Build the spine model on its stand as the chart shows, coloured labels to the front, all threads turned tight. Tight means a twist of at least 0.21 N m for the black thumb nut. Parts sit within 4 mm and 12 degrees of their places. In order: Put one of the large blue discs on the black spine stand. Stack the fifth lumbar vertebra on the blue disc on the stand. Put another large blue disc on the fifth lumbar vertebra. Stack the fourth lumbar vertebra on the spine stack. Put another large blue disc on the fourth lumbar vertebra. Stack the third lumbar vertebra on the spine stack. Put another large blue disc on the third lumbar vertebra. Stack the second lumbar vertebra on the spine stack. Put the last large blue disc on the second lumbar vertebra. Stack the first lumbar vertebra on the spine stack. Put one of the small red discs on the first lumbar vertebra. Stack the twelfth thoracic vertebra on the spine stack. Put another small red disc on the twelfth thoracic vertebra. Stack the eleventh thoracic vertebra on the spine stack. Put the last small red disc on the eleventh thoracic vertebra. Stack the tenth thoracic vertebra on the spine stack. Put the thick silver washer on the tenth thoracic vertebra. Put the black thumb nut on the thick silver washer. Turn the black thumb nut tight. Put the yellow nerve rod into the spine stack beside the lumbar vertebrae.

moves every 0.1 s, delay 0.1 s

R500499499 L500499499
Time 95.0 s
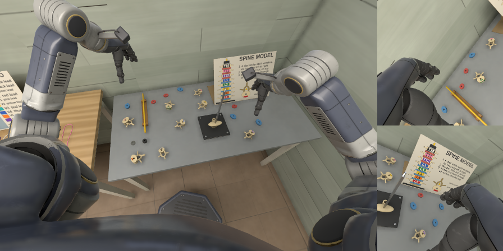C559 R560602337500600500517500598096t515488623i521606624m504606625r487607622l472604602e611588270 L443588361500600500483500401096t515512623i521394624m504394625r487393622l472396602e396587294

B503501500
B512505499
B525509498
B536513498
B543516498
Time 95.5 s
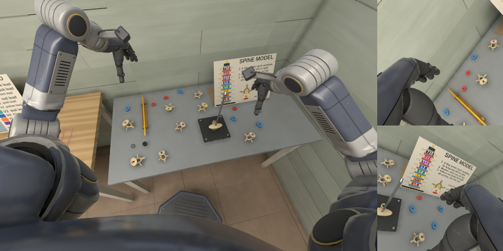C559 R560601339500600501517499598096t515488623i521606624m504606625r487607622l472604602e611588272 L443587362500600500483500401096t515512623i521394624m504394625r487393622l472396602e396587295

R499502504 B547518497
B547518497
B543517497
B536514497
B527510498
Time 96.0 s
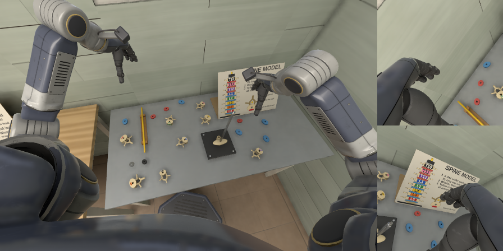C560 R560602337500600499517500598096t515488623i521606624m504606625r487607622l472604602e612588267 L443589361500600499483500401096t515512623i521394624m504394625r487393622l472396602e397587290

B516505499
hold
hold
hold
hold
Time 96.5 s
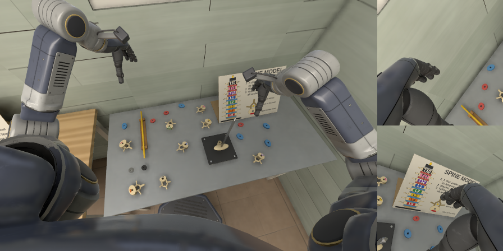C559 R560601337500600500517500598096t515488623i521606624m504606625r487607622l472604602e611588270 L443588360500600500483500401096t515512623i521394624m504394625r487393622l472396602e396587294

hold
hold
hold
hold
hold
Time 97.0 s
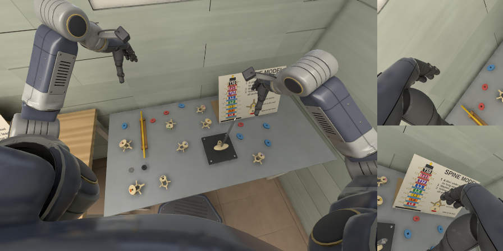C560 R560602337500600500517500598096t515488623i521606624m504606625r487607622l472604602e611588270 L443588361500600500483500401096t515512623i521394624m504394625r487393622l472396602e396587293

Rm500499500
Ri498500500m500488501r500494501l500499500
Ri496500500m500457488r500467498l502482507
R500500500i495500500m502443464r502439474l505451500
Rm502458455r502446453l507438474
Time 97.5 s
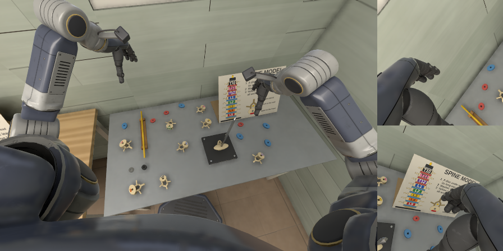C559 R560602337500600500517500598086t515488623i518605624m504573619r487582622l473592607e611588270 L443588361500600500483500401096t515512623i521394624m504394625r487393622l472396602e396587294

Ri498500500m502482467r504472453l505458452
Rl503486463
Rm500498493l500502483
Rm500500496l500501496
R502503499500501500500t500503501i500497501m500500497r500501496l501501497
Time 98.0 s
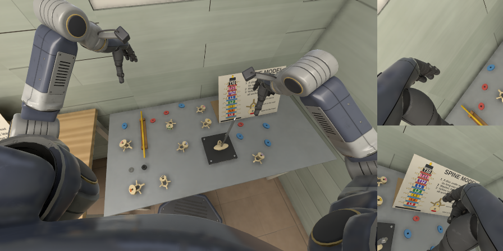C559 R560602337500600500517500598071t515488623i515605624m506543576r490539570l478539562e611588271 L443588361500600500483500401096t515512623i521394624m504394625r487393622l472396602e396587294

R506508499500503501500t500508502i500492502m500500497l501500497
R512518498501506503500t500501500i500499500m500500499l500500498
R520530498502510505500t500501500i499500500
R525538498502513506500t500502501i500497501e497529465
R528542498502515507500t500503501i500497501m500500501e494529462
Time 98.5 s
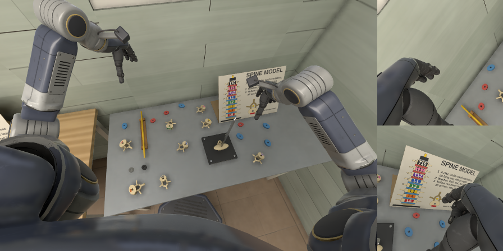C559 R566612337495600501529500596066t515492624i515602625m506543574r490540566l478539559e611595263 L443588361500600500483500401096t515512623i521394624m504394625r487393622l472396602e396587294

R528543498503516507500t500504501i500496501e490530461
R528544498504515506500t500515502i500487502m500500499r500500498l501500499e485529463
R527543498504515506500t500503500i500497500m501500500r501500500l501500500e482527465
R527543498504515506500i500500499r500500501e479524468
R528544498505516505500t500497498i500503498m500500501r500500501l500500501e476522471
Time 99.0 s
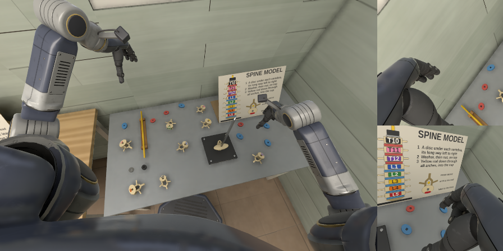C559 R580636338483598510555501584051t515501626i515592627m506543574r491540565l479539559e605610243 L443588361500600500483500401096t515512623i521394624m504394625r487393622l472396602e396587294

R528544497505516505500i500499499e475520475
R527544497505515505500t500505498i500497499e474518479 L500500499
R527544498505515505500i500495497e474516484
R527543498506515504500t500506496i500494494e474514489
R527543497506516504500t500505493i500495492e475512493
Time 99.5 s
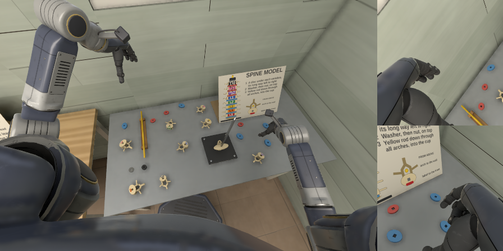C559 R595660338478595524576501565047t516504623i515588623m506543574r490540566l479539560e591621230 L443588361500600500483500401096t515512623i521394624m504394625r487393622l472396602e396587294

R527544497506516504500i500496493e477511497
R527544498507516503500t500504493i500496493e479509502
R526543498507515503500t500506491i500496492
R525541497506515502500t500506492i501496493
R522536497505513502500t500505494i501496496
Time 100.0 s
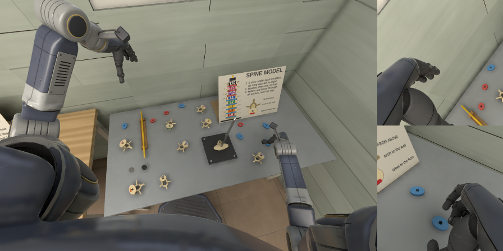C559 R610684338481589541591501541034t516513611i515580610m506543574r490540566l479539560e580626228 L443588361500600500483500401096t515512623i521394624m504394625r487393622l472396602e396587294

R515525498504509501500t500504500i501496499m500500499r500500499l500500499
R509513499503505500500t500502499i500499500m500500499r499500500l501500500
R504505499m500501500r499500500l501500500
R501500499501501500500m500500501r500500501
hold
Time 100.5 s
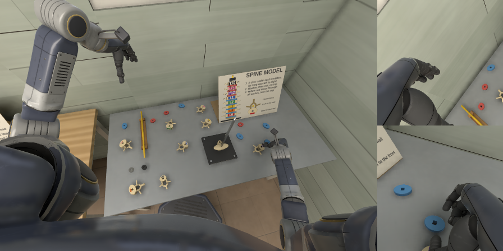C559 R616694338485587548595500530028t516517607i516577608m506544574r490540566l479539559e577628232 L443588361500600500483500401096t515512623i521394624m504394625r487393622l472396602e396587294

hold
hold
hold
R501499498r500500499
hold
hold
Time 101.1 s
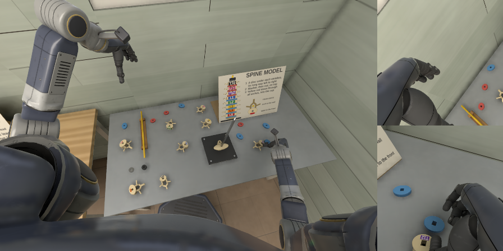C559 R616694337485587548596500530028t516517607i516577608m506544575r490540566l479539559e576628232 L443588361500600500483500401096t515512623i521394624m504394625r487393622l472396602e396587294

R500499499
hold
R501500500
R503505503500501500500
R506511508
R507518511500502500500
R508524511
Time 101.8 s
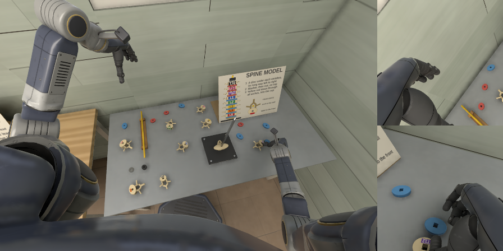C559 R618697340486587548596500529028t516517607i516577608m506544575r490540566l479539559e579627235 L443588361500600500483500401096t515512623i521394624m504394625r487393622l472396602e396587294

R504524507500501500500
R502519502
R498520497
R497520495t495498501e500500509
R497520496t494497501e498501506
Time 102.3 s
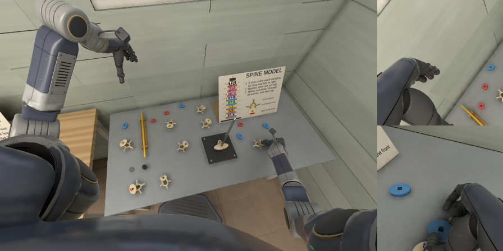C559 R621704345485585550596501527026t522519606i516577608m506544575r490540566l479539559e584625247 L444588362500600500483500401096t515512623i521394624m504394625r487393622l472396602e397588296

Rt490496502
Rt488497502
Rt487497501
Rt486498501
Rt485498501
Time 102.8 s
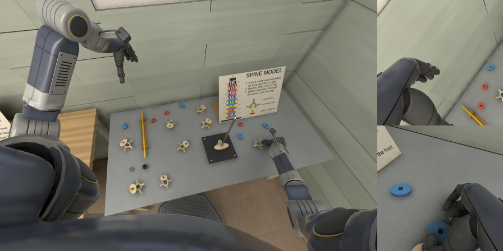C559 R622704346485586549595499530029t523517606i516577608m506544575r490540566l479539559e586624248 L444588362500600500483500401096t515512623i521394624m504394625r487393622l472396602e398588296

R494518494t484498500
R494514493t483499500
R493509493t485499500
R495504493t485498500
R497499492
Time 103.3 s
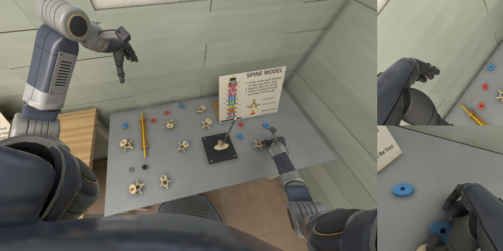C559 R620703345484586548596502528027t517518607i516577608m506544575r490540566l479539559e586624245 L444588362500600500483500401096t515512623i521394624m504394625r487393622l472396602e397587295

R499493493
R500486494
R500477497t499499499
R500475498t508501500
R499479499t509502500
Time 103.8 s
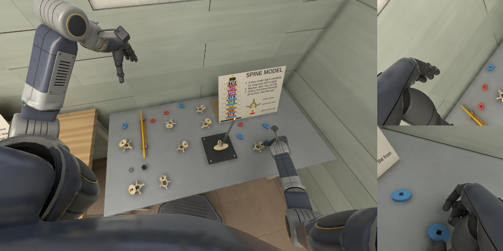C559 R619695343486587548596501527030t507515607i516577608m506544575r490540566l479539559e582626239 L443588361500600500483500401096t515512623i521394624m504394625r487393622l472396602e396587294

R499486499t507502500
R500493499t503501500
hold
hold
R500492498500497500500e506498496
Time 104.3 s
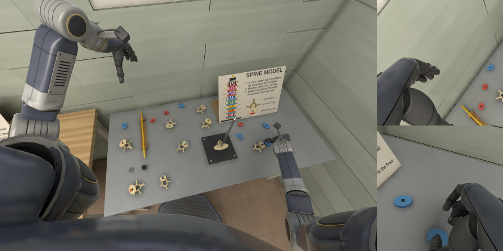C559 R619691343486587548596500527028t516517607i516577608m506544575r490540566l479539559e581626237 L443588361500600500483500401096t515512623i521394624m504394625r487393622l472396602e396587294

R501482497500493500500e511496491
R503468495500489500500e518492485
R503457494500485500500e528485480
R503452493500482500500
R503452493500481500500
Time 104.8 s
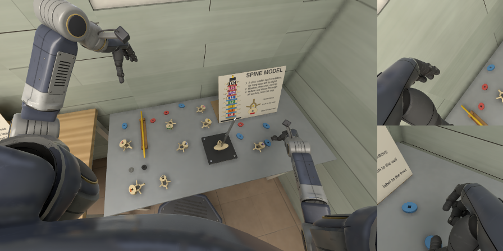C559 R620675341478587545590500544028t516517607i516577608m506544575r490540566l479539559e589622230 L443588361500600500483500401096t515512623i521394624m504394625r487393622l472396602e396587294

R502451493500480501500
R502450493500480501500e547457487
R502450493500481501500e543453490
R502450493500481500500
R502450494500481500500
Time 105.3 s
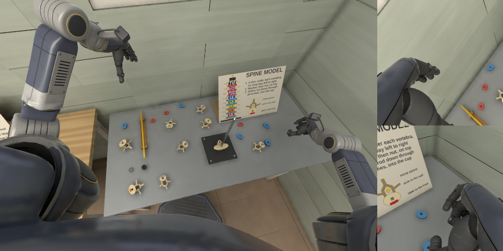C559 R620649337464587534569500573028t516517607i516577608m506544575r490540566l479539559e611603222 L443588361500600500483500401096t515512623i521394624m504394625r487393622l472396602e396587294

R502452494500482501500
R501462496500486501500
R500474498501491500500
R500487499501495500500
hold
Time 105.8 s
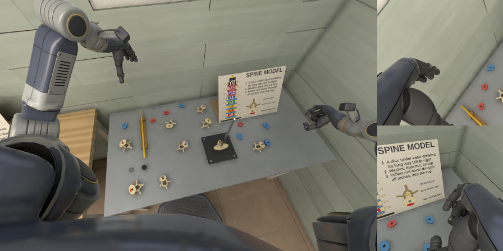C559 R621630335457587524549500587028t516517607i516577608m506544575r490540566l479539559e619589221 L443588361500600500483500401096t515512623i521394624m504394625r487393622l472396602e396587294

R500499499
hold
hold
R499504499e502501501 L500504499e501504501
R499511499e502508501 L500511499e501511501
R500518499e500518501 L500518499e500518501
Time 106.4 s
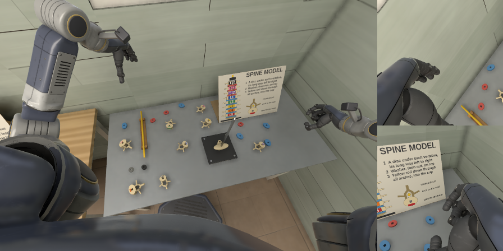C559 R621630335457587524548500588028t516517607i516577608m506544575r490540566l479539559e620588221 L444588361500600500483500401096t515512623i521394624m504394625r487393622l472396602e396587294

R500523499e499524502 L499523499e500523499
R499526499e499525502 L499526499e501525498
R499523499e500522501 L499523499e501523499
R500520499e500521501 L500521499e501521500
R500518499e501519501 L500519499e500519501
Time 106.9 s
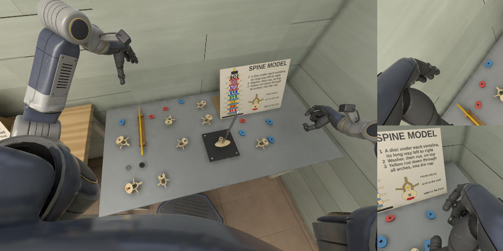C559 R621631335456587524548500588028t516517607i516577608m506544575r490540566l479539559e619588221 L443590361500600500483500401096t515512623i521394624m504394625r487393622l472396602e396587293

R500520499e501520501 L500520499e500520501
R499520499e500521501 L499520499e501521501
R499519499e500520501 L499519499e501520501
R500514499e502517501 L499514499e500516503
R500507499e502510501 L499507498e499509503
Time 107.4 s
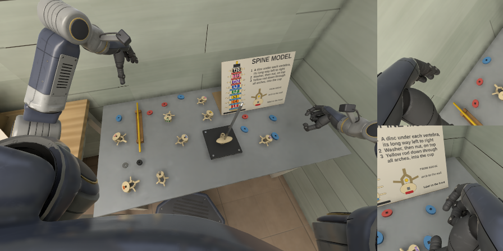C559 R621631335456587524548500588028t516517607i516577608m506544575r490540566l479539559e619588221 L443590361500600500483500401096t515512623i521394624m504394625r487393622l472396602e396587294

L500501498
hold
hold
R499500499
hold
R499505499
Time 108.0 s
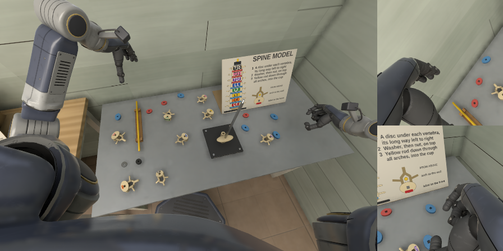C559 R621630335456587524548500588028t516517607i516577608m506544575r490540566l479539559e620588221 L444588361500600500483500401096t515512623i521394624m504394625r487393622l472396602e396587294

R499513500t500499500
R498525500
R498537501i500501500
R497545501e490520507
R496548501500500501500e489519509
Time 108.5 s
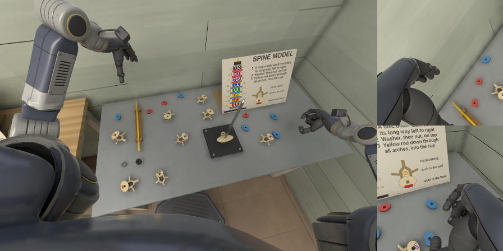C559 R621640335456587524548500588029t516516607i516577608m506544575r490540566l479539559e617594222 L444588361500600500483500401096t515512623i521394624m504394625r487393622l472396602e396587294

R497548501e488520510
R498545501
R497534501
R498522500
R499511499
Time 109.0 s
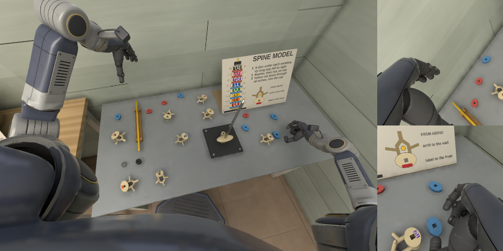C559 R619664336455586524548501588029t516516607i516578608m506544575r490540566l479539559e611604226 L444588361500600500483500401096t515512623i521394624m504394625r487393622l472396602e396587294

R500503499
hold
hold
R499505505
R498512511499500499500
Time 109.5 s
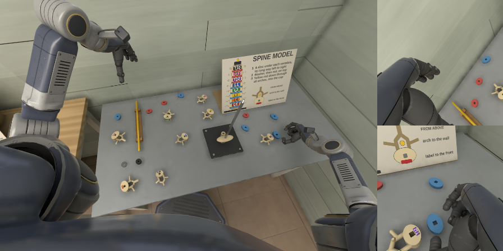C559 R619667336456586524548500588029t516516607i516578608m506544575r490540566l479539559e609606227 L444588361500600500483500401096t515512623i521394624m504394625r487393622l472396602e396587294

R497520514
R498524513
R499524508
R499520502e493506512
R500514499e495503507
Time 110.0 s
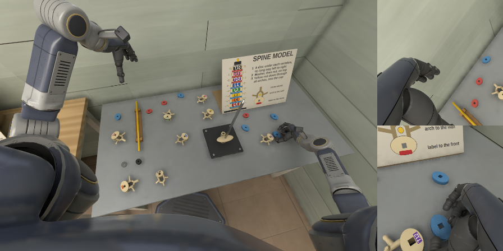C559 R618679342456587523548501588029t516516607i516578608m506544575r490540566l479539559e607609236 L444588361500600500483500401096t515512623i521394624m504394625r487393622l472396602e396587294

R500509499e497503505
R500504499e498502503
R499503499e499501502
Rt499499500i499501500e499501502
hold
Rt500503500i500496500
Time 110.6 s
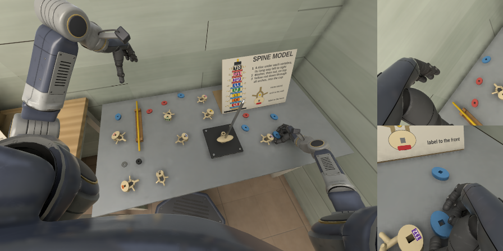C559 R619682343456587523548501588029t516516607i516577607m506543575r490540566l479539559e606610239 L444588361500600500483500401096t515512623i521394624m504394625r487393622l472396602e396587295

Rt500505500
Ri501495501
Rt500505500i501495501
Rt499499500i500495501
Rt499499500i499500500
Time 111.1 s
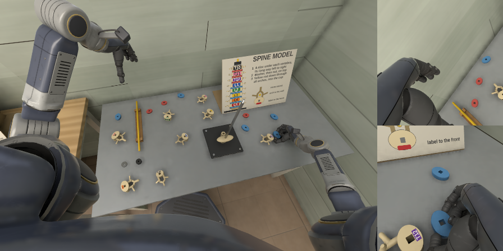C559 R619682343456587523548501588022t517520607i517572608m506543574r490540566l479539559e606610239 L444588361500600500483500401096t515512623i521394624m504394625r487393622l472396602e396587294

Rt499503499i500497499m500500498r500500499l500500499
Rt500507499i501494498m500500497r500500497l500500497
Rt500509498i501492497m500500497
R500496498m500500497r500500497l501500497
R500489499t500510498i502491497m500500497r500500497
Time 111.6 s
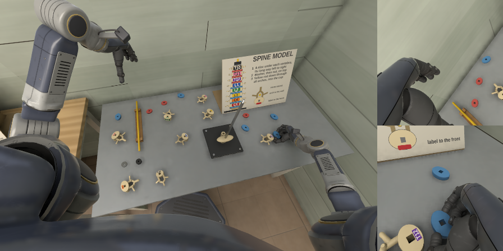C559 R618682343456587523548501588021t517521606i517570607m506544571r490540563l479539557e605610239 L444588361500600500483500401096t515512623i521394624m504394625r487393622l472396602e396587294

R498474500t500508499i501492498m500500497r500500497l501501498
R493462499501499500500t500504499i501495499m500500497r500500497l500500498e515484487
R483455499501493500500m500500497r500500497l500500498
R472455501500487500500t501505499i501494498m500500497l500500498
R464458502499484500500t501506498i501492497m500500497r500501498l500501498
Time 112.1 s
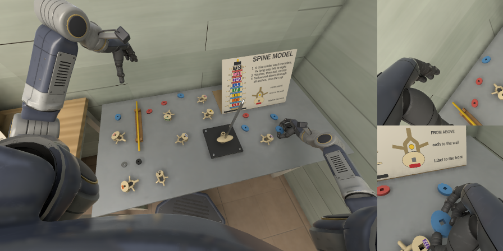C559 R613665343455587521542500591020t517522606i517571608m506544566r490540559l479540553e611605233 L443588361500600500483500401096t515512623i521394624m504394625r487393622l472396602e396587294

R461460502499483501500e513484505
R460460502500483501500t500508498i501491497m500501498l500501499e512483508
R459460501500483501500i501490496r499501499l500501499e511483511
R459460501500483501500m500501499e509484515
R460461502500483500500i502490496r500501499e508485518
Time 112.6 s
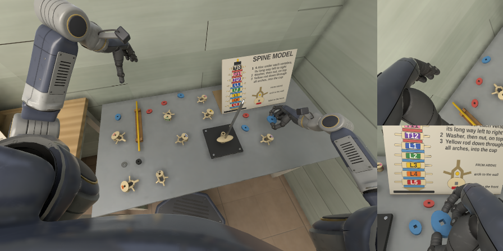C559 R592643343451587505512501599020t517522607i517571608m506545563r490541557l478541551e617596235 L444588361500600500483500401096t515512623i521394624m504394625r487393622l472396602e396587294

R459461502500483500500t501509497r500502499e508483522
R459461502500483501500e507482524
R460460502500483501500
R460460501500483501500
R461459499500483500500t501507498i501491497
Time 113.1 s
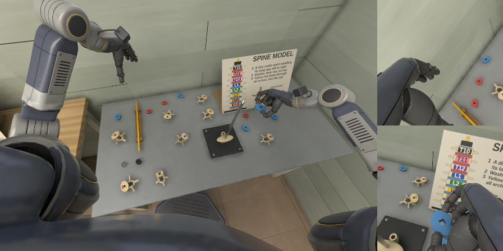C559 R570622344452587489480501598020t517522606i517571608m506545563r490543556l478541551e621586247 L444588361500600500483500401096t515512623i521394624m504394625r487393622l472396602e396587294

R465459498500483500500t501508498i501490497e500479529
R474465496500483501500t501507498i501491497e498481527
R483472496500482501500t501508498i502490496e496485524
R489479496500482501500t500507498i501491497
R491482496500481500500t500504499i501494498l500501500
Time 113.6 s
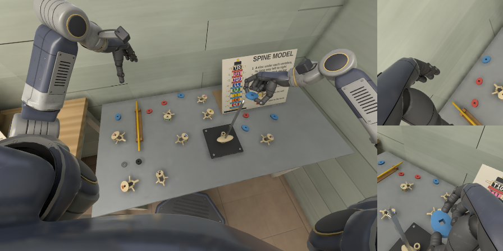C559 R556604342458587474449501586021t517522607i517570608m506545563r490543556l478541551e621576261 L444588361500600500483500401096t515512623i521394624m504394625r487393622l472396602e396587294

R492483496500481500500t500503499i501495498
R493483495500481500500
R493483494500481500500l500499501
R494482494500481500500m500500501r500500501
R496485495500485500500e491487518
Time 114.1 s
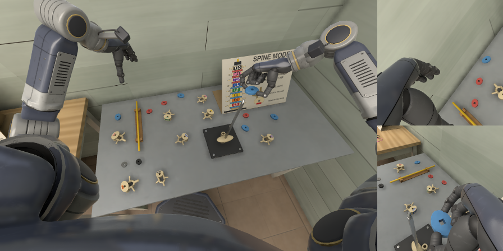C559 R552595339469587461422501563021t517522607i517571608m506545563r490543556l478542551e616571273 L444588361500600500483500401096t515512623i521394624m504394625r487393622l472396602e396587294

R497490496500490500500
R499495497500494500500 L500499499
hold
hold
hold
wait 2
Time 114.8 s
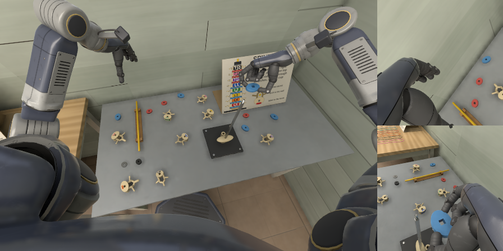C559 R551591338475587457414501551021t517522607i517571608m506545564r490543557l478541552e613568279 L443588361500600500483500401096t515512623i521394624m504394625r487393622l472396602e396587294

R499500498
hold
hold
hold
R495500492500501500500
R490500485500502500500
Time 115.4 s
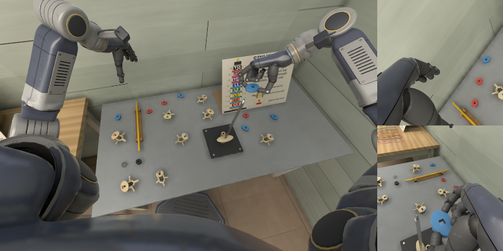C559 R551591337475587457414501552021t517522606i517571608m506545564r490543557l478541552e613568278 L443588361500600500483500401096t515512623i521394624m504394625r487393622l472396602e396587294

R486499480500502500500
R486499480500502500500
R489501484e505503491
R493503490e503501495
hold
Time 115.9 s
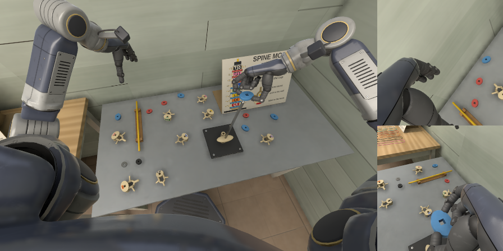C559 R544592329474587458416501554021t517522606i517571608m506545564r490543557l478541552e616570274 L443588361500600500483500401096t515512623i521394624m504394625r487393622l472396602e396587294

R499500498
R500503498
R500507498
R500509499500501500500
R500510499
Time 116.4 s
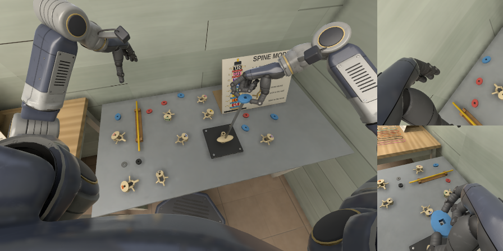C559 R544594328474587458416501554021t517522606i517571608m506545564r490543557l478541552e616571273 L443588361500600500483500401096t515512623i521394624m504394625r487393622l472396602e396587294

R500510499
R500511499
R500516499
R500523499e499510496
R500534499e497515496
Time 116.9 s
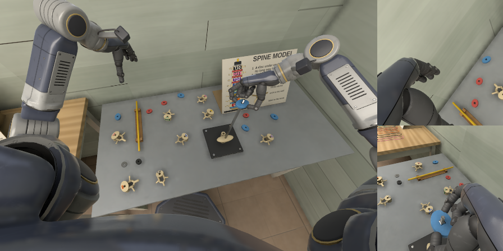C559 R544602328474587458416501555021t517522607i517571608m506545564r490543557l478541552e616576271 L443588361500600500483500401096t515512623i521394624m504394625r487393622l472396602e396587294

R501544499e495521495
R501550498e494524494
R500551498e492524494
R500550499t501504499i501494497m500500499r500500499e491523495
R500550499t501505499i501493497e490521496
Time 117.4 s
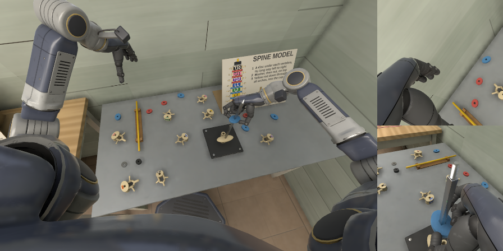C559 R544627328473586457416501555021t517522607i517571608m506545564r490543557l478541552e613587268 L443588361500600500483500401096t515512623i521394624m504394625r487393622l472396602e396587294

R500551499t501506499i501492497l501501499e489521497
R500550499t500507498i501491497e487521498
R500549498t500508498i501490497e487519499
R500546498e487516501
R500536499i502490496
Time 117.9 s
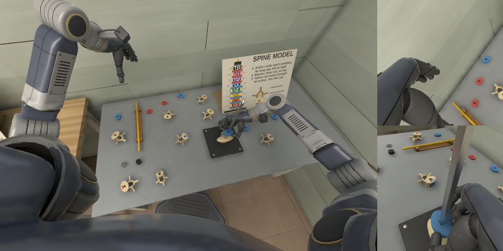C559 R544654328473586457416501555020t517522606i517570607m506545563r490543556l478542551e607598266 L443588361500600500483500401096t515512623i521394624m504394625r487393622l472396602e396587294

R500524499
R500515499
R500509499t501505499i501493497
R500504499t500503499i500495498
hold
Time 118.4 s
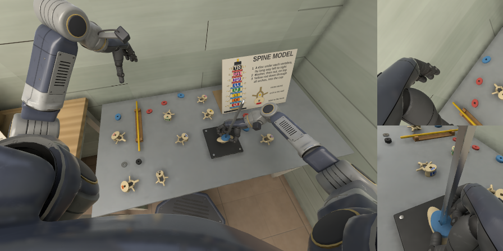C559 R544665328474587458416501555021t517522607i517570607m506545563r490543556l478542551e603603266 L443588361500600500483500401096t515512623i521394624m504394625r487393622l472396602e396587294

hold
Rl500499501
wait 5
Li501500500r500508501l500501501
Li502500500m501500500r500538496l502520507
Li502500500m502500500r502562471l505552498
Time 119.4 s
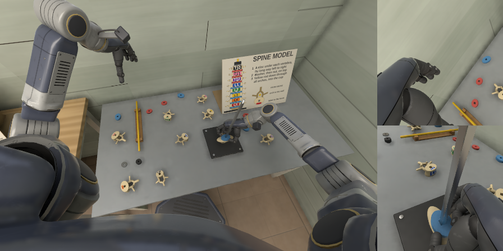C559 R544665328474587458416501555021t517522607i517571607m506545563r490543556l478541551e603603266 L443588361500600500483500401096t515512623i522395624m504394625r487400622l472397603e396587294

R500499499 Lr502552451l507561471
Lr503524452l505539452
Lr501504474l502512465
Ll500500484
Lr500500498l500499495
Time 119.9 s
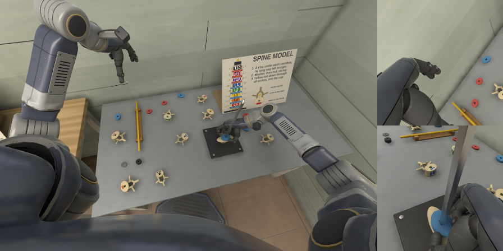C559 R544665328474587458416501555021t517522607i517571607m506545563r490543556l478541551e603603266 L443588361500600500483500401096t515512623i523394624m506394625r490460567l479462564e396587294

Rt500501500i500497499 Lt500499500m500501500
Rt501500500i500499500
Rt500498500i500501500
Rt500497500i500503500
Rt499496500i500504500
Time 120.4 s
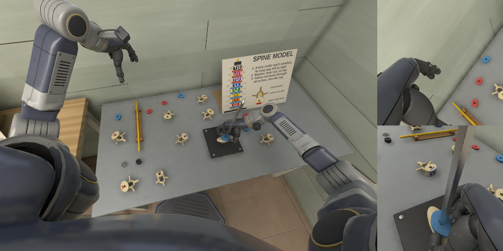C559 R544665328474587458416501555023t518520607i517572608m506545563r490543556l478541551e603603266 L443588361500600500483500401096t515511623i523394624m506395625r490460566l478461560e396587294

Rt498495500i499506499m500499503r500499502l500500502
Rt499497500i499504500m500499507r500497503l500499504
Rm500498507r500498506l500499503
Rm500500506r500499504l501498503
Rm500500504l501499503
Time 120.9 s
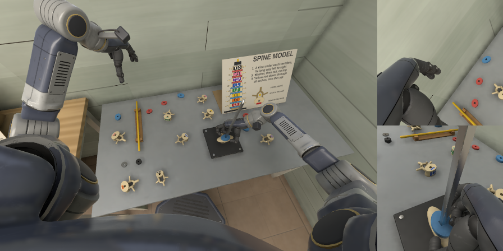C559 R544665328474587458416501555030t516516607i516578608m506543570r490540561l478540555e603603266 L443588361500600500483500401096t515511623i523394624m506395625r490460566l478461560e396587294

Rm500500503r500500502l501499503
Rm500500502r500500502
R501495500r500500502l500500502 L500504497500499500500t500494502i500504501
R502488501r500500502 L500511494500496499500t500490503i500506502m500503501r500500499l501500499
R508483510r500500502 L498523490500492498500t500493501i501505501m500503500
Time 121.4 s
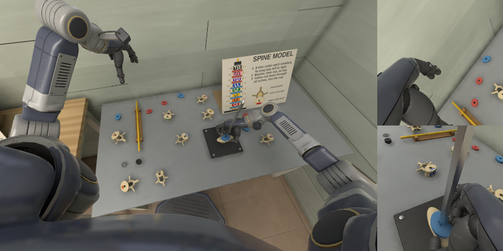C559 R544664328474587458416501555030t516516607i516578608m506543574r490540564l479539559e603603266 L443590361500600500484500401096t515508624i523397625m506395625r490460566l478461560e396588294

R518483525e498484523 L495537485500488498500t500489500i501511500m500511500
R526482524500503500500e502484517 L494539485500485498500i500510499m500511499
R529478508500509500500e513490492 L496529489500484497500t500492499i500509499m500511500
R531474489500515500500e524496467 L497519492500483497500t500498500r500500501
R531470476500517501500e526498451 L497513493500482497500t500497500i500504500m500505500
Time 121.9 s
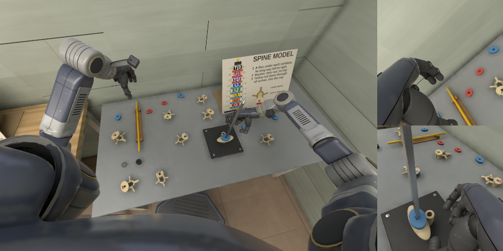C560 R556653335470587460422501562030t516516607i516578608m506543574r490540566l478539559e606597269 L441607355505600500510500400069t515494625i524411625m506409625r490460566l479461559e399602282

R530469470500518501500e523498445 L497511494501481497500t500499500i500501500m500501500
R529469470500519500500 L496511495501481497500t500489499i500506500m500504499r500500499l500500499
R528469470500518500500 L496512496501482497500t500499500i500501500m500503500r500499500l500500501
R529469471500518500500 L496511497501482497500t500491499i500505500m500506499r500500499l500500499
R529469470499518500500e504491449 L496511496501481498500t500504500i500498500m501501500r500500501l500500501e508508498
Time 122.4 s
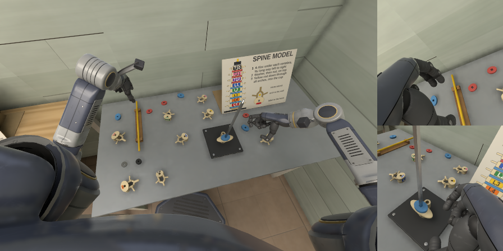C559 R571637321458587474448500585030t516516607i516578608m506543574r490540566l478539559e617596240 L439613353511599505543500410058t515488624i524416625m506415625r490460566l479461559e403609279

R529469470499518501500e501489450 L496512496502481498500e507508497
R528470470500518501500e497490452 L496511496502482498500m500498501
R527470470500518500500 L495511496502482498500
R523474475499515500500 L495512497502482497500r500500499
R517481482499510501500 L495512497503482498500
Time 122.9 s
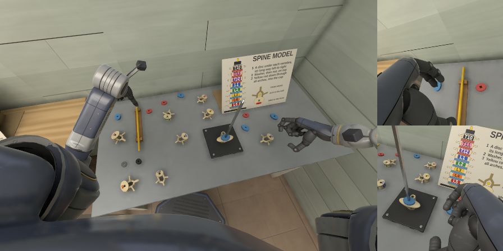C559 R587620307451587490480500598030t516516607i516578608m506543574r490540566l478539559e616590212 L437619352512598513572500430062t515491624i524415625m506415625r490460567l479461560e408613278

R509489490500506501500 L495512497503481498500
R504496496 L495512497502481498500
L496511497503482499500e509505499
L496511496503482499500e508504499
L495511496503481499500
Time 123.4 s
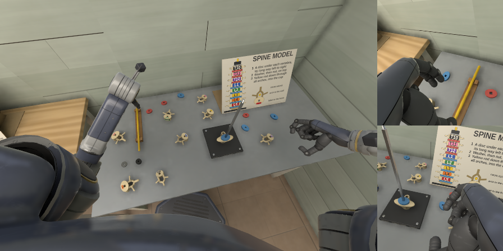C559 R590616303450586494488500599030t516516607i516578608m506543574r490540566l478539559e614589205 L435626351509597522591500459062t515492624i524415625m506415625r490460566l479461560e414618276

L495512496503481499500
R499499499 L496512497503482499500
L496511497503482499500
L495510497504482500500e525511497
L495510497504482500500e536516494
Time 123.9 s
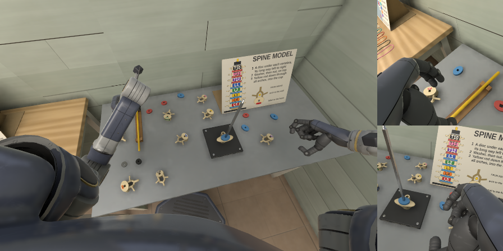C559 R590616303450586494488500599030t516516607i516578608m506543574r490540566l478539559e614589205 L432632350502595530600500493062t515492624i524415625m506415625r490460566l479461560e420621276

L496512496503481500500e537514494
L495512496503481501500e533509496
L494511497503482501500e529506497
L494510497504482501500e527505499
L494510496504481501500e526503501
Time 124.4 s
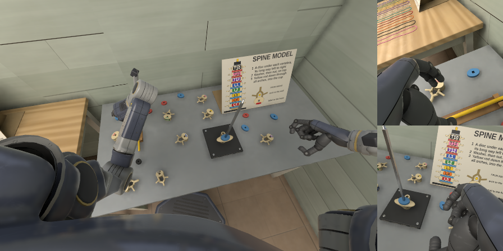C559 R590617303450586494488500599030t516516607i516578608m506543574r490540566l478539559e614589205 L429638348490593534596500528062t515492624i524415625m506415625r490460566l479461560e438627273

L494510496503481501500e524501503
L494510497503482502500e523500504
L494510497503482502500e522499505
L494510497503481502500e521497507
L493509497503481502500e520496508
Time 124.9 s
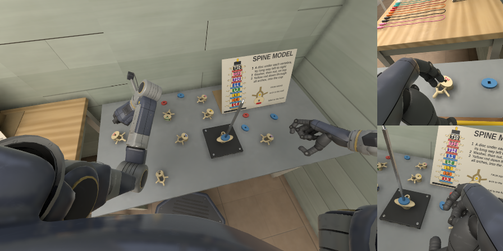C559 R590616303450586494488500599030t516516607i516578608m506543574r490540566l478539559e614589205 L426644347475591534581500559062t515492624i524415625m506415625r490460566l479461560e451628275

L490513495503482502500e515496507
L484520493502482502500
L475525490502482502500
L467529487502482502500
L468526487502485502500
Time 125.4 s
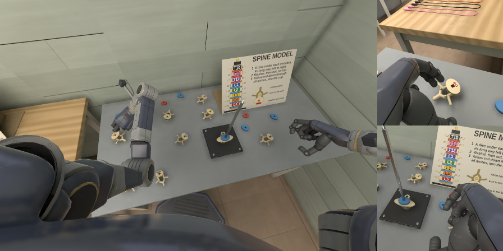C559 R590617303450586494488500599030t516516607i516578608m506543574r490540566l478539559e614589205 L416654343460588526555500583062t515492624i524415625m506415625r490460566l479461560e457627277

L476518490501490502500
L486509494500494501500
hold
hold
hold
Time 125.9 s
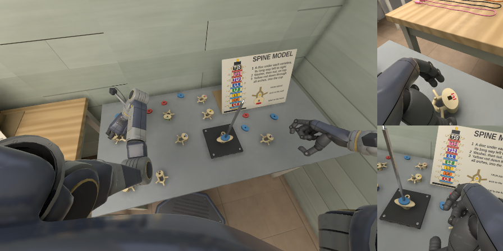C559 R590617303450586494488500599030t516516607i516578608m506543574r490540566l478539559e614589205 L408661339455587521543500590062t515492624i524415625m506415625r490460566l479461560e455627278

L499500499
hold
L498500498
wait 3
L494506498
L489513495501499500500
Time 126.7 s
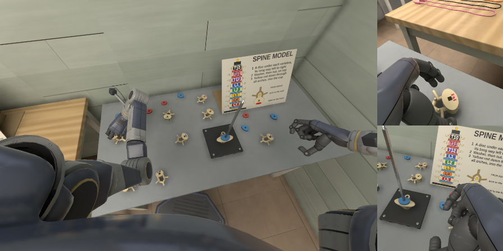C559 R590617303450586494488500599030t516516607i516578608m506543574r490540566l478539559e614589205 L407661339455587521543500590062t515492624i524415625m506415625r490460566l479461560e455627278

R498499499 L487521494
L488525495
R499500499 L492524496
L497520498
L499514499
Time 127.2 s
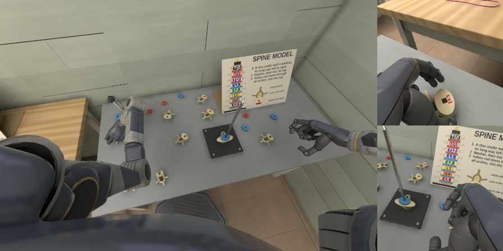C559 R590617303450586494488500599030t516516607i516578608m506543574r490540566l478539559e614589205 L402672337455587521543500591062t515492624i524415625m506415625r490460566l479461560e454627276

L500509499500500500500
L500504499
hold
L499500500
hold
Lt500495500i500505500m500504500
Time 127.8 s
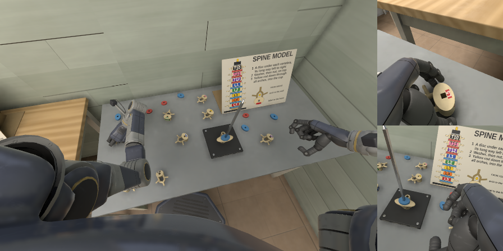C559 R590617303450586494488500599030t516516607i516578608m506543574r490540566l478539559e614589205 L402676337455586521542500591062t515492624i524415625m506415625r490460566l479461560e454627276

Li500506500m500505500
Lt500495500m500505500
Lt500496500i500505500m500505500
Lt500496500i500505500m500505500
Lt500496500i500505500m500505500
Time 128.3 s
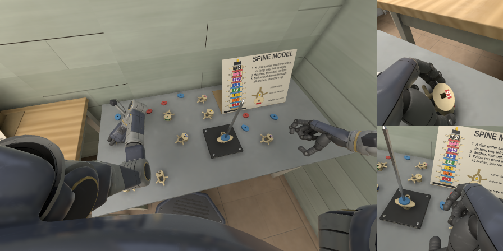C559 R590617303450586494488500599030t516516607i516578608m506543574r490540566l478539559e614589205 L402676337455586521542500591049t515486624i524422625m506421626r490460566l479461560e454627276

Lt500501500i500499500m500505500
Lt500496500i500501500m500502499l500500499
Lt500488499i499505500m500504499r500499498l500500498
Lt501481497i499508499m500506498r500500497l501500497
L500499499t501482497i499508499m500508498r500500497
L500495499t501481497i499510499m500510498r500500497l501499497
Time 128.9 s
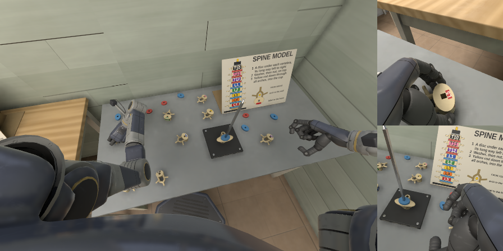C559 R590617303450586494488500599030t516516607i516578608m506543574r490540566l478539559e614589205 L402676337455586521542500591046t515484625i524423626m506424625r490459564l479461558e454627276

L499488500t501482497r500500497
L500475503r500500497l500500498
L500467506500501500500i499510498r500500497l500500498
L501473508500507500500
L501485509500515500500r500499497l500499498
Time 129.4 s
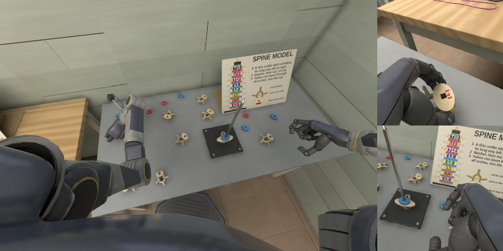C559 R590617303450586494488500599030t516516607i516578608m506543574r490540566l478539559e614589205 L402667339455586522543500590045t515484624i524424626m506424626r491460560l479460554e454627277

R499499499 L500492511500519500500
L500495513500519500500
L501497515500519500500r499499499l500499499
L501498515500519500500
L501498516501519500500
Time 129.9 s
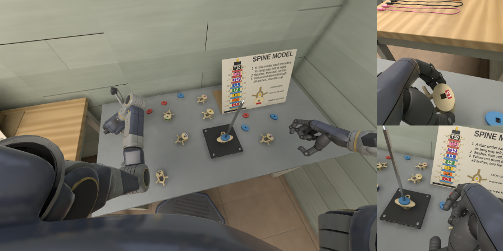C559 R590617303450586494488500599030t516516607i516578608m506543574r490540566l478539559e614589205 L403662346464587535570500572045t515484625i524424625m506425626r490459557l478459552e453629272

L501498516501519500500r500498499
L501498516500519500500
L500498516500519500500
L500498516501519500500
L501498516501519500500
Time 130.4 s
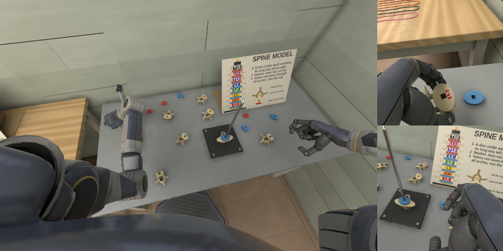C559 R590617303450586494488500599030t516516607i516578608m506543574r490540566l478539559e614589205 L405661356479587545590500543045t515484625i524424625m506425626r490457556l478458551e452630268

L501498516500519500500
L501498516500519500500
L501498516501520500500
L501497515501519500500
L502497514500519500500
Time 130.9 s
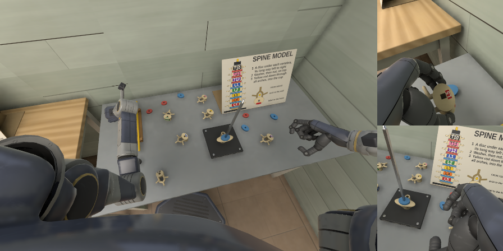C559 R590617303450586494488500599030t516516607i516578608m506543574r490540566l478539559e614589205 L406660365496587550600500507045t515484625i524424625m506425626r490457556l478458551e451630265

L503497513500519500500
L503496512501519500500
L504496512501519500500
L504496511500519500500
L505496509500519500500
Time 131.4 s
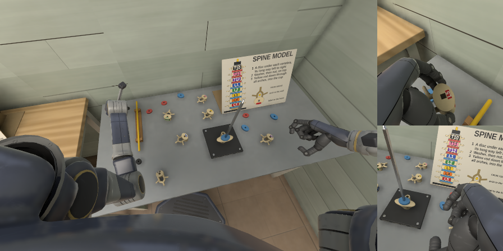C559 R590617303450586494488500599030t516516607i516578608m506543574r490540566l478539559e614589205 L409659373514587548596500472045t515484625i524424625m506425626r490457556l478458551e450630266

L506496508500519500500
L507496508500519500500
L508495507501517500500
L509496505501514500500
L508497503500511500500
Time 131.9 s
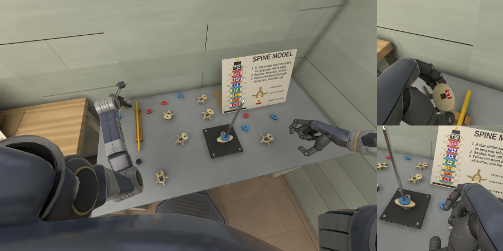C559 R590617303450586494488500599030t516516607i516578608m506543574r490540566l478539559e614589205 L413657378530587540581500441045t515484625i524424625m506425626r490457556l478458551e447629269

L505497503500507500500
L502497501500503500500
hold
hold
L499500499
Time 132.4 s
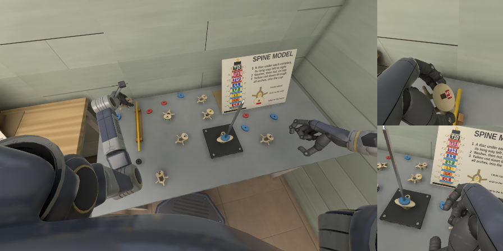C559 R590617303450586494488500599030t516516607i516578608m506543574r490540566l478539559e614589205 L416656379534587537573500432045t515484625i524424625m506425626r490457556l478458551e446629271

L500500499500501500500
L503499500500503500500
L506497501500505500500
L511494501500509500500
L515492501500512500500
L521490499500515499500
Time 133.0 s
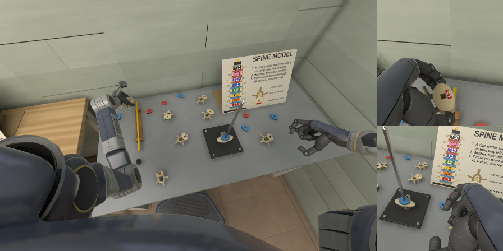C559 R590617303450586494488500599030t516516607i516578608m506543574r490540566l478539559e614589205 L419655379537587534567500426045t515484625i524424625m506425626r490457556l478458551e446629271

L527488496500518499500
L531487492500519500500
L532486489500520500500
L533486488500520500500
L533486488500519499500
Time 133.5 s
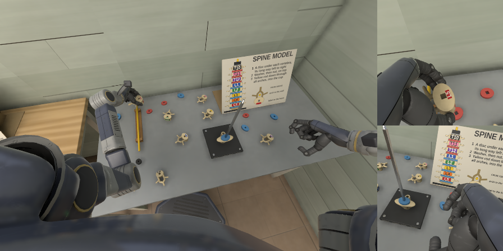C559 R590617303450586494488500599030t516516607i516578608m506543574r490540566l478539559e614589205 L434649376546587519540500408045t515484625i524424625m506425626r490457556l478458551e445629272

L534486488500519499500
L534486489500519500500
L534487488500520500500
L534486488500520499500
L533485488500519499500
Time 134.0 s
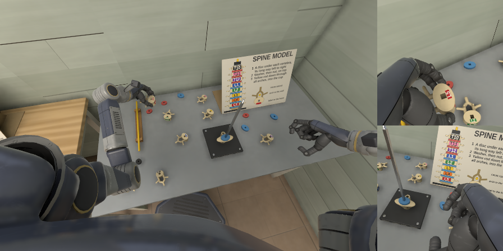C559 R590617303450586494488500599030t516516607i516578608m506543574r490540566l478539559e614589205 L453641370549587502504500400045t515484625i524424625m506425626r490457556l478458551e445628274

L533485489500519500500
L533485488500519500500
L533484489500519499500
L533483489500519499500
L533482488500519500500
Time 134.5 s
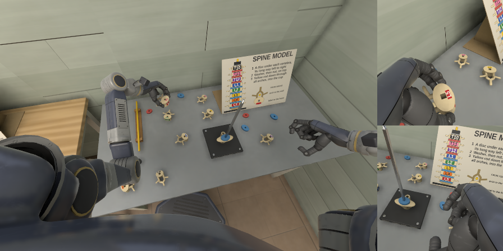C559 R590617303450586494488500599030t516516607i516578608m506543574r490540566l478539559e614589205 L472633363547587485469500405045t515484625i524424625m506425626r490457556l478458551e445626279

L536478487499519500500
L541474485499518500500
L544471484500517500500
L544470484500517499500
L543468485500518499500
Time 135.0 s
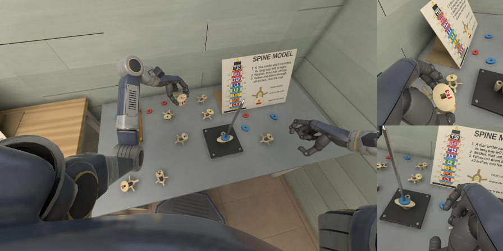C559 R590617303450586494488500599030t516516607i516578608m506543574r490540566l478539559e614589205 L493621355539587469438499421045t515484625i524424625m506425626r490457556l478458551e448621290

L542467485500518500500
L543467484500518500500
L543467484500518499500
L542466485500518499500
L542466485500517500500
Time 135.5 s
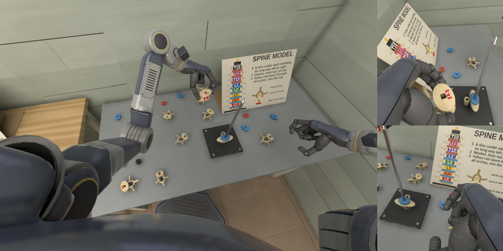C559 R590617303450586494488500599030t516516607i516578608m506543574r490540566l478539559e614589205 L516604347526587458415499447045t515484625i524424625m506425626r490457556l478458551e457610304

L541467484500517500500
L539470485500516499500
L530476488500512499500
L518484492500508499500
L507492496500504499500
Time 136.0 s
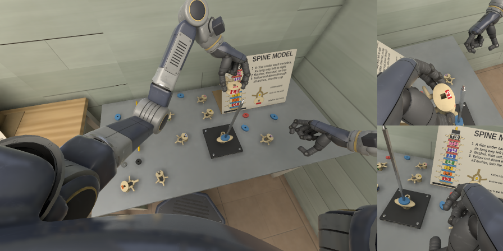C559 R590617303450586494488500599030t516516607i516578608m506543574r490540566l478539559e613589205 L537588340512587451403499474045t515484625i524424625m506425626r490457556l478458551e470594314

hold
hold
hold
L502499493501500500500
L505499486503500500500
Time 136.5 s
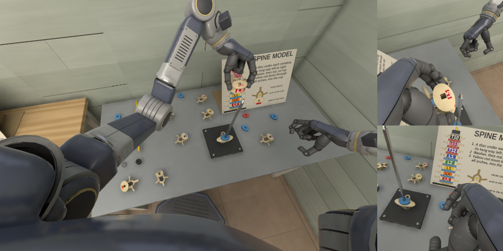C559 R590617303450586494488500599030t516516607i516578608m506543574r490540566l478539559e614589205 L540586339511586451402500478045t515484625i524424625m506425626r490457556l478458551e472592314

L507500482503500501500e500506497
L507500481503500501500e501505497
L505501486
L502502491
L500501495
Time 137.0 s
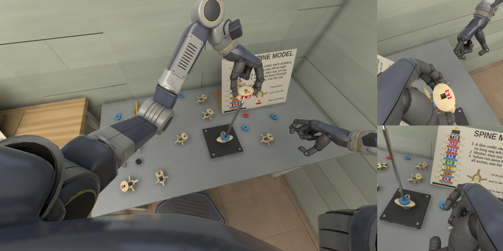C559 R590616303450586494488500599030t516516607i516578608m506543574r490540566l478539559e614589205 L543586331510589455402500478045t515484625i524424625m506425626r490457556l478458551e473595313

L499500498
L499503499
L499507499
L498510499
L498511499
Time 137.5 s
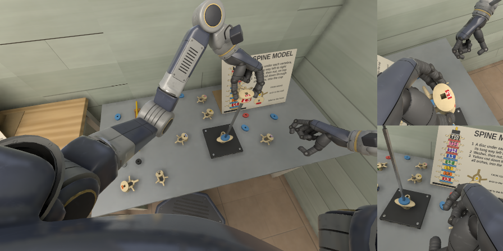C559 R590616303450586494488500599030t516516607i516578608m506543574r490540566l478539559e614589205 L544588330510589455402500478045t515484625i524424625m506425626r490457556l478458551e473596311

L499510499
L499512499
L498521499
L498532499
L499543500
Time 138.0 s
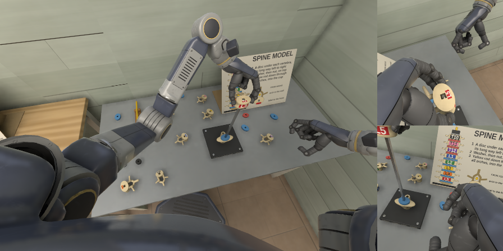C559 R590616303450586494488500599030t516516607i516578608m506543574r490540566l478539559e614589205 L544596330510589455402500478045t515484625i524424625m506425626r490457556l478458551e471601309

L499551499
L499555499
L499555499
L498554500
L498554500
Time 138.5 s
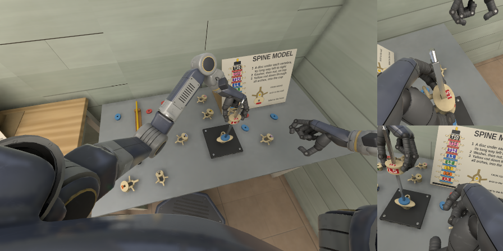C559 R590616303450586494488500599030t516516607i516578608m506543574r490540566l478539559e614589205 L544623330510589455402499478045t515484625i524424625m506425626r490457556l478458551e466613299

L499554499
L499552499
L499541499
L499529499
L499518499
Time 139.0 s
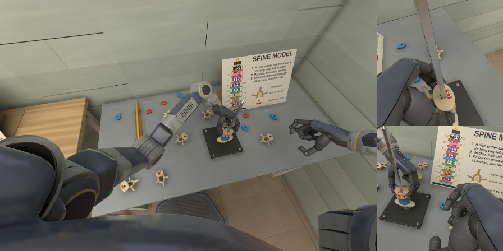C559 R590616303450586494488500599030t516516607i516578608m506543574r490540566l478539559e614589205 L544651330510588454402499478045t515484625i524424625m506425626r490457556l478458551e464618292

L499510499
L499504499
hold
hold
hold
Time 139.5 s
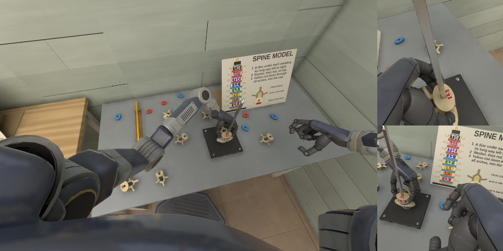C559 R590616303450586494488500599030t516516607i516578608m506543574r490540566l478539559e614589205 L544657330510589455402500478045t515484625i524424625m506425626r490457556l478458551e464619291

hold
L499499500
L499498500
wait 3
Lt500491499i499505500m500504499
Lt500499500i500501500m500501500
Lt500501500i500499500m500499500
Lt500502500i500497500m500497500
Lt500503500i500496500m500496500
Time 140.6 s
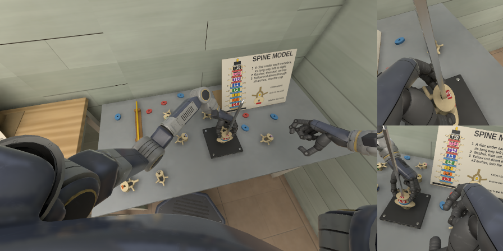C559 R590616303450586494488500599030t516516607i516578608m506543574r490540566l478539559e614589205 L544657331510589455402500478047t515486625i524423626m506424626r490457556l478458551e464619291

Lt500507500i500492500m500491500r500501502l500501502
Lt500506500r500504504l500502504
Lr500501505l500501503
Lt500501500r500501503l501502503
Lr500499504l501502503
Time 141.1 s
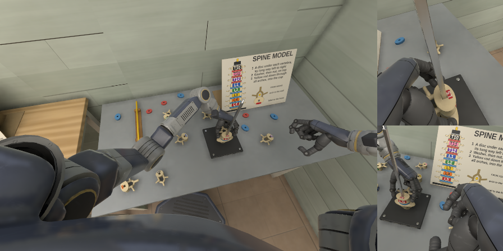C559 R590616303450586494488500599030t516516607i516578608m506543574r490540566l478539559e614589205 L544657331510589455402500478063t515493625i524415626m506414626r490459560l478460555e464619291

R500502502500501499500 L499495499l501501503
R503506507500504499500 L499487499r500500503
R508513516500508500500 L498481505l500500501
R514521526500512500500e503506514 L496478515r500500502l500500501
R518527534500515500500e503508518 L488479524500499500500r500500502
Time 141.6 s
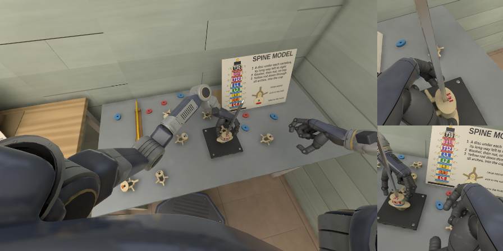C559 R592620307450587497494500600030t516516607i516578608m506543574r490540566l478539559e614591207 L544652332510589455402500478064t515493625i524414626m506414626r490459564l479462558e464618293

R519529536500517500500e502510520 L478483531500496500500r500501501l500499501
R518530536500517499500e501511522 L465488523500492499500
R518530536501517499500e500511524 L453492504499487499500
R519529536501518499500t500501500i500499500e500510525 L446495490499484500500
R519529536501518499500e500510528 L444495486499483500500
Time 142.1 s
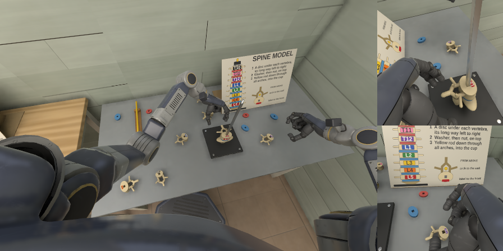C559 R602636327451586511523501597030t516516607i516578608m506543574r490540566l478539559e615596217 L529644342516588456406500466064t515493625i524414626m506414626r490460566l478461559e458619293

R519530537500517499500e499510530 L444495486499483500500
R520530537500517499500e497509533 L444496486499483500500
R519530538501518499500e495509534 L444496486499483500500
R519530537501518499500e494508536 L444495486499483500500
R518530536500518499500e492507539 L444495486499483500500
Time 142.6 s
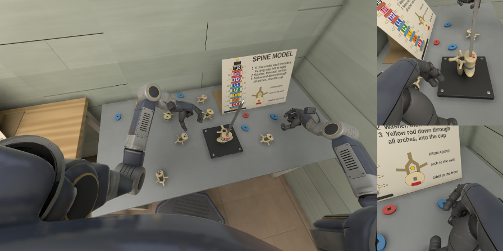C559 R613652348457587525552501585029t516517607i516577608m506543574r490540566l478539559e614600234 L500642335530588463422501437064t515493625i524414626m506414626r490460566l478461559e448629271

R519528536500517499500e490506541 L444496486499484499500
R515523531501514499500e489504537 L445496486499484499500
R511516521501510499500 L446496486499484500500
R506509511501507499500 L454496488499486500500
R502503504 L467497491499490500500
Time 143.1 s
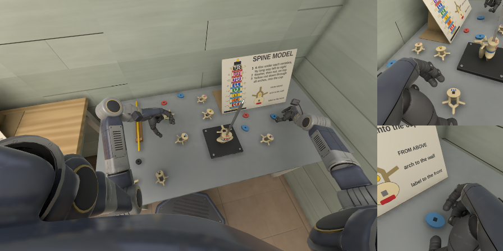C559 R622666365465587536572501569029t516517607i516577608m506543574r490540566l478539559e609603253 L471639328542587474446501416064t515493625i524414626m506414626r490460566l478461559e449631255

L481498495499495500500
hold
hold
hold
L499500499
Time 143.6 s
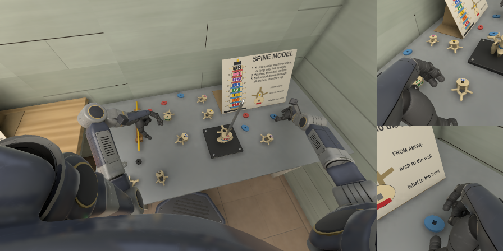C559 R623667367467587537575500567029t516517607i516577608m506543574r490540566l478539559e608603254 L462639326544587477454500411064t515493625i524414626m506414626r490460566l478461559e450631253

R500502502
R501508508
R502515513
R502522514
R501524511
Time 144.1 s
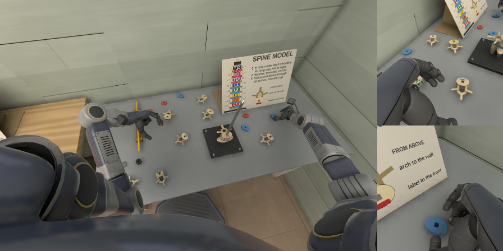C559 R623671370466587537575500567029t516517607i516577608m506543574r490540566l478539559e607603260 L462639326544587477454500411064t515493625i524414626m506414626r490460566l478461559e450631253

R500521505
R500516500
R500512498
R500507499
hold
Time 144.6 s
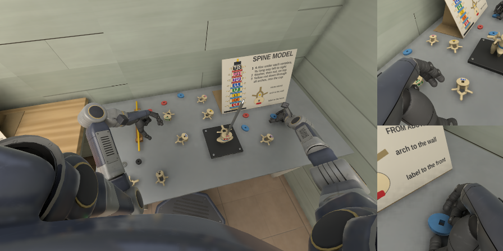C559 R624682373466587537575500567028t516517607i516577608m506543574r490540566l478539559e599605269 L462639326544587477454500411064t515493625i524414626m506414626r490460566l478461559e450631253

Rt499500500
Rm500500502
hold
Rt500506499i501495500m500500501
hold
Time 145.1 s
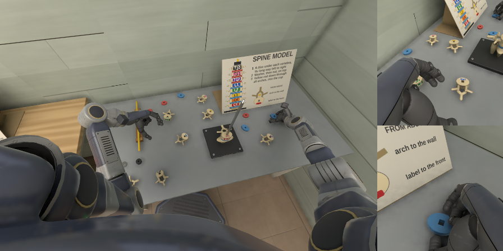C559 R625682374467587537575500567028t517517607i516576607m506543574r490540566l478539559e599605270 L462639326544587477454500411064t515493625i524414626m506414626r490460566l478461559e450631254

Rt500505500
Ri500495500
Rt499497501
Ri500496500
Rt499497500i500500501
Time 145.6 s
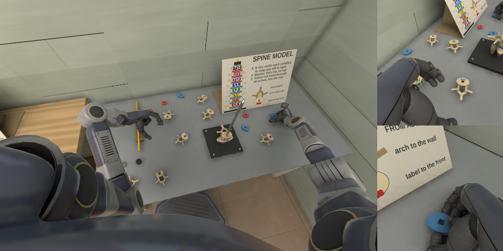C559 R624682374467587537575500567019t518522606i517569607m506543574r490540566l478539559e599605270 L462639326544587477454500411064t515493625i524414626m506414626r490460566l478461559e450631253

Rt499502499i501498499m500500499r500500499
Rt499506499i501495498m500500497r500500497l501500497
Rt499509498i501492497m500500497
R499497498m500500497r500500497
R499492498t499509498i501490497m500500497r500500497l501501497
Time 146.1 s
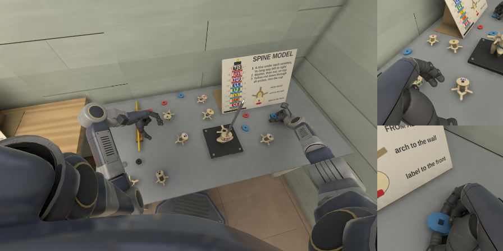C559 R624682373467587537575500567017t518523606i518567607m506543571r490540563l479539557e599605270 L462639326544587477454500411064t515493625i524414626m506414626r490460566l478461559e450631253

R498480499t500507498i501491497m500500497
R496466498t500503499i501494498m500500497r500500497l500500498e523487483
R489457493500498500500m500500497r500500497l500500498e525487477
R478455488500493500500i501493497m500500497l500500498e522491472
R470456485500489500500t500505498i502492497m500500497r500501498l500501498
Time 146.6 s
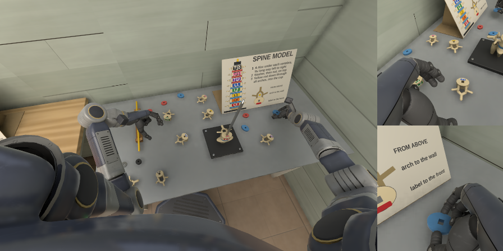C559 R622670372467587537574500567017t517524607i517568608m506543567r490540559l479540554e607601262 L462639326544587477454500411064t515493625i524414626m506414626r490460566l478461559e450631253

R465458484500487501500i502491497m500501498
R462460483500486501500t500507497i502490496m500501498l500501499
R461461483499486501500t500508497i501489496m500501499r499501499l500501499e512488484
R462460483499486501500m500501499e512486487
R463460482500486501500r499501499e510487489
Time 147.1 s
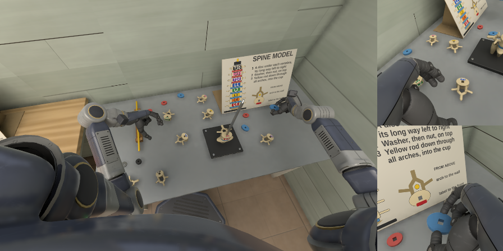C559 R604648363459587529557500582017t517524607i518568608m506544563r490541557l478541551e615597248 L462639326544587477454500411064t515493625i524414626m506414626r490460566l478461559e450631253

R463460482500486501500r500502499e509486491
R463460481500486501500e509484494
R463459480500485500500e509484496
R464459479500484501500e508485498
R464460479500482501500e508483500
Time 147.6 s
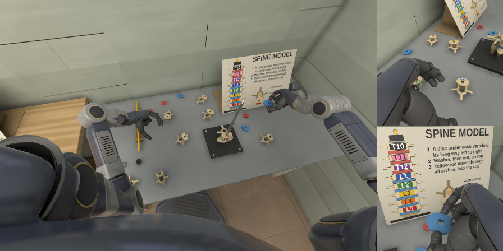C559 R585627353454587518535500594017t517524607i517567608m506545563r490543556l478541551e620589243 L462639326544587477454500411064t515493625i524414626m506414626r490460566l478461559e450631253

R465460478500481501500e507482503
R466459477500480501500e506483505
R466459476500480501500e505484507
R466460476500480501500e504484509
R467461476500481501500e503484511
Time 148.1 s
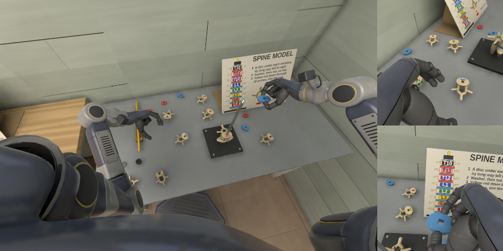C559 R567605340450587501503500600017t517524607i517567608m506545563r490543556l478541551e624580244 L462638326544587477454500411064t515493625i524414626m506414626r490460566l478461559e450631253

R471467479500484501500
R480476485500488500500
R488485491500493500500
R495494496500497501500t500506497i502491496
R498498499t499503498i501494497
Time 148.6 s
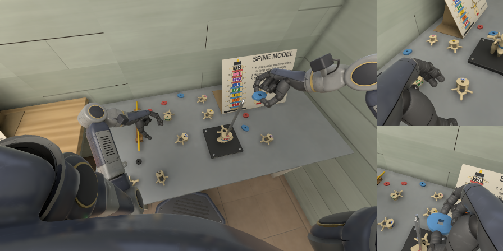C559 R555591330452587489478500598017t517524607i517567608m506545563r490543556l478541551e625574248 L462639326544587477454500411064t515493625i524414626m506414626r490460566l478461559e450631253

Rt499502498
hold
R495500499i501494498m500500501r500500501
R488500498500501500500
R482500497500502500500
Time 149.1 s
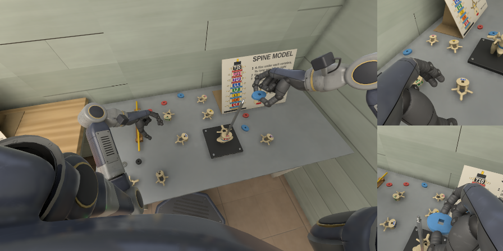C559 R554591330451586489477500597018t517524607i517568608m506545563r490543556l478541551e625574249 L462639326544587477454500411064t515493625i524414626m506414626r490460566l478461559e450631253

R478500497500503500500e500494508
R479501498e500493509
R485502499
R492502499
hold
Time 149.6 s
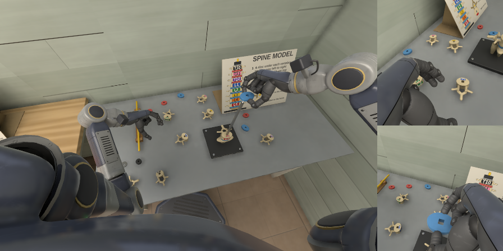C559 R544591330451586490480500598018t517524607i517568608m506545563r490543557l478541551e625571253 L462639326544587477454500411064t515493625i524414626m506414626r490460566l478461559e450631253

R499502498
R499505499
R499508499
R500510499
R500510499
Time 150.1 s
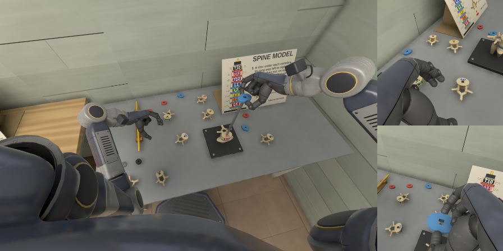C559 R543594330450586490480500598018t517524606i517568608m506545563r490543557l478541551e624573253 L462638326544587477454500411064t515493625i524414626m506414626r490460566l478461559e450631253

R500510499
R500514499
R499520499
R499530499e497514493
R500542499e495519490
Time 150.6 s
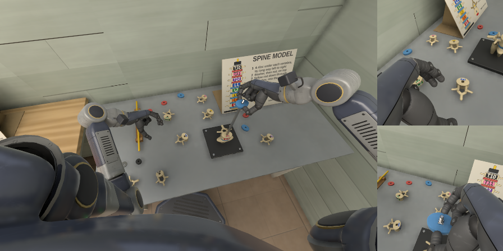C559 R544602330450586490480500598018t517524606i517568608m506545563r490543557l478541551e623578251 L462638326544587477454500411064t515493625i524414626m506414626r490460566l478461559e450631253

R500549499e492525489
R499551499e490527489
R500551499t500504498i501493497e490525490
R500551499i501492497r500500499e489524491
R499551499t500506498i502491496m500500499e488522492
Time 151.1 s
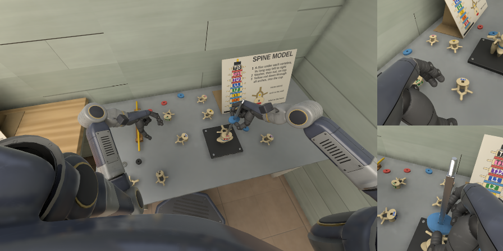C559 R544628330450586490480500598018t517524606i517568608m506545563r490543557l478541551e619591245 L462639326544587477454500411064t515493625i524414626m506414626r490460566l478461559e450631253

R499550499i502490496e488520494
R500543499500501499500t500508497i502489495e489517495
R500531499e492512497
R500520499e495507499
R500513499t499504498i501492497
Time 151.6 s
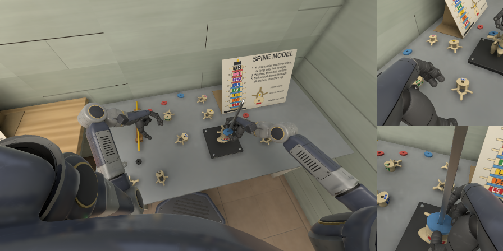C559 R543652329451586490481501598017t517524607i517568608m506545563r490543556l478541551e613601242 L462639326544587477454500411064t515493625i524414626m506414626r490460566l478461559e450631253

R499507499t500502499i501495498
hold
Ri501494498m500500501
R500499499
hold
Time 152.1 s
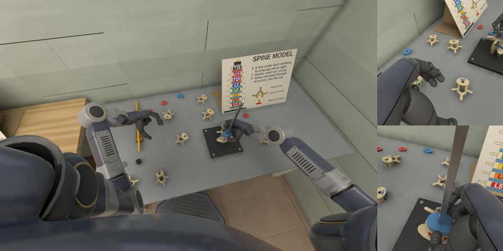C559 R543656330451586490481500598018t518524607i517568608m506545563r490543556l478541551e612602241 L462639326544587477454500411064t515493625i524414626m506414626r490460566l478461559e450631253

Rt499501499i500497499
Rt499500500i501500500m500500499
Rt500498500i500501500
Rt500497500i500503500
Rt500496500i499504500
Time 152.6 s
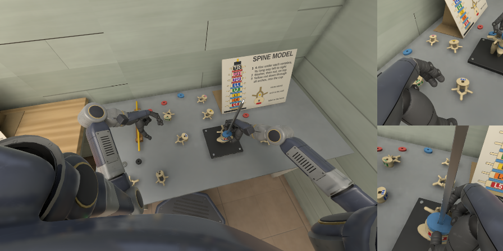C559 R544656329451587490481501598019t517523607i518569608m506545563r490543556l478541551e612602241 L462639326544587477454500411064t515493625i524414626m506414626r490460566l478461559e450631253

Rt499495500i499506500m500499503r500499502l500499501
Rt499498500m500499506r500500504l500498505
Rr500499504
R500496499m500500506r500497504 L499499499500502500500
R501489500i500500499m500500506r500498504l501500502 L498498501500506500500
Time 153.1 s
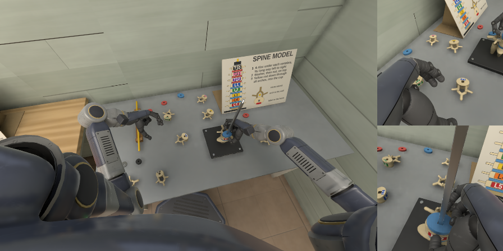C559 R544656329451587490481501598026t517518607i516575608m506544568r490542560l478539555e612602241 L462639326544587477454500411064t515493625i524414626m506414626r490460566l478461559e450631253

R512485502r500499505 L497496503500511500500t500498500i499500500m500502499
R528485505l500500502 L495494503500515500500t500493500i499503500m500504499r500500499l501500499
R538487502m500500501l500500502 L495493503500517500500t500498500i500501500m500501500r499500500l501500500
R539488493e508490481 L496494503500517500500t500502500i500499500m500498501r500500501e486495525
R537489484500501500500l501500502e506491474 L497494503500516500500t500503500i500499500m500498500r500500501e476494519
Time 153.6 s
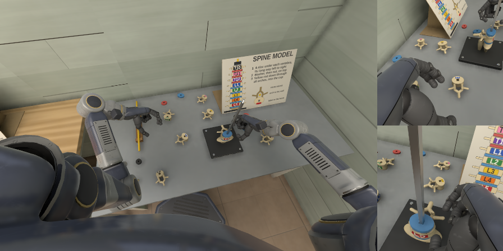C559 R554650331451587490481501598026t516518607i516575607m506544574r490540566l478539558e616598239 L460636327538587468436500423057t515489625i523416626m506417625r490460565l479461559e446630264

R536489475500502500500e503492466 L496494503500517499500e465492515
R536488468500502500500e501492460 L494495502500518500500e460489515
R536488465500502500500e498492458 L494495502500519500500e462487516
R536489465500502500500e495492460 L496496502500519500500i500499500e465484517
R535490466499502500500e493492464 L496496501500519500500t500495500i500501500m500503500r500500499l500500499e468482517
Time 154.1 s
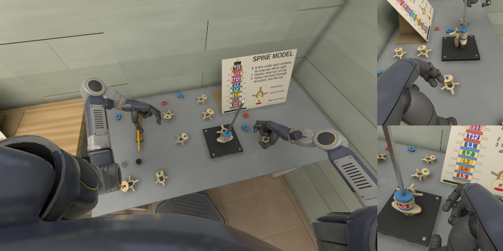C559 R574643318451587492484500599026t516518607i516575607m506544574r490540566l479539560e617594219 L457634329525587457414500449062t515491625i524415626m506415625r490460566l479461559e429625273

R533490468499502500500e493492469 L496496501500519500500t500501500i500499500m501500500r500499500l500500501e471481517
R525492476e494493478 L496496500500519499500t500501500i500501500r500499500l500500501e474480518
R515495484e496496488 L496496500500519499500m500499500r500500501e477478519
R507498492500500500500e499498495 L496497500500519500500e479477519
L497497500500519500500l500500499e481476519
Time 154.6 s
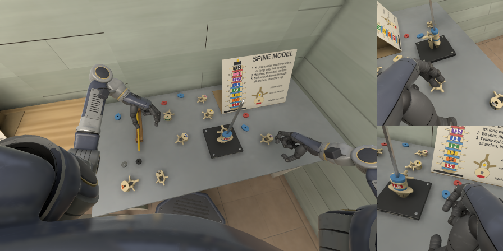C559 R589639304451587494487500599026t516518607i516575607m506544574r490540566l479539560e613591205 L455632329508587451401500483061t515491625i524415626m507415625r490459566l479461560e413615283

L497497499500519500500e484475519
L496497498500519500500i500499500e486474519
L495498497500519500500t500495500i500502500m500503500r500500499e488474518
L493499495500518500500t500501500i500499500m500501500e488474515
L487503486500518499500t500495500i500503500m500503500r500500499e485477506
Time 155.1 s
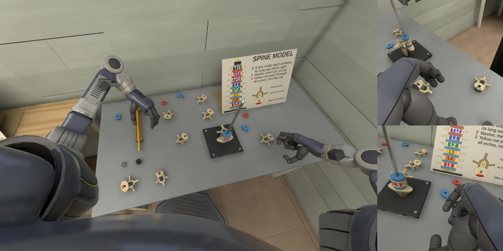C559 R590639303451587494488500599026t516518607i516575607m506544574r490540566l479539560e613590204 L452630329490586451402499519060t515490625i524415626m506416625r490460566l479461559e405601293

L482509476500519499500t500502500i500500499m500499500e482481496
L481517466500519500500e480484489
R500499499 L482524459500519500500i500499500e479485486
L483528455500519500500r500500501e479483486
L484529454500519500500e481479489
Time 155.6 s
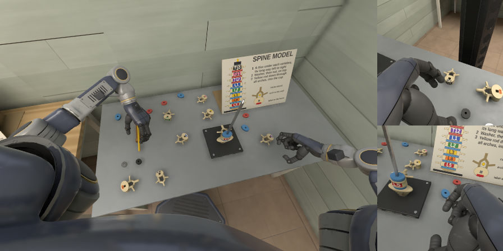C559 R590639303451587494487500599026t516518607i516575607m506544574r490540566l479539560e613590204 L443638315474587457415500552059t515491625i524416625m506416625r490460566l479461559e395591290

L484529454500519500500e485478493
L483529454500518500500e489488490
L483529455500518500500e492500485
L485527458500517499500e495505485
L489520468500513499500
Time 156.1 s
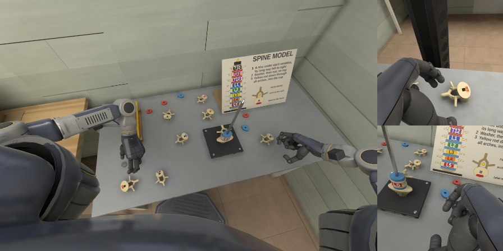C559 R590639303451587494487500599026t516518607i516575607m506544574r490540566l479539560e613590204 L434654290460586469439499579060t515491625i524416625m506416625r490460566l479461559e387584284

L492512479500509500500
L496506490
L499501497500501500500
L500499499
hold
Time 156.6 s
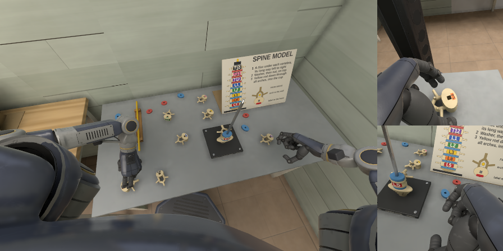C559 R590639303451587494487500599026t516518607i516575607m506544574r490540566l479539560e613590204 L430661281456587476451500587060t515491625i524416625m506416625r490460566l479461559e386585280

hold
hold
hold
L500501499
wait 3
L499506494
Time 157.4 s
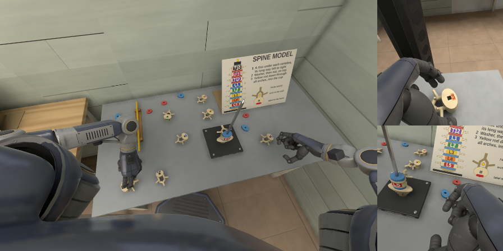C559 R590639303451587494487500599026t516518607i516575607m506544574r490540566l479539560e613590204 L430661281456587475451500587060t515491625i524416625m506416625r490460566l479461559e386585280

L498513488
L498520485
L498525486
L498525492
L499520497
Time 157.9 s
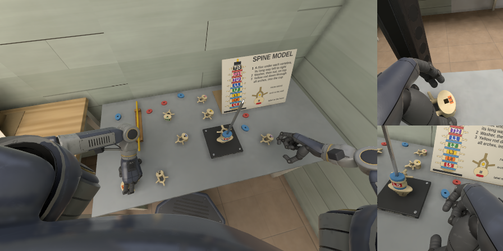C559 R590639303451587494487500599026t516518607i516575607m506544574r490540566l479539560e613590204 L429669275456586475451500587060t515491625i524416625m506416625r490460566l479461559e387589278

L500515499
L500510499
L500505499
hold
hold
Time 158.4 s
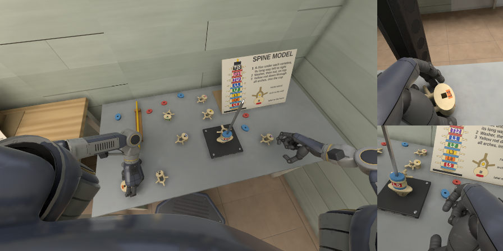C559 R590639303451587494487500599026t516518607i516575607m506544574r490540566l479539560e613590204 L429676275456587475451500587060t515491625i524416625m506416625r490460566l479461559e389592277

Lt500497500i500504500m500504500
Lt500496500i500505500m500505500
Li500505500m500505500
Lt500496500i500505500m500505500
Li500505500m500505500
Lt500496500i500505500m500505500
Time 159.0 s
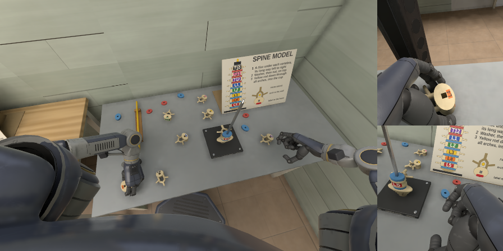C559 R590639303451587494487500599026t516518607i516575607m506544574r490540566l479539560e613590204 L429676275456587475451500587050t515487625i524422625m506422625r490460566l479461559e389592277

Lt500500499i500501500m500505500
Li500499500m500505500
Lt500496500i500502500m500501500r500500499
Lt500488499i500506499m500503499r500500498l500500499
Lt501481498i499509499m500506498r500500497l501500497
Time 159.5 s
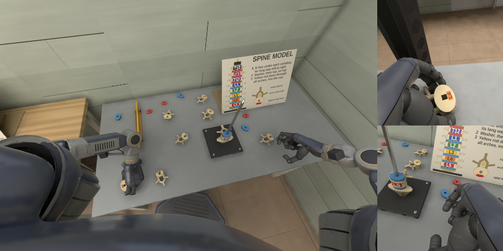C559 R590639303451587494487500599026t516518607i516575607m506544574r490540566l479539560e613590204 L429676275456587475451500587046t515487624i524424626m506427626r490460566l479461559e389592277

Lt501481497i499509498m500507497r500500497
L500499499t501481497i499511498m500509497r500500497l501499497
L500494499r500500497
L500487500t502481497r500500497l500500498
L502475501r500500497l500500498
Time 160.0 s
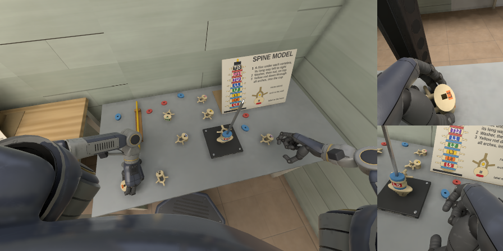C559 R590639303451587494487500599026t516518607i516575607m506544574r490540566l479539560e613590204 L429675275456587475451500587043t515484625i524426625m506427625r490460562l479460555e389592277

L506464504
L517461512500495500500r500499497l500499498e498489509
L529464520500490500500e504496515
L536468525499487500500e511503520
L539472527499486500500r499499499l500499499
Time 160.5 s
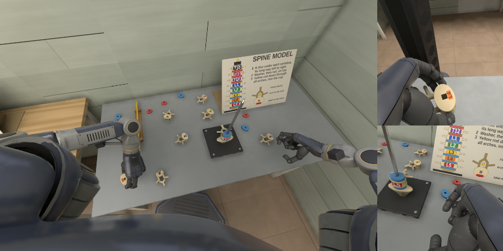C559 R590639303451587494488500599026t516518607i516575607m506544574r490540566l479539560e613590204 L437658280459587473445500583043t515484625i524426625m506428625r491459557l479459552e387587281

L541473528500487500500
L541473527500487500500
L540473527500487500500r500498499
L540473527500487500500e519497527
L540473527500487500500e519494527
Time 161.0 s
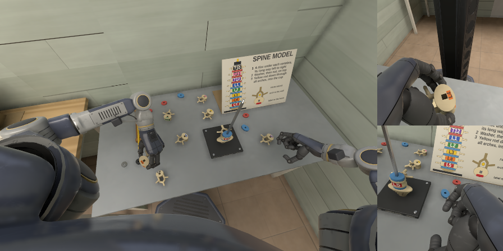C559 R590639303451587494487500599026t516518607i516575607m506544574r490540566l479539560e613590204 L458643295466586463426500567043t515484625i524426625m506428625r490458556l478458551e396589293

L540474527500486500500e520494525
L539473527500486500500e520492524
L539473527501487500500e521489524
L539473527501487499500
L539473527500487499500
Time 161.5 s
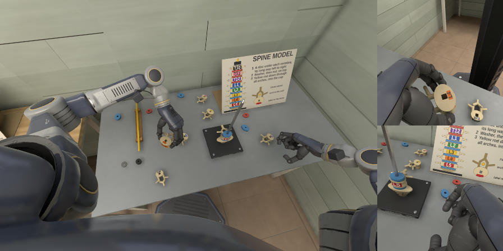C559 R590639303451587494487500599026t516518607i516575607m506544574r490540566l479539560e613590204 L480628310476586456412499547043t515484625i524426625m506428625r490457556l478458551e407584307

L539473526500487500500
L539472525500487500500e524484520
L539472524500487500500e524482518
R499499499 L540471522501486500500e525484516
L540470520501485499500e523483514
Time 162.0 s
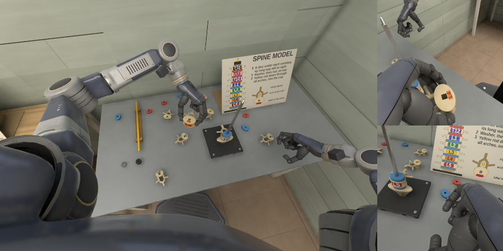C559 R590639303451587494487500599026t516518607i516575607m506544574r490540566l479539560e613590204 L503613325487586451403499524043t515484625i524426625m506428625r490457556l478458551e420577318

L540469518500485499500e524482513
L540468517500484500500e523481511
L541468515501484500500t503481496e522480509
L540468513501484500500e523479508
L537469511501485500500e521478506
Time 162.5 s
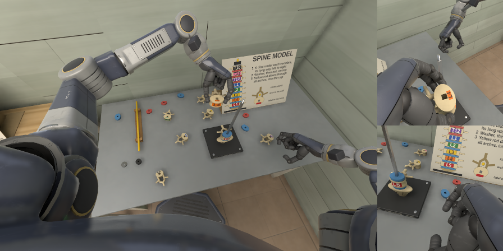C559 R590639303451587494488500599026t516518607i516575607m506544574r490540566l479539560e613590204 L526596335502586450400499496042t515484625i524426625m506428625r490457556l478458551e433567325

L528476508500489499500
L517485504500493499500
L507493502
L501497500
hold
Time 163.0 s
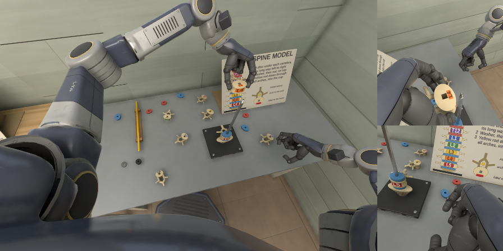C559 R590639303450587494488500599026t516518607i516575607m506544574r490540566l479539560e613590204 L540586339510586451402499478042t516484624i524426625m506428625r490457556l478458551e441559327

hold
L498500499500499500500
hold
L500500496501500500500
L503499490
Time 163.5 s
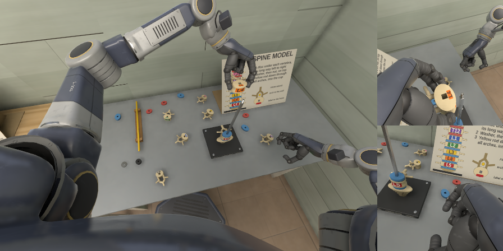C559 R590639303451587494487500599026t516518607i516575607m506544574r490540566l479539560e613590204 L540586339511586451403500477042t516484624i524426625m506428625r490457556l478458551e440560327

L506499484502500499500
L507500481502499499500t501481497m500508498
L506501483502499499500
L504502488
L502502493500500500500
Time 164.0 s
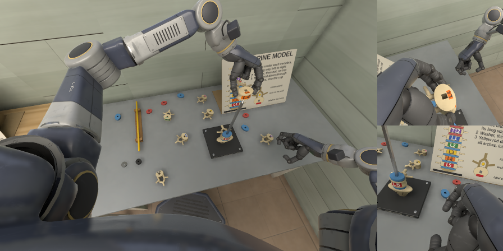C559 R590639303451587494487500599026t516518607i516575607m506544574r490540566l479539560e613590204 L544586332512588454403501477042t516484624i524426625m506428625r490457556l478458551e440560327

hold
L499501499
L498505499e499499500
L498508499
L498508499
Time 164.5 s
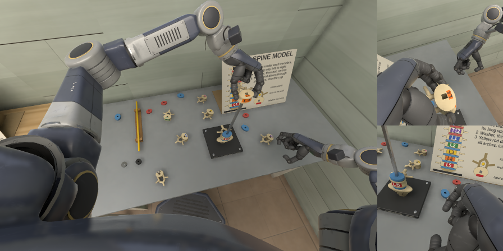C559 R590639303451587494487500599026t516518607i516575607m506544574r490540566l479539560e613590204 L544588331512588454403501477042t516484624i524426625m506428625r490457556l478458551e440560327

L499509499
L499510499
L499513499
L498518499
L498528499
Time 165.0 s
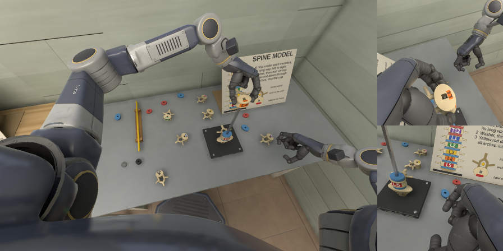C559 R590639303451587494487500599026t516518607i516575607m506544574r490540566l479539560e613590204 L544595331512588454403501477042t516484624i524426625m506428625r490457556l478458551e439563327

L499540499t500481497e499520497
L499547499e500522496
L499549500e501526494
L499550499e502527493
L499551499e504528492
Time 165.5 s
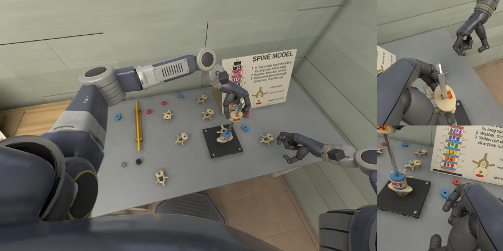C559 R590639303451587494487500599026t516518607i516575607m506544574r490540566l479539560e613590204 L544618331512588453403501477042t515484624i524426625m507428625r490457556l478458551e439575324

L498550499e505526492
L498548499e506524491
L499541499e507520492
L499529499
L499518499
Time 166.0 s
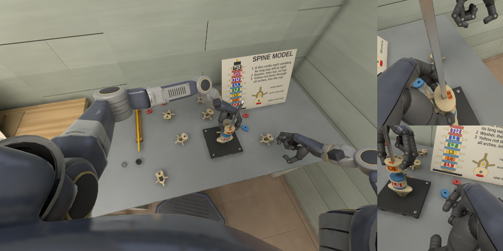C559 R590639303451587494487500599026t516518607i516575607m506544574r490540566l479539560e613590204 L544644331512588453403501477042t515484624i524426625m507428625r490457556l478458551e442588320

L499511500
L499507500
hold
hold
Lt501486498i499508499m500506498
Lt500495500i500503500m500502500
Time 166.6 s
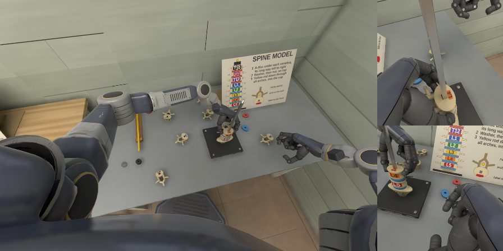C559 R590639303451587494487500599026t516518607i516575607m506544574r490540566l479539560e613590204 L544648331512588454403501477043t516485624i524426626m507428625r490457556l478458551e443592318

Lt500501500i500499500m500499500
Lt500502500i500498500m500498500
Lt500503500i500497500m500497500
Lt500504500i500496500m500496500
Lt500506500i500492500m500490500r500502503l501502502
Lt500503500i499493500r500503504l501503503
Lr500500505l500502505
Lr500501503
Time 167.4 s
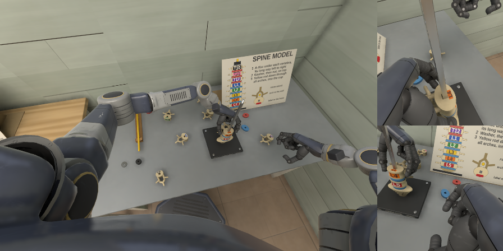C559 R590639303451587494487500599026t516518607i516575607m506544574r490540566l479539560e613590204 L544648331512588454403501477060t515492625i524417626m507417625r490459559l479460553e443592318

R499500500500501500500 L499498499r500500502l500500503
R498501506500504500500 L499491499r500500502
R496502512500507500500 L498483501r500500502l501500502
R494505521500511500500 L496478510r500500502
R493507528500515500500 L492478520r500500502l500500502
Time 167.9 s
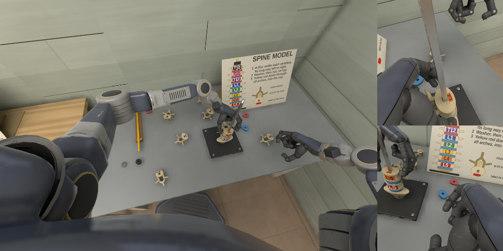C559 R589640306450587496493500600026t516518607i516575607m506544574r490540566l479539560e613591205 L544645331512588454403501477061t515492625i524415626m507415625r490459563l479461558e442590319

R492508531500517500500 L481482528500497500500r500500502e492488505
R492508532500518499500t500499499i500501500 L467488528500494500500l500500501e478492501
R492507532500518499500 L454494513500491500500e458499492
R491507532501518500500 L446497495499488500500e443504482
R491507531501518500500 L443499486499487500500e439505473
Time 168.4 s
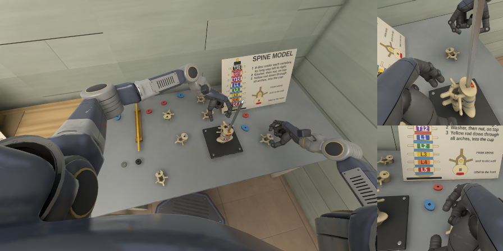C559 R586644323451587511523501597027t517518606i516576607m506544574r490540566l479539560e615593214 L531637342516588455405501469061t515491625i524415626m507415625r490459566l478461560e431586319

R492507531501518499500 L444500485500487500500e443505467
R493508532500518499500 L445501486500486500500e447503462
R493509532500518499500 L446501486499484500500e450501457
R493510530500518499500 L447501486498483500500e454499452
R493511527500518499500 L447502486499482500500e460498448
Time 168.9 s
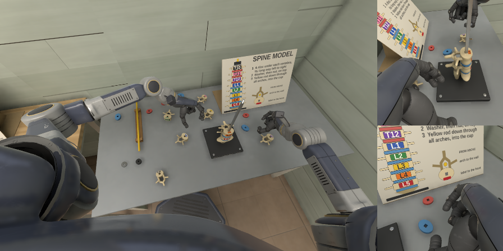C559 R582649342457586526553501585027t517518606i516576607m506544574r490540566l479539560e607608228 L502637335528588461417501444061t515491625i524415626m507415625r490459566l478461560e400588299

R493516519500516499500 L447502486499481500500e465496444
R493522510500512500500 L447502486499481500500e471495441
R493527499500507500500 L448502486499482500500e478495439
R493529491 L451502486499483500500e485494442
R495524489 L463501489499487500500
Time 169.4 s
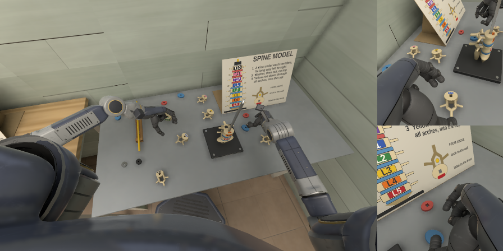C559 R578659351465587535572501570027t517518606i516576607m506544574r490540566l479539560e594620236 L474638328541587472442501419061t515491625i524415626m507415625r490459566l478461560e383586267

R497517491 L476501493499491500500
R499509495 L488501497
L496500499500499501500
hold
hold
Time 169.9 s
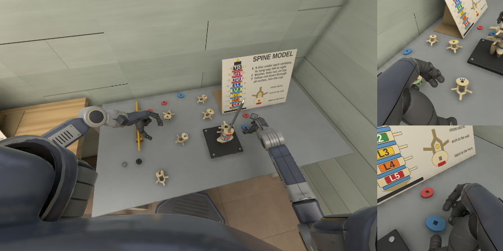C559 R577667347465587536572501569027t517518606i516576607m506544574r490540566l479539560e589623233 L462639326545587477454500411061t515491625i524415626m507415625r490459566l478461560e381584252

hold
hold
R501499499
R502500499
hold
hold
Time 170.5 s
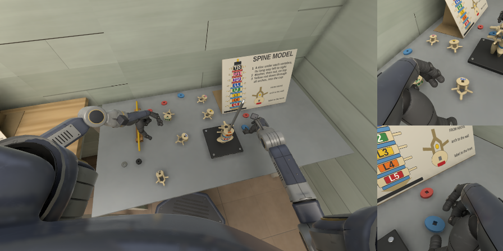C559 R577667347465587536572501569027t517518606i516576607m506544574r490540566l479539560e589623232 L462639326544587477454500411061t515491625i524415626m507415625r490459566l478461560e380584253

R500499499
hold
R500502501
R501509506500501500500
R502516511
R503523514501501500500
R503525512e498500514
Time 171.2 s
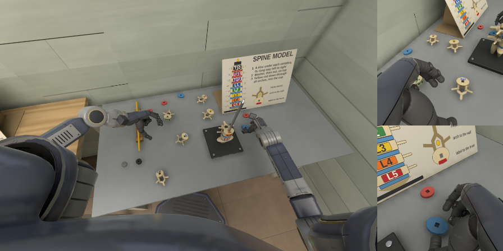C559 R578672351465587536573501569027t517518606i516576607m506544574r490540566l479539560e588623235 L462639326544587477454500411061t515491625i524415626m507415625r490459566l478461560e381584253

R501522505e498501509
R501516500e497502504
R500511499500501500500e496502502
R500507499
hold
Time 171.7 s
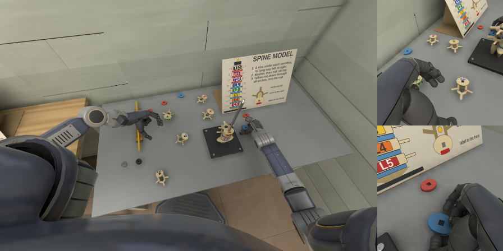C559 R578682354466587537573500568027t517518606i516576607m506544574r490540566l479539560e587623240 L462639326544587477454500411061t515491625i524415626m507415625r490459566l478461560e380584253

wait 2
Rt499499500
Rt500505500i500495501
hold
Ri500495500
Ri500495500
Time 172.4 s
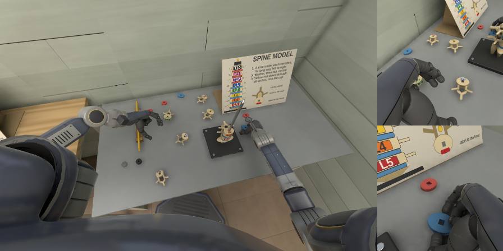C559 R578682354466587537574500568021t517522606i517572607m506544574r490540566l479539560e587623240 L462639326544587477454500411061t515491625i524415626m507415625r490459566l478461560e381584253

Ri501495500
Ri501495500
Rt499499500i500499500
Rt499503499i500496498m500500498r500500498l500500498
Rt500507498i501493497m500500497r500500497
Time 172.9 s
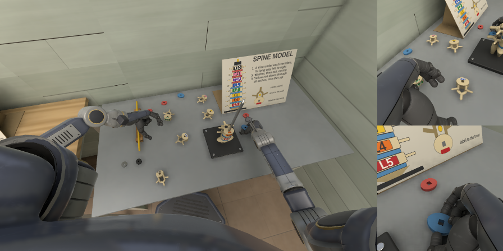C559 R578682354466587537574500568019t517522606i517568608m506544574r490540566l479539560e587623240 L462639326544587477454500411061t515491625i524415626m507415625r490459566l478461560e381584253

Rm500500497l501500497
R501498499t500509498i501490497m500500497r500500497
R501494500m500500497r500500497l501500498
R503485501t500507498i502491497m500500497r500500497l500500498
R506475503t500504498i501494498m500500497r500500497l500500498
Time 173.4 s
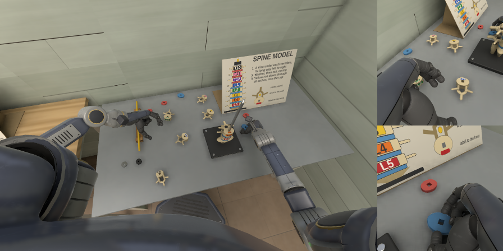C559 R578680354466587537574500568017t517524607i517568608m506544569r490540561l479539556e587623240 L462639326544587477454500411061t515491625i524415626m507415625r490459566l478461560e380584252

R506468503t500503498i501495498m500500497l500500498e515492503
R504465502m500500497r500501498l500501498e515491502
R501464500m500500497e512492502
R500464499m500501498r499501499l500501499e511493502
R499464498500498500500e513492502
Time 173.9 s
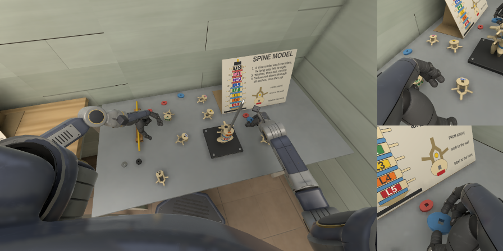C559 R580663355466587537574500568017t517524607i517568608m506544564r491541558l479540553e593620240 L462639326544587477454500411061t515491625i524415626m507415625r490459566l478461560e380584252

R497463496500496500500r499501499l500501499e515490502
R494463493500492500500e518486500
R490463489500486500500e522483497
R487463486500483500500t499503498i501493497r500501499e524480496
R485464485500482500500t499505498i501492497l500500499e525477497
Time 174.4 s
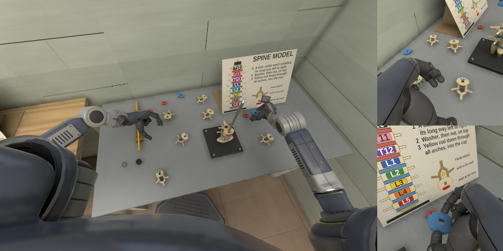C559 R577643351461587531562500578017t517524607i517568608m506545563r490542557l478541552e602614240 L462639326544587477454500411061t515491625i524415626m507415625r490459566l478461560e380584252

R485464486500481500500i501491497r500501499
R486463486500481501500t500507497i502490496m500500499
R486463486500482501500t500508497
R485463486500482500500i502489495
R485463486500482500500e517474506
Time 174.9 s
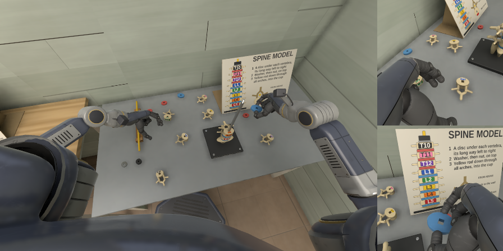C559 R568623343453587516533500595017t517524607i517568608m506545563r490543556l478541551e614601239 L462639326544587477454500411061t515491625i524415626m507415625r490459566l478461560e380584252

R485463486500482501500e515474507
R485463486500482501500e512477509
R485463486500482501500e510479511
R485464486500482501500
R484464486500482500500
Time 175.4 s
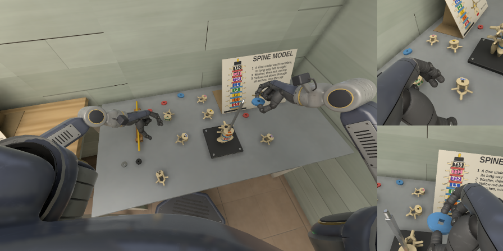C559 R560603335450587500499500600017t517524607i517568608m506545562r490543556l478541551e621588243 L462639326544587477454500411061t515491625i524415626m507415625r490459566l478461560e380584253

R487469487499485500500
R490477491499489501500
R494486494500493501500
R498494497t500505498i501492497
Rt500502499i501494498
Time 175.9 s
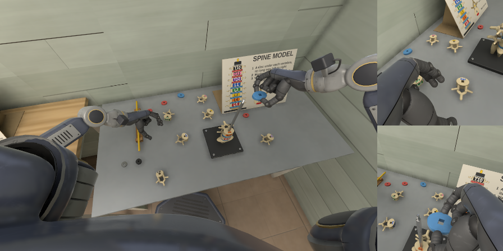C559 R555591330451587489478500598017t517524607i517568608m506545562r490543556l478541551e623581250 L462639325544587477454500411061t515491625i524415626m507415625r490459566l478461560e380584252

hold
Rm500500501
hold
hold
R500500499
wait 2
R492500499500499500500
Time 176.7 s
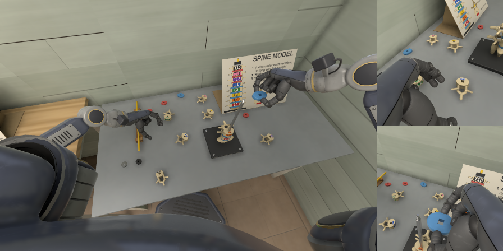C559 R555591330451587489478500598017t517524607i517568608m506545563r490543556l478541551e623581250 L462639326544587477454500411061t515491625i524415626m507415625r490459566l478461560e380584252

R484500498e499496508
R478500498500499500500e499495510
R477500497500499500500e498496512
R482501497e498499509
R489502498e498500506
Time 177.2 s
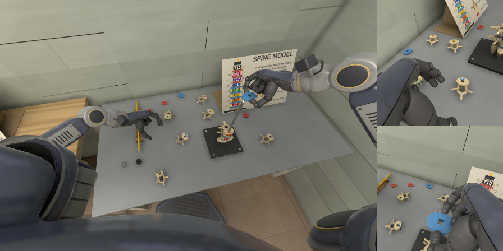C559 R546591329451587488476500597017t517524607i517568608m506545563r490543556l478541551e622580254 L462639326544587477454500411061t515491625i524415626m507415625r490459566l478461560e380584252

hold
R499501499
R500504499
R500507499
R500509499
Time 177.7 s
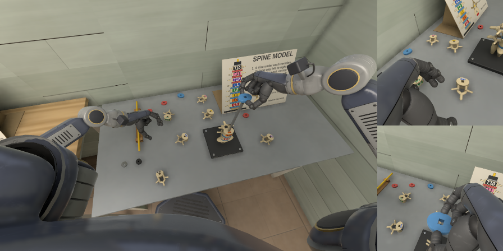C559 R544593329451586488477500597017t517524607i517568608m506545563r490543556l478541551e622580255 L462639326544587477454500411061t515491625i524415626m507415625r490459566l478461560e380584252

R500510499
R500510499
R500512498
R500519498
R501528499e496514491
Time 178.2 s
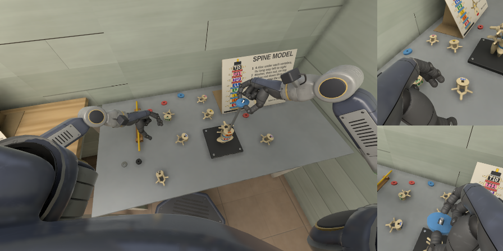C559 R544600329451586488477500597017t517524607i517568608m506545563r490543556l478541551e621584253 L462639326544587477454500411061t515491625i524415626m507415625r490459566l478461560e380584252

R501539499e493519488
R500548499e490525485
R500552499t500503498e488526484
R500552499t500504498i501493497e487525485
R500551499t499505498i501492497e486523487
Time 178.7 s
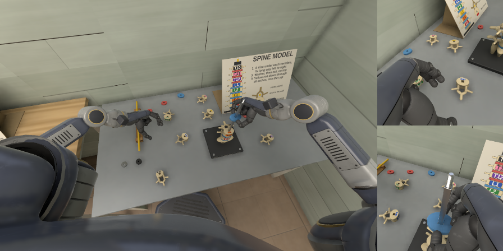C559 R544624329451586488476500597017t518524607i517568608m506545563r490543556l478541551e616596246 L462639326544587477454500411061t515491625i524415626m507415625r490459566l478461560e380584252

R500549499t499506497i501491496m500500499e487520488
R500539499t500507497i502490496
R501527499t500508497i502489496
R501517499t500507497i502491496
R500510499t500504498i501494497
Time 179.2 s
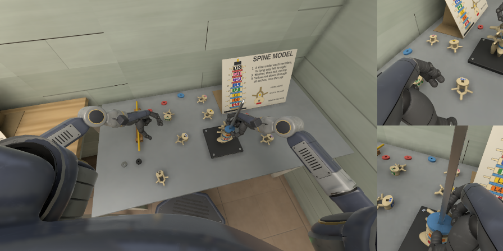C559 R544645329451586488476500597017t517524607i517568608m506545563r490543556l478541551e610605240 L462639326544587477454500411061t515491625i524415626m507415625r490459566l478461560e380584252

R500505499t500503499i501495498
Rm500500501
Rt499503498i500494498
Rt499504498i500493498
Ri501494498
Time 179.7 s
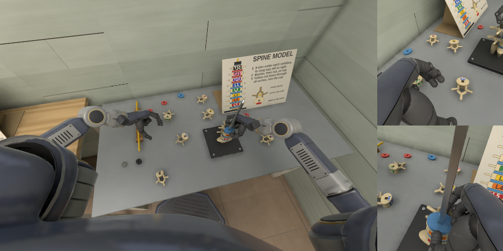C559 R544647330451586488477500597017t518524607i517568608m506545563r490543556l478541551e609607240 L462639326544587477454500411061t515491625i524415626m507415625r490459566l478461560e380584253

Rt500501500i501498500
Rt500499500i500501500
Rt500497500i500502500
Rt500496501i500503500
Rt499495501i500504500
Rt499497500i499505500m500499505r500500503l501499504
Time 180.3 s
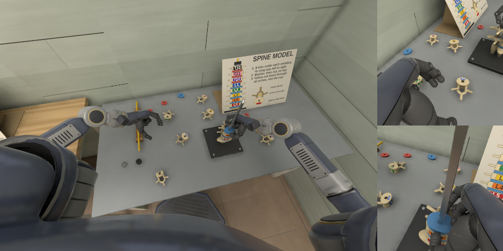C559 R544647329451587488477500597022t518520607i518571608m506545563r490543556l478541551e609607240 L462639326544587477454500411061t515491625i524415626m507415625r490459566l478461560e380584253

Rm500500506r500499504l500499503
Rt499500499m500500506r500498507l501498506
Rm500500505l500500503
R501498499m500499504r500501503l500500503 L501500500
R502492499m500500503r500500502l500500502 L506501505500498500500
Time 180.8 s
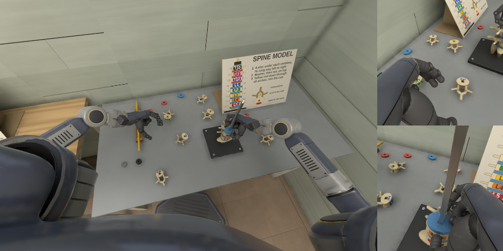C559 R544647330451586488477500597026t516518607i517575608m506544571r490541563l478540557e609607240 L462639326544587477454500411061t515491625i524415626m507415625r490459566l478461560e380584253

R506486500m500500503r500500502l501499502 L513502513500494500500t500499500
R522484504 L523504523500490500500t500495500i500502500m500503500l500500499
R538484506m500500501r500499501e512486497 L531506532500487500500t500499500i500501500m500501500l501500500
R546479502500504500500l500500501e512485489 L537507536500485500500t500495500i500502500m500503500l500500499
R546473496500510500500e510486480 L539508536501484500500t499501500i500501500m499500500l501500500
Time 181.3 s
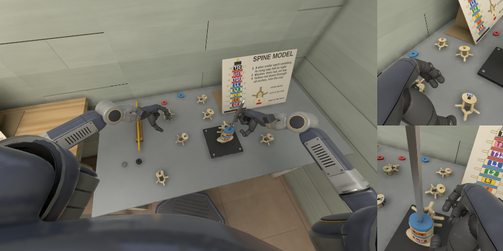C559 R555639331451587488477500597026t516518607i516575608m506544575r490540566l479539559e613603239 L473641338547587484469499405057t516489625i524416626m507417625r490459566l479461559e383588265

R542469490500513500500e509487474 L540509534501483500500
R540466487500515500500e508487473 L541511532501483500500m500499500
R539465486500515500500e507486473 L540512528501483500500t500501500
R539465486500515500500 L538513524501482501500
R538465486500515500500 L537514520500481501500
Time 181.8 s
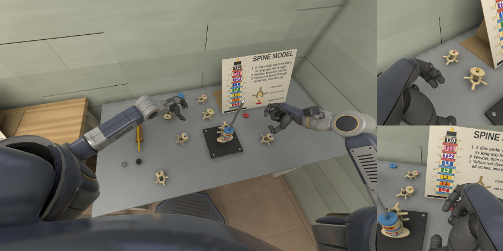C559 R578622327450587502503500600026t516518607i516575608m506544575r490540566l478539560e617595226 L495647356550586499499500400057t515489625i523417626m506417625r490459566l479461559e404609280

R538465486500516500500 L538515517500480500500
R538466486500516500500e504482481 L538516514501480500500e549514517
R538466486500515500500e505480482 L538517513501480500500e547505522
R537466487500514500500e504480485 L539518513501480500500e549498526
R534468488500514500500 L538517511501481500500e550492526
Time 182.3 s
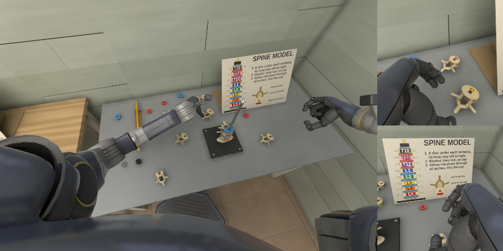C559 R599603320453587516532500595026t516518607i516575608m506544575r490540566l478539560e619586213 L516656366547587516534499406057t515489625i523417626m506417625r490459566l479461559e430618290

R526476490500511500500 L530513508501484500500
R516484493500507500500 L520508505500489500500
R506491496 L509503502500494500500
R500497499 L502500501
hold
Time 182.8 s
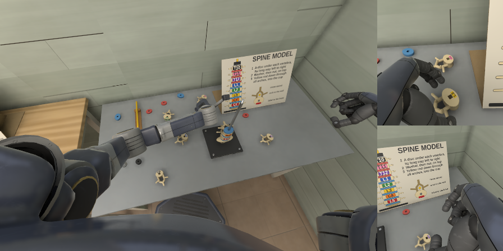C559 R610594317455587523546500589026t516518607i516575608m506544575r490540566l478539560e619580209 L528661370543587526553500415057t515489625i523417626m506417625r490459566l479461559e449615299

hold
R499499499
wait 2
R498498499
hold
R498499499
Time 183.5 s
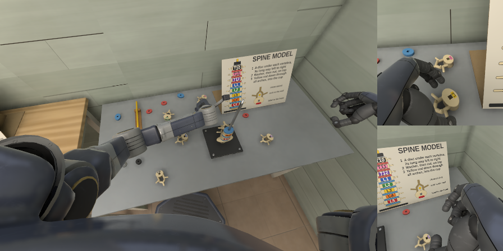C559 R610594317455587523546500589026t516518607i516575608m506544575r490540566l478539560e619580209 L528661370543587526553500415057t515489625i523417626m506417625r490459566l479461559e449615299

hold
hold
L500505505
L501512511
L502519514
L502524514
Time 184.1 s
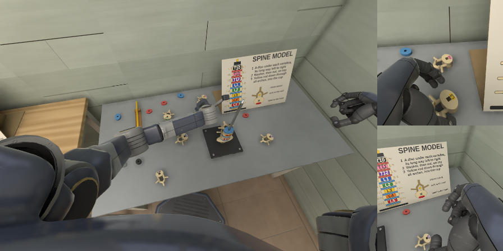C559 R610594317456587523545500589026t516518607i516575608m506544575r490540566l478539560e619580209 L528665373543587526553500415057t515489625i523417626m506417625r490459566l479461559e451614300

L501523508
L499519502
L498514499
L499509499
L499504499
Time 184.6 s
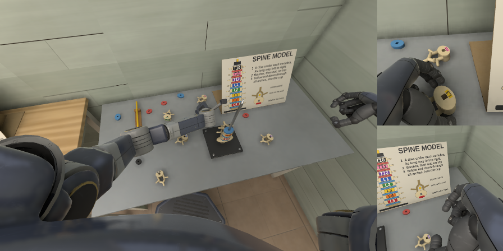C559 R610594317455587523545500589026t516518607i516575608m506544575r490540566l478539560e619580209 L529676376543587526553500415057t515489625i523417626m506417625r490459566l479461559e455614300

L499501499
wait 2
Lt500495500i500504500m500505500
hold
Li500505500m500505500
Lt500496500i500505500m500505500
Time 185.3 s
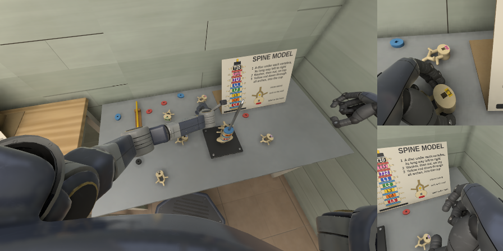C559 R610594317455587523545500589026t516518607i516575608m506544575r490540566l478539560e619580209 L529677376543587526553500415051t515486625i523420626m507420625r490459566l479461559e456614300

Lt500496500i500506500m500505500
Lt500496500i500506500m500505500
Lt500501500i500506500m500505500
Lt500496499i500502499m499501499
Lt501488498i500504499m499503499r500500498l500499498
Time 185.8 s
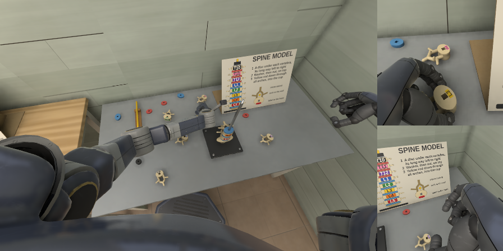C559 R610594317455587523545500589026t516518607i516575608m506544575r490540566l478539560e619580209 L529677376543587526553500415042t515484625i524427626m507426625r490459566l479461559e456614300

Lt501480496i499506498m499505498r500500497l500500497
L499497500i499508498m500507498
L499492500t501482497i499510498m500509498r500500497l500500498
L499481499t501483497r500500497l501499498e494497505
L499469498l501499498
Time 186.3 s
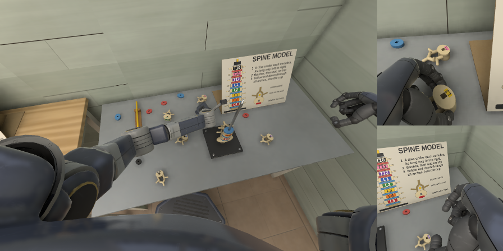C559 R610594317455587523545500589026t516518607i516575608m506544575r490540566l478539560e619580209 L529675376543587526553500415039t515481624i524427625m506426625r490459562l479461556e455614300

L500464496500504501500t501484497i499508499m500507498r500500497l500499498
L501466495500510500500t501486498i499507499m500506499l500500498
L501470493500514500500t501484497i499508498m500507498r500499497l500500498
L501474492500517500500t501486498i499507499l500499498e480497503
L502476491500519500500t501488498i499506499m500506499e480495504
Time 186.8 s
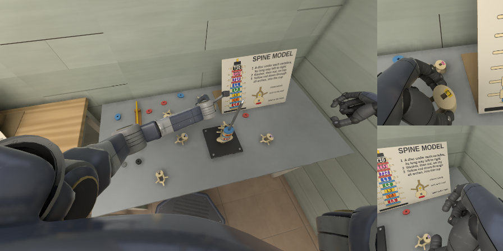C559 R610594317455587523545500589026t516518607i516575608m506544575r490540566l478539560e619580209 L530659374545587521542500409039t515481624i524428625m506426625r490459558l479460553e448613302

L503476490500519500500t501487498i499507499r499499499l500499499e481494504
L503476490500519499500i499506499r499499499l500499499e483493505
L503476490500519499500e483491507
L503476490500519500500i499507499m500506498r500499499e485488509
L503476489500518500500e486486510
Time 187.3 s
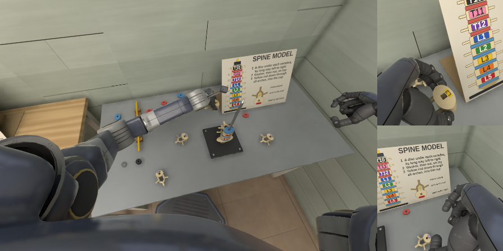C559 R610594317455587523545500589026t516518607i516575608m506544575r490540566l478539560e619580209 L532646369550587504508500400039t515481624i524428625m506426625r490458556l478458551e438610304

L503476490500518500500t501486497
L502476490500519500500t501486498
L503476490500519499500t501485497i499508498m500507498
L503476490499519499500t501483497i499509498m500508498
L503476490499519500500t501485497i499508498m500507498
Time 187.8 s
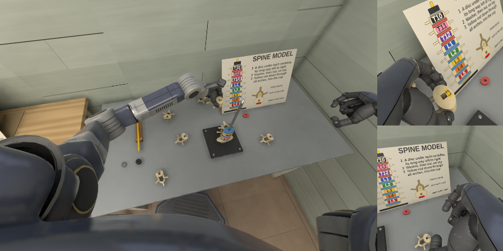C559 R610594317455587523545500589026t516518607i516575608m506544575r490540566l478539560e620580209 L534633362548587487473500404039t515481624i524428626m506426625r490457556l478458551e431601310

L503476490500519500500t501483497i499508498
L504476489500519500500t501485497e500481512
L504476489500518500500t501487498i499506499m500505499
L503476489500518500500
L503476489500519499500
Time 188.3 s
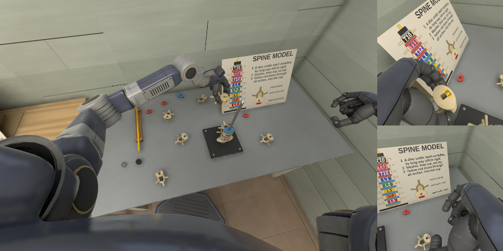C559 R610594317455587523545500589026t516518607i516575608m506544575r490540566l478539560e620580209 L536621357540587471441500419039t515481624i524428625m506427625r490457556l478458551e431592316

L504476489499519499500
L504476489499519500500
L504476489500519500500
L504476489500518500500
L504476489500518500500
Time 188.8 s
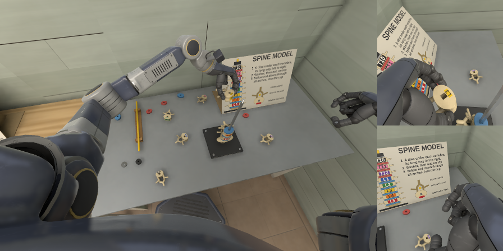C559 R610594317455587523545500589026t516518607i516575608m506544575r490540566l478539560e619580209 L538608351527587458417500445039t515481624i524428625m506426625r490457556l478458551e437585321

L504476489500519500500
L504476489500519500500e521480508
L504476488500518500500e521479507
L504477488500518500500e524479506
L504477488500519500500
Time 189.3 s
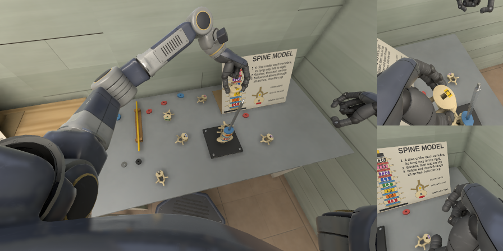C559 R610594317455587523545500589026t516518607i516575608m506544575r490540566l478539560e619580209 L541595345511587451403500476039t515481624i524428625m506426625r490457556l478458551e447575325

L503479490500516500500
L502484492500512500500
L501490495500508500500
L499495497
hold
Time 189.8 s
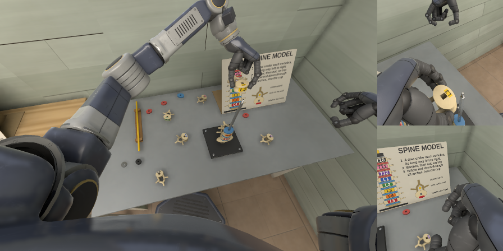C559 R610594317455587523545500589026t516518607i516575608m506544575r490540566l478539560e619580209 L542586340498587450400499503039t515481624i524427625m506426625r490457556l478458551e458567326

hold
hold
hold
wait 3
L499499492501501499500
L501499484503501499500
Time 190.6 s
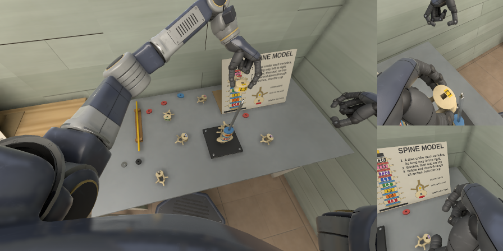C559 R610594317455587523545500589026t516518607i516575608m506544575r490540566l478539560e619580209 L542586340498587450400499503039t515481624i524427625m506426625r490457556l478458551e458567326

L502499480505501499500
L502500479505501499500
L501501483503501500500
L500502489e497500500
hold
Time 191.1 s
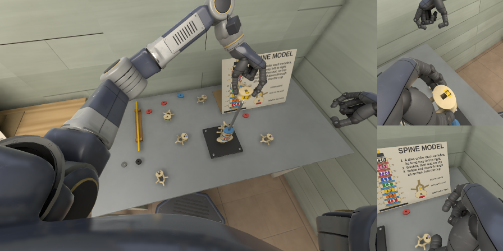C559 R610594317455587523545500589026t516518607i516575608m506544575r490540566l478539560e619580209 L544586331498590456400500505039t515481624i524427625m506426625r490457556l478458551e455570326

L499500499
L499503499
L499507499
L498509499t500488498m501506498
L498509499
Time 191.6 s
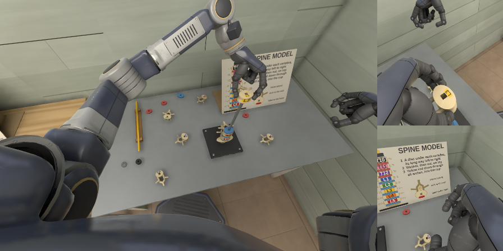C559 R610594317455587523545500589026t516518607i516575608m506544575r490540566l478539560e619580209 L544588330498590456400500505039t515481624i524427625m506426625r490457556l478458551e454571326

L499510499
L499511499
L499517499
L498525499
L498536499e496518495
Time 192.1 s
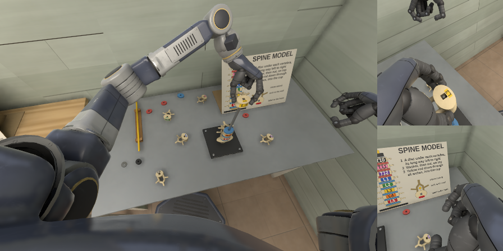C559 R610594317455587523545500589026t516518607i516575608m506544575r490540566l478539560e619580209 L544595330498590456400500505040t515481624i524428625m507426625r490457556l478458551e453575325

L498546499e496522493
L498551499t501486498i498508499m500507498e498524492
L499551499t501484497i498509498m500508498e499523490
L499550499t501482496i498510498m500509497e501522490
L499547498e502520490
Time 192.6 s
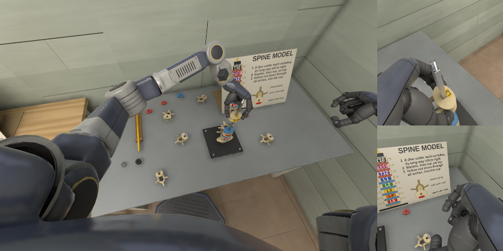C559 R609594317455587523545500589026t516518607i516575608m506544575r490540566l478539560e619580209 L544619330497590456400500505039t515481624i523427626m507426625r490457556l478458551e452586321

L499537499i499509498e502515491
L498526499e502509494
L498516499
L499510499t502484497m500508498
Lt502483497i499510498
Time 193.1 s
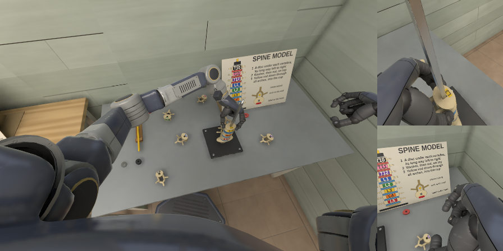C559 R609594317455587523545500589026t516518607i516575608m506544575r490540566l478539560e619580209 L544638330498590456400500506039t515481624i523427625m507426625r490457556l478458551e453594317

Lt501488498i499507499m500506499
hold
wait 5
Lt501494499i499504499m500503499
Lt500499500i500500501m500501500
Lt500501500i500498500m500498500
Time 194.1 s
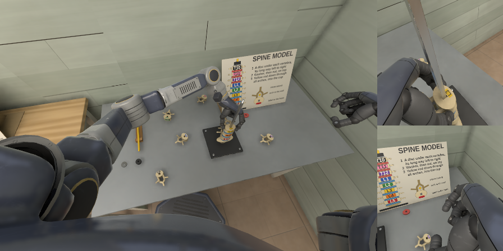C559 R610594317455587523545500589026t516518607i516575608m506544575r490540566l478539560e619580209 L544639330498590456400500505040t515482624i523427626m507426625r490457556l478458551e453594317

Lt500502500i500497500m500497500
Lt500503500i500496500m500496500
Lt500507500i500492500m500493500r500501502l500501501
Li500492500m500493500r500503503l501503503
Lr500502506l500501504
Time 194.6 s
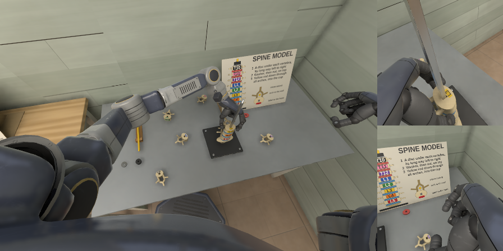C559 R610594317455587523545500589026t516518607i516575608m506544575r490540566l478539560e619580209 L544639330498590456400500505053t515488624i524420626m507419625r490458557l478459551e453594317

Lr500501504l500501503
Ll500499504
L499495500r500500502l501501504
L499487500m499500500r500500502l501501504
L499480505r500500502
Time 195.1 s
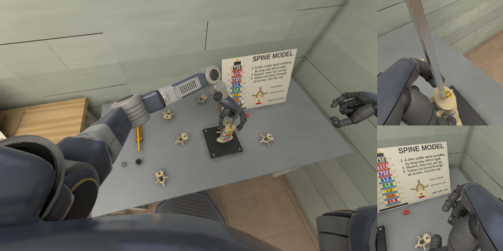C559 R610594317455587523545500589026t516518607i516575608m506544575r490540566l478539560e619580209 L544638330498590456400500505059t515490624i523416626m507416625r490460563l479460558e453594317

L499477515r500500502
L496480526500499500500r500500502
L490487534500496500500r500500502
L479495532500491500500t501497500m500501500r500500501e489493504
L466502520500486500500t501492500i500502500m500503500r500500499l500500499e465507498
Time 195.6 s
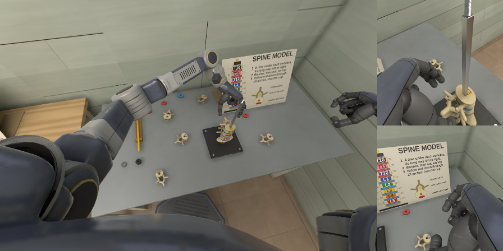C559 R609594317455587523545500589026t516518607i516575608m506544575r490540566l478539560e619580209 L541628343499590456400500501059t515490624i523416626m506416625r490460566l479461560e456587320

L457506509500482500500t500498500i500500499m500501500r500500501l501500500e450518490
L454508505500481499500t500502500i500501500r500500501l500500501e448521483
L454508505500481499500t500503500i500501500m501500500r500500501l500500501e452520479
L455508505499481500500m500501500e457518476
L455508505499481500500m500501500e461516474
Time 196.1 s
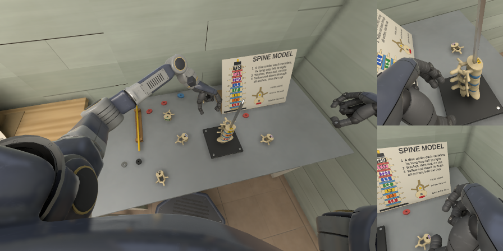C559 R610594317456587523545500589026t516518607i516575608m506544575r490540566l478539560e620580209 L519632349515590458405501468056t515488624i523418626m506417625r490460566l479461560e432595314

L454508505499482500500i500501500
L454508505499482500500t500497500m500501500l500500499
L454509505500481500500t500492500i500503500m500504500r500500498l500500498
L455509505500481500500t500497500i500501500m500502500r500500499l500500499e476512466
L455508504499482500500t500502500m501500500r500500501e479510467
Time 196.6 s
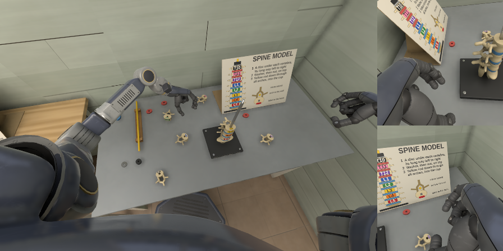C559 R610594317455587523545500589026t516518607i516575608m506544575r490540566l478539560e620580209 L495637352530589465423501436048t515484624i523420626m506420625r490460565l479461559e413605296

L455508504499482500500t500503500i501500500m500499500r500500501l500500501e484511467
L455508505500481500500e488511467
L455508505500481500500i500501500m500501500
L455509504499482500500m500501500
L455510504499482500500t500499500
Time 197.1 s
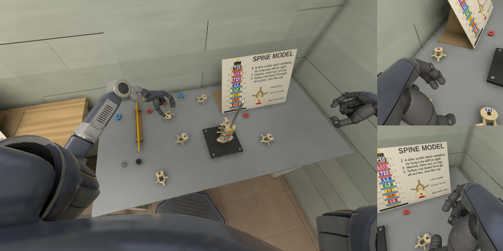C559 R610594317455587523545500589026t516518607i516575608m506544575r490540566l478539560e620580209 L472642355541588477450500413051t515486624i524420626m506420625r490460566l478461560e405611277

L455510505500481500500i500501500e498508473
L457510504500481500500t500497500i500502500m500502500e500507475
L458511504500481500500t500499500i500501500m500501500e503507477
L463510504500481500500
L470509503500481500500
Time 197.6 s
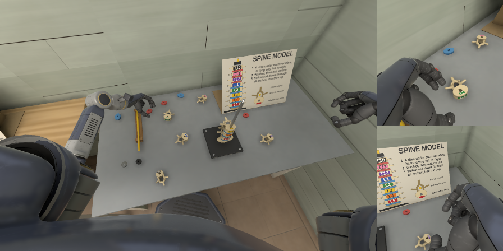C559 R610594317456587523545500589026t516518607i516575608m506544575r490540566l478539560e620580209 L448647358547588493484500401047t515484624i524422626m506422625r490460566l478461560e405616262

L475508502500482500500
L476508501500482500500
L476508501500481500500
L476508501500481500500
L476508502500481500500
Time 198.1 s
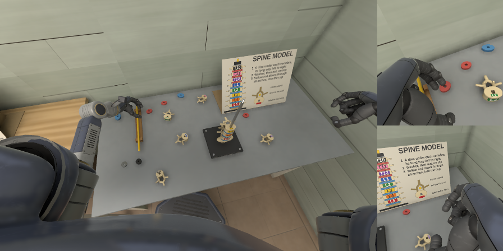C559 R610594317456587523545500589026t516518607i516575608m506544575r490540566l478539560e620580209 L435652360547588509520500402047t515484624i524422626m506422625r490460566l478461560e413621253

L476508502500481500500
L476509502500481500500e515507494
L476509502500481500500e515506496
L477510502500481500500e521508499
L477510502500481500500e528510503
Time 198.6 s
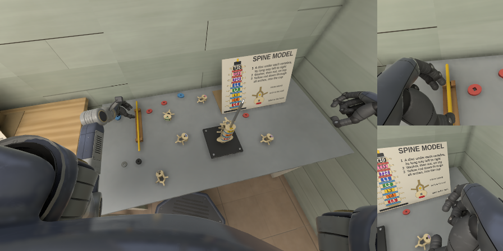C559 R610594317456587523545500589026t516518607i516575608m506544575r490540566l478539560e620580209 L421657362541587525553500415048t515484624i524422626m506422625r490460566l478461560e422626250

L477510502500481500500e529509505
L477510501500481500500
L477510501501481500500
L476509502501481500500
L477509503500481500500
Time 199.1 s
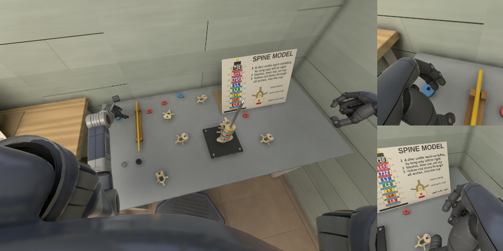C559 R610594317456587523545500589026t516518607i516575608m506544575r490540566l478539560e620580209 L408663364530587539579500439048t515484624i524422626m506422625r490460566l478461560e433629252

L477509503500481500500
L480509502501483500500
L485506501501487500500
L490503500500491500500
L495501500
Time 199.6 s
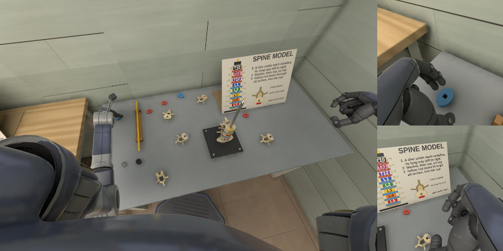C559 R610594317456587523545500589026t516518607i516575608m506544575r490540566l478539560e620580209 L398667365518587547594500465048t515484624i524422626m506422625r490460566l478461560e432629255

hold
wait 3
L501500499
L501501499
hold
hold
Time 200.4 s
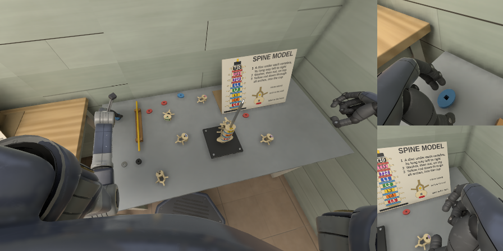C559 R610594317456587523545500589026t516518607i516575608m506544575r490540566l478539560e620580209 L397667366517587547594500467048t515484624i524422626m506422625r490460566l478461560e432629256

hold
Lt500501500i500499500m500501500
Lt499507501i498492501m499511495
Lt500515501i496484501m499526480
Lt500518500i493478498m499531461
Lt501518498i495485498m500520458
Lt500514497i496493498m500507474
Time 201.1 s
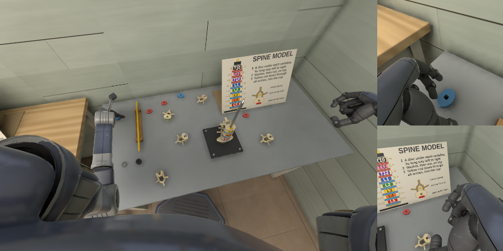C559 R610594317456587523545500589026t516518607i516575608m506544575r490540566l478539560e620580209 L397667366517587547594500467056t515498626i520405626m505449603r490460566l478461560e432629256

Li498495499m501502492
Lt500504499m501500496
Lm501500497
hold
hold
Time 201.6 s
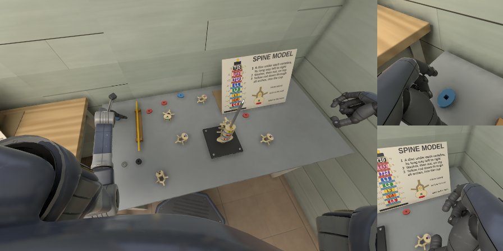C559 R610594317456587523545500589026t516518607i516575608m506544575r490540566l478539560e620580209 L397667366517587547594500467072t515512623i515394624m506456575r490460566l478461560e432629256

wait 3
L499500500t500497501i500503501
L498502502t500493502i500507502
L497505504t500488503i500511503m500500498r500500499l501500499
L495510508500499500500t500490501i500510501m499500500r500499500l501500500
L493515511t500490499i500511496r500499500
L494517510t500493496i500508494m500500501r500500501
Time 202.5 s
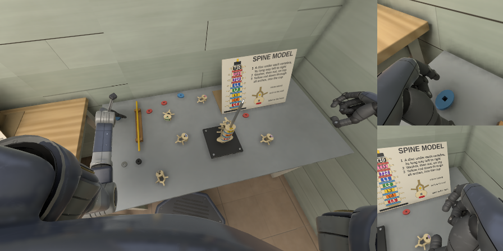C559 R610594317456587523545500589026t516518607i516575608m506544575r490540566l478539560e620580209 L396670368517587547595500467056t515502625i516405626m506456573r490460566l479461559e429628258

L495518506t500492491i500510485
L497517503t501489483e495498504
L498515500501499501500t500492486e496499503
L499511499i500502496e499499501
L500508499500500500500t499499501i500503498r500500499
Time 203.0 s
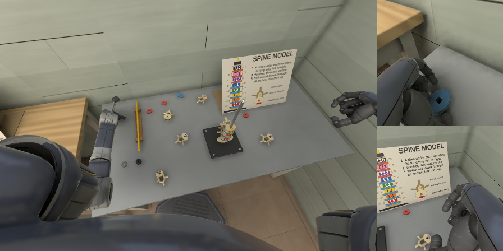C559 R610594317456587523545500589026t516518607i516575608m506544575r490540566l478539560e620580209 L394679371516587547595500468032t516486609i516420611m506456574r490460567l479461560e426627261

L500506499t500500499i500501498
L500505499t500500499
hold
L500504499
hold
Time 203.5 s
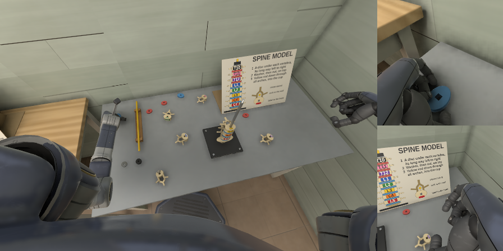C559 R610594317455587523545500589026t516518607i516575608m506544575r490540566l478539560e620580209 L394682372516587548595500468031t517485607i516422608m506456574r490460566l479461560e426627262

hold
Lt500495499i501504500
hold
Li501505500
Lt500496500i500505500
Li500505500
Lt500499500i500505500
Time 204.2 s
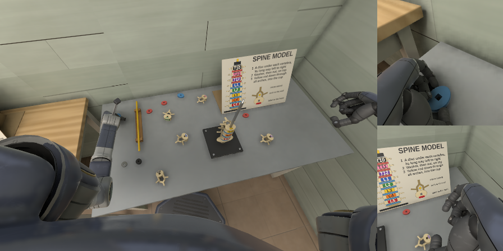C559 R610594317455587523545500589026t516518607i516575608m506544575r490540566l478539560e620580209 L394682372515587547595501468022t517479606i517429608m506456573r490460566l479461560e426627262

Lt499503500i500505500
Lt499500499i500502499
Lt500495499i501504498m500500499r500500498l500500498
Lt500491498i501506497m500500497r500500497
L500500498t500491498i501507497l501500497
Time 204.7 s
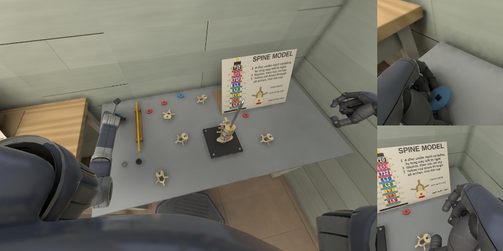C559 R610594317455587523545500589026t516518607i516575608m506544575r490540566l478539560e620580209 L394682372516587547595501468019t517479606i517432607m506456572r490460565l479461558e426627262

L500495499t500491498i501509497m500500497r500500497
L501484499t500493498i501509497m500500497r500500497l501500497
L503470499t500496499i501506498m500500497r500500497
L511463496500503500500t500497499m500500497r500500497l500500498
L524463492500508500500i501506498m500500497r500500497l500500498
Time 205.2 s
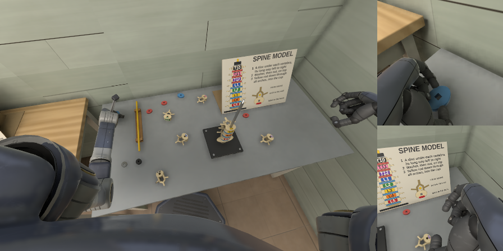C559 R610594317456587523545500589026t516518607i516575608m506544575r490540566l478539560e620580209 L396673371516587547595500468018t517477607i517431608m506456567r491460560l480461554e427627260

L535466489500512500500t500496499i501507498m500500497l500499498
L541471487500514500500t500495498i501508497m500499498r499499498e517505484
L543474487500515500500t500494498i501509497m500499498l500499499
L544475487500515499500t501493497i502510496l500499499
L544475486500515499500t501492497r500499499l500499499
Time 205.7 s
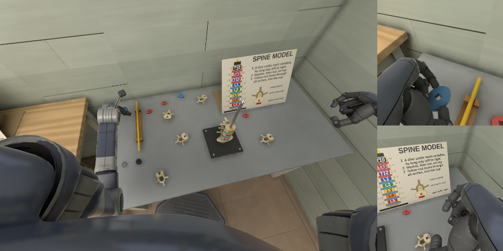C559 R610594317456587523545500589026t516518607i516575608m506544575r490540566l478539560e620580209 L416657365526587542585501447018t517477607i517431608m506455563r490460557l479460552e435630253

L544475486500515500500r500498499
L544475487500515500500l500499499
L544475487500515499500
L543475487500514499500
L543475487500514500500
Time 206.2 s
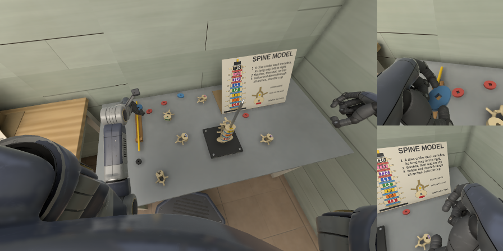C559 R610594317455587523545500589026t516518607i516575608m506544575r490540566l478539560e620580209 L441643358537587534567500426018t517477607i517431608m506455563r490458556l478458551e446631249

L544475487500515500500
L544475486500515499500e482500507
L543475486500515499500e471498513
L543475487499514500500e466496520
L544475487500514500500e465492529
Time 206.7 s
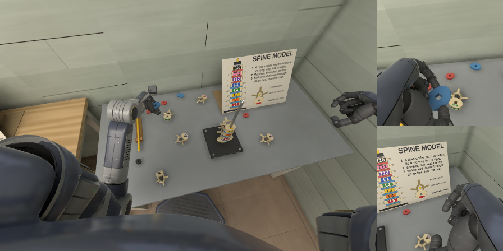C559 R610594317455587523545500589026t516518607i516575608m506544575r490540566l478539560e620580209 L465629351544587523544501410018t517477607i517431608m506455563r490458556l478458551e441631251

L543475487500515499500
L543475487500515499500
L544474487500515499500
L544474487500514499500
L544474487500514500500e495478552
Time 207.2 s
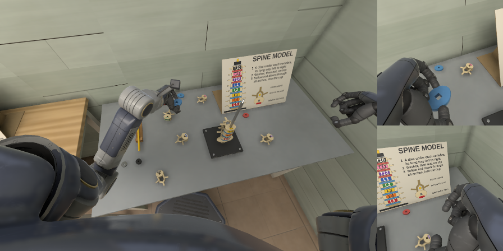C559 R610594317456587523545500589026t516518607i516575608m506544575r490540566l478539560e620580209 L490616343549587510519501402018t517477607i517431608m506455563r490458556l478458551e426625271

L544475487500515500500e502476552
L544475487500515499500e511476548
L544474487500514499500e518476544
L544474487500514499500e522474540
L543475487500514499500
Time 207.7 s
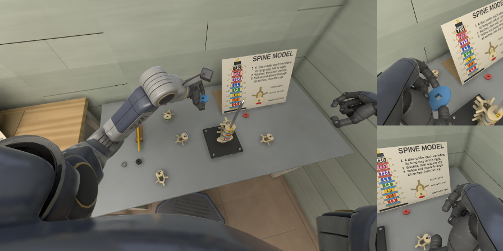C559 R610594317456587523545500589026t516518607i516575608m506544575r490540566l478539560e620580209 L515602336549587496492500400018t517477607i517431608m506455563r490458556l478458551e429612298

L542476487500514499500
L535479489500512499500
L524485492500508499500
L513491495500505499500t500494498i501509497r500499500
Lt500497499i500506498r500499499
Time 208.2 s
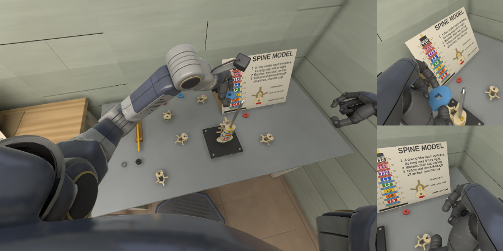C559 R610594317455587523545500589026t516518607i516575608m506544575r490540566l478539560e619580209 L534592331548587486472500404018t517477607i517431608m506455563r490458556l478458551e442601312

L499499499t500498499r500499500
Ll500500501
hold
Lm500500501
hold
L497499499
hold
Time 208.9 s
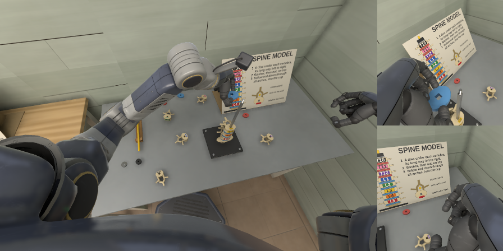C559 R610594317455587523545500589026t516518607i516575608m506544575r490540566l478539560e619580209 L534591331548586485471500404019t517477607i517431608m506455563r490457556l478458551e443600313

hold
hold
L507500498500499500500
L515500497500498500500e512493506
L520500497500497500500
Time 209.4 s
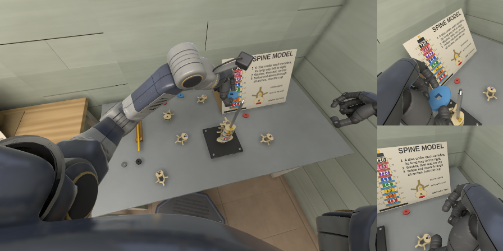C559 R610594317456587523545500589026t516518607i516575608m506544575r490540566l478539560e620580209 L535591330548586485471500404019t517477607i517431608m506455564r490457556l478458551e444600313

L521500497501496500500
L516501496
L509502497
L503501499
L500501499
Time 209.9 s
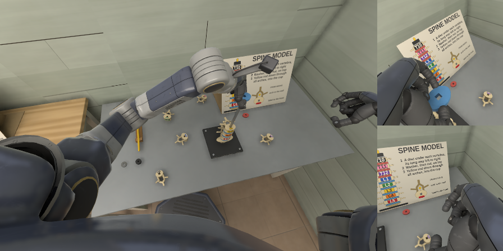C559 R610594317455587523545500589026t516518607i516575608m506544575r490540566l478539560e619580209 L545592330548587488475500403019t517477607i517431608m506455564r490457556l478458551e451597316

L499503499
L499507499
L498509499
L498510499
L499511499
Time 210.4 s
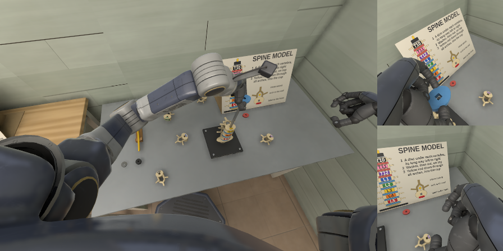C559 R610594317455587523545500589026t516518607i516575608m506544575r490540566l478539560e619580209 L545595329549587488475500403019t517477607i517431608m506455564r490457556l478458551e451599314

L499513499
L498521499e492511491
L498531499e488516487
L499542500e486522480
L499550499e486526474
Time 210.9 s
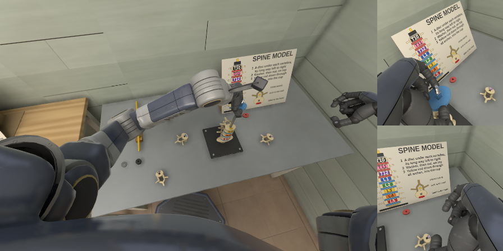C559 R610594317455587523545500589026t516518607i516575608m506544575r490540566l478539560e619580209 L545606329549587488475500403019t517477607i517431608m506455564r490457556l478458551e447605309

L498553499e486525471
L498551499r500501500e488522472
L498541499t500497499
L499530499t500496498i501507497m500500499
L499519499t500495498i502508497r499500499
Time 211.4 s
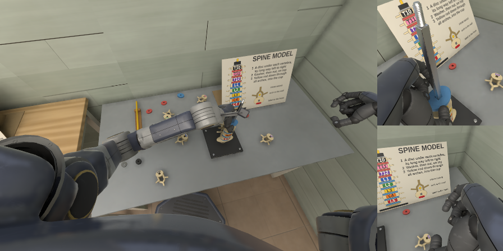C559 R610594317455587523545500589026t516518607i516575608m506544575r490540566l478539560e620580209 L545632329549587488475500403019t518477607i517431608m506455564r490457556l478458551e441617295

L498511500t500498499i501506498
hold
L499501499
Lt499496499
Lt499495498i501508497
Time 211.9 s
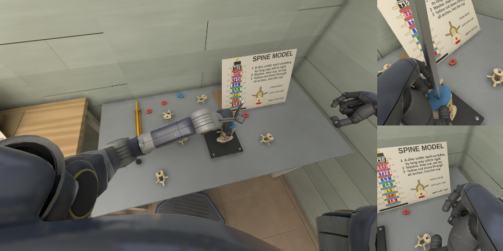C559 R610594317455587523545500589026t516518607i516575608m506544575r490540566l478539560e620580209 L545638330549587488475501403019t518477607i517431608m506455563r489457556l478458551e440620292

Lt500496499i501506498
Lt500499499i500502499
Lt500501500i500499500
Lt500503500i500498500
Lt500504500i500497500
Lt498505501i500496500
Lt499503500i499495500m500501505r500500503l501502503
Lm500502507r500501504l500501503
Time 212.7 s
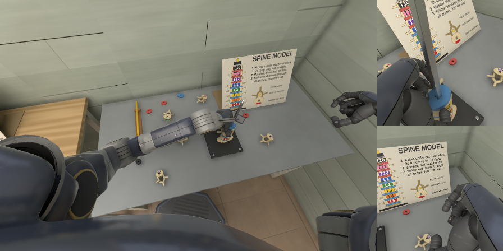C559 R610594317455587523545500589026t516518607i516575608m506544575r490540566l478539560e620580209 L545638329548587488475500403026t517482607i517426608m506455563r489457556l478458552e440620292

R499499499500501500500 L499497499m500501508r501502507l500501504
R503499499500503500500 L497491500m500500506r500501504l500500503
R507499499500506500500 L492485502t499500500m500499504r500499503l501500503
R513499499500511500500 L477483506r500500502e486497500
R518499498500515500500 L461483509m500500501r500500502e475499492
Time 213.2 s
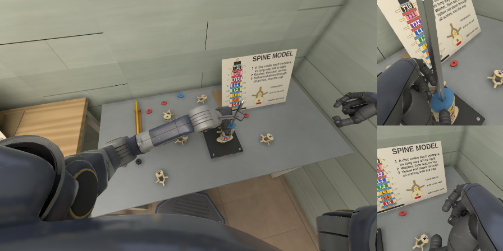C559 R612594317457586526551500586026t516518607i516575608m506544575r490540566l478539560e619580208 L543634330549587488475501403027t516483606i516424608m506457573r490458563l478460557e440619293

R520499498500516500500 L453479506499502500500l500500501e470500488
R520499498500516499500 L452474499499504500500r500501501e471499488
R521499499500517499500 L454470494500506500500r500501501l500501501e472496491
R521499499500517500500 L456468491500506501500e473493494
R521499499500516500500 L457466489500506501500r500500501e474490496
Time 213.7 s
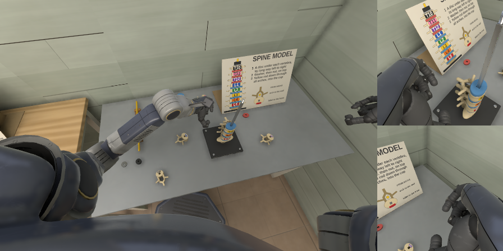C559 R625594317467587537575500566026t516518607i516575608m506544575r490540566l478539560e619578206 L519621331548586485470501405027t516483607i516424608m506457574r490460565l478460559e425618287

R520499499500515500500 L457466489500507500500l501500501
R515499499500512499500 L456467489499507500500
R509499499500509499500 L456467490499506501500
R504499499 L458467490500506501500
L461469490500506500500
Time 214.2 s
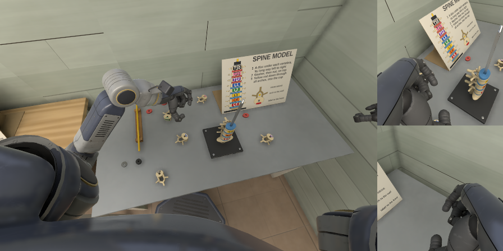C559 R634594318476587544588500548026t516518607i516575608m506544575r490540566l478539560e620577208 L495603325546587480460500408027t516483607i516424608m506457574r490460566l479460560e412613283

L469476492499505500500e481486499
L480484495499504500500e486488501
L490492497
hold
hold
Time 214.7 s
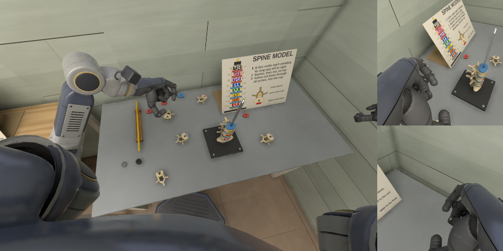C559 R634594318476587544588500548026t516518607i516575608m506544575r490540566l478539560e621577208 L484594322544587477454500411027t516483607i516424608m506457574r490460566l479460560e404607282

hold
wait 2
L499499500 B499502506
B497505516
R498499499 B495509528
B493512538
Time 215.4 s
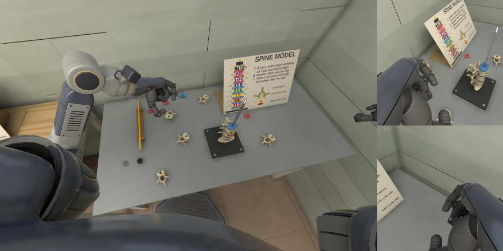C559 R634594318476587544588500548026t516518607i516575608m506544575r490540566l478539560e620577208 L484594322544587477454500411027t516483607i516424608m506457574r490460566l479460560e403607282

B491515548
B489518557
B488521565
B487522570
B486523574
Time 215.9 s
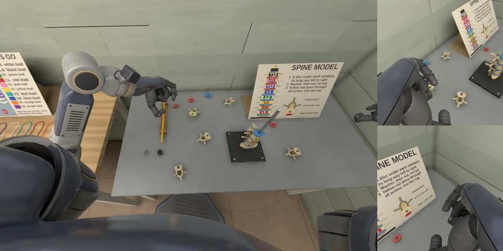C559 R634594318476587544588500548026t516518607i516575608m506544575r490540566l478539560e620577207 L484594322544587477454500411027t516483607i516424608m506457574r490460566l479460560e403607282

B485524577
B485524579
B485523578
B485523575
B486522570
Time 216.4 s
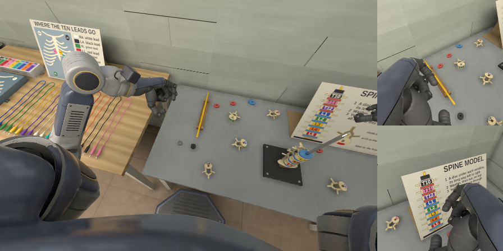C559 R634594317476587544588500548026t516518607i516575608m506544575r490540566l478539560e621577207 L484594322544587477454500411027t516483607i516424608m506457574r490460566l479460560e404607282

B488520564
B490518557
L501500499 B491515549
B493512539
B495509528
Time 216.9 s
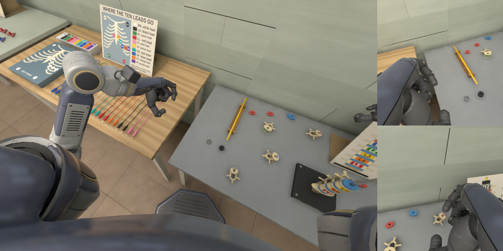C559 R634594318476587544588500548026t516518607i516575608m506544575r490540566l478539560e621577208 L484594322544587477454500411027t516483607i516424608m506457574r490460566l479460560e404607282

B497505516
hold
hold
B500500500
Rt501499502i500502503m500500501
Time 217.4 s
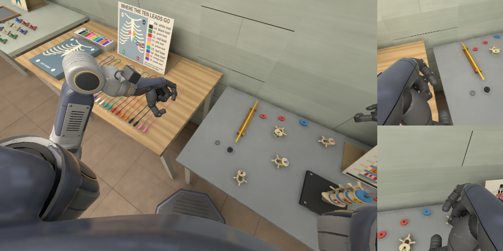C559 R634594318476587544588500548026t516518607i516575608m506544575r490540566l478539560e621577208 L484594322544587477454500411027t516483607i516424608m506457574r490460566l479460560e404607283

Rt501494510i500509512m499502515
Rt501484516i503521516m498516536
Rt499475514i506522512m499547546
Rt498477506i506518504m501557532
Rt499488500i504508500m502540511
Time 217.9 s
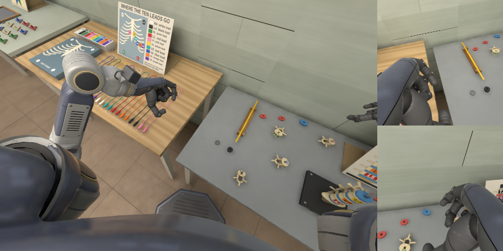C559 R634594318476587544588500548063t517502623i519597625m504562614r490540566l478539560e621577208 L484594322544587477454500411027t516483607i516424608m506457574r490460566l479460560e404607282

Rt499495498i502503499m501521500
hold
Rt499498500m500504500
Rt500499500
hold
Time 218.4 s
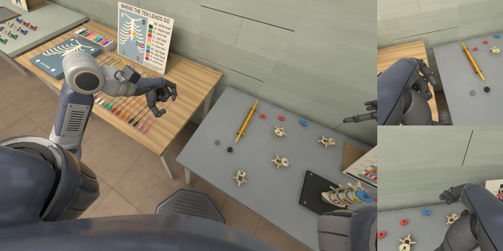C559 R634594318476587544588500548096t515488623i523605624m506606625r490540566l478539560e620577208 L484594322544587477454500411027t516483607i516424608m506457574r490460566l479460560e404607282

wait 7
R499500499t500502501i500499501m500499500
R496507497500503500500t500506501i500494501m500495500
R492517495500507500500t500510501i500492501m500495500
R486531492500512500500i500496500m500495500
R482542490500516500500t500506500i501498498m500495500e487528497
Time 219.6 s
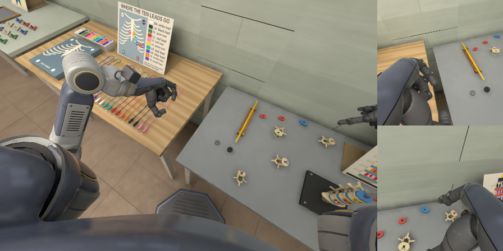C559 R632599316480587545591500541088t515496624i523596627m506602625r490540566l478539560e619579207 L484594322544587477454500411027t516483607i516424608m506457574r490460566l479460560e404607282

R479548489500518500500t500505500i501497498m500495500e484533500
R478549489500519500500t500507500m500491500e480537503
R479548491500519500500t500504500i500504499m500498500e478538508
R481547494500519499500t500508500i500501500m500496500r500500499l500500499e479536513
R483544500500519499500t500504500i500496500m500496500r500501500l501500500e481534521
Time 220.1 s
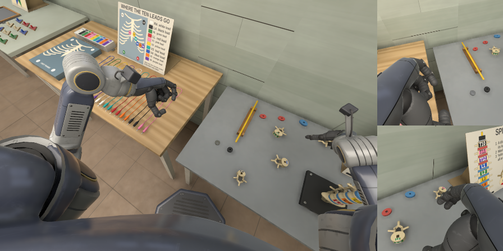C559 R622626312496586550600500508075t515504624i524595625m506594625r490540566l478539560e609598207 L484594322544587477454500411027t516483607i516424608m506457574r490460566l479460560e404607282

R484540506500519500500t500505500i500488500m500491500e482531529
R487535511499519500500i499500500m500499500r500500501e483528535
R490530514499519500500t500509500i500499500m500497500r500500499l500500499e484525539
R493525517500519500500t500500501r500499500l499500500e485520542
R494521519500519500500t500505500i500494500m500496500r500500499l500500499e487515544
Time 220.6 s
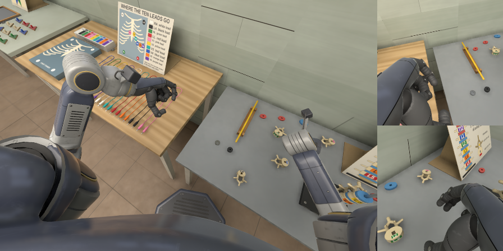C559 R615645317513587548596500473060t515513624i524589626m506587625r490540566l479539559e599614222 L484594322544587477454500411027t516483607i516424608m506457574r490460566l479460560e404607282

R495518522500519500500t500498500i500498500r500500501l500500501e489509548
R496517524500519500500i500496500m500497500l501500500e492503551
R496516528500519500500t500504500m500496500r500500499e495496554
R497515531500519499500t500499500m500498500r499500500e494490557
R497513533500519499500i500499500r500500501e491485558
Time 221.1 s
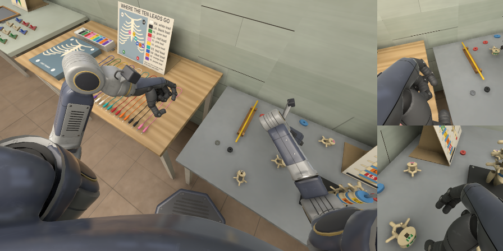C559 R614655330530587539580500440053t515514625i524583626m506582625r490540565l479539559e594618248 L484594322544587477454500411027t516483607i516424608m506457574r490460566l479460560e404607282

R497512533501518500500r500500501e488482556
R498509527501514500500
R498506518500510500500
R499503508500505501500
R500501502
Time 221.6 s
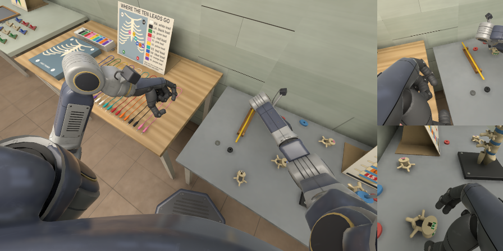C559 R613661343540587530561499420056t515512624i524583626m506582625r490540566l479539559e588610274 L484594322544587477454500411027t516483607i516424608m506457574r490460566l479460560e404607282

hold
hold
R500499499
hold
R503503498
R508508497
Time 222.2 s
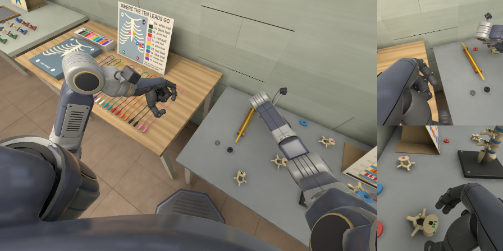C559 R613661344540587530561500421056t515512624i524583626m506582625r490540566l479539559e587609275 L484594322544587477454500411027t516483607i516424608m506457574r490460566l479460560e404607282

R513515495
R515523495
R512525496
R505522498
R501517499
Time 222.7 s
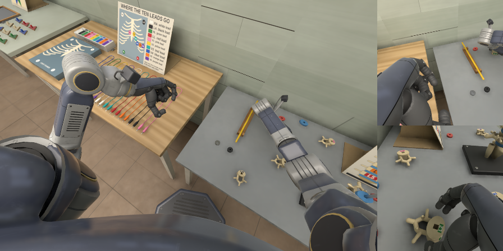C559 R620672342540587530561500421056t515512624i524583626m506582625r490540566l479539559e587611274 L484594322544587477454500411027t516483607i516424608m506457574r490460566l479460560e404607282

R500512499
R499506499
hold
R500501498
hold
hold
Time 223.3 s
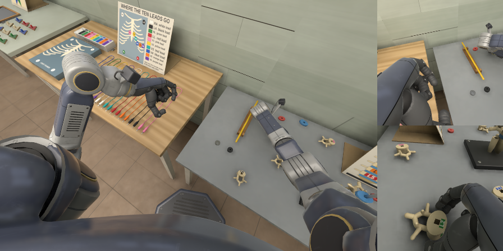C559 R620677342540587530561500421055t515512624i524583626m506582625r490540566l479539559e585611275 L484594322544587477454500411027t516483607i516424608m506457574r490460566l479460560e404607282

Rt500505500i500495500m500496501
hold
R500501499501500500500t500505500i500495500m500495500
Rt500504500i500495500m500495500
Rt500504500i500495500m500495500
Rt500504500i500494500m499495500
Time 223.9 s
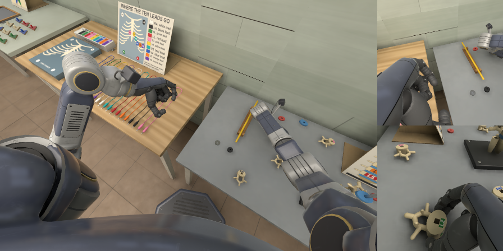C559 R620677342540586530561500421044t515518625i524576626m507578625r490540566l479539559e585611275 L484594322544587477454500411027t516483607i516424608m506457574r490460566l479460560e404607282

Rt500499500i500499500m499495500
Rm499495500
Rm500495500
Rt500502500i500498500m499500500
Rt500509499i500495499m499498499r500500499l500500499
Rt501516497i499492498m499495498r500500497l500500497
Rt501519496i499491498m500492498
R499500499m500492498r500500497l501500497
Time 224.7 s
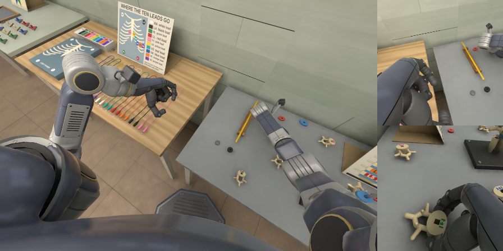C559 R620677342540586530561500421039t515519624i524573625m506574625r490540564l479539557e585611275 L484594322544587477454500411027t516483607i516424608m506457574r490460566l479460560e404607282

R499497499i499490498m500491498r500500497
R500493499t501514498i499491499m499492499r500500497l501501498
R500483499t501511498i499493499m500494499r500500497l500501498
R497471498m500494499r500500497l500500498
R494467497500497500500l500500498e512499491
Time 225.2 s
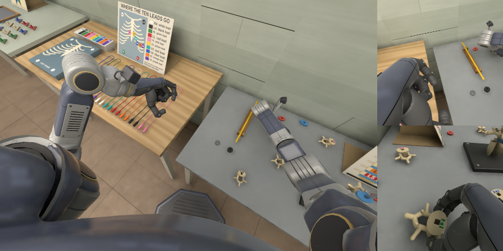C559 R619672342540587531561500421039t515518624i524573626m506573625r490540560l479540554e586611274 L484594322544587477454500411027t516483607i516424608m506457574r490460566l479460560e404607282

R490472495500491500500t502513498r500501498l500501498
R486479494500486500500t502515497i499492498m500493498r500501498
R483485493500483499500t502517497i499491498l500501499
R481488493500482499500t501518496m500492497r500501499l500501499
R479489492500482500500t501515497i499492498m500494498
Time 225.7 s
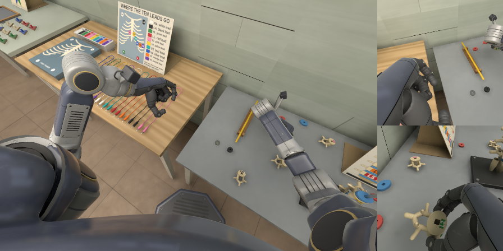C559 R612659340532587538577500436039t515519624i524572625m507573625r490541557l478541551e591614264 L484594322544587477454500411027t516483607i516424608m506457574r490460566l479460560e404607282

R479489492500482500500t501512498i499494499m500495499r499501499e505506478
R479489492500482500500t501513498i498493499r499501499
R480489492500482500500r500502499
R479489493500482500500t501512498i499493499
R479489493500482500500
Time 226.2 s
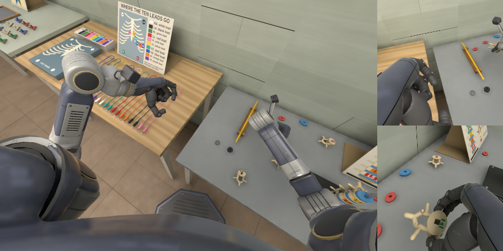C559 R600653336517587547594500466039t515518624i524573625m507573625r490543556l478542551e593618251 L484594322544587477454500411027t516483607i516424608m506457574r490460566l479460560e404607282

R479489493500482500500e505500481
R480489492500482500500e507497482
R480488492500482500500e508496483
R479489493500482500500e509496484
R479489493500482500500e510494486
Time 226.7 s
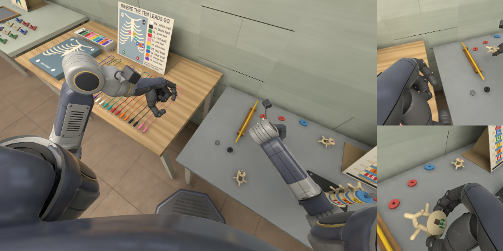C559 R588647333501587550600500499039t515518624i524573626m507573625r490543556l478542551e596618240 L484594322544587477454500411027t516483607i516424608m506457574r490460566l479460560e404607282

R479489493500482501500e512492487
R480489493500482501500e513490489
R480489493500482500500e513489490
R480488493500482500500e514488492
R482490494500485500500e513489494
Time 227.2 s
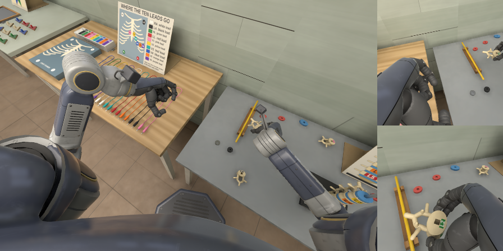C559 R576642329484587547594500533039t515518624i524573626m507573625r490543556l478542551e602614234 L484594322544587477454500411027t516483607i516424608m506457574r490460566l479460560e404607282

R486493495500488500500
R491495497500492500500
hold
hold
hold
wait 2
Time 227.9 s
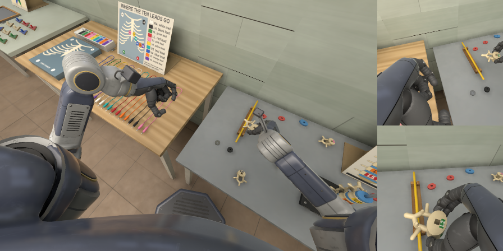C559 R571639328477587544588500547039t515518624i524573626m507573625r490543556l478542551e606610232 L484594322544587477454500411027t516483607i516424608m506457574r490460566l479460560e404607282

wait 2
R500500499 B499500497
B498502489
B496504478
B494507466
B492509455
B490510445
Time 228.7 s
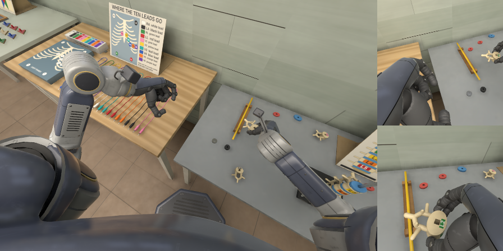C559 R571639328477587544588500547039t515518624i524573626m507573625r490543556l478542551e606610231 L484594322544587477454500411027t516483607i516424608m506457574r490460566l479460560e403607282

R500499499 B489511437
B488513431
B487514426
B486515423
B486515422
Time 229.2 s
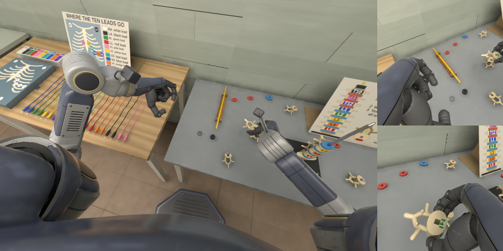C559 R571639328477587544588500547039t515518624i524573626m507573625r490543556l478542551e606609231 L484594322544587477454500411027t516483607i516424608m506457574r490460566l479460560e403607282

B487515423
B488514426
B488513431
B489512438
B490510446
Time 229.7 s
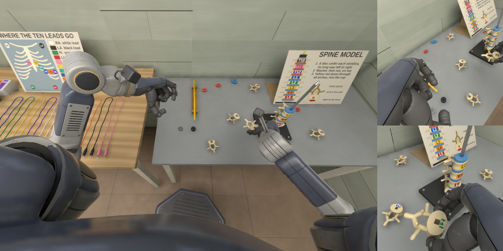C559 R571639328477587544588500547039t515518624i524573626m507573625r490543556l478542551e606609232 L484594322544587477454500411027t516483607i516424608m506457574r490460566l479460560e404607282

B492508455
B494506465
B496504476
B498502489
hold
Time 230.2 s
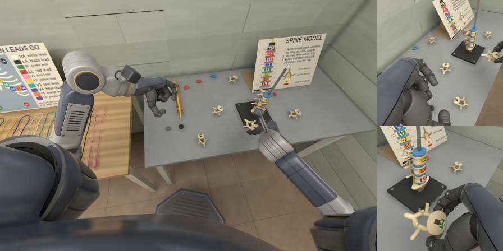C559 R571639328477587544588500547039t515518624i524573626m507573625r490543556l478542551e606610232 L484594322544587477454500411027t516483607i516424608m506457574r490460566l479460560e404607283

hold
R502493503500501500500 B500500500
R504484507500502500500
R508473514500504500500
R512464520500506500500e502496535
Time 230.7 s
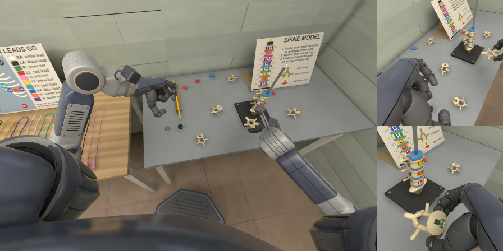C559 R572636330477587544589500546039t515518624i524573626m507573625r490543556l478542551e606610234 L484594322544587477454500411027t516483607i516424608m506457574r490460566l479460560e404607282

R513458524500507500500e506489543
R514456525501508500500e506483545
R514456525501508499500e506478544
R514455525500507499500t501514498i498492498m500493498e505474543
R513455525500507500500t501512498i498493498m500494498e504471541
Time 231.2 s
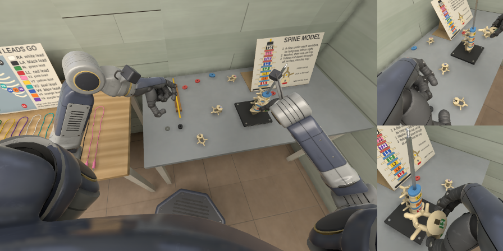C559 R579614343484587547594500534039t515518624i524573626m507573625r490543556l478542551e608603255 L484594322544587477454500411027t516483607i516424608m506457574r490460566l479460560e404607282

R513455524501507500500e502469537
R513456524501507500500t501513498i499493499e500469534
R512459522501507500500m500495499e498470530
R509469516501505500500e497476522
R506480510501503500500
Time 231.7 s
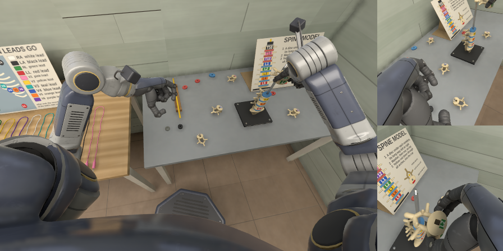C559 R586591356489587548598500521039t515518624i523572625m507573625r490543556l478542551e609587275 L484594322544587477454500411027t516483607i516424608m506457574r490460566l479460560e404607282

R503490504
hold
hold
hold
hold
R503500506500501499500
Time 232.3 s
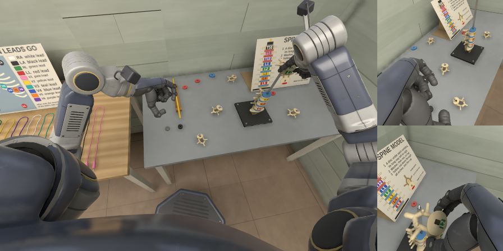C559 R588586359491586549598500519039t515518624i523573625m507573625r490543556l478542551e608583278 L484594322544587477454500411027t516483607i516424608m506457574r490460566l479460560e404607282

R507500513499501499500
R510499519
R512499523499500500500
R512499523499500500500m500494498e496489510
R510499519499501499500t501515497i499492498m500493498e497489509
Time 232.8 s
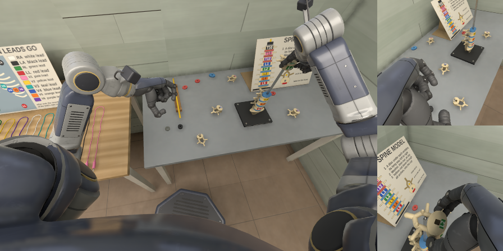C559 R592586367492587548598499518039t515518624i523573625m507573625r490543556l478542551e607581281 L484594322544587477454500411027t516483607i516424608m506457574r490460566l479460560e404607282

R507501513t501517497i499491498
R504502507t501515497i499492498
R502501502t500513498i499494499m500495499
hold
R500503499
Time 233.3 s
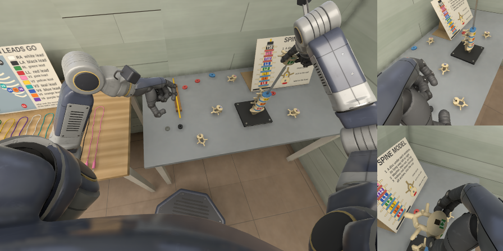C559 R595587374493588547599499517039t515518624i523572625m507573625r490543556l478542551e606578284 L484594322544587477454500411027t516483607i516424608m506457574r490460566l479460560e404607282

R500507499
R500509499
R500510499
R500511498
R499512498
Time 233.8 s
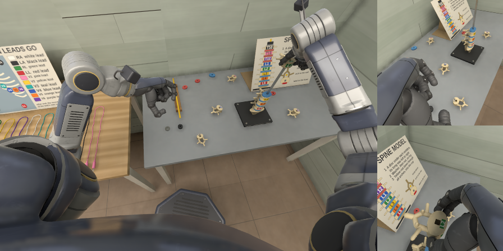C559 R595591375493588547599499517039t514518624i523573625m506573625r490543556l478542551e605580283 L484594322544587477454500411027t516483607i516424608m506457574r490460566l479460560e404607282

R500518499
R500527499e499513493
R500539499e499518489
R500548499e496523488
R500552498e494525487
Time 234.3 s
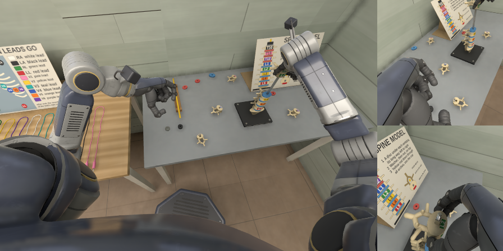C559 R595604374493588547599499517039t514518624i523573625m506573625r490543556l478542551e605587279 L484594322544587477454500411027t516483607i516424608m506457574r490460566l479460560e404607282

R500549498t502512498m500494498e494522488
R500539498t502513498i499493499e495516492
R500527499
R500517499
R500510499t501513498
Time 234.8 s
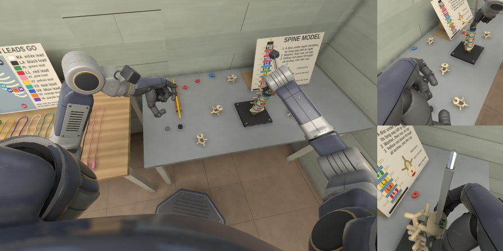C559 R595627374493588547599499517039t515518624i523572625m506573625r490543556l478542551e602597274 L484594322544587477454500411027t516483607i516424608m506457574r490460566l479460560e404607282

R500504498
hold
R500500499
hold
Rt500510499i500495499m500496499
Rt500503500i500498500m500499500
Rt500499500i500501500m500501500
Rt500498500i499502500m500502500
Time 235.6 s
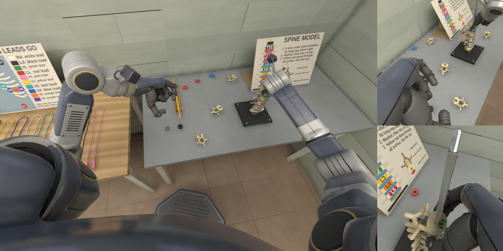C559 R595630374493588547599499517041t515517625i524573626m506573625r490543556l478542551e602599273 L484594322544587477454500411027t516483607i516424608m506457574r490460566l479460560e404607282

Rt500497500i499504500m500503500
Rt500496500i500504500m500504500
Rt500494500i500508500m500507500r500498504l500498504
Rt500496500m500506500l500499503
Rt500498500i500504500m500504500r500498507l501498505
Rr500500504l500500503
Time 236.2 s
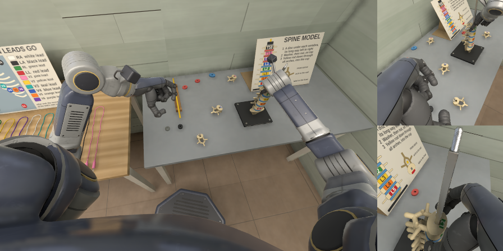C559 R595630374493588547599499517055t515511625i523582626m506581625r490541559l478540554e601599273 L484594322544587477454500411027t516483607i516424608m506457574r490460566l479460560e404607282

R500499498r500500504l500500503
R501497492l500500502
R503494484r500500502
R507489472l500500501
R510485462500499500500r500499501l500500501e514506470
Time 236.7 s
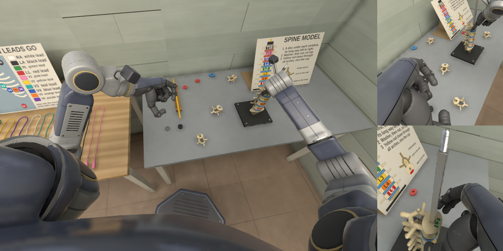C559 R596629371493588547599499517057t515510625i523583626m507582625r490541565l478540558e603600271 L484594322544587477454500411027t516483607i516424608m506457574r490460566l479460560e404607282

R518486457500496500500r500499501e516506460
R525489456500494501500l501499501e515507452
R529491457500492501500e511506448
R530492459500492501500e507505448
R531493459500492501500e504503448
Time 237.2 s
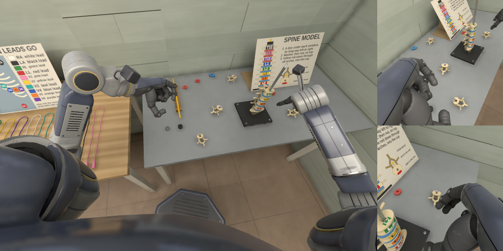C559 R607623350489588547597499525057t515510625i523583626m507582625r490540566l479539559e610604248 L484594322544587477454500411027t516483607i516424608m506457574r490460566l479460560e404607282

R531492459501492500500e501500449
R531492459501492500500e498498450
R531492459500492501500e495495454
R530492461500492501500e494493458
R528493464501493500500e494492464
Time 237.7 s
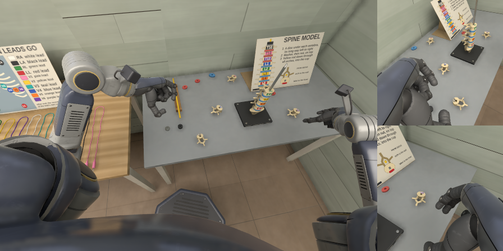C559 R624619328481587545592500539057t515510625i523583626m507582625r490540566l479539559e610604220 L484594322544587477454500411027t516483607i516424608m506457574r490460566l479460560e404607282

R521495472500495500500
R513496482500496500500
R506498492
hold
hold
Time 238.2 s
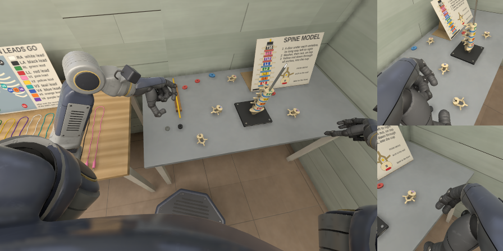C559 R633617316477587544588500547057t515510625i523583626m506582625r490540566l479539559e607601208 L484594322544587477454500411027t516483607i516424608m506457574r490460566l479460560e404607283

R499499499
hold
hold
hold
R499499498
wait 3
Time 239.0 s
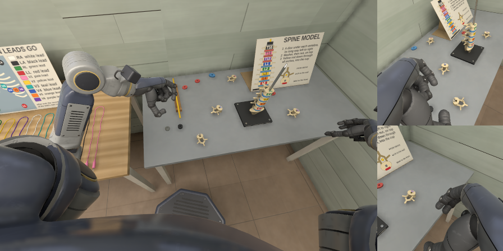C559 R633616315477587544588500547057t515510625i523583626m507582625r490540566l479539559e607601208 L484594322544587477454500411027t516483607i516424608m506457574r490460566l479460560e404607283

B502499500
B507495499
R500500500 B515490499
B523485498
B530480498
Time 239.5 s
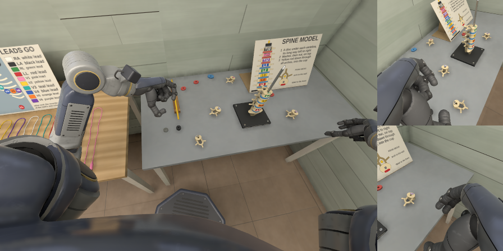C559 R634616316477587544588499547057t515510625i523583626m506582625r490540566l479539559e607601208 L484594323544587477454500411027t516483607i516424608m506457574r490460566l479460560e404607283

B537476497
B543472497
B547468497
B551465497
B555464496
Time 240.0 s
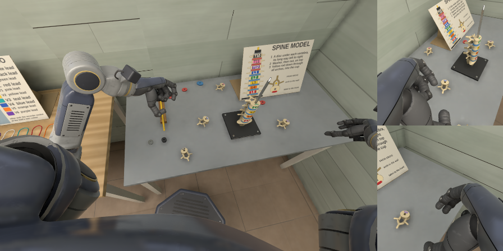C559 R634616316477587544588500547057t515510625i523583626m506582625r490540566l479539559e605601206 L484594322544587477454500411027t516483607i516424608m506457574r490460566l479460560e402607280

B557463496
B557462496
B557461496
B556462496
B554464496
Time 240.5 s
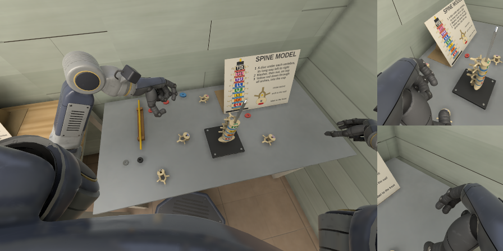C559 R634617315477587544588500547057t515510625i523583626m507582625r490540566l479539559e605601205 L484594322544587477454500411027t516483607i516424608m506457574r490460566l479460560e401607279

B551467496
B546470497
R498498499500500500500 B541473497
B534477498
B528482498
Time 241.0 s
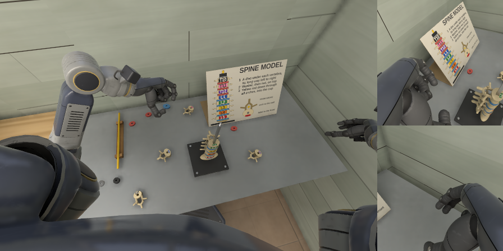C559 R633617315476587544588500547057t515510625i523583626m506582625r490540566l479539559e605601205 L484594322544587477454500411027t516483607i516424608m506457574r490460566l479460560e401607280

B520487498
R497498498 B513491499
hold
hold
hold
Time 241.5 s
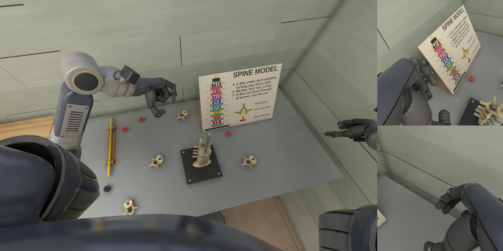C560 R633617315476587544588500547057t515510625i523583626m506582625r490540566l479539559e607601207 L484594322544587477454500411027t516483607i516424608m506457574r490460566l479460560e403607282

hold
hold
hold
hold
hold
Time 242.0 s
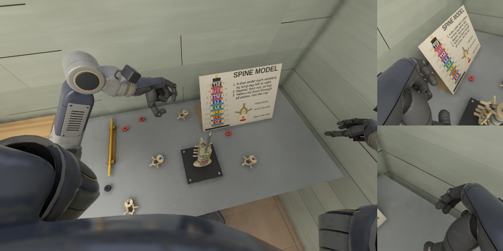C559 R633617315476587544588500547057t515510625i523583626m506582625r490540566l479539559e607601208 L484594322544587477454500411027t516483607i516424608m506457574r490460566l479460560e403607282

hold
L497503502500496500500
L496507507500492500500
L494512511500487500500
L491515513500484500500
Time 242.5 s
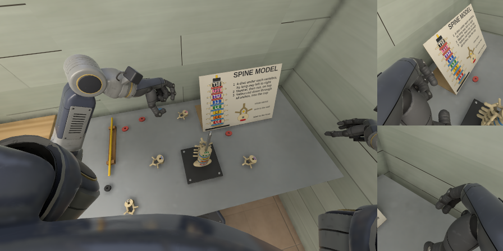C559 R633617315477587544588500547057t515510625i523583626m506582625r490540566l479539559e607601208 L483596325546587480461500408027t516483607i516424608m506457574r490460566l479460560e404609281

L490517514501482500500
L491517515501481500500i500499500
L491517515500481500500
L491517515500482500500t500501500e510511486
L491517515500482500500
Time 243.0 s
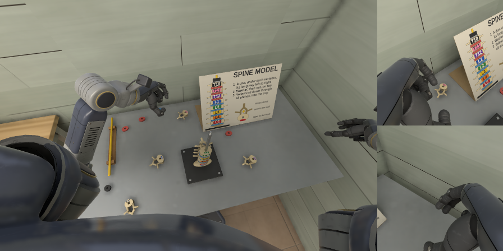C559 R633617315477587544588500547057t515510625i523583626m506582625r490540566l479539559e607601208 L478606334550586497495499400028t516483607i516423608m506457574r490460566l479460560e410617272

L491517515500481500500
L491517515500481501500
L492517515501482501500
L492517515501482500500
L491517514500481500500e514507494
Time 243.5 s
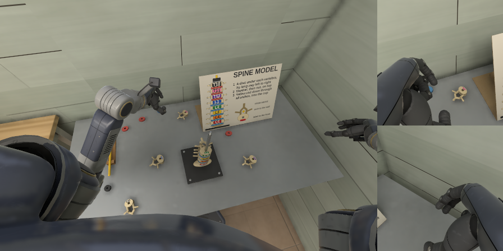C559 R633617315477587544588500547057t515510625i523583626m506582625r490540566l479539559e607601208 L474615343548587514529500404028t516483607i516423608m506457574r490460566l479460560e417623266

L492517514500481500500e512505498
L492517515501482500500
L492517515500482501500
L492517515500481501500t500501500i500499499
L492517516501481500500
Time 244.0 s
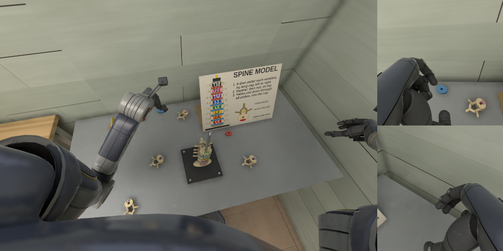C559 R633617315476587544588500547057t515510625i523583626m506582625r490540566l479539559e607601208 L469625352540587530560500420029t516483607i516423608m506457574r490460566l479460560e425626264

L491517516500482500500i500499500
L491517515500482500500t500501500
L492517515500481500500e501496518
L492518516500481500500
L492517516500482500500t500501501i500500501
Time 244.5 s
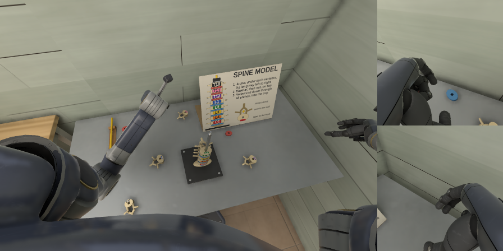C559 R633617315477587544588500547057t515510625i523583626m506582625r490540566l479539559e607601208 L465634362527587542584500446030t516484607i516422608m506457574r490460566l479460560e428626270

L492517516500482500500
L492516516500481500500
L493516516500481500500
L493517516501482500500i500499500
L493518515501482500500
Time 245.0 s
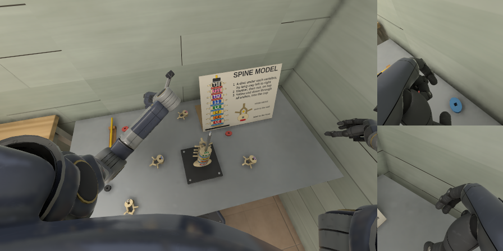C559 R633617315477587544588500547057t515510625i523583626m506582625r490540566l479539559e607601208 L460644371511587548597500478031t516485608i516422608m506457574r490460566l479460560e431623283

L494518513500482500500
L497520512500483500500
L499523510500486500500e513490520
L502528507500492500500
L503531504
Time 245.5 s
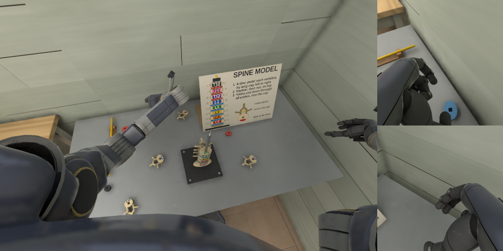C559 R633617315477587544588500547057t515510625i523583626m507582625r490540566l479539559e607601207 L458656378496586550600501508031t516485608i516421608m506457574r490460566l479460560e438618294

L504528501
L504520500
L503510499
hold
hold
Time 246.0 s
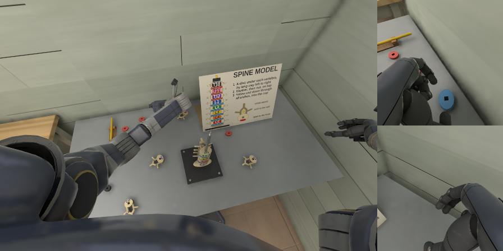C559 R633617315476587544588500547057t515510625i523583626m506582625r490540566l479539559e607601207 L460667379496586550600500508031t516485608i516421608m506457574r490460566l479460560e442618295

hold
L495506503
L491513506
L488520508
L488525508
L491524505500499499500
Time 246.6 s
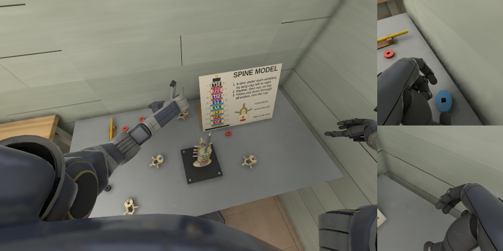C559 R633617315476587544588500547057t515510625i523583626m506582625r490540566l479539559e607601208 L457672381496587550600500508031t516485608i516421608m506457574r490460566l479460560e443617295

L496519501
L499513499500500500500
L499509499
hold
L499503499t499501501
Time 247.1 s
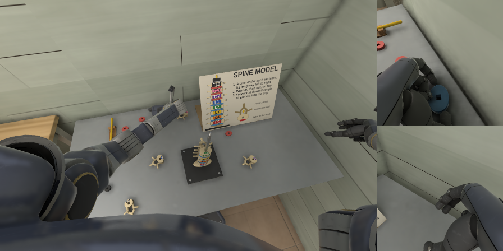C559 R633617315476587544588500547057t515510625i523583626m506582625r490540566l479539559e607601208 L455681383495586550600500509031t516485607i516421608m506457574r490460566l479460560e445617297

Li499500501
hold
Lt499497499i500505499
Lt500495499
hold
Lt500495500i500505501
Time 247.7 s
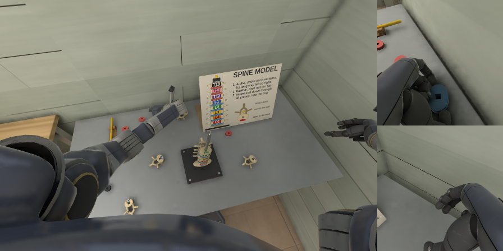C559 R633617315476587544588500547057t515510625i523583626m506582625r490540566l479539559e607601208 L455682383496587550600500508026t517482607i516425607m506457573r490460566l479460560e445617297

Lt499497499i500503499r500500499l500500499
Lt500493498i501506498m500500497r500500497l500500498
L499501499t500490498i501509497l500500497
L499496498m500500497r500500497
L500489497m500500497r500500497l501499498
L502479493t501491498m500500497r500500497l501499498e491502497
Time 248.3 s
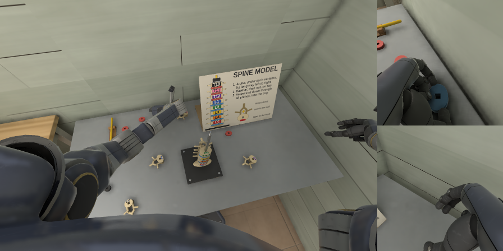C559 R633617315476587544588500547057t515510625i523583626m507582625r490540566l479539559e607601207 L455681383496587550600500509024t516480606i516426607m506457570r490460563l479460557e445617297

R499499499 L505471489i501509497m500500497r500500497l501499498
L504466488
L503464490m500500497r500499497l500500498
L501463494
L500463497500501500500m500500497r500499497l500500498
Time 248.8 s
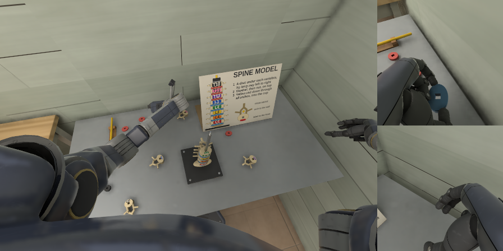C559 R633617315476587544588500547057t515510625i523583626m506582625r490540566l479539559e607601208 L458666378496587550600500508024t516480606i516426607m506456566r490459559l479459554e440619293

L501466495500504500500e491498500
L504472491500509500500m500499499r500499498l500499498
L507478486500514500500
L509483483500517500500
L510485482500519500500
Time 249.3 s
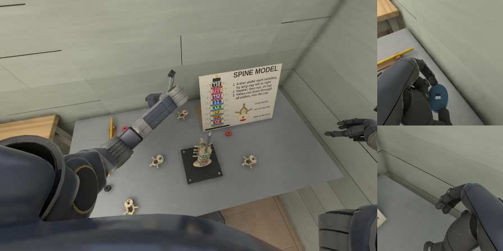C559 R633617315476587544588500547057t515510625i523583626m506582625r490540566l479539559e607601207 L460649374502587550600500496024t516480606i516426607m506456563r490458556l478458551e436620290

L510485483500519500500
L510485483501519500500e490507479
L509485482501519500500
L509485482500519500500
L510485483500518499500
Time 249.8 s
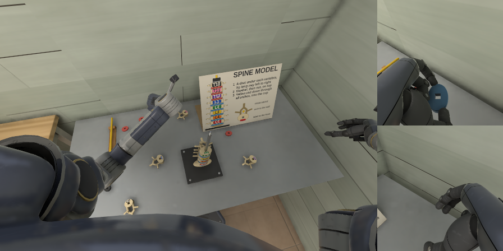C559 R633617315476587544588500547057t515510625i523583626m506582625r490540566l479539559e607601208 L467641365519587546592500461024t516480606i516426607m506456563r490458556l478458551e430624278

L511485483500518499500
L510485483500519500500e497504481
L508487485500517500500e497502485
L506489487500513500500e498502488
L505492490500510500500e499501492
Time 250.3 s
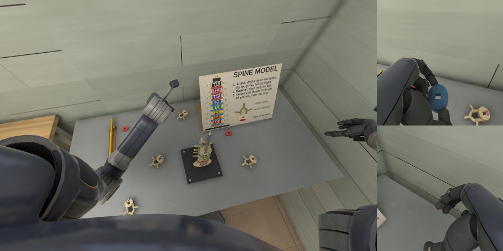C559 R633617316476587544588500547057t515510625i523583626m506582625r490540566l479539559e607601208 L473633356534587537574500432024t516480606i516426607m506456563r490458556l478458551e429627267

L504495493500507500500
hold
L499499499500501499500
L499499499
L499499499
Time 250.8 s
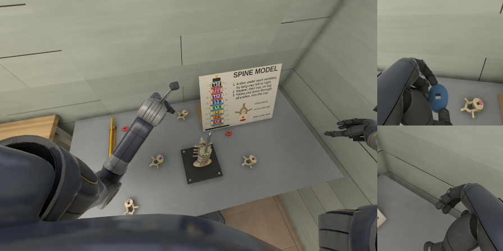C559 R633617316476587544588500547057t515510625i523583626m506582625r490540566l479539559e607601208 L475631353538587533566500424024t516480606i516426607m506456563r490458556l478458551e429627264

L499499499500500500500
L500498497500502500500
L502496494500505500500
L504493491500509500500
L506490489500512500500
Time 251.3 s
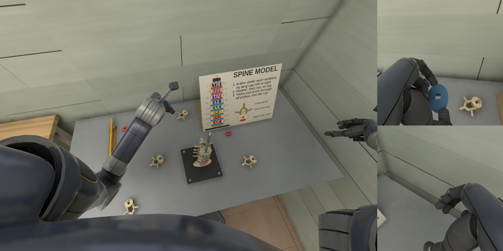C559 R633617315476587544588500547057t515510625i523583626m507582625r490540566l479539559e607601208 L476630352539587531563500422024t516480606i516426607m506456563r490458556l478458551e429628263

L508488486500515500500e493498497
L510486484500518500500e489497499
L510485483500519499500e488496502
L510484483500519499500e486495505
L511484483500519500500
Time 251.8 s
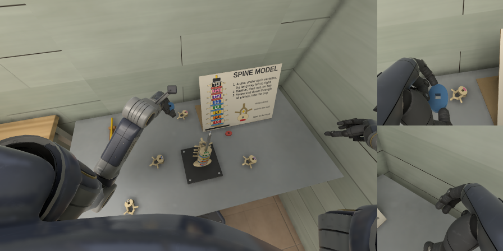C559 R633617316476587544588500547057t515510625i523583626m506582625r490540566l479539559e607601208 L481623344547587519538500407024t516480606i516426607m506456563r490458556l478458551e425627262

L511485483500519500500
L511485483500519499500
L511485483500519499500
L511484483500519500500
L511485484500519500500e484487519
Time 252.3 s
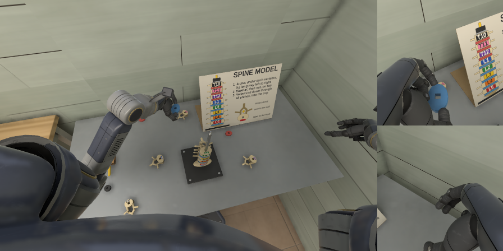C559 R633617316476587544588500547057t515510625i523583626m506582625r490540566l479539559e607601208 L488615335550586501503500400024t516480606i516426607m506456563r490458556l478458551e418623267

L511485484500519499500e485486519
L511485483500519499500
L512485483500519500500
L512485483500519500500
L512485483500519499500
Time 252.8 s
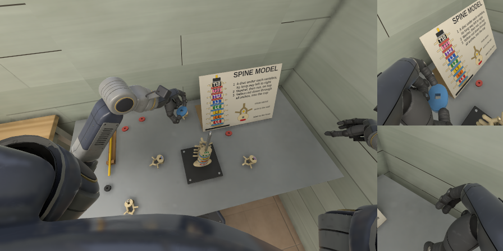C559 R633616316476587544588500547057t515510625i523583626m506582625r490540566l479539559e607601208 L495607325547587484467500405024t516480606i516426607m506456563r490458556l478458551e411615278

L512485483500519499500
L512485483500519500500
L512484483500519500500
L512484483499519499500
L512485483499518499500
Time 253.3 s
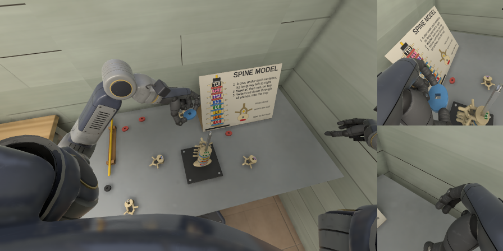C559 R633616315477587544588500547057t515510625i523583626m506582625r490540566l479539559e607601208 L502599316538587468436500423024t516480606i516426607m506456563r490458556l478458551e411608291

L512485483500518499500e506483523
L512486483500518500500
L510488486500515500500
L506491490500511499500
L502496494
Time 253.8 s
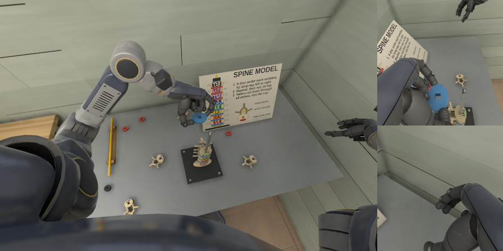C559 R633616315476587544588500547057t515510625i523583626m507582625r490540566l479539559e607601208 L508591307526586457415500448024t516480606i516426607m506456563r490458556l478458551e415599303

L500499497
hold
hold
L503500494500499500500
L508500488500498500500
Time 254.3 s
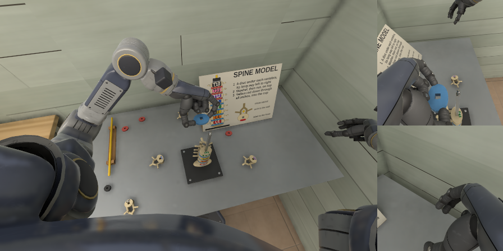C559 R633616315476587544588500547057t515510625i523583626m507582625r490540566l479539559e607601208 L509590305525586456412500452024t516480606i516426607m506456563r490458556l478458551e416599304

L511501484500498500500
L512501483500498500500
L509502486
L505502491t502491498m500499499r499499500
hold
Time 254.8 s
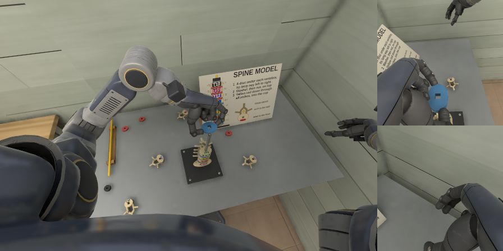C559 R633616315476587544588500547057t515510625i523583626m506582625r490540566l479539559e607601208 L514591299526586456414500449024t516480606i516426607m506456563r490458556l478458551e419599306

L499501498
L499503499
L499506499
L499509499
L499510499
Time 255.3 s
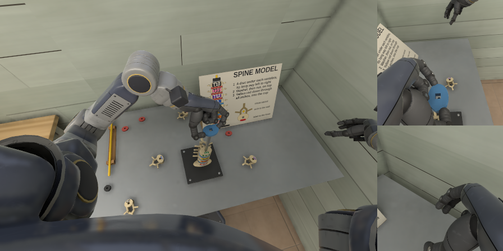C559 R633616315476587544588500547057t515510625i523583626m506582625r490540566l479539559e607601208 L515593298526586456414500449025t518480606i516426607m506455562r490457556l478458551e419600305

L499510499
L499510499
L499514499
L499520499e495512483
L498532499e493519473
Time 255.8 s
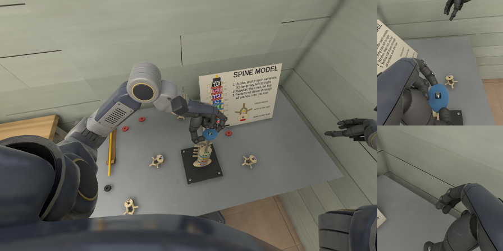C559 R633616315476587544588500547057t515510625i523583626m506582625r490540566l479539559e607601208 L515599298526586456414500449025t518480606i516426607m506455562r490457556l478458551e419605300

L498542500e495525463
L498546499e497526459
L498544499e498521461
L499534499e499514471
L498523499e499508481
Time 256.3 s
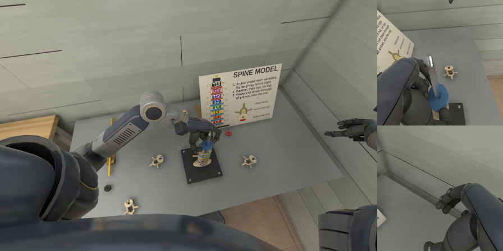C559 R633617315476587544588500547057t515510625i523583626m507582625r490540566l479539559e607601208 L515621298526586456414500449025t518480606i516426607m506455562r490457556l478458551e417617282

L498514499
L499510499
hold
hold
hold
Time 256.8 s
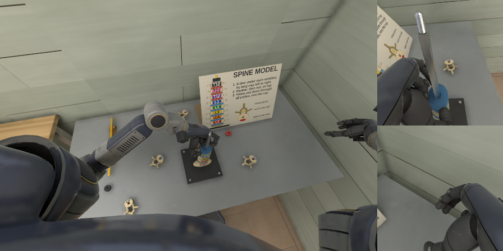C559 R633617315476587544588500547057t515510625i523583626m507582625r490540566l479539559e607601208 L515629298526586456414500449025t518480606i516426607m506455562r490457556l478458551e417620275

hold
Lt500493499i501507498
Lt500498500i500503500
Lt500501500i500499500
L498500500t499502500i500498500
Lt499503501i500498500
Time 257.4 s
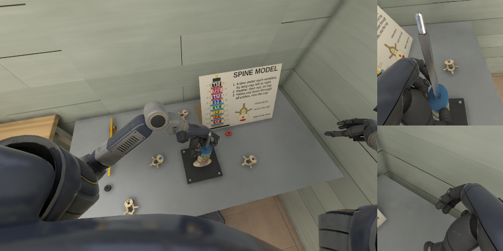C559 R633617315476587544588500547057t515510625i523583626m506582625r490540566l479539559e607601208 L515629298526586456414500449026t517481607i516425608m506455562r490457556l478458551e417620276

L499500499
Lt501501500
hold
hold
hold
L499498500
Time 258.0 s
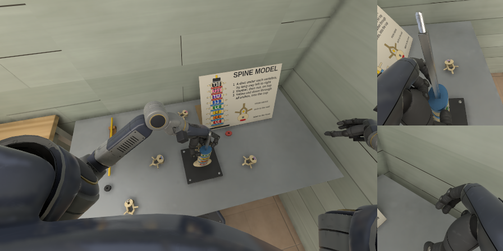C559 R633617316476587544588500547057t515510625i523583626m507582625r490540566l479539559e607601208 L515629298526586456414500449030t518483607i516423608m506455562r490457556l478458551e417620275

L498492501
L496486504t499500500i500499500m500501504r500502502l500501501
L489485517t499501500m500502507r500502506l501502505
L483487530t499501500m500502507r500500505l500501504
L484491529t499501500m500500506r500500503l500501503
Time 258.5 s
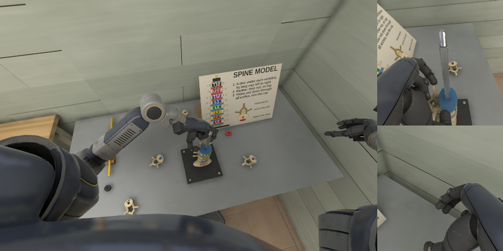C559 R633617316476587544588500547057t515510625i523583626m506582625r490540566l479539559e607601208 L512624303526586456414500449029t517484607i516422608m506456568r490459560l478460554e416618280

L489494519m500500505r500500502l501502503
L494497509r500500502l501502503
Lm500500502r500500502
Lr500500502l500500502
Lr500500502
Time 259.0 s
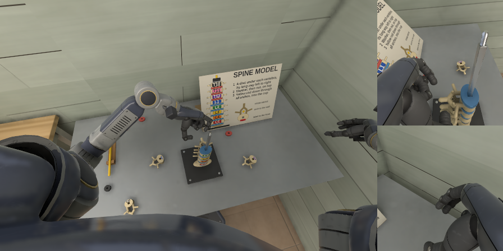C559 R633617315476587544588500547057t515510625i523583626m506582625r490540566l479539559e607601208 L508622311526586456414500449030t516484607i516422608m506457574r490459563l479462558e414614284

Lr500500502l500499501
Le510509494
L499499499r500501501e522518487
Le528521485
Le528518487
Le526515488
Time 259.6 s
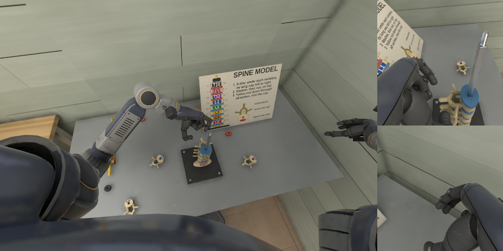C559 R633617315477587544588500547057t515510625i523583626m507582625r490540566l479539559e607601208 L508622310526586456414500449030t516484607i516422608m506456574r490460566l478461559e422620279

Le525512489
Le524510490
Le522509491
Le520507493
hold
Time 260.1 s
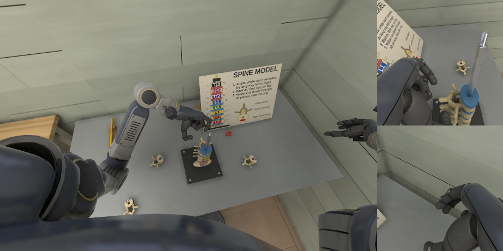C559 R633617315477587544588500547057t515510625i523583626m506582625r490540566l479539559e607601208 L508622310526586456414500449030t516484607i516422608m506456574r490460566l478461559e435627274

Le507502497
hold
L499500499
hold
hold
L499499501500497500500
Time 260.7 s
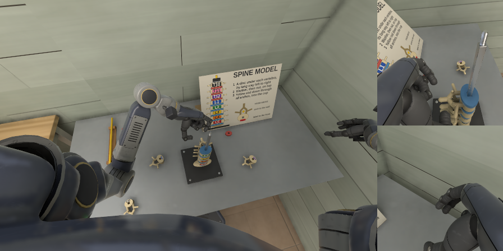C559 R633617315476587544588500547057t515510625i523583626m506582625r490540566l479539559e607601208 L508622310526586456414500449030t516484607i516422608m506456574r490460566l478461559e439628272

L500498505500493500500t500501501i500499501
L500497509500488500500
L500495513500484500500i499499501
L501495515501482500500
L501495515501481500500t499501501
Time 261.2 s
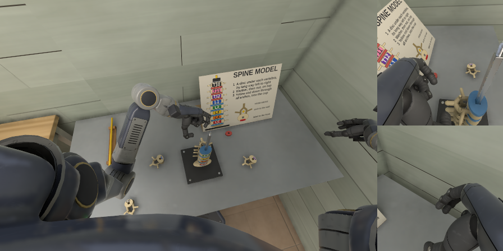C559 R633617315476587544588500547057t515510625i523583626m506582625r490540566l479539559e607601208 L509621315533586461424500436031t516485608i516421609m506456574r490460566l478461559e440628271

L501496514500481500500
L501496514500481499500i500500501
L500496513501480500500
L499497511501480500500i500499501
L499498510500481500500
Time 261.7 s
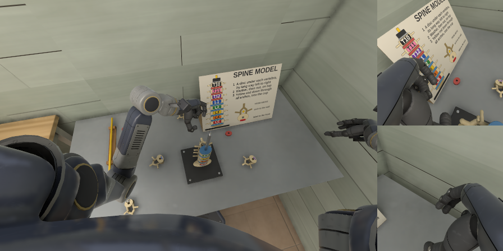C559 R633617315476587544588500547057t515510625i523583626m507582625r490540566l479539559e607601208 L510618324544586475451500413032t515486609i515421610m506456574r490460566l478461559e442629268

L499498510500481500500t500501501i500499501
L499499509500481500500
L498500507500481500500t500501501
L498500506500481500500
L497500506501481500500t500501501i500500501
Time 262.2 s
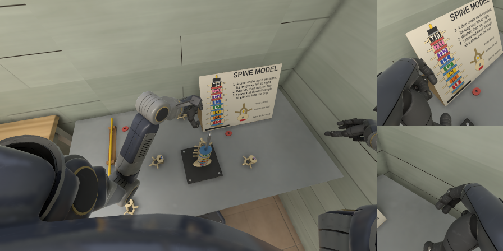C559 R633617316476587544588500547057t515510625i523583626m506582625r490540566l479539559e607601208 L510618330550586492486500401034t515487610i515419611m506456574r490460566l478461559e444630266

L497500505501481500500
L496501503500481500500
L489508501500482500500
L479518499500484500500
L471524491500487500500
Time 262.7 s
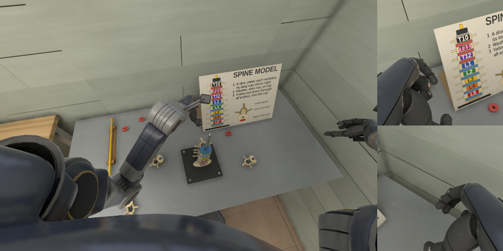C559 R633617315476587544588500547057t515510625i523583626m506582625r490540566l479539559e607601208 L508620333549586511521500402035t515488611i515419612m506456574r490460566l478461559e445630263

L467527481500491500500
L466529474500493500500
L466531471500493500500e511475414
L465533470500493501500
L464533469500494501500
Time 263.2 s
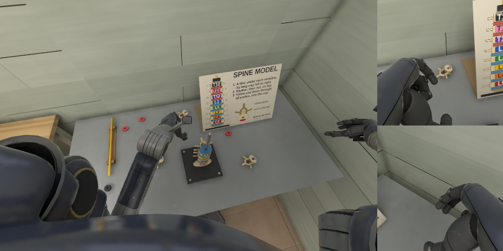C559 R633617316476587544588500547057t515510625i523583626m507582625r490540566l479539559e607601208 L491634324547586519538500408035t515488611i515419612m506456574r490460566l478461559e451625223

L464532469500494500500
L464532469500493500500
L465532469500493500500
L466531470500493500500
L470527474500494500500
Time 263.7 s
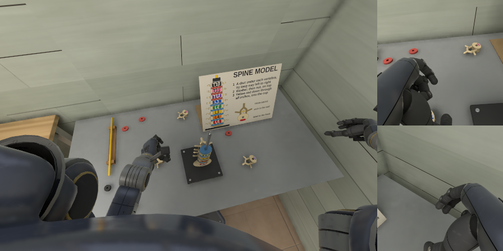C559 R633617316476587544588500547057t515510625i523583626m506582625r490540566l479539559e607601208 L472652307544587524549500413035t515488611i515419612m506456574r490460566l478461559e450603194

L478519481500496500500
L487512489500497500500
L494505496
hold
hold
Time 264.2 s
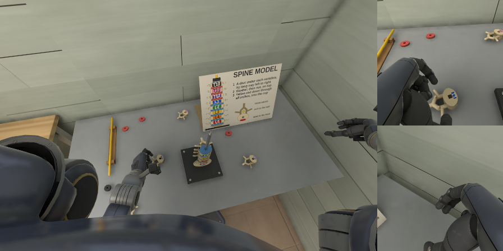C559 R633617316476587544588500547057t515510625i523583626m506582625r490540566l479539559e607601208 L462661298542586528555500417035t515488611i515419612m506456574r490460566l478461559e449593188

hold
hold
hold
L500500501
hold
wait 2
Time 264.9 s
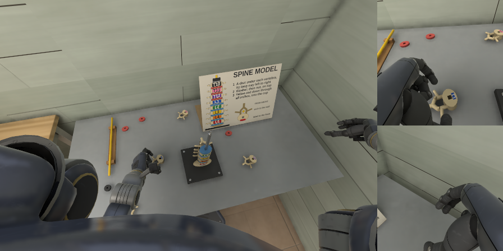C559 R633617316476587544588500547057t515510625i523583626m507582625r490540566l479539559e607601208 L463661299542587527555500416035t515488611i515419612m506456574r490460566l478461559e449594188

Lt500500501i500499502m500500501
Lt501503506i501494507m499500510
Lt501511511i503485512m499489531
Lt500519511i504483510m499460546
Lt497519506i507484504m501447538
Lt500512501i505492501m501456517
Lt500505499i504496499m501473502
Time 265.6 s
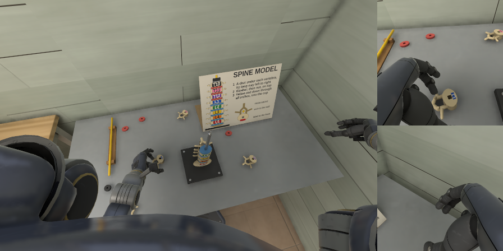C559 R633617316476587544588500547057t515510625i523583626m506582625r490540566l479539559e607601208 L463661299542587527555500416082t515507624i520398625m505421623r490460566l478461559e449594188

Lm500487499
Lt500501500
Li500497499m500498500
hold
hold
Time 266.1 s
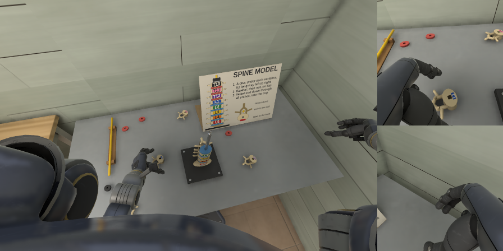C559 R633617316476587544588500547057t515510625i523583626m506582625r490540566l479539559e607601208 L463661299542587527555500416096t515512623i524398625m506394625r490460566l478461559e449594188

L499503502t500495501i500504500m500505500
L500506506t500491501i500509500m500509500
L501511510t500487501i500510500m500512500
L501515513t500487500i500507499m500512500
L500518512t500488500i500509499m500512500
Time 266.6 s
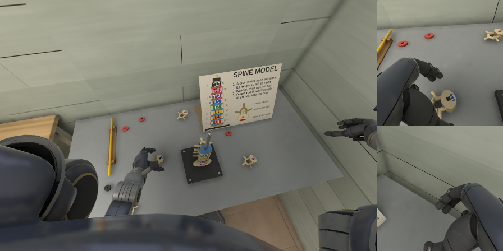C559 R633617316476587544588500547057t515510625i523583626m506582625r490540566l479539559e607601208 L463664301542587527555500416083t515503624i523406626m506403625r490460566l478461559e450597190

L500518509t500498500i500501500m500501500
L499517504t500491500i500505500m500504500r500500499l501500499
L499516501t500495500i500505500m500505500r500499500l501500500
L499512500i500504500m500505500r500500501
L499508499t500499500i500504500m500505500r500500501l500500501
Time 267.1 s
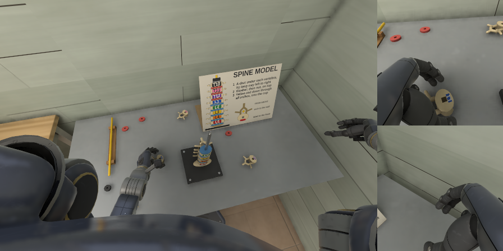C559 R633617316476587544588500547057t515510625i523583626m506582625r490540566l479539559e607601208 L463673305542587527555500416059t515489624i523415626m506414625r490460566l479461559e450604195

L499506499t500494500m500503500r500500499l500500499
L499506500t500499500r500500499l500500501
L499503500t500495500i500503500m500503500l500500499
Lt500503500i501500500m501500500r500500501l500500501
hold
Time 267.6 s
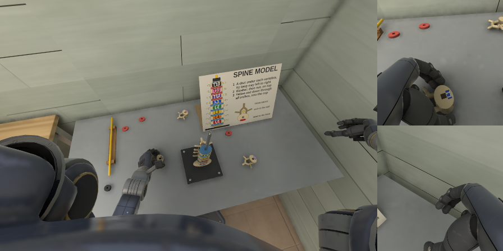C559 R633617316476587544588500547057t515510625i523583626m506582625r490540566l479539559e607601208 L463676305542586528555500417051t515485624i523419626m506419625r490460566l479461559e451605196

Lt500503500i500499500m500499500
hold
hold
Lt500495500i500505500m500505500
hold
Lt500495500i500505500
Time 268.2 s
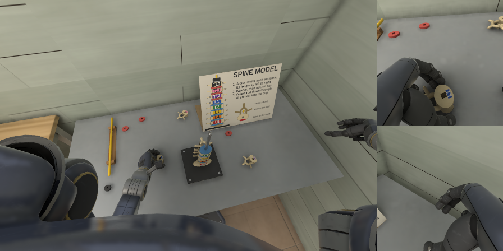C559 R633617316476587544588500547057t515510625i523583626m506582625r490540566l479539559e607601208 L463676305542587528555500416049t515485625i524422626m507421625r490460566l479461560e451605196

Lt500496500i500505500m499505500
Lt500496500i500506500
Lt500496500i500506500m500505500
Lt500501500i500500499m500505501
Lm500505500
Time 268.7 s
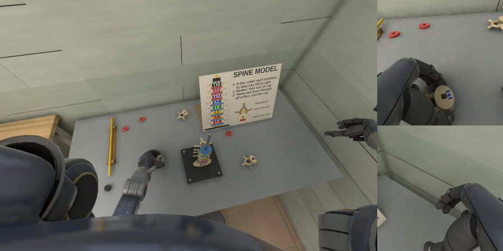C559 R633617316476587544588500547057t515510625i523583626m506582625r490540566l479539559e607601208 L463676305542587527555500416039t515482625i524427626m506427625r490460566l479461560e451605196

Lt500496499i500504499m500500499
L500501500500500500500t501487498i499508500m500502499r500500498l500500498
Lt501481496i499510499m500505498r500500497l501500497
L499500500t501483497r500500497
L499498500t501486498i499508498r500500497l501499497
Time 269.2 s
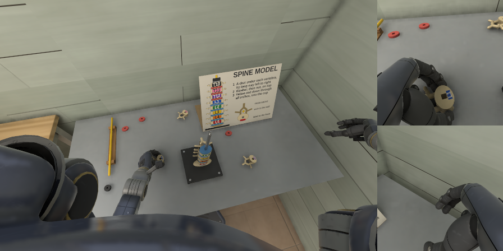C559 R633617316476587544588500547057t515510625i523583626m506582625r490540566l479539559e607601208 L463676305542587528555500416037t515480624i524428626m507429625r490460564l479461558e451605196

L499492500t501488498m499504499r500500497
L500481501r500500497l500500498
L501468502t502487498r500500497l500500498e495493494
L507459507
L517456516r500499497l500499498
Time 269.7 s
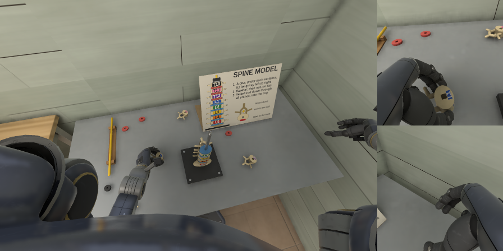C559 R633617316476587544588500547057t515510625i523583626m506582625r490540566l479539559e607601208 L464666306542587527555500416037t515481624i524428625m506429625r490460560l479460554e450603194

L524458523t502485497i499509498m500505498l500499498
L527460527t502484497i499510498l500499498
L528461528t502482496i499511498m500506498r500499499e508531534
L528461527l500499499
L528459523r500499499
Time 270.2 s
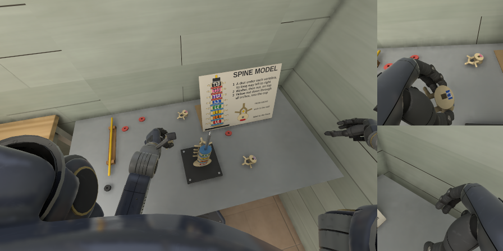C559 R633617316476587544588500547057t515510625i523583626m507582625r490540566l479539559e607601208 L478644319541587528555500417037t515480624i524428625m506429624r490459557l478459551e457613204

L529457517r499499499
L525461510500504500500
L517471504500509500500
L512479500499515499500
L508484499499518499500t501485497i498510498m500504499r500499499
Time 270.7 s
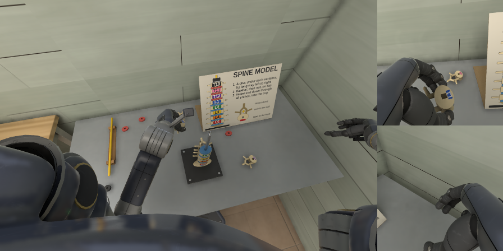C559 R633617316476587544588500547057t515510625i523583626m506582625r490540566l479539559e607601208 L491625326543587524548501412037t515480624i524428626m506429624r490458556l478458551e452629233

L506486499500519500500t501488498i498509498m500503500
L506486499500520500500
L506486498500520499500
L506486498500519499500i499509498
L506485497500519500500
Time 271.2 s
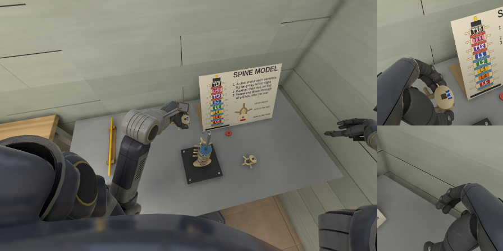C559 R633617316476587544588500547057t515510625i523583626m506582625r490540566l479539559e607601208 L495617325549587507514500401037t515481624i523428625m506429625r490457556l478458551e447631248

L506485496500519500500
L506486495500519499500
L506486495500519499500
L506486494500519500500
L506485493500519500500
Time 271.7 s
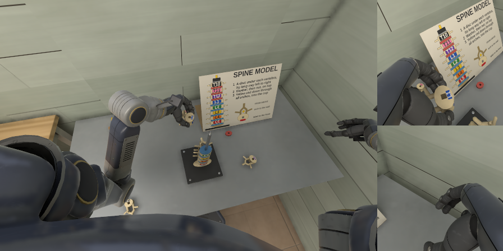C559 R633617316476587544588500547057t515510625i523583626m506582625r490540566l479539559e607601208 L499609322549587489478500402037t515481624i524428625m506429625r490457556l478458551e440630266

L506485493500519499500
L506485493500520499500
L506485492500520500500e489486529
L506486492500519500500t501487498m501504499e491485528
L506486492499519499500t501488498
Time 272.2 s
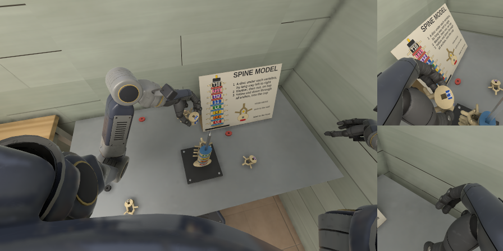C559 R633617315476587544588500547057t515510625i523583626m506582625r490540566l479539559e607601208 L503602318541587473444500417037t515481624i524428625m506429625r490457556l478458551e434624282

L507485492499519499500
L507485492500519500500
L507486492500519500500t501487498m500503499
L507485491500519499500e494480525
L506485491500519499500e491477525
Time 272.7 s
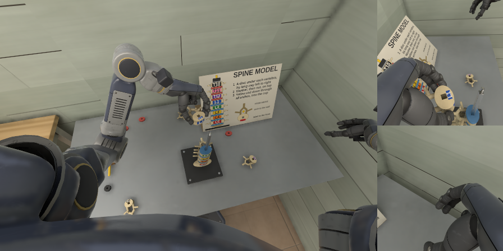C559 R633617315476587544588500547057t515510625i523583626m506582625r490540566l479539559e607601208 L507594314529587459418500442037t515481624i524428625m507429625r490457556l478458551e433615296

L506486492500518500500t501486498m500504499e492474524
L507486492500519500500t501487498e499476522
L506487492500517500500e502480519
L504490494500513499500e499482515
L502494496500508499500e496487509
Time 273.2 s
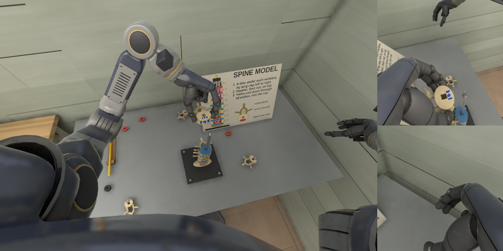C559 R633617315476587544588500547057t515510625i523583626m506582625r490540566l479539559e607601208 L510587309513587452404500473037t515481625i524428625m507429625r490457556l478458551e431602309

L500497498
hold
hold
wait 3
L498499498
hold
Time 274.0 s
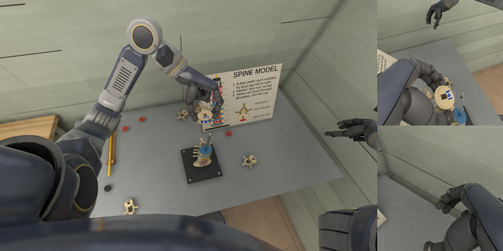C559 R633617315476587544588500547057t515510625i523583626m507582625r490540566l479539559e607601208 L510586309512587451403500477037t515481625i524428625m507429625r490457556l478458551e430599311

hold
hold
L502500493500499501500
L505500486501499501500
L507500481502499500500
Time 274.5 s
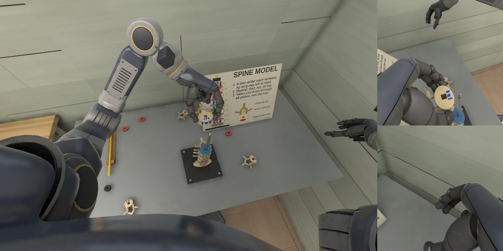C559 R633617315476587544588500547057t515510625i523583626m507582625r490540566l479539559e607601208 L511586307511587452403499476037t515481625i524428625m507429625r490457556l478458551e430599311

L507500481502498500500t502487498
L506501485
L503502491501500500500
L501502496
L499501498
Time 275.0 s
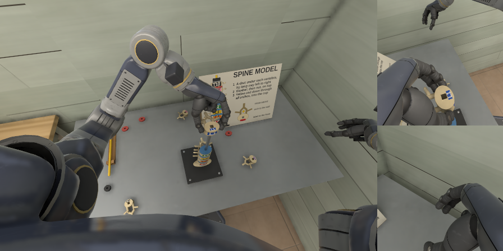C559 R633617315476587544588500547057t515510625i523583626m506582625r490540566l479539559e607601208 L515587300512588454403500475037t515481625i524428625m507429625r490457556l478458551e432600311

L499504499
L499507499
L499509499
L498511499
L498511499
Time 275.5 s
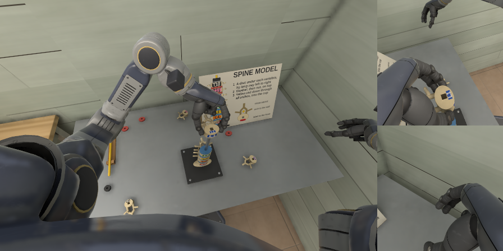C559 R633617315476587544588500547057t515510625i523583626m506582625r490540566l479539559e607601208 L515590300512588454403500475037t515481625i524428625m507429625r490457556l478458551e432602309

L499513499
L499522499
L498532499e493520477
L498543499e493525469
L499548499t502485498i499510498m499504499e495527463
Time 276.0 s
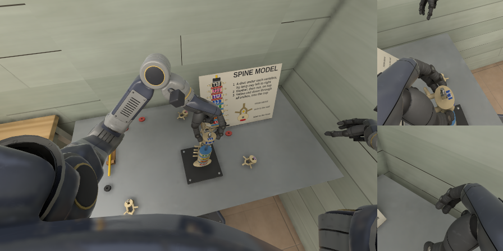C559 R633617315476587544588500547057t515510625i523583626m506582625r490540566l479539559e607601208 L515603300512588454403500475037t515481625i524428625m507429625r490457556l478458551e430610301

L499541499t502484497i499511498m499505499
L499530499t502482496m500506498
L499519499
L499511499i498512497
L499505499t502485498i499511498m500504499
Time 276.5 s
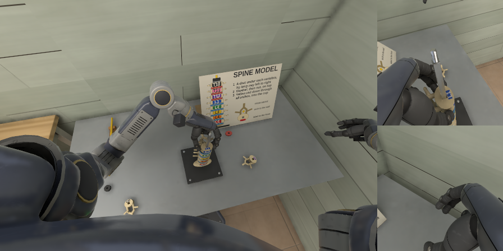C559 R633617315476587544588500547057t515510625i523583626m506582625r490540566l479539559e607601208 L515621300512588454403500475037t515480624i524428626m506429625r490457556l478458551e429620286

Lt502488498i499509498m500503499
Lt502487498
Lt502485497i498510498m500504499
Lt501488498i499508498m500503499
Lt500496500i500503500m500501500
Lt500501500i500499500m500499500
Lt500502500i500498500m500498500
Lt500503500i500497500m500497500
Lt500504500i500496500m500496500
Lt500506500i500492500m500492500r500502504l500502504
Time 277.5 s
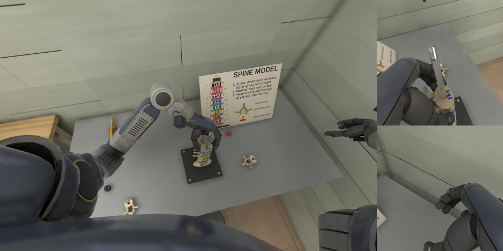C559 R633617315476587544588500547057t515510625i523583626m506582625r490540566l479539559e607601208 L515621300512588454403500475043t515484625i524425626m506426625r490457556l478458551e429621285

Lm500493500r500501504l500501503
Lt500502500i499496500r500502507l501502505
Ll501500503
L499499499r500500503l500500503
L499492499r500500502l500500502
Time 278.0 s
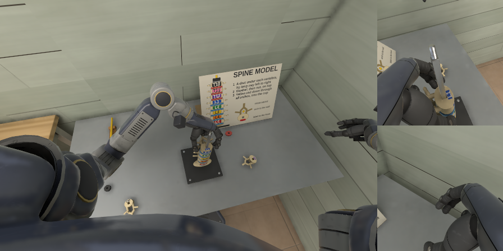C559 R633617315476587544588500547057t515510625i523583626m506582625r490540566l479539559e607601208 L515621300512588454403500475055t515489625i524418626m506419625r490460563l478460556e429621285

L498483501r500500502
L496478510l501500501
L494478521r500500502l501500501
L489484531500498500500
L485492535500495500500l500501501
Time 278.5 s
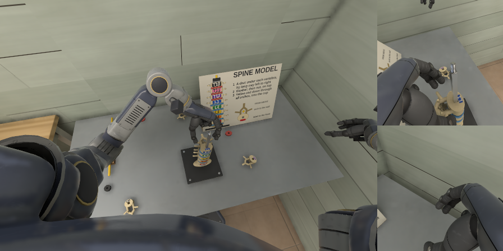C559 R633617315476587544588500547057t515510625i523583626m506582625r490540566l479539559e607601208 L513612306512588455403500475055t515489625i523418626m506419625r490460566l479460559e428616293

L484498529500489500500i500501500
L484501518500483500500
L483503512500481500500e490509480
L483504511500481500500e491510478
L483506511500481500500t500495500i500502500m500502500r500500499e495511478
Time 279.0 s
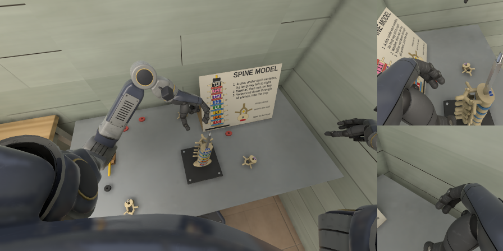C559 R633617315476587544588500547057t515510625i523583626m506582625r490540566l479539559e607601208 L505612319523588459413500450055t515489625i523419626m506419625r490460566l478461560e424616291

L483506512500481500500t500500499i500500499m500500501
L483505511500481500500t500500499
L483505511500481500500t500501500
L483505511500481500500m500501499
L483505511500481500500
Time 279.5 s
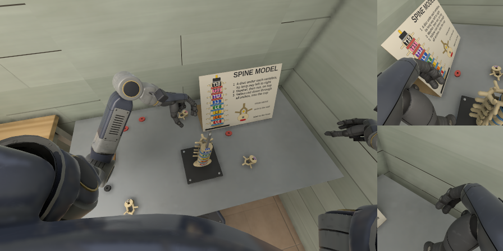C559 R633617315476587544588500547057t515510625i523583626m507582625r490540566l479539559e607601208 L497615326537588469437499422053t515487624i523419625m506419626r490460566l478461559e424622278

L484505510500481500500i500501501
L484506510501481500500t500499500
L484506511501481501500
L484505511500481501500
L484505510500481500500
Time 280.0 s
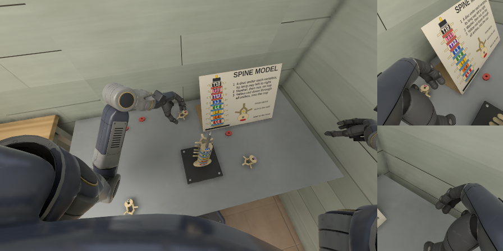C559 R633617316476587544588500547057t515510625i523583626m506582625r490540566l479539559e607601208 L488618333545588485468500405052t515487625i523420626m506420625r490460566l478461559e429627267

L483506510500481500500
L483505510500481500500
L484505510500481500500t500499500i500501500
L485506510500481500500
L485506510501481500500
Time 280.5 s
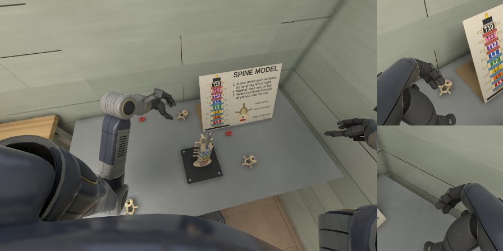C559 R633617316476587544588500547057t515510625i523583626m506582625r490540566l479539559e607601208 L480622340548588501504499400051t515486625i523420626m506420625r490460566l478461559e437630259

L486505508501483500500
L489504506500486500500
L491503504500490500500
L494502503500493500500
L496501501
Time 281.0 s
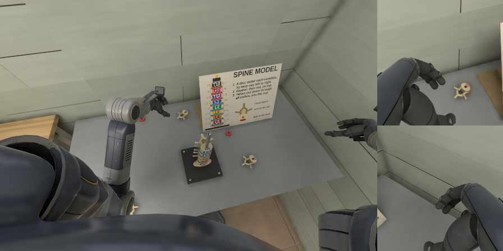C559 R633617316476587544588500547057t515510625i523583626m507582625r490540566l479539559e607601208 L474624344547587514530500405050t515486625i523421626m506420625r490460566l478461559e442631254

hold
hold
hold
L497500500500497500500m500501501
L495502502500494500500
L492503503500491500500m500501500
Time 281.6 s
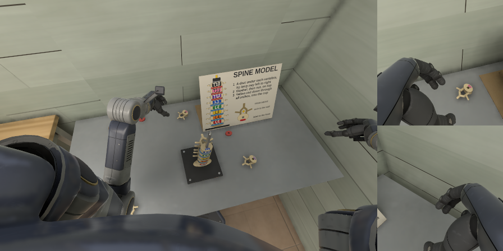C559 R633617316476587544588500547057t515510625i523583626m506582625r490540566l479539559e607601208 L473624344546587516534500406050t515486625i523421626m506420625r490460566l478461559e443631254

L490504504500488500500t500499500i500501500
L487506505500485500500
L486508506500482500500
L485508506501481500500
L485508506501481500500m500501500
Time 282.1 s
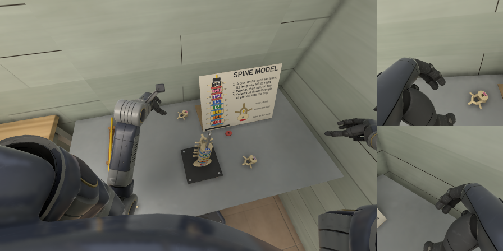C559 R633617316476587544588500547057t515510625i523583626m506582625r490540566l479539559e607601208 L467627348540588527556499417049t515485625i523421626m506421625r490460566l478461559e445631252

L484508505500481500500
L484509505500481500500
L482510505500481500500
L481512504500480500500
L480512504500480500500e491499508
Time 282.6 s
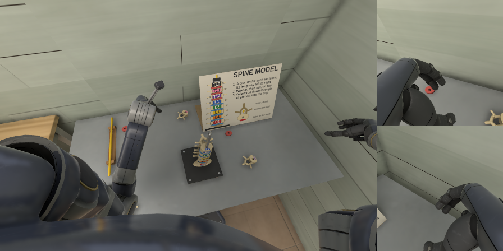C559 R633617316476587544588500547057t515510625i523583626m507582625r490540566l479539559e607601208 L459632351529587540581500442048t515485625i523421626m506422625r490460566l478461559e444631253

L481513503500481500500e490498510
L480513502500481500500
L481514501500481500500
L480514501500481500500
L480515500500481500500
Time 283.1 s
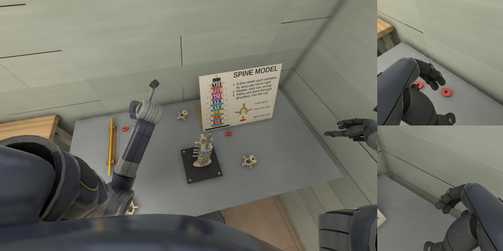C559 R633617316476587544588500547057t515510625i523583626m507582625r490540566l479539559e607601208 L448639353512587548597500475048t515485625i523421626m506422625r490460566l478461559e441631257

L480515499500481500500
L481516498500481500500
L480516498500481500500
L480516498500481500500
L481516498500481500500
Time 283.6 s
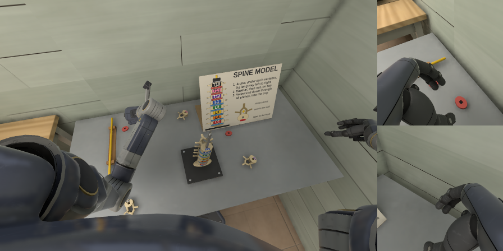C559 R633617315476587544588500547057t515510625i523583626m506582625r490540566l479539559e607601208 L437648353495587549599500511048t515485625i523421626m506422625r490460566l478461559e438630263

L481516498500481500500
L480516498500481500500
L480516498500481500500
L480516498500480500500e494494519
L481515498500481500500
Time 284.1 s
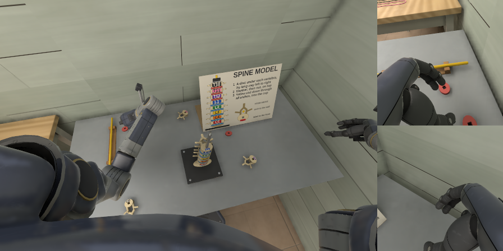C559 R633617315476587544588500547057t515510625i523583626m507582625r490540566l479539559e607601208 L426657352477587544589500545048t515485625i523421626m506422625r490460566l478461559e436628271

L480515499500481500500
L481515499500482500500
L485512499500485500500
L489509498500489500500
L494505499
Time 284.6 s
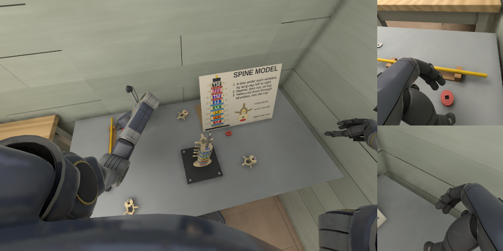C559 R633617315477587544588500547057t515510625i523583626m506582625r490540566l479539559e607601208 L416665351463586534569501573048t515485625i523421626m506422625r490460566l478461559e435625280

L497501499500499499500
hold
hold
L500500499500500500500
Lt499503500i499496500m500504498
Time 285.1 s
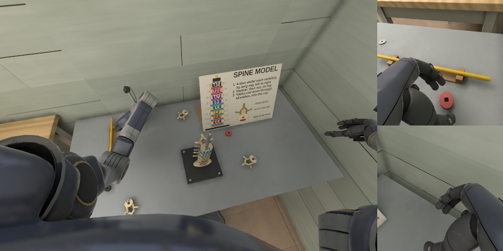C559 R633617315476587544588500547057t515510625i523583626m507582625r490540566l479539559e607601208 L414666351462587532565500576048t515485625i523421626m506422625r490460566l478461559e435624281

Lt499511501i497487501m499520488
Lt500520500i496482500m499532468
Lt501522499i495479498m500526459
Lt500516497i494486497m501513469
Li496493498m501501484
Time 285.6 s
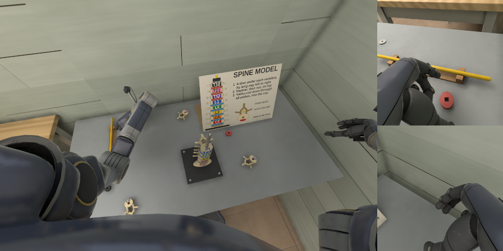C559 R633617315476587544588500547057t515510625i523583626m507582625r490540566l479539559e607601208 L414667351462587532565500576065t515507624i518398625m506455586r490460566l478461559e435624281

Lm500501492
Lt500501500m500500495
hold
hold
hold
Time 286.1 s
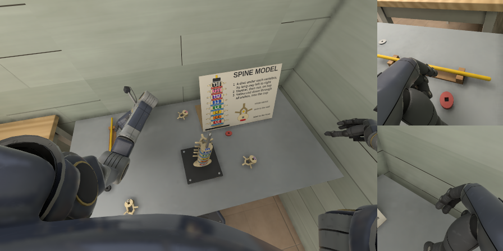C559 R633617315476587544588500547057t515510625i523583626m506582625r490540566l479539559e607601208 L414667351462587532565500576072t515512623i515395624m506456574r490460566l478461559e435624281

L497501499t500493501i500505501
L495504499t500489502i500509502
L491508499t500489501i500513501
L489511498500499500500t500491500i500510500
L489513498t500491496i500511491
L490515498t500490489i500512484
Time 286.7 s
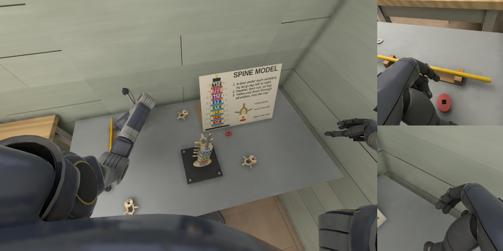C559 R633617315476587544588500547057t515510625i523583626m507582625r490540566l479539559e607601208 L411670351462587532565500576052t515499625i515409625m506456574r490460566l478461559e434624280

L493516498t501490488i500507491
L496516499t500495497i500501501m500500499l500500499
L498514499t499499496i500501495m500501500l501500500
L499510499t499498496i500501498
L500508499t500494495i500504498m500500499r500500499l500500499
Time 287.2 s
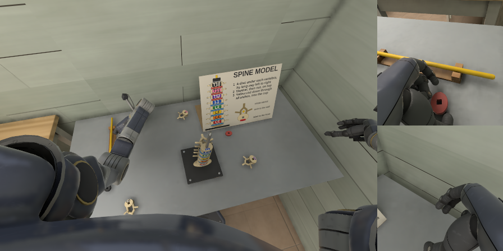C559 R633617315476587544588500547057t515510625i523583626m507582625r490540566l479539559e607601208 L408678351461587532564501577034t515487615i515420614m506456574r490460566l479461559e435624280

L500506499t501499496i501500497m500499500r500500501l500500501
L500505500t500500501i500501499r500500501l500499500
L499504499t500497501i500504498m500500498r500500498l500499498
L499503499t500492498i501510496m500500497l501500497
Lm500500497r500500497l501500497
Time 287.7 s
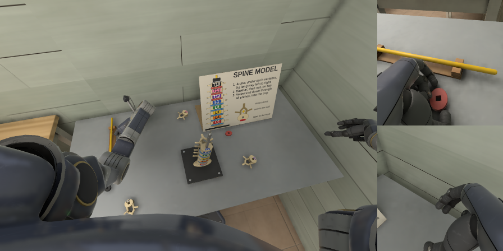C559 R633617315476587544588500547057t515510625i523583626m506582625r490540566l479539559e607601208 L408681351462586532565500576028t516483610i516423610m506456573r490460565l479460559e435624281

Lt499504498i500494499m500500503r500500502l500500502
Lt499507499i499491501r500500502l500500502
Lt499508500i499491501r500500502
Lt499502499i500502500r500500501l500500501
Lt499497499i500505500
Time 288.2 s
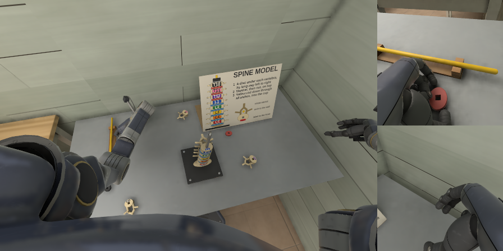C559 R633617315476587544588500547057t515510625i523583626m506582625r490540566l479539559e607601208 L408682351462587532564500576030t517484607i516421607m506456574r490460565l479461558e435624281

Lt500496499
Lt500495500i501505500
Lt500496500i500505500
Li500505500
Lt500498500i500502500
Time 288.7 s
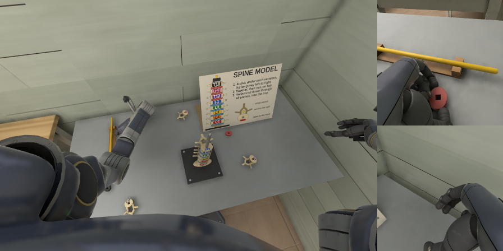C559 R633617315476587544588500547057t515510625i523583626m507582625r490540566l479539559e607601208 L408682350462587532564500576022t517479606i517429607m506456575r490460566l478461559e435624281

Lt499500500i500502499m500500499
Lt500496499i501505498m500500497r500500497l501500498
Lt500492498i501509497
Li501508497m500500497r500500497l501500497
L500496499i501507498m500500497r500500497
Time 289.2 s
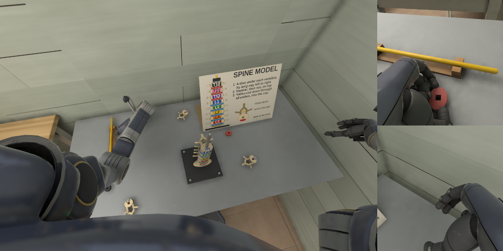C559 R633617315476587544588500547057t515510625i523583626m506582625r490540566l479539559e607601208 L408682350462587532564500576020t517478606i517431607m506456572r490460564l479461558e435624281

L500490499t500496499i501505499m500500497r500500497l500500498
L501478499m500500497r500500497l500500498e495500498
L503467498m500500497r500500497l500500498
L507466497500505500500m500500497l500499498
L512472495500512500500t500496499i501507498m500500497r500499498l500499498
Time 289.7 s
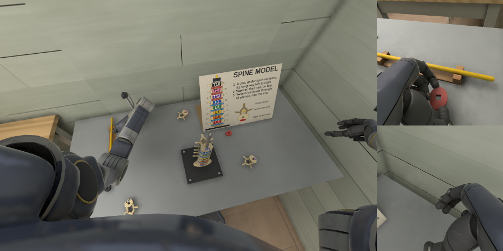C559 R633617315476587544588500547057t515510625i523583626m507582625r490540566l479539559e607601208 L409673350462587532564500576019t517477607i517430608m506456567r490460560l479460554e434624279

L516478492500516500500t500494498i501508497m500500497r500499498l500499498
L519481492500518501500i501509497m500499498
L520483492500519501500t500492497m500499498r500499499l500499499
L521484492500519500500t501493498l500499499
L521484492501519500500t500494498i501508497r499499499
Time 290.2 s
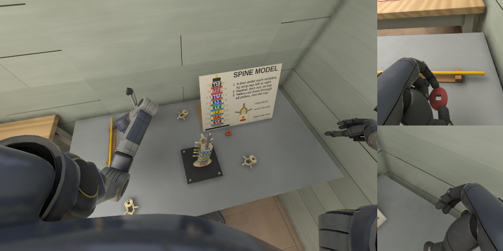C559 R633616315476587544588500547057t515510625i523583626m506582625r490540566l479539559e607601208 L418660347472587541584501555019t517477607i517431608m506455563r490459557l478459552e437629267

L521484491501519500500t501497499i501505498r499499499
L521484491500519500500t500497499r499498499
L521483492500519500500r500499500
L520483492500518500500
L521484492500518500500m500500501
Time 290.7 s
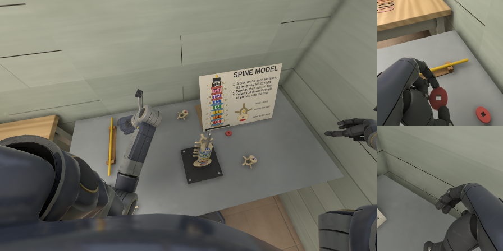C559 R633617316476587544588500547057t515510625i523583626m507582625r490540566l479539559e607601208 L431651344489587548598500521020t517477607i517430608m506455563r490457556l478458551e445631252

L521484492501519500500
L520484492501519500500l501500501
L520484492500519500500e519495477
L520484493500519500500e517494480
L520483493500518500500
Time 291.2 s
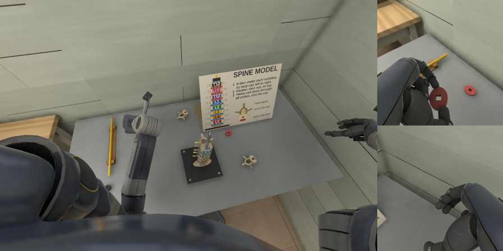C559 R633617316476587544588500547057t515510625i523583626m506582625r490540566l479539559e607601208 L443643340507587549599500486020t517477607i517430608m506455563r490457556l478458551e456630239

L521483492501519500500
L520484491501519500500
L520484491500519500500
L517485492500517499500
L514488494500514499500
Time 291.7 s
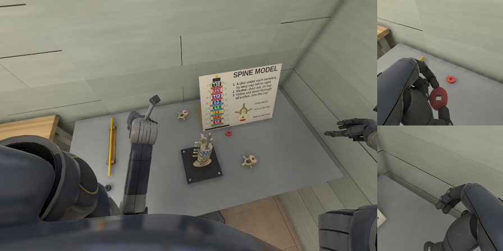C559 R633617316476587544588500547057t515510625i523583626m506582625r490540566l479539559e607601208 L456634336523587544588501452020t517477607i517430608m506455563r490457557l479458552e461627231

L511491495500510500500
L508493496500508500500
L503496497
hold
hold
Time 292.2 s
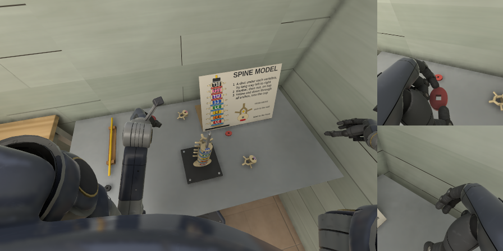C559 R633617316476587544588500547057t515510625i523583626m506582625r490540566l479539559e607601208 L462629333531587539578500437020t517477607i517430608m506455563r490457557l479458552e460627229

L501498498500503500500
L505495497500506500500
L508492496500509499500
L510490494500512499500
L512489493500515500500
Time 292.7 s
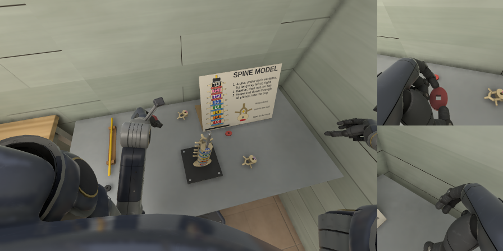C559 R633617316476587544588500547057t515510625i523583626m506582625r490540566l479539559e607601208 L464627332534587536573500431020t517477607i517430608m506455563r490457557l479458552e460627230

L514488492500518500500
L514487492500519500500
L515486492500519500500
L515486491500519499500
L514487491500519499500
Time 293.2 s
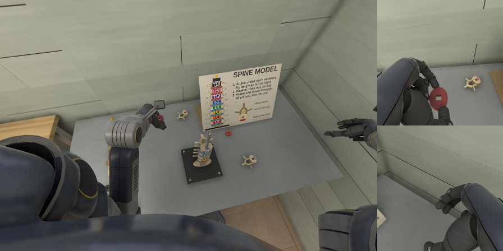C559 R633617316476587544588500547057t515510625i523583626m507582625r490540566l479539559e607601208 L473621328544587523547500412020t517477607i517430608m506455563r490457557l479458552e457629234

L514487491500519500500
L514487491500519500500
L514487491500519499500i501506498
L514487491500519499500t501495498i501507498
L514487491500519500500t500496498i500506498m500500499l500500499
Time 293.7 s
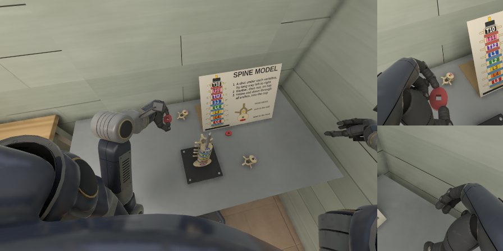C559 R633617316476587544588500547057t515510625i523583626m506582625r490540566l479539559e607601208 L482614323549587506513500401020t517477607i517430608m506455563r490457557l479458552e450631246

L514487490500519500500
L514487490499519499500t500497499i501505498
L514487491499519499500
L515486491500519500500t500496499i501506498e480492535
L515487490500518500500t500495498i501507497e482490534
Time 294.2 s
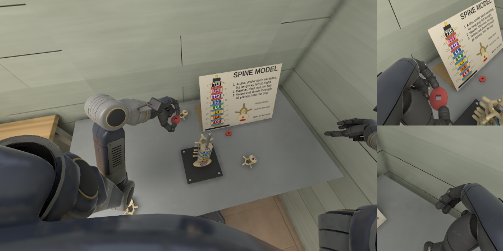C559 R633617316476587544588500547057t515510625i523583626m507582625r490540566l479539559e607601208 L490607317548587488477500403020t517477607i517430608m506455563r490457556l478458551e440630264

L515487490500518499500t500497498i501505498
L515487490500519499500t500496498i501506498
L515486490500519500500t500497499
L515486491500519500500i501505498m500500501
L516487491500519499500l500500501e491483530
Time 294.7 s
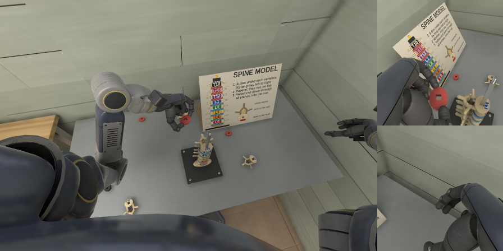C559 R633617316476587544588500547057t515510625i523583626m506582625r490540566l479539559e607601208 L498600312541587472445500417020t517477607i517430608m506455563r490457556l478458551e433624282

L516487490500519499500e485479530
L515487490499518499500i501506498e487477529
L514487490499518499500t500496498i501507498e497480526
L512490492500515499500i501506498m500500499l500500499
L509492494500510499500t500497499
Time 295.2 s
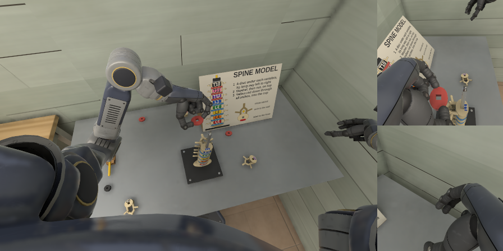C559 R633616315477587544588500547057t515510625i523583626m506582625r490540566l479539559e607601208 L507593306529587459419499441020t517477607i517430608m506455563r490457556l478458551e429612298

L504496496500505500500i500505498l501500500
Lm500500501
hold
hold
L503500495500499500500
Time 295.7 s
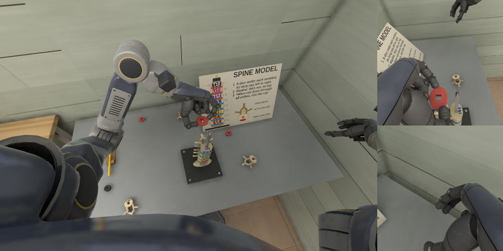C559 R633616315476587544588500547057t515510625i523583626m507582625r490540566l479539559e607601208 L509591305525587457414499449020t517477607i517430608m506455563r490457556l478458551e430610302

L507500489500498500500
L510500486499497500500
L511500485499498501500
L508502488500499501500
L505502492
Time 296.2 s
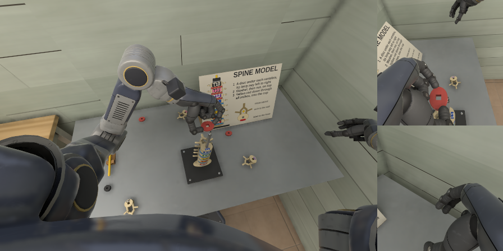C559 R633616315476587544588500547057t515510625i523583626m507582625r490540566l479539559e607601208 L514591300525586457415498447020t517477607i517430608m506455564r490457556l478458551e433610303

hold
L499501498
L499504499
L499507499
L499508499
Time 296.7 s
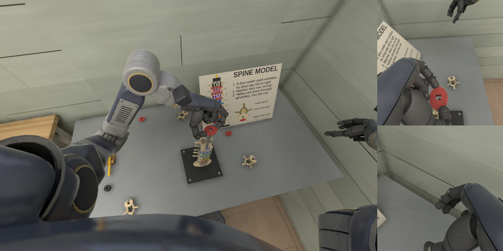C559 R633616315476587544588500547057t515510625i523583626m507582625r490540566l479539559e607601208 L515592298525587457415498447020t517477607i517430608m506455564r490457556l478458551e434611302

L499509499
L498510499
L498512499
L499516499
L499523499
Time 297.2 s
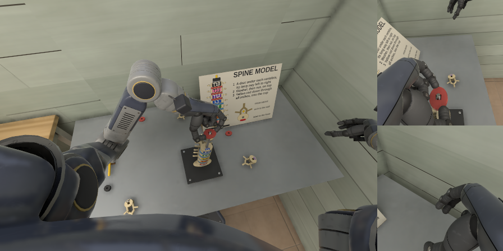C559 R633616315476587544588500547057t515510625i523583626m506582625r490540566l479539559e607601208 L515598298525587457416498447020t517477607i517430608m506455564r490457556l478458551e433615296

L499533500
L499540499
L499535499i501506498
L499525499t499496498i501507498e502510470
L498516499i501506498m500500499
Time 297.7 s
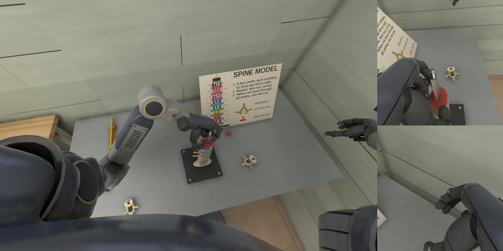C559 R633616315476587544588500547057t515510625i523583626m506582625r490540566l479539559e607601208 L516615298526586457415498447020t517477607i517430608m506455564r490457556l478458551e434626276

L498510500t500497499
Lt500497499
L499501499
L499500499m500500501
hold
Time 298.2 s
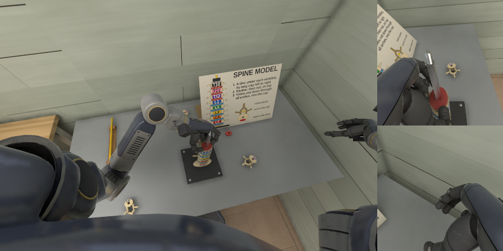C559 R633617316476587544588500547057t515510625i523583626m506582625r490540566l479539559e607601208 L515621298525587457415498447020t517477607i517430608m506455563r490457556l478458551e435628270

Li501504499
Lt500499500i500502500m500500499
Lt500501500i500499500m500500499
Lt500503500i500498500
Lt499504500i499497500
Lt498504500i499496500
Lt499503500i499493500m500501505r500501502l501502502
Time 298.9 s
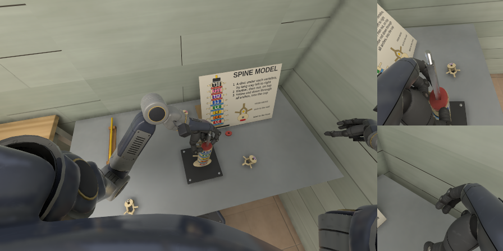C559 R633617316476587544588500547057t515510625i523583626m506582625r490540566l479539559e607601208 L515621298525587457415498447023t517480607i517429607m506455563r490457556l478458551e435628270

Li499493500m500501506r500502506l501503503
Li499497500m500500506r500501505l500502505
Lm500500506
L499498499i500501500m500501505r500500502l500501503
L498492501i500501500r500500502l500500502
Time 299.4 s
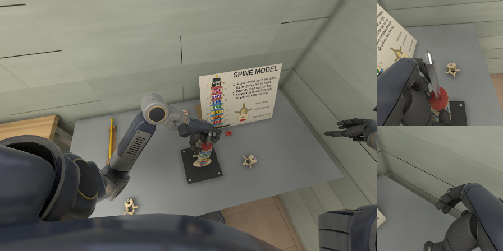C559 R633617316476587544588500547057t515510625i523583626m507582625r490540566l479539559e607601208 L515621298525587457416498447029t516483607i516422608m506456570r490459562l478461556e435628270

L495485506m500500502r500500502l501500502
L489482520r500500502
L485481533500498500500t500501500l500500502
L496473528500493499500i500499500r500501501l500500501
L512465515500487499500t500502501i500498501r500501501
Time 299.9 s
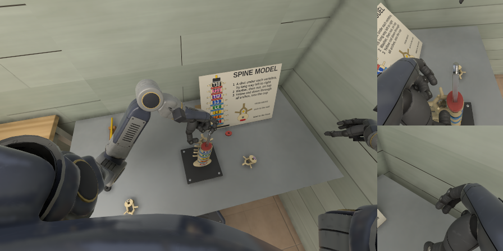C559 R633617316476587544588500547057t515510625i523583626m506582625r490540566l479539559e607601208 L512613306526587457416498446029t516483607i516423608m506456574r490459565l479461559e431623282

L525460504500483500500
L531460499500481500500t499502502i499498502
L533469496500481500500i499499502
L532481495500481499500e527478529
L530497494500480499500
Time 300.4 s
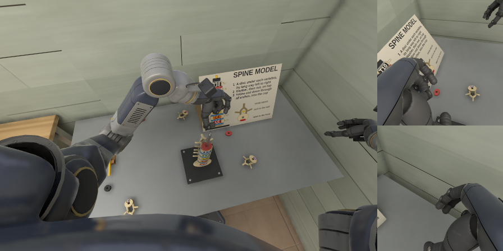C559 R633617315477587544588500547057t515510625i523583626m506582625r490540566l479539559e607601208 L525594311537587467436498423033t515486609i515420610m506456574r490460566l479461559e439610304

L528512493501480499500
L527528492501481499500
L526539491500481499500
L526545490500481499500
L526548490500481500500e516515480
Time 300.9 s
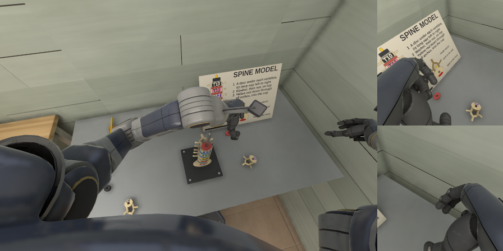C559 R633616315476587544588500547057t515510625i523583626m506582625r490540566l479539559e607601208 L542603308547587483467499405033t515486609i515420610m506456574r490460566l479461559e451611304

L526549491501481500500e518511483
L526548491501481500500e522509484
L526548491500481500500e526507484
L527548491500481500500e530503485
L527548491501481500500e534500486
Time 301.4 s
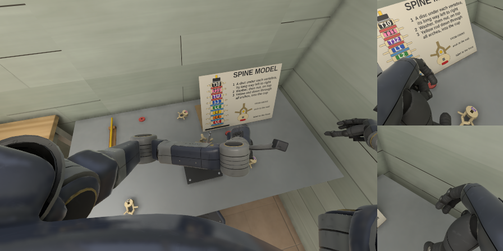C559 R633617315477587544588500547057t515510625i523583626m506582625r490540566l479539559e607601208 L557630304550587500502499400033t515486609i515420610m506456574r490460566l479461559e462617295

L526547491501481500500e537497486
L526546491500481499500e540493484
L525543492500482499500
L518532494500487500500
L511520495500492500500
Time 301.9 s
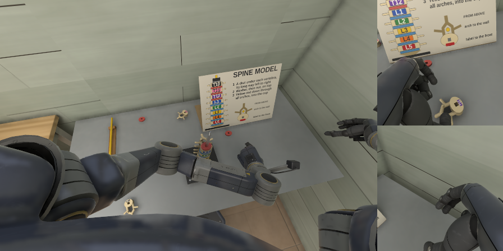C559 R633617316477587544588500547057t515510625i523583626m506582625r490540566l479539559e607601208 L572655300547587518536500407033t515486609i515420610m506456574r490460566l479461559e483615286

L504509498500496499500
L500503499
hold
hold
hold
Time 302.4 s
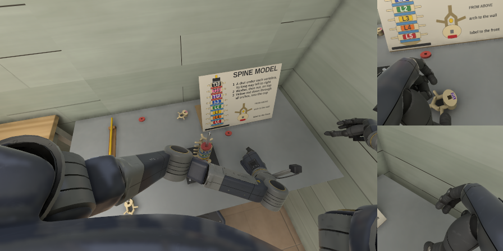C559 R633617316476587544588500547057t515510625i523583626m506582625r490540566l479539559e607601208 L575661299546586522543500410033t515486609i515420610m506456574r490460566l479461559e488613283

Lt501502504i500497505m500500504
Lt503509511i502489512m499495523
Lt500517514i504481513m499472544
Lt499521509i507483508m500449542
Lt501516503i506488502m501446524
Lt500507500i504495500m501468506
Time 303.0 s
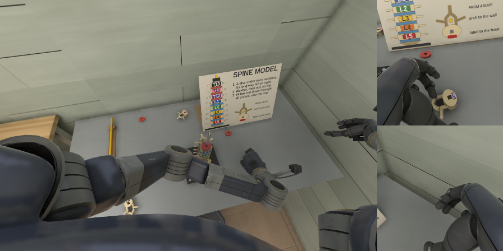C559 R633617316476587544588500547057t515510625i523583626m506582625r490540566l479539559e607601208 L575661299546586522543500410074t516504624i519399625m505430619r490460566l479461559e488613283

L499499499500499500500t499503499m501484500
hold
L499499500500500500500t499496501i501504501m500502500
L500501501t500494502i500506502m500506500
L500504504t500493501i500505501m500503500
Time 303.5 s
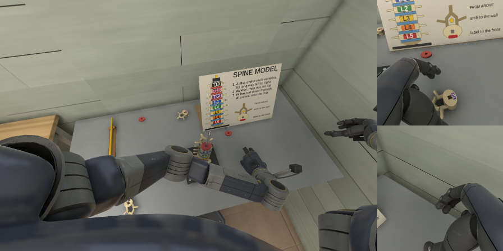C559 R633617316476587544588500547057t515510625i523583626m507582625r490540566l479539559e607601208 L575661300545586522544500410096t515511623i523396625m506395625r490460566l479461559e488613283

L501507508t500494500i500505500m500505500
L501511511500499500500t500493500i500509499m500509500
L502513510t499489500i500509499m500512500
L501515509t499488500i500510500m500512500
L500515506t500489500i500505500m500511500
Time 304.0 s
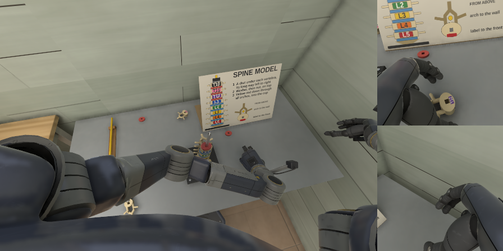C559 R633617316476587544588500547057t515510625i523583626m507582625r490540566l479539559e607601208 L576666304545587522544500410075t515499625i523409625m506408625r490460566l479461559e489613282

L499515503t500497500i500505500m500505500
L499513500t500497500i500504500m500505500
L499511499t500497500i500505500
L499508499i500501500
L499505500i500502500
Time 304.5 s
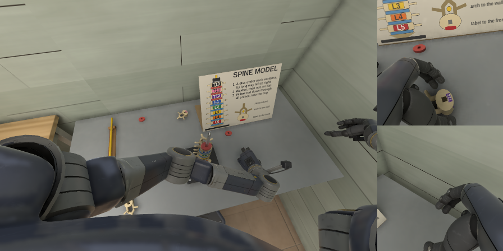C559 R633617316476587544588500547057t515510625i523583626m506582625r490540566l479539559e607601208 L576674306545587522544500410055t515488625i523418625m506419625r490460566l479461559e490613280

L499504499t500496500i500503500m500502500
L499504499t501490499i500506500m500505499r500500497l500499498
Lt500501500i501500500m500499500r500500501l500499500
Lt500504500r500500501l500500501
hold
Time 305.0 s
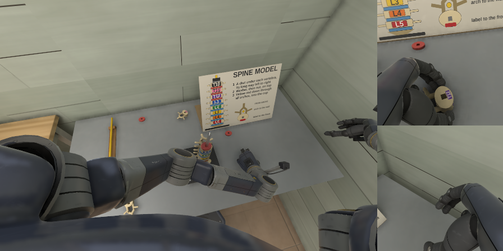C559 R633617316476587544588500547057t515510625i523583626m506582625r490540566l479539559e607601208 L576676306545586522544500410044t515481624i524422625m506422625r490460564l478461558e491613280

Li500499500m500497501
Lt500495500i500505500m500503501
Lm500504501
Lt500495500i500505500m500505500
Lt500496500i500505500m500505500
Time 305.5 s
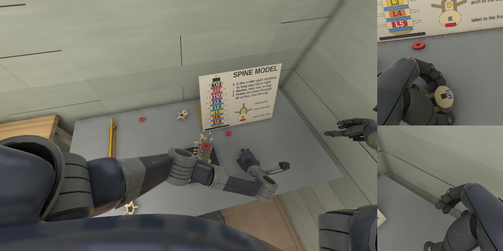C559 R633617316476587544588500547057t515510625i523583626m506582625r490540566l479539559e607601208 L576676306545586523545500410045t515483625i524424625m507423625r490460566l478461560e491613280

Lt500496500i500505500m500505500
Lt500496500i500505500m499505500
Lt500501500i499500500m499505500
Lm499505500
Lt500495499i499503499m500501499
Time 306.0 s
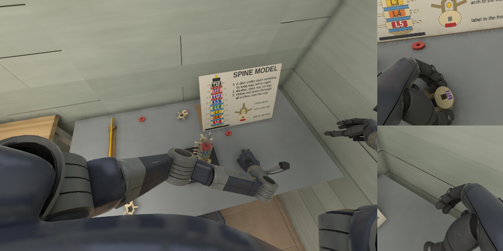C559 R633617316476587544588500547057t515510625i523583626m507582625r490540566l479539559e607601208 L576676306545586523544500410037t515481625i524428626m507428625r490460566l478461560e491613280

Lt501487498i500507499m500503499r500500498l501500498
Lt501481496i500509498m500505498r500500497
Lt501481496i499510498m499508498r500500497l501499497
Lr500500497
L498495499i498511498r500500497l501500498
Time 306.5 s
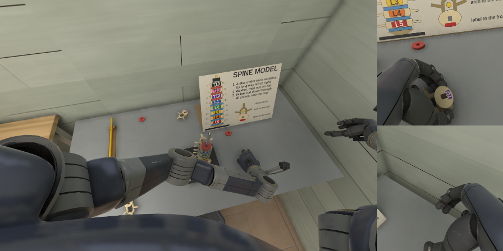C559 R633617316476587544588500547057t515510625i523583626m506582625r490540566l479539559e607601208 L576676306545586522544500410035t515478624i524429625m507429625r490460563l479461557e491613280

L499489499r500500497l500500498
L502482497500500500500t502485497i499509498m500506498r500500497l500500498
L504481493t501488498i499507499m500504499l500500498
L503497483r500499497l500499498e509496495
L500512474l500499498e509498489
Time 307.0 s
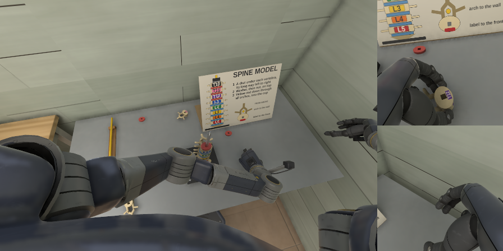C559 R633617316476587544588500547057t515510625i523583626m506582625r490540566l479539559e607601208 L577670304545587522544500410035t515479624i524429626m506429625r490460559l479460554e491612280

L493497470i499508498l500499498
L487474470r500499499
L487471477t501486497m500505499l500499499
L491480486t502484496i499509498m500506498r499499499
L496490493t502483496i499510498r499499499
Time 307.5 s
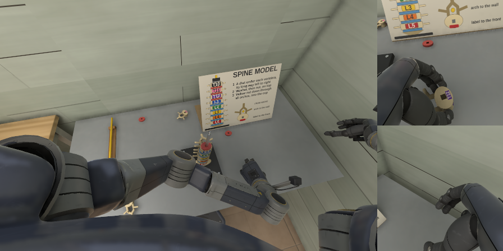C559 R633617316476587544588500547057t515510625i523583626m507582625r490540566l479539559e607601208 L574665291545587522544500410035t515479625i523429625m506429625r490458557l478459551e490614278

Lt502485497i499509498r499499499
L499499499t501488498i499508499m500504499
hold
Li499508498r500499500 B499500500
B491503500
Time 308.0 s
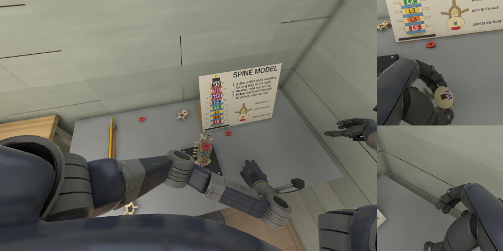C559 R633617316476587544588500547057t515510625i523583626m507582625r490540566l479539559e607601208 L573663289545587522544500410035t515479624i524429626m506429625r489457556l478458551e490614278

B477508500
B463512501
B454515501
B453515501
B459513501
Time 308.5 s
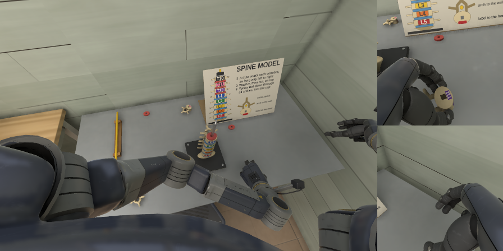C559 R632617315476587544588500547057t515510625i523583626m507582625r490540566l479539559e606601206 L573663288545587522544500410035t515479624i523429625m506429625r490457556l478458551e489614277

B471509500
B487505500
hold
hold
hold
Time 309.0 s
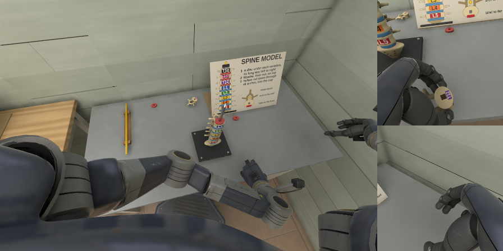C559 R633617316477587544588500547057t515510625i523583626m506582625r490540566l479539559e607601209 L574663289545587522544500410035t515479624i523429625m506429625r490457556l478458551e490614280

hold
hold
hold
hold
hold
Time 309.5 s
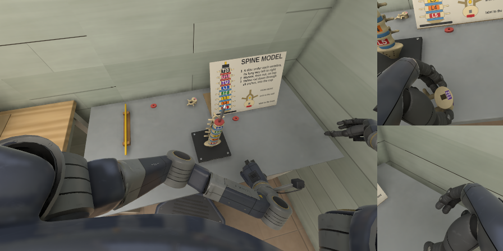C559 R633617316477587544588500547057t515510625i523583626m506582625r490540566l479539559e607601208 L573663289545587522544500410035t515479624i523429625m506429625r490457556l478458551e490614279

hold
L495491501500503500500
L491481503500506500500
L485469508500511500500
L481459512500516500500
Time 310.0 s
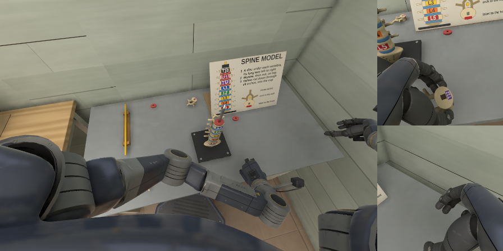C559 R633617316476587544588500547057t515510625i523583626m506582625r490540566l479539559e607601208 L571659290546587520540500409035t515479624i523429625m506429625r490457556l478458551e486615281

L479452513500518499500t501486497m501504499e466505522
L478450513501518500500t501484496i499509498m501505498e469501521
L478450513501518500500t501483496i499510498m500506498e472499519
L478450513500518500500t501482496m500507498e475497518
L478450513500518500500e478494519
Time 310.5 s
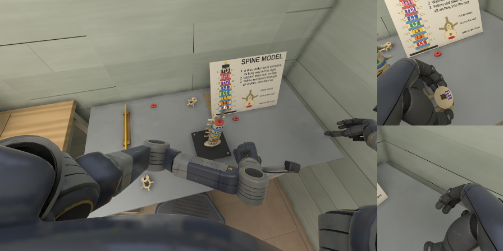C559 R633617316476587544588500547057t515510625i523583626m506582625r490540566l479539559e607601208 L561634296550587505509500400034t515479624i524429625m507429625r490457556l478458551e469618291

L478450513500518500500e482490520
L478450513500519500500e485487522
L479450513500519500500t502485497i498509498m500505499e487483523
L479450513500518500500t502488498i498508498m500504499e489480524
L479450514500518500500e491477524
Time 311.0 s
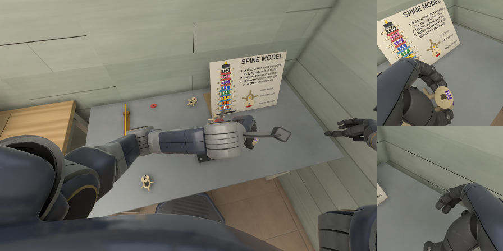C559 R633617315476587544588500547057t515510625i523583626m506582625r490540566l479539559e607601208 L549607303548587487475500403034t515479624i524429625m507429625r490457556l478458551e459612302

L478452514500519500500t501487497e491476524
L479455515500519500500t501487498
L479462517500519500500t501485497i499509498m500505498
L480470519499519500500t501487498i499508499m500504499
L481481520499519499500t501486497i499508498
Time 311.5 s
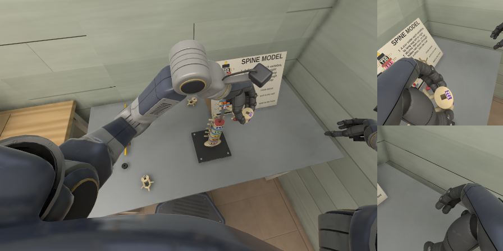C559 R633617315476587544588500547057t515510625i523583626m507582625r490540566l479539559e607601208 L538583311541587472443500418035t515479624i523429625m507429625r490457556l478458551e454599314

L484490520500519499500t501487497
L487497520500519500500t501487498
L488501519500519500500t501486497i499509498m500505498
L489505519500519499500m500505499
L489508519500519500500t501485497
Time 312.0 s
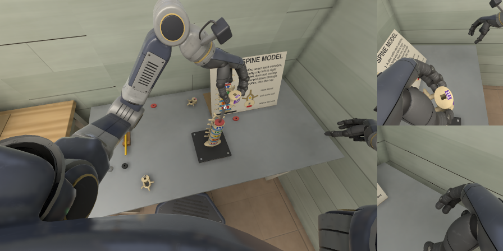C559 R633617315476587544588500547057t515510625i523583626m507582625r490540566l479539559e607601208 L530578321528586458418500443035t515479624i523429625m507429625r490457556l478458551e448596316

L490512520500519500500t502483496i499510498m500506498
L491514521501518500500t502482496i499511498m500507498
L492513517501515500500
L494510512500511500500
L496506505
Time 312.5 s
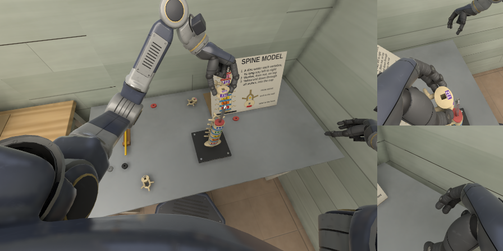C559 R633617315476587544588500547057t515510625i523583626m507582625r490540566l479539559e607601207 L525584332513586451404500473034t515479624i524429625m507429625r490457556l478458551e448594317

L498501501501501500500
Lt501485497i499509498m500505499
Lt501488498i499508498m500504499
L499500498
L502500492501501500500
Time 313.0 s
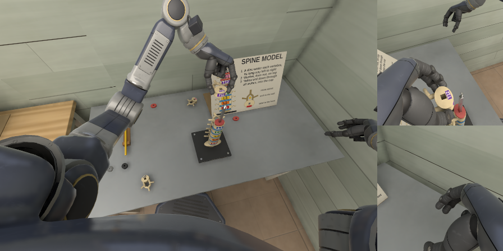C559 R633617315476587544588500547057t515510625i523583626m506582625r490540566l479539559e607601208 L524585334511587451402500478035t515479624i524429625m507429625r490457556l478458551e448593318

L505500486503501500500
L507500482504501501500
L507500480503501501500
L505501484502501500500e500502499
L503502490
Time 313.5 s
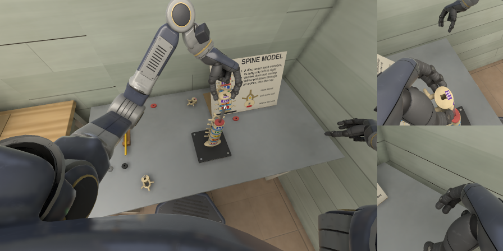C559 R633617315476587544588500547057t515510625i523583626m506582625r490540566l479539559e607601208 L527586327509589455402500479035t515479624i524429625m507429625r490457556l478458551e450595317

hold
hold
L499503499
L499507499
L498509499
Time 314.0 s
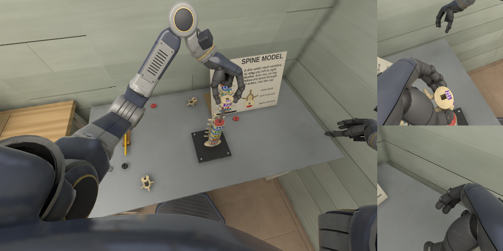C559 R633617315476587544588500547057t515510625i523583626m506582625r490540566l479539559e607601208 L528587325509589455402500480035t515479624i524429625m507429625r490457556l478458551e449596316

L498509499t502487498
L499509499
L499511499
L499515499
L499520499
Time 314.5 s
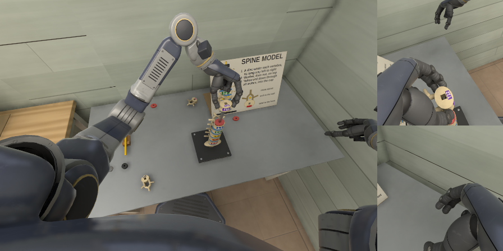C559 R633617315476587544588500547057t515510625i523583626m506582625r490540566l479539559e607601208 L528593324509589455402500480035t515479625i524429625m507429625r490457556l478458551e448599314

L498530499
L498537499
L499532499
L499523499
L499515499
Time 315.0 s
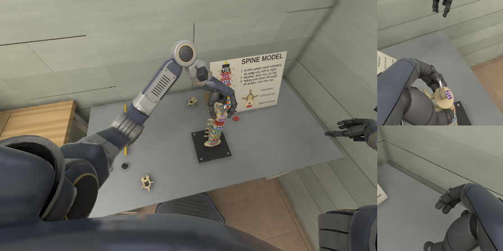C559 R633617315476587544588500547057t515510625i523583626m506582625r490540566l479539559e607601208 L528608324509589455402500480035t515479625i524429625m507429625r490457556l478458551e446608307

L498509499
L499504499
L499501499
hold
hold
Lt501493499i499504499m500502499
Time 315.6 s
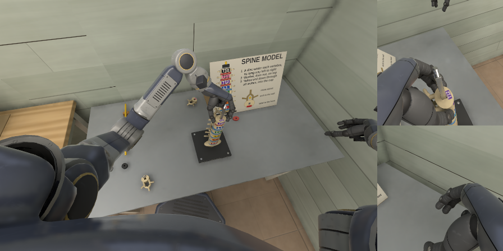C559 R633617315476587544588500547057t515510625i523583626m507582625r490540566l479539559e607601208 L528613324509589455402500480035t516479625i524429625m507429625r490457556l478458551e446610305

Lt499500500i500501500m500501500
Lt500502500i500499500m500498500
Lt500503500i500497500m500497500
Lt500503500i500496500m500496500
Lt500507500i500492500m500492500r500501502l500501501
Lt500505500r500500504l500500503
Lr500501504l500501503
Lr501503504l501502506
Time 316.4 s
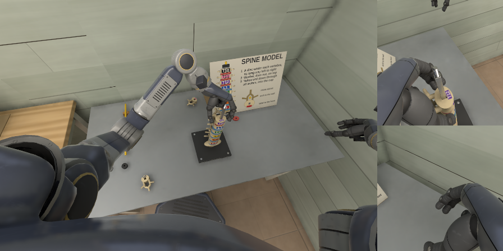C559 R633617315476587544588500547057t515510625i523583626m506582625r490540566l479539559e607601208 L528613324509589455402500480051t515487625i524421625m507421625r490457558l478459552e446610305

Lr500503504
L499495499r500501505l500500503
L499487500l500500502
L497480505r500500502
L495477514r500500501
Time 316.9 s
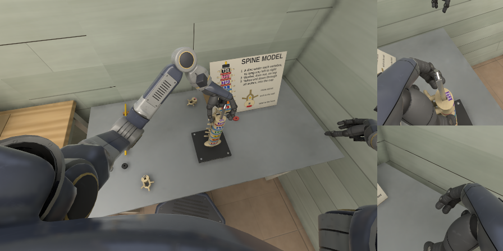C559 R633617315476587544588500547057t515510625i523583626m506582625r490540566l479539559e607601208 L528611325509589455402500480053t516487625i524419625m507420625r490460565l478460558e446609306

L491482526500498500500e498480516
L485490536500497500500
L478500536500493500500t499499500l501500500
L473508528500486500500
L470515521500482500500t500497500i500502500m499501500
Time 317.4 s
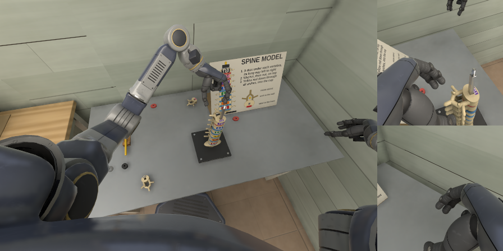C559 R633617315476587544588500547057t515510625i523583626m506582625r490540566l479539559e607601207 L522604339511589456403500475053t515487625i524419625m507420625r490460566l478461559e444601312

L469517518500481499500t500493499i500504500m499504500r500500498l500500499
L468518517500481499500t500497499i500502500m500502500r500499500l500501500
L468519518500481500500t500502500i500499500m501500500r500500501
L469519518499481500500t500503500i500499500m500499500r500500501l500500501
L469519517499481500500
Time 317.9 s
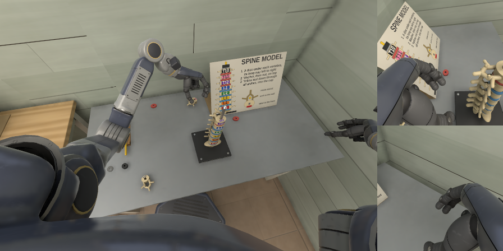C559 R633617315476587544588500547057t515510625i523583626m507582625r490540566l479539559e607601208 L506614350527589462418500443046t515483624i524422625m507422625r490460566l479461559e435611302

L468519517500481500500i500501500
L468518517500481500500e490511481
L469518517500481500500t500499500m500501500
L469519517500481500500
L469519517500481500500t500497500i500502500
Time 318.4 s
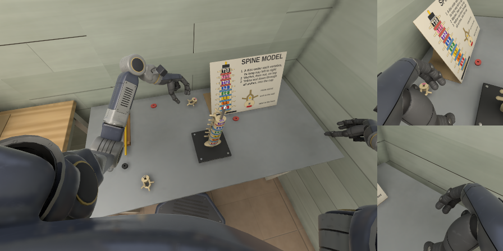C559 R633617315476587544588500547057t515510625i523583626m507582625r490540566l479539559e607601208 L490624361539588473444500417048t515485624i524422625m506421625r490460566l478461560e430618291

L469518517500481499500t500492500i499504500m500503500r500500498l500500498
L469518517500482499500t500498500i500501500m500501500r500500499l501500500
L469519517500481500500t500502500r500500501
L470519517500481500500t500503500i500499500r500500501l500500501
L470518517500481500500
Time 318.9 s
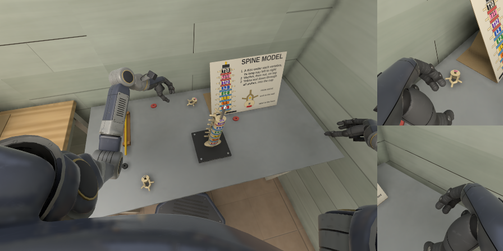C559 R633617315476587544588500547057t515510625i523583626m506582625r490540566l479539559e607601208 L474634371547587488476499403042t515481624i524424625m506423625r490460565l479461559e431623282

L469519517500481500500i500501500m500501500
L470519517501481500500
L471519516501481500500t500497500i500501500
L471518516501481499500t500492499i500503499m500503499r500500498l501500498
L472521514500482499500t500498500i500502500m500501500r499500500l501500500
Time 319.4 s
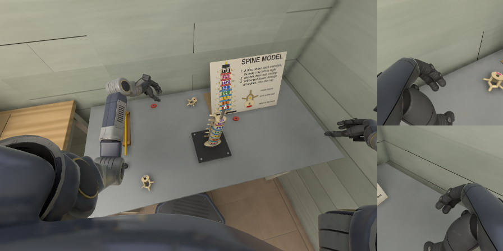C559 R633617315476587544588500547057t515510625i523583626m506582625r490540566l479539559e607601208 L457645381549587506512500401043t515482624i524424625m506424625r490460566l478461560e433625278

L475524511500483500500t500502500i500500501r500500501
L480528506500487500500i500499501r500500501l500500501
L483531501
L487530498501498501500e498502494
L492525497
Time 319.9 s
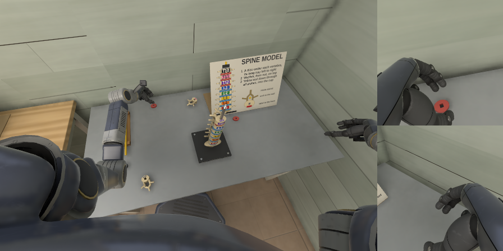C559 R633617315476587544588500547057t515510625i523583626m506582625r490540566l479539559e607601208 L445659387547586517536499407041t515481624i524425626m506425625r490460566l479461560e434626275

L495516497500500500500
L498506498
hold
hold
hold
hold
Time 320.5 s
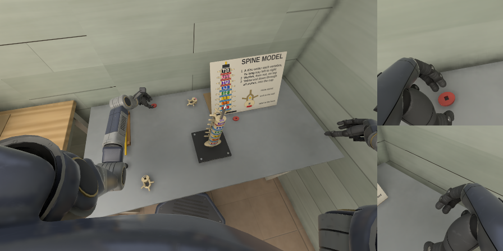C559 R633617315476587544588500547057t515510625i523583626m506582625r490540566l479539559e607601208 L443667386547587518536500407041t515481624i524425626m506425625r490460566l479461560e434626274

L501499499
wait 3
Lt500501501i500498500m500501500
Lt500507501i498491501m499509497
Lt500515502i496483501m499524479
Lt500524500i493476499m500529459
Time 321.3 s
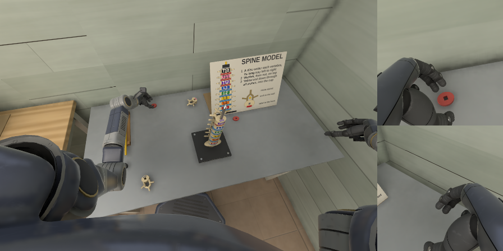C559 R633617315476587544588500547057t515510625i523583626m506582625r490540566l479539559e607601208 L443666386547587518536500407043t515483625i523422626m506428624r490460566l479461560e434626274

Lt501519499i495479497m501519460
Lt501515497i496488497m501506477
Lm501502492
Lm500500495
hold
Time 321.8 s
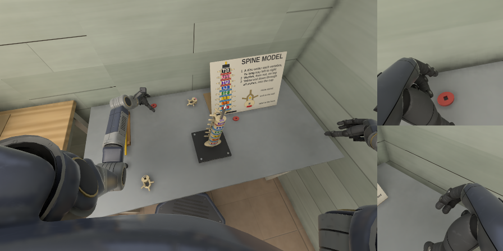C559 R633617315476587544588500547057t515510625i523583626m506582625r490540566l479539559e607601208 L443666386547587518536500407070t516511624i516395624m506457579r490460566l479461560e434626274

L499500500t500497501i500502501m500499497
L500501501t500491502i500508502m500500497r500500498l500500498
L501503502t499496501i499504501m500500499r500499500l501500500
L501505504t499497500i499503500r500500501l501500500
L501508506t500496501i500501500r500500501
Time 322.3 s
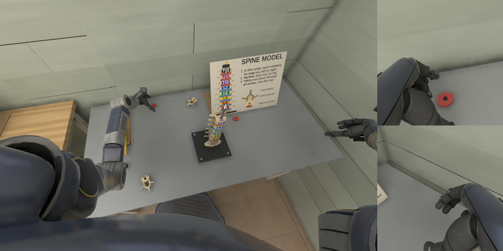C559 R633617315477587544588500547057t515510625i523583626m507582625r490540566l479539559e607601208 L443667386547587518536500407061t515506625i515403626m506457573r490460565l479461559e434626274

L502510507500499500500t500498500i500497499m500500501
L503511507t500492499i500504498
L502512507501499500500t500491496i500503498
L501512506t500490492i500505497
L501512504t500489486i500509487
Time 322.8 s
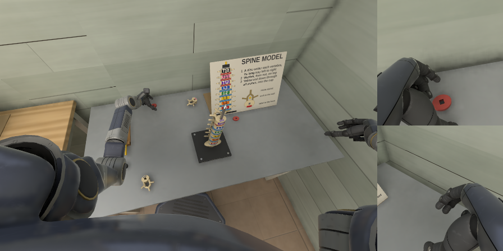C559 R633617315477587544588500547057t515510625i523583626m506582625r490540566l479539559e607601208 L445673390546587519537500407049t515497624i515410626m506457574r490460566l479461559e434625278

L500511502t501490486i501511483
L500510501t500495491i501509485
L500509500t500495495i500502493
L500506499t500497498i500503499
L499505499t500500501i500503500
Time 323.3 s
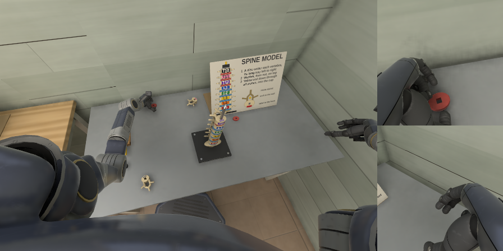C559 R633617315477587544588500547057t515510625i523583626m506582625r490540566l479539559e607601208 L445679392546587519538500407029t516484607i516423607m506457574r490460566l479461559e434624280

L499505499t500497500i501507499m500500498r500500498l500500498
L500504499t500499500i500501500m500499500r499500500l499500500
L500503499i500498500m500500501r500500501l500500501
Lm500500501r500500501
L499501499
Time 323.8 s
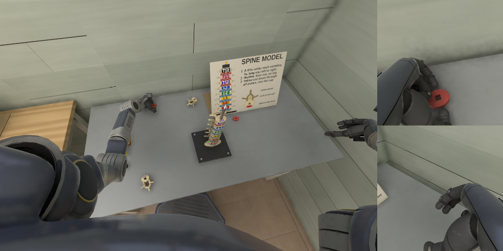C559 R633617315476587544588500547057t515510625i523583626m506582625r490540566l479539559e607601208 L445682392546587519538500407025t516481607i516426607m506456574r490460566l478461559e434624281

hold
Lt500500499
hold
Lt500496500i500505500
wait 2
Li501505500
hold
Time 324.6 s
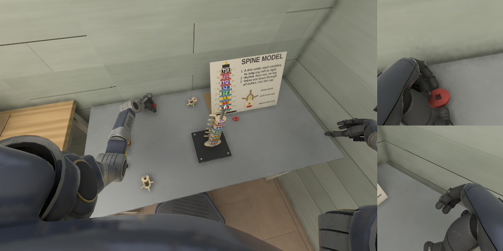C559 R633617315476587544588500547057t515510625i523583626m506582625r490540566l479539559e607601208 L445682392546587519538500407020t517478606i517429607m506456574r490460566l479461560e434624281

Lt499502500i500505500
Lt499504500i500504500
Li500505500
Li500505500
Li500505500
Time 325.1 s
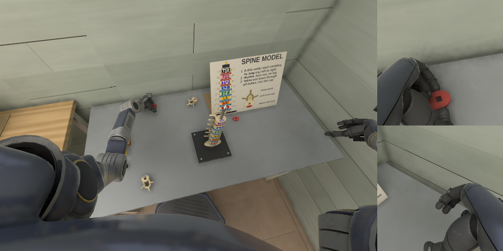C559 R633617315476587544588500547057t515510625i523583626m507582625r490540566l479539559e607601208 L445682392546587519538500407019t517480606i518436608m506457574r490460566l479461560e434624281

Lt499498500i500501499
Lt500494499i501503498m500500498r500500498l500500498
Lt500490498i501506496m500500497r500500497
Li501508496m500500497r500500497l501500497
L500497499t499495498m500500497r500500497
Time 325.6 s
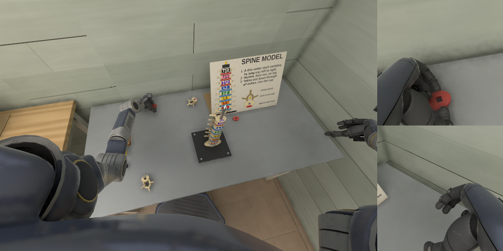C559 R633617315476587544588500547057t515510625i523583626m507582625r490540566l479539559e607601208 L445682392546587519538500407016t518477607i518437608m506456572r490460564l479461558e434624281

L500493499t499495497m500500497r500500497l501499497
L501484497t499498498i502508496m500500497r500500497
L503474493t498501499i501505498m500500497r500500497l500500498
L504467491i501506497m500500497r500499497l500500498
L502464492t499500499m500500497l500500498
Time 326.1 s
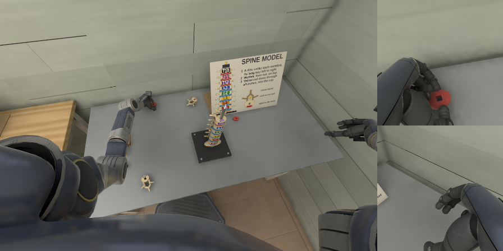C559 R633617315476587544588500547057t515510625i523583626m506582625r490540566l479539559e607601207 L446676390546587519538500407015t517477607i518436608m506456568r490460560l479460554e434625278

L499462495t500497498i501506497m500500497r500499498l500499498
L499462498t500496498i501506497m500499498r500499498
L502462497t500495498i501507496m500499498l500499499
L508462492t500497499i501507497r499499499l500499499e497499501
L515462485t499499499r499499499e499501497
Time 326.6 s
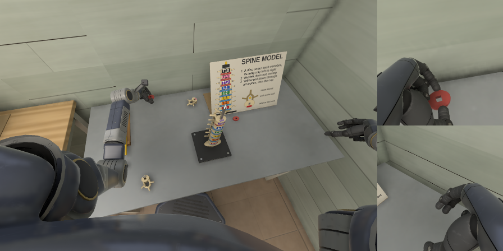C559 R633617315477587544588500547057t515510625i523583626m506582625r490540566l479539559e607601208 L447655388546587519538500408016t517477607i518436608m506456563r490459557l478459552e435626276

L521461478t499498498r500498499
L525461474t499497498i501509496
L526461473t500495498i502509496r500499500
L527461473t500494497i502510495
L527460473499501500500
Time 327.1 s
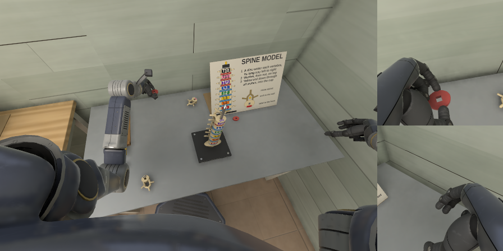C559 R633617315476587544588500547057t515510625i523583626m506582625r490540566l479539559e607601208 L458634377546587520538501408016t517477607i518436608m506455563r490457556l478459551e437627273

L527461473t499495497
L526461473
L526460473
L527460473
L527460473e499487530
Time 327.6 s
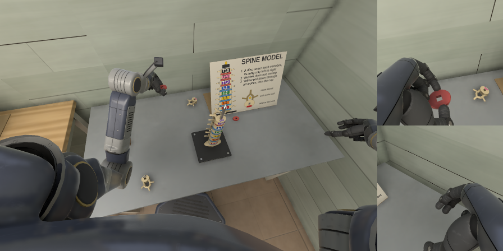C559 R633617315476587544588500547057t515510625i523583626m506582625r490540566l479539559e607601208 L473613363546587519538500408015t518476607i518436608m506455563r490457556l478459551e438626278

L527460473e501483535
L526461473e506479539
L526461474e508474543
L525462477500502499500e484457551
L520470481e458440551
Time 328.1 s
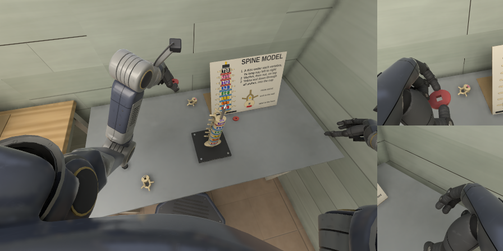C559 R633617315476587544588500547057t515510625i523583626m507582625r490540566l479539559e607601208 L487592348546587519538500408015t518476607i518436608m506455563r490457556l478459551e440616297

L513479484e457435541
L512482484e472438531
L519480479499501500500e489433529
L529480472e504424529
L535490468499503500500e515431522
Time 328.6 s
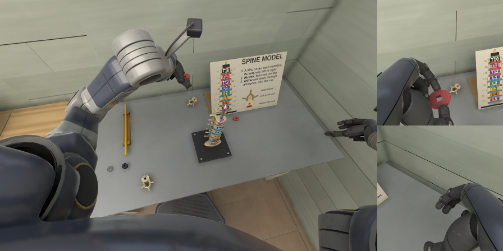C559 R633616315477587544588500547057t515510625i523583626m506582625r490540566l479539559e608601208 L498579339547586519537501407015t518476607i518436608m506455563r490457556l478459551e425583318

L537505467499506500500e518450515
L534520470500508500500e517464509
L529531475500509500500e513471505
L521530482499507499500e509477502
L513522488499505499500e507488501
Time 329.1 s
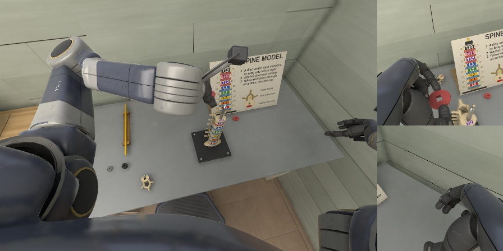C559 R633617315476587544588500547057t515510625i523583626m506582625r490540566l479539559e607601208 L516584323548587515527501404015t518476607i518436608m506455563r490457556l478459551e433556326

L507512493e506499501
L502505497e503501500
Lt497499498i501508497
Lt497501498i501505498
Li501506497
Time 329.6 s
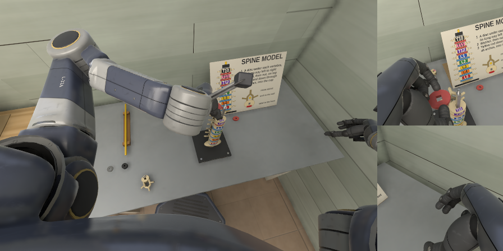C559 R633617315476587544588500547057t515510625i523583626m506582625r490540566l479539559e607601208 L520591320549586512523500403015t518476607i518436608m506455563r490457556l478459551e436553326

hold
Li501505498m500500501
hold
L498500499
hold
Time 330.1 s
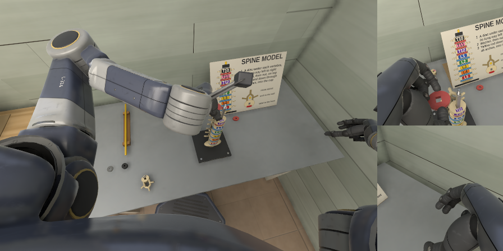C559 R633617315476587544588500547057t515510625i523583626m506582625r490540566l479539559e607601208 L520591320549586512523500403017t515478606i518437608m506455563r490457556l478459551e436553326

hold
L499499500
L505499503500498500500
L512499506500496500500
L517500508499494500500t501499499i500504498r500501501
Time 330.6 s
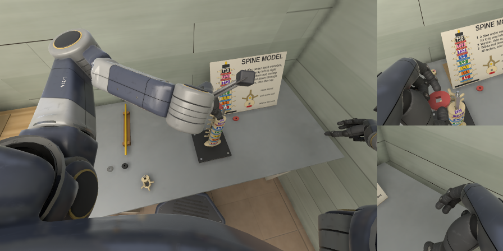C559 R633617315477587544588500547057t515510625i523583626m506582625r490540566l479539559e607601208 L522591321549586513525500403017t515478606i518437608m506455564r490457556l478459551e437553327

L518500509499494500500
L514501507500496500500
L507502504
L502501501500500499500
L499501500
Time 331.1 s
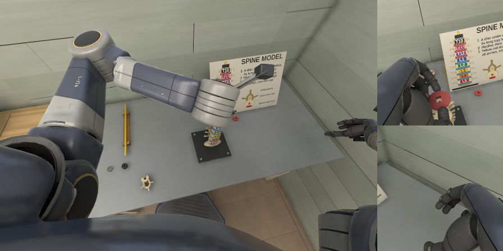C559 R633617315476587544588500547057t515510625i523583626m506582625r490540566l479539559e607601208 L529592325547587515532499405017t516478606i518437608m506455564r490458557l478459551e446554328

L499503499
L499507499e499500500
L499510499
L499510499
L498510499
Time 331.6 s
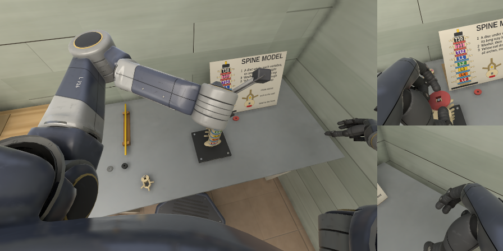C559 R633616315476587544588500547057t515510625i523583626m507582625r490540566l479539559e607601208 L529595325548586515532499405017t516478606i518437608m506455564r490458557l478459551e445554328

L498512499
L499519499
L499526499e499512500
L499527499e501512499
L498524499e500511499
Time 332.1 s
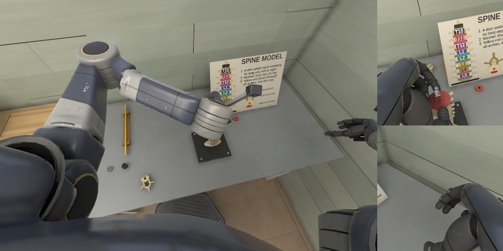C559 R633617315476587544588500547057t515510625i523583626m507582625r490540566l479539559e607601208 L529606325548586515531499405017t517478606i518437608m506455564r490458557l478459551e445560328

L498518499e500509499
L499511499e499505500
hold
L499501499
hold
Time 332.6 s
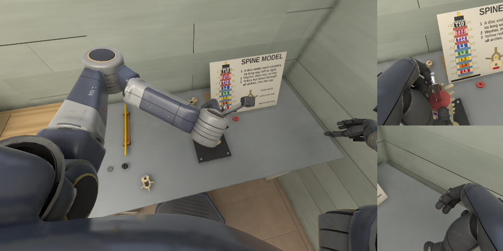C559 R633617315476587544588500547057t515510625i523583626m506582625r490540566l479539559e607601208 L529613325548586515531499405017t517478606i518437607m506455564r490458557l478459551e446564327

hold
Lt500499500i500503499
Li500501500
Lt500501500i500499500
Lt500503500i500498500
Lt498504500i500497500
Lt497504501i499496500
Lt500503501i499491500m500501505r500500502l500500503
Lt501500500i499492500m500501507r500502506l500501503
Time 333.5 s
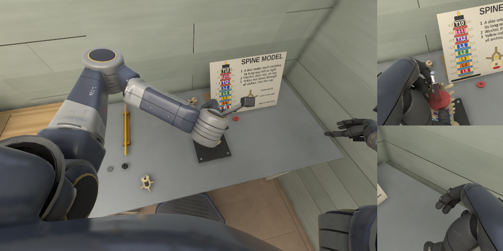C559 R633617315476587544588500547057t515510625i523583626m507582625r490540566l479539559e607601208 L529613325548587515531499405022t515482606i517434608m506455564r490458557l478459551e446564327

Lt501498500m500501507l501502506
Lm500500505r500500504
L498498499m500500503r500500503l500500503
L496491499m500500502l500500502
L492485498r500500502
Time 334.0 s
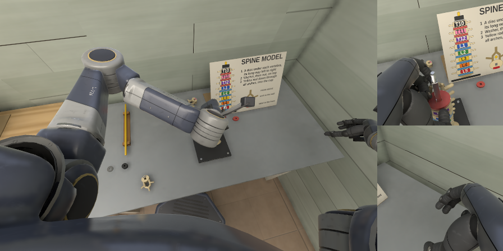C559 R633617315476587544588500547057t515510625i523583626m506582625r490540566l479539559e607601208 L529613325548586515531499405025t516481607i516426608m506457573r490459564l479460558e445564327

L476484496r500500502e477492499
L459488497t500501500i500499500l500500501e459489495
L456496512e446493489
L461505530t500502500i499498500e440495483
L468510542e447499479
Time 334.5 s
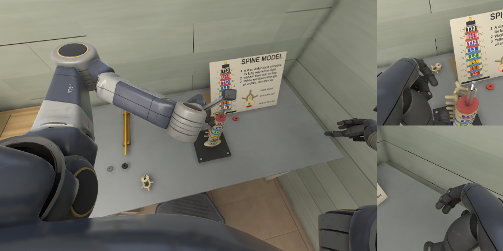C559 R633617315476587544588500547057t515510625i523583626m507582625r490540566l479539559e607601208 L515607326548586515532499405026t516482607i516425608m506457574r490459566l478461559e429560325

L473512546t500502500i500498500e457501479
L476514547e466501481
L477516547t500502501i500498501e475502484
L481520547e483506489
L485525546500499500500e494512495
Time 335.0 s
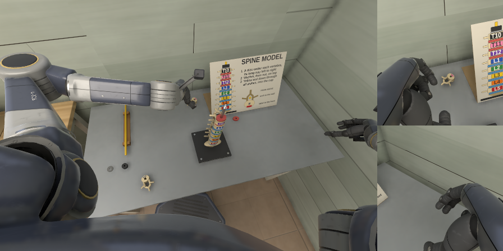C559 R633617315476587544588500547057t515510625i523583626m506582625r490540566l479539559e607601208 L500614351548587515531499405030t516484607i516422608m506457574r490459566l478461560e407559314

L491531544500495500500e507518503
L498535541501491500500e517522509
L505539536501489500500e528527513
L510542532501489500500e534529513
L514545529501489500500e539530512
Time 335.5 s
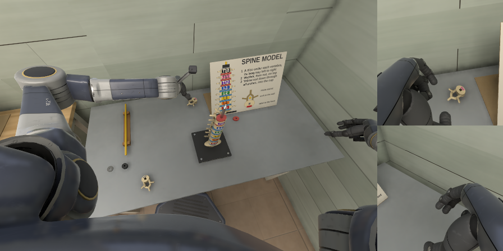C559 R633617315477587544588500547057t515510625i523583626m506582625r490540566l479539559e607601208 L497631375546587520541499409031t516485608i516421609m506457574r490459566l478461560e412569316

L515545527501488500500e543529510
L516544525501488501500e546528507
L516541524501490501500e547525504
L512532518501492500500e538518501
L508521510500494500500
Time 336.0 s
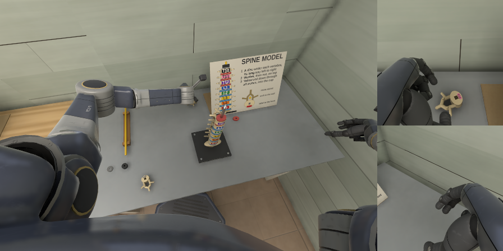C559 R633617315477587544588500547057t515510625i523583626m506582625r490540566l479539559e607601207 L504655391540587529558500419031t516485608i516421609m506457574r490459566l478461560e433584320

L504510504
L501502500
hold
hold
hold
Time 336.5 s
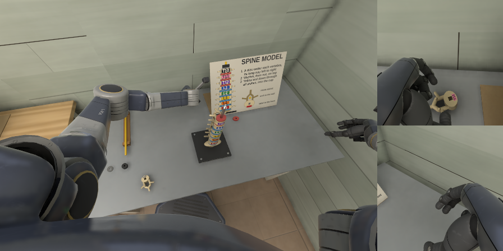C559 R633617315476587544588500547057t515510625i523583626m507582625r490540566l479539559e607601207 L506661394539587531562500422031t516485608i516421609m506457574r490459566l478461560e440587320

hold
L500500499
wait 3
Lt500501501i500498502m500500501
Lt501504508i500493510m499499512
Lt501513514i502483515m499489532
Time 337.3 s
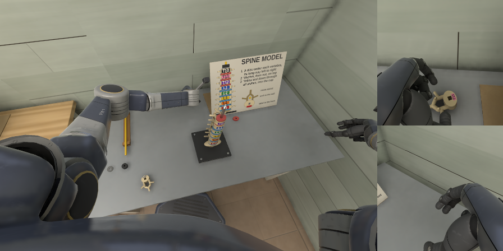C559 R633617315476587544588500547057t515510625i523583626m506582625r490540566l479539559e607601207 L506661394539587531562500422032t516485608i516421609m506457574r490459566l478461560e441587320

Lt500521513i505480512m499460546
Lt498521507i507484505m501441536
Lt501513501m501457516
Lt499505500i503497500m501475502
Lt499502500m500490500
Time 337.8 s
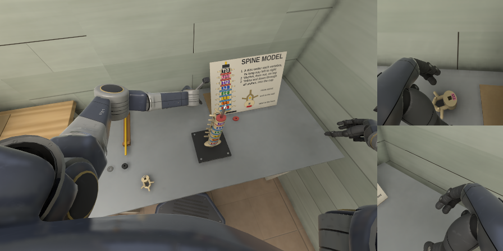C559 R633617315476587544588500547057t515510625i523583626m507582625r490540566l479539559e607601207 L506661394539587531562500422096t516510623i522395625m506404626r490459566l478461560e441587320

Lm500494500
hold
L499500500t500494501i500505500m500504499
L499502502i500505500
L500505505t500491501i500509500m500510500
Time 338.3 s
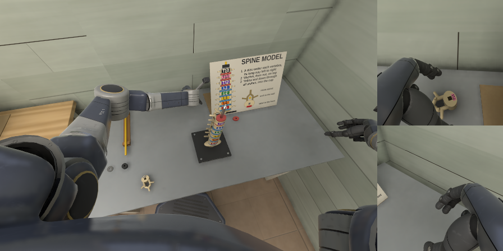C559 R633617315476587544588500547057t515510625i523583626m506582625r490540566l479539559e607601207 L506661394539587531562500422095t515509624i523401626m506397625r490459566l478461560e441587320

L500508508t500493500m500512500
L499511510501500499500t500489500i501504498m500512500
L499514511t500488500i501507499m500512500
L499515508t500488500i500510500m500511500
L499515504t500495500i500505500m500505500
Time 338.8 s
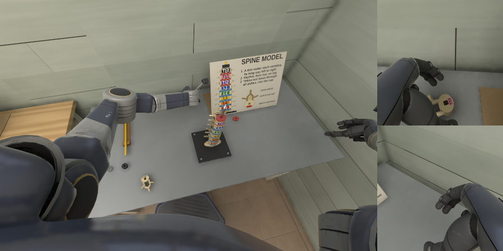C559 R633617315476587544588500547057t515510625i523583626m506582625r490540566l479539559e607601207 L506668399539586531562500422065t515493624i524412626m506414625r490459566l478461560e446590320

L499514502t500496500i500504500m500504500
L499512500t500497500i500504500
L499509499t499500500i500501500m501500500
L499507499t500495500i500503500m500503500r500500499l501500499
L499505499t500499500i500501500m500501500l501500500
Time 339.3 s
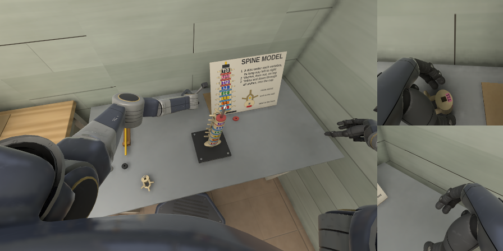C559 R633617315476587544588500547057t515510625i523583626m507582625r490540566l479539559e607601207 L506675400539586531562500422053t515487624i524419626m506419625r490459566l478461559e451593318

L499504499t500492499i500505499m500504499r500500498l500500499
L499503499t500501500i500501500m500499500r500501500l500500501
Lm500499500
Lm500498501r500500501
Lt500501500
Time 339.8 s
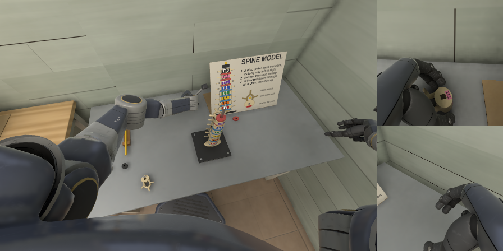C559 R633617315476587544588500547057t515510625i523583626m506582625r490540566l479539559e607601208 L506677400539586532562500422049t515486624i524421626m506422625r490460566l479461560e452594317

Lm500498501
Lt500495500i500505500m500504501
hold
Lt500495500i500506500m500505500
Lt500496500i500506500m500506500
Lt500496500i500506500m500506500
Lt500496500i500506500m500506500
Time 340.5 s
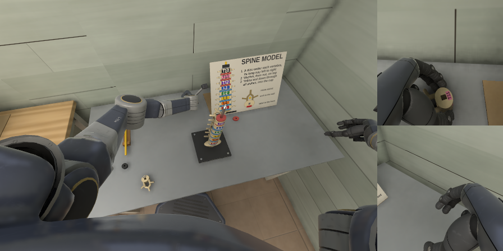C559 R633617315476587544588500547057t515510625i523583626m506582625r490540566l479539559e607601208 L506676400539586532562501422038t515480624i524428626m507427625r490460566l479461560e453594317

Lt500501500i500501500m499506500
Lt500498499i499503499m499502499
Lt501490498i499506498m499503498r500500499l500500498
Lt501482497i499508498m500505498r500500497
L499498499t501481496i499509498m500507498l501500497e502496502
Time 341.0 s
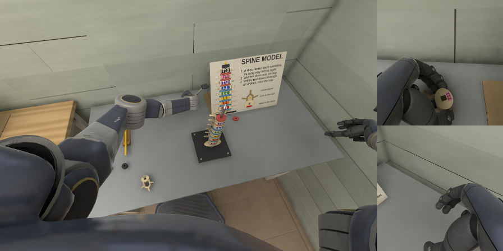C559 R633617315476587544588500547057t515510625i523583626m506582625r490540566l479539559e607601208 L506676400539586532562501422034t515480624i524431625m506431625r490460566l479460560e453594317

L499493499t501484496i499508498r500500497e498494504
L499483500t501488498i499507499m500505499r500500497l501499498
L500470498r500500497l500500498
L503457496500503500500r500500497l500500498
L508451491500509500500r500500497l500500498e474475510
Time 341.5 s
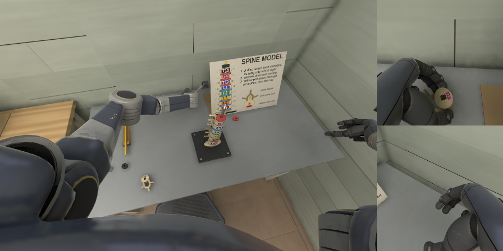C559 R633617315476587544588500547057t515510625i523583626m507582625r490540566l479539559e607601207 L506669400539586532562500422033t515478624i524431626m506431625r490460561l479460556e448590319

L512449488500514500500t501485497i499508498m500506498l500499498e474471509
L515449485500517500500t501483496i499509497m500507497r500499498l500499498e476472507
L517449484500518500500i499510497m500508497l500499498e481473506
L518449483499518500500r499499498e484471505
L519449483499518500500r499499499l500499499e487469504
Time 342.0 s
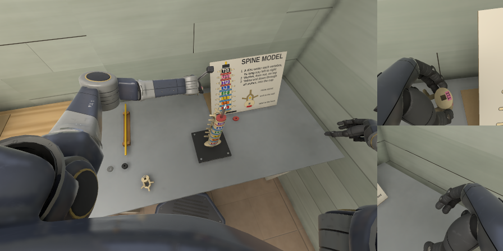C559 R633617315476587544588500547057t515510625i523583626m507582625r490540566l479539559e607601207 L514643393545587521541501409032t515478624i524432625m507431625r491459558l479459552e435576323

L519450483500518499500e490470503
L518450484500518499500i498509498m499507498r500498499e492469502
L518449484500518500500t502484496i498508498m499506498l500500499e494470501
L518449483500518500500t502485497e496472501
Re501499501 L518449483500518499500t501488498i499507499m500504499e499475500
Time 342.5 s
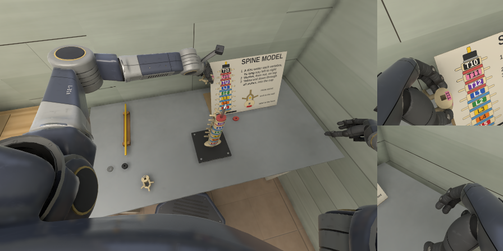C559 R633617315476587544588500547057t515510625i523583626m506582625r490540566l479539559e607601207 L525615384550587505509501400032t515478624i524431625m506431625r490457556l478458551e429559325

L518450483500519499500e499479499
L516453481500519500500e501482499
L513456478500519500500
L509463473500519500500t501487497m500505498
L504472472500519500500t501485497i499508498m500506498
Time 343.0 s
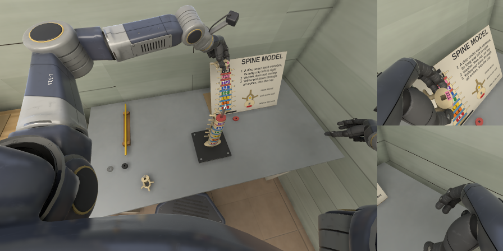C559 R633617315476587544588500547057t515510625i523583626m507582625r490540566l479539559e607601207 L534590374548587488475501403032t515479624i524431626m506431625r490457556l478458551e429548324

L499482476500519500500t501483496i499509497m500507498
L497490479499520499500i499510497
L496495480499520499500t501484497i499509498e497513500
L495497480500519500500t501488498i499507499m500504499
L493498479500519500500
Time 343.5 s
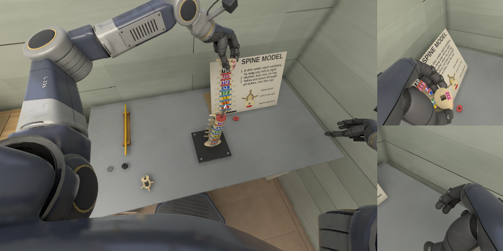C559 R633617315476587544588500547057t515510625i523583626m507582625r490540566l479539559e607601207 L535581360541586471442500419032t515478624i524432625m506431625r490457556l478458551e426552324

L492501477500520500500
L491502476500520500500t501487497m500505498
L490504475500519500500
L489506475500519500500t501488497i499507498e498510499
L488507474500519500500m500504499
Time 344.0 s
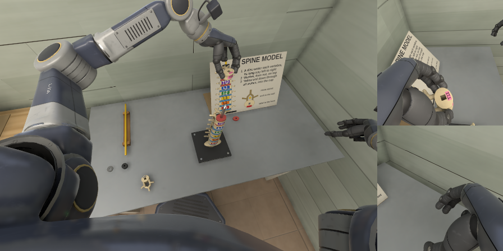C559 R633617315476587544588500547057t515510625i523583626m507582625r490540566l479539559e607601207 L531581348528587459417501444032t515478624i524431626m506431625r490457556l478458551e425559323

L488507473500519500500
L489507475499518500500
L491505481499514500500t501487498m500505499
L494503487500509500500t501488498
L497501493500505500500
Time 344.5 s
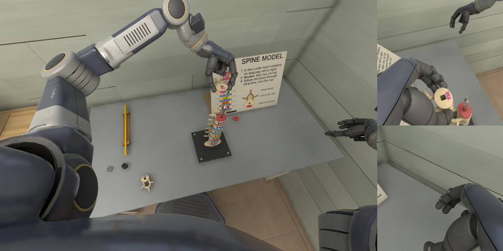C559 R633616315476587544588500547057t515510625i523583626m506582625r490540566l479539559e607601207 L525585335514586452403501474032t515478624i524431626m506431625r490457556l478458551e425564323

hold
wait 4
L498500499
hold
L498499499
hold
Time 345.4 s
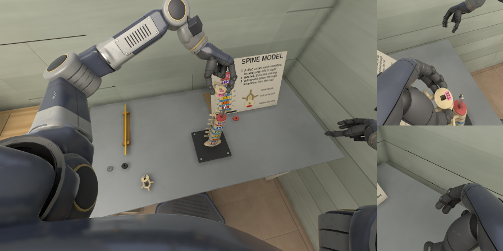C559 R633616315476587544588500547057t515510625i523583626m506582625r490540566l479539559e607601207 L524585333511586451402501478032t515479624i524431625m506431625r490457556l478458551e425565323

hold
L502500492502500501500
L505500486503500501500e499495500
L507499481504501501500e501493501
L507500481504501501500e501493501
L506501484
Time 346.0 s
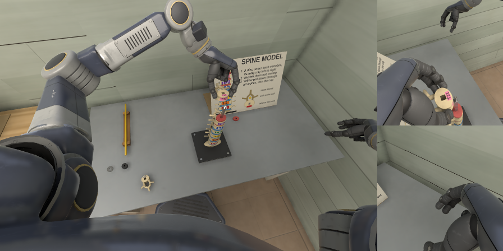C559 R633617315477587544588500547057t515510625i523583626m507582625r490540566l479539559e607601207 L526586329510588454402500479032t515479624i524431625m506431625r490457556l478458551e425563323

L503502490
L501502495
hold
L499503499
L498507499
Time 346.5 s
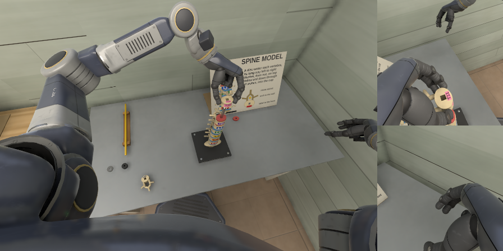C559 R633617315476587544588500547057t515510625i523583626m507582625r490540566l479539559e607601207 L528587324509589456402500479032t515479624i524431625m506431625r490457556l478458551e426563323

L498509499
L499510500
L499510499
L499511499
L499516499
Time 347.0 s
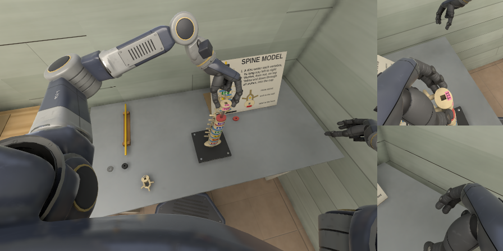C559 R633617315476587544588500547057t515510625i523583626m507582625r490540566l479539559e607601207 L528592324509589456402500479032t515479624i524431625m506431625r490457556l478458551e425566323

L498522499e499510498
L498523499
L499521499
L499516499
L498511499
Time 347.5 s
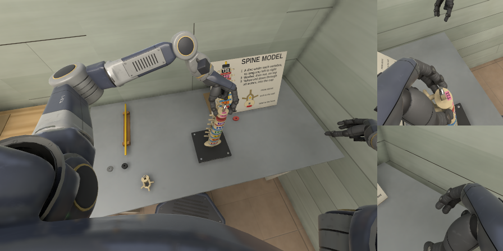C559 R633616315476587544588500547057t515510625i523583626m507582625r490540566l479539559e607601207 L528602324509589456402500479032t515479624i524431625m506431625r490457556l478458551e424572321

L498505500
hold
Lt500486497i499508498
Lt501484497i499509498m500506498
Lt501482496m500507498
Rt500498500i500504500m499496499
Rt500491501i497511501m498482490 Lt501483496i498510498
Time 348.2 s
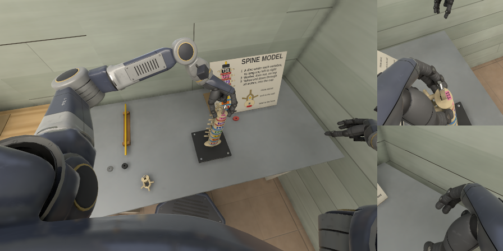C559 R633616315476587544588500547057t515510625i523583626m506582625r490540566l479539559e607601208 L528605325509589456402500479032t515478624i524431625m506431625r490457556l478458551e424574321

Rt500483500i494518500m499468473
Rt500481498i494516498m501468461
Ri495510497m503482463
hold
hold
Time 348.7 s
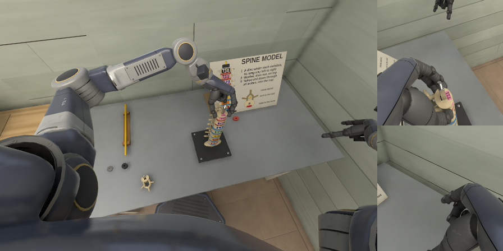C559 R633616315476587544588500547068t515489623i516602625m506544579r490540566l479539559e607601208 L528605325509589456402500479032t515478624i524431626m506431625r490457556l478458551e424574321

Rm500500497
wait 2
Rt500504501i500499500 Lt500491499i499505499m500503499
Lt499500500i500501500m500501500
Lt500501500i500498500m500498500
Lt500502500i500497500m500497500
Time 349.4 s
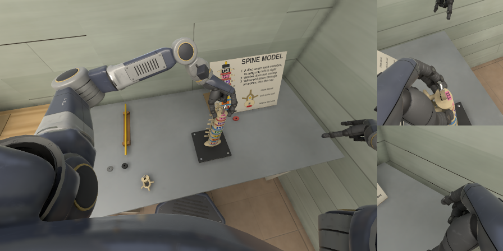C559 R633616315476587544588500547065t515491624i516598626m506544574r490540566l479539559e607601208 L528605325510589456402500479034t515480624i524431626m506431625r490457556l478458551e424574321

Lt500503500i500496500m500496500
Lt500507500i500491500m500492500r500501502l500501501
Lt500506500m500492500r500503504l501502505
Lt500503500r500501505l501501504
Lm500498500r500501503l501502504
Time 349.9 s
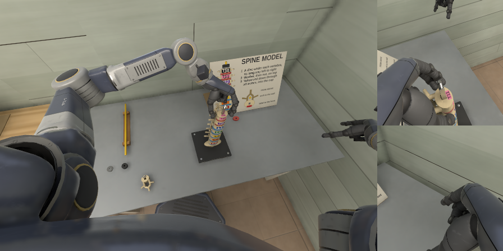C559 R633616315476587544588500547064t515492624i516598626m506544574r490540566l479539559e607601208 L528606325509589456402500479050t515486624i524421626m506421625r490459559l478460554e424574321

Lr500500502l500501504
R496501502t500501500i500503499 L499496499r500500502l500501504
R491504506 L499490499r500500502
R482508513t500503501 L498483501r500500502
R472513521t500509502i500497501m500500499r500500499l500500499 L497478506r500500502e503485504
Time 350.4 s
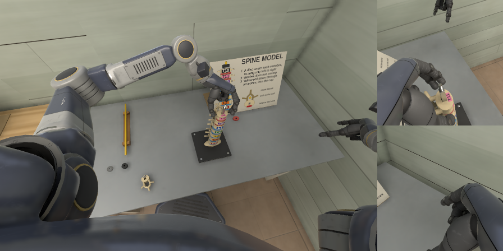C559 R631618317476587544588500547062t515493624i516597626m506544574r490540566l479539559e607602209 L528603325509589456402500479051t514486624i524420626m506420625r490459563l478461559e424573321

R465517527t500505500i500500499m499500500r499500500l500501500 L495479517r500500502
R462519529e496514526 L493485529r500500502
R462519530t500501499i500497498m500500501r500500501l500500501e496513528 L492491530
R462519530t499500500i500503499e495513530 L494494522r500501501
R462520529500501500500t500506501i499500500m500500499r500500499l500500499e493512531 L496496512
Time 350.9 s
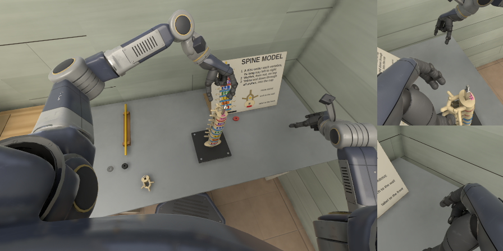C559 R612628332476587544588500547053t515500624i516592627m506544574r490540566l479539560e605609220 L526595336509589456402500479051t514486624i524420626m506420625r490459566l478461559e426568323

R462520529t500504499i499499499m500500499r500501500l501500500e492511532
R462519529t500503499i500492495m501500500e492509533
R462519529t500501498m500500501l500500501e491508534
R462519530t500504493i500496494e490506535
R462519530t500504493i500496493e490503535
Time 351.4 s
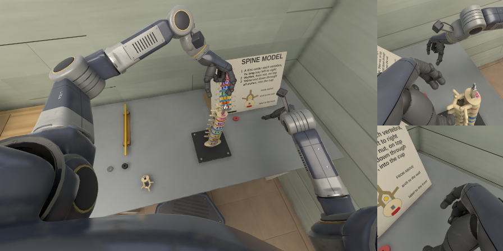C559 R592639349477587544588500547046t515505623i515587622m506544574r490541566l479539560e601614238 L525594338509589456402500479051t514486624i524420626m506420625r490460566l478461559e427567323

R463519529t500503494i500496493e489501536
R463519529501501500500t500505491i500496492e488500537
R465522527t500506491i500496492e487499534
R471526523t500505492e486499528
R479530516t499503500i500497500m500500499r500500499l500500499e486501519
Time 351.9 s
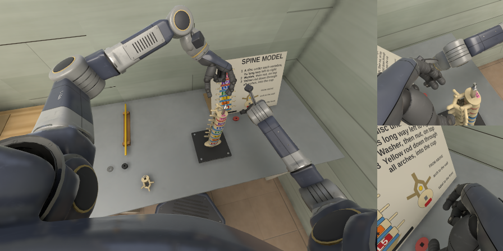C559 R572651365477587544589500546033t516514609i515579609m506544575r490541566l478539560e594615257 L525594338509589456402500479051t514486624i524420626m506420625r490460566l478461559e427567323

R488533508t500501499i500499499m500500499r500499500e488503510
R495530503i500500499m501500500e491504504
R498523500m500500501e494503501
R499514498
R500506498
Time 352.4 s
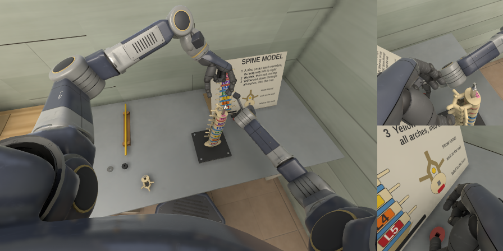C559 R567666368477587544589500546031t515515607i516578608m506544575r490540566l478539559e589616262 L525594338509589456402500479051t514486624i524420626m506420625r490460566l478461559e427567323

hold
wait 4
R500499500 L500499499
hold
hold
R500499499
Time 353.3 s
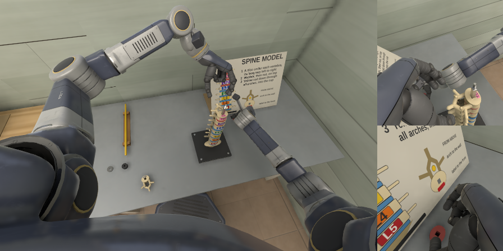C559 R568667368477587544589500546031t516515607i516579608m506544575r490540566l478539559e588617262 L525594338509589456402500479051t514486624i524420626m506420625r490460566l478461559e427567323

hold
R500500499
R500506500
R500513500
R500521501500499500500
R499525501
R499522500
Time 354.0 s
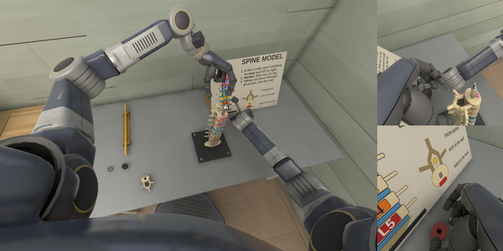C559 R568674369477587544588500547031t516515607i516579608m506544575r490540566l478539559e587617262 L525594338509589456402500479051t514486624i524420626m506420625r490460566l478461559e427567323

R500516499e497499505
R500511499e499498505
R500508499
hold
hold
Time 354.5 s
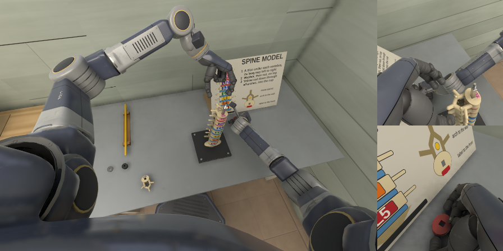C559 R568682370476586544588500547031t516515607i516579608m506544575r490540566l478539559e585618264 L525594338509589456402500479051t514486624i524420626m506420625r490460566l478461559e427567323

hold
Rt500503499i501496500
Rt500504499i501495500
Rt500505499i500495500
Rt500505500i500495500
Ri500495500
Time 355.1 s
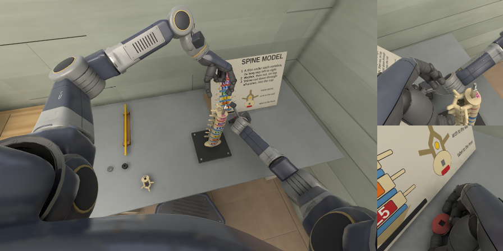C559 R568682369477587544588500547024t517520606i517573607m506544575r490540566l478539559e585618264 L525594338509589456402500479051t514486624i524420626m506420625r490460566l478461559e427567323

Ri500495500
Rt499499500i500499500m500500499
Rt500502499i501496498m500500497r500501498l501500499
Rt500507498i501493497r500500497l501500497
R500500499t500508498i501492497m500500497r500500497
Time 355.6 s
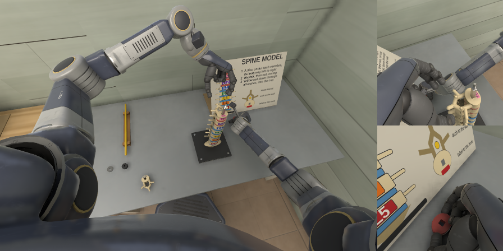C559 R568682369476587544588500547020t517521606i517570607m506544573r490540565l479539559e585618264 L525594338509589456402500479051t514486624i524420626m506420625r490460566l478461559e427567323

R500499499t500506499i501493499m500500497r500500497l501500497
R501495499t499507498i501492498m500500497r500500497
R501490498t500504499i501495499m500500497r500500497l500500498
R503480495t500503499m500500497r500500497l500500498
R504472493m500500497l500500498
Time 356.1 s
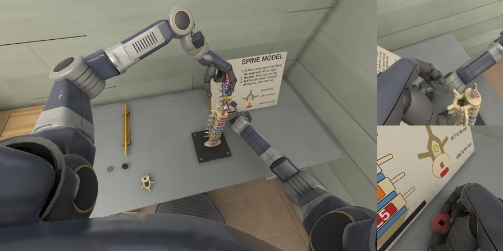C559 R568679369477587544588500547019t517522607i517570608m506544568r490540560l479539554e585618263 L525594338509589456402500479051t514486624i524420626m506420625r490460566l478461559e427567323

R503467495t499504498m500500497r500501498l500501498e510497495 L500499498
R501465497t500505498i501494498m500500497r500501498e511494501
R500463499t500506498i501493497m500501498l500501499
R500464499t500507498i501492497m500501498r499501498l500501499
R503466493500497500500t500508497i501491496
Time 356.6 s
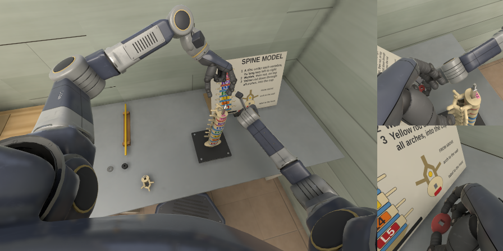C559 R569661367477587544588500547020t517522607i517570608m506544564r491541558l479541552e590616260 L525594338509589456402500479051t514486624i524420626m506420625r490460566l478461559e427567323

R506470484500494500500t500507497i501492497r500501499l500501499e514497485
R512477471500489500500t499506498i501493498r500502499e517499468
R517483460500485500500t499507497i501492497e518500451
R519486454500482500500t500508497i502491496e519496444
R519487453500482500500i502490496e522487445
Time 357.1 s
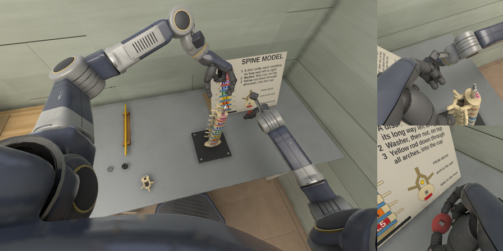C559 R575648353469587539578500562020t517523607i517570608m506545563r490543556l478542551e597616246 L525594338509589456402500479051t514486624i524420626m506420625r490460566l478461559e427567323

R519487453500482500500e526476448
R518487454499482500500t500509497e529465450
R518488454499482501500e529456453
R517488457500483501500e526450459
R513490468500488501500e520456472
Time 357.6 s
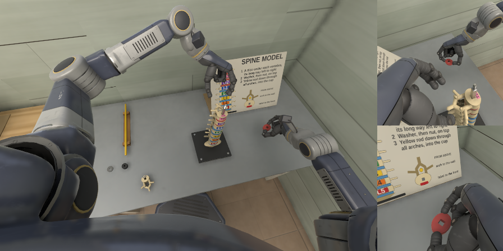C559 R585641328458587527554500584020t517523607i517570608m506545563r490543556l478542551e610602218 L525594338509589456402500479051t514486624i524420626m506420625r490460566l478461559e427567323

R508493480500492500500
R504497490t500507498i501492497
Rt500504498i501494498
Rt500503498i500495498
hold
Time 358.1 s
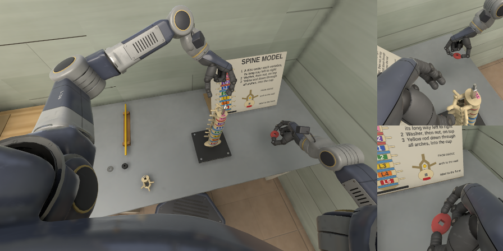C559 R588639321456587523545500589020t517522607i517570608m506545563r490543556l478542551e616588208 L525594338509589456402500479051t514486624i524420626m506420625r490460566l478461559e427567323

Rm500500501
Rr500500501l500500501
R498500499
hold
hold
hold
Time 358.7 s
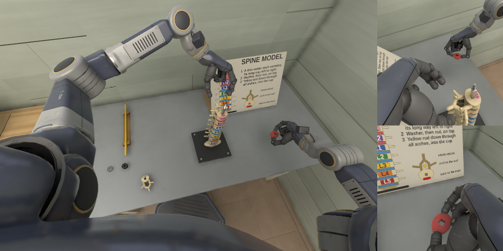C559 R588639321456587523545500589020t517523606i517570608m506545564r490543557l478542552e616589208 L525594338509589456402500479051t514486624i524420626m506420625r490460566l478461559e427567323

R499498499 L499499499
R499495499e502494502 L499495499e501495500
R499490499e502489503 L499490499e501490500
R499485499e501485502 L499485499e501485500
R499480499e500483502 L499481499e501482500
R499476499e501480502 L499476499e502479501
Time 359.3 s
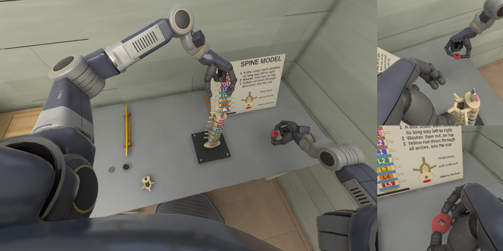C559 R588638321456587523545500589020t517523606i517570608m506545564r490543557l478542552e616589209 L525594338509589456402500479051t514486624i524420626m506420625r490460566l478461559e427567323

R499477499e501480502 L499476499e502480501
R500478500e501480502 L499478499e501480500
R500479500e500480502 L499480499e501480500
R499478499e501479502 L498478499e501479500
R499479499e501480502 L498479499e501480500
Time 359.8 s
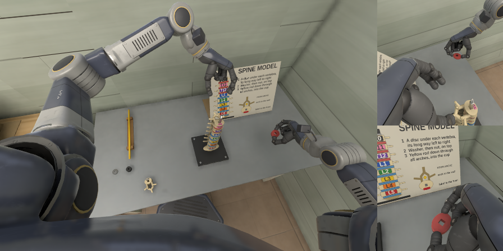C559 R588637321456587523545500589020t517523606i517570608m506545564r490543557l478542552e616589209 L525593338509589456402500479051t514486624i524420626m506420625r490460566l478461559e427567323

R499480499e500482502 L499481499e501481500
R499481499e500482502 L499482499e501482500
R499481499e500482502 L499482499e501482500
R499480499e501481502 L499479499e501481500
R499481499e500482502 L499481498e501482500
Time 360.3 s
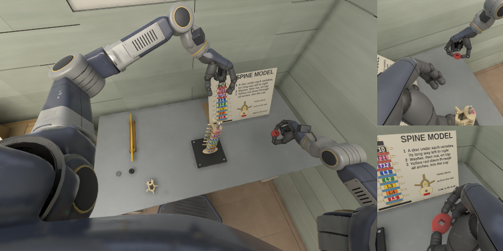C559 R588637321456587523545500589020t517523606i517570608m506545564r490543557l478542552e617588209 L525593339509589456402500479051t514486624i524420626m506420625r490460566l478461559e427567323

R499480499e500481502 L499480498e501481500
R499480499e500481502 L498480499e501480500
R499479499e501480502 L498479499e501480500
R499480499e500481502 L499481499e501481500
R499478499e500480502 L499479499e502480500
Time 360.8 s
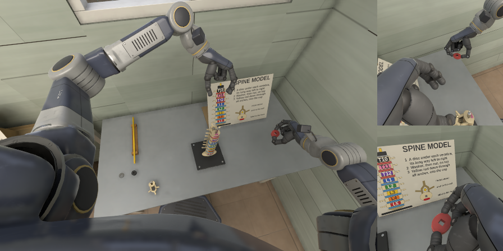C559 R588637321456587523545500589020t517523606i517570608m506545564r490543557l478542552e617588209 L525592338509589456402500479051t514486624i524420626m506420625r490460566l478461559e427567323

R499479499e500480502 L499479499e501479500
R499479499e501479502 L499479499e501479500
R499479499e501480502 L499479499e501480500
R499480499e500481502 L499480499e501481500
R499480499e500480502 L498479498e501480500
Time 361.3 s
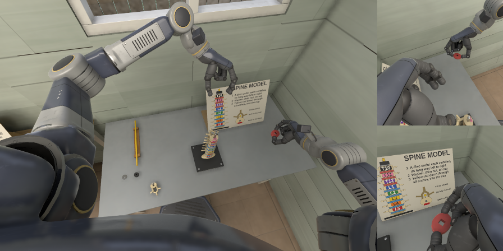C559 R588637321456587523545500589020t517523606i517570608m506545564r490543557l478542552e617588209 L525592338509589456402500479051t514486624i524420626m506420625r490460566l478461559e427567323

R499480499e500480502 L498480498e501480500
R499483499e500482502 L499484499e501481500
R499488499e500487502 L499489499e501486500
R499493499e500493502 L499493499
Re500498502
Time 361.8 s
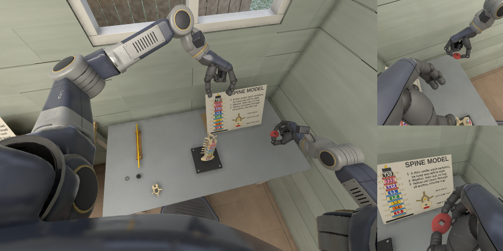C559 R588639321456587523545500589020t517523606i517570608m506545564r490543557l478542552e616588209 L525594338509589456402500479051t514486624i524420626m506420625r490460566l478461559e427567323

hold
hold
R491498501500501500500
R480497505500502500500
R465496510500505500500
R454495513500507500500
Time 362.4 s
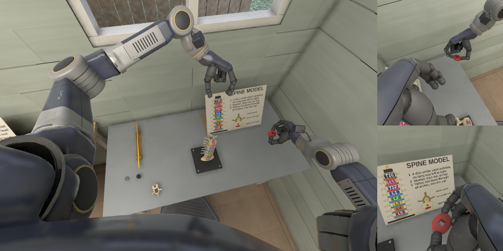C559 R584639322456587523547500588020t517523606i517570608m506545564r490543557l478542552e614592210 L525594338509589456402500479051t514486624i524420626m506420625r490460566l478461559e427567323

R447497512500509500500t499503499i501494498
R445500507500510500500i501495498r500500499e466544529
R447503500500512499500i501494498e462539524
R451506494500514499500
R455510489500516500500
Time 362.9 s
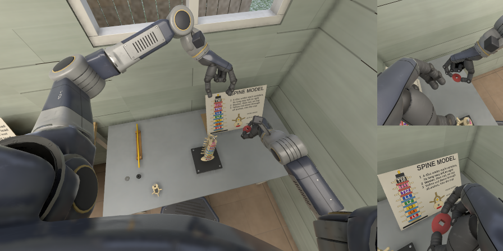C559 R558639327460587530561500579020t517523607i517570608m506545564r490543556l478542552e598615222 L525594338509589456402500479051t514486624i524420626m506420625r490460566l478461559e427566323

R457512485500518500500
R460515481500519500500i501495499e473515518
R463516478500518500500i501495498e481510521
R472513481500514499500t499504498i501493498m500500499l501500499e484507517
R482509486500509500500t500505498e488505511
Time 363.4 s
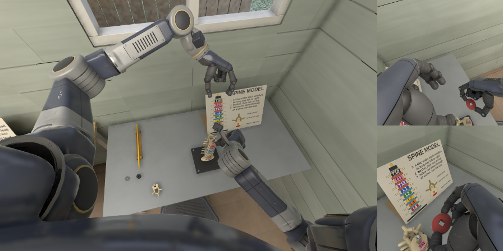C559 R535646319472586542584501555020t517523607i517570608m506545564r490543556l478542552e581626231 L525594338509589456402500479051t514486624i524420626m506420625r490460566l478461559e428566323

R491505492500504500500e494502505
Rt500503499i501495498e497501502
hold
Rm500500501
Rl500500501
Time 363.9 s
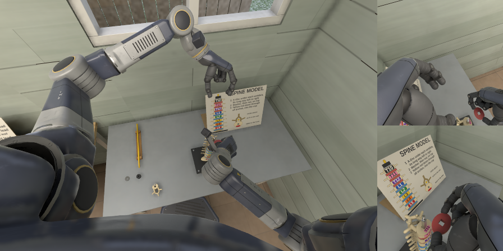C559 R531648315476586544588500548020t517523607i517570608m506545563r490543556l478542551e578627234 L525594338509589456402500479051t514486624i524420626m506420625r490460566l478461559e428566323

hold
R501500499
hold
hold
hold
R499501505500499500500
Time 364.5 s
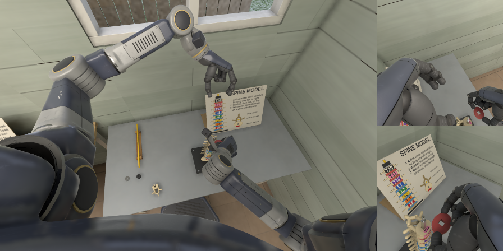C559 R531648315476586544588500548020t517523607i517570608m506545564r490543556l478542552e579627234 L525594338509589456402500479051t514486624i524420626m506420625r490460566l478461559e428566323

R497503512501498501500
R495503516502497501500
R496503516502496501500
R497503512
R498503507
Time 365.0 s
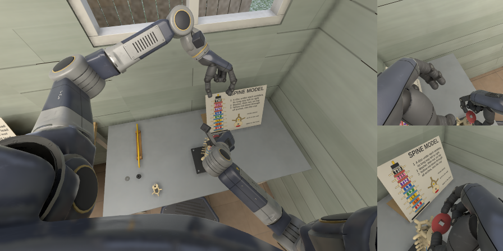C559 R529650323473585544585500552020t517523607i517570608m506545564r490543556l478542552e575628233 L525594338509589456402500479051t514486624i524420626m506420625r490460566l478461559e428566323

R499501503
R500500500
R500503499
R500507499
R500510499
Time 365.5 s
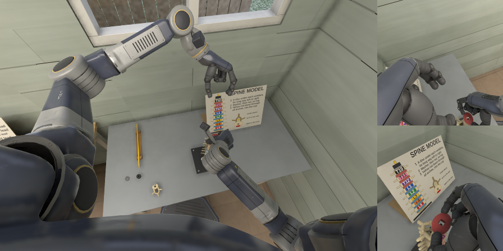C559 R529652324473585544585500552020t517523607i517570608m506545564r490543556l478542552e573629233 L525594338509589456402500479051t514486624i524420626m506420625r490460566l478461559e428566323

R500511498
R500511498
R500511499
R500515499
R500517499
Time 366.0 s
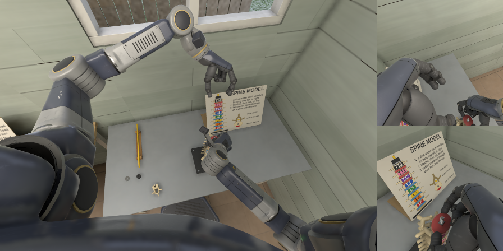C559 R529658324472585545585500552020t517522607i517570608m506545564r490543556l478542552e575628234 L525594338509589456402500479051t514486624i524420626m506420625r490460566l478461559e428566323

R500515499
R501510498
R501505498
Ri500495499
Rt499505499i500494499
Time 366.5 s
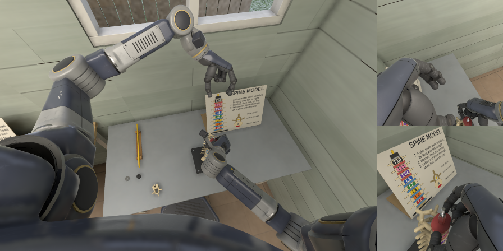C559 R529664324472585545585500552020t518523606i517570607m506545564r490543556l478542552e577627235 L525594338509589456402500479051t514486624i524420626m506420625r490460566l478461559e428566323

Rt499506498i501493498m500500499l500500499 L500500499
Rt499505499i501494499
Rt499501500i500498500m501500500l501500500
Rt500499500i500501500m500500501l500500501
Rt500497500i500502500
Rt499496500i499503500
Rt498495501i499504500
R500501499t497494502i499505500m500499504r500500503l501498502
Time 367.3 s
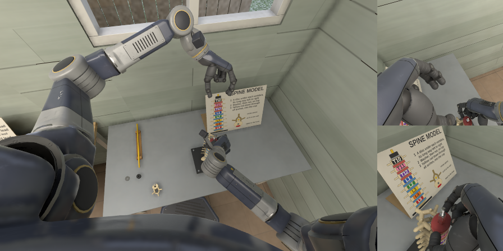C559 R529664324472585545585501552023t519521605i517572608m506545564r490543556l478542552e577627234 L525594338509589456402500479051t514486624i524420626m506420625r490460566l478461559e428567323

Rt497495501m500499507r500499504l501499502
Rt499499500m500499507r500498507l501498505
Ri500501500m500500506
R500498498r500500503l500500503 L499500498500501500500
R500493498r500500502l500500502 L494503494500503500500
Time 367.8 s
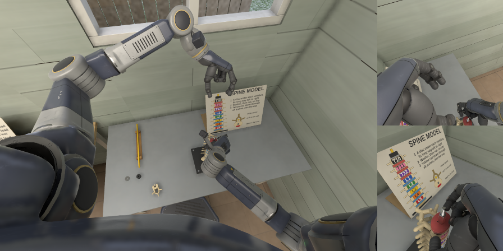C559 R529664324472585544585500552029t516516607i516577608m506543571r490541563l479539557e577627234 L525594338509589456402500479051t514486624i524420626m506420625r490460566l478461559e427566323

R502487495m500500502r500500502e500500497 L486507489500506500500
R509484483m500500501l500500501 L475513481500512500500
R518485470r500499501l501500501 L465517473500517500500
R530487471500497500500e557470503 L461520469500519500500
R541487479500494500500e561461496 L461521469500519500500
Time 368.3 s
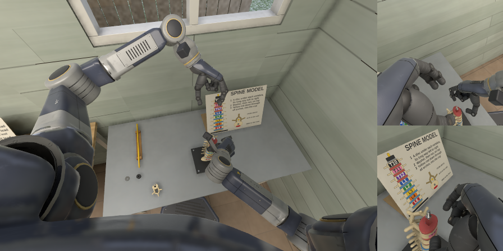C559 R533658317473585545585500552029t516516607i516577608m506544574r490541565l478539559e586624234 L515600330502589455400500496051t514486624i524420626m506420625r490460566l478461559e422572320

R547488489499491500500 L461521469499519501500
R549488497499490500500 L461521469499520501500t501499500i500501500m500501500e482511486
R550488502499489500500 L460521469499520501500e481509485
R550488503499489499500 L459521469499519501500e482511484
R549487502500490499500 L459521469499519501500e483511483
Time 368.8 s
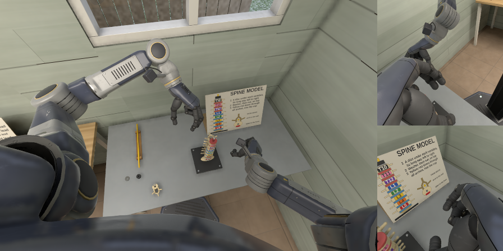C559 R557652313466586539576501565029t516516607i516577608m506544574r490540566l479539559e615598228 L493611314486589457405500532050t515486624i524421626m506421625r490460566l478461559e410580311

R549487502500490500500 L459521468500520500500e483510482
R550488503500489500500 L459521468500520500500e483506482
R549488503500489500500 L459521469500520501500e481494485
R549487503500490500500 L459521469499520501500e480488486
R549487503500490499500 L459521469499519501500e480483487
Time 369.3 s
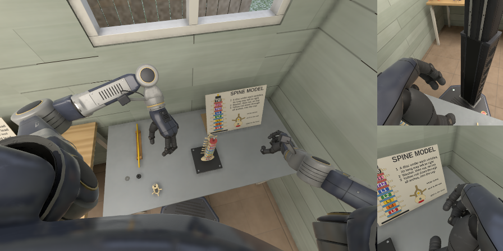C559 R584646315460586531561501579029t516516607i516577608m506544574r490540566l479539559e627565221 L471623298471589464423500564050t515486624i524421626m506421625r490460566l478461559e400583301

R547488503500490499500 L459521469500519501500e481486485
R543489502500490500500 L460521469500519501500e484485487
R531491501500492500500 L463522471500519500500e488484491
R520494500500495500500 L466524473500519500500t500499500m500501500e492490493
R509497500 L472528477500519501500e498501497
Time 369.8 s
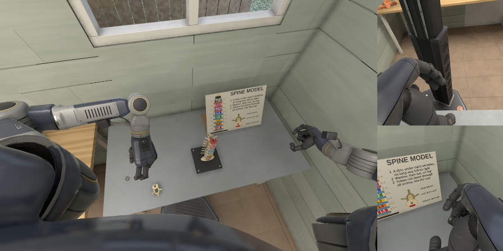C559 R608640317456587523547501588029t516516607i516577608m506544574r490540566l479539559e627544224 L449635282459588477450500587050t515486624i524421626m506421625r490460566l478461559e390575294

L478530481500519501500e504507502
L485530485500519500500e511510509
L491529489500519500500
R499500499 L496530493500519500500
L499530496500519500500
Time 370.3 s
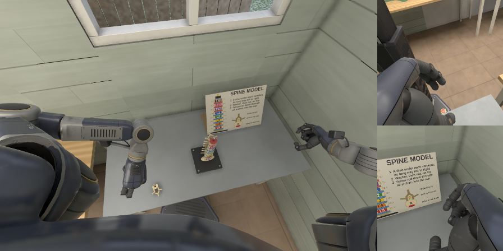C559 R610639317455587522545501589029t516516607i516577608m506544574r490540566l479539559e627543225 L439651273453588493485500599048t515485624i524421626m506422625r490460566l478461559e393578296

L502532497500519500500
L505534499500519500500
L508535501500519500500
L510536502501519500500
L511537502501519500500
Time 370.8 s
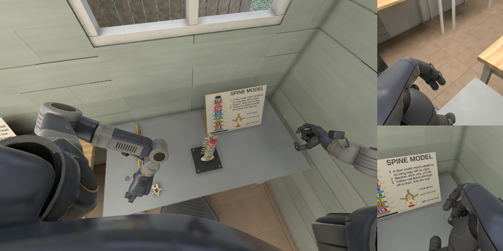C559 R610639317455587522545501589029t516516607i516577608m506544574r490540566l479539559e627543225 L440669273452587510521500598048t515485624i524421626m506422625r490460566l478461559e408590305

L510537502500519500500
L510536503500519500500
L510536503500519500500
L510537503500519500500
L510537503501519499500
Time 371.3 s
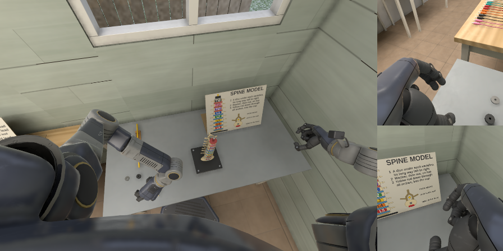C559 R610639317455587522545501589029t516516607i516577608m506544574r490540566l479539559e627543225 L446689276458587526554501584048t515485624i524421626m506422625r490460566l478461559e429603307

L510537503501519499500
L510537503500519500500
L510536503500519500500
L509535503500519499500
L507529503500516499500
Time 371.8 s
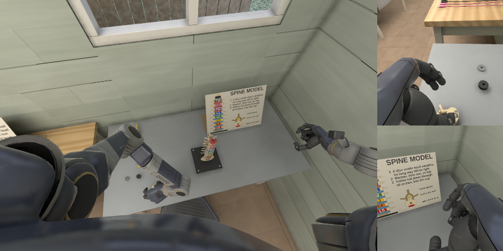C559 R610639317455587522545501589029t516516607i516577608m506544574r490540566l479539559e626543225 L453710279469586540580501559048t515485624i524421626m506422625r490460566l478461559e447615300

L505520502500511499500
L502510500
L500503499500502500500
L499500499
hold
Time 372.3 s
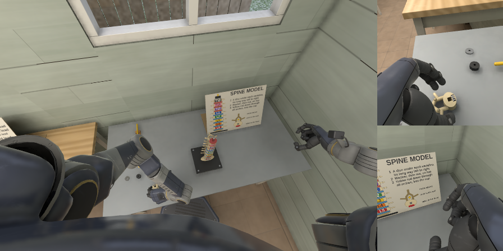C559 R610639317455587522545501589029t516516607i516577608m506544574r490540566l479539559e626543225 L456719280477586545590501544048t515485624i524421626m506422625r490460566l478461559e453619293

hold
hold
R498499499
hold
R498499499
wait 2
L494506501500499499500
L489513503
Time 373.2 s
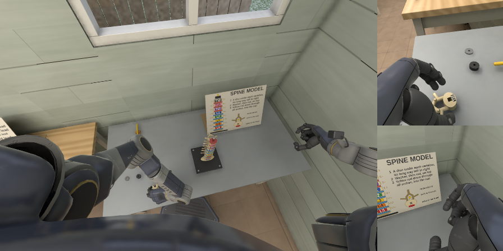C559 R610639317455586522545501589029t516516607i516577608m506544574r490540566l479539559e626543225 L455719280477587545590501544048t515485624i524421626m506422625r490460566l478461559e453619293

L486521503
L487526502
L492524501
L497520500
L499515499
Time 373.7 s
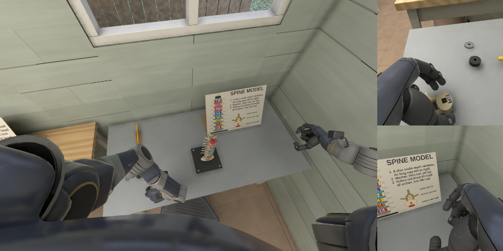C559 R610639317455587522545501589029t516516607i516577608m506544574r490540566l479539559e627543225 L450731282477587545589500545048t515485624i524421626m506422625r490460566l478461559e454623287

L499510499
hold
hold
Lm500499500
hold
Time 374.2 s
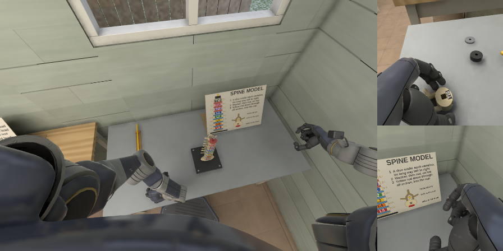C559 R610639317455587522545501589029t516516607i516577608m506544574r490540566l479539559e626543225 L450734282477587544589500545048t515485624i524421626m507422625r490460566l478461559e456625282

Lt500496500i500505499m500504500
Lt500495500i500506499
Li500506500m500505500
Lt500496500i500504500m500505500
Lt500496500i500504500m500505500
Lt500496500i500505500m499505500
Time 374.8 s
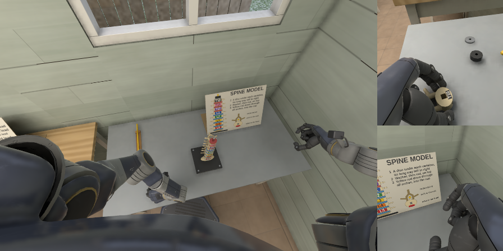C559 R610639317455586522545501589029t516516607i516577608m506544574r490540566l479539559e626543225 L450734282477587544589500545037t515480624i524428625m507427625r490460566l478461559e456625282

Lt499496500m499505500
Lt500501500i500499500m500505500
Lt500493498i499502499m500502499
Lt501486497i499506498m500504498r500500497l501499498
Lt501483496i499507498m499505498
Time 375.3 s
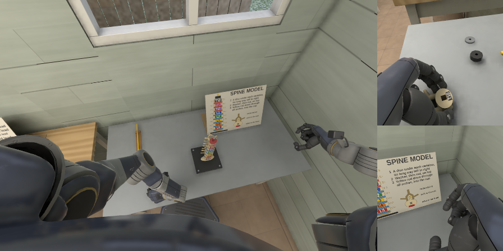C559 R610639317455586522545501589029t516516607i516577608m506544574r490540566l479539559e626543225 L450734282477587544589500545032t515478624i524431625m507431625r490460566l478461559e456625282

L500496499t501488498i500506499m500505499r500500497l501499497
L500488499r500500497
L500476501r500500497l500500498
L501466502500498500500i499506499r500500497l500500498
L503466505500493500500t501488497m499506498r500500497l500500498e489483529
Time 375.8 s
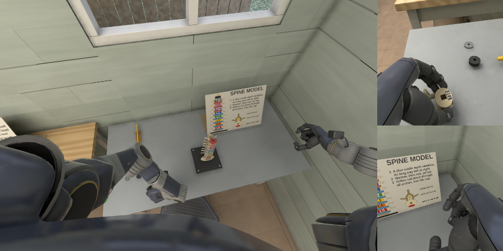C559 R610639317455586522545501589029t516516607i516577608m506544574r490540566l479539559e626543225 L451727282478587544589500545031t515476624i524431625m507431625r490460561l479460555e453623287

L506471507501487500500t501486497i499507499l500499498e492485523
L510476509501483500500t501484496i499508498m499507497r500499498l500499498
L512479510500481500500t501483496i499509498m500508497l500499498
L513481511500481501500r500499498
L513481511500481500500m500507498r499499499l500499499
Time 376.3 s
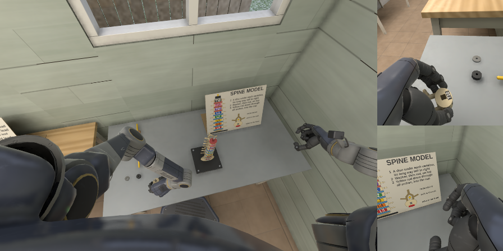C559 R610639317455586522545501589029t516516607i516577608m506544574r490540566l479539559e626543225 L455713286466587537574500568030t515476624i524431625m506431625r490459558l478459552e447615299

L513481511500482500500t501489498i499505499m500504499r499499499
L512481512500482500500t501488498i499506499m500505499r500498499
L512481512500481500500
L512481512500481500500t501487497
L512481512500481500500
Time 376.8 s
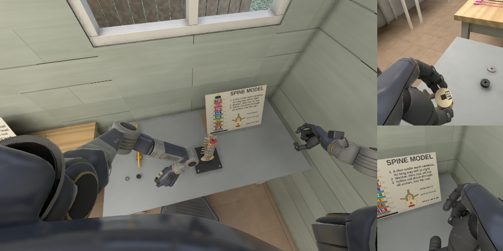C559 R610639317455586522545501589029t516516607i516577608m506544574r490540566l479539559e626543225 L462702292456587522545500589030t515476625i524431626m506431625r490457556l478458551e443612303

L512481512500482500500t500489497m500505498
L512481512500482500500
L511481512501481500500e496492507
L511481512501481500500
L511481512500482500500
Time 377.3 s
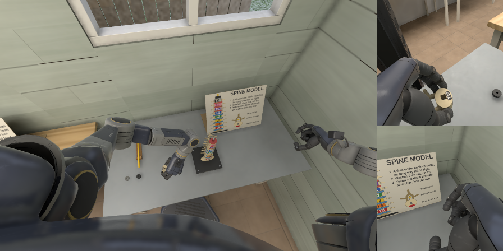C559 R610639317455586522545501589029t516516607i516577608m506544574r490540566l479539559e626543225 L469692299450587506511500599030t515477624i524431626m506431625r490457556l478458551e440608306

L511481511500482500500
L511480512500481500500
L511480512500481500500
L511481512500481500500
L511482511500481500500
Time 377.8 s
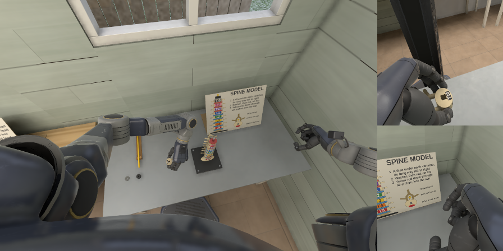C559 R610639317455586522545501589029t516516607i516577608m506544574r490540566l479539559e626543225 L476681305451587488476500597030t515477624i524431626m506431625r490457556l478458551e437606307

L512482511500482500500e495494504
L512482511500482500500e495494504
L512482512500481500500e494496502
L512483511500481499500e494497501
L513484510500481499500t502488498
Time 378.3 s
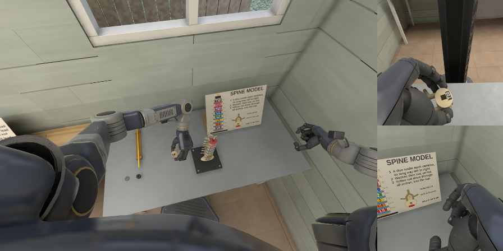C559 R610639317455586522545501589029t516516607i516577608m506544574r490540566l479539559e626543225 L483671311459586471444500583030t515477624i524431626m506431625r490457556l478458551e434603309

L513484511500481500500
L514484511500482500500
L516483511500482500500
L517483512501481500500
L518482512500481500500
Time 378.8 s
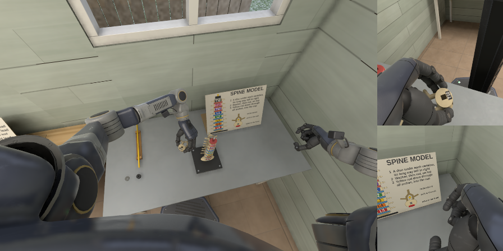C559 R610639317455586522545501589029t516516607i516577608m506544574r490540566l479539559e626543225 L492663317471586459419500558030t516477624i524431626m506431625r490457556l478458551e431603308

L519482512500481500500
L520484512500481500500e497497502
L521484512500481499500
L521485512500482499500
L522485512501481500500
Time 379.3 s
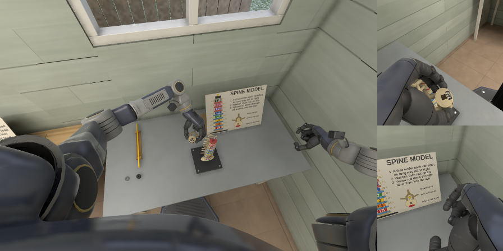C559 R610639317455586522545501589029t516516607i516577608m506544574r490540566l479539559e626543225 L505653324488586451403500526030t516477624i524431626m506431625r490457556l478458551e429602308

L523486511501481500500
L523486511500481499500
L523486510500481499500t500488497i499506498m500504499
L522487510500482500500e500498501
L517489508500486500500e501497503
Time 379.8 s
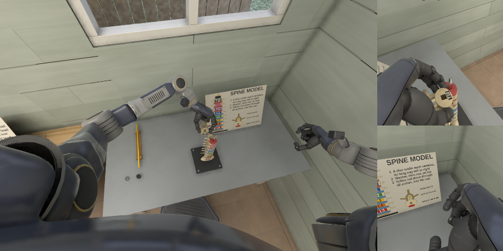C559 R610639317455586522545501589029t516516607i516577608m506544574r490540566l479539559e626543225 L518646331505587450400500490030t516477624i524431625m506431625r490457556l478458551e430603308

L512492506500490500500t501487497i499507498m500505498e501498501
L506496503501494499500t500489498i499506499m500505499
hold
hold
hold
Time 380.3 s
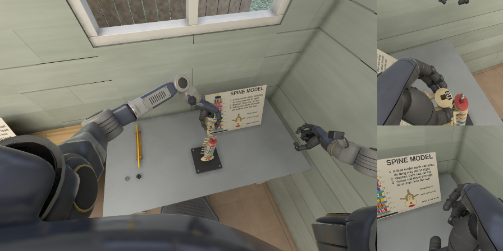C559 R610639317455587522545501589029t516516607i516577608m506544574r490540566l479539559e626543225 L524644334512587452403501477031t515477624i524431625m507431625r490457556l478458551e430603308

hold
hold
L498499499
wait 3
L501500492501500501500
L505500485502501501500
L507500481502501501500
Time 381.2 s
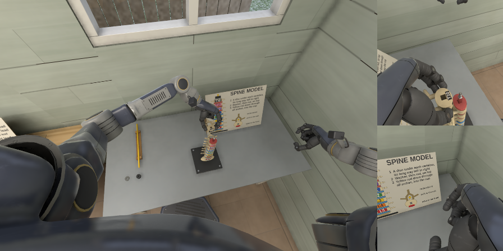C559 R610639317455587522545501589029t516516607i516577608m506544574r490540566l479539559e626543224 L524644332511587453403500478031t515477624i524431625m507431625r490457556l478458551e429603308

L508500480503500501500
L506500484
L503501490
L500502495
L499501498
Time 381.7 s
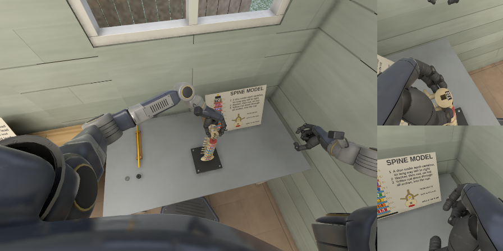C559 R610639317455586522545501589029t516516607i516577608m506544574r490540566l479539559e626543225 L528645324510589455402500478031t515477624i524431625m507431625r490457556l478458551e429605306

L499503499
L499507499
L499510499t502488498m500505498e501500500
L499511499
L498510499
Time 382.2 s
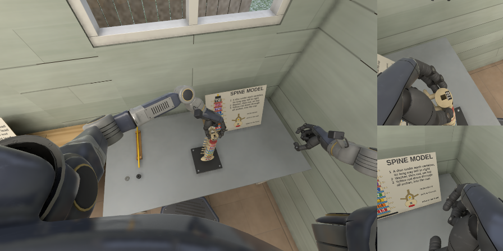C559 R610639317455586522545501589029t516516607i516577608m506544574r490540566l479539559e626543225 L528648324510589455402500478030t516477624i524431625m507431625r490457556l478458551e429606305

L498511499
L499511499
L498511498t500488497i499507498
L498510499t500489497
L498509499
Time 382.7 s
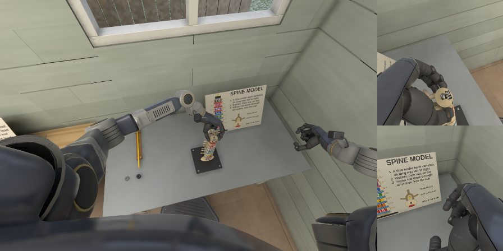C559 R610640317455586522545501589029t516516607i516577608m506544574r490540566l479539559e626543225 L528654324510589455402500478030t516476624i524431625m507431625r490457556l478458551e430608304

hold
L498501499
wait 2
Lt500495499i500503499m500503499
Lt500501500i500501500m500501500
Lt500502500i500499500m500499500
Lt500503500i500497500m500497500
Lt500503500i500496500m500496500
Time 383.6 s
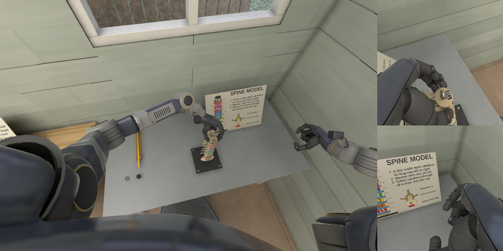C559 R610639317455586522545501589029t516516607i516577608m506544574r490540566l479539559e626543225 L528656324510589455402500478034t516478624i524429625m507429625r490457556l478458551e431608303

Lt500506500i500493500m500492500r500501502l500501501
Lm500494500r500503503l501502505
Lt500504500r500502506l500501503
Lr500501504l501502503
Ll501502503
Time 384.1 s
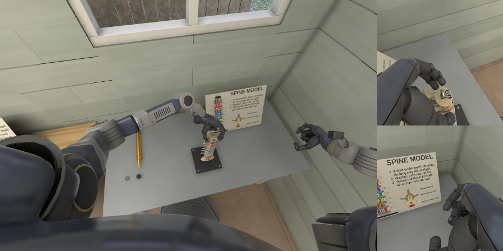C559 R610639317455586522545501589029t516516607i516577608m506544574r490540566l479539559e626543225 L528656324510589455402500478048t515484624i524422625m507422625r490460561l478460555e431608303

L499496499r500500502
L499490499l500500502
L498483502r500500502l500500502
L497478506r500500502
L495479516r500500502
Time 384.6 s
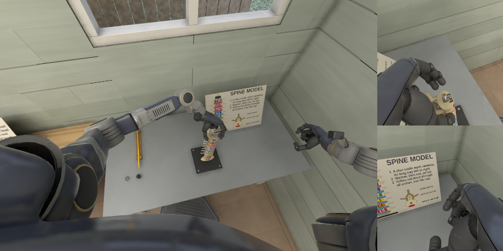C559 R610639317455586522545501589029t516516607i516577608m506544574r490540566l479539559e626543225 L527651325510589455402500478048t515485624i524422625m507421625r490460564l479461558e430607304

L493484528l500499501e505484516
L492490531e507485516
L493494523e506490511
L496497512
hold
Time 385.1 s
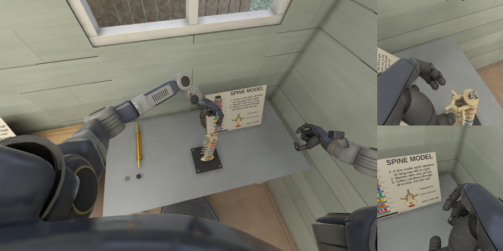C559 R610639317455587522545501589029t516516607i516577608m506544574r490540566l479539559e626543224 L525645338510589455402500478048t515485624i524422625m507421625r490460566l479461560e432601310

L498499499
hold
hold
Le505504498
Le510512493
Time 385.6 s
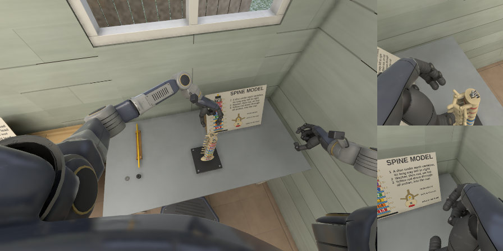C559 R610639317455586522545501589029t516516607i516577608m506544574r490540566l479539559e626543225 L524645338510589455402500478048t515485624i524422625m507421625r490460566l479461560e432600311

Le513517489
Le515518488
Le517517488
L499499499e517515489
Le518513490
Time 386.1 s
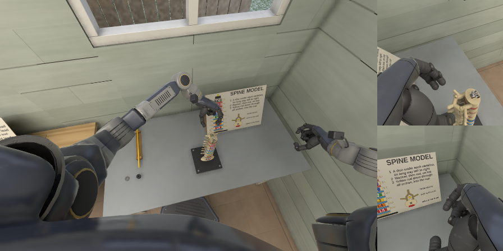C559 R610639317455587522545501589029t516516607i516577608m506544574r490540566l479539559e626543225 L524645338510589455402500478048t515485624i524422625m507421625r490460566l479461560e438609304

Le518512490
Le519510490
Le519509490
Le519508491
Le518506492
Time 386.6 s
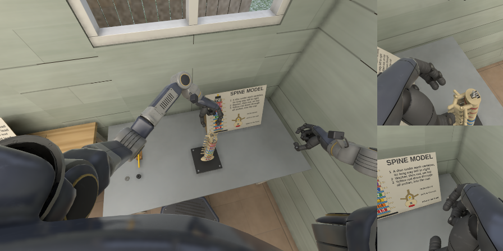C559 R610639317455587522545501589029t516516607i516577608m506544574r490540566l479539559e626543225 L524645338510589455402500478048t515485624i524422625m507421625r490460566l479461560e448616298

hold
hold
L497500499
L490500497501499500500
L481501493501497500500t500499500i500501500
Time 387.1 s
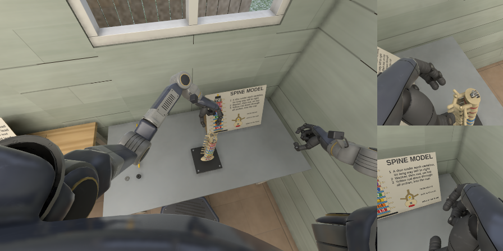C559 R610639317455586522545501589029t516516607i516577608m506544574r490540566l479539559e626543225 L524645338510589455402500478048t515485624i524422625m507421625r490460566l479461560e452618296

L467503487502493500500m499501500
L455505483503490501500i499500500m499500500
L449505481503489501500t500495500i499502500m500502500l500500499
L447506481503490501500t500498500i500502500m500503500l500501500
L447507481503490502500t500496500i500502500l500501500
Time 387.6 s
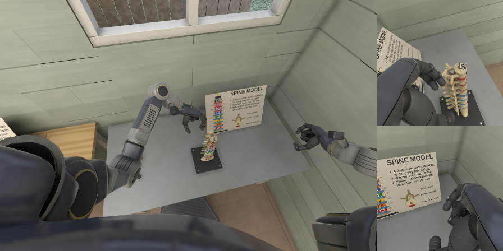C559 R610639317455586522545501589029t516516607i516577608m506544574r490540566l479539559e627543225 L503647331516591462407500463044t515482624i523423625m506423625r490460566l479461559e445626279

L447507481502489502500t500499500i500502500m500502500
L448510482502489502500t500495500i500502500m500502500l500499500
L448513481503489502500t499500500
L449517481503488503500t500496500i500502500m500502500
L451521481503486503500t500502500i500501500m500500501
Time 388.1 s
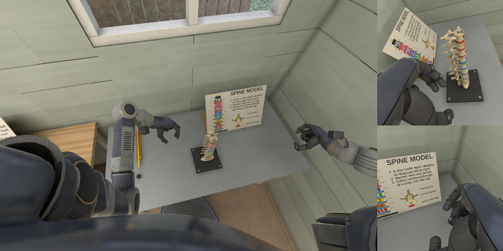C559 R610639317455586522545501589029t516516607i516577608m506544574r490540566l479539559e627543225 L476653321521593471418501443038t515479624i524426625m506426625r490460566l478461559e447631254

L453525481503485503500m500499500
L455529481504484504500i500499500m500499500
L458533482504483505500
L460535483503482505500
L462537483503483505500
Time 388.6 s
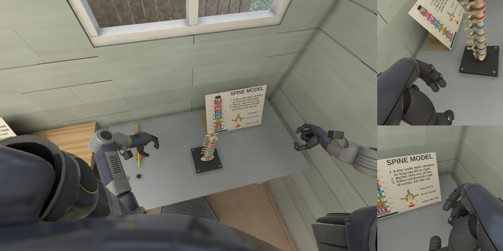C559 R610639317455586522545501589029t516516607i516577608m506544574r490540566l479539559e627543225 L452669312521596484439500421039t515481624i523426625m506426625r490460566l478461560e460629238

L463538483503483505500
L463538483502483505500
L463538483502483505500
L463538484502483506500
L464538484502483506500
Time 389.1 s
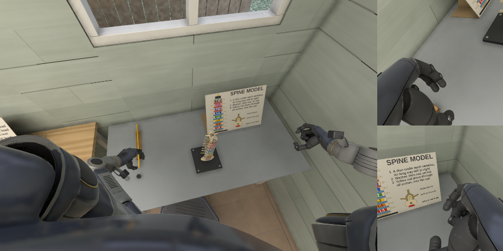C559 R610639317455586522545501589029t516516607i516577608m506544574r490540566l479539559e627543226 L432689304516598494467500406040t515481624i523426625m506426625r490460566l478460560e468627234

L464538484502482506500
L463538484501482506500
L464538484500483506500
L464538484500483506500
L465537484500483506500
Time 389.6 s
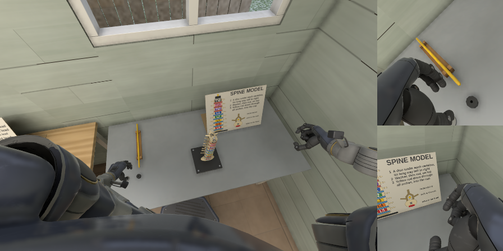C559 R610639317455586522545501589029t516516607i516577608m506544574r490540566l479539559e627543226 L413711295507600500499500400040t515481624i523426625m506426625r490460566l478460560e468628239

L467534486500484505500
L475526489500488504500
L483517492500492503500
L492508496
hold
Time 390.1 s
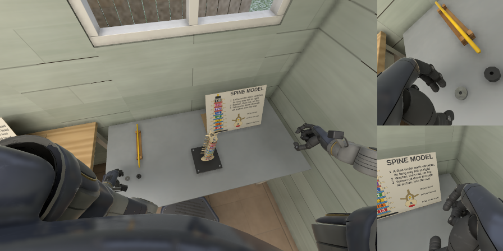C559 R610639317455587522545501589029t516516607i516577608m506544574r490540566l479539559e627543226 L400725289500600500522500402040t515481624i523426625m506426625r490460566l478460560e462630246

L500500499
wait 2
Lt500503501i500495501m500504498
L499500500t499513502i497486502m499517487
Lt500523500i496475500m499529467
Lt500525498i495477498m500523459
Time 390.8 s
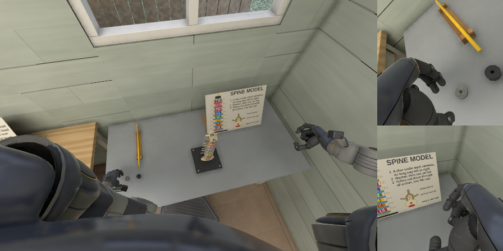C559 R610639317455587522545501589029t516516607i516577608m506544574r490540566l479539559e627543226 L400725289500600500522500402044t515485625i523419627m506433621r490460566l478460560e462630246

Lt500519497i494487498m501511466
L499500499t500510498i496493498m501502486
Lm501501494
Lm500500497
Li499501500
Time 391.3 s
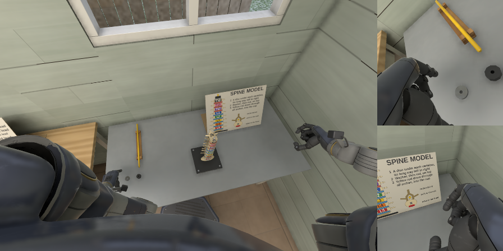C559 R610639317455587522545501589029t516516607i516577608m506544574r490540566l479539559e627543226 L399725289500600500522500402071t515512623i516395624m506457577r490460566l478460560e462630246

L500501500t500495502i499506502m500500498
L500502501t500497501i500502501m500500499
L501503502t500495501i500504501
L502505503i500503501
L503507505t500493502i500507502m500500499r500500499l501500499
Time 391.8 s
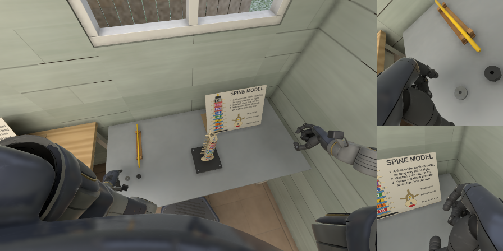C559 R610639317455587522545501589029t516516607i516577608m506544574r490540566l479539559e627543226 L400726290500600500522500402065t515508624i515400625m506457574r490460566l478460560e461630246

L504509506t500494500i500503499m500500501r500500501l501500500
L504510506t500491499i500506499m500500501
L504510505500499500500t500493496i500506495
L503510504t500492492i500509489
L501510503t501489485i501511482
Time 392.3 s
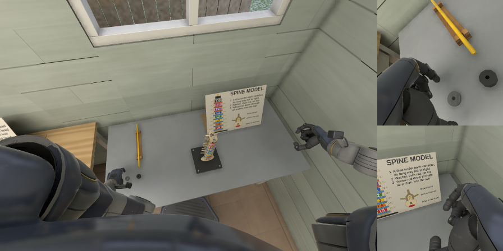C559 R610639317455587522545501589029t516516607i516577608m506544574r490540566l479539559e627543226 L402731293500600500522500403048t515496624i515411625m506457574r491460566l479461559e459630247

L500511502t501490485i501510486
L500512500t500495495i500499500
L500511500t499495498i500503500m500500498r500500498l500500499
L499509500t500497498i500503498m500499500r499500500l500501500
L499507499t500499497i500502496m500500501
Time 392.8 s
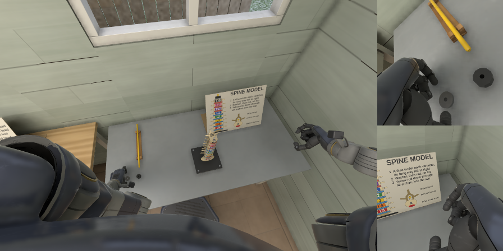C559 R610639317455587522545501589029t516516607i516577608m506544574r490540566l479539559e627543226 L403737295500600500523500403030t516484610i516421612m506456574r491460566l479460559e456631250

L499505499t501499498i501501499m500500501r500500501
L500505499t500500499i500503499
L499505499t500497499i501507498m500500498r500500498l500499499
L499504499t500499500i500501500m500500499r500499500l500499500
L500503499m500500501r500500501
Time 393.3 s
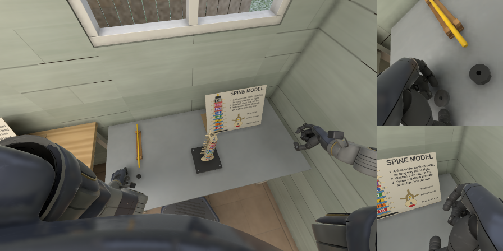C559 R610639317455586522545501589029t516516607i516577608m506544574r490540566l479539559e627543225 L403740295500600500523500403024t516481606i517428607m506456574r490460566l479461559e453631253

Lm500500501r500500501l500500501
Lt501500500i500497501
hold
Lt500501500i499497501
Lt500496500i500503501
Lt500495500i500504501
Li500504501
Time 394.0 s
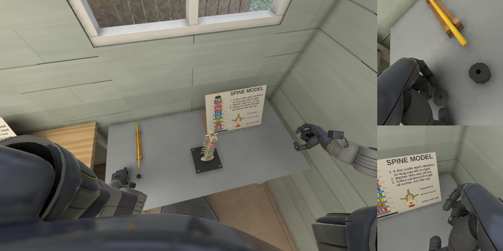C559 R610640317455586522545501589029t516516607i516577608m506544574r490540566l479539559e627543226 L403740295500600500523501403023t517480606i517427607m506456574r490460566l478461560e452631253

Lt500497500i500505500
Li500505500
Lt501498500
L500501499t501498500i501504500
Lt500500499i500501500
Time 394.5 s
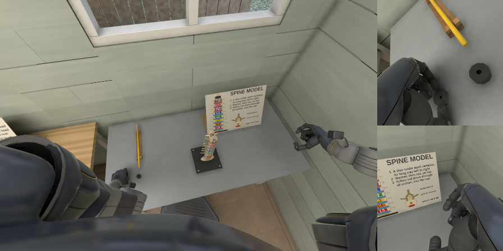C559 R610639317455586522545501589029t516516607i516577608m506544574r490540566l479539559e627543225 L403740295500600500523500403014t517474606i517434607m506456574r490460566l478461560e452631253

Lt500495498i501506498m500500498r500500497l500500498
Lt500498499i500502499m500500497
L500500499t500497499i500503499m500500497r500500497l501500497
L500496499t500497499i500504499m500500497r500499498
L500489500t500496499i501506499r500499498l500499498
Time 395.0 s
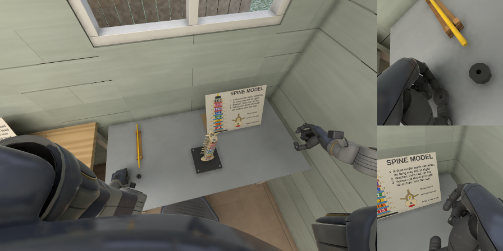C559 R610639317455587522545501589029t516516607i516577608m506544574r490540566l479539559e627543226 L403740295500600500523500403012t517473606i518435607m506456571r490460563l479461558e452631253

L501476501t500496499i501506498m500500498r500499498
L505465504500501500500t500494498i501507497l500500499
L517463513500507500500t500493498i501508497m500500498r500500498l500500499
L529466522500512500500t501492497i502509497l500500499e519495479
L535471527500514500500i502510496l500500499e514495483
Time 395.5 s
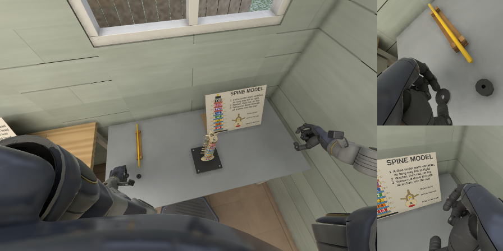C559 R610639317455587522545501589029t516516607i516577608m506544574r490540566l479539559e627543225 L406727297499600500518500402011t517472607i518436608m506456568r490459561l478460555e462630243

L538475529500515499500t501490495m500500499r500499499l501500499
L539475528500516499500
R498499499 L539473526501516499500t500489495i501511495m500499498r499499498l500499499
L538470522501516499500i502512494l500499498
L538468519500517500500t501488494
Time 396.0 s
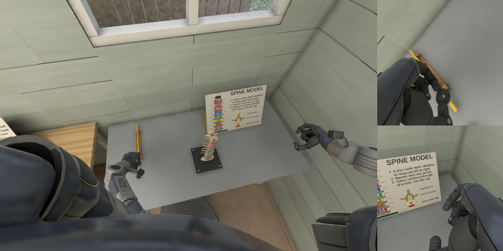C559 R610639317455587522545501589029t516516607i516577608m506544574r490540566l479539559e627543225 L427712312500600500490500400011t517472607i518436608m506456566r490458559l479459554e467627235

L538465515500518500500t501487494i503513493m500500499
L537463511500518499500
L536461508500518499500t501486493i502514492m500500498r500499499l500500499
L535460507500518499500
L535459506500518499500e494502501
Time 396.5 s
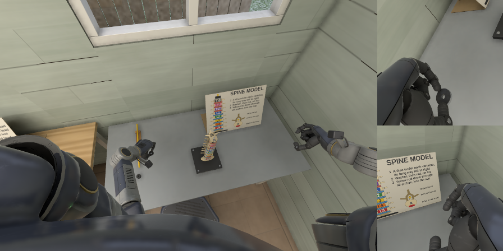C559 R610639317455586522545501589029t516516607i516577608m506544574r490540566l479539559e626543225 L448692321499600500458499409011t518472607i518436609m506455564r490458557l478459552e465626230

L535459506500518499500
L534459506500518499500
L535460506500518499500
L535460506500518499500
L536461505500518499500
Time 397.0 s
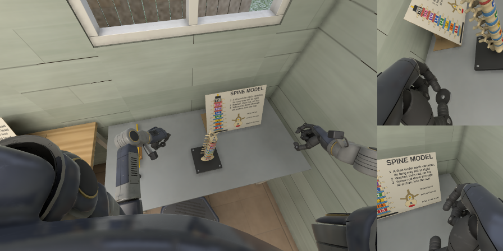C559 R610639317455586522545501589029t516516607i516577608m506544574r490540566l479539559e626543225 L468670324500600500430500428011t517472607i518436608m506455563r490457557l478459551e459628233

L539465506500519499500
L541470506500519499500
L544476506500517500500
L547480507500514500500
L550486507500512499500t501487494i503513493r500500499l500499499
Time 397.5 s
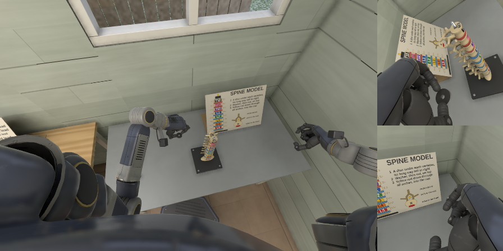C559 R610639317455587522545501589029t516516607i516577608m506544574r490540566l479539559e627543225 L490652328499600500410499456011t517472607i518436608m506455563r490457557l478459551e447631252

L551492507500510499500t501486493i503514492
L551498507500509499500
L548502507500508498500
L537503505500505498500
L523502503501503499500e503493519
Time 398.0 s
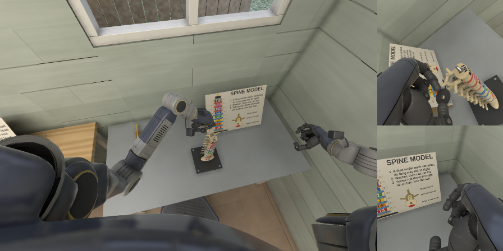C559 R610639317455587522545501589029t516516607i516577608m506544574r490540566l479539559e626543225 L517649332499600500403499475011t518472607i518436608m506455563r490457556l478458551e445628276

L510501501
L501500500
L498500499500500499500
L498499499500500499500
L499499499
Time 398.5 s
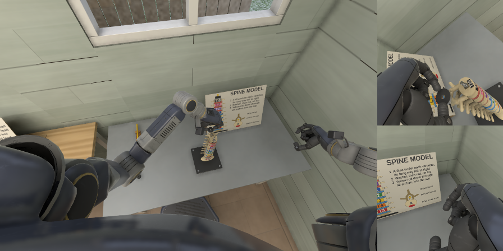C559 R609639317455587522545501589029t516516607i516577608m506544574r490540566l479539559e626543225 L524650333500600500403500477011t518472607i518436608m506455563r490457556l478458551e446626281

L502499494
L504498488499500500500
L506497483498500499500
L506497482498500499500
L505499486
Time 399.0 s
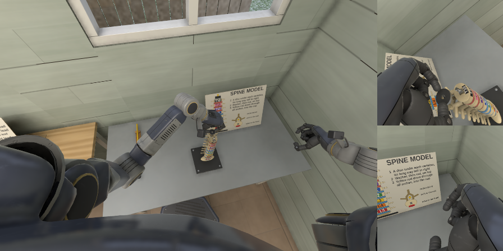C559 R609639317455586522545501589029t516516607i516577608m506544574r490540566l479539559e626543225 L526649329501600499403500477011t518472607i518436608m506455563r490457556l478458551e446626279

L503501491
hold
L499500498
hold
hold
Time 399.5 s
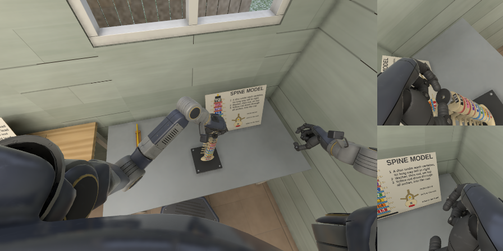C559 R609639317455586522545501589029t516516607i516577608m506544574r490540566l479539559e626543225 L528649325501600498403500477011t518472607i518436608m506455563r490457556l478458551e447627277

L498502499499500501500
L499504498
L499505498
L499506499
L498506499
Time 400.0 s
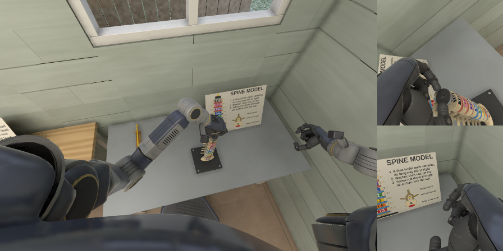C559 R609639317455586522545501589029t516516607i516577608m506544574r490540566l479539559e626543225 L528651325500600497403499477011t518472607i518436608m506455563r490457556l478458551e447627277

L498505499
L499505499
L499505499
L499503499
hold
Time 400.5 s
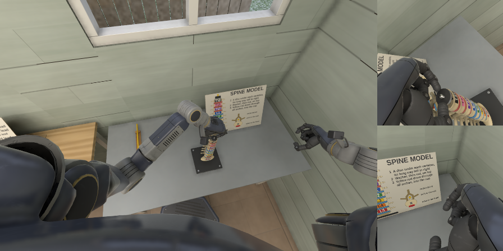C559 R609639317455586522545501589029t516516607i516577608m506544574r490540566l479539559e626543225 L528655325500600497403499477011t518472607i518436608m506455563r490457556l478458551e447628275

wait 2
Lt500493497i501508496
Lt501500500i500501500
Lt500502500i500498500
Lt500503500i500497500
Lt499504500i500494500m500500501
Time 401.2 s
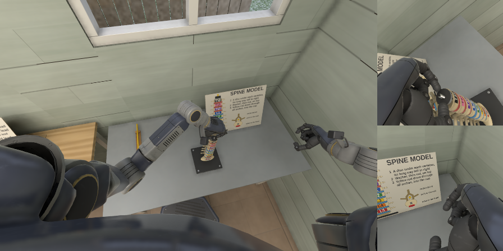C559 R609639317455586522545501589029t516516607i516577608m506544574r490540566l479539559e626543225 L528655325500600497403499477013t518473607i518435608m506455563r490457556l478458551e447628275

Lt499504499i499494499m500501505r500502503l500501501
Lt499502499i499496499m500502507r500502506l501502505
Lm500501507r500501504l501502507
L498496500m500500505r500500503
L497488502m500499504r500500502
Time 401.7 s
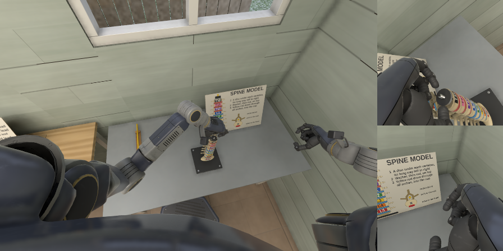C559 R609639317455586522545501589029t516516607i516577608m506544574r490540566l479539559e626543225 L528655325500600497403499477019t517477606i517429608m506457571r490459561l478460556e447628275

L494484514r500500502l500500502
L489485530r500500502
L486489532500496500500r500500502
L488494519500489500500r500500502
L491498504500484500500t500501500l501501501
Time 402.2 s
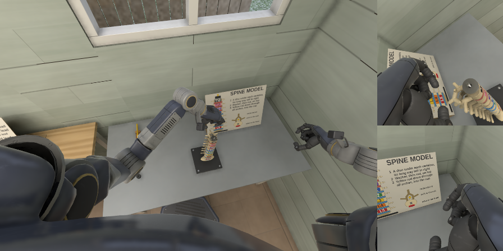C559 R609639317455587522545501589029t516516607i516577608m506544574r490540566l479539559e626543225 L524648336500600497404499473019t517477606i517429608m506456574r490459564l478460559e447625283

L493499497501482500500r500501501
L493499496501481500500i499499500r500501501
L492500496500480500500
L492501496500481500500t500501500i500499500
L492501496501481500500
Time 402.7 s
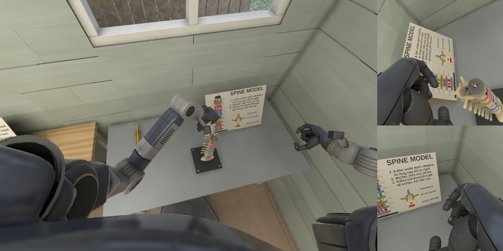C559 R610639317455586522545501589029t516516607i516577608m506544574r490540566l479539559e626543225 L520648336501600497419499441021t517478606i517428608m506456574r490460566l479461560e447628275

L492501495501481501500i500499500
L491501494500481501500
L491501493500481500500t500501500
L491501494500481500500
L492502494500481501500i500499500
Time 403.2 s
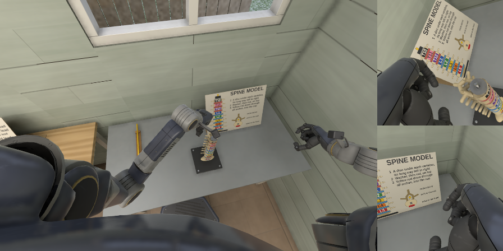C559 R610639317455586522545501589029t516516607i516577608m506544574r490540566l479539559e626543225 L516649333502600498445499416023t517479606i517427608m506456574r490460566l479461560e447630266

L492502494500481501500
L492502495501481500500t500501500i500499500
L492503495500481500500
L489505493500481500500
L483508491500481501500
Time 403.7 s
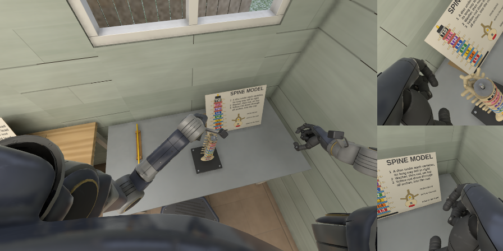C559 R609639317455586522545501589029t516516607i516577608m506544574r490540566l479539559e626543225 L512650331502600499479499402024t517481606i517426608m506456574r490460566l479461560e448631262

L478513488500481501500
L475517488500481500500
L475518489500483500500
L478516492500485501500
L483513494500488501500
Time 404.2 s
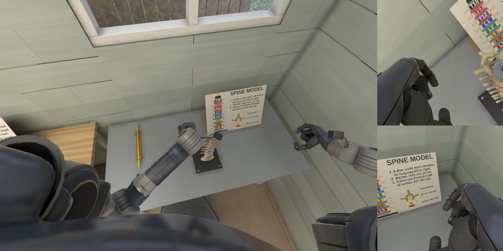C559 R609639317455586522545501589029t516516607i516577608m506544574r490540566l479539559e626543225 L501658325502600499513499401025t517481606i517426608m506456574r490460566l479461560e446631251

L487510495500491500500
L492506497500495500500
L496502498500498500500
hold
hold
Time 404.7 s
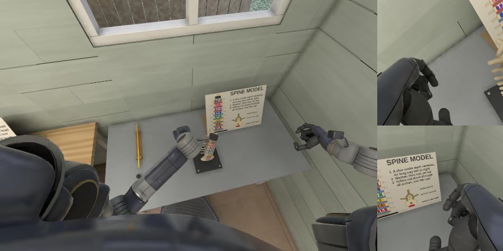C559 R610639317455586522545501589029t516516607i516577608m506544574r490540566l479539559e626543225 L496662324502600500524499403025t517481606i517426608m506456574r490460566l479461560e445631246

hold
L496502498500498500500
L492506496500494500500
L486510494500491500500
L482513492500488500500
L478517491500484500500
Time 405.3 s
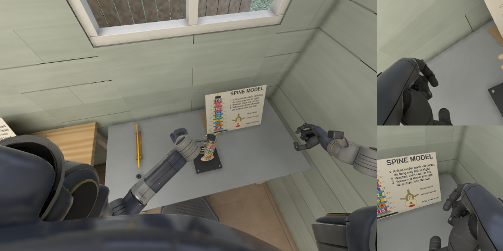C559 R609639317455586522545501589029t516516607i516577608m506544574r490540566l479539559e626543225 L492665322501600500534499406025t517481606i517426608m506456574r490460566l479461560e445631243

L475520490500482501500
L473520490500481501500
L473520490500481500500
L474521489500481500500
L474521489500481500500
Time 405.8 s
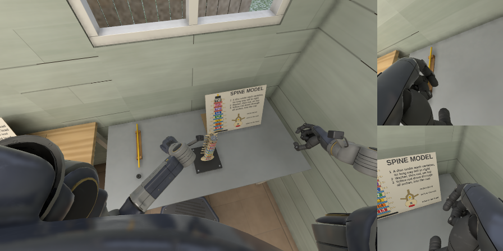C559 R610639317455586522545501589029t516516607i516577608m506544574r490540566l479539559e626543225 L479676317501600500563499423025t517481606i517426608m506456574r490460566l479461560e445629236

L473521489500481501500
L473520490500481501500
L473520490500481500500e507499493
L474521489500481500500
L474521489500481500500
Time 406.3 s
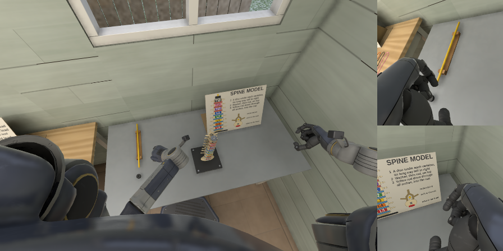C559 R610639317455587522545501589029t516516607i516577608m506544574r490540566l479539559e626543225 L465687311501600500587500450025t517481606i517426608m506456574r490460566l479461560e447628231

L474520489500481500500
L474520489500481500500
L473521490499481501500
L473521490499481501500
L474520490500480500500
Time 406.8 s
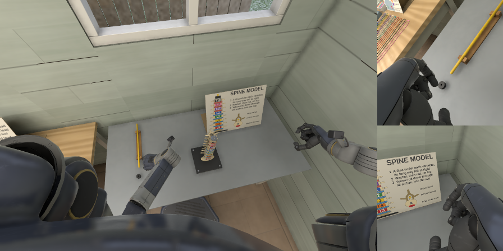C559 R610639317455586522545501589029t516516607i516577608m506544574r490540566l479539559e626543226 L452699306500600500599500484025t517481606i517426608m506456574r490460566l479461560e450628231

L474520490500481500500
L473520490500481500500
L474520489500481500500
L474520490500481500500
L474521490500481500500
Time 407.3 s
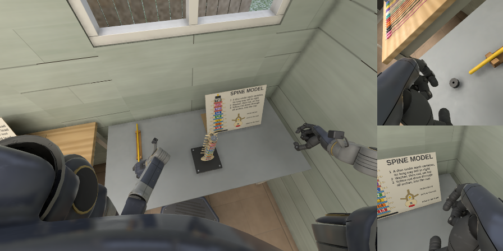C559 R610639317455586522545501589029t516516607i516577608m506544574r490540566l479539559e626543225 L438710300500600500598500521025t517481606i517426608m506456574r490460566l479461560e452629234

L475520490500482500500
L479516492500485500500
L485511494500489500500
L492506496
L496501498500499500500
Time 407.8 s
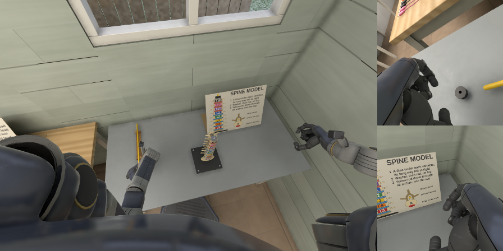C559 R610639317455587522545501589029t516516607i516577608m506544574r490540566l479539559e627543225 L428719296500600500589500546025t517481606i517426608m506456574r490460566l479461560e452630240

hold
hold
hold
Lt500502504i500496506m500500505
Lt502509513i501487515m499495523
Lt500520517i502476516m498472544
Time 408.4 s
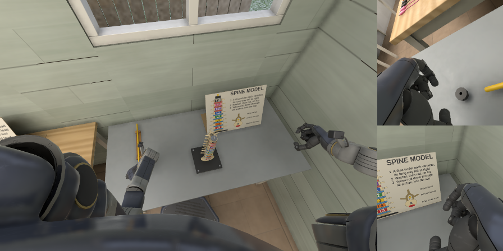C559 R610639317455586522545501589029t516516607i516577608m506544574r490540566l479539559e627543225 L427719296500600500589500547027t517482609i516423612m506456578r490460566l479461560e452630240

Lt499527511i506478509m498449542
Lt499521503i506485501m499446524
Lt498511499m503468505
Li502497499m502485500
Lm502494500
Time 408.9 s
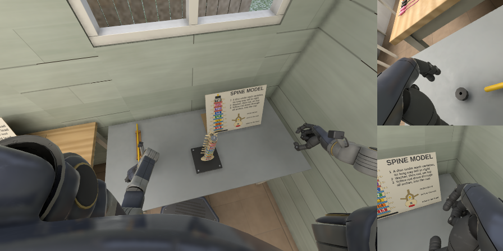C559 R610639317455586522545501589029t516516607i516577608m506544574r490540566l479539559e627543225 L427719296500600500589500546096t516511623i523395624m505398625r490460566l479461560e452630240

hold
hold
hold
L498502500t500493501i500507501m500505500
L497504500t500491501i500509501m500509500
L494506501t500492501i500508501m500512500
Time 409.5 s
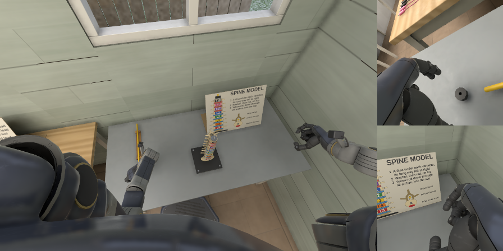C559 R610639317455586522545501589029t516516607i516577608m506544574r490540566l479539559e627543225 L427719296500600500589500546095t515508624i524399625m506397625r490460566l479461560e452630241

L492508501500499500500t500491500i500509500m500512500
L490511501t500488500i500513500m500512500
L489513502t500488500i500512500m500512500
L491514501t500487500i500512500m500512500
L494513501t500496500i500502500m500501500
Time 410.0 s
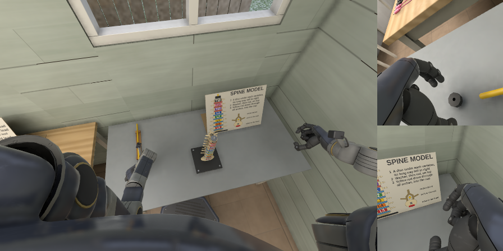C559 R610639317455586522545501589029t516516607i516577608m506544574r490540566l479539559e627543225 L423725297500600499588500547060t515491624i524416625m506417625r490460566l479461560e451631245

L497513500t500488499i500505500m500504499r500499498l500499498
L498514500t500497500i500505500m500505500r500499500l500499500
L499512499t500497500i500505500m500505500r500500501
L499508500i500501500m500501500l500501501
L499506499t500492499i500503499m500503499r500500499l500500499
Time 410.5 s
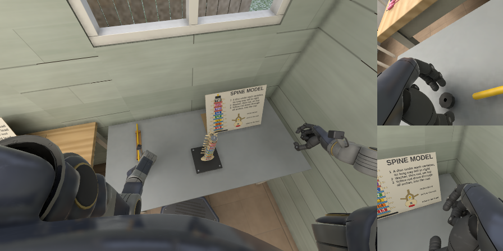C559 R610639317455587522545501589029t516516607i516577608m506544574r490540566l479539559e627543225 L421732297500600500588500547043t515482624i524424625m506424625r490460566l479460560e449631250

L499505499t500498500i500502500m500502500r500501500l501500500
L500504499t500494500i500504500m500504500r500500499l501500499
L500504499t500503501i500500501m500500501r500500501l500500501
Li500499500
Lt500503500m500499500
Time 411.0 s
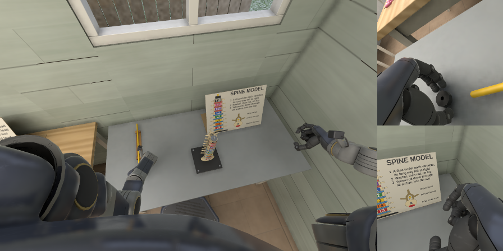C559 R610639317455586522545501589029t516516607i516577608m506544574r490540566l479539559e627543225 L422735297500600500588500547037t515479625i524427626m506426625r490460566l479461560e448631253

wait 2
Lt500495500i500504500m500504500
Lm500505500
Lt500495500i500504500m500505500
Lt500496500i500504500m500505500
Lt500496500i500504500m500505500
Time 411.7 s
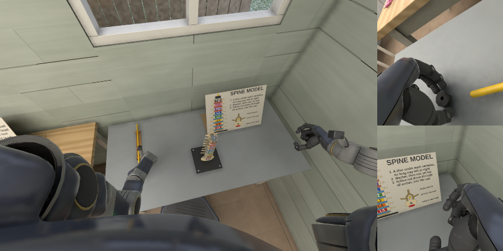C559 R610639317455586522545501589029t516516607i516577608m506544574r490540566l479539559e627543225 L422735297500600500588500547031t515476624i524430625m506431625r490460566l478461560e448631253

Lt500496500i500504500m500505500
Lt500496500i500504500m500505500
Lt500501500i500504500m500500499
Li500505500m500500499
Lt500495499i500501500m500503499
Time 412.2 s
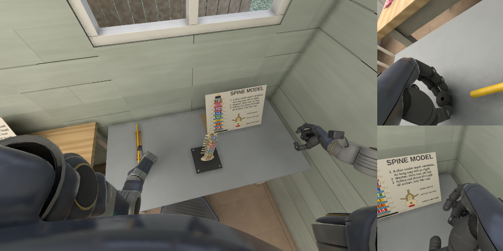C559 R610639317455586522545501589029t516516607i516577608m506544574r490540566l479539559e627543225 L422735297500600500588500547023t515473625i524435625m506435626r490460566l478461560e448631253

Lt501486497i499503499m500507499r500500498l501500498
Lt501484496m500507498r500500497
Lt501484496i499505498m500507497r500500497l501500497
L499495500i499507498m499509497r500500497
L499488500t501484496r500500497l501500497
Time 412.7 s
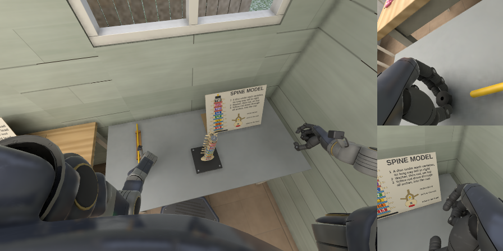C559 R610639317455586522545501589029t516516607i516577608m506544574r490540566l479539559e627543225 L422735297500600500588500547020t516471624i523436625m507436625r490460564l479461558e448631253

L501476500t501484495m499509496r500500497
L505464502500501500500m500509496r500500497l500500498
L515458505500507500500t501482495i499508498m500510496r500500497l500500498
L525458509500513500500t501481494i499509497l500500498
L533460513500517500500t501479493m500511495r500499498l500499498
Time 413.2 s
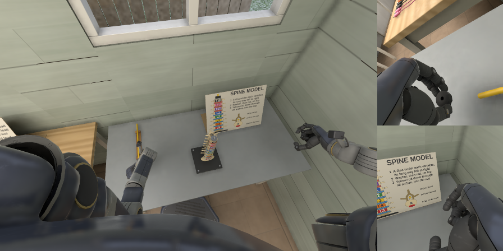C559 R610639317455586522545501589029t516516607i516577608m506544574r490540566l479539559e627543225 L425720299500600500590500543019t516471624i523436625m506436625r490460559l479460554e452631242

L537462515500518500500l500499498
L538464515500518500500
L538464516500518500500r499499499l500499499
L538463515500518499500
L538463515500519499500
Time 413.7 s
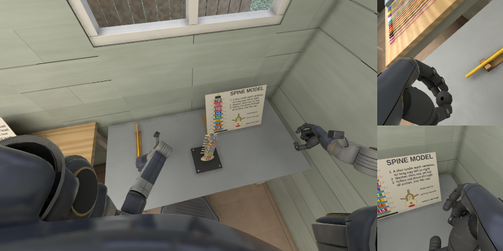C559 R610639317455586522545501589029t516516607i516577608m506544574r490540566l479539559e626543225 L444699307499600500599501513019t516471624i524437625m506437625r490459557l478459551e450630237

L539464514500519500500t500479493r500498499
L540464514500518500500
L540465512500518499500
L540466510500518499500
L540469508500518500500
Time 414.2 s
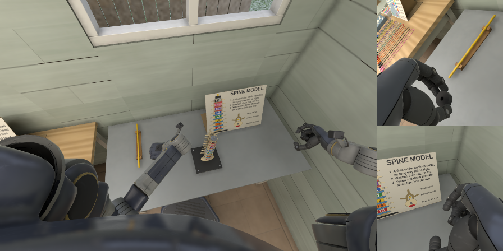C559 R610639317455586522545501589029t516516607i516577608m506544574r490540566l479539559e626543225 L466679315499600500598501478019t515471624i524437625m506436625r490457556l478459551e447631245

L539471506500518500500
L539472503499519499500
L538473502499519499500
L535476501500517500500e511497523
L532480500500515500500e517498511
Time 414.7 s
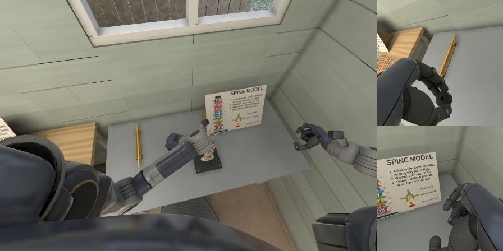C559 R610639317455586522545501589029t516516607i516577608m506544574r490540566l479539559e626543225 L488663318499600499584500446019t515471624i524437625m506436625r490457556l478459551e448631262

L533480498500515499500e522498505
L537478497500517499500e524498505
L540476498500518499500e526496508
L541476498500519499500e526494512
L536478498500517500500e522493513
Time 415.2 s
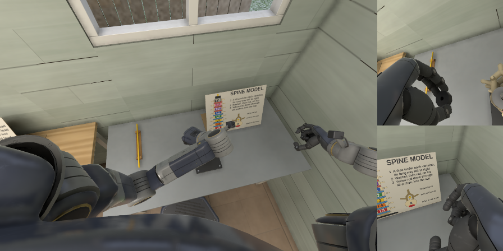C559 R609639317455586522545501589029t516516607i516577608m506544574r490540566l479539559e626543225 L508651318499600499564500423019t515471624i524437625m506436625r490457556l478459551e459629267

L526484498500512500500
L515490498500507499500
hold
hold
hold
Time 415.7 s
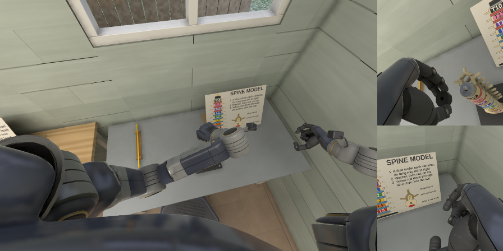C559 R609639317455586522545501589029t516516607i516577608m506544574r490540566l479539559e626543225 L521644317499600499548500412019t515471624i524437625m506436625r490457556l478459551e466627271

hold
L505500504500501500500
L511500509500501501500
L514499511
L514500511500500501500t502479493m499512495
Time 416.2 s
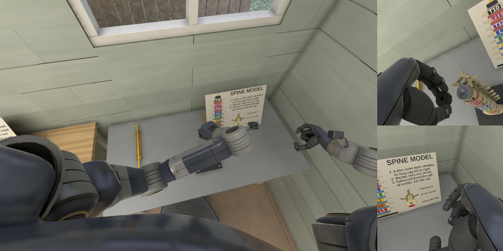C559 R609639317455587522545501589029t516516607i516577608m506544574r490540566l479539559e626543225 L523644320499600499547500412019t515471624i524437625m506436625r490457556l478459551e469626273

L510501509
L505502505
L501501501
hold
L499499499
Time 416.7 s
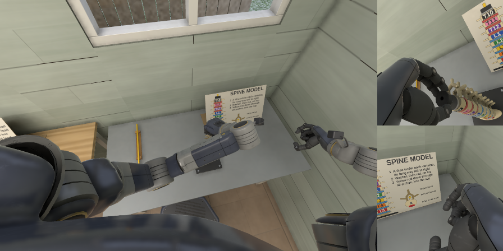C559 R609639317455586522545501589029t516516607i516577608m506544574r490540566l479539559e626543225 L528645324498600499547500412019t515470624i524437625m505436625r490457556l478459551e473624276

hold
hold
hold
L498501499
L498503499
L498504499
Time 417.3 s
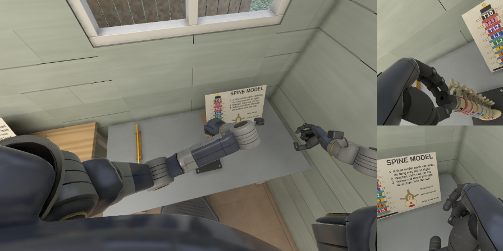C559 R609639317455586522545501589029t516516607i516577608m506544574r490540566l479539559e626543225 L528645324498600499547500412019t515470624i524437625m505436625r490457556l478459551e473624276

L498504499
L499504499
L499504499
hold
hold
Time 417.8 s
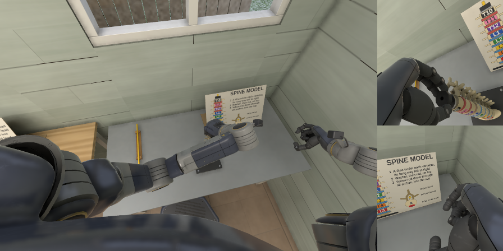C559 R609639317455586522545501589029t516516607i516577608m506544574r490540566l479539559e626543225 L528648324498600499547500412019t515470624i524437625m505436625r490457556l478459551e472624275

hold
L498499500500511500500
L498499500500525500500
L499499500500538500500
L499499499499547500500
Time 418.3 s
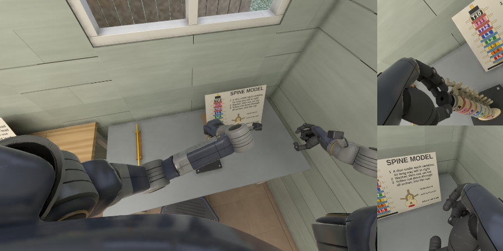C559 R609639317455586522545501589029t516516607i516577608m506544574r490540566l479539559e626543225 L528648324497600499531500405019t516471624i524437625m505437625r490457556l478459551e468626274

L498499499499551499500t500479493
L499500499499551499500
L499499499499551500500
L499499499499552500500
L499499499499552499500t499480493
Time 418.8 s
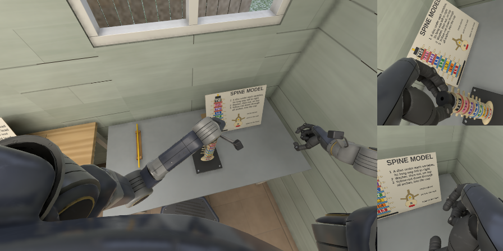C559 R609639317455586522545501589029t516516607i516577608m506544574r490540566l479539559e626543225 L528648324497600499443498418019t517471624i524437625m505437625r490457556l478459551e454630266

L499499499499552499500
L499499499499552499500
L499499500498552500500
L499499500498552500500
L499499499499552500500
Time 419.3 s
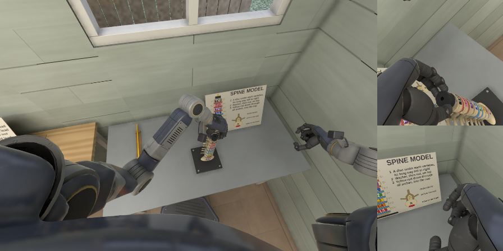C559 R610639317455587522545501589029t516516607i516577608m506544574r490540566l479539559e627543225 L528648324497600500400497501019t516471624i524437625m505437625r490457556l478459551e455627277

L499499499499552500500t498479493m501511495
L499499499498550500500t498484495i499506498m500509496
L498499499498542500500t499495499i500502500m500503499
L498499500499532500500t500501500i500499500m499500500
L498500499500518500500t500502500i500498500m500498500
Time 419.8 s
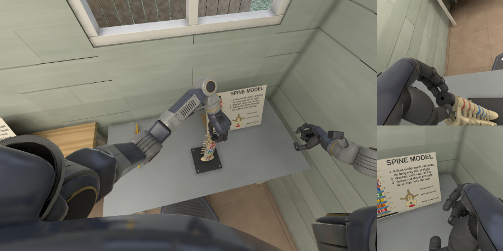C559 R609639317455587522545501589029t516516607i516577608m506544574r490540566l479539559e626543225 L528648323498600500439499579020t516471624i524436625m505437625r490457556l478459551e462615297

L498502499501504499500t499503500i500497500m500497500
L498502499501489499500t499503500i500497500m500497500
L498500499500476500500
L498500499500463500500m500498500r500500503l500501503
L498500498500453500500t499501500m501498500r500501504
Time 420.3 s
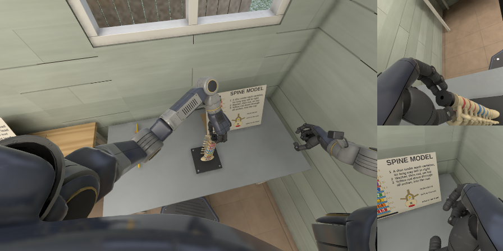C559 R609639317455586522545501589029t516516607i516577608m506544574r490540566l479539559e626543225 L528649324499600500438500578028t516475625i524432625m505433625r490457556l478459551e462616296

L498500498500449500500i500499500r500502507l501502504
L499499498501449500500r500501504l501501504
L499499499501449500500r500500503l501501504
L499500499500449500500r500500502l500500503
L499500499500449500500r500500502
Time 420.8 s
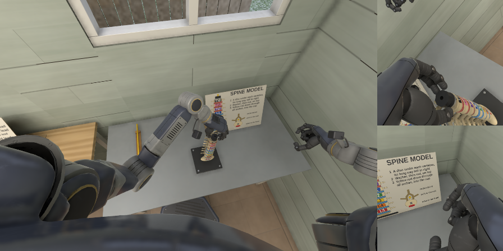C559 R610639317455587522545501589029t516516607i516577608m506544574r490540566l479539559e626543225 L528649324499600500400499497030t516476625i524431625m506431625r490459563l479461557e454628275

L499500499501449500500l500500501
L500500499501449500500r500501501
L500500499501448500500r500501501
L500500498500448500500
L500500499500449501500
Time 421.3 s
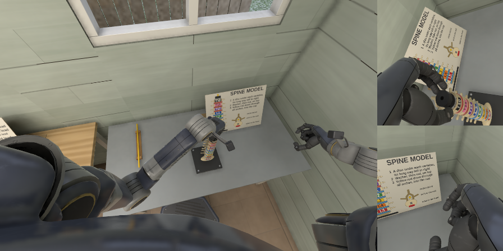C559 R610639317455586522545501589029t516516607i516577608m506544574r490540566l479539559e626543225 L528649324500600500446500416030t515476625i524431625m506431625r490459565l479461559e453630264

L500500500500449501500
L500499499501450501500t500495500i500504500m500504500
L499499499501457501500t500494500i500505500
L499499498500468501500t500497500i500505500m500505500
L499499499499482501500t500500499i500505500m500505500
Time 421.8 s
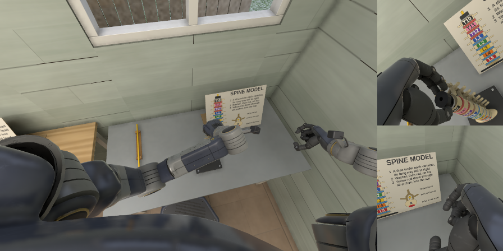C559 R609639317455586522545501589029t516516607i516577608m506544574r490540566l479539559e626543225 L528649324501600501533500406025t515474625i524434625m506434625r490460566l479461559e467626273

Li500505500m500505500
L498500499i500505500m500499500
Lt501498500i499501500m500501500
L499500498500502501500t501490498i499503498m500504498r500500499l500500499
L499500498500512500500t501486497i499505498m500507498r500500497l501500497
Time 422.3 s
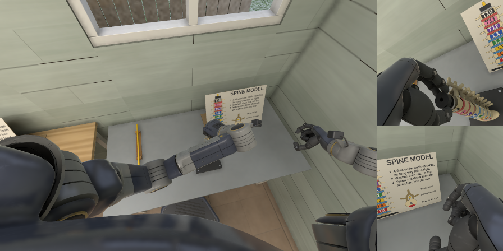C559 R609639317455587522545501589029t516516607i516577608m506544574r490540566l479539559e626543225 L528649324500600500547500412022t515475624i524439626m506436626r490460566l479461559e471625274

L498500498500524500500t501489497
L498499499500538500500t500488497i499506498m500506497r500500497l501499497
L498500499500547500500t500486497i498508498m499507497r500500497
L498499499500551500500t500484495i498509497m499508496l500500498
L498499498500552500500t500482495m499509497r500500497l500500498
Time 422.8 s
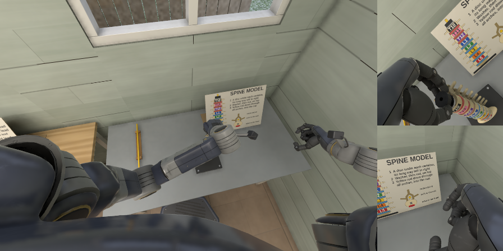C559 R609639317455586522545501589029t516516607i516577608m506544574r490540566l479539559e626543225 L528649324499600500497500400019t516473624i524439625m506438625r490460561l479460555e460629269

L498500499500552499500t500480494i498511496m500510496l500500498
L498499499500552499500t499481494r500499497l500499498
L498499499500551500500l500499498
L498499500500552500500
L497499500500552499500r500499499l500499499
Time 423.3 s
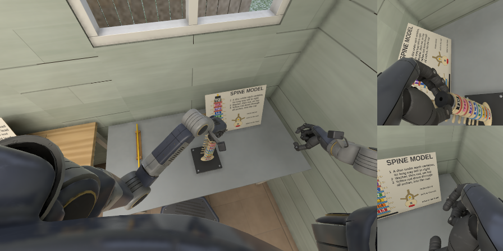C559 R609639317455586522545501589029t516516607i516577608m506544574r490540566l479539559e626543225 L528649324499600500416499446018t515472624i524439625m506437625r490459557l478459552e453630266

L497499501499552499500
L498499501499552500500
L498499501500552500500r499499499
L498499501500552500500
L498499501499550500500t499485496i499508498m500508497
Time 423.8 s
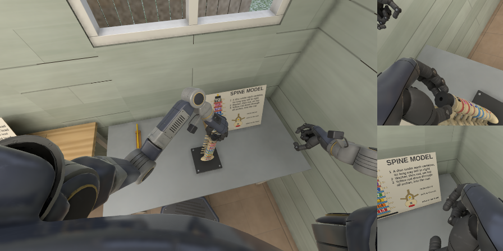C559 R609639317455587522545501589029t516516607i516577608m506544574r490540566l479539559e626543225 L528649323499600501408499539019t515472624i524439625m506437625r490458556l478458551e457624285

L499498501499542500500t500495499i500503499m500503499r501500500
L499498501499532500500t500501500i500499500m500499500
L499499500500518500500t500502500i499498500m500498500
L498499500500504500500t499503500i499497500m500497500
L498499500500489500500t499504500i500497500m500496500
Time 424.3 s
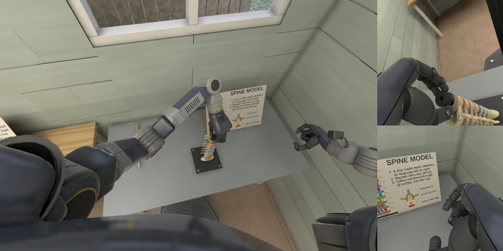C559 R609639317455586522545501589029t516516607i516577608m506544574r490540566l479539559e626543225 L528649323500600500452500588023t517474624i524436626m507435626r491458556l478458551e464613299

L498499499500476500500t499503500m500497500
L498500499500463500500t499500500
L499500499500454500500i500498500m500499500r499501502l500501501
L499499499500449500500t500499500r499501504l500501503
L499499498501448500500r500501504l500501504
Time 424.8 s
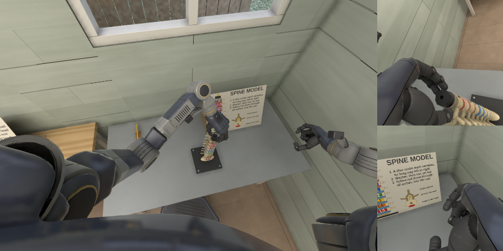C559 R609639317455586522545501589029t516516607i516577608m506544574r490540566l479539559e626543225 L528649324499600500415500553029t515476624i524433626m507432626r491458557l478459551e458621288

L499500498501449500500r500501504
L499500499500449500500r500501505l500500503
L499500499500449500500i500499500
L499500499501449500500
L499500499501449500500r500500502l500500502
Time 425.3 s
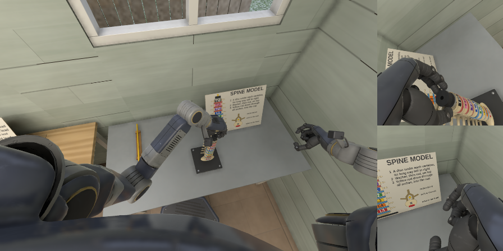C559 R610639317455586522545501589029t516516607i516577608m506544574r490540566l479539559e626543225 L528649324499600499409499459030t515476624i524431626m507431626r490460564l478460556e453630267

L500499499501448500500
L500500498500448500500l501501502
L500500499500448501500
L500500500500449501500
L500499499501450501500t500496500i500506500m500505500
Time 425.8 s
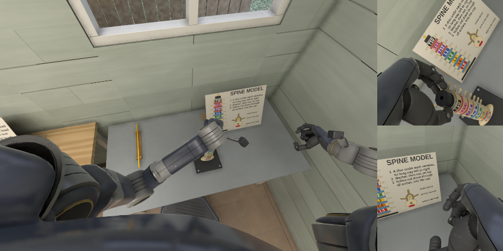C559 R610639317455587522545501589029t516516607i516577608m506544574r490540566l479539559e626543225 L528649324500600499482499402030t515476624i524430626m507431626r490460566l479460559e457630267

L499499499500458501500t500495500m500506500
L499499498500468501500i500507499m500506499
L498499498500482501500t500501500i500507500m500506500
Li500504500m500501500
L499500499t502491498i499503499m499504498r500500499
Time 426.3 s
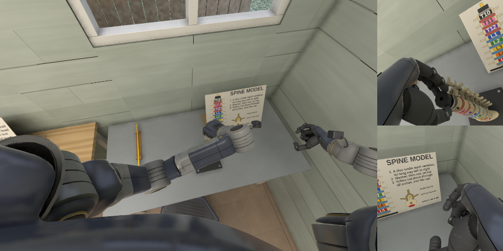C559 R609639317455586522545501589029t516516607i516577608m506544574r490540566l479539559e626543225 L528649324500600501547501412022t514474625i524437626m507436626r490460566l479461559e470625274

Lt503481495i498506497m499507496r500500497l500500498
L499500498499502501500
L499499499500512500500t502483496i499507498r500500497l501500497
L499499499500524500500m500507497r500500497
L499500499500537500500i499509497r500500497l501499498
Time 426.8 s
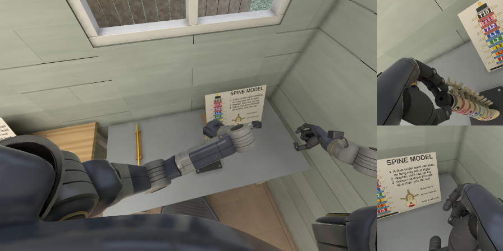C559 R609639317455586522545501589029t516516607i516577608m506544574r490540566l479539559e626543225 L528649324499600500541500409020t514472624i524437625m506438625r490460563l479460557e469625274

L499500500500547500500m500508497r500500497l500500498
L499500499500551499500t501483495r500500497l500500498
L499500499500552500500t501481494i498510497m500508497l500500498
L499500499500552500500t501479493i498511496m500509496r500499498l500499498
L499499499500551500500l500499498
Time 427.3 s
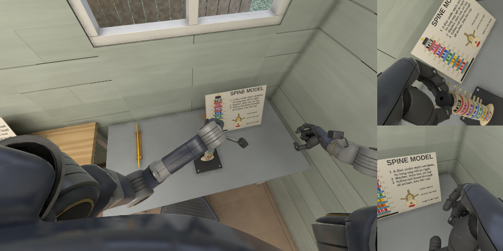C559 R610639317455587522545501589029t516516607i516577608m506544574r490540566l479539559e627543225 L528649324499600500459499409019t515472624i524438625m506438625r490460559l479460553e455630265

L498499499500551499500r500499499
L499499499500552499500r499499499l500499499
L499499499500552500500e502493533
L498499499500552500500
L498499499500552500500t502479493r500498499
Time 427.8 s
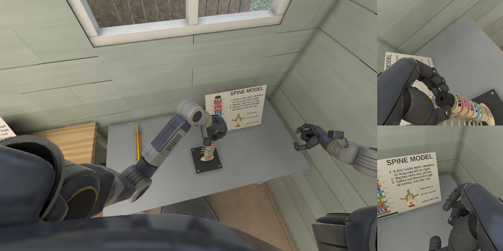C559 R609639317455586522545501589029t516516607i516577608m506544574r490540566l479539559e626543225 L528649324499600500402499482019t514472624i524438625m507438625r490459557l478458551e453629272

L499499499500552500500
L498499499499552500500
L498499499499551500500t500484495i498509497m499507497
L498499499500543501500t500495499i499503499m500503499
L498499499500532501500t500501500i500499500m500499500r500501500
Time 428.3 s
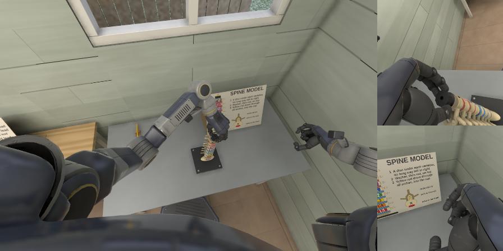C559 R609639317455587522545501589029t516516607i516577608m506544574r490540566l479539559e626543225 L528649324500600500429500570019t515471624i525437625m507438625r490457556l478458551e459618294

L498499499500518501500t500502500i500498500m500498500
L498499499500504500500t499503500i500498500m500497500
L498499499500489500500t499504500i500497500m500496500
L498500499500476500500
L498500498500463501500t500501500i500498500m500497500r500501502l500501501
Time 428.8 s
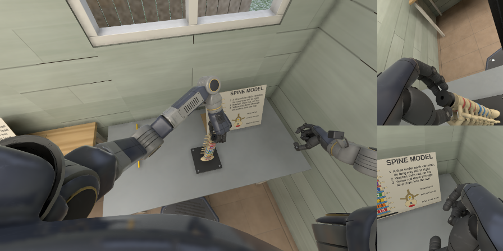C559 R609639317455586522545501589029t516516607i516577608m506544574r490540566l479539559e626543225 L528649324500600500446500584026t515475624i525433625m507434625r490458556l478458551e462614299

L498500499500453500500l500500503
L499500499501449500500i499499500r500501506l500501503
L499499498501449500500r500501504l501502506
L499499498500449500500
L499500499500449500500r500500502l500500503
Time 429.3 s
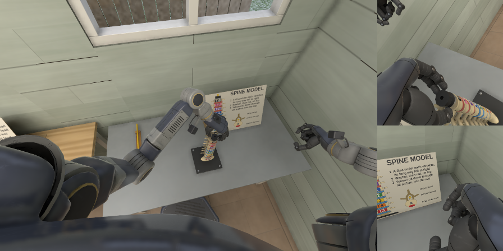C559 R610639317455587522545501589029t516516607i516577608m506544574r490540566l479539559e626543225 L528649324499600500401499516030t515476624i524431626m507431625r490460561l478460555e454626280

L499500499500449500500r500500502l500500502
L499500499501449500500r500500502
L500500499501449500500r500500502
L500500499501448500500r500500502
L500500499500448501500
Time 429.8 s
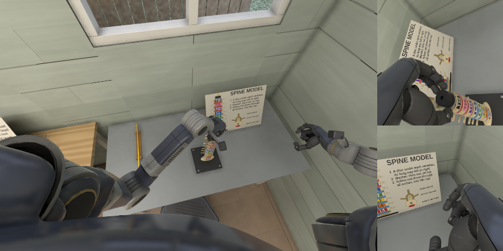C559 R609639317455586522545501589029t516516607i516577608m506544574r490540566l479539559e626543225 L528649324500600500430500428030t515476624i524431626m507431625r490460564l478461559e452630264

L500500499500449501500
L500500499501449501500
L499499499501450501500t500496500i500505500m500504500
L499499499500457501500m500505500
L499499498500468501500t500496500i500506500m500505500
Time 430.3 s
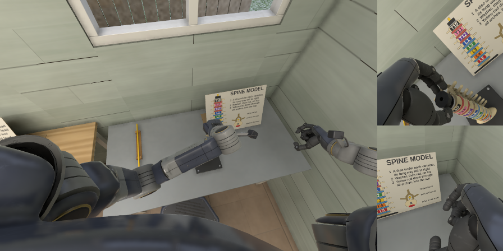C559 R609639317455587522545501589029t516516607i516577608m506544574r490540566l479539559e626543225 L528649324501600500519500402028t515475624i524432626m507432625r490460566l478461559e464627272

L499499498500483501500t500501500i500506500m500505500
Li500501500m500505500
Lt501494499i499503499m500502499
Lt502486497i499507498m499505497r500500498l501500498
L499499498500502500500t502484496i499508497m499506496r500500497
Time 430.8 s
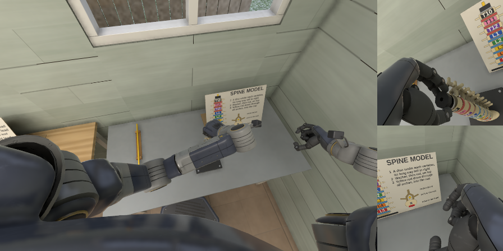C559 R609639317455587522545501589029t516516607i516577608m506544574r490540566l479539559e626543225 L528649324500600500547500412022t514474624i524437626m507437626r490460566l478461559e471625275

L499499499500511500500r500500497l501500497
L499499499500524500500t502485496i498510497m500508497r500500497
L499499499500537500500r500500497l500500498
L499499499500547500500t501484496r500500497l500500498
L499499499500551500500t501483495r500500497l500499498
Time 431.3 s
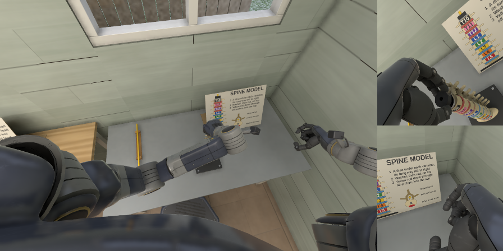C559 R609639317455586522545501589029t516516607i516577608m506544574r490540566l479539559e626543225 L528649324499600500515500401019t515472624i524437626m506438625r490460561l479461556e463627272

L499500499500552500500t501480494i498512496m500508497r500499497l500499498
L498500499500551500500t501479494i498513496m500509497l500499498
L498499499500551499500l500499498
L498499499500552499500m499509496r499499499l500499498
L498500499500552500500r499499499
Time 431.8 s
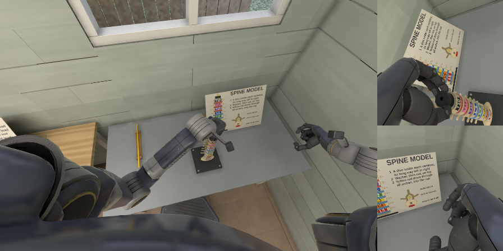C559 R609639317455586522545501589029t516516607i516577608m506544574r490540566l479539559e626543225 L528649324499600500428499431019t514472624i524437626m506438625r490459558l479459552e452630265

L498500499499552500500
L498499500499552500500r500499499
L498499500499552500500
L498499500499552500500
L498499500499552500500
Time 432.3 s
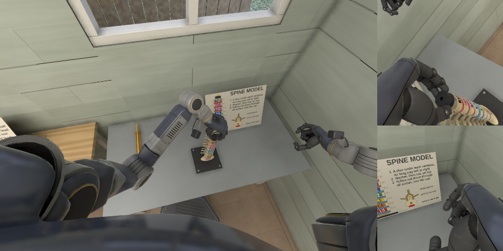C559 R609639317455587522545501589029t516516607i516577608m506544574r490540566l479539559e626543225 L528649324499600501402499520019t515472624i524437626m505438625r490458556l478459551e455626281

L498499500499550500500t500484496i498510497m500506498
L498499500499542500500t500495499i499503499m500502499
L498499500499532501500t500501500i500499500m500499500
L498499500500518501500t500502500i500498500m500498500
L498499500500504501500t499504500i500498500m500497500
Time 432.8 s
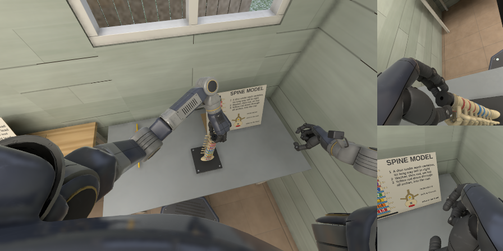C559 R609639317455587522545501589029t516516607i516577608m506544574r490540566l479539559e626543225 L528649324500600500448500585021t515472625i524435626m505437625r490458556l478459551e462614299

L498500499500489500500t499504500i500497500m500496500
L498500499500476500500t500502500i500495499m500495500r500500503l500500503
L498499498500463500500i499497499r500501504l500501503
L498499498500453500500m501498500r500502507l501502506
L499500498500449500500i500501500m501500500
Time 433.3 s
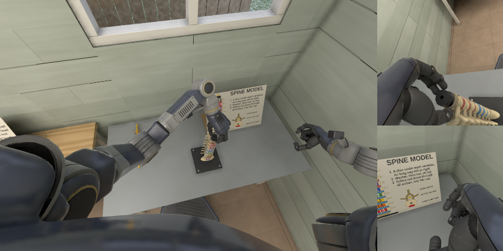C559 R609639317455586522545501589029t516516607i516577608m506544574r490540566l479539559e626543225 L528649324500600500426499567030t515476625i524430625m505431625r490458559l478459553e459618293

L499500499500449500500r500501505l500500503
L499499499500449500500r500500502l500500502
L499499499500449500500r500500502
L499500499501449500500
L499500499501449500500l500500501
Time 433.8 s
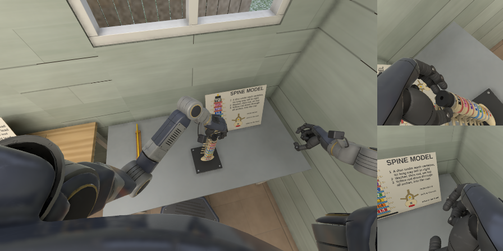C559 R610639317455586522545501589029t516516607i516577608m506544574r490540566l479539559e626543225 L528649324499600499403499478030t515476625i524431625m506431625r490460565l478461559e453629271

L499500498501449500500
L500500499500448500500
L500500499500448501500
L500500500501449501500
L500500499501449501500
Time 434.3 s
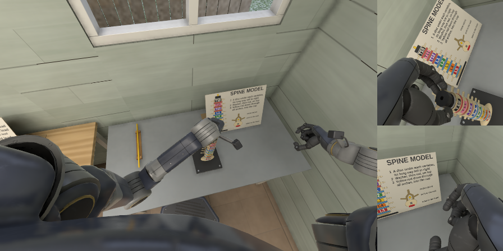C559 R610639317455587522545501589029t516516607i516577608m506544574r490540566l479539559e626543225 L528649324500600499463499407030t515476625i524431625m506431625r490460566l478461559e455630266

L500500499500450501500t500495500i500504500m500504500
L499499499500457501500i500505500m500505500
L499499498500468501500t500497500i500505500m500505500
L499499498500483501500t501500500i500505500m500505500
L498499499i500505500m500501500
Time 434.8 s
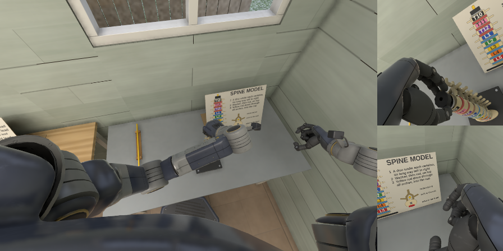C559 R609639317455586522545501589029t516516607i516577608m506544574r490540566l479539559e626543225 L528649324500600501543501410023t514473625i524436625m506435626r490460566l478461559e469625274

L498499499499499500500t501493498i499502499m500503498
Lt501484496i499504498m499506497r500500497l501500498
L499500498500502500500t501487497m500505498
L499499499500512501500t501487497m500505498r500500497l501500497
L498499499500524500500t501486496i499506498m500507497r500500497
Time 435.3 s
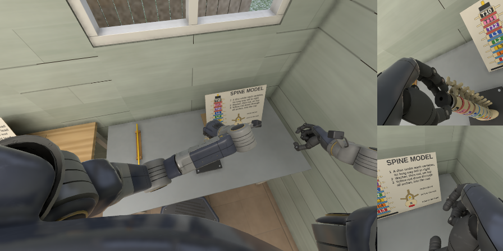C559 R609639317455586522545501589029t516516607i516577608m506544574r490540566l479539559e626543225 L528649324500600500546500411020t515472624i524437625m506436625r490460564l479461558e470625275

L498500499500537500500t501485496i498507498r500500497l501500498
L498500499500547500500r500500497l500500498
L499499499500551500500t500484496r500500497l500500498
L499499499500552499500t500482494i499509497m500508497l500500498
L498499499500552499500t500480494i499510497m500509497r500499497l500499498
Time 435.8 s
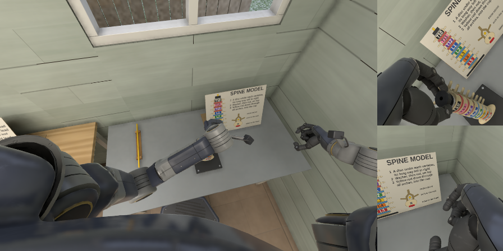C559 R609639317455586522545501589029t516516607i516577608m506544574r490540566l479539559e626543225 L528649324499600500477499403019t516471624i523437625m506436625r490460560l479460554e457629267

L498499499500551499500t500480493m500510496l500499498
L499499500500551499500t499480493
L499499500500552499500r500499499l500499499
L499499500500552499500e502492534
L499499500500552500500
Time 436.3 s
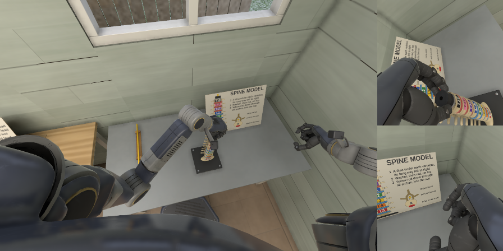C559 R609639317455586522545501589029t516516607i516577608m506544574r490540566l479539559e626543225 L528649324499600500407499463019t515471624i524437625m507436625r490459557l478459552e453630268

L499499500499552500500r499498499
L499499500499552500500
L499499500499552500500
L499499500499551500500t499485496i498507498m499507498
L499498500499542500500t500495499i499503499m500503499
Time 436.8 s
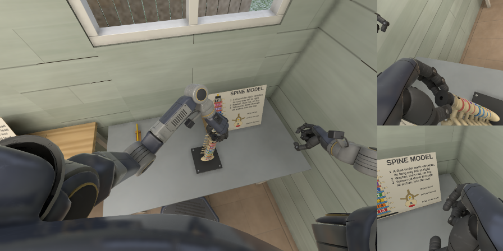C559 R610639317455587522545501589029t516516607i516577608m506544574r490540566l479539559e626543225 L528649324500600501417499556019t515471624i524437625m507436625r490457556l478458551e457621291

L499498500499531500500t500501500i500499500m500499500r500501500
L499499499500518500500t500502500i500498500m501498500
L498499499500504500500t499503500i500497500m500497500
L498499499500489501500t499503500i500497500m500497500
L498499499500476501500
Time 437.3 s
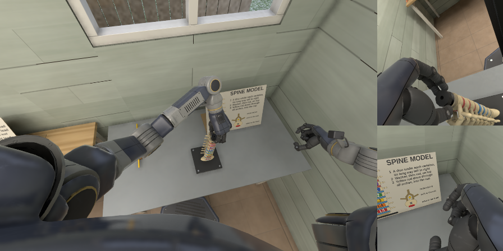C559 R609639317455586522545501589029t516516607i516577608m506544574r490540566l479539559e626543225 L528649324500600500452500588024t516473624i524434625m507434625r490458556l478458551e462613300

L498500499500463500500i500498500
L498500498500453499500m500499500r500502503l500501504
L498499498500449500500r500501506l500501503
L499499499500449500500r500501505l501503504
L500499499500449500500i499500500l501502503
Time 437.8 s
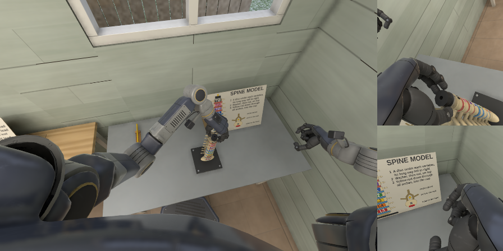C559 R609639317455586522545501589029t516516607i516577608m506544574r490540566l479539559e626543225 L528649323499600500406499535029t516475624i524431626m507431625r490460559l478459554e455624285

L500500499501449500500r500500502l501501503
L499500499501449500500r500500502
L499500499500449500500r500500502l500500502
L499500498500448500500r500500502
L500500498501448500500r500500502
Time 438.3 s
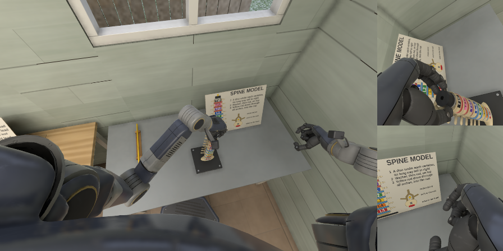C559 R609639317455586522545501589029t516516607i516577608m506544574r490540566l479539559e626543225 L528649324500600499418499443029t516475624i523431626m507431625r490460564l479461558e452630266

L500500499501449501500l500499501
L500500500500449501500r500500501
L500500499500448501500
L499500499501450501500t499496500i500505500m500504500l501500500
L499499499501458501500t499495500m500505500
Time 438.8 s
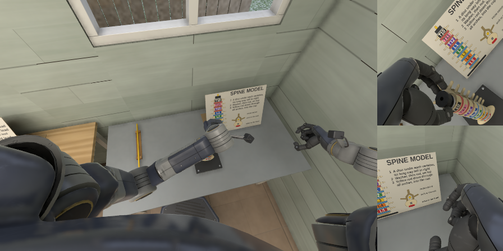C559 R610639317455587522545501589029t516516607i516577608m506544574r490540566l479539559e626543225 L528649324501600500501500400029t516475624i523431626m507431625r490460566l478461560e460628270

L499499499500468501500t500499500i500506500m500505500
L499499499499482501500t501500500i500506500m500505500
Li500506500m500501500
Lt501497499i500502499m500501499
Lt501489498i499504498m499505498r500500499l500500499
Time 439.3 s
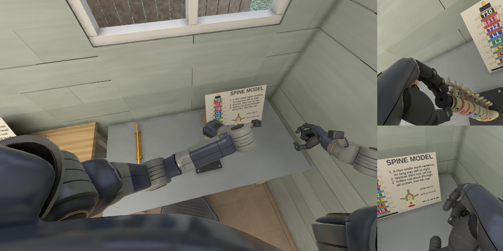C559 R609639317455586522545501589029t516516607i516577608m506544574r490540566l479539559e626543225 L528649324500600500547500412022t514475625i524438626m507436626r490460566l479461559e470624276

L499500498500502500500t502482495i499507497m499508497r500500497l500500497
L499499498500512500500t501486497i499507498m500507498
L498499499500524500500t501486496i499508498m500508497r500500497l501500497
L498500499500537500500t500485496r500500497
L498500499500547500500i498508497l501499498
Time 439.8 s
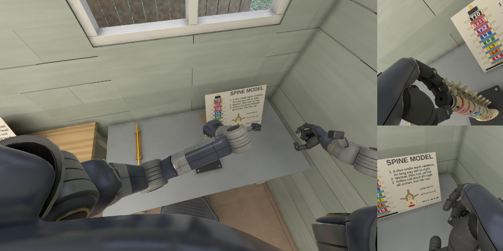C559 R609639317455586522545501589029t516516607i516577608m506544574r490540566l479539559e626543225 L528649324500600500531500405019t516472624i524439625m506437625r490460563l479461556e466626274

L498500498500551500500t500483495i498509497m500508497r500500497l500500498
L498500498500552500500t500480494i498510496m499509496l500500498
L498500499500552500500t500480493i498511496r500499497l500500498
L498499499500551499500m499510495l500499498
L498499499500551499500m500510496
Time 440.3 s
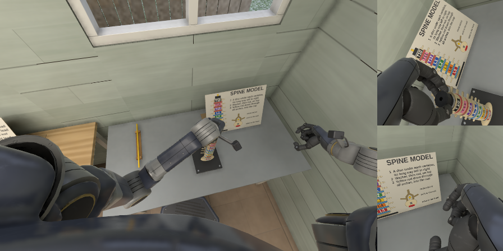C559 R609639317455586522545501589029t516516607i516577608m506544574r490540566l479539559e626543225 L528649324499600500442499419018t516471624i524439625m506437625r490460559l479460553e453630265

L498499500500552499500t499480494r500499499l500499499
L498499500499552500500
L498499500499552500500
L498499501499552499500r499499499l500499499
L498499501499552499500
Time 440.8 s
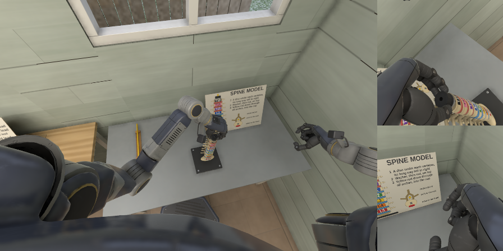C559 R609639317455587522545501589029t516516607i516577608m506544574r490540566l479539559e626543225 L528649324499600500400499501019t516472624i523439625m506437625r490459557l478459552e453627276

L498499501500552500500
L498499501500551500500t499485495i499508497m500507497r500499500
L499499501499542500500t499495499i500503499m500503499r501500500
L499498501499531500500t500501500i500499500m500499500r500501500
L499499500500518500500t500502500i499498500m500498500r500501500
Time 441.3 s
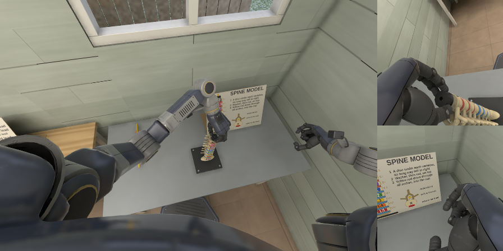C559 R609639317455587522545501589029t516516607i516577608m506544574r490540566l479539559e626543225 L528649324500600500440500580019t516472624i524438625m506437625r490458556l478458551e461615297

L498499500500504500500t499503500i499498500m500497500
L498499499500489501500t499504500i500497500m500496500
L498499499500476501500m500497500e487512488
L499500499500463500500
L499500499500453500500
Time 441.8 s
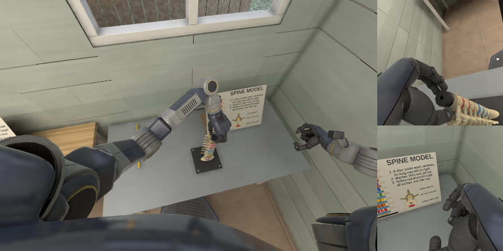C559 R609639317455586522545501589029t516516607i516577608m506544574r490540566l479539559e626543225 L528649324499600500438499578029t516476624i524433626m506432625r490458556l478458551e460615297

L498499498500449500500i500499500r500500502l500501501
L498499498501449500500t500499500i500498500r500501504l500502504
L499500499501449500500t499499500m500499500l501503504
L499500499500449500500r500501506l501501505
L499500499500449500500
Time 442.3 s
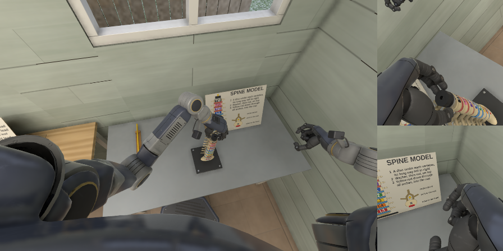C559 R610639317455587522545501589029t516516607i516577608m506544574r490540566l479539559e626543225 L528649324499600500400499497030t516476624i524431626m506431625r490459560l478460554e453628276

L500500499501448500500r500500504l500500503
L500500499501448500500r500500502
L499500499501449500500r500500502l500500502
L499500499501449500500
L500500499500449501500
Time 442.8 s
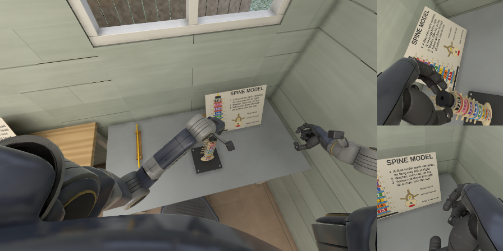C559 R610639317455586522545501589029t516516607i516577608m506544574r490540566l479539559e626543225 L528649324500600500446500416030t515476624i524431626m506431625r490460565l478461558e453630265

L500500499500448501500
L500499499500449501500t500496500i500505500m500504500
L500499499500458501500t500495500i500506500m500505500
L499499498500469501500t500495500i500506500m500505500
L498499498500482501500t501500500i500506500m500505500
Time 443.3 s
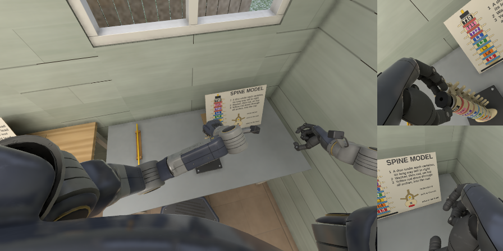C559 R609639317455586522545501589029t516516607i516577608m506544574r490540566l479539559e626543225 L528649324501600500533500406025t514474625i524435626m506434625r490460566l478461559e466626274

Li500506500m500505500
Lt502493499i499503499m500502499
Lt502484496i499505497m500504497r500500498l501500498
L499500498500502501500t502476493i498508496m500507496r500500497
L499499499500511501500t502477492i498510496m500509496r500500497l501500497
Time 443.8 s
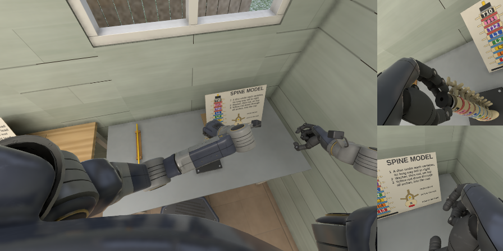C559 R609639317455587522545501589029t516516607i516577608m506544574r490540566l479539559e626543225 L528649324500600500547500412021t515473625i524438626m506437625r490460566l479461559e470624276

L499499500500523500500i498511497r500500497
L498499500500536499500t501479493m499510496r500500497l500500498
L498499499500545500500r500500497l500500498
L498499499500549500500r500500497l500499498
L498500499500550500500
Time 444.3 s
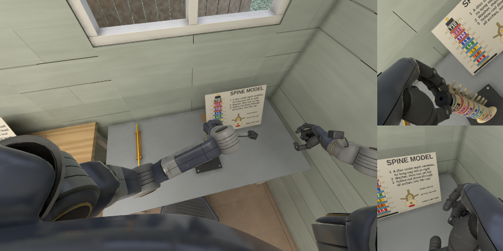C559 R609639317455586522545501589029t516516607i516577608m506544574r490540566l479539559e626543225 L528649324499600500499500400019t515472624i524438626m506437625r490460561l479460555e460628271

L498499500500549500500r500499497l500499498
L498499500500549500500
L498499500500549499500
L498499500499550499500r499499499l500499498
L498499500499550500500
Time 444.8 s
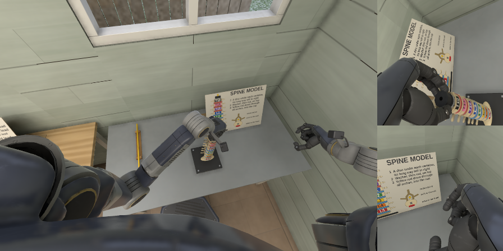C559 R609639317455586522545501589029t516516607i516577608m506544574r490540566l479539559e626543225 L528649324499600500419499441019t515471624i524438626m506437625r490459557l479459552e452630266

L498499500500548500500t500484495i498508497m500507497l500500499
L498499501500540499500t500494499i499503499m500502499r501500500l500501501
L498499501499530499500t500501500i500499500m500499500
L499499500499517500500t500502500i500498500m500498500
L499499500499504500500t499503500i500498500m500497500
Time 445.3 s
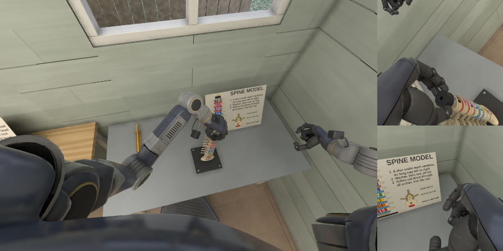C559 R609639317455587522545501589029t516516607i516577608m506544574r490540566l479539559e626543225 L528649324500600501401500515021t516473624i524436626m506436625r491459557l478459552e453626279

L498500499499490500500t499503500i500497500m500496500
L498500498500477500500i500497500
L499500498500465501500
L499499498500455500500i500497500m500499500r500502502l501500502
L499499498500451500500t500499500i500498500r499501506l501502503
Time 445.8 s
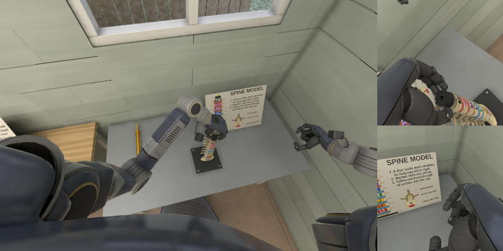C559 R609639317455586522545501589029t516516607i516577608m506544574r490540566l479539559e626543225 L528649324499600500401499488029t515477624i524432626m506432625r491459557l478459552e453628273

L499499499501451500500l501501505
L499500500501451500500r500500504
L499500500501450500500r500500502l500500503
L499500499500450500500r500500502
L500499499500450500500r500500502l500500502
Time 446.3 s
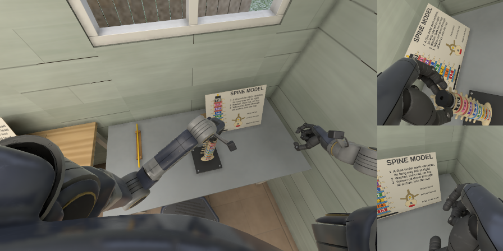C559 R610639317455586522545501589029t516516607i516577608m506544574r490540566l479539559e626543225 L528649324500600500449500414030t515476624i524430626m506431625r490460563l479461557e453630265

L500499499501450501500r500500502
L499499499501452501500t500496500i500506500m500504500
L499499499500460501500t500495500i500507500e530487521
L499499499500470501500t500495500i500507499m500505500
L498499499500483501500t500500499i500505499m500505500
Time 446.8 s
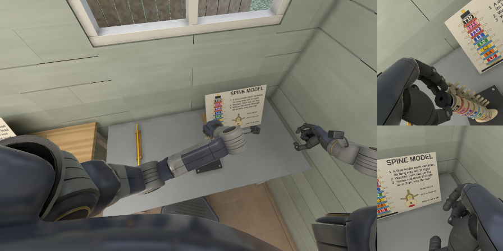C559 R609639317455586522545501589029t516516607i516577608m506544574r490540566l479539559e626543225 L528649324500600501533500406023t515473625i524435626m506434625r490460566l479461559e467626275

Lt501500500i499501500m500505500
Lt502493499i499503499m500501499
Lt502484497i498507498m500504498r500499498l500500498
L499499499500502500500t502482495i499508497m500505497r500500497
L499499500500511500500t502484495i499509497r500500497l501500497
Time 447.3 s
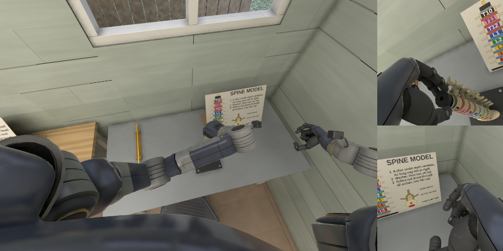C559 R609639317455587522545501589029t516516607i516577608m506544574r490540566l479539559e626543225 L528649324499600500547501412020t514472625i524437626m506437625r490460565l479461559e470624276

L499500500500523500500t502484495i499510497m500506497r500500497
L499500500499536499500m500506498r500500497l501499498
L499499500499546499500r500500497l500500498
L499499499500550500500t502483495m500506498r500500497l500500498
L499499499501550500500t503480494i498511497m500507497l500500498
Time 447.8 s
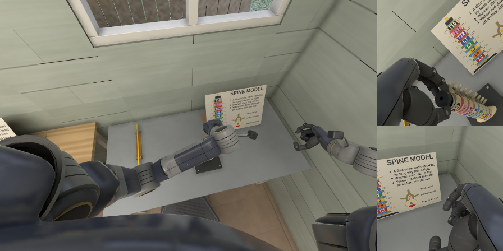C559 R609639317455587522545501589029t516516607i516577608m506544574r490540566l479539559e626543225 L528649324500600499498499400019t514472624i525437625m506438625r490460560l479460555e460628271

L499499499501550500500t503478494i497512497m500508497r500499497l500499498
L499499499500550499500t503477493i497512496l500499498
L499499499500550499500
L499500499500550500500i498513496r499499499l500499499
L499500499500551500500
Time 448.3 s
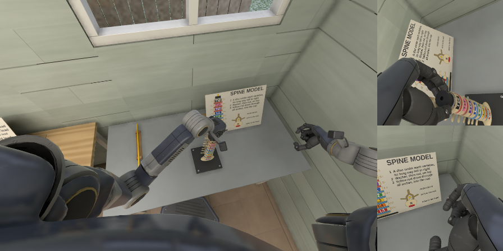C559 R610639317455586522545501589029t516516607i516577608m506544574r490540566l479539559e626543225 L528649324499600500418499442019t514471625i524437626m506438625r491459557l479459552e452630266

L499499499500549500500t502483495i499510497m499506497
L499499499500541499500t500494499i499503499m500502499r501500500
L498499499500531500500t500501500i499499500m500499500r501501500l500501500
L498499499500517500500t499502500i499498500m500497500
L498500499499504500500t499503500i500497500m500497500
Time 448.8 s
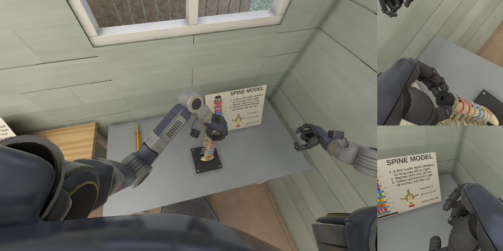C559 R609639317455586522545501589029t516516607i516577608m506544574r490540566l479539559e626543225 L528649324500600501402500518021t515472625i524436626m506437625r491459556l478459551e453626281

L498500499499490500500t499504500i500496500m500496500
L498500498500477501500i500496499m500496500r499500503l500500502
L499500498500464501500t500501499r500501504l501501505
L499500498500454500500i500499500r500500507l501501504
L499500498501451500500r500500505
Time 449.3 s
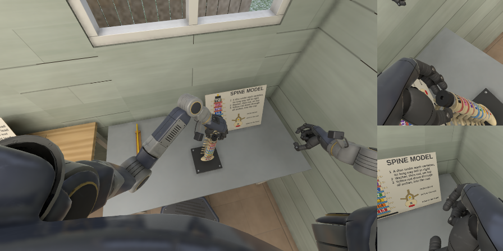C559 R609639317455586522545501589029t516516607i516577608m506544574r490540566l479539559e626543225 L528650324499600500400499491030t514477625i524431625m506432625r490460559l478460554e452628274

L499499499501450500500r499500502l500500502
L499499499501450500500r499500502
L500500499501450500500r500500502l500500502
L500500499501450500500r500500502l500500502
L499499500501449500500
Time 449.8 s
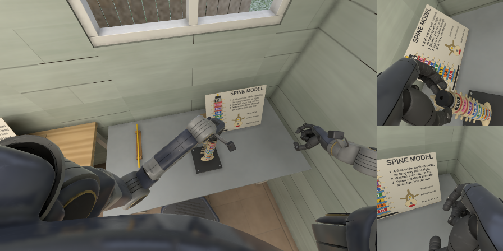C559 R610639317455586522545501589029t516516607i516577608m506544574r490540566l479539559e626543225 L528650324500600499448499415030t514476624i524430626m506431625r490460565l478460558e453630265

L499499500500449501500
L499499499500451501500t501497501i500506500m500503501l501501501
L499499499501459501500t501496501m500504501
L499499498501470501500t500496500i500507499m500505500
L499499498500483501500t500499500i500507500m500506500
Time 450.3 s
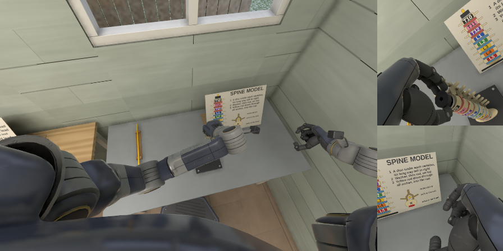C559 R609639317455586522545501589029t516516607i516577608m506544574r490540566l479539559e626543225 L528650324500600501533500406025t515474625i524435626m506433626r490460566l479461560e467626274

L498499499t500498500i500501500m500501500
Lt501490498i499504499m500504498r500500499l500499499
Lt502482495i498507497m500507496r500500497l500500498
L499499499500502500500t503475491i498512495m499511495l501500497
L499499499500511500500t503473490i498513495m499512495r500500497l501500497
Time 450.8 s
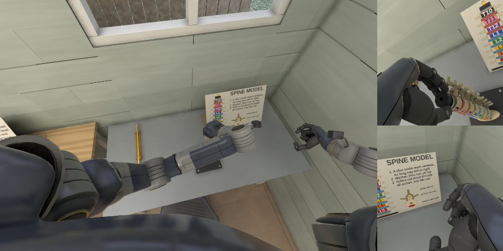C559 R609639317455587522545501589029t516516607i516577608m506544574r490540566l479539559e626543225 L528650324499600500547501412020t515472625i524437626m506437625r490460565l479461559e470624276

L498499499500521499500t503477492i498512496m500510496r500500497
L498499500500533499500t502483495i498509497m500508497r500500497l500500498
L498499500500542500500r500500497l500500498
L499499499500546500500t502481494i498510497r500499497l500499498
L499499499500546500500t501478492i498512496m500509496l500499498
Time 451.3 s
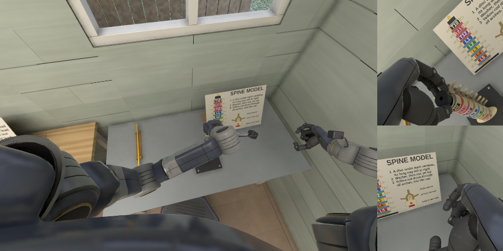C559 R609639317455586522545501589029t516516607i516577608m506544574r490540566l479539559e626543225 L528650324500600500502500400019t516471624i524437625m506437625r490460560l479461555e460628271

L499499499500546500500t501475491i498513495m500510495r500499498l500499498
L499499499500546499500t501474490i497514495m500511495l500499498
L499499499500547499500r500499498
L499499500500547500500l500499499
L499498500500546500500e499495523
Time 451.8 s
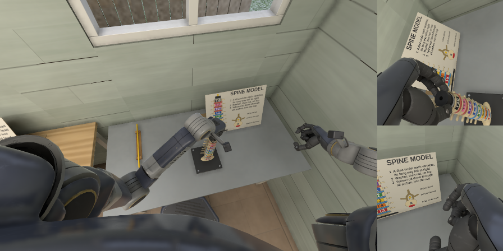C559 R609639317455586522545501589029t516516607i516577608m506544574r490540566l479539559e626543225 L528650324499600500425499434018t516470624i524437625m505437625r490459557l478459551e452630265

L498498500500545499500t500481494i499511497m500508497r500499500
L498498500500538499500t500493498i500504499m500503499
L499498500500529500500t500501500i500499500m500499500r500501500
L499499499500516500500t500502500i499498500m500498500r500501500
L498499499500504500500t499503500i499497500m500497500
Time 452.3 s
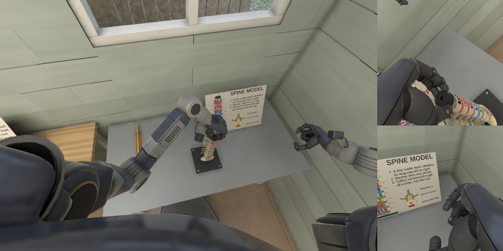C559 R610639317455587522545501589029t516516607i516577608m506544574r490540566l479539559e626543225 L528650324500600500400500501021t517472624i524436626m505437625r490458556l478458551e452627277

L498500499500490500500t499503500i499496500m500496500
L499500499500478500500
L499500498500467501500r500500501l500501501
L498500498500458501500t499500500m500499500r500500503l501502503
L499500498500454500500m501499500r500501503l501503504
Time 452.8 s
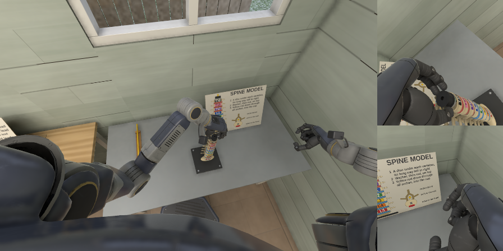C559 R609639317455586522545501589029t516516607i516577608m506544574r490540566l479539559e626543225 L528650324499600500403499476029t516476625i523432626m505432625r491459557l478459551e452629271

L499499499501454500500i501499500m501499500r500501506l501501505
L499499499501454500500
L499500499501454500500m500499500l500500502
L499500500500454500500r500500502l500500502
L499500500500453500500r500500502
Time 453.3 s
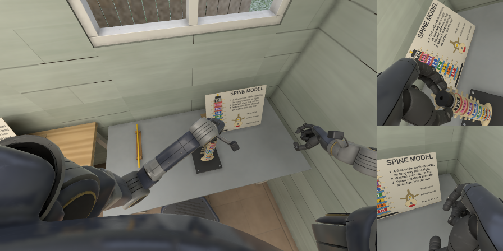C559 R609639317455586522545501589029t516516607i516577608m506544574r490540566l479539559e626543225 L528650324500600500455500411030t515476625i524431626m506431625r491460563l479461557e453630265

L499500499500453501500l500500502
L499499499500455501500t500495500i500506500m500504500r499500501
L499499499500462501500
L499499499500472501500t500495500i500507500m500504500
L499499499500484500500t501500499i500507499m500504500
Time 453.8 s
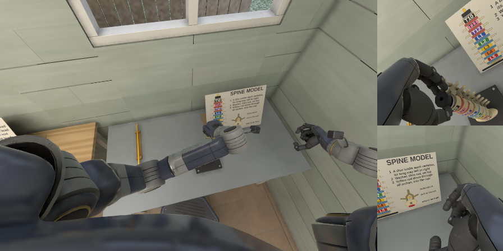C559 R609640317455586522545501589029t516516607i516577608m506544574r490540566l479539559e626543225 L528650324500600500535500406024t514474625i524435626m506434625r490460565l479461559e467626275

Li499502499m500504500
Lt501494499i499504499m500501500
Lt501482496i498508498m500504498r500499498l500500498
L498499498500502500500t502473492i498513496m500509496r500500497l501500497
L498499499500512500500t503471490i498514495m500511495
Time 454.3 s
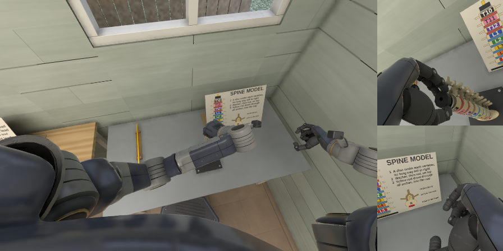C559 R609639317455587522545501589029t516516607i516577608m506544574r490540566l479539559e626543225 L528650324500600500547500412020t515473624i524438626m506436625r490460565l478461559e470624276

L498500500500524500500t502472490i497516495m499512495r500500497l501499497
L497500500500536500500r500500497
L497500499500545500500l500500498
L497500499500550500500m500511495r500499497l500500498
L497500499500551500500
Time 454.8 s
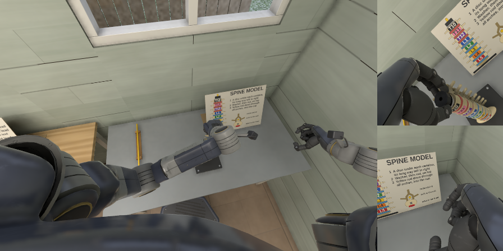C559 R609639317455586522545501589029t516516607i516577608m506544574r490540566l479539559e626543225 L528650324500600500498500400018t515471624i524439626m505437625r490460560l479460555e459628271

L497500500500550500500i498515494r500499497l500499498
L497500500500550500500
L498500500500551499500
L498499501500549499500t501473490r500499499l500499499
L498499501500541499500
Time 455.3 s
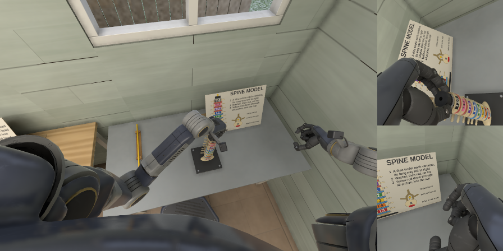C559 R609639317455586522545501589029t516516607i516577608m506544574r490540566l479539559e626543225 L528650324499600500418499443018t515471624i524439626m506437625r490459557l478459552e451630266

L498499501500531499500e499495523
L498499501500518499500r500498499
hold
hold
Lt498472490
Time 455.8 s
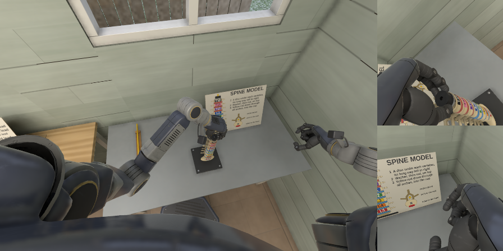C559 R609639317455586522545501589029t516516607i516577608m506544574r490540566l479539559e626543225 L528650324500600500401500487018t517471625i525438626m506438625r490457556l478458551e451628274

L499499500500504500500
L499499500500523500500
L499499500500539500500
L499499500500530500500t497473490
L499499499500512500500
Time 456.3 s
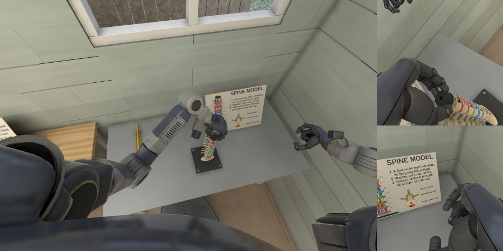C559 R610639317455587522545501589029t516516607i516577608m506544574r490540566l479539559e626543225 L528650324500600501401500517018t517471625i524437626m505438624r490457556l478458551e452626281

L498499498500503500500t496473490i497518494m500508497
hold
hold
L499500499500523500500
L499499499500542500500
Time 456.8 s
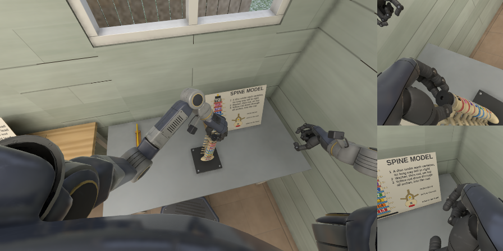C559 R609639317455586522545501589029t516516607i516577608m506544574r490540566l479539559e626543225 L528650324500600500404500527018t516470624i525436626m505439625r490457556l478458551e453624284

L499499499499532500500t495474490m501509496
L499499499
hold
L498499498501501500500
L498499498t492475489m501508496
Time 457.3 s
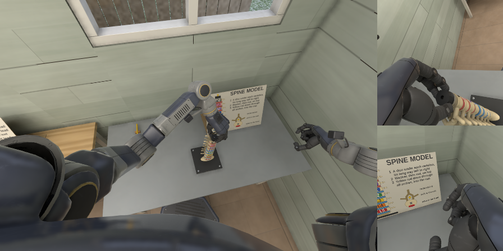C559 R609639317455586522545501589029t516516607i516577608m506544574r490540566l479539559e626543224 L528649323499600500422500563017t518470624i525437626m505439624r490457556l478458551e456619293

L498499498500505500500
L498499498500524500500
L498499498500540500500
L498499498500531500500
Lt491475490i496518493m500507497
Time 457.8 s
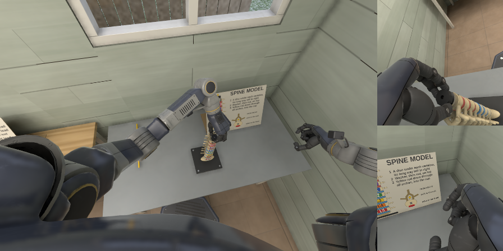C559 R609639317455587522545501589029t516516607i516577608m506544574r490540566l479539559e626543224 L528650324500600500444500583017t517470624i525437626m506439624r490457556l478458551e460613300

hold
L496499498500502500500
L497499498
Lt490475490i497519493
L497499498500505500500
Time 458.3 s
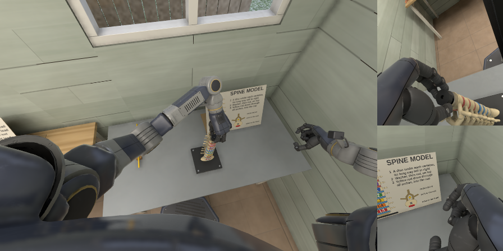C559 R609639317455586522545501589029t516516607i516577608m506544574r490540566l479539559e626543224 L528650324500600500453500589017t517470624i525436626m505440624r490457556l478458551e462611301

L497499498500524500500
L497499498500541501500
L497499498500531501500
L496499498500513500500
Lt498477492i495521493
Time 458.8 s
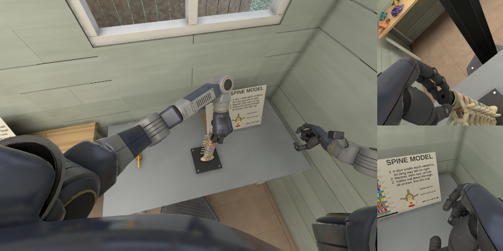C559 R609639317455586522545501589029t516516607i516577608m506544574r490540566l479539559e625543224 L528650323500600500490500600013t510468623i526436626m505442623r490457556l478458551e468604306

L493498500t513481494i495518494m500506497
Lt514485495
Lt512492498i498511496m501500499r500501502l501501501
Lt512507503i499500499m501491502r500501504l501503503
Lt510517504i500492499m501485502r500504507l501502507
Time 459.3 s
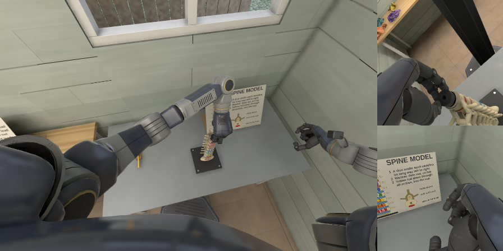C559 R609639317455586522545501589029t516516607i516577608m506544574r490540566l479539559e625543225 L528650323501600500493500600003t503459620i524437626m505445623r490457556l478459551e468604307

Lt511519504i500492499m501484502r500502507
Lt511516502i499492499r500501505l500500504
Lt507507501i499497500m500497501r500499503
Lt502501500r500500502l500500501
Lt499498500m500501500
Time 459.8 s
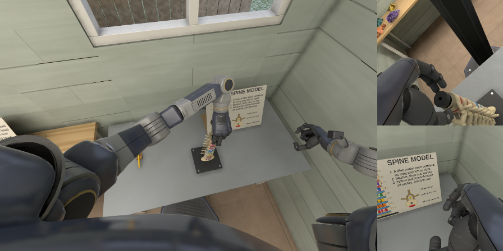C559 R609639317455587522545501589029t516516607i516577608m506544574r490540566l479539559e627543225 L528649324500600500493500600037t516480624i524428625m507427625r490460565l479461559e470604307

Li500501500
hold
L498499499500500500500
hold
L498500499500498500500t500498500i500502500m500502500
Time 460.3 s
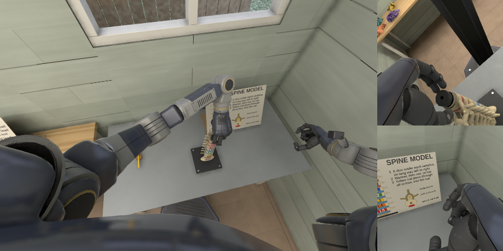C559 R609639317455586522545501589029t516516607i516577608m506544574r490540566l479539559e626543225 L528649324500600500493500600035t515478624i523429625m507428625r490460566l479461559e469604307

L499500499500488500500t500493499m500503499r500500499
L499500499500476500500t500498500m500502500r499500500
L498500499500463500500t501493498i500503499m500504499r500500499
L498500499500453500500t500502500i500501500m500500501r500500501
L498499499501449500500i500500501
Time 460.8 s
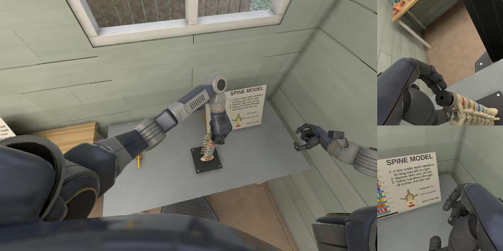C559 R609639317455586522545501589029t516516607i516577608m506544574r490540566l479539559e626543225 L528650324499600500461500592027t515473624i523431625m506432625r490460566l479461559e463610303

L498499498501448500500i500499501
L499499498500448499500m500499500
L499500499500448499500
L499500499500448500500
L499499499500449500500t500497501i500505500m500505500
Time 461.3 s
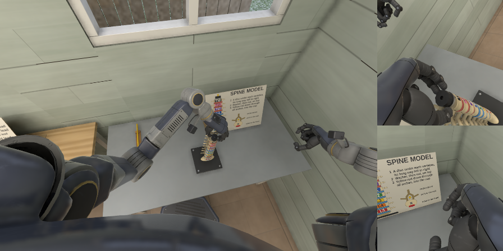C559 R610639317455587522545501589029t516516607i516577608m506544574r490540566l479539559e626543225 L528650324500600500402500519030t515476624i523431626m507431625r490460567l479461559e453625281

L499499499501458500500t500496501i500506500
L499500499501469500500t500496500i500506500m500505500
L500500498500483500500t500494500i500501500m500506500
L499500499t501494499i500504499m500503499r500500499
Lt502484495i499508497m499507496r500500497l500500498
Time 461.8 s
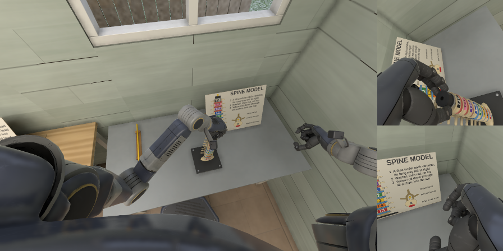C559 R609639317455586522545501589029t516516607i516577608m506544574r490540566l479539559e626543225 L528649324500600500412500453022t514473625i524436626m507435626r490460567l479461559e451630267

Lt503479493i498511496m499509495l501500497
L499500499500504500500i498510497r500500497
L499500499500522500500i498511497m500509497r500500497l501499497
L499500499500539500500r500500497
L499499499500531500500t500481494r500500497l500500498
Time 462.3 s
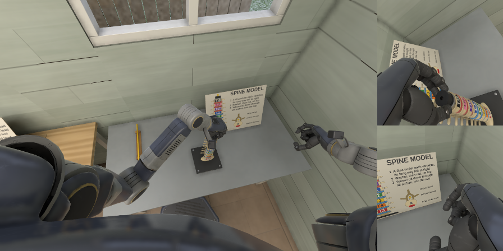C559 R609639317455586522545501589029t516516607i516577608m506544574r490540566l479539559e626543225 L528650324500600500406500465019t516471624i524437625m506437625r490460562l479461556e451629270

Lt497478493i498513496m500509497r500500497l500500498
Lt495476491i498514495m500509496l500500498
Lt494473490i498515495m500509496r500499497l500499498
hold
Lt493474490l500499499
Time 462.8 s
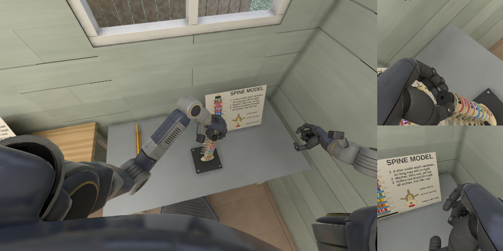C559 R609639317455586522545501589029t516516607i516577608m506544574r490540566l479539559e626543225 L528650324500600500400500491018t521470624i524437626m506439625r490460558l479460552e452628274

L499500498500513500500r499499499l500499499
L499500498500535500500
L499499498500538500500t491474490r500498499
L499499499500521500500
Lt487474490i498517494
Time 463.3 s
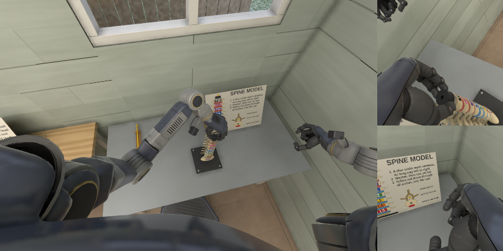C559 R609639317455587522545501589029t516516607i516577608m506544574r490540566l479539559e626543225 L528650324499600501404499527017t523470624i523435626m505440624r490458556l478458551e453624283

L498499496i498518494m500506498
hold
Lt495487496i499509497m500503498
L498499497499501500500t501500500i500501500m500500499
Lt501501500i500499500m500499500
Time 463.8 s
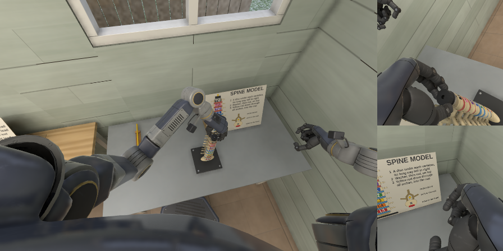C559 R609639316455586522545501589029t516516607i516577608m506544574r490540566l479539559e626543224 L528649324500600501405499531017t518470624i524435626m505441625r490457556l478458551e453624284

Lt501502500i500498500m500497500
Lt500503500i500497500m501496500
Lt499507500i500493500m501490500r500501502l500501501
L499500498t497507500i500494499m501488500r500503503l501503503
Li500497499m501489500r500502506l500502505
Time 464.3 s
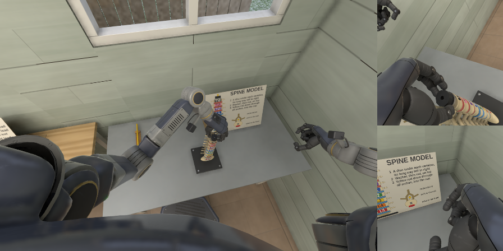C559 R609639317455586522545501589029t516516607i516577608m506544574r490540566l479539559e626543225 L528649324500600500405500532028t519475625i524430626m506434625r490458556l478459551e453624285

Lt497502500m500496501r500501504l500501503
Lm500501501l500500502
L498496500r500500502l501500502
L497490499
L489485494r500500502l500500502
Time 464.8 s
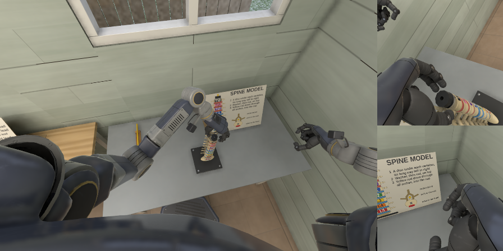C559 R609639317455586522545501589029t516516607i516577608m506544574r490540566l479539559e626543225 L528649324499600500405500532038t515480625i524427625m506426625r490460562l478461556e454624285

L476485486r500500502l500500502
L468482479r500500502
L469476474l500500501
L477469472
L487463471e497499502
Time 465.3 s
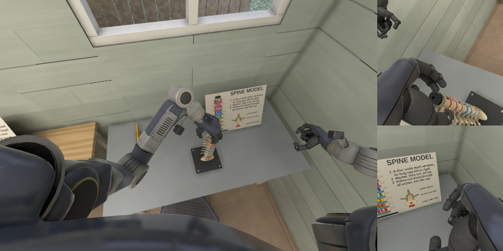C559 R609639317455586522545501589029t516516607i516577608m506544574r490540566l479539559e626543225 L517639316500600500405500532038t515480625i524427625m506427625r490460565l479461559e450627278

L493461472r500500501
L495462473
L496468477e500493517
L496478484e495493518
L496488491e495495512
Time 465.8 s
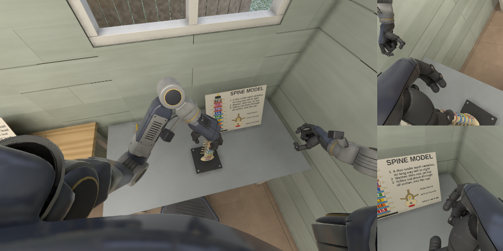C559 R610639317455586522545501589029t516516607i516577608m506544574r490540566l479539559e626543225 L513620302500600500405500532038t515480625i524427625m506427625r490460566l478461559e449625282

L497495496
hold
hold
hold
hold
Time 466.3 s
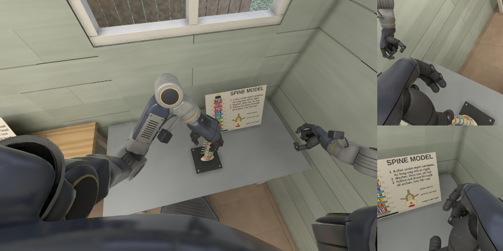C559 R610639317455587522545501589029t516516607i516577608m506544574r490540566l479539559e626543225 L512617300500600500405500532038t515480625i524427625m506427625r490460566l478461559e448624285

L499499499 B500501500
B496509500
B491523499
B485536499
L490499497 B483543499
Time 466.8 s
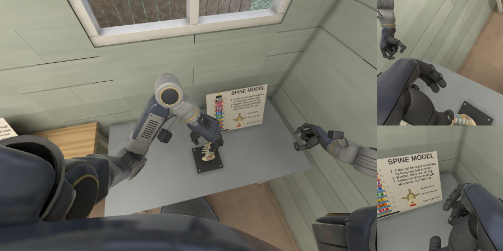C559 R608640317454586522545501589029t516516607i516577608m506544574r490540566l479539559e623543224 L511617299499600500405499532038t515480625i524427625m506427625r490460566l478461559e445624284

B483543499
B486535499
B492520500
hold
hold
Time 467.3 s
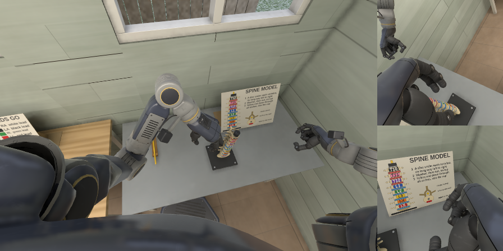C559 R611638317456587522545500589029t516516607i516577608m506544574r490540566l479539559e631543226 L514617300501600500405501532038t515480625i524427625m506427625r490460566l478461559e453624286

hold
hold
hold
hold
hold
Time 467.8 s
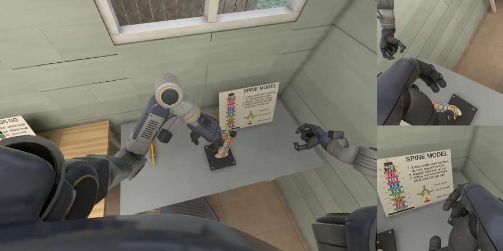C559 R609640317455586522545501589029t516516607i516577608m506544574r490540566l479539559e625543225 L512617299499600500405499532038t515480625i524427625m506427625r490460566l478461559e446624284

hold
hold
hold
R499500499 L499501499
R497502498e500504500 L497504498e500505500
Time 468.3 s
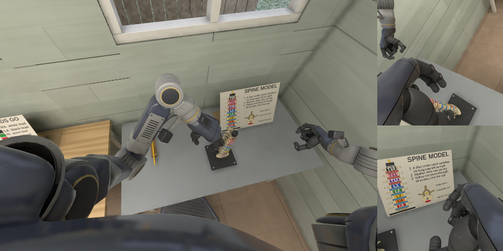C559 R610639317455586522545501589029t516516607i516577608m506544574r490540566l479539559e626543225 L513617300499600500405500532038t515480625i524427625m506427625r490460566l478461559e448624285

R496507498e500510501 L496508498e500510501
R498513499e500515501 L497513499e500514502
R500518500e500519501 L499518500e500518501
R500523500e501523501 L500523500e500521498
R499525499e501525501 L500525499e499522496
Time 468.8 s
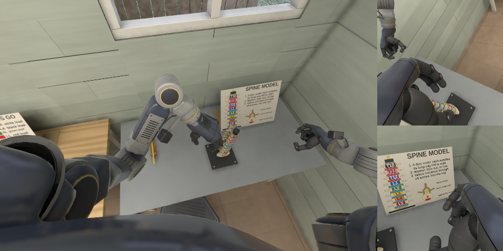C559 R610639317455587522545501589029t516516607i516577608m506544574r490540566l479539559e627543225 L513617300500600500405500532038t515480625i524427625m506427625r490460566l478461559e448624285

R499523499e501524501 L499524498e499522496
R498520498e500521501 L498521498e500521499
R498519499e500520501 L498519499e500520501
R499518499e500519501 L498518499e500519502
R499518500e500520501 L499520499e500520501
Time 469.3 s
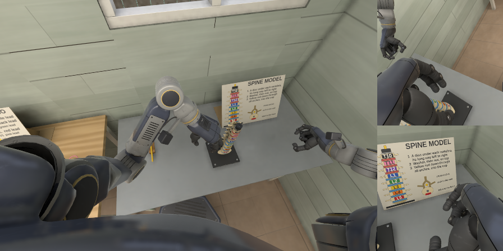C559 R609641317455587522545501589029t516516607i516577608m506544574r490540566l479539559e627545225 L513619300500600500405500532038t515480625i524427625m506427625r490460566l478461559e448625283

R499520499e500521501 L499521499e500521500
R499520499e500520501 L499520499e500521501
R499520499e500521501 L498520499e500520501
R499518499e500520501 L498519499e500520501
R499519499e500520501 L498520499e500520500
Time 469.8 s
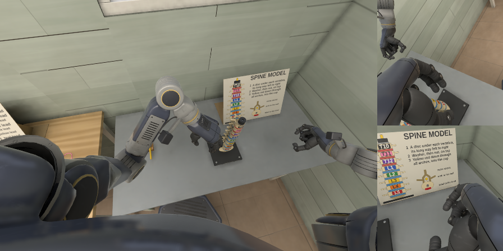C559 R609641317455586522545501589029t516516607i516577608m506544574r490540566l479539559e627545225 L512619300500600500405500532038t515480625i524427625m506427625r490460566l478461559e448625283

R498519499e500519501 L499519499e501520501
R498519499e500520501 L499520499e501520501
R499519499e500520501 L499520499e500520501
R499519499e500520501 L499520499e500520501
R499520499e500521501 L499520499e500520501
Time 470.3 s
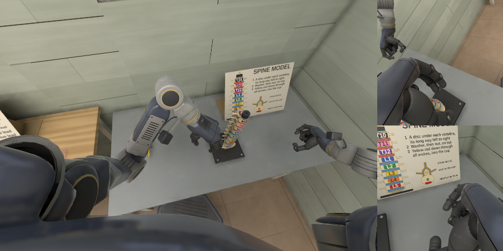C559 R609641317455586522545501589029t516516607i516577608m506544574r490540566l479539559e627545225 L512619300500600500405500532038t515480625i524427625m506427625r490460566l478461559e448625283

R499520500e500521501 L499520499e500520501
R499520500e500521501 L499520499e500520500
R499519499e500520501 L498519500e500520501
R499518499e500519501 L498519500e501520501
R499516499e500517501 L499517499e501519503
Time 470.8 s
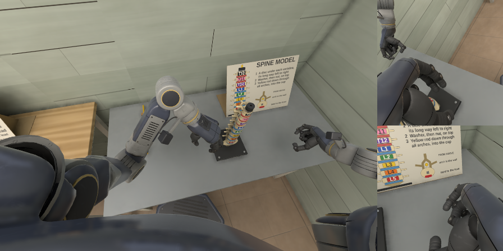C559 R610641317455586522545501589029t516516607i516577608m506544574r490540566l479539559e627545225 L512619300500600500405500532038t515480625i524427625m506427625r490460566l478461559e448625284

R499512499e499513501 L499512499e501516506
R499507499 L499507499e501510505
hold
hold
hold
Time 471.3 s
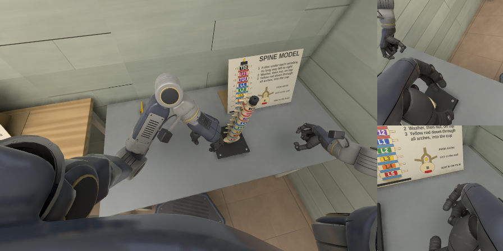C559 R610639317455586522545501589029t516516607i516577608m506544574r490540566l479539559e626543225 L512617300500600500405500532038t515480625i524427625m506427625r490460566l478461559e448624285

hold
hold
Lt500501500i500498501m500501499
Lt499509501i498489502m499512492
Lt500520501i496479501m499522478
Lt500527499i493476498m500526461
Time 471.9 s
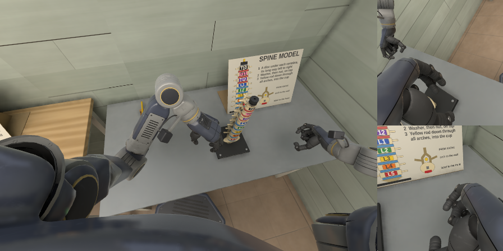C559 R610639317455587522545501589029t516516607i516577608m506544574r490540566l479539559e626543225 L513617300500600500405500532043t515485625i523419627m505435620r490460566l478461559e448624285

Lt501523497i494480496m501514463
Li496489497m501506475
Lm501502492
Lm500501495
hold
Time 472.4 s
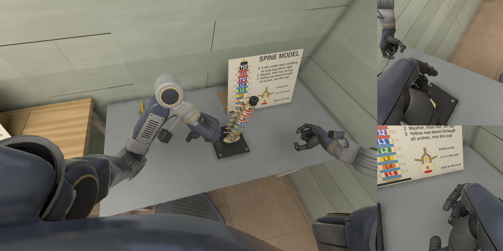C559 R610639317455586522545501589029t516516607i516577608m506544574r490540566l479539559e626543225 L513617300500600500405500532071t515512623i516394624m506457577r490460566l478461559e448624285

hold
hold
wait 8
L491502501500499500500t500492502i500508502e493501498
L481504504500498500500t500488503i500512503r500500499e484502494
L467508507501497499500t499492501i499507501r499500500e474504487
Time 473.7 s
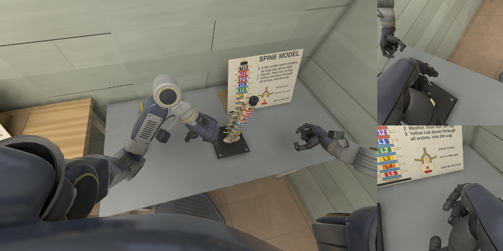C559 R610639317455586522545501589029t516516607i516577608m506544574r490540566l479539559e626543225 L510618300499600500405499531065t516508624i516399625m506456574r490460566l478461559e447624285

L455511509501496499500t499491500i499508499e469505480
L449513511500495500500t500492496i500510493e469504475
L448513512500495500500t500490491i500511488e473502473
L449517512501496500500t501488483i501511484e477502472
L451521512501495501500t500491486i501510489e480501471
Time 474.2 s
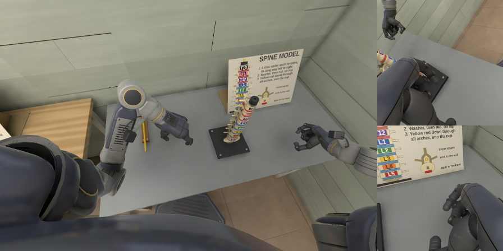C559 R610639317455586522545501589029t516516607i516577608m506544574r490540566l479539559e627543225 L486624306501600501403501523039t515491619i515418616m506456574r490460566l478461559e432626272

L453525513501493501500t501489491i502510495e484500470
L454529513501491501500t501489497i501509499e495502469
L457533512501488500500t500496498i500502498r500500499e512506469
L461536512502486500500t500500499i500502500r501500500e527508472
L465540512502486501500t501500500
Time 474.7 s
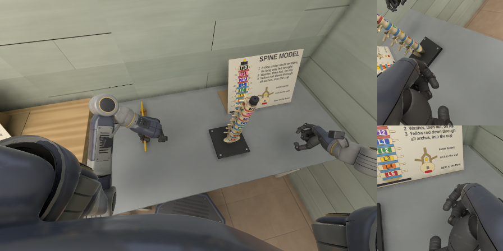C559 R610639317455587522545501589029t516516607i516577608m506544574r490540566l479539559e627543225 L462640313501600503400501506019t516478606i517430607m506456574r490460566l478461559e430628255

L468542511502486501500t500498500
L470543511502486501500t500499500i500502499e538504494
L473541510502487501500t500494498i501508497m500500498r499500498l501500499e531502499
L480532507501490501500t500498500i500501500m500500501r499500500l501500500
L486520504501493501500t500497500i500502500m501500500
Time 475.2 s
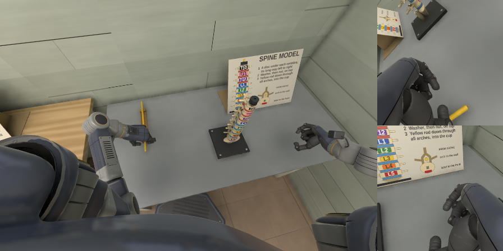C559 R610639317455587522545501589029t516516607i516577608m506544574r490540566l479539559e627543225 L446662319500600506402501481013t517474605i518435606m506457573r490460565l479461559e448631249

L492509501t500501501i499496501m500500501r500500501l500500501
hold
L500500500
hold
L499501499
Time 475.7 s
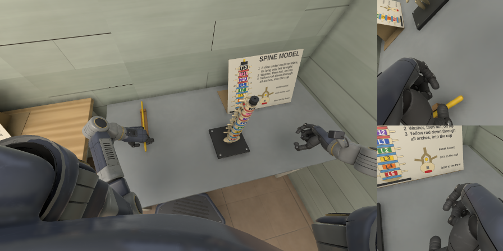C559 R610639317455586522545501589029t516516607i516577608m506544574r490540566l479539559e627543225 L444666320499600507403500477015t517474606i517431608m506457574r490460566l479461560e450631249

L499505499
L500511500i500501500
L500518500
L500522499
L500519499t500499500
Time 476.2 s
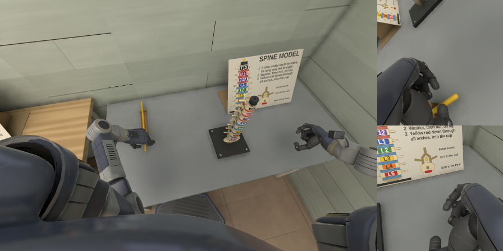C559 R610639317455587522545501589029t516516607i516577608m506544574r490540566l479539559e627543225 L444672320499600507403500477015t517474606i517432608m506457574r490460566l479461560e451631248

L499515500
L499511500
L499507499
L499503499
hold
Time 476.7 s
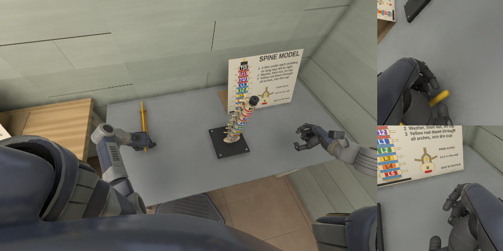C559 R610639317455587522545501589029t516516607i516577608m506544574r490540566l479539559e627543225 L444679320499600507403500477014t517474606i517432608m506457574r490460566l479461560e453631248

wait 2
Lt501496500i501505500
hold
Li500505500
Lt500498500i500505500
Lt500498500i501505500
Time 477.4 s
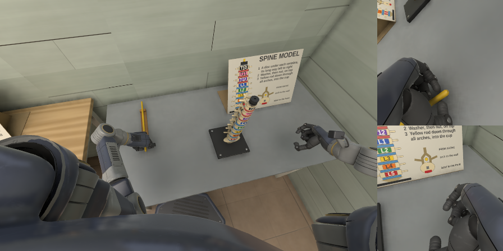C559 R610639317455587522545501589029t516516607i516577608m506544574r490540566l479539559e627543225 L444679320499600507403500477008t518470606i518437608m506457574r490460566l479461560e453631248

Lt500498500i501505500
Lt500497500i501505500
Lt500497500i500505500
Lt500497500i500505500
Lt500500499i500501499
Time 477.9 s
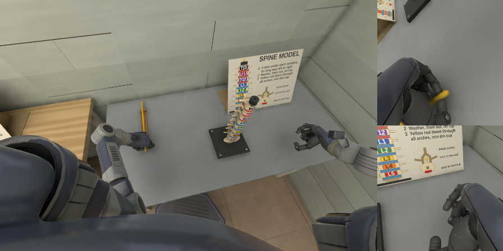C559 R610639317455587522545501589029t516516607i516577608m506544574r490540566l479539559e627543225 L444679320499600507403500477001t518466606i519444608m506457574r490460566l479461560e453631248

Lt500498498i500502497m500500498r500499498l500500498
Lm500500497r500500497l501500497
Lt500497499i500503499m500500497r500500497
Lm500500497r500500497l501499497
Lm500500497r500500497
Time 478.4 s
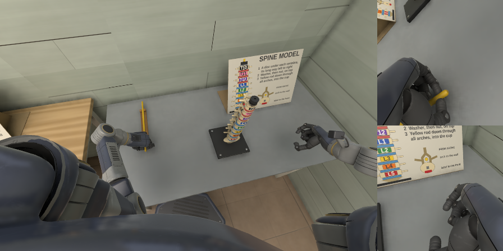C559 R610639317455586522545501589029t516516607i516577608m506544574r490540566l479539559e627543225 L444679320499600507403500477000t518465606i519444607m506457571r490460563l479461557e453631248

Lm500500497
Lr500499498l500499498
L500496500498500500500
L500489500495500499500
L499482501492500498500
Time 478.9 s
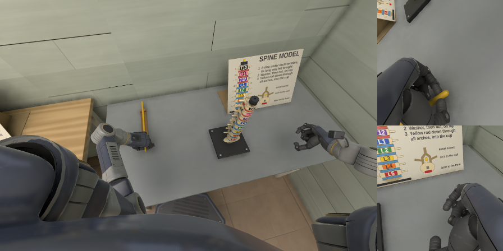C559 R610639317455586522545501589029t516516607i516577608m506544574r490540566l479539559e627543225 L444678320498600506403500477000t517465606i519445608m506457567r490459560l479459554e452631248

L498477502490500498500m500499499r500499499
L497472505488500497500
L497465508485500496500
L497459512482499495500
L498455516482498495500e453479541
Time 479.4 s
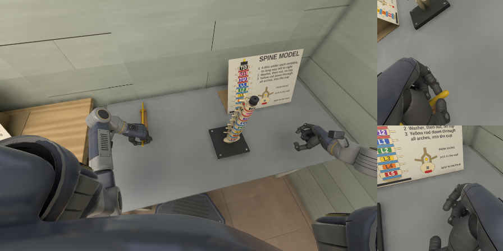C559 R610639317455586522545501589029t516516607i516577608m506544574r490540566l479539559e627543225 L444664322503599485403499477000t517465606i519445608m506456566r490458559l479459553e431629255

L503455520483496495500e456473541
L509458523484493495500e460469539
L515464525485490495500e468469535
L520470527487487495500e481475530
L522475528489484495500e495484525
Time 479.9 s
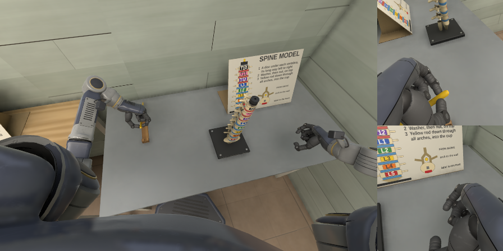C559 R610639317455587522545501589029t516516607i516577608m506544574r490540566l479539559e627543225 L448641332514589456405500468000t517465606i519445608m506456566r490458559l479459553e409614276

L522478529491483495500
L520479531492483494500
L518480531492483494500
L514482530493483494500
L508484530495483493500
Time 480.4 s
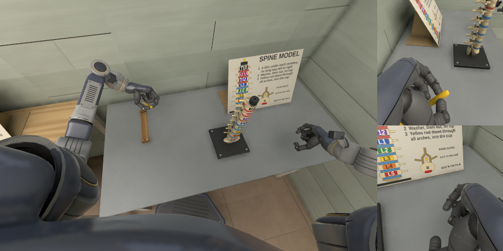C559 R610639317455587522545501589029t516516607i516577608m506544574r490540566l479539559e627543225 L460628349537577448419500442000t517465606i519445608m506456566r490458559l479459553e409608288

L504484529495483492500
L503484528495483492500
L499484527496484491500
L494483526496484490500
L490482524496485489500
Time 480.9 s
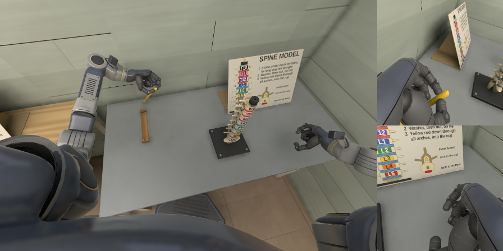C559 R610639317455587522545501589029t516516607i516577608m506544574r490540566l479539559e627543225 L463619366563565456441503419000t517465606i519445608m506456566r490458559l479459553e412607293

L489480520495487487500
L488478515494489486500
L488477510494491485500
L490478505494492485500
L493482502494493487500
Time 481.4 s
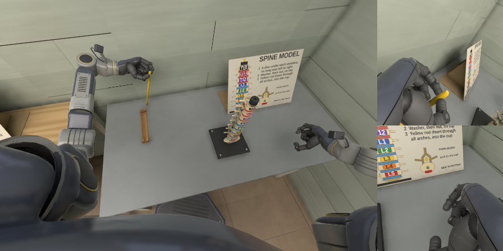C559 R610639317455587522545501589029t516516607i516577608m506544574r490540566l479539559e627543225 L458607376585542468462506408000t517465606i519445608m506456566r490458559l479459553e412606294

L496486501496495490500
L498490500497497493500
L498494499498498495500
L499497499
hold
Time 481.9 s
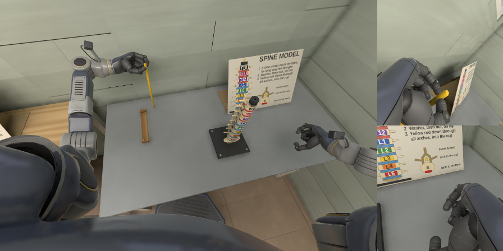C559 R610639317455587522545501589029t516516607i516577608m506544574r490540566l479539559e627543225 L456600378593525473471505404000t517465606i519445608m506456566r490458559l479459553e414608292

hold
hold
L500498499499499498500
L500495499497498496500i501504498
L500492498496496493500
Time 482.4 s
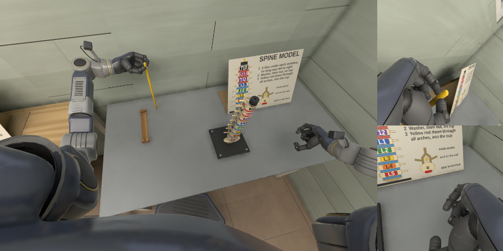C559 R610639317455587522545501589029t516516607i516577608m506544574r490540566l479539559e627543225 L457599378594523474472504404000t517465606i519445608m506456566r490458559l479459553e414609292

L501488497495495491500
L509481494495495491500
L519474491497496494500e504509490
L529468488498497497500e503507492
L536464486499498498500e504505496
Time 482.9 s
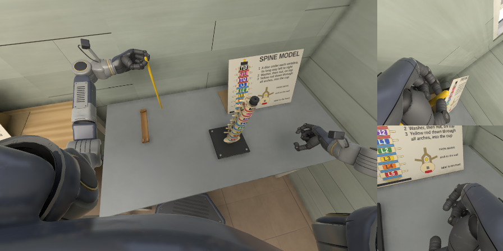C559 R610639317455587522545501589029t516516607i516577608m506544574r490540566l479539559e627543225 L461591376598508480480500402000t517465606i519445608m506456566r490458559l479459553e416613288

L539463484500498499500
L539462484501498500500
L539462484500498500500
L538462484500498500500
L538462484500498500500
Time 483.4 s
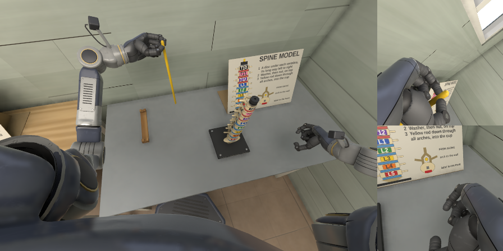C559 R610639317455587522545501589029t516516607i516577608m506544574r490540566l479539559e627543225 L482571369598507484484500401000t517465606i519445608m506456566r490458559l479459553e418614288

L538462485500498499500e498485519
L538462485500498499500
L538462484500498500500
L538462484500498500500
L538462484500498499500
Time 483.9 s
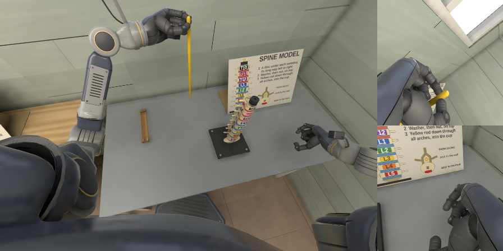C559 R610639317455587522545501589029t516516607i516577608m506544574r490540566l479539559e627543225 L503550361599507487487500401000t517465606i519445608m506456566r490458559l479459553e418606299

L538462484500498499500
L537462484500498500500
L537462484500498500500e521463530
L538462485500498499500e525461528
L538462485500497499500e530461525
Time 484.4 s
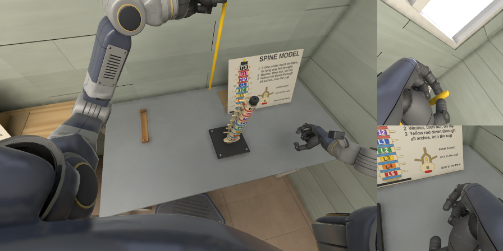C559 R610639317455587522545501589029t516516607i516577608m506544574r490540566l479539559e627543225 L525530353599508491491500400000t517465606i519445608m506456566r490458559l479459553e426589316

L537462484e534460521
L537462484500498500500e536459517
L537464483500498500500e538460512
L533475477500497500500e534469507
L526488472e527482503
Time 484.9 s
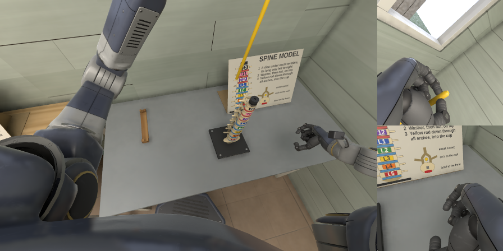C559 R610639317455586522545501589029t516516607i516577608m506544574r490540566l479539559e626543225 L546510346600507494494500400000t517465606i519445608m506456566r490458559l479459553e444567327

L514501476e517494500
R498498500 L502509483e505504499
L497509492e500506499
L497504497
hold
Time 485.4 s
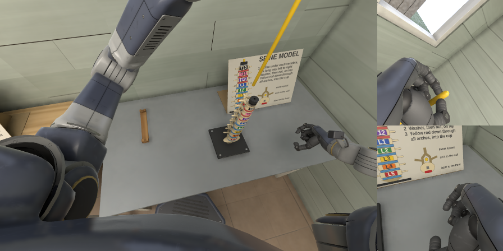C559 R609639317455586522545501589029t516516607i516577608m506544574r490540566l479539559e626543225 L554510336600507497497500400000t517465606i519445608m506456566r490458559l479459553e451563327

hold
Lt501498499i501504497
Lt501496498i501506496m500500498r500500499l500500499
Lt501495498r500499498l500499499
Lt501494498i501507497m500500497l500499498
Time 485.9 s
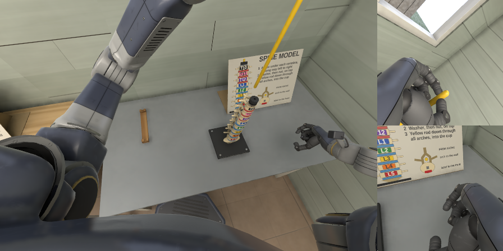C559 R609639317455586522545501589029t516516607i516577608m506544574r490540566l479539559e626543225 L554510336600507496496500400000t518466606i519445607m506456566r490458559l479459553e451564327

Lr499499498
hold
hold
L498501497499500499500
L498502496
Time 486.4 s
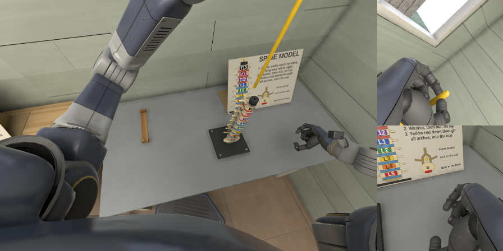C559 R609639317455586522545501589029t516516607i516577608m506544574r490540566l479539559e626543225 L554510336600507496496500400000t518466606i519446608m506456563r490457556l478458551e451564327

L499503495498500500500
L499504495
hold
hold
hold
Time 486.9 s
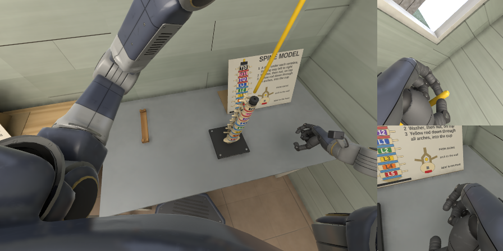C559 R609639317455586522545501589029t516516607i516577608m506544574r490540566l479539559e626543225 L554512334600507496496497400000t518466606i519446608m506456563r490457556l478458551e452565327

hold
hold
L498499499
hold
hold
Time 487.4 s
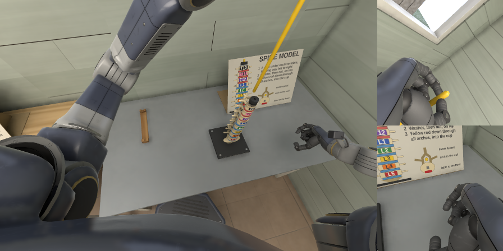C559 R609639317455586522545501589029t516516607i516577608m506544574r490540566l479539559e626543225 L554512334600507496496497400000t518466606i519446608m506456563r490457556l478458551e452565327

L498499498
L497499498500500501500
hold
hold
L499499499
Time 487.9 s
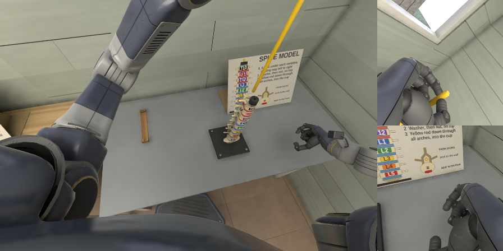C559 R609639317455586522545501589029t516516607i516577608m506544574r490540566l479539559e626543225 L553512334600508496496497400000t518466606i519446608m506456563r490457556l478458551e452564327

hold
hold
hold
L498503499
L498507499
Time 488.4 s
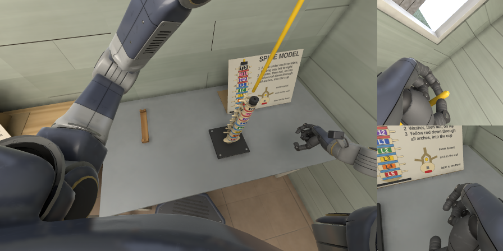C559 R609639317455586522545501589029t516516607i516577608m506544574r490540566l479539559e626543225 L553511334600508496496497400000t518466606i519446608m506456563r490457556l478458551e452564327

L498509499
L498509498
L499511498e496508499
L499513499e494509499
L498515500
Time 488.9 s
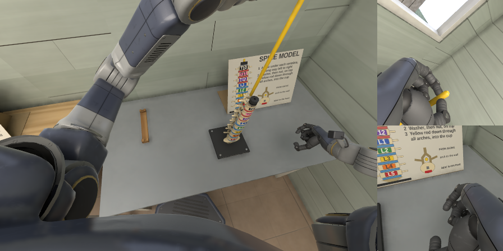C559 R609639317455587522545501589029t516516607i516577608m506544574r490540566l479539559e626543225 L553516334600508496496497400000t518466606i519446608m506456563r490457556l478458551e451568327

L498515499
L498513498
L498511499
L499506499499500500500
hold
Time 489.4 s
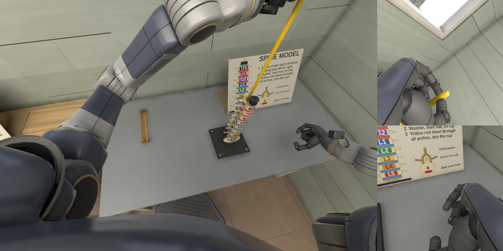C559 R609639317455586522545501589029t516516607i516577608m506544574r490540566l479539559e626543225 L553524334600508496496497400000t518466606i519446608m506456563r490457556l478458551e449574325

hold
hold
L498506499
L498515499
L498521499e492516495
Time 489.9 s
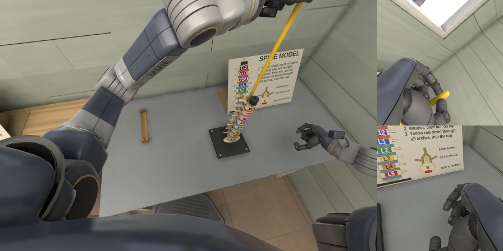C559 R609639317455586522545501589029t516516607i516577608m506544574r490540566l479539559e626543225 L553525334600508496497496400000t518466606i519446608m506456563r490457556l478458551e449576325

L499524499
L498525499
L498525498
L499525498
L499525499e493520489
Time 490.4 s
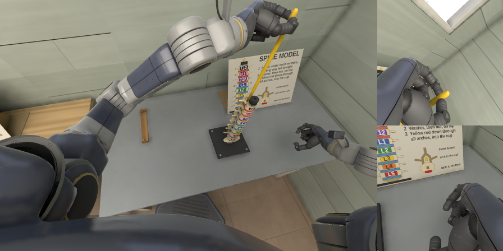C559 R610639317455587522545501589029t516516607i516577608m506544574r490540566l479539559e626543225 L553539334600508496496496400000t518466606i519446608m506456563r490457556l478458551e445587321

L499526500e491519489
L498526499e492520488
L498526499e493521487
L499525499e494520486
L499525499e494519485
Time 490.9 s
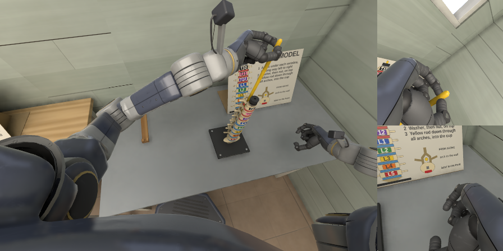C559 R610639317455587522545501589029t516516607i516577608m506544574r490540566l479539559e626543225 L553553334600508496497497400000t518466606i519446608m506456563r490457556l478458551e441598314

L498525499e494518484
L498525499e494518483
L499526500e494517483
L499526500e494516483
L499525499e495516482
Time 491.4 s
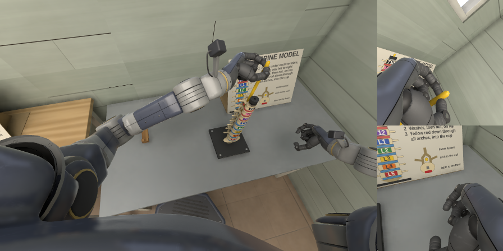C559 R610639317455586522545501589029t516516607i516577608m506544574r490540566l479539559e626543225 L553567334600508496496496400000t518466606i519446608m506456563r490457556l478458551e438608305

L499524499e495515482
L499524499e496513483
L498520499e496511485
L498515499e497508489
L499512499e498506491
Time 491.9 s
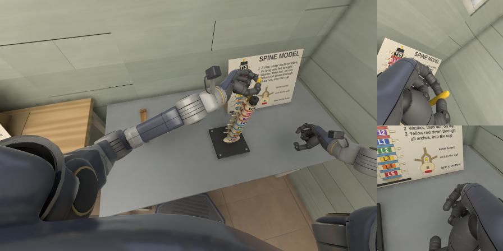C559 R610639317455586522545501589029t516516607i516577608m506544574r490540566l479539559e626543225 L553580334600508496496497400000t518466606i519446608m506456563r490457556l478458551e436616296

L499511499e499504493
Le499502496
L498502499
L499502499
L499504499
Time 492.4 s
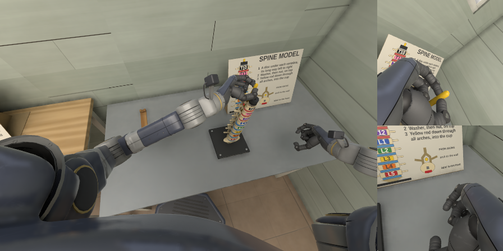C559 R610639317455586522545501589029t516516607i516577608m506544574r490540566l479539559e626543225 L553585334600508496497496400000t518466606i519446608m506456563r490457556l478458551e435618292

L499506499
L499506499
L498506500
L498506501
L498505502499500500500
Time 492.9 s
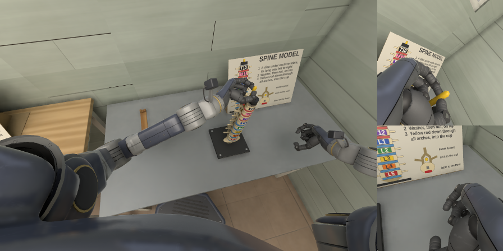C559 R610639317455586522545501589029t516516607i516577608m506544574r490540566l479539559e626543225 L553588334600508496496496400000t518466606i519446608m506456563r490457556l478458551e435620290

L498504503
L498502501
hold
L499500499
hold
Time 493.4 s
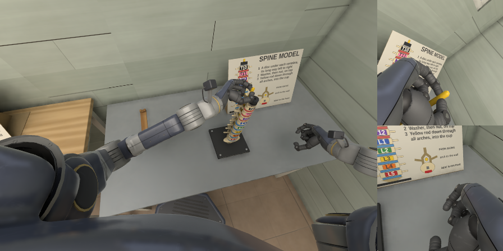C559 R610639317455586522545501589029t516516607i516577608m506544574r490540566l479539559e626543225 L553590336600508496496496400000t518466606i519446608m506456563r490457556l478458551e434620289

L499500499500500499500
hold
Lt500495498i500504498m500499500
Lt500496498i500503498
Lt500497499i500502499m500500501r500500501l500500501
Lt500498499m500501502r500501502l501501502
Lt500499499i500501499m500500501r500500501l500500501
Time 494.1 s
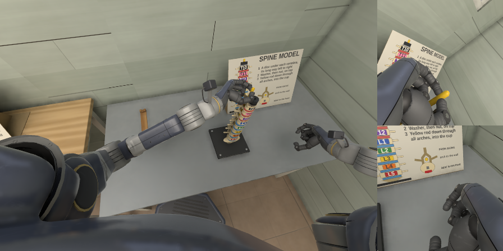C559 R610639317455586522545501589029t516516607i516577608m506544574r490540566l479539559e627543225 L553591336600507496496495400000t518466606i519445608m506455563r490457557l478458552e435620289

Lt500500499i500501500m500499499r500500499l500500499
Lt500502500i500499500
Lt500503501i500498500m500500499
Lt500505501i500496499
Lt499508500i499490499m500501503r500501502l500500501
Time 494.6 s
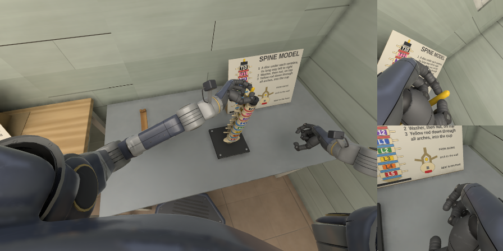C559 R610639317455586522545501589029t516516607i516577608m506544574r490540566l479539559e627543225 L553591336600507496496495400004t519468606i519443608m506455563r490458556l478459551e435620289

Lt498510499i498489500m500501507r500501504l501501504
Lt498510500i499492500m500502507r500501503l501501503
Lt498507500m500500506r500501506l501502505
Lt498504500m500500504l500500503
L495498499t499501500m500500503r500500505l500501504
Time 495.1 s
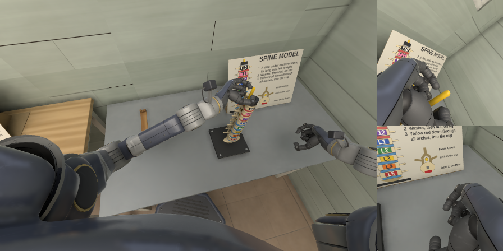C559 R610639317455586522545501589029t516516607i516577608m506544574r490540566l479539559e626543225 L553591336600507496496495400021t517480606i517432608m506456571r490460562l478461556e435620289

L490496500t499499500i500501500m500500501r500500501l501500502e492497502
L484494500t500498500m500500499l501500500e486495502
L479491500r500500499e482494502
L474486500t500499500r500500499e478491503
L469480501i500499500m500500502r500500501l500501502e473486506
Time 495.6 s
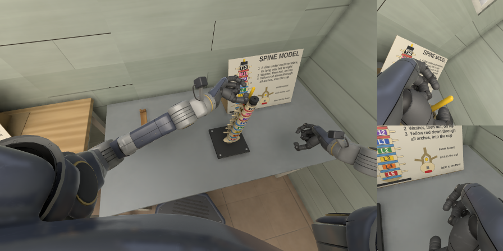C559 R610639317455586522545501589029t516516607i516577608m506544574r490540566l479539559e626543225 L546588336600507496497495400019t517479606i517432607m506456572r490460564l479460558e429619289

L466476501t500497500i499498500r500500502l500500502e469481507
L466475501i500498500l500500501e467478507
L471479500500500500500i500499500e472479505
L480486500
L489492499
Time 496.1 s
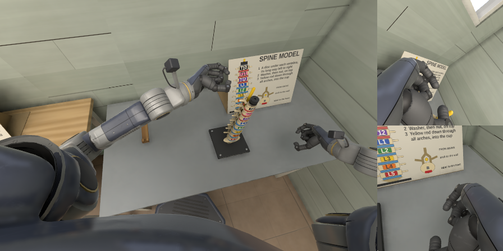C559 R610639317455586522545501589029t516516607i516577608m506544574r490540566l479539559e627543225 L530576336600507497497495400017t517476606i517430608m506456574r490460566l479461559e414610291

hold
hold
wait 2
L498499499
hold
hold
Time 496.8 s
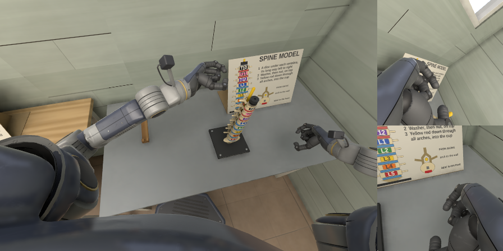C559 R610639317455586522545501589029t516516607i516577608m506544574r490540566l479539559e627543225 L528575336600507496497495400017t517476606i517430608m506456574r490460566l479461559e411608291

hold
hold
hold
hold
hold
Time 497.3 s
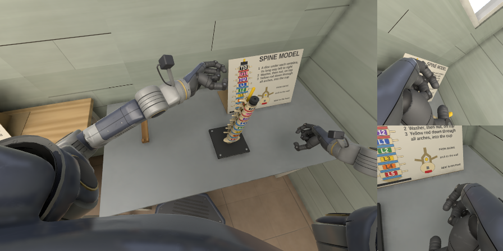C559 R610639317455587522545501589029t516516607i516577608m506544574r490540566l479539559e627543225 L528575336600507496497495400017t517476606i517430608m506456574r490460566l479461559e411607291

hold
hold
hold
hold
hold
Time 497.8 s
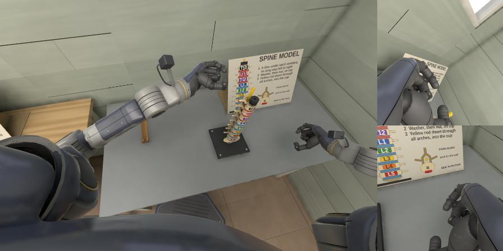C559 R610639317455587522545501589029t516516607i516577608m506544574r490540566l479539559e627543225 L528575336600507496497495400017t517476606i517430608m506456574r490460566l479461559e411607291

done
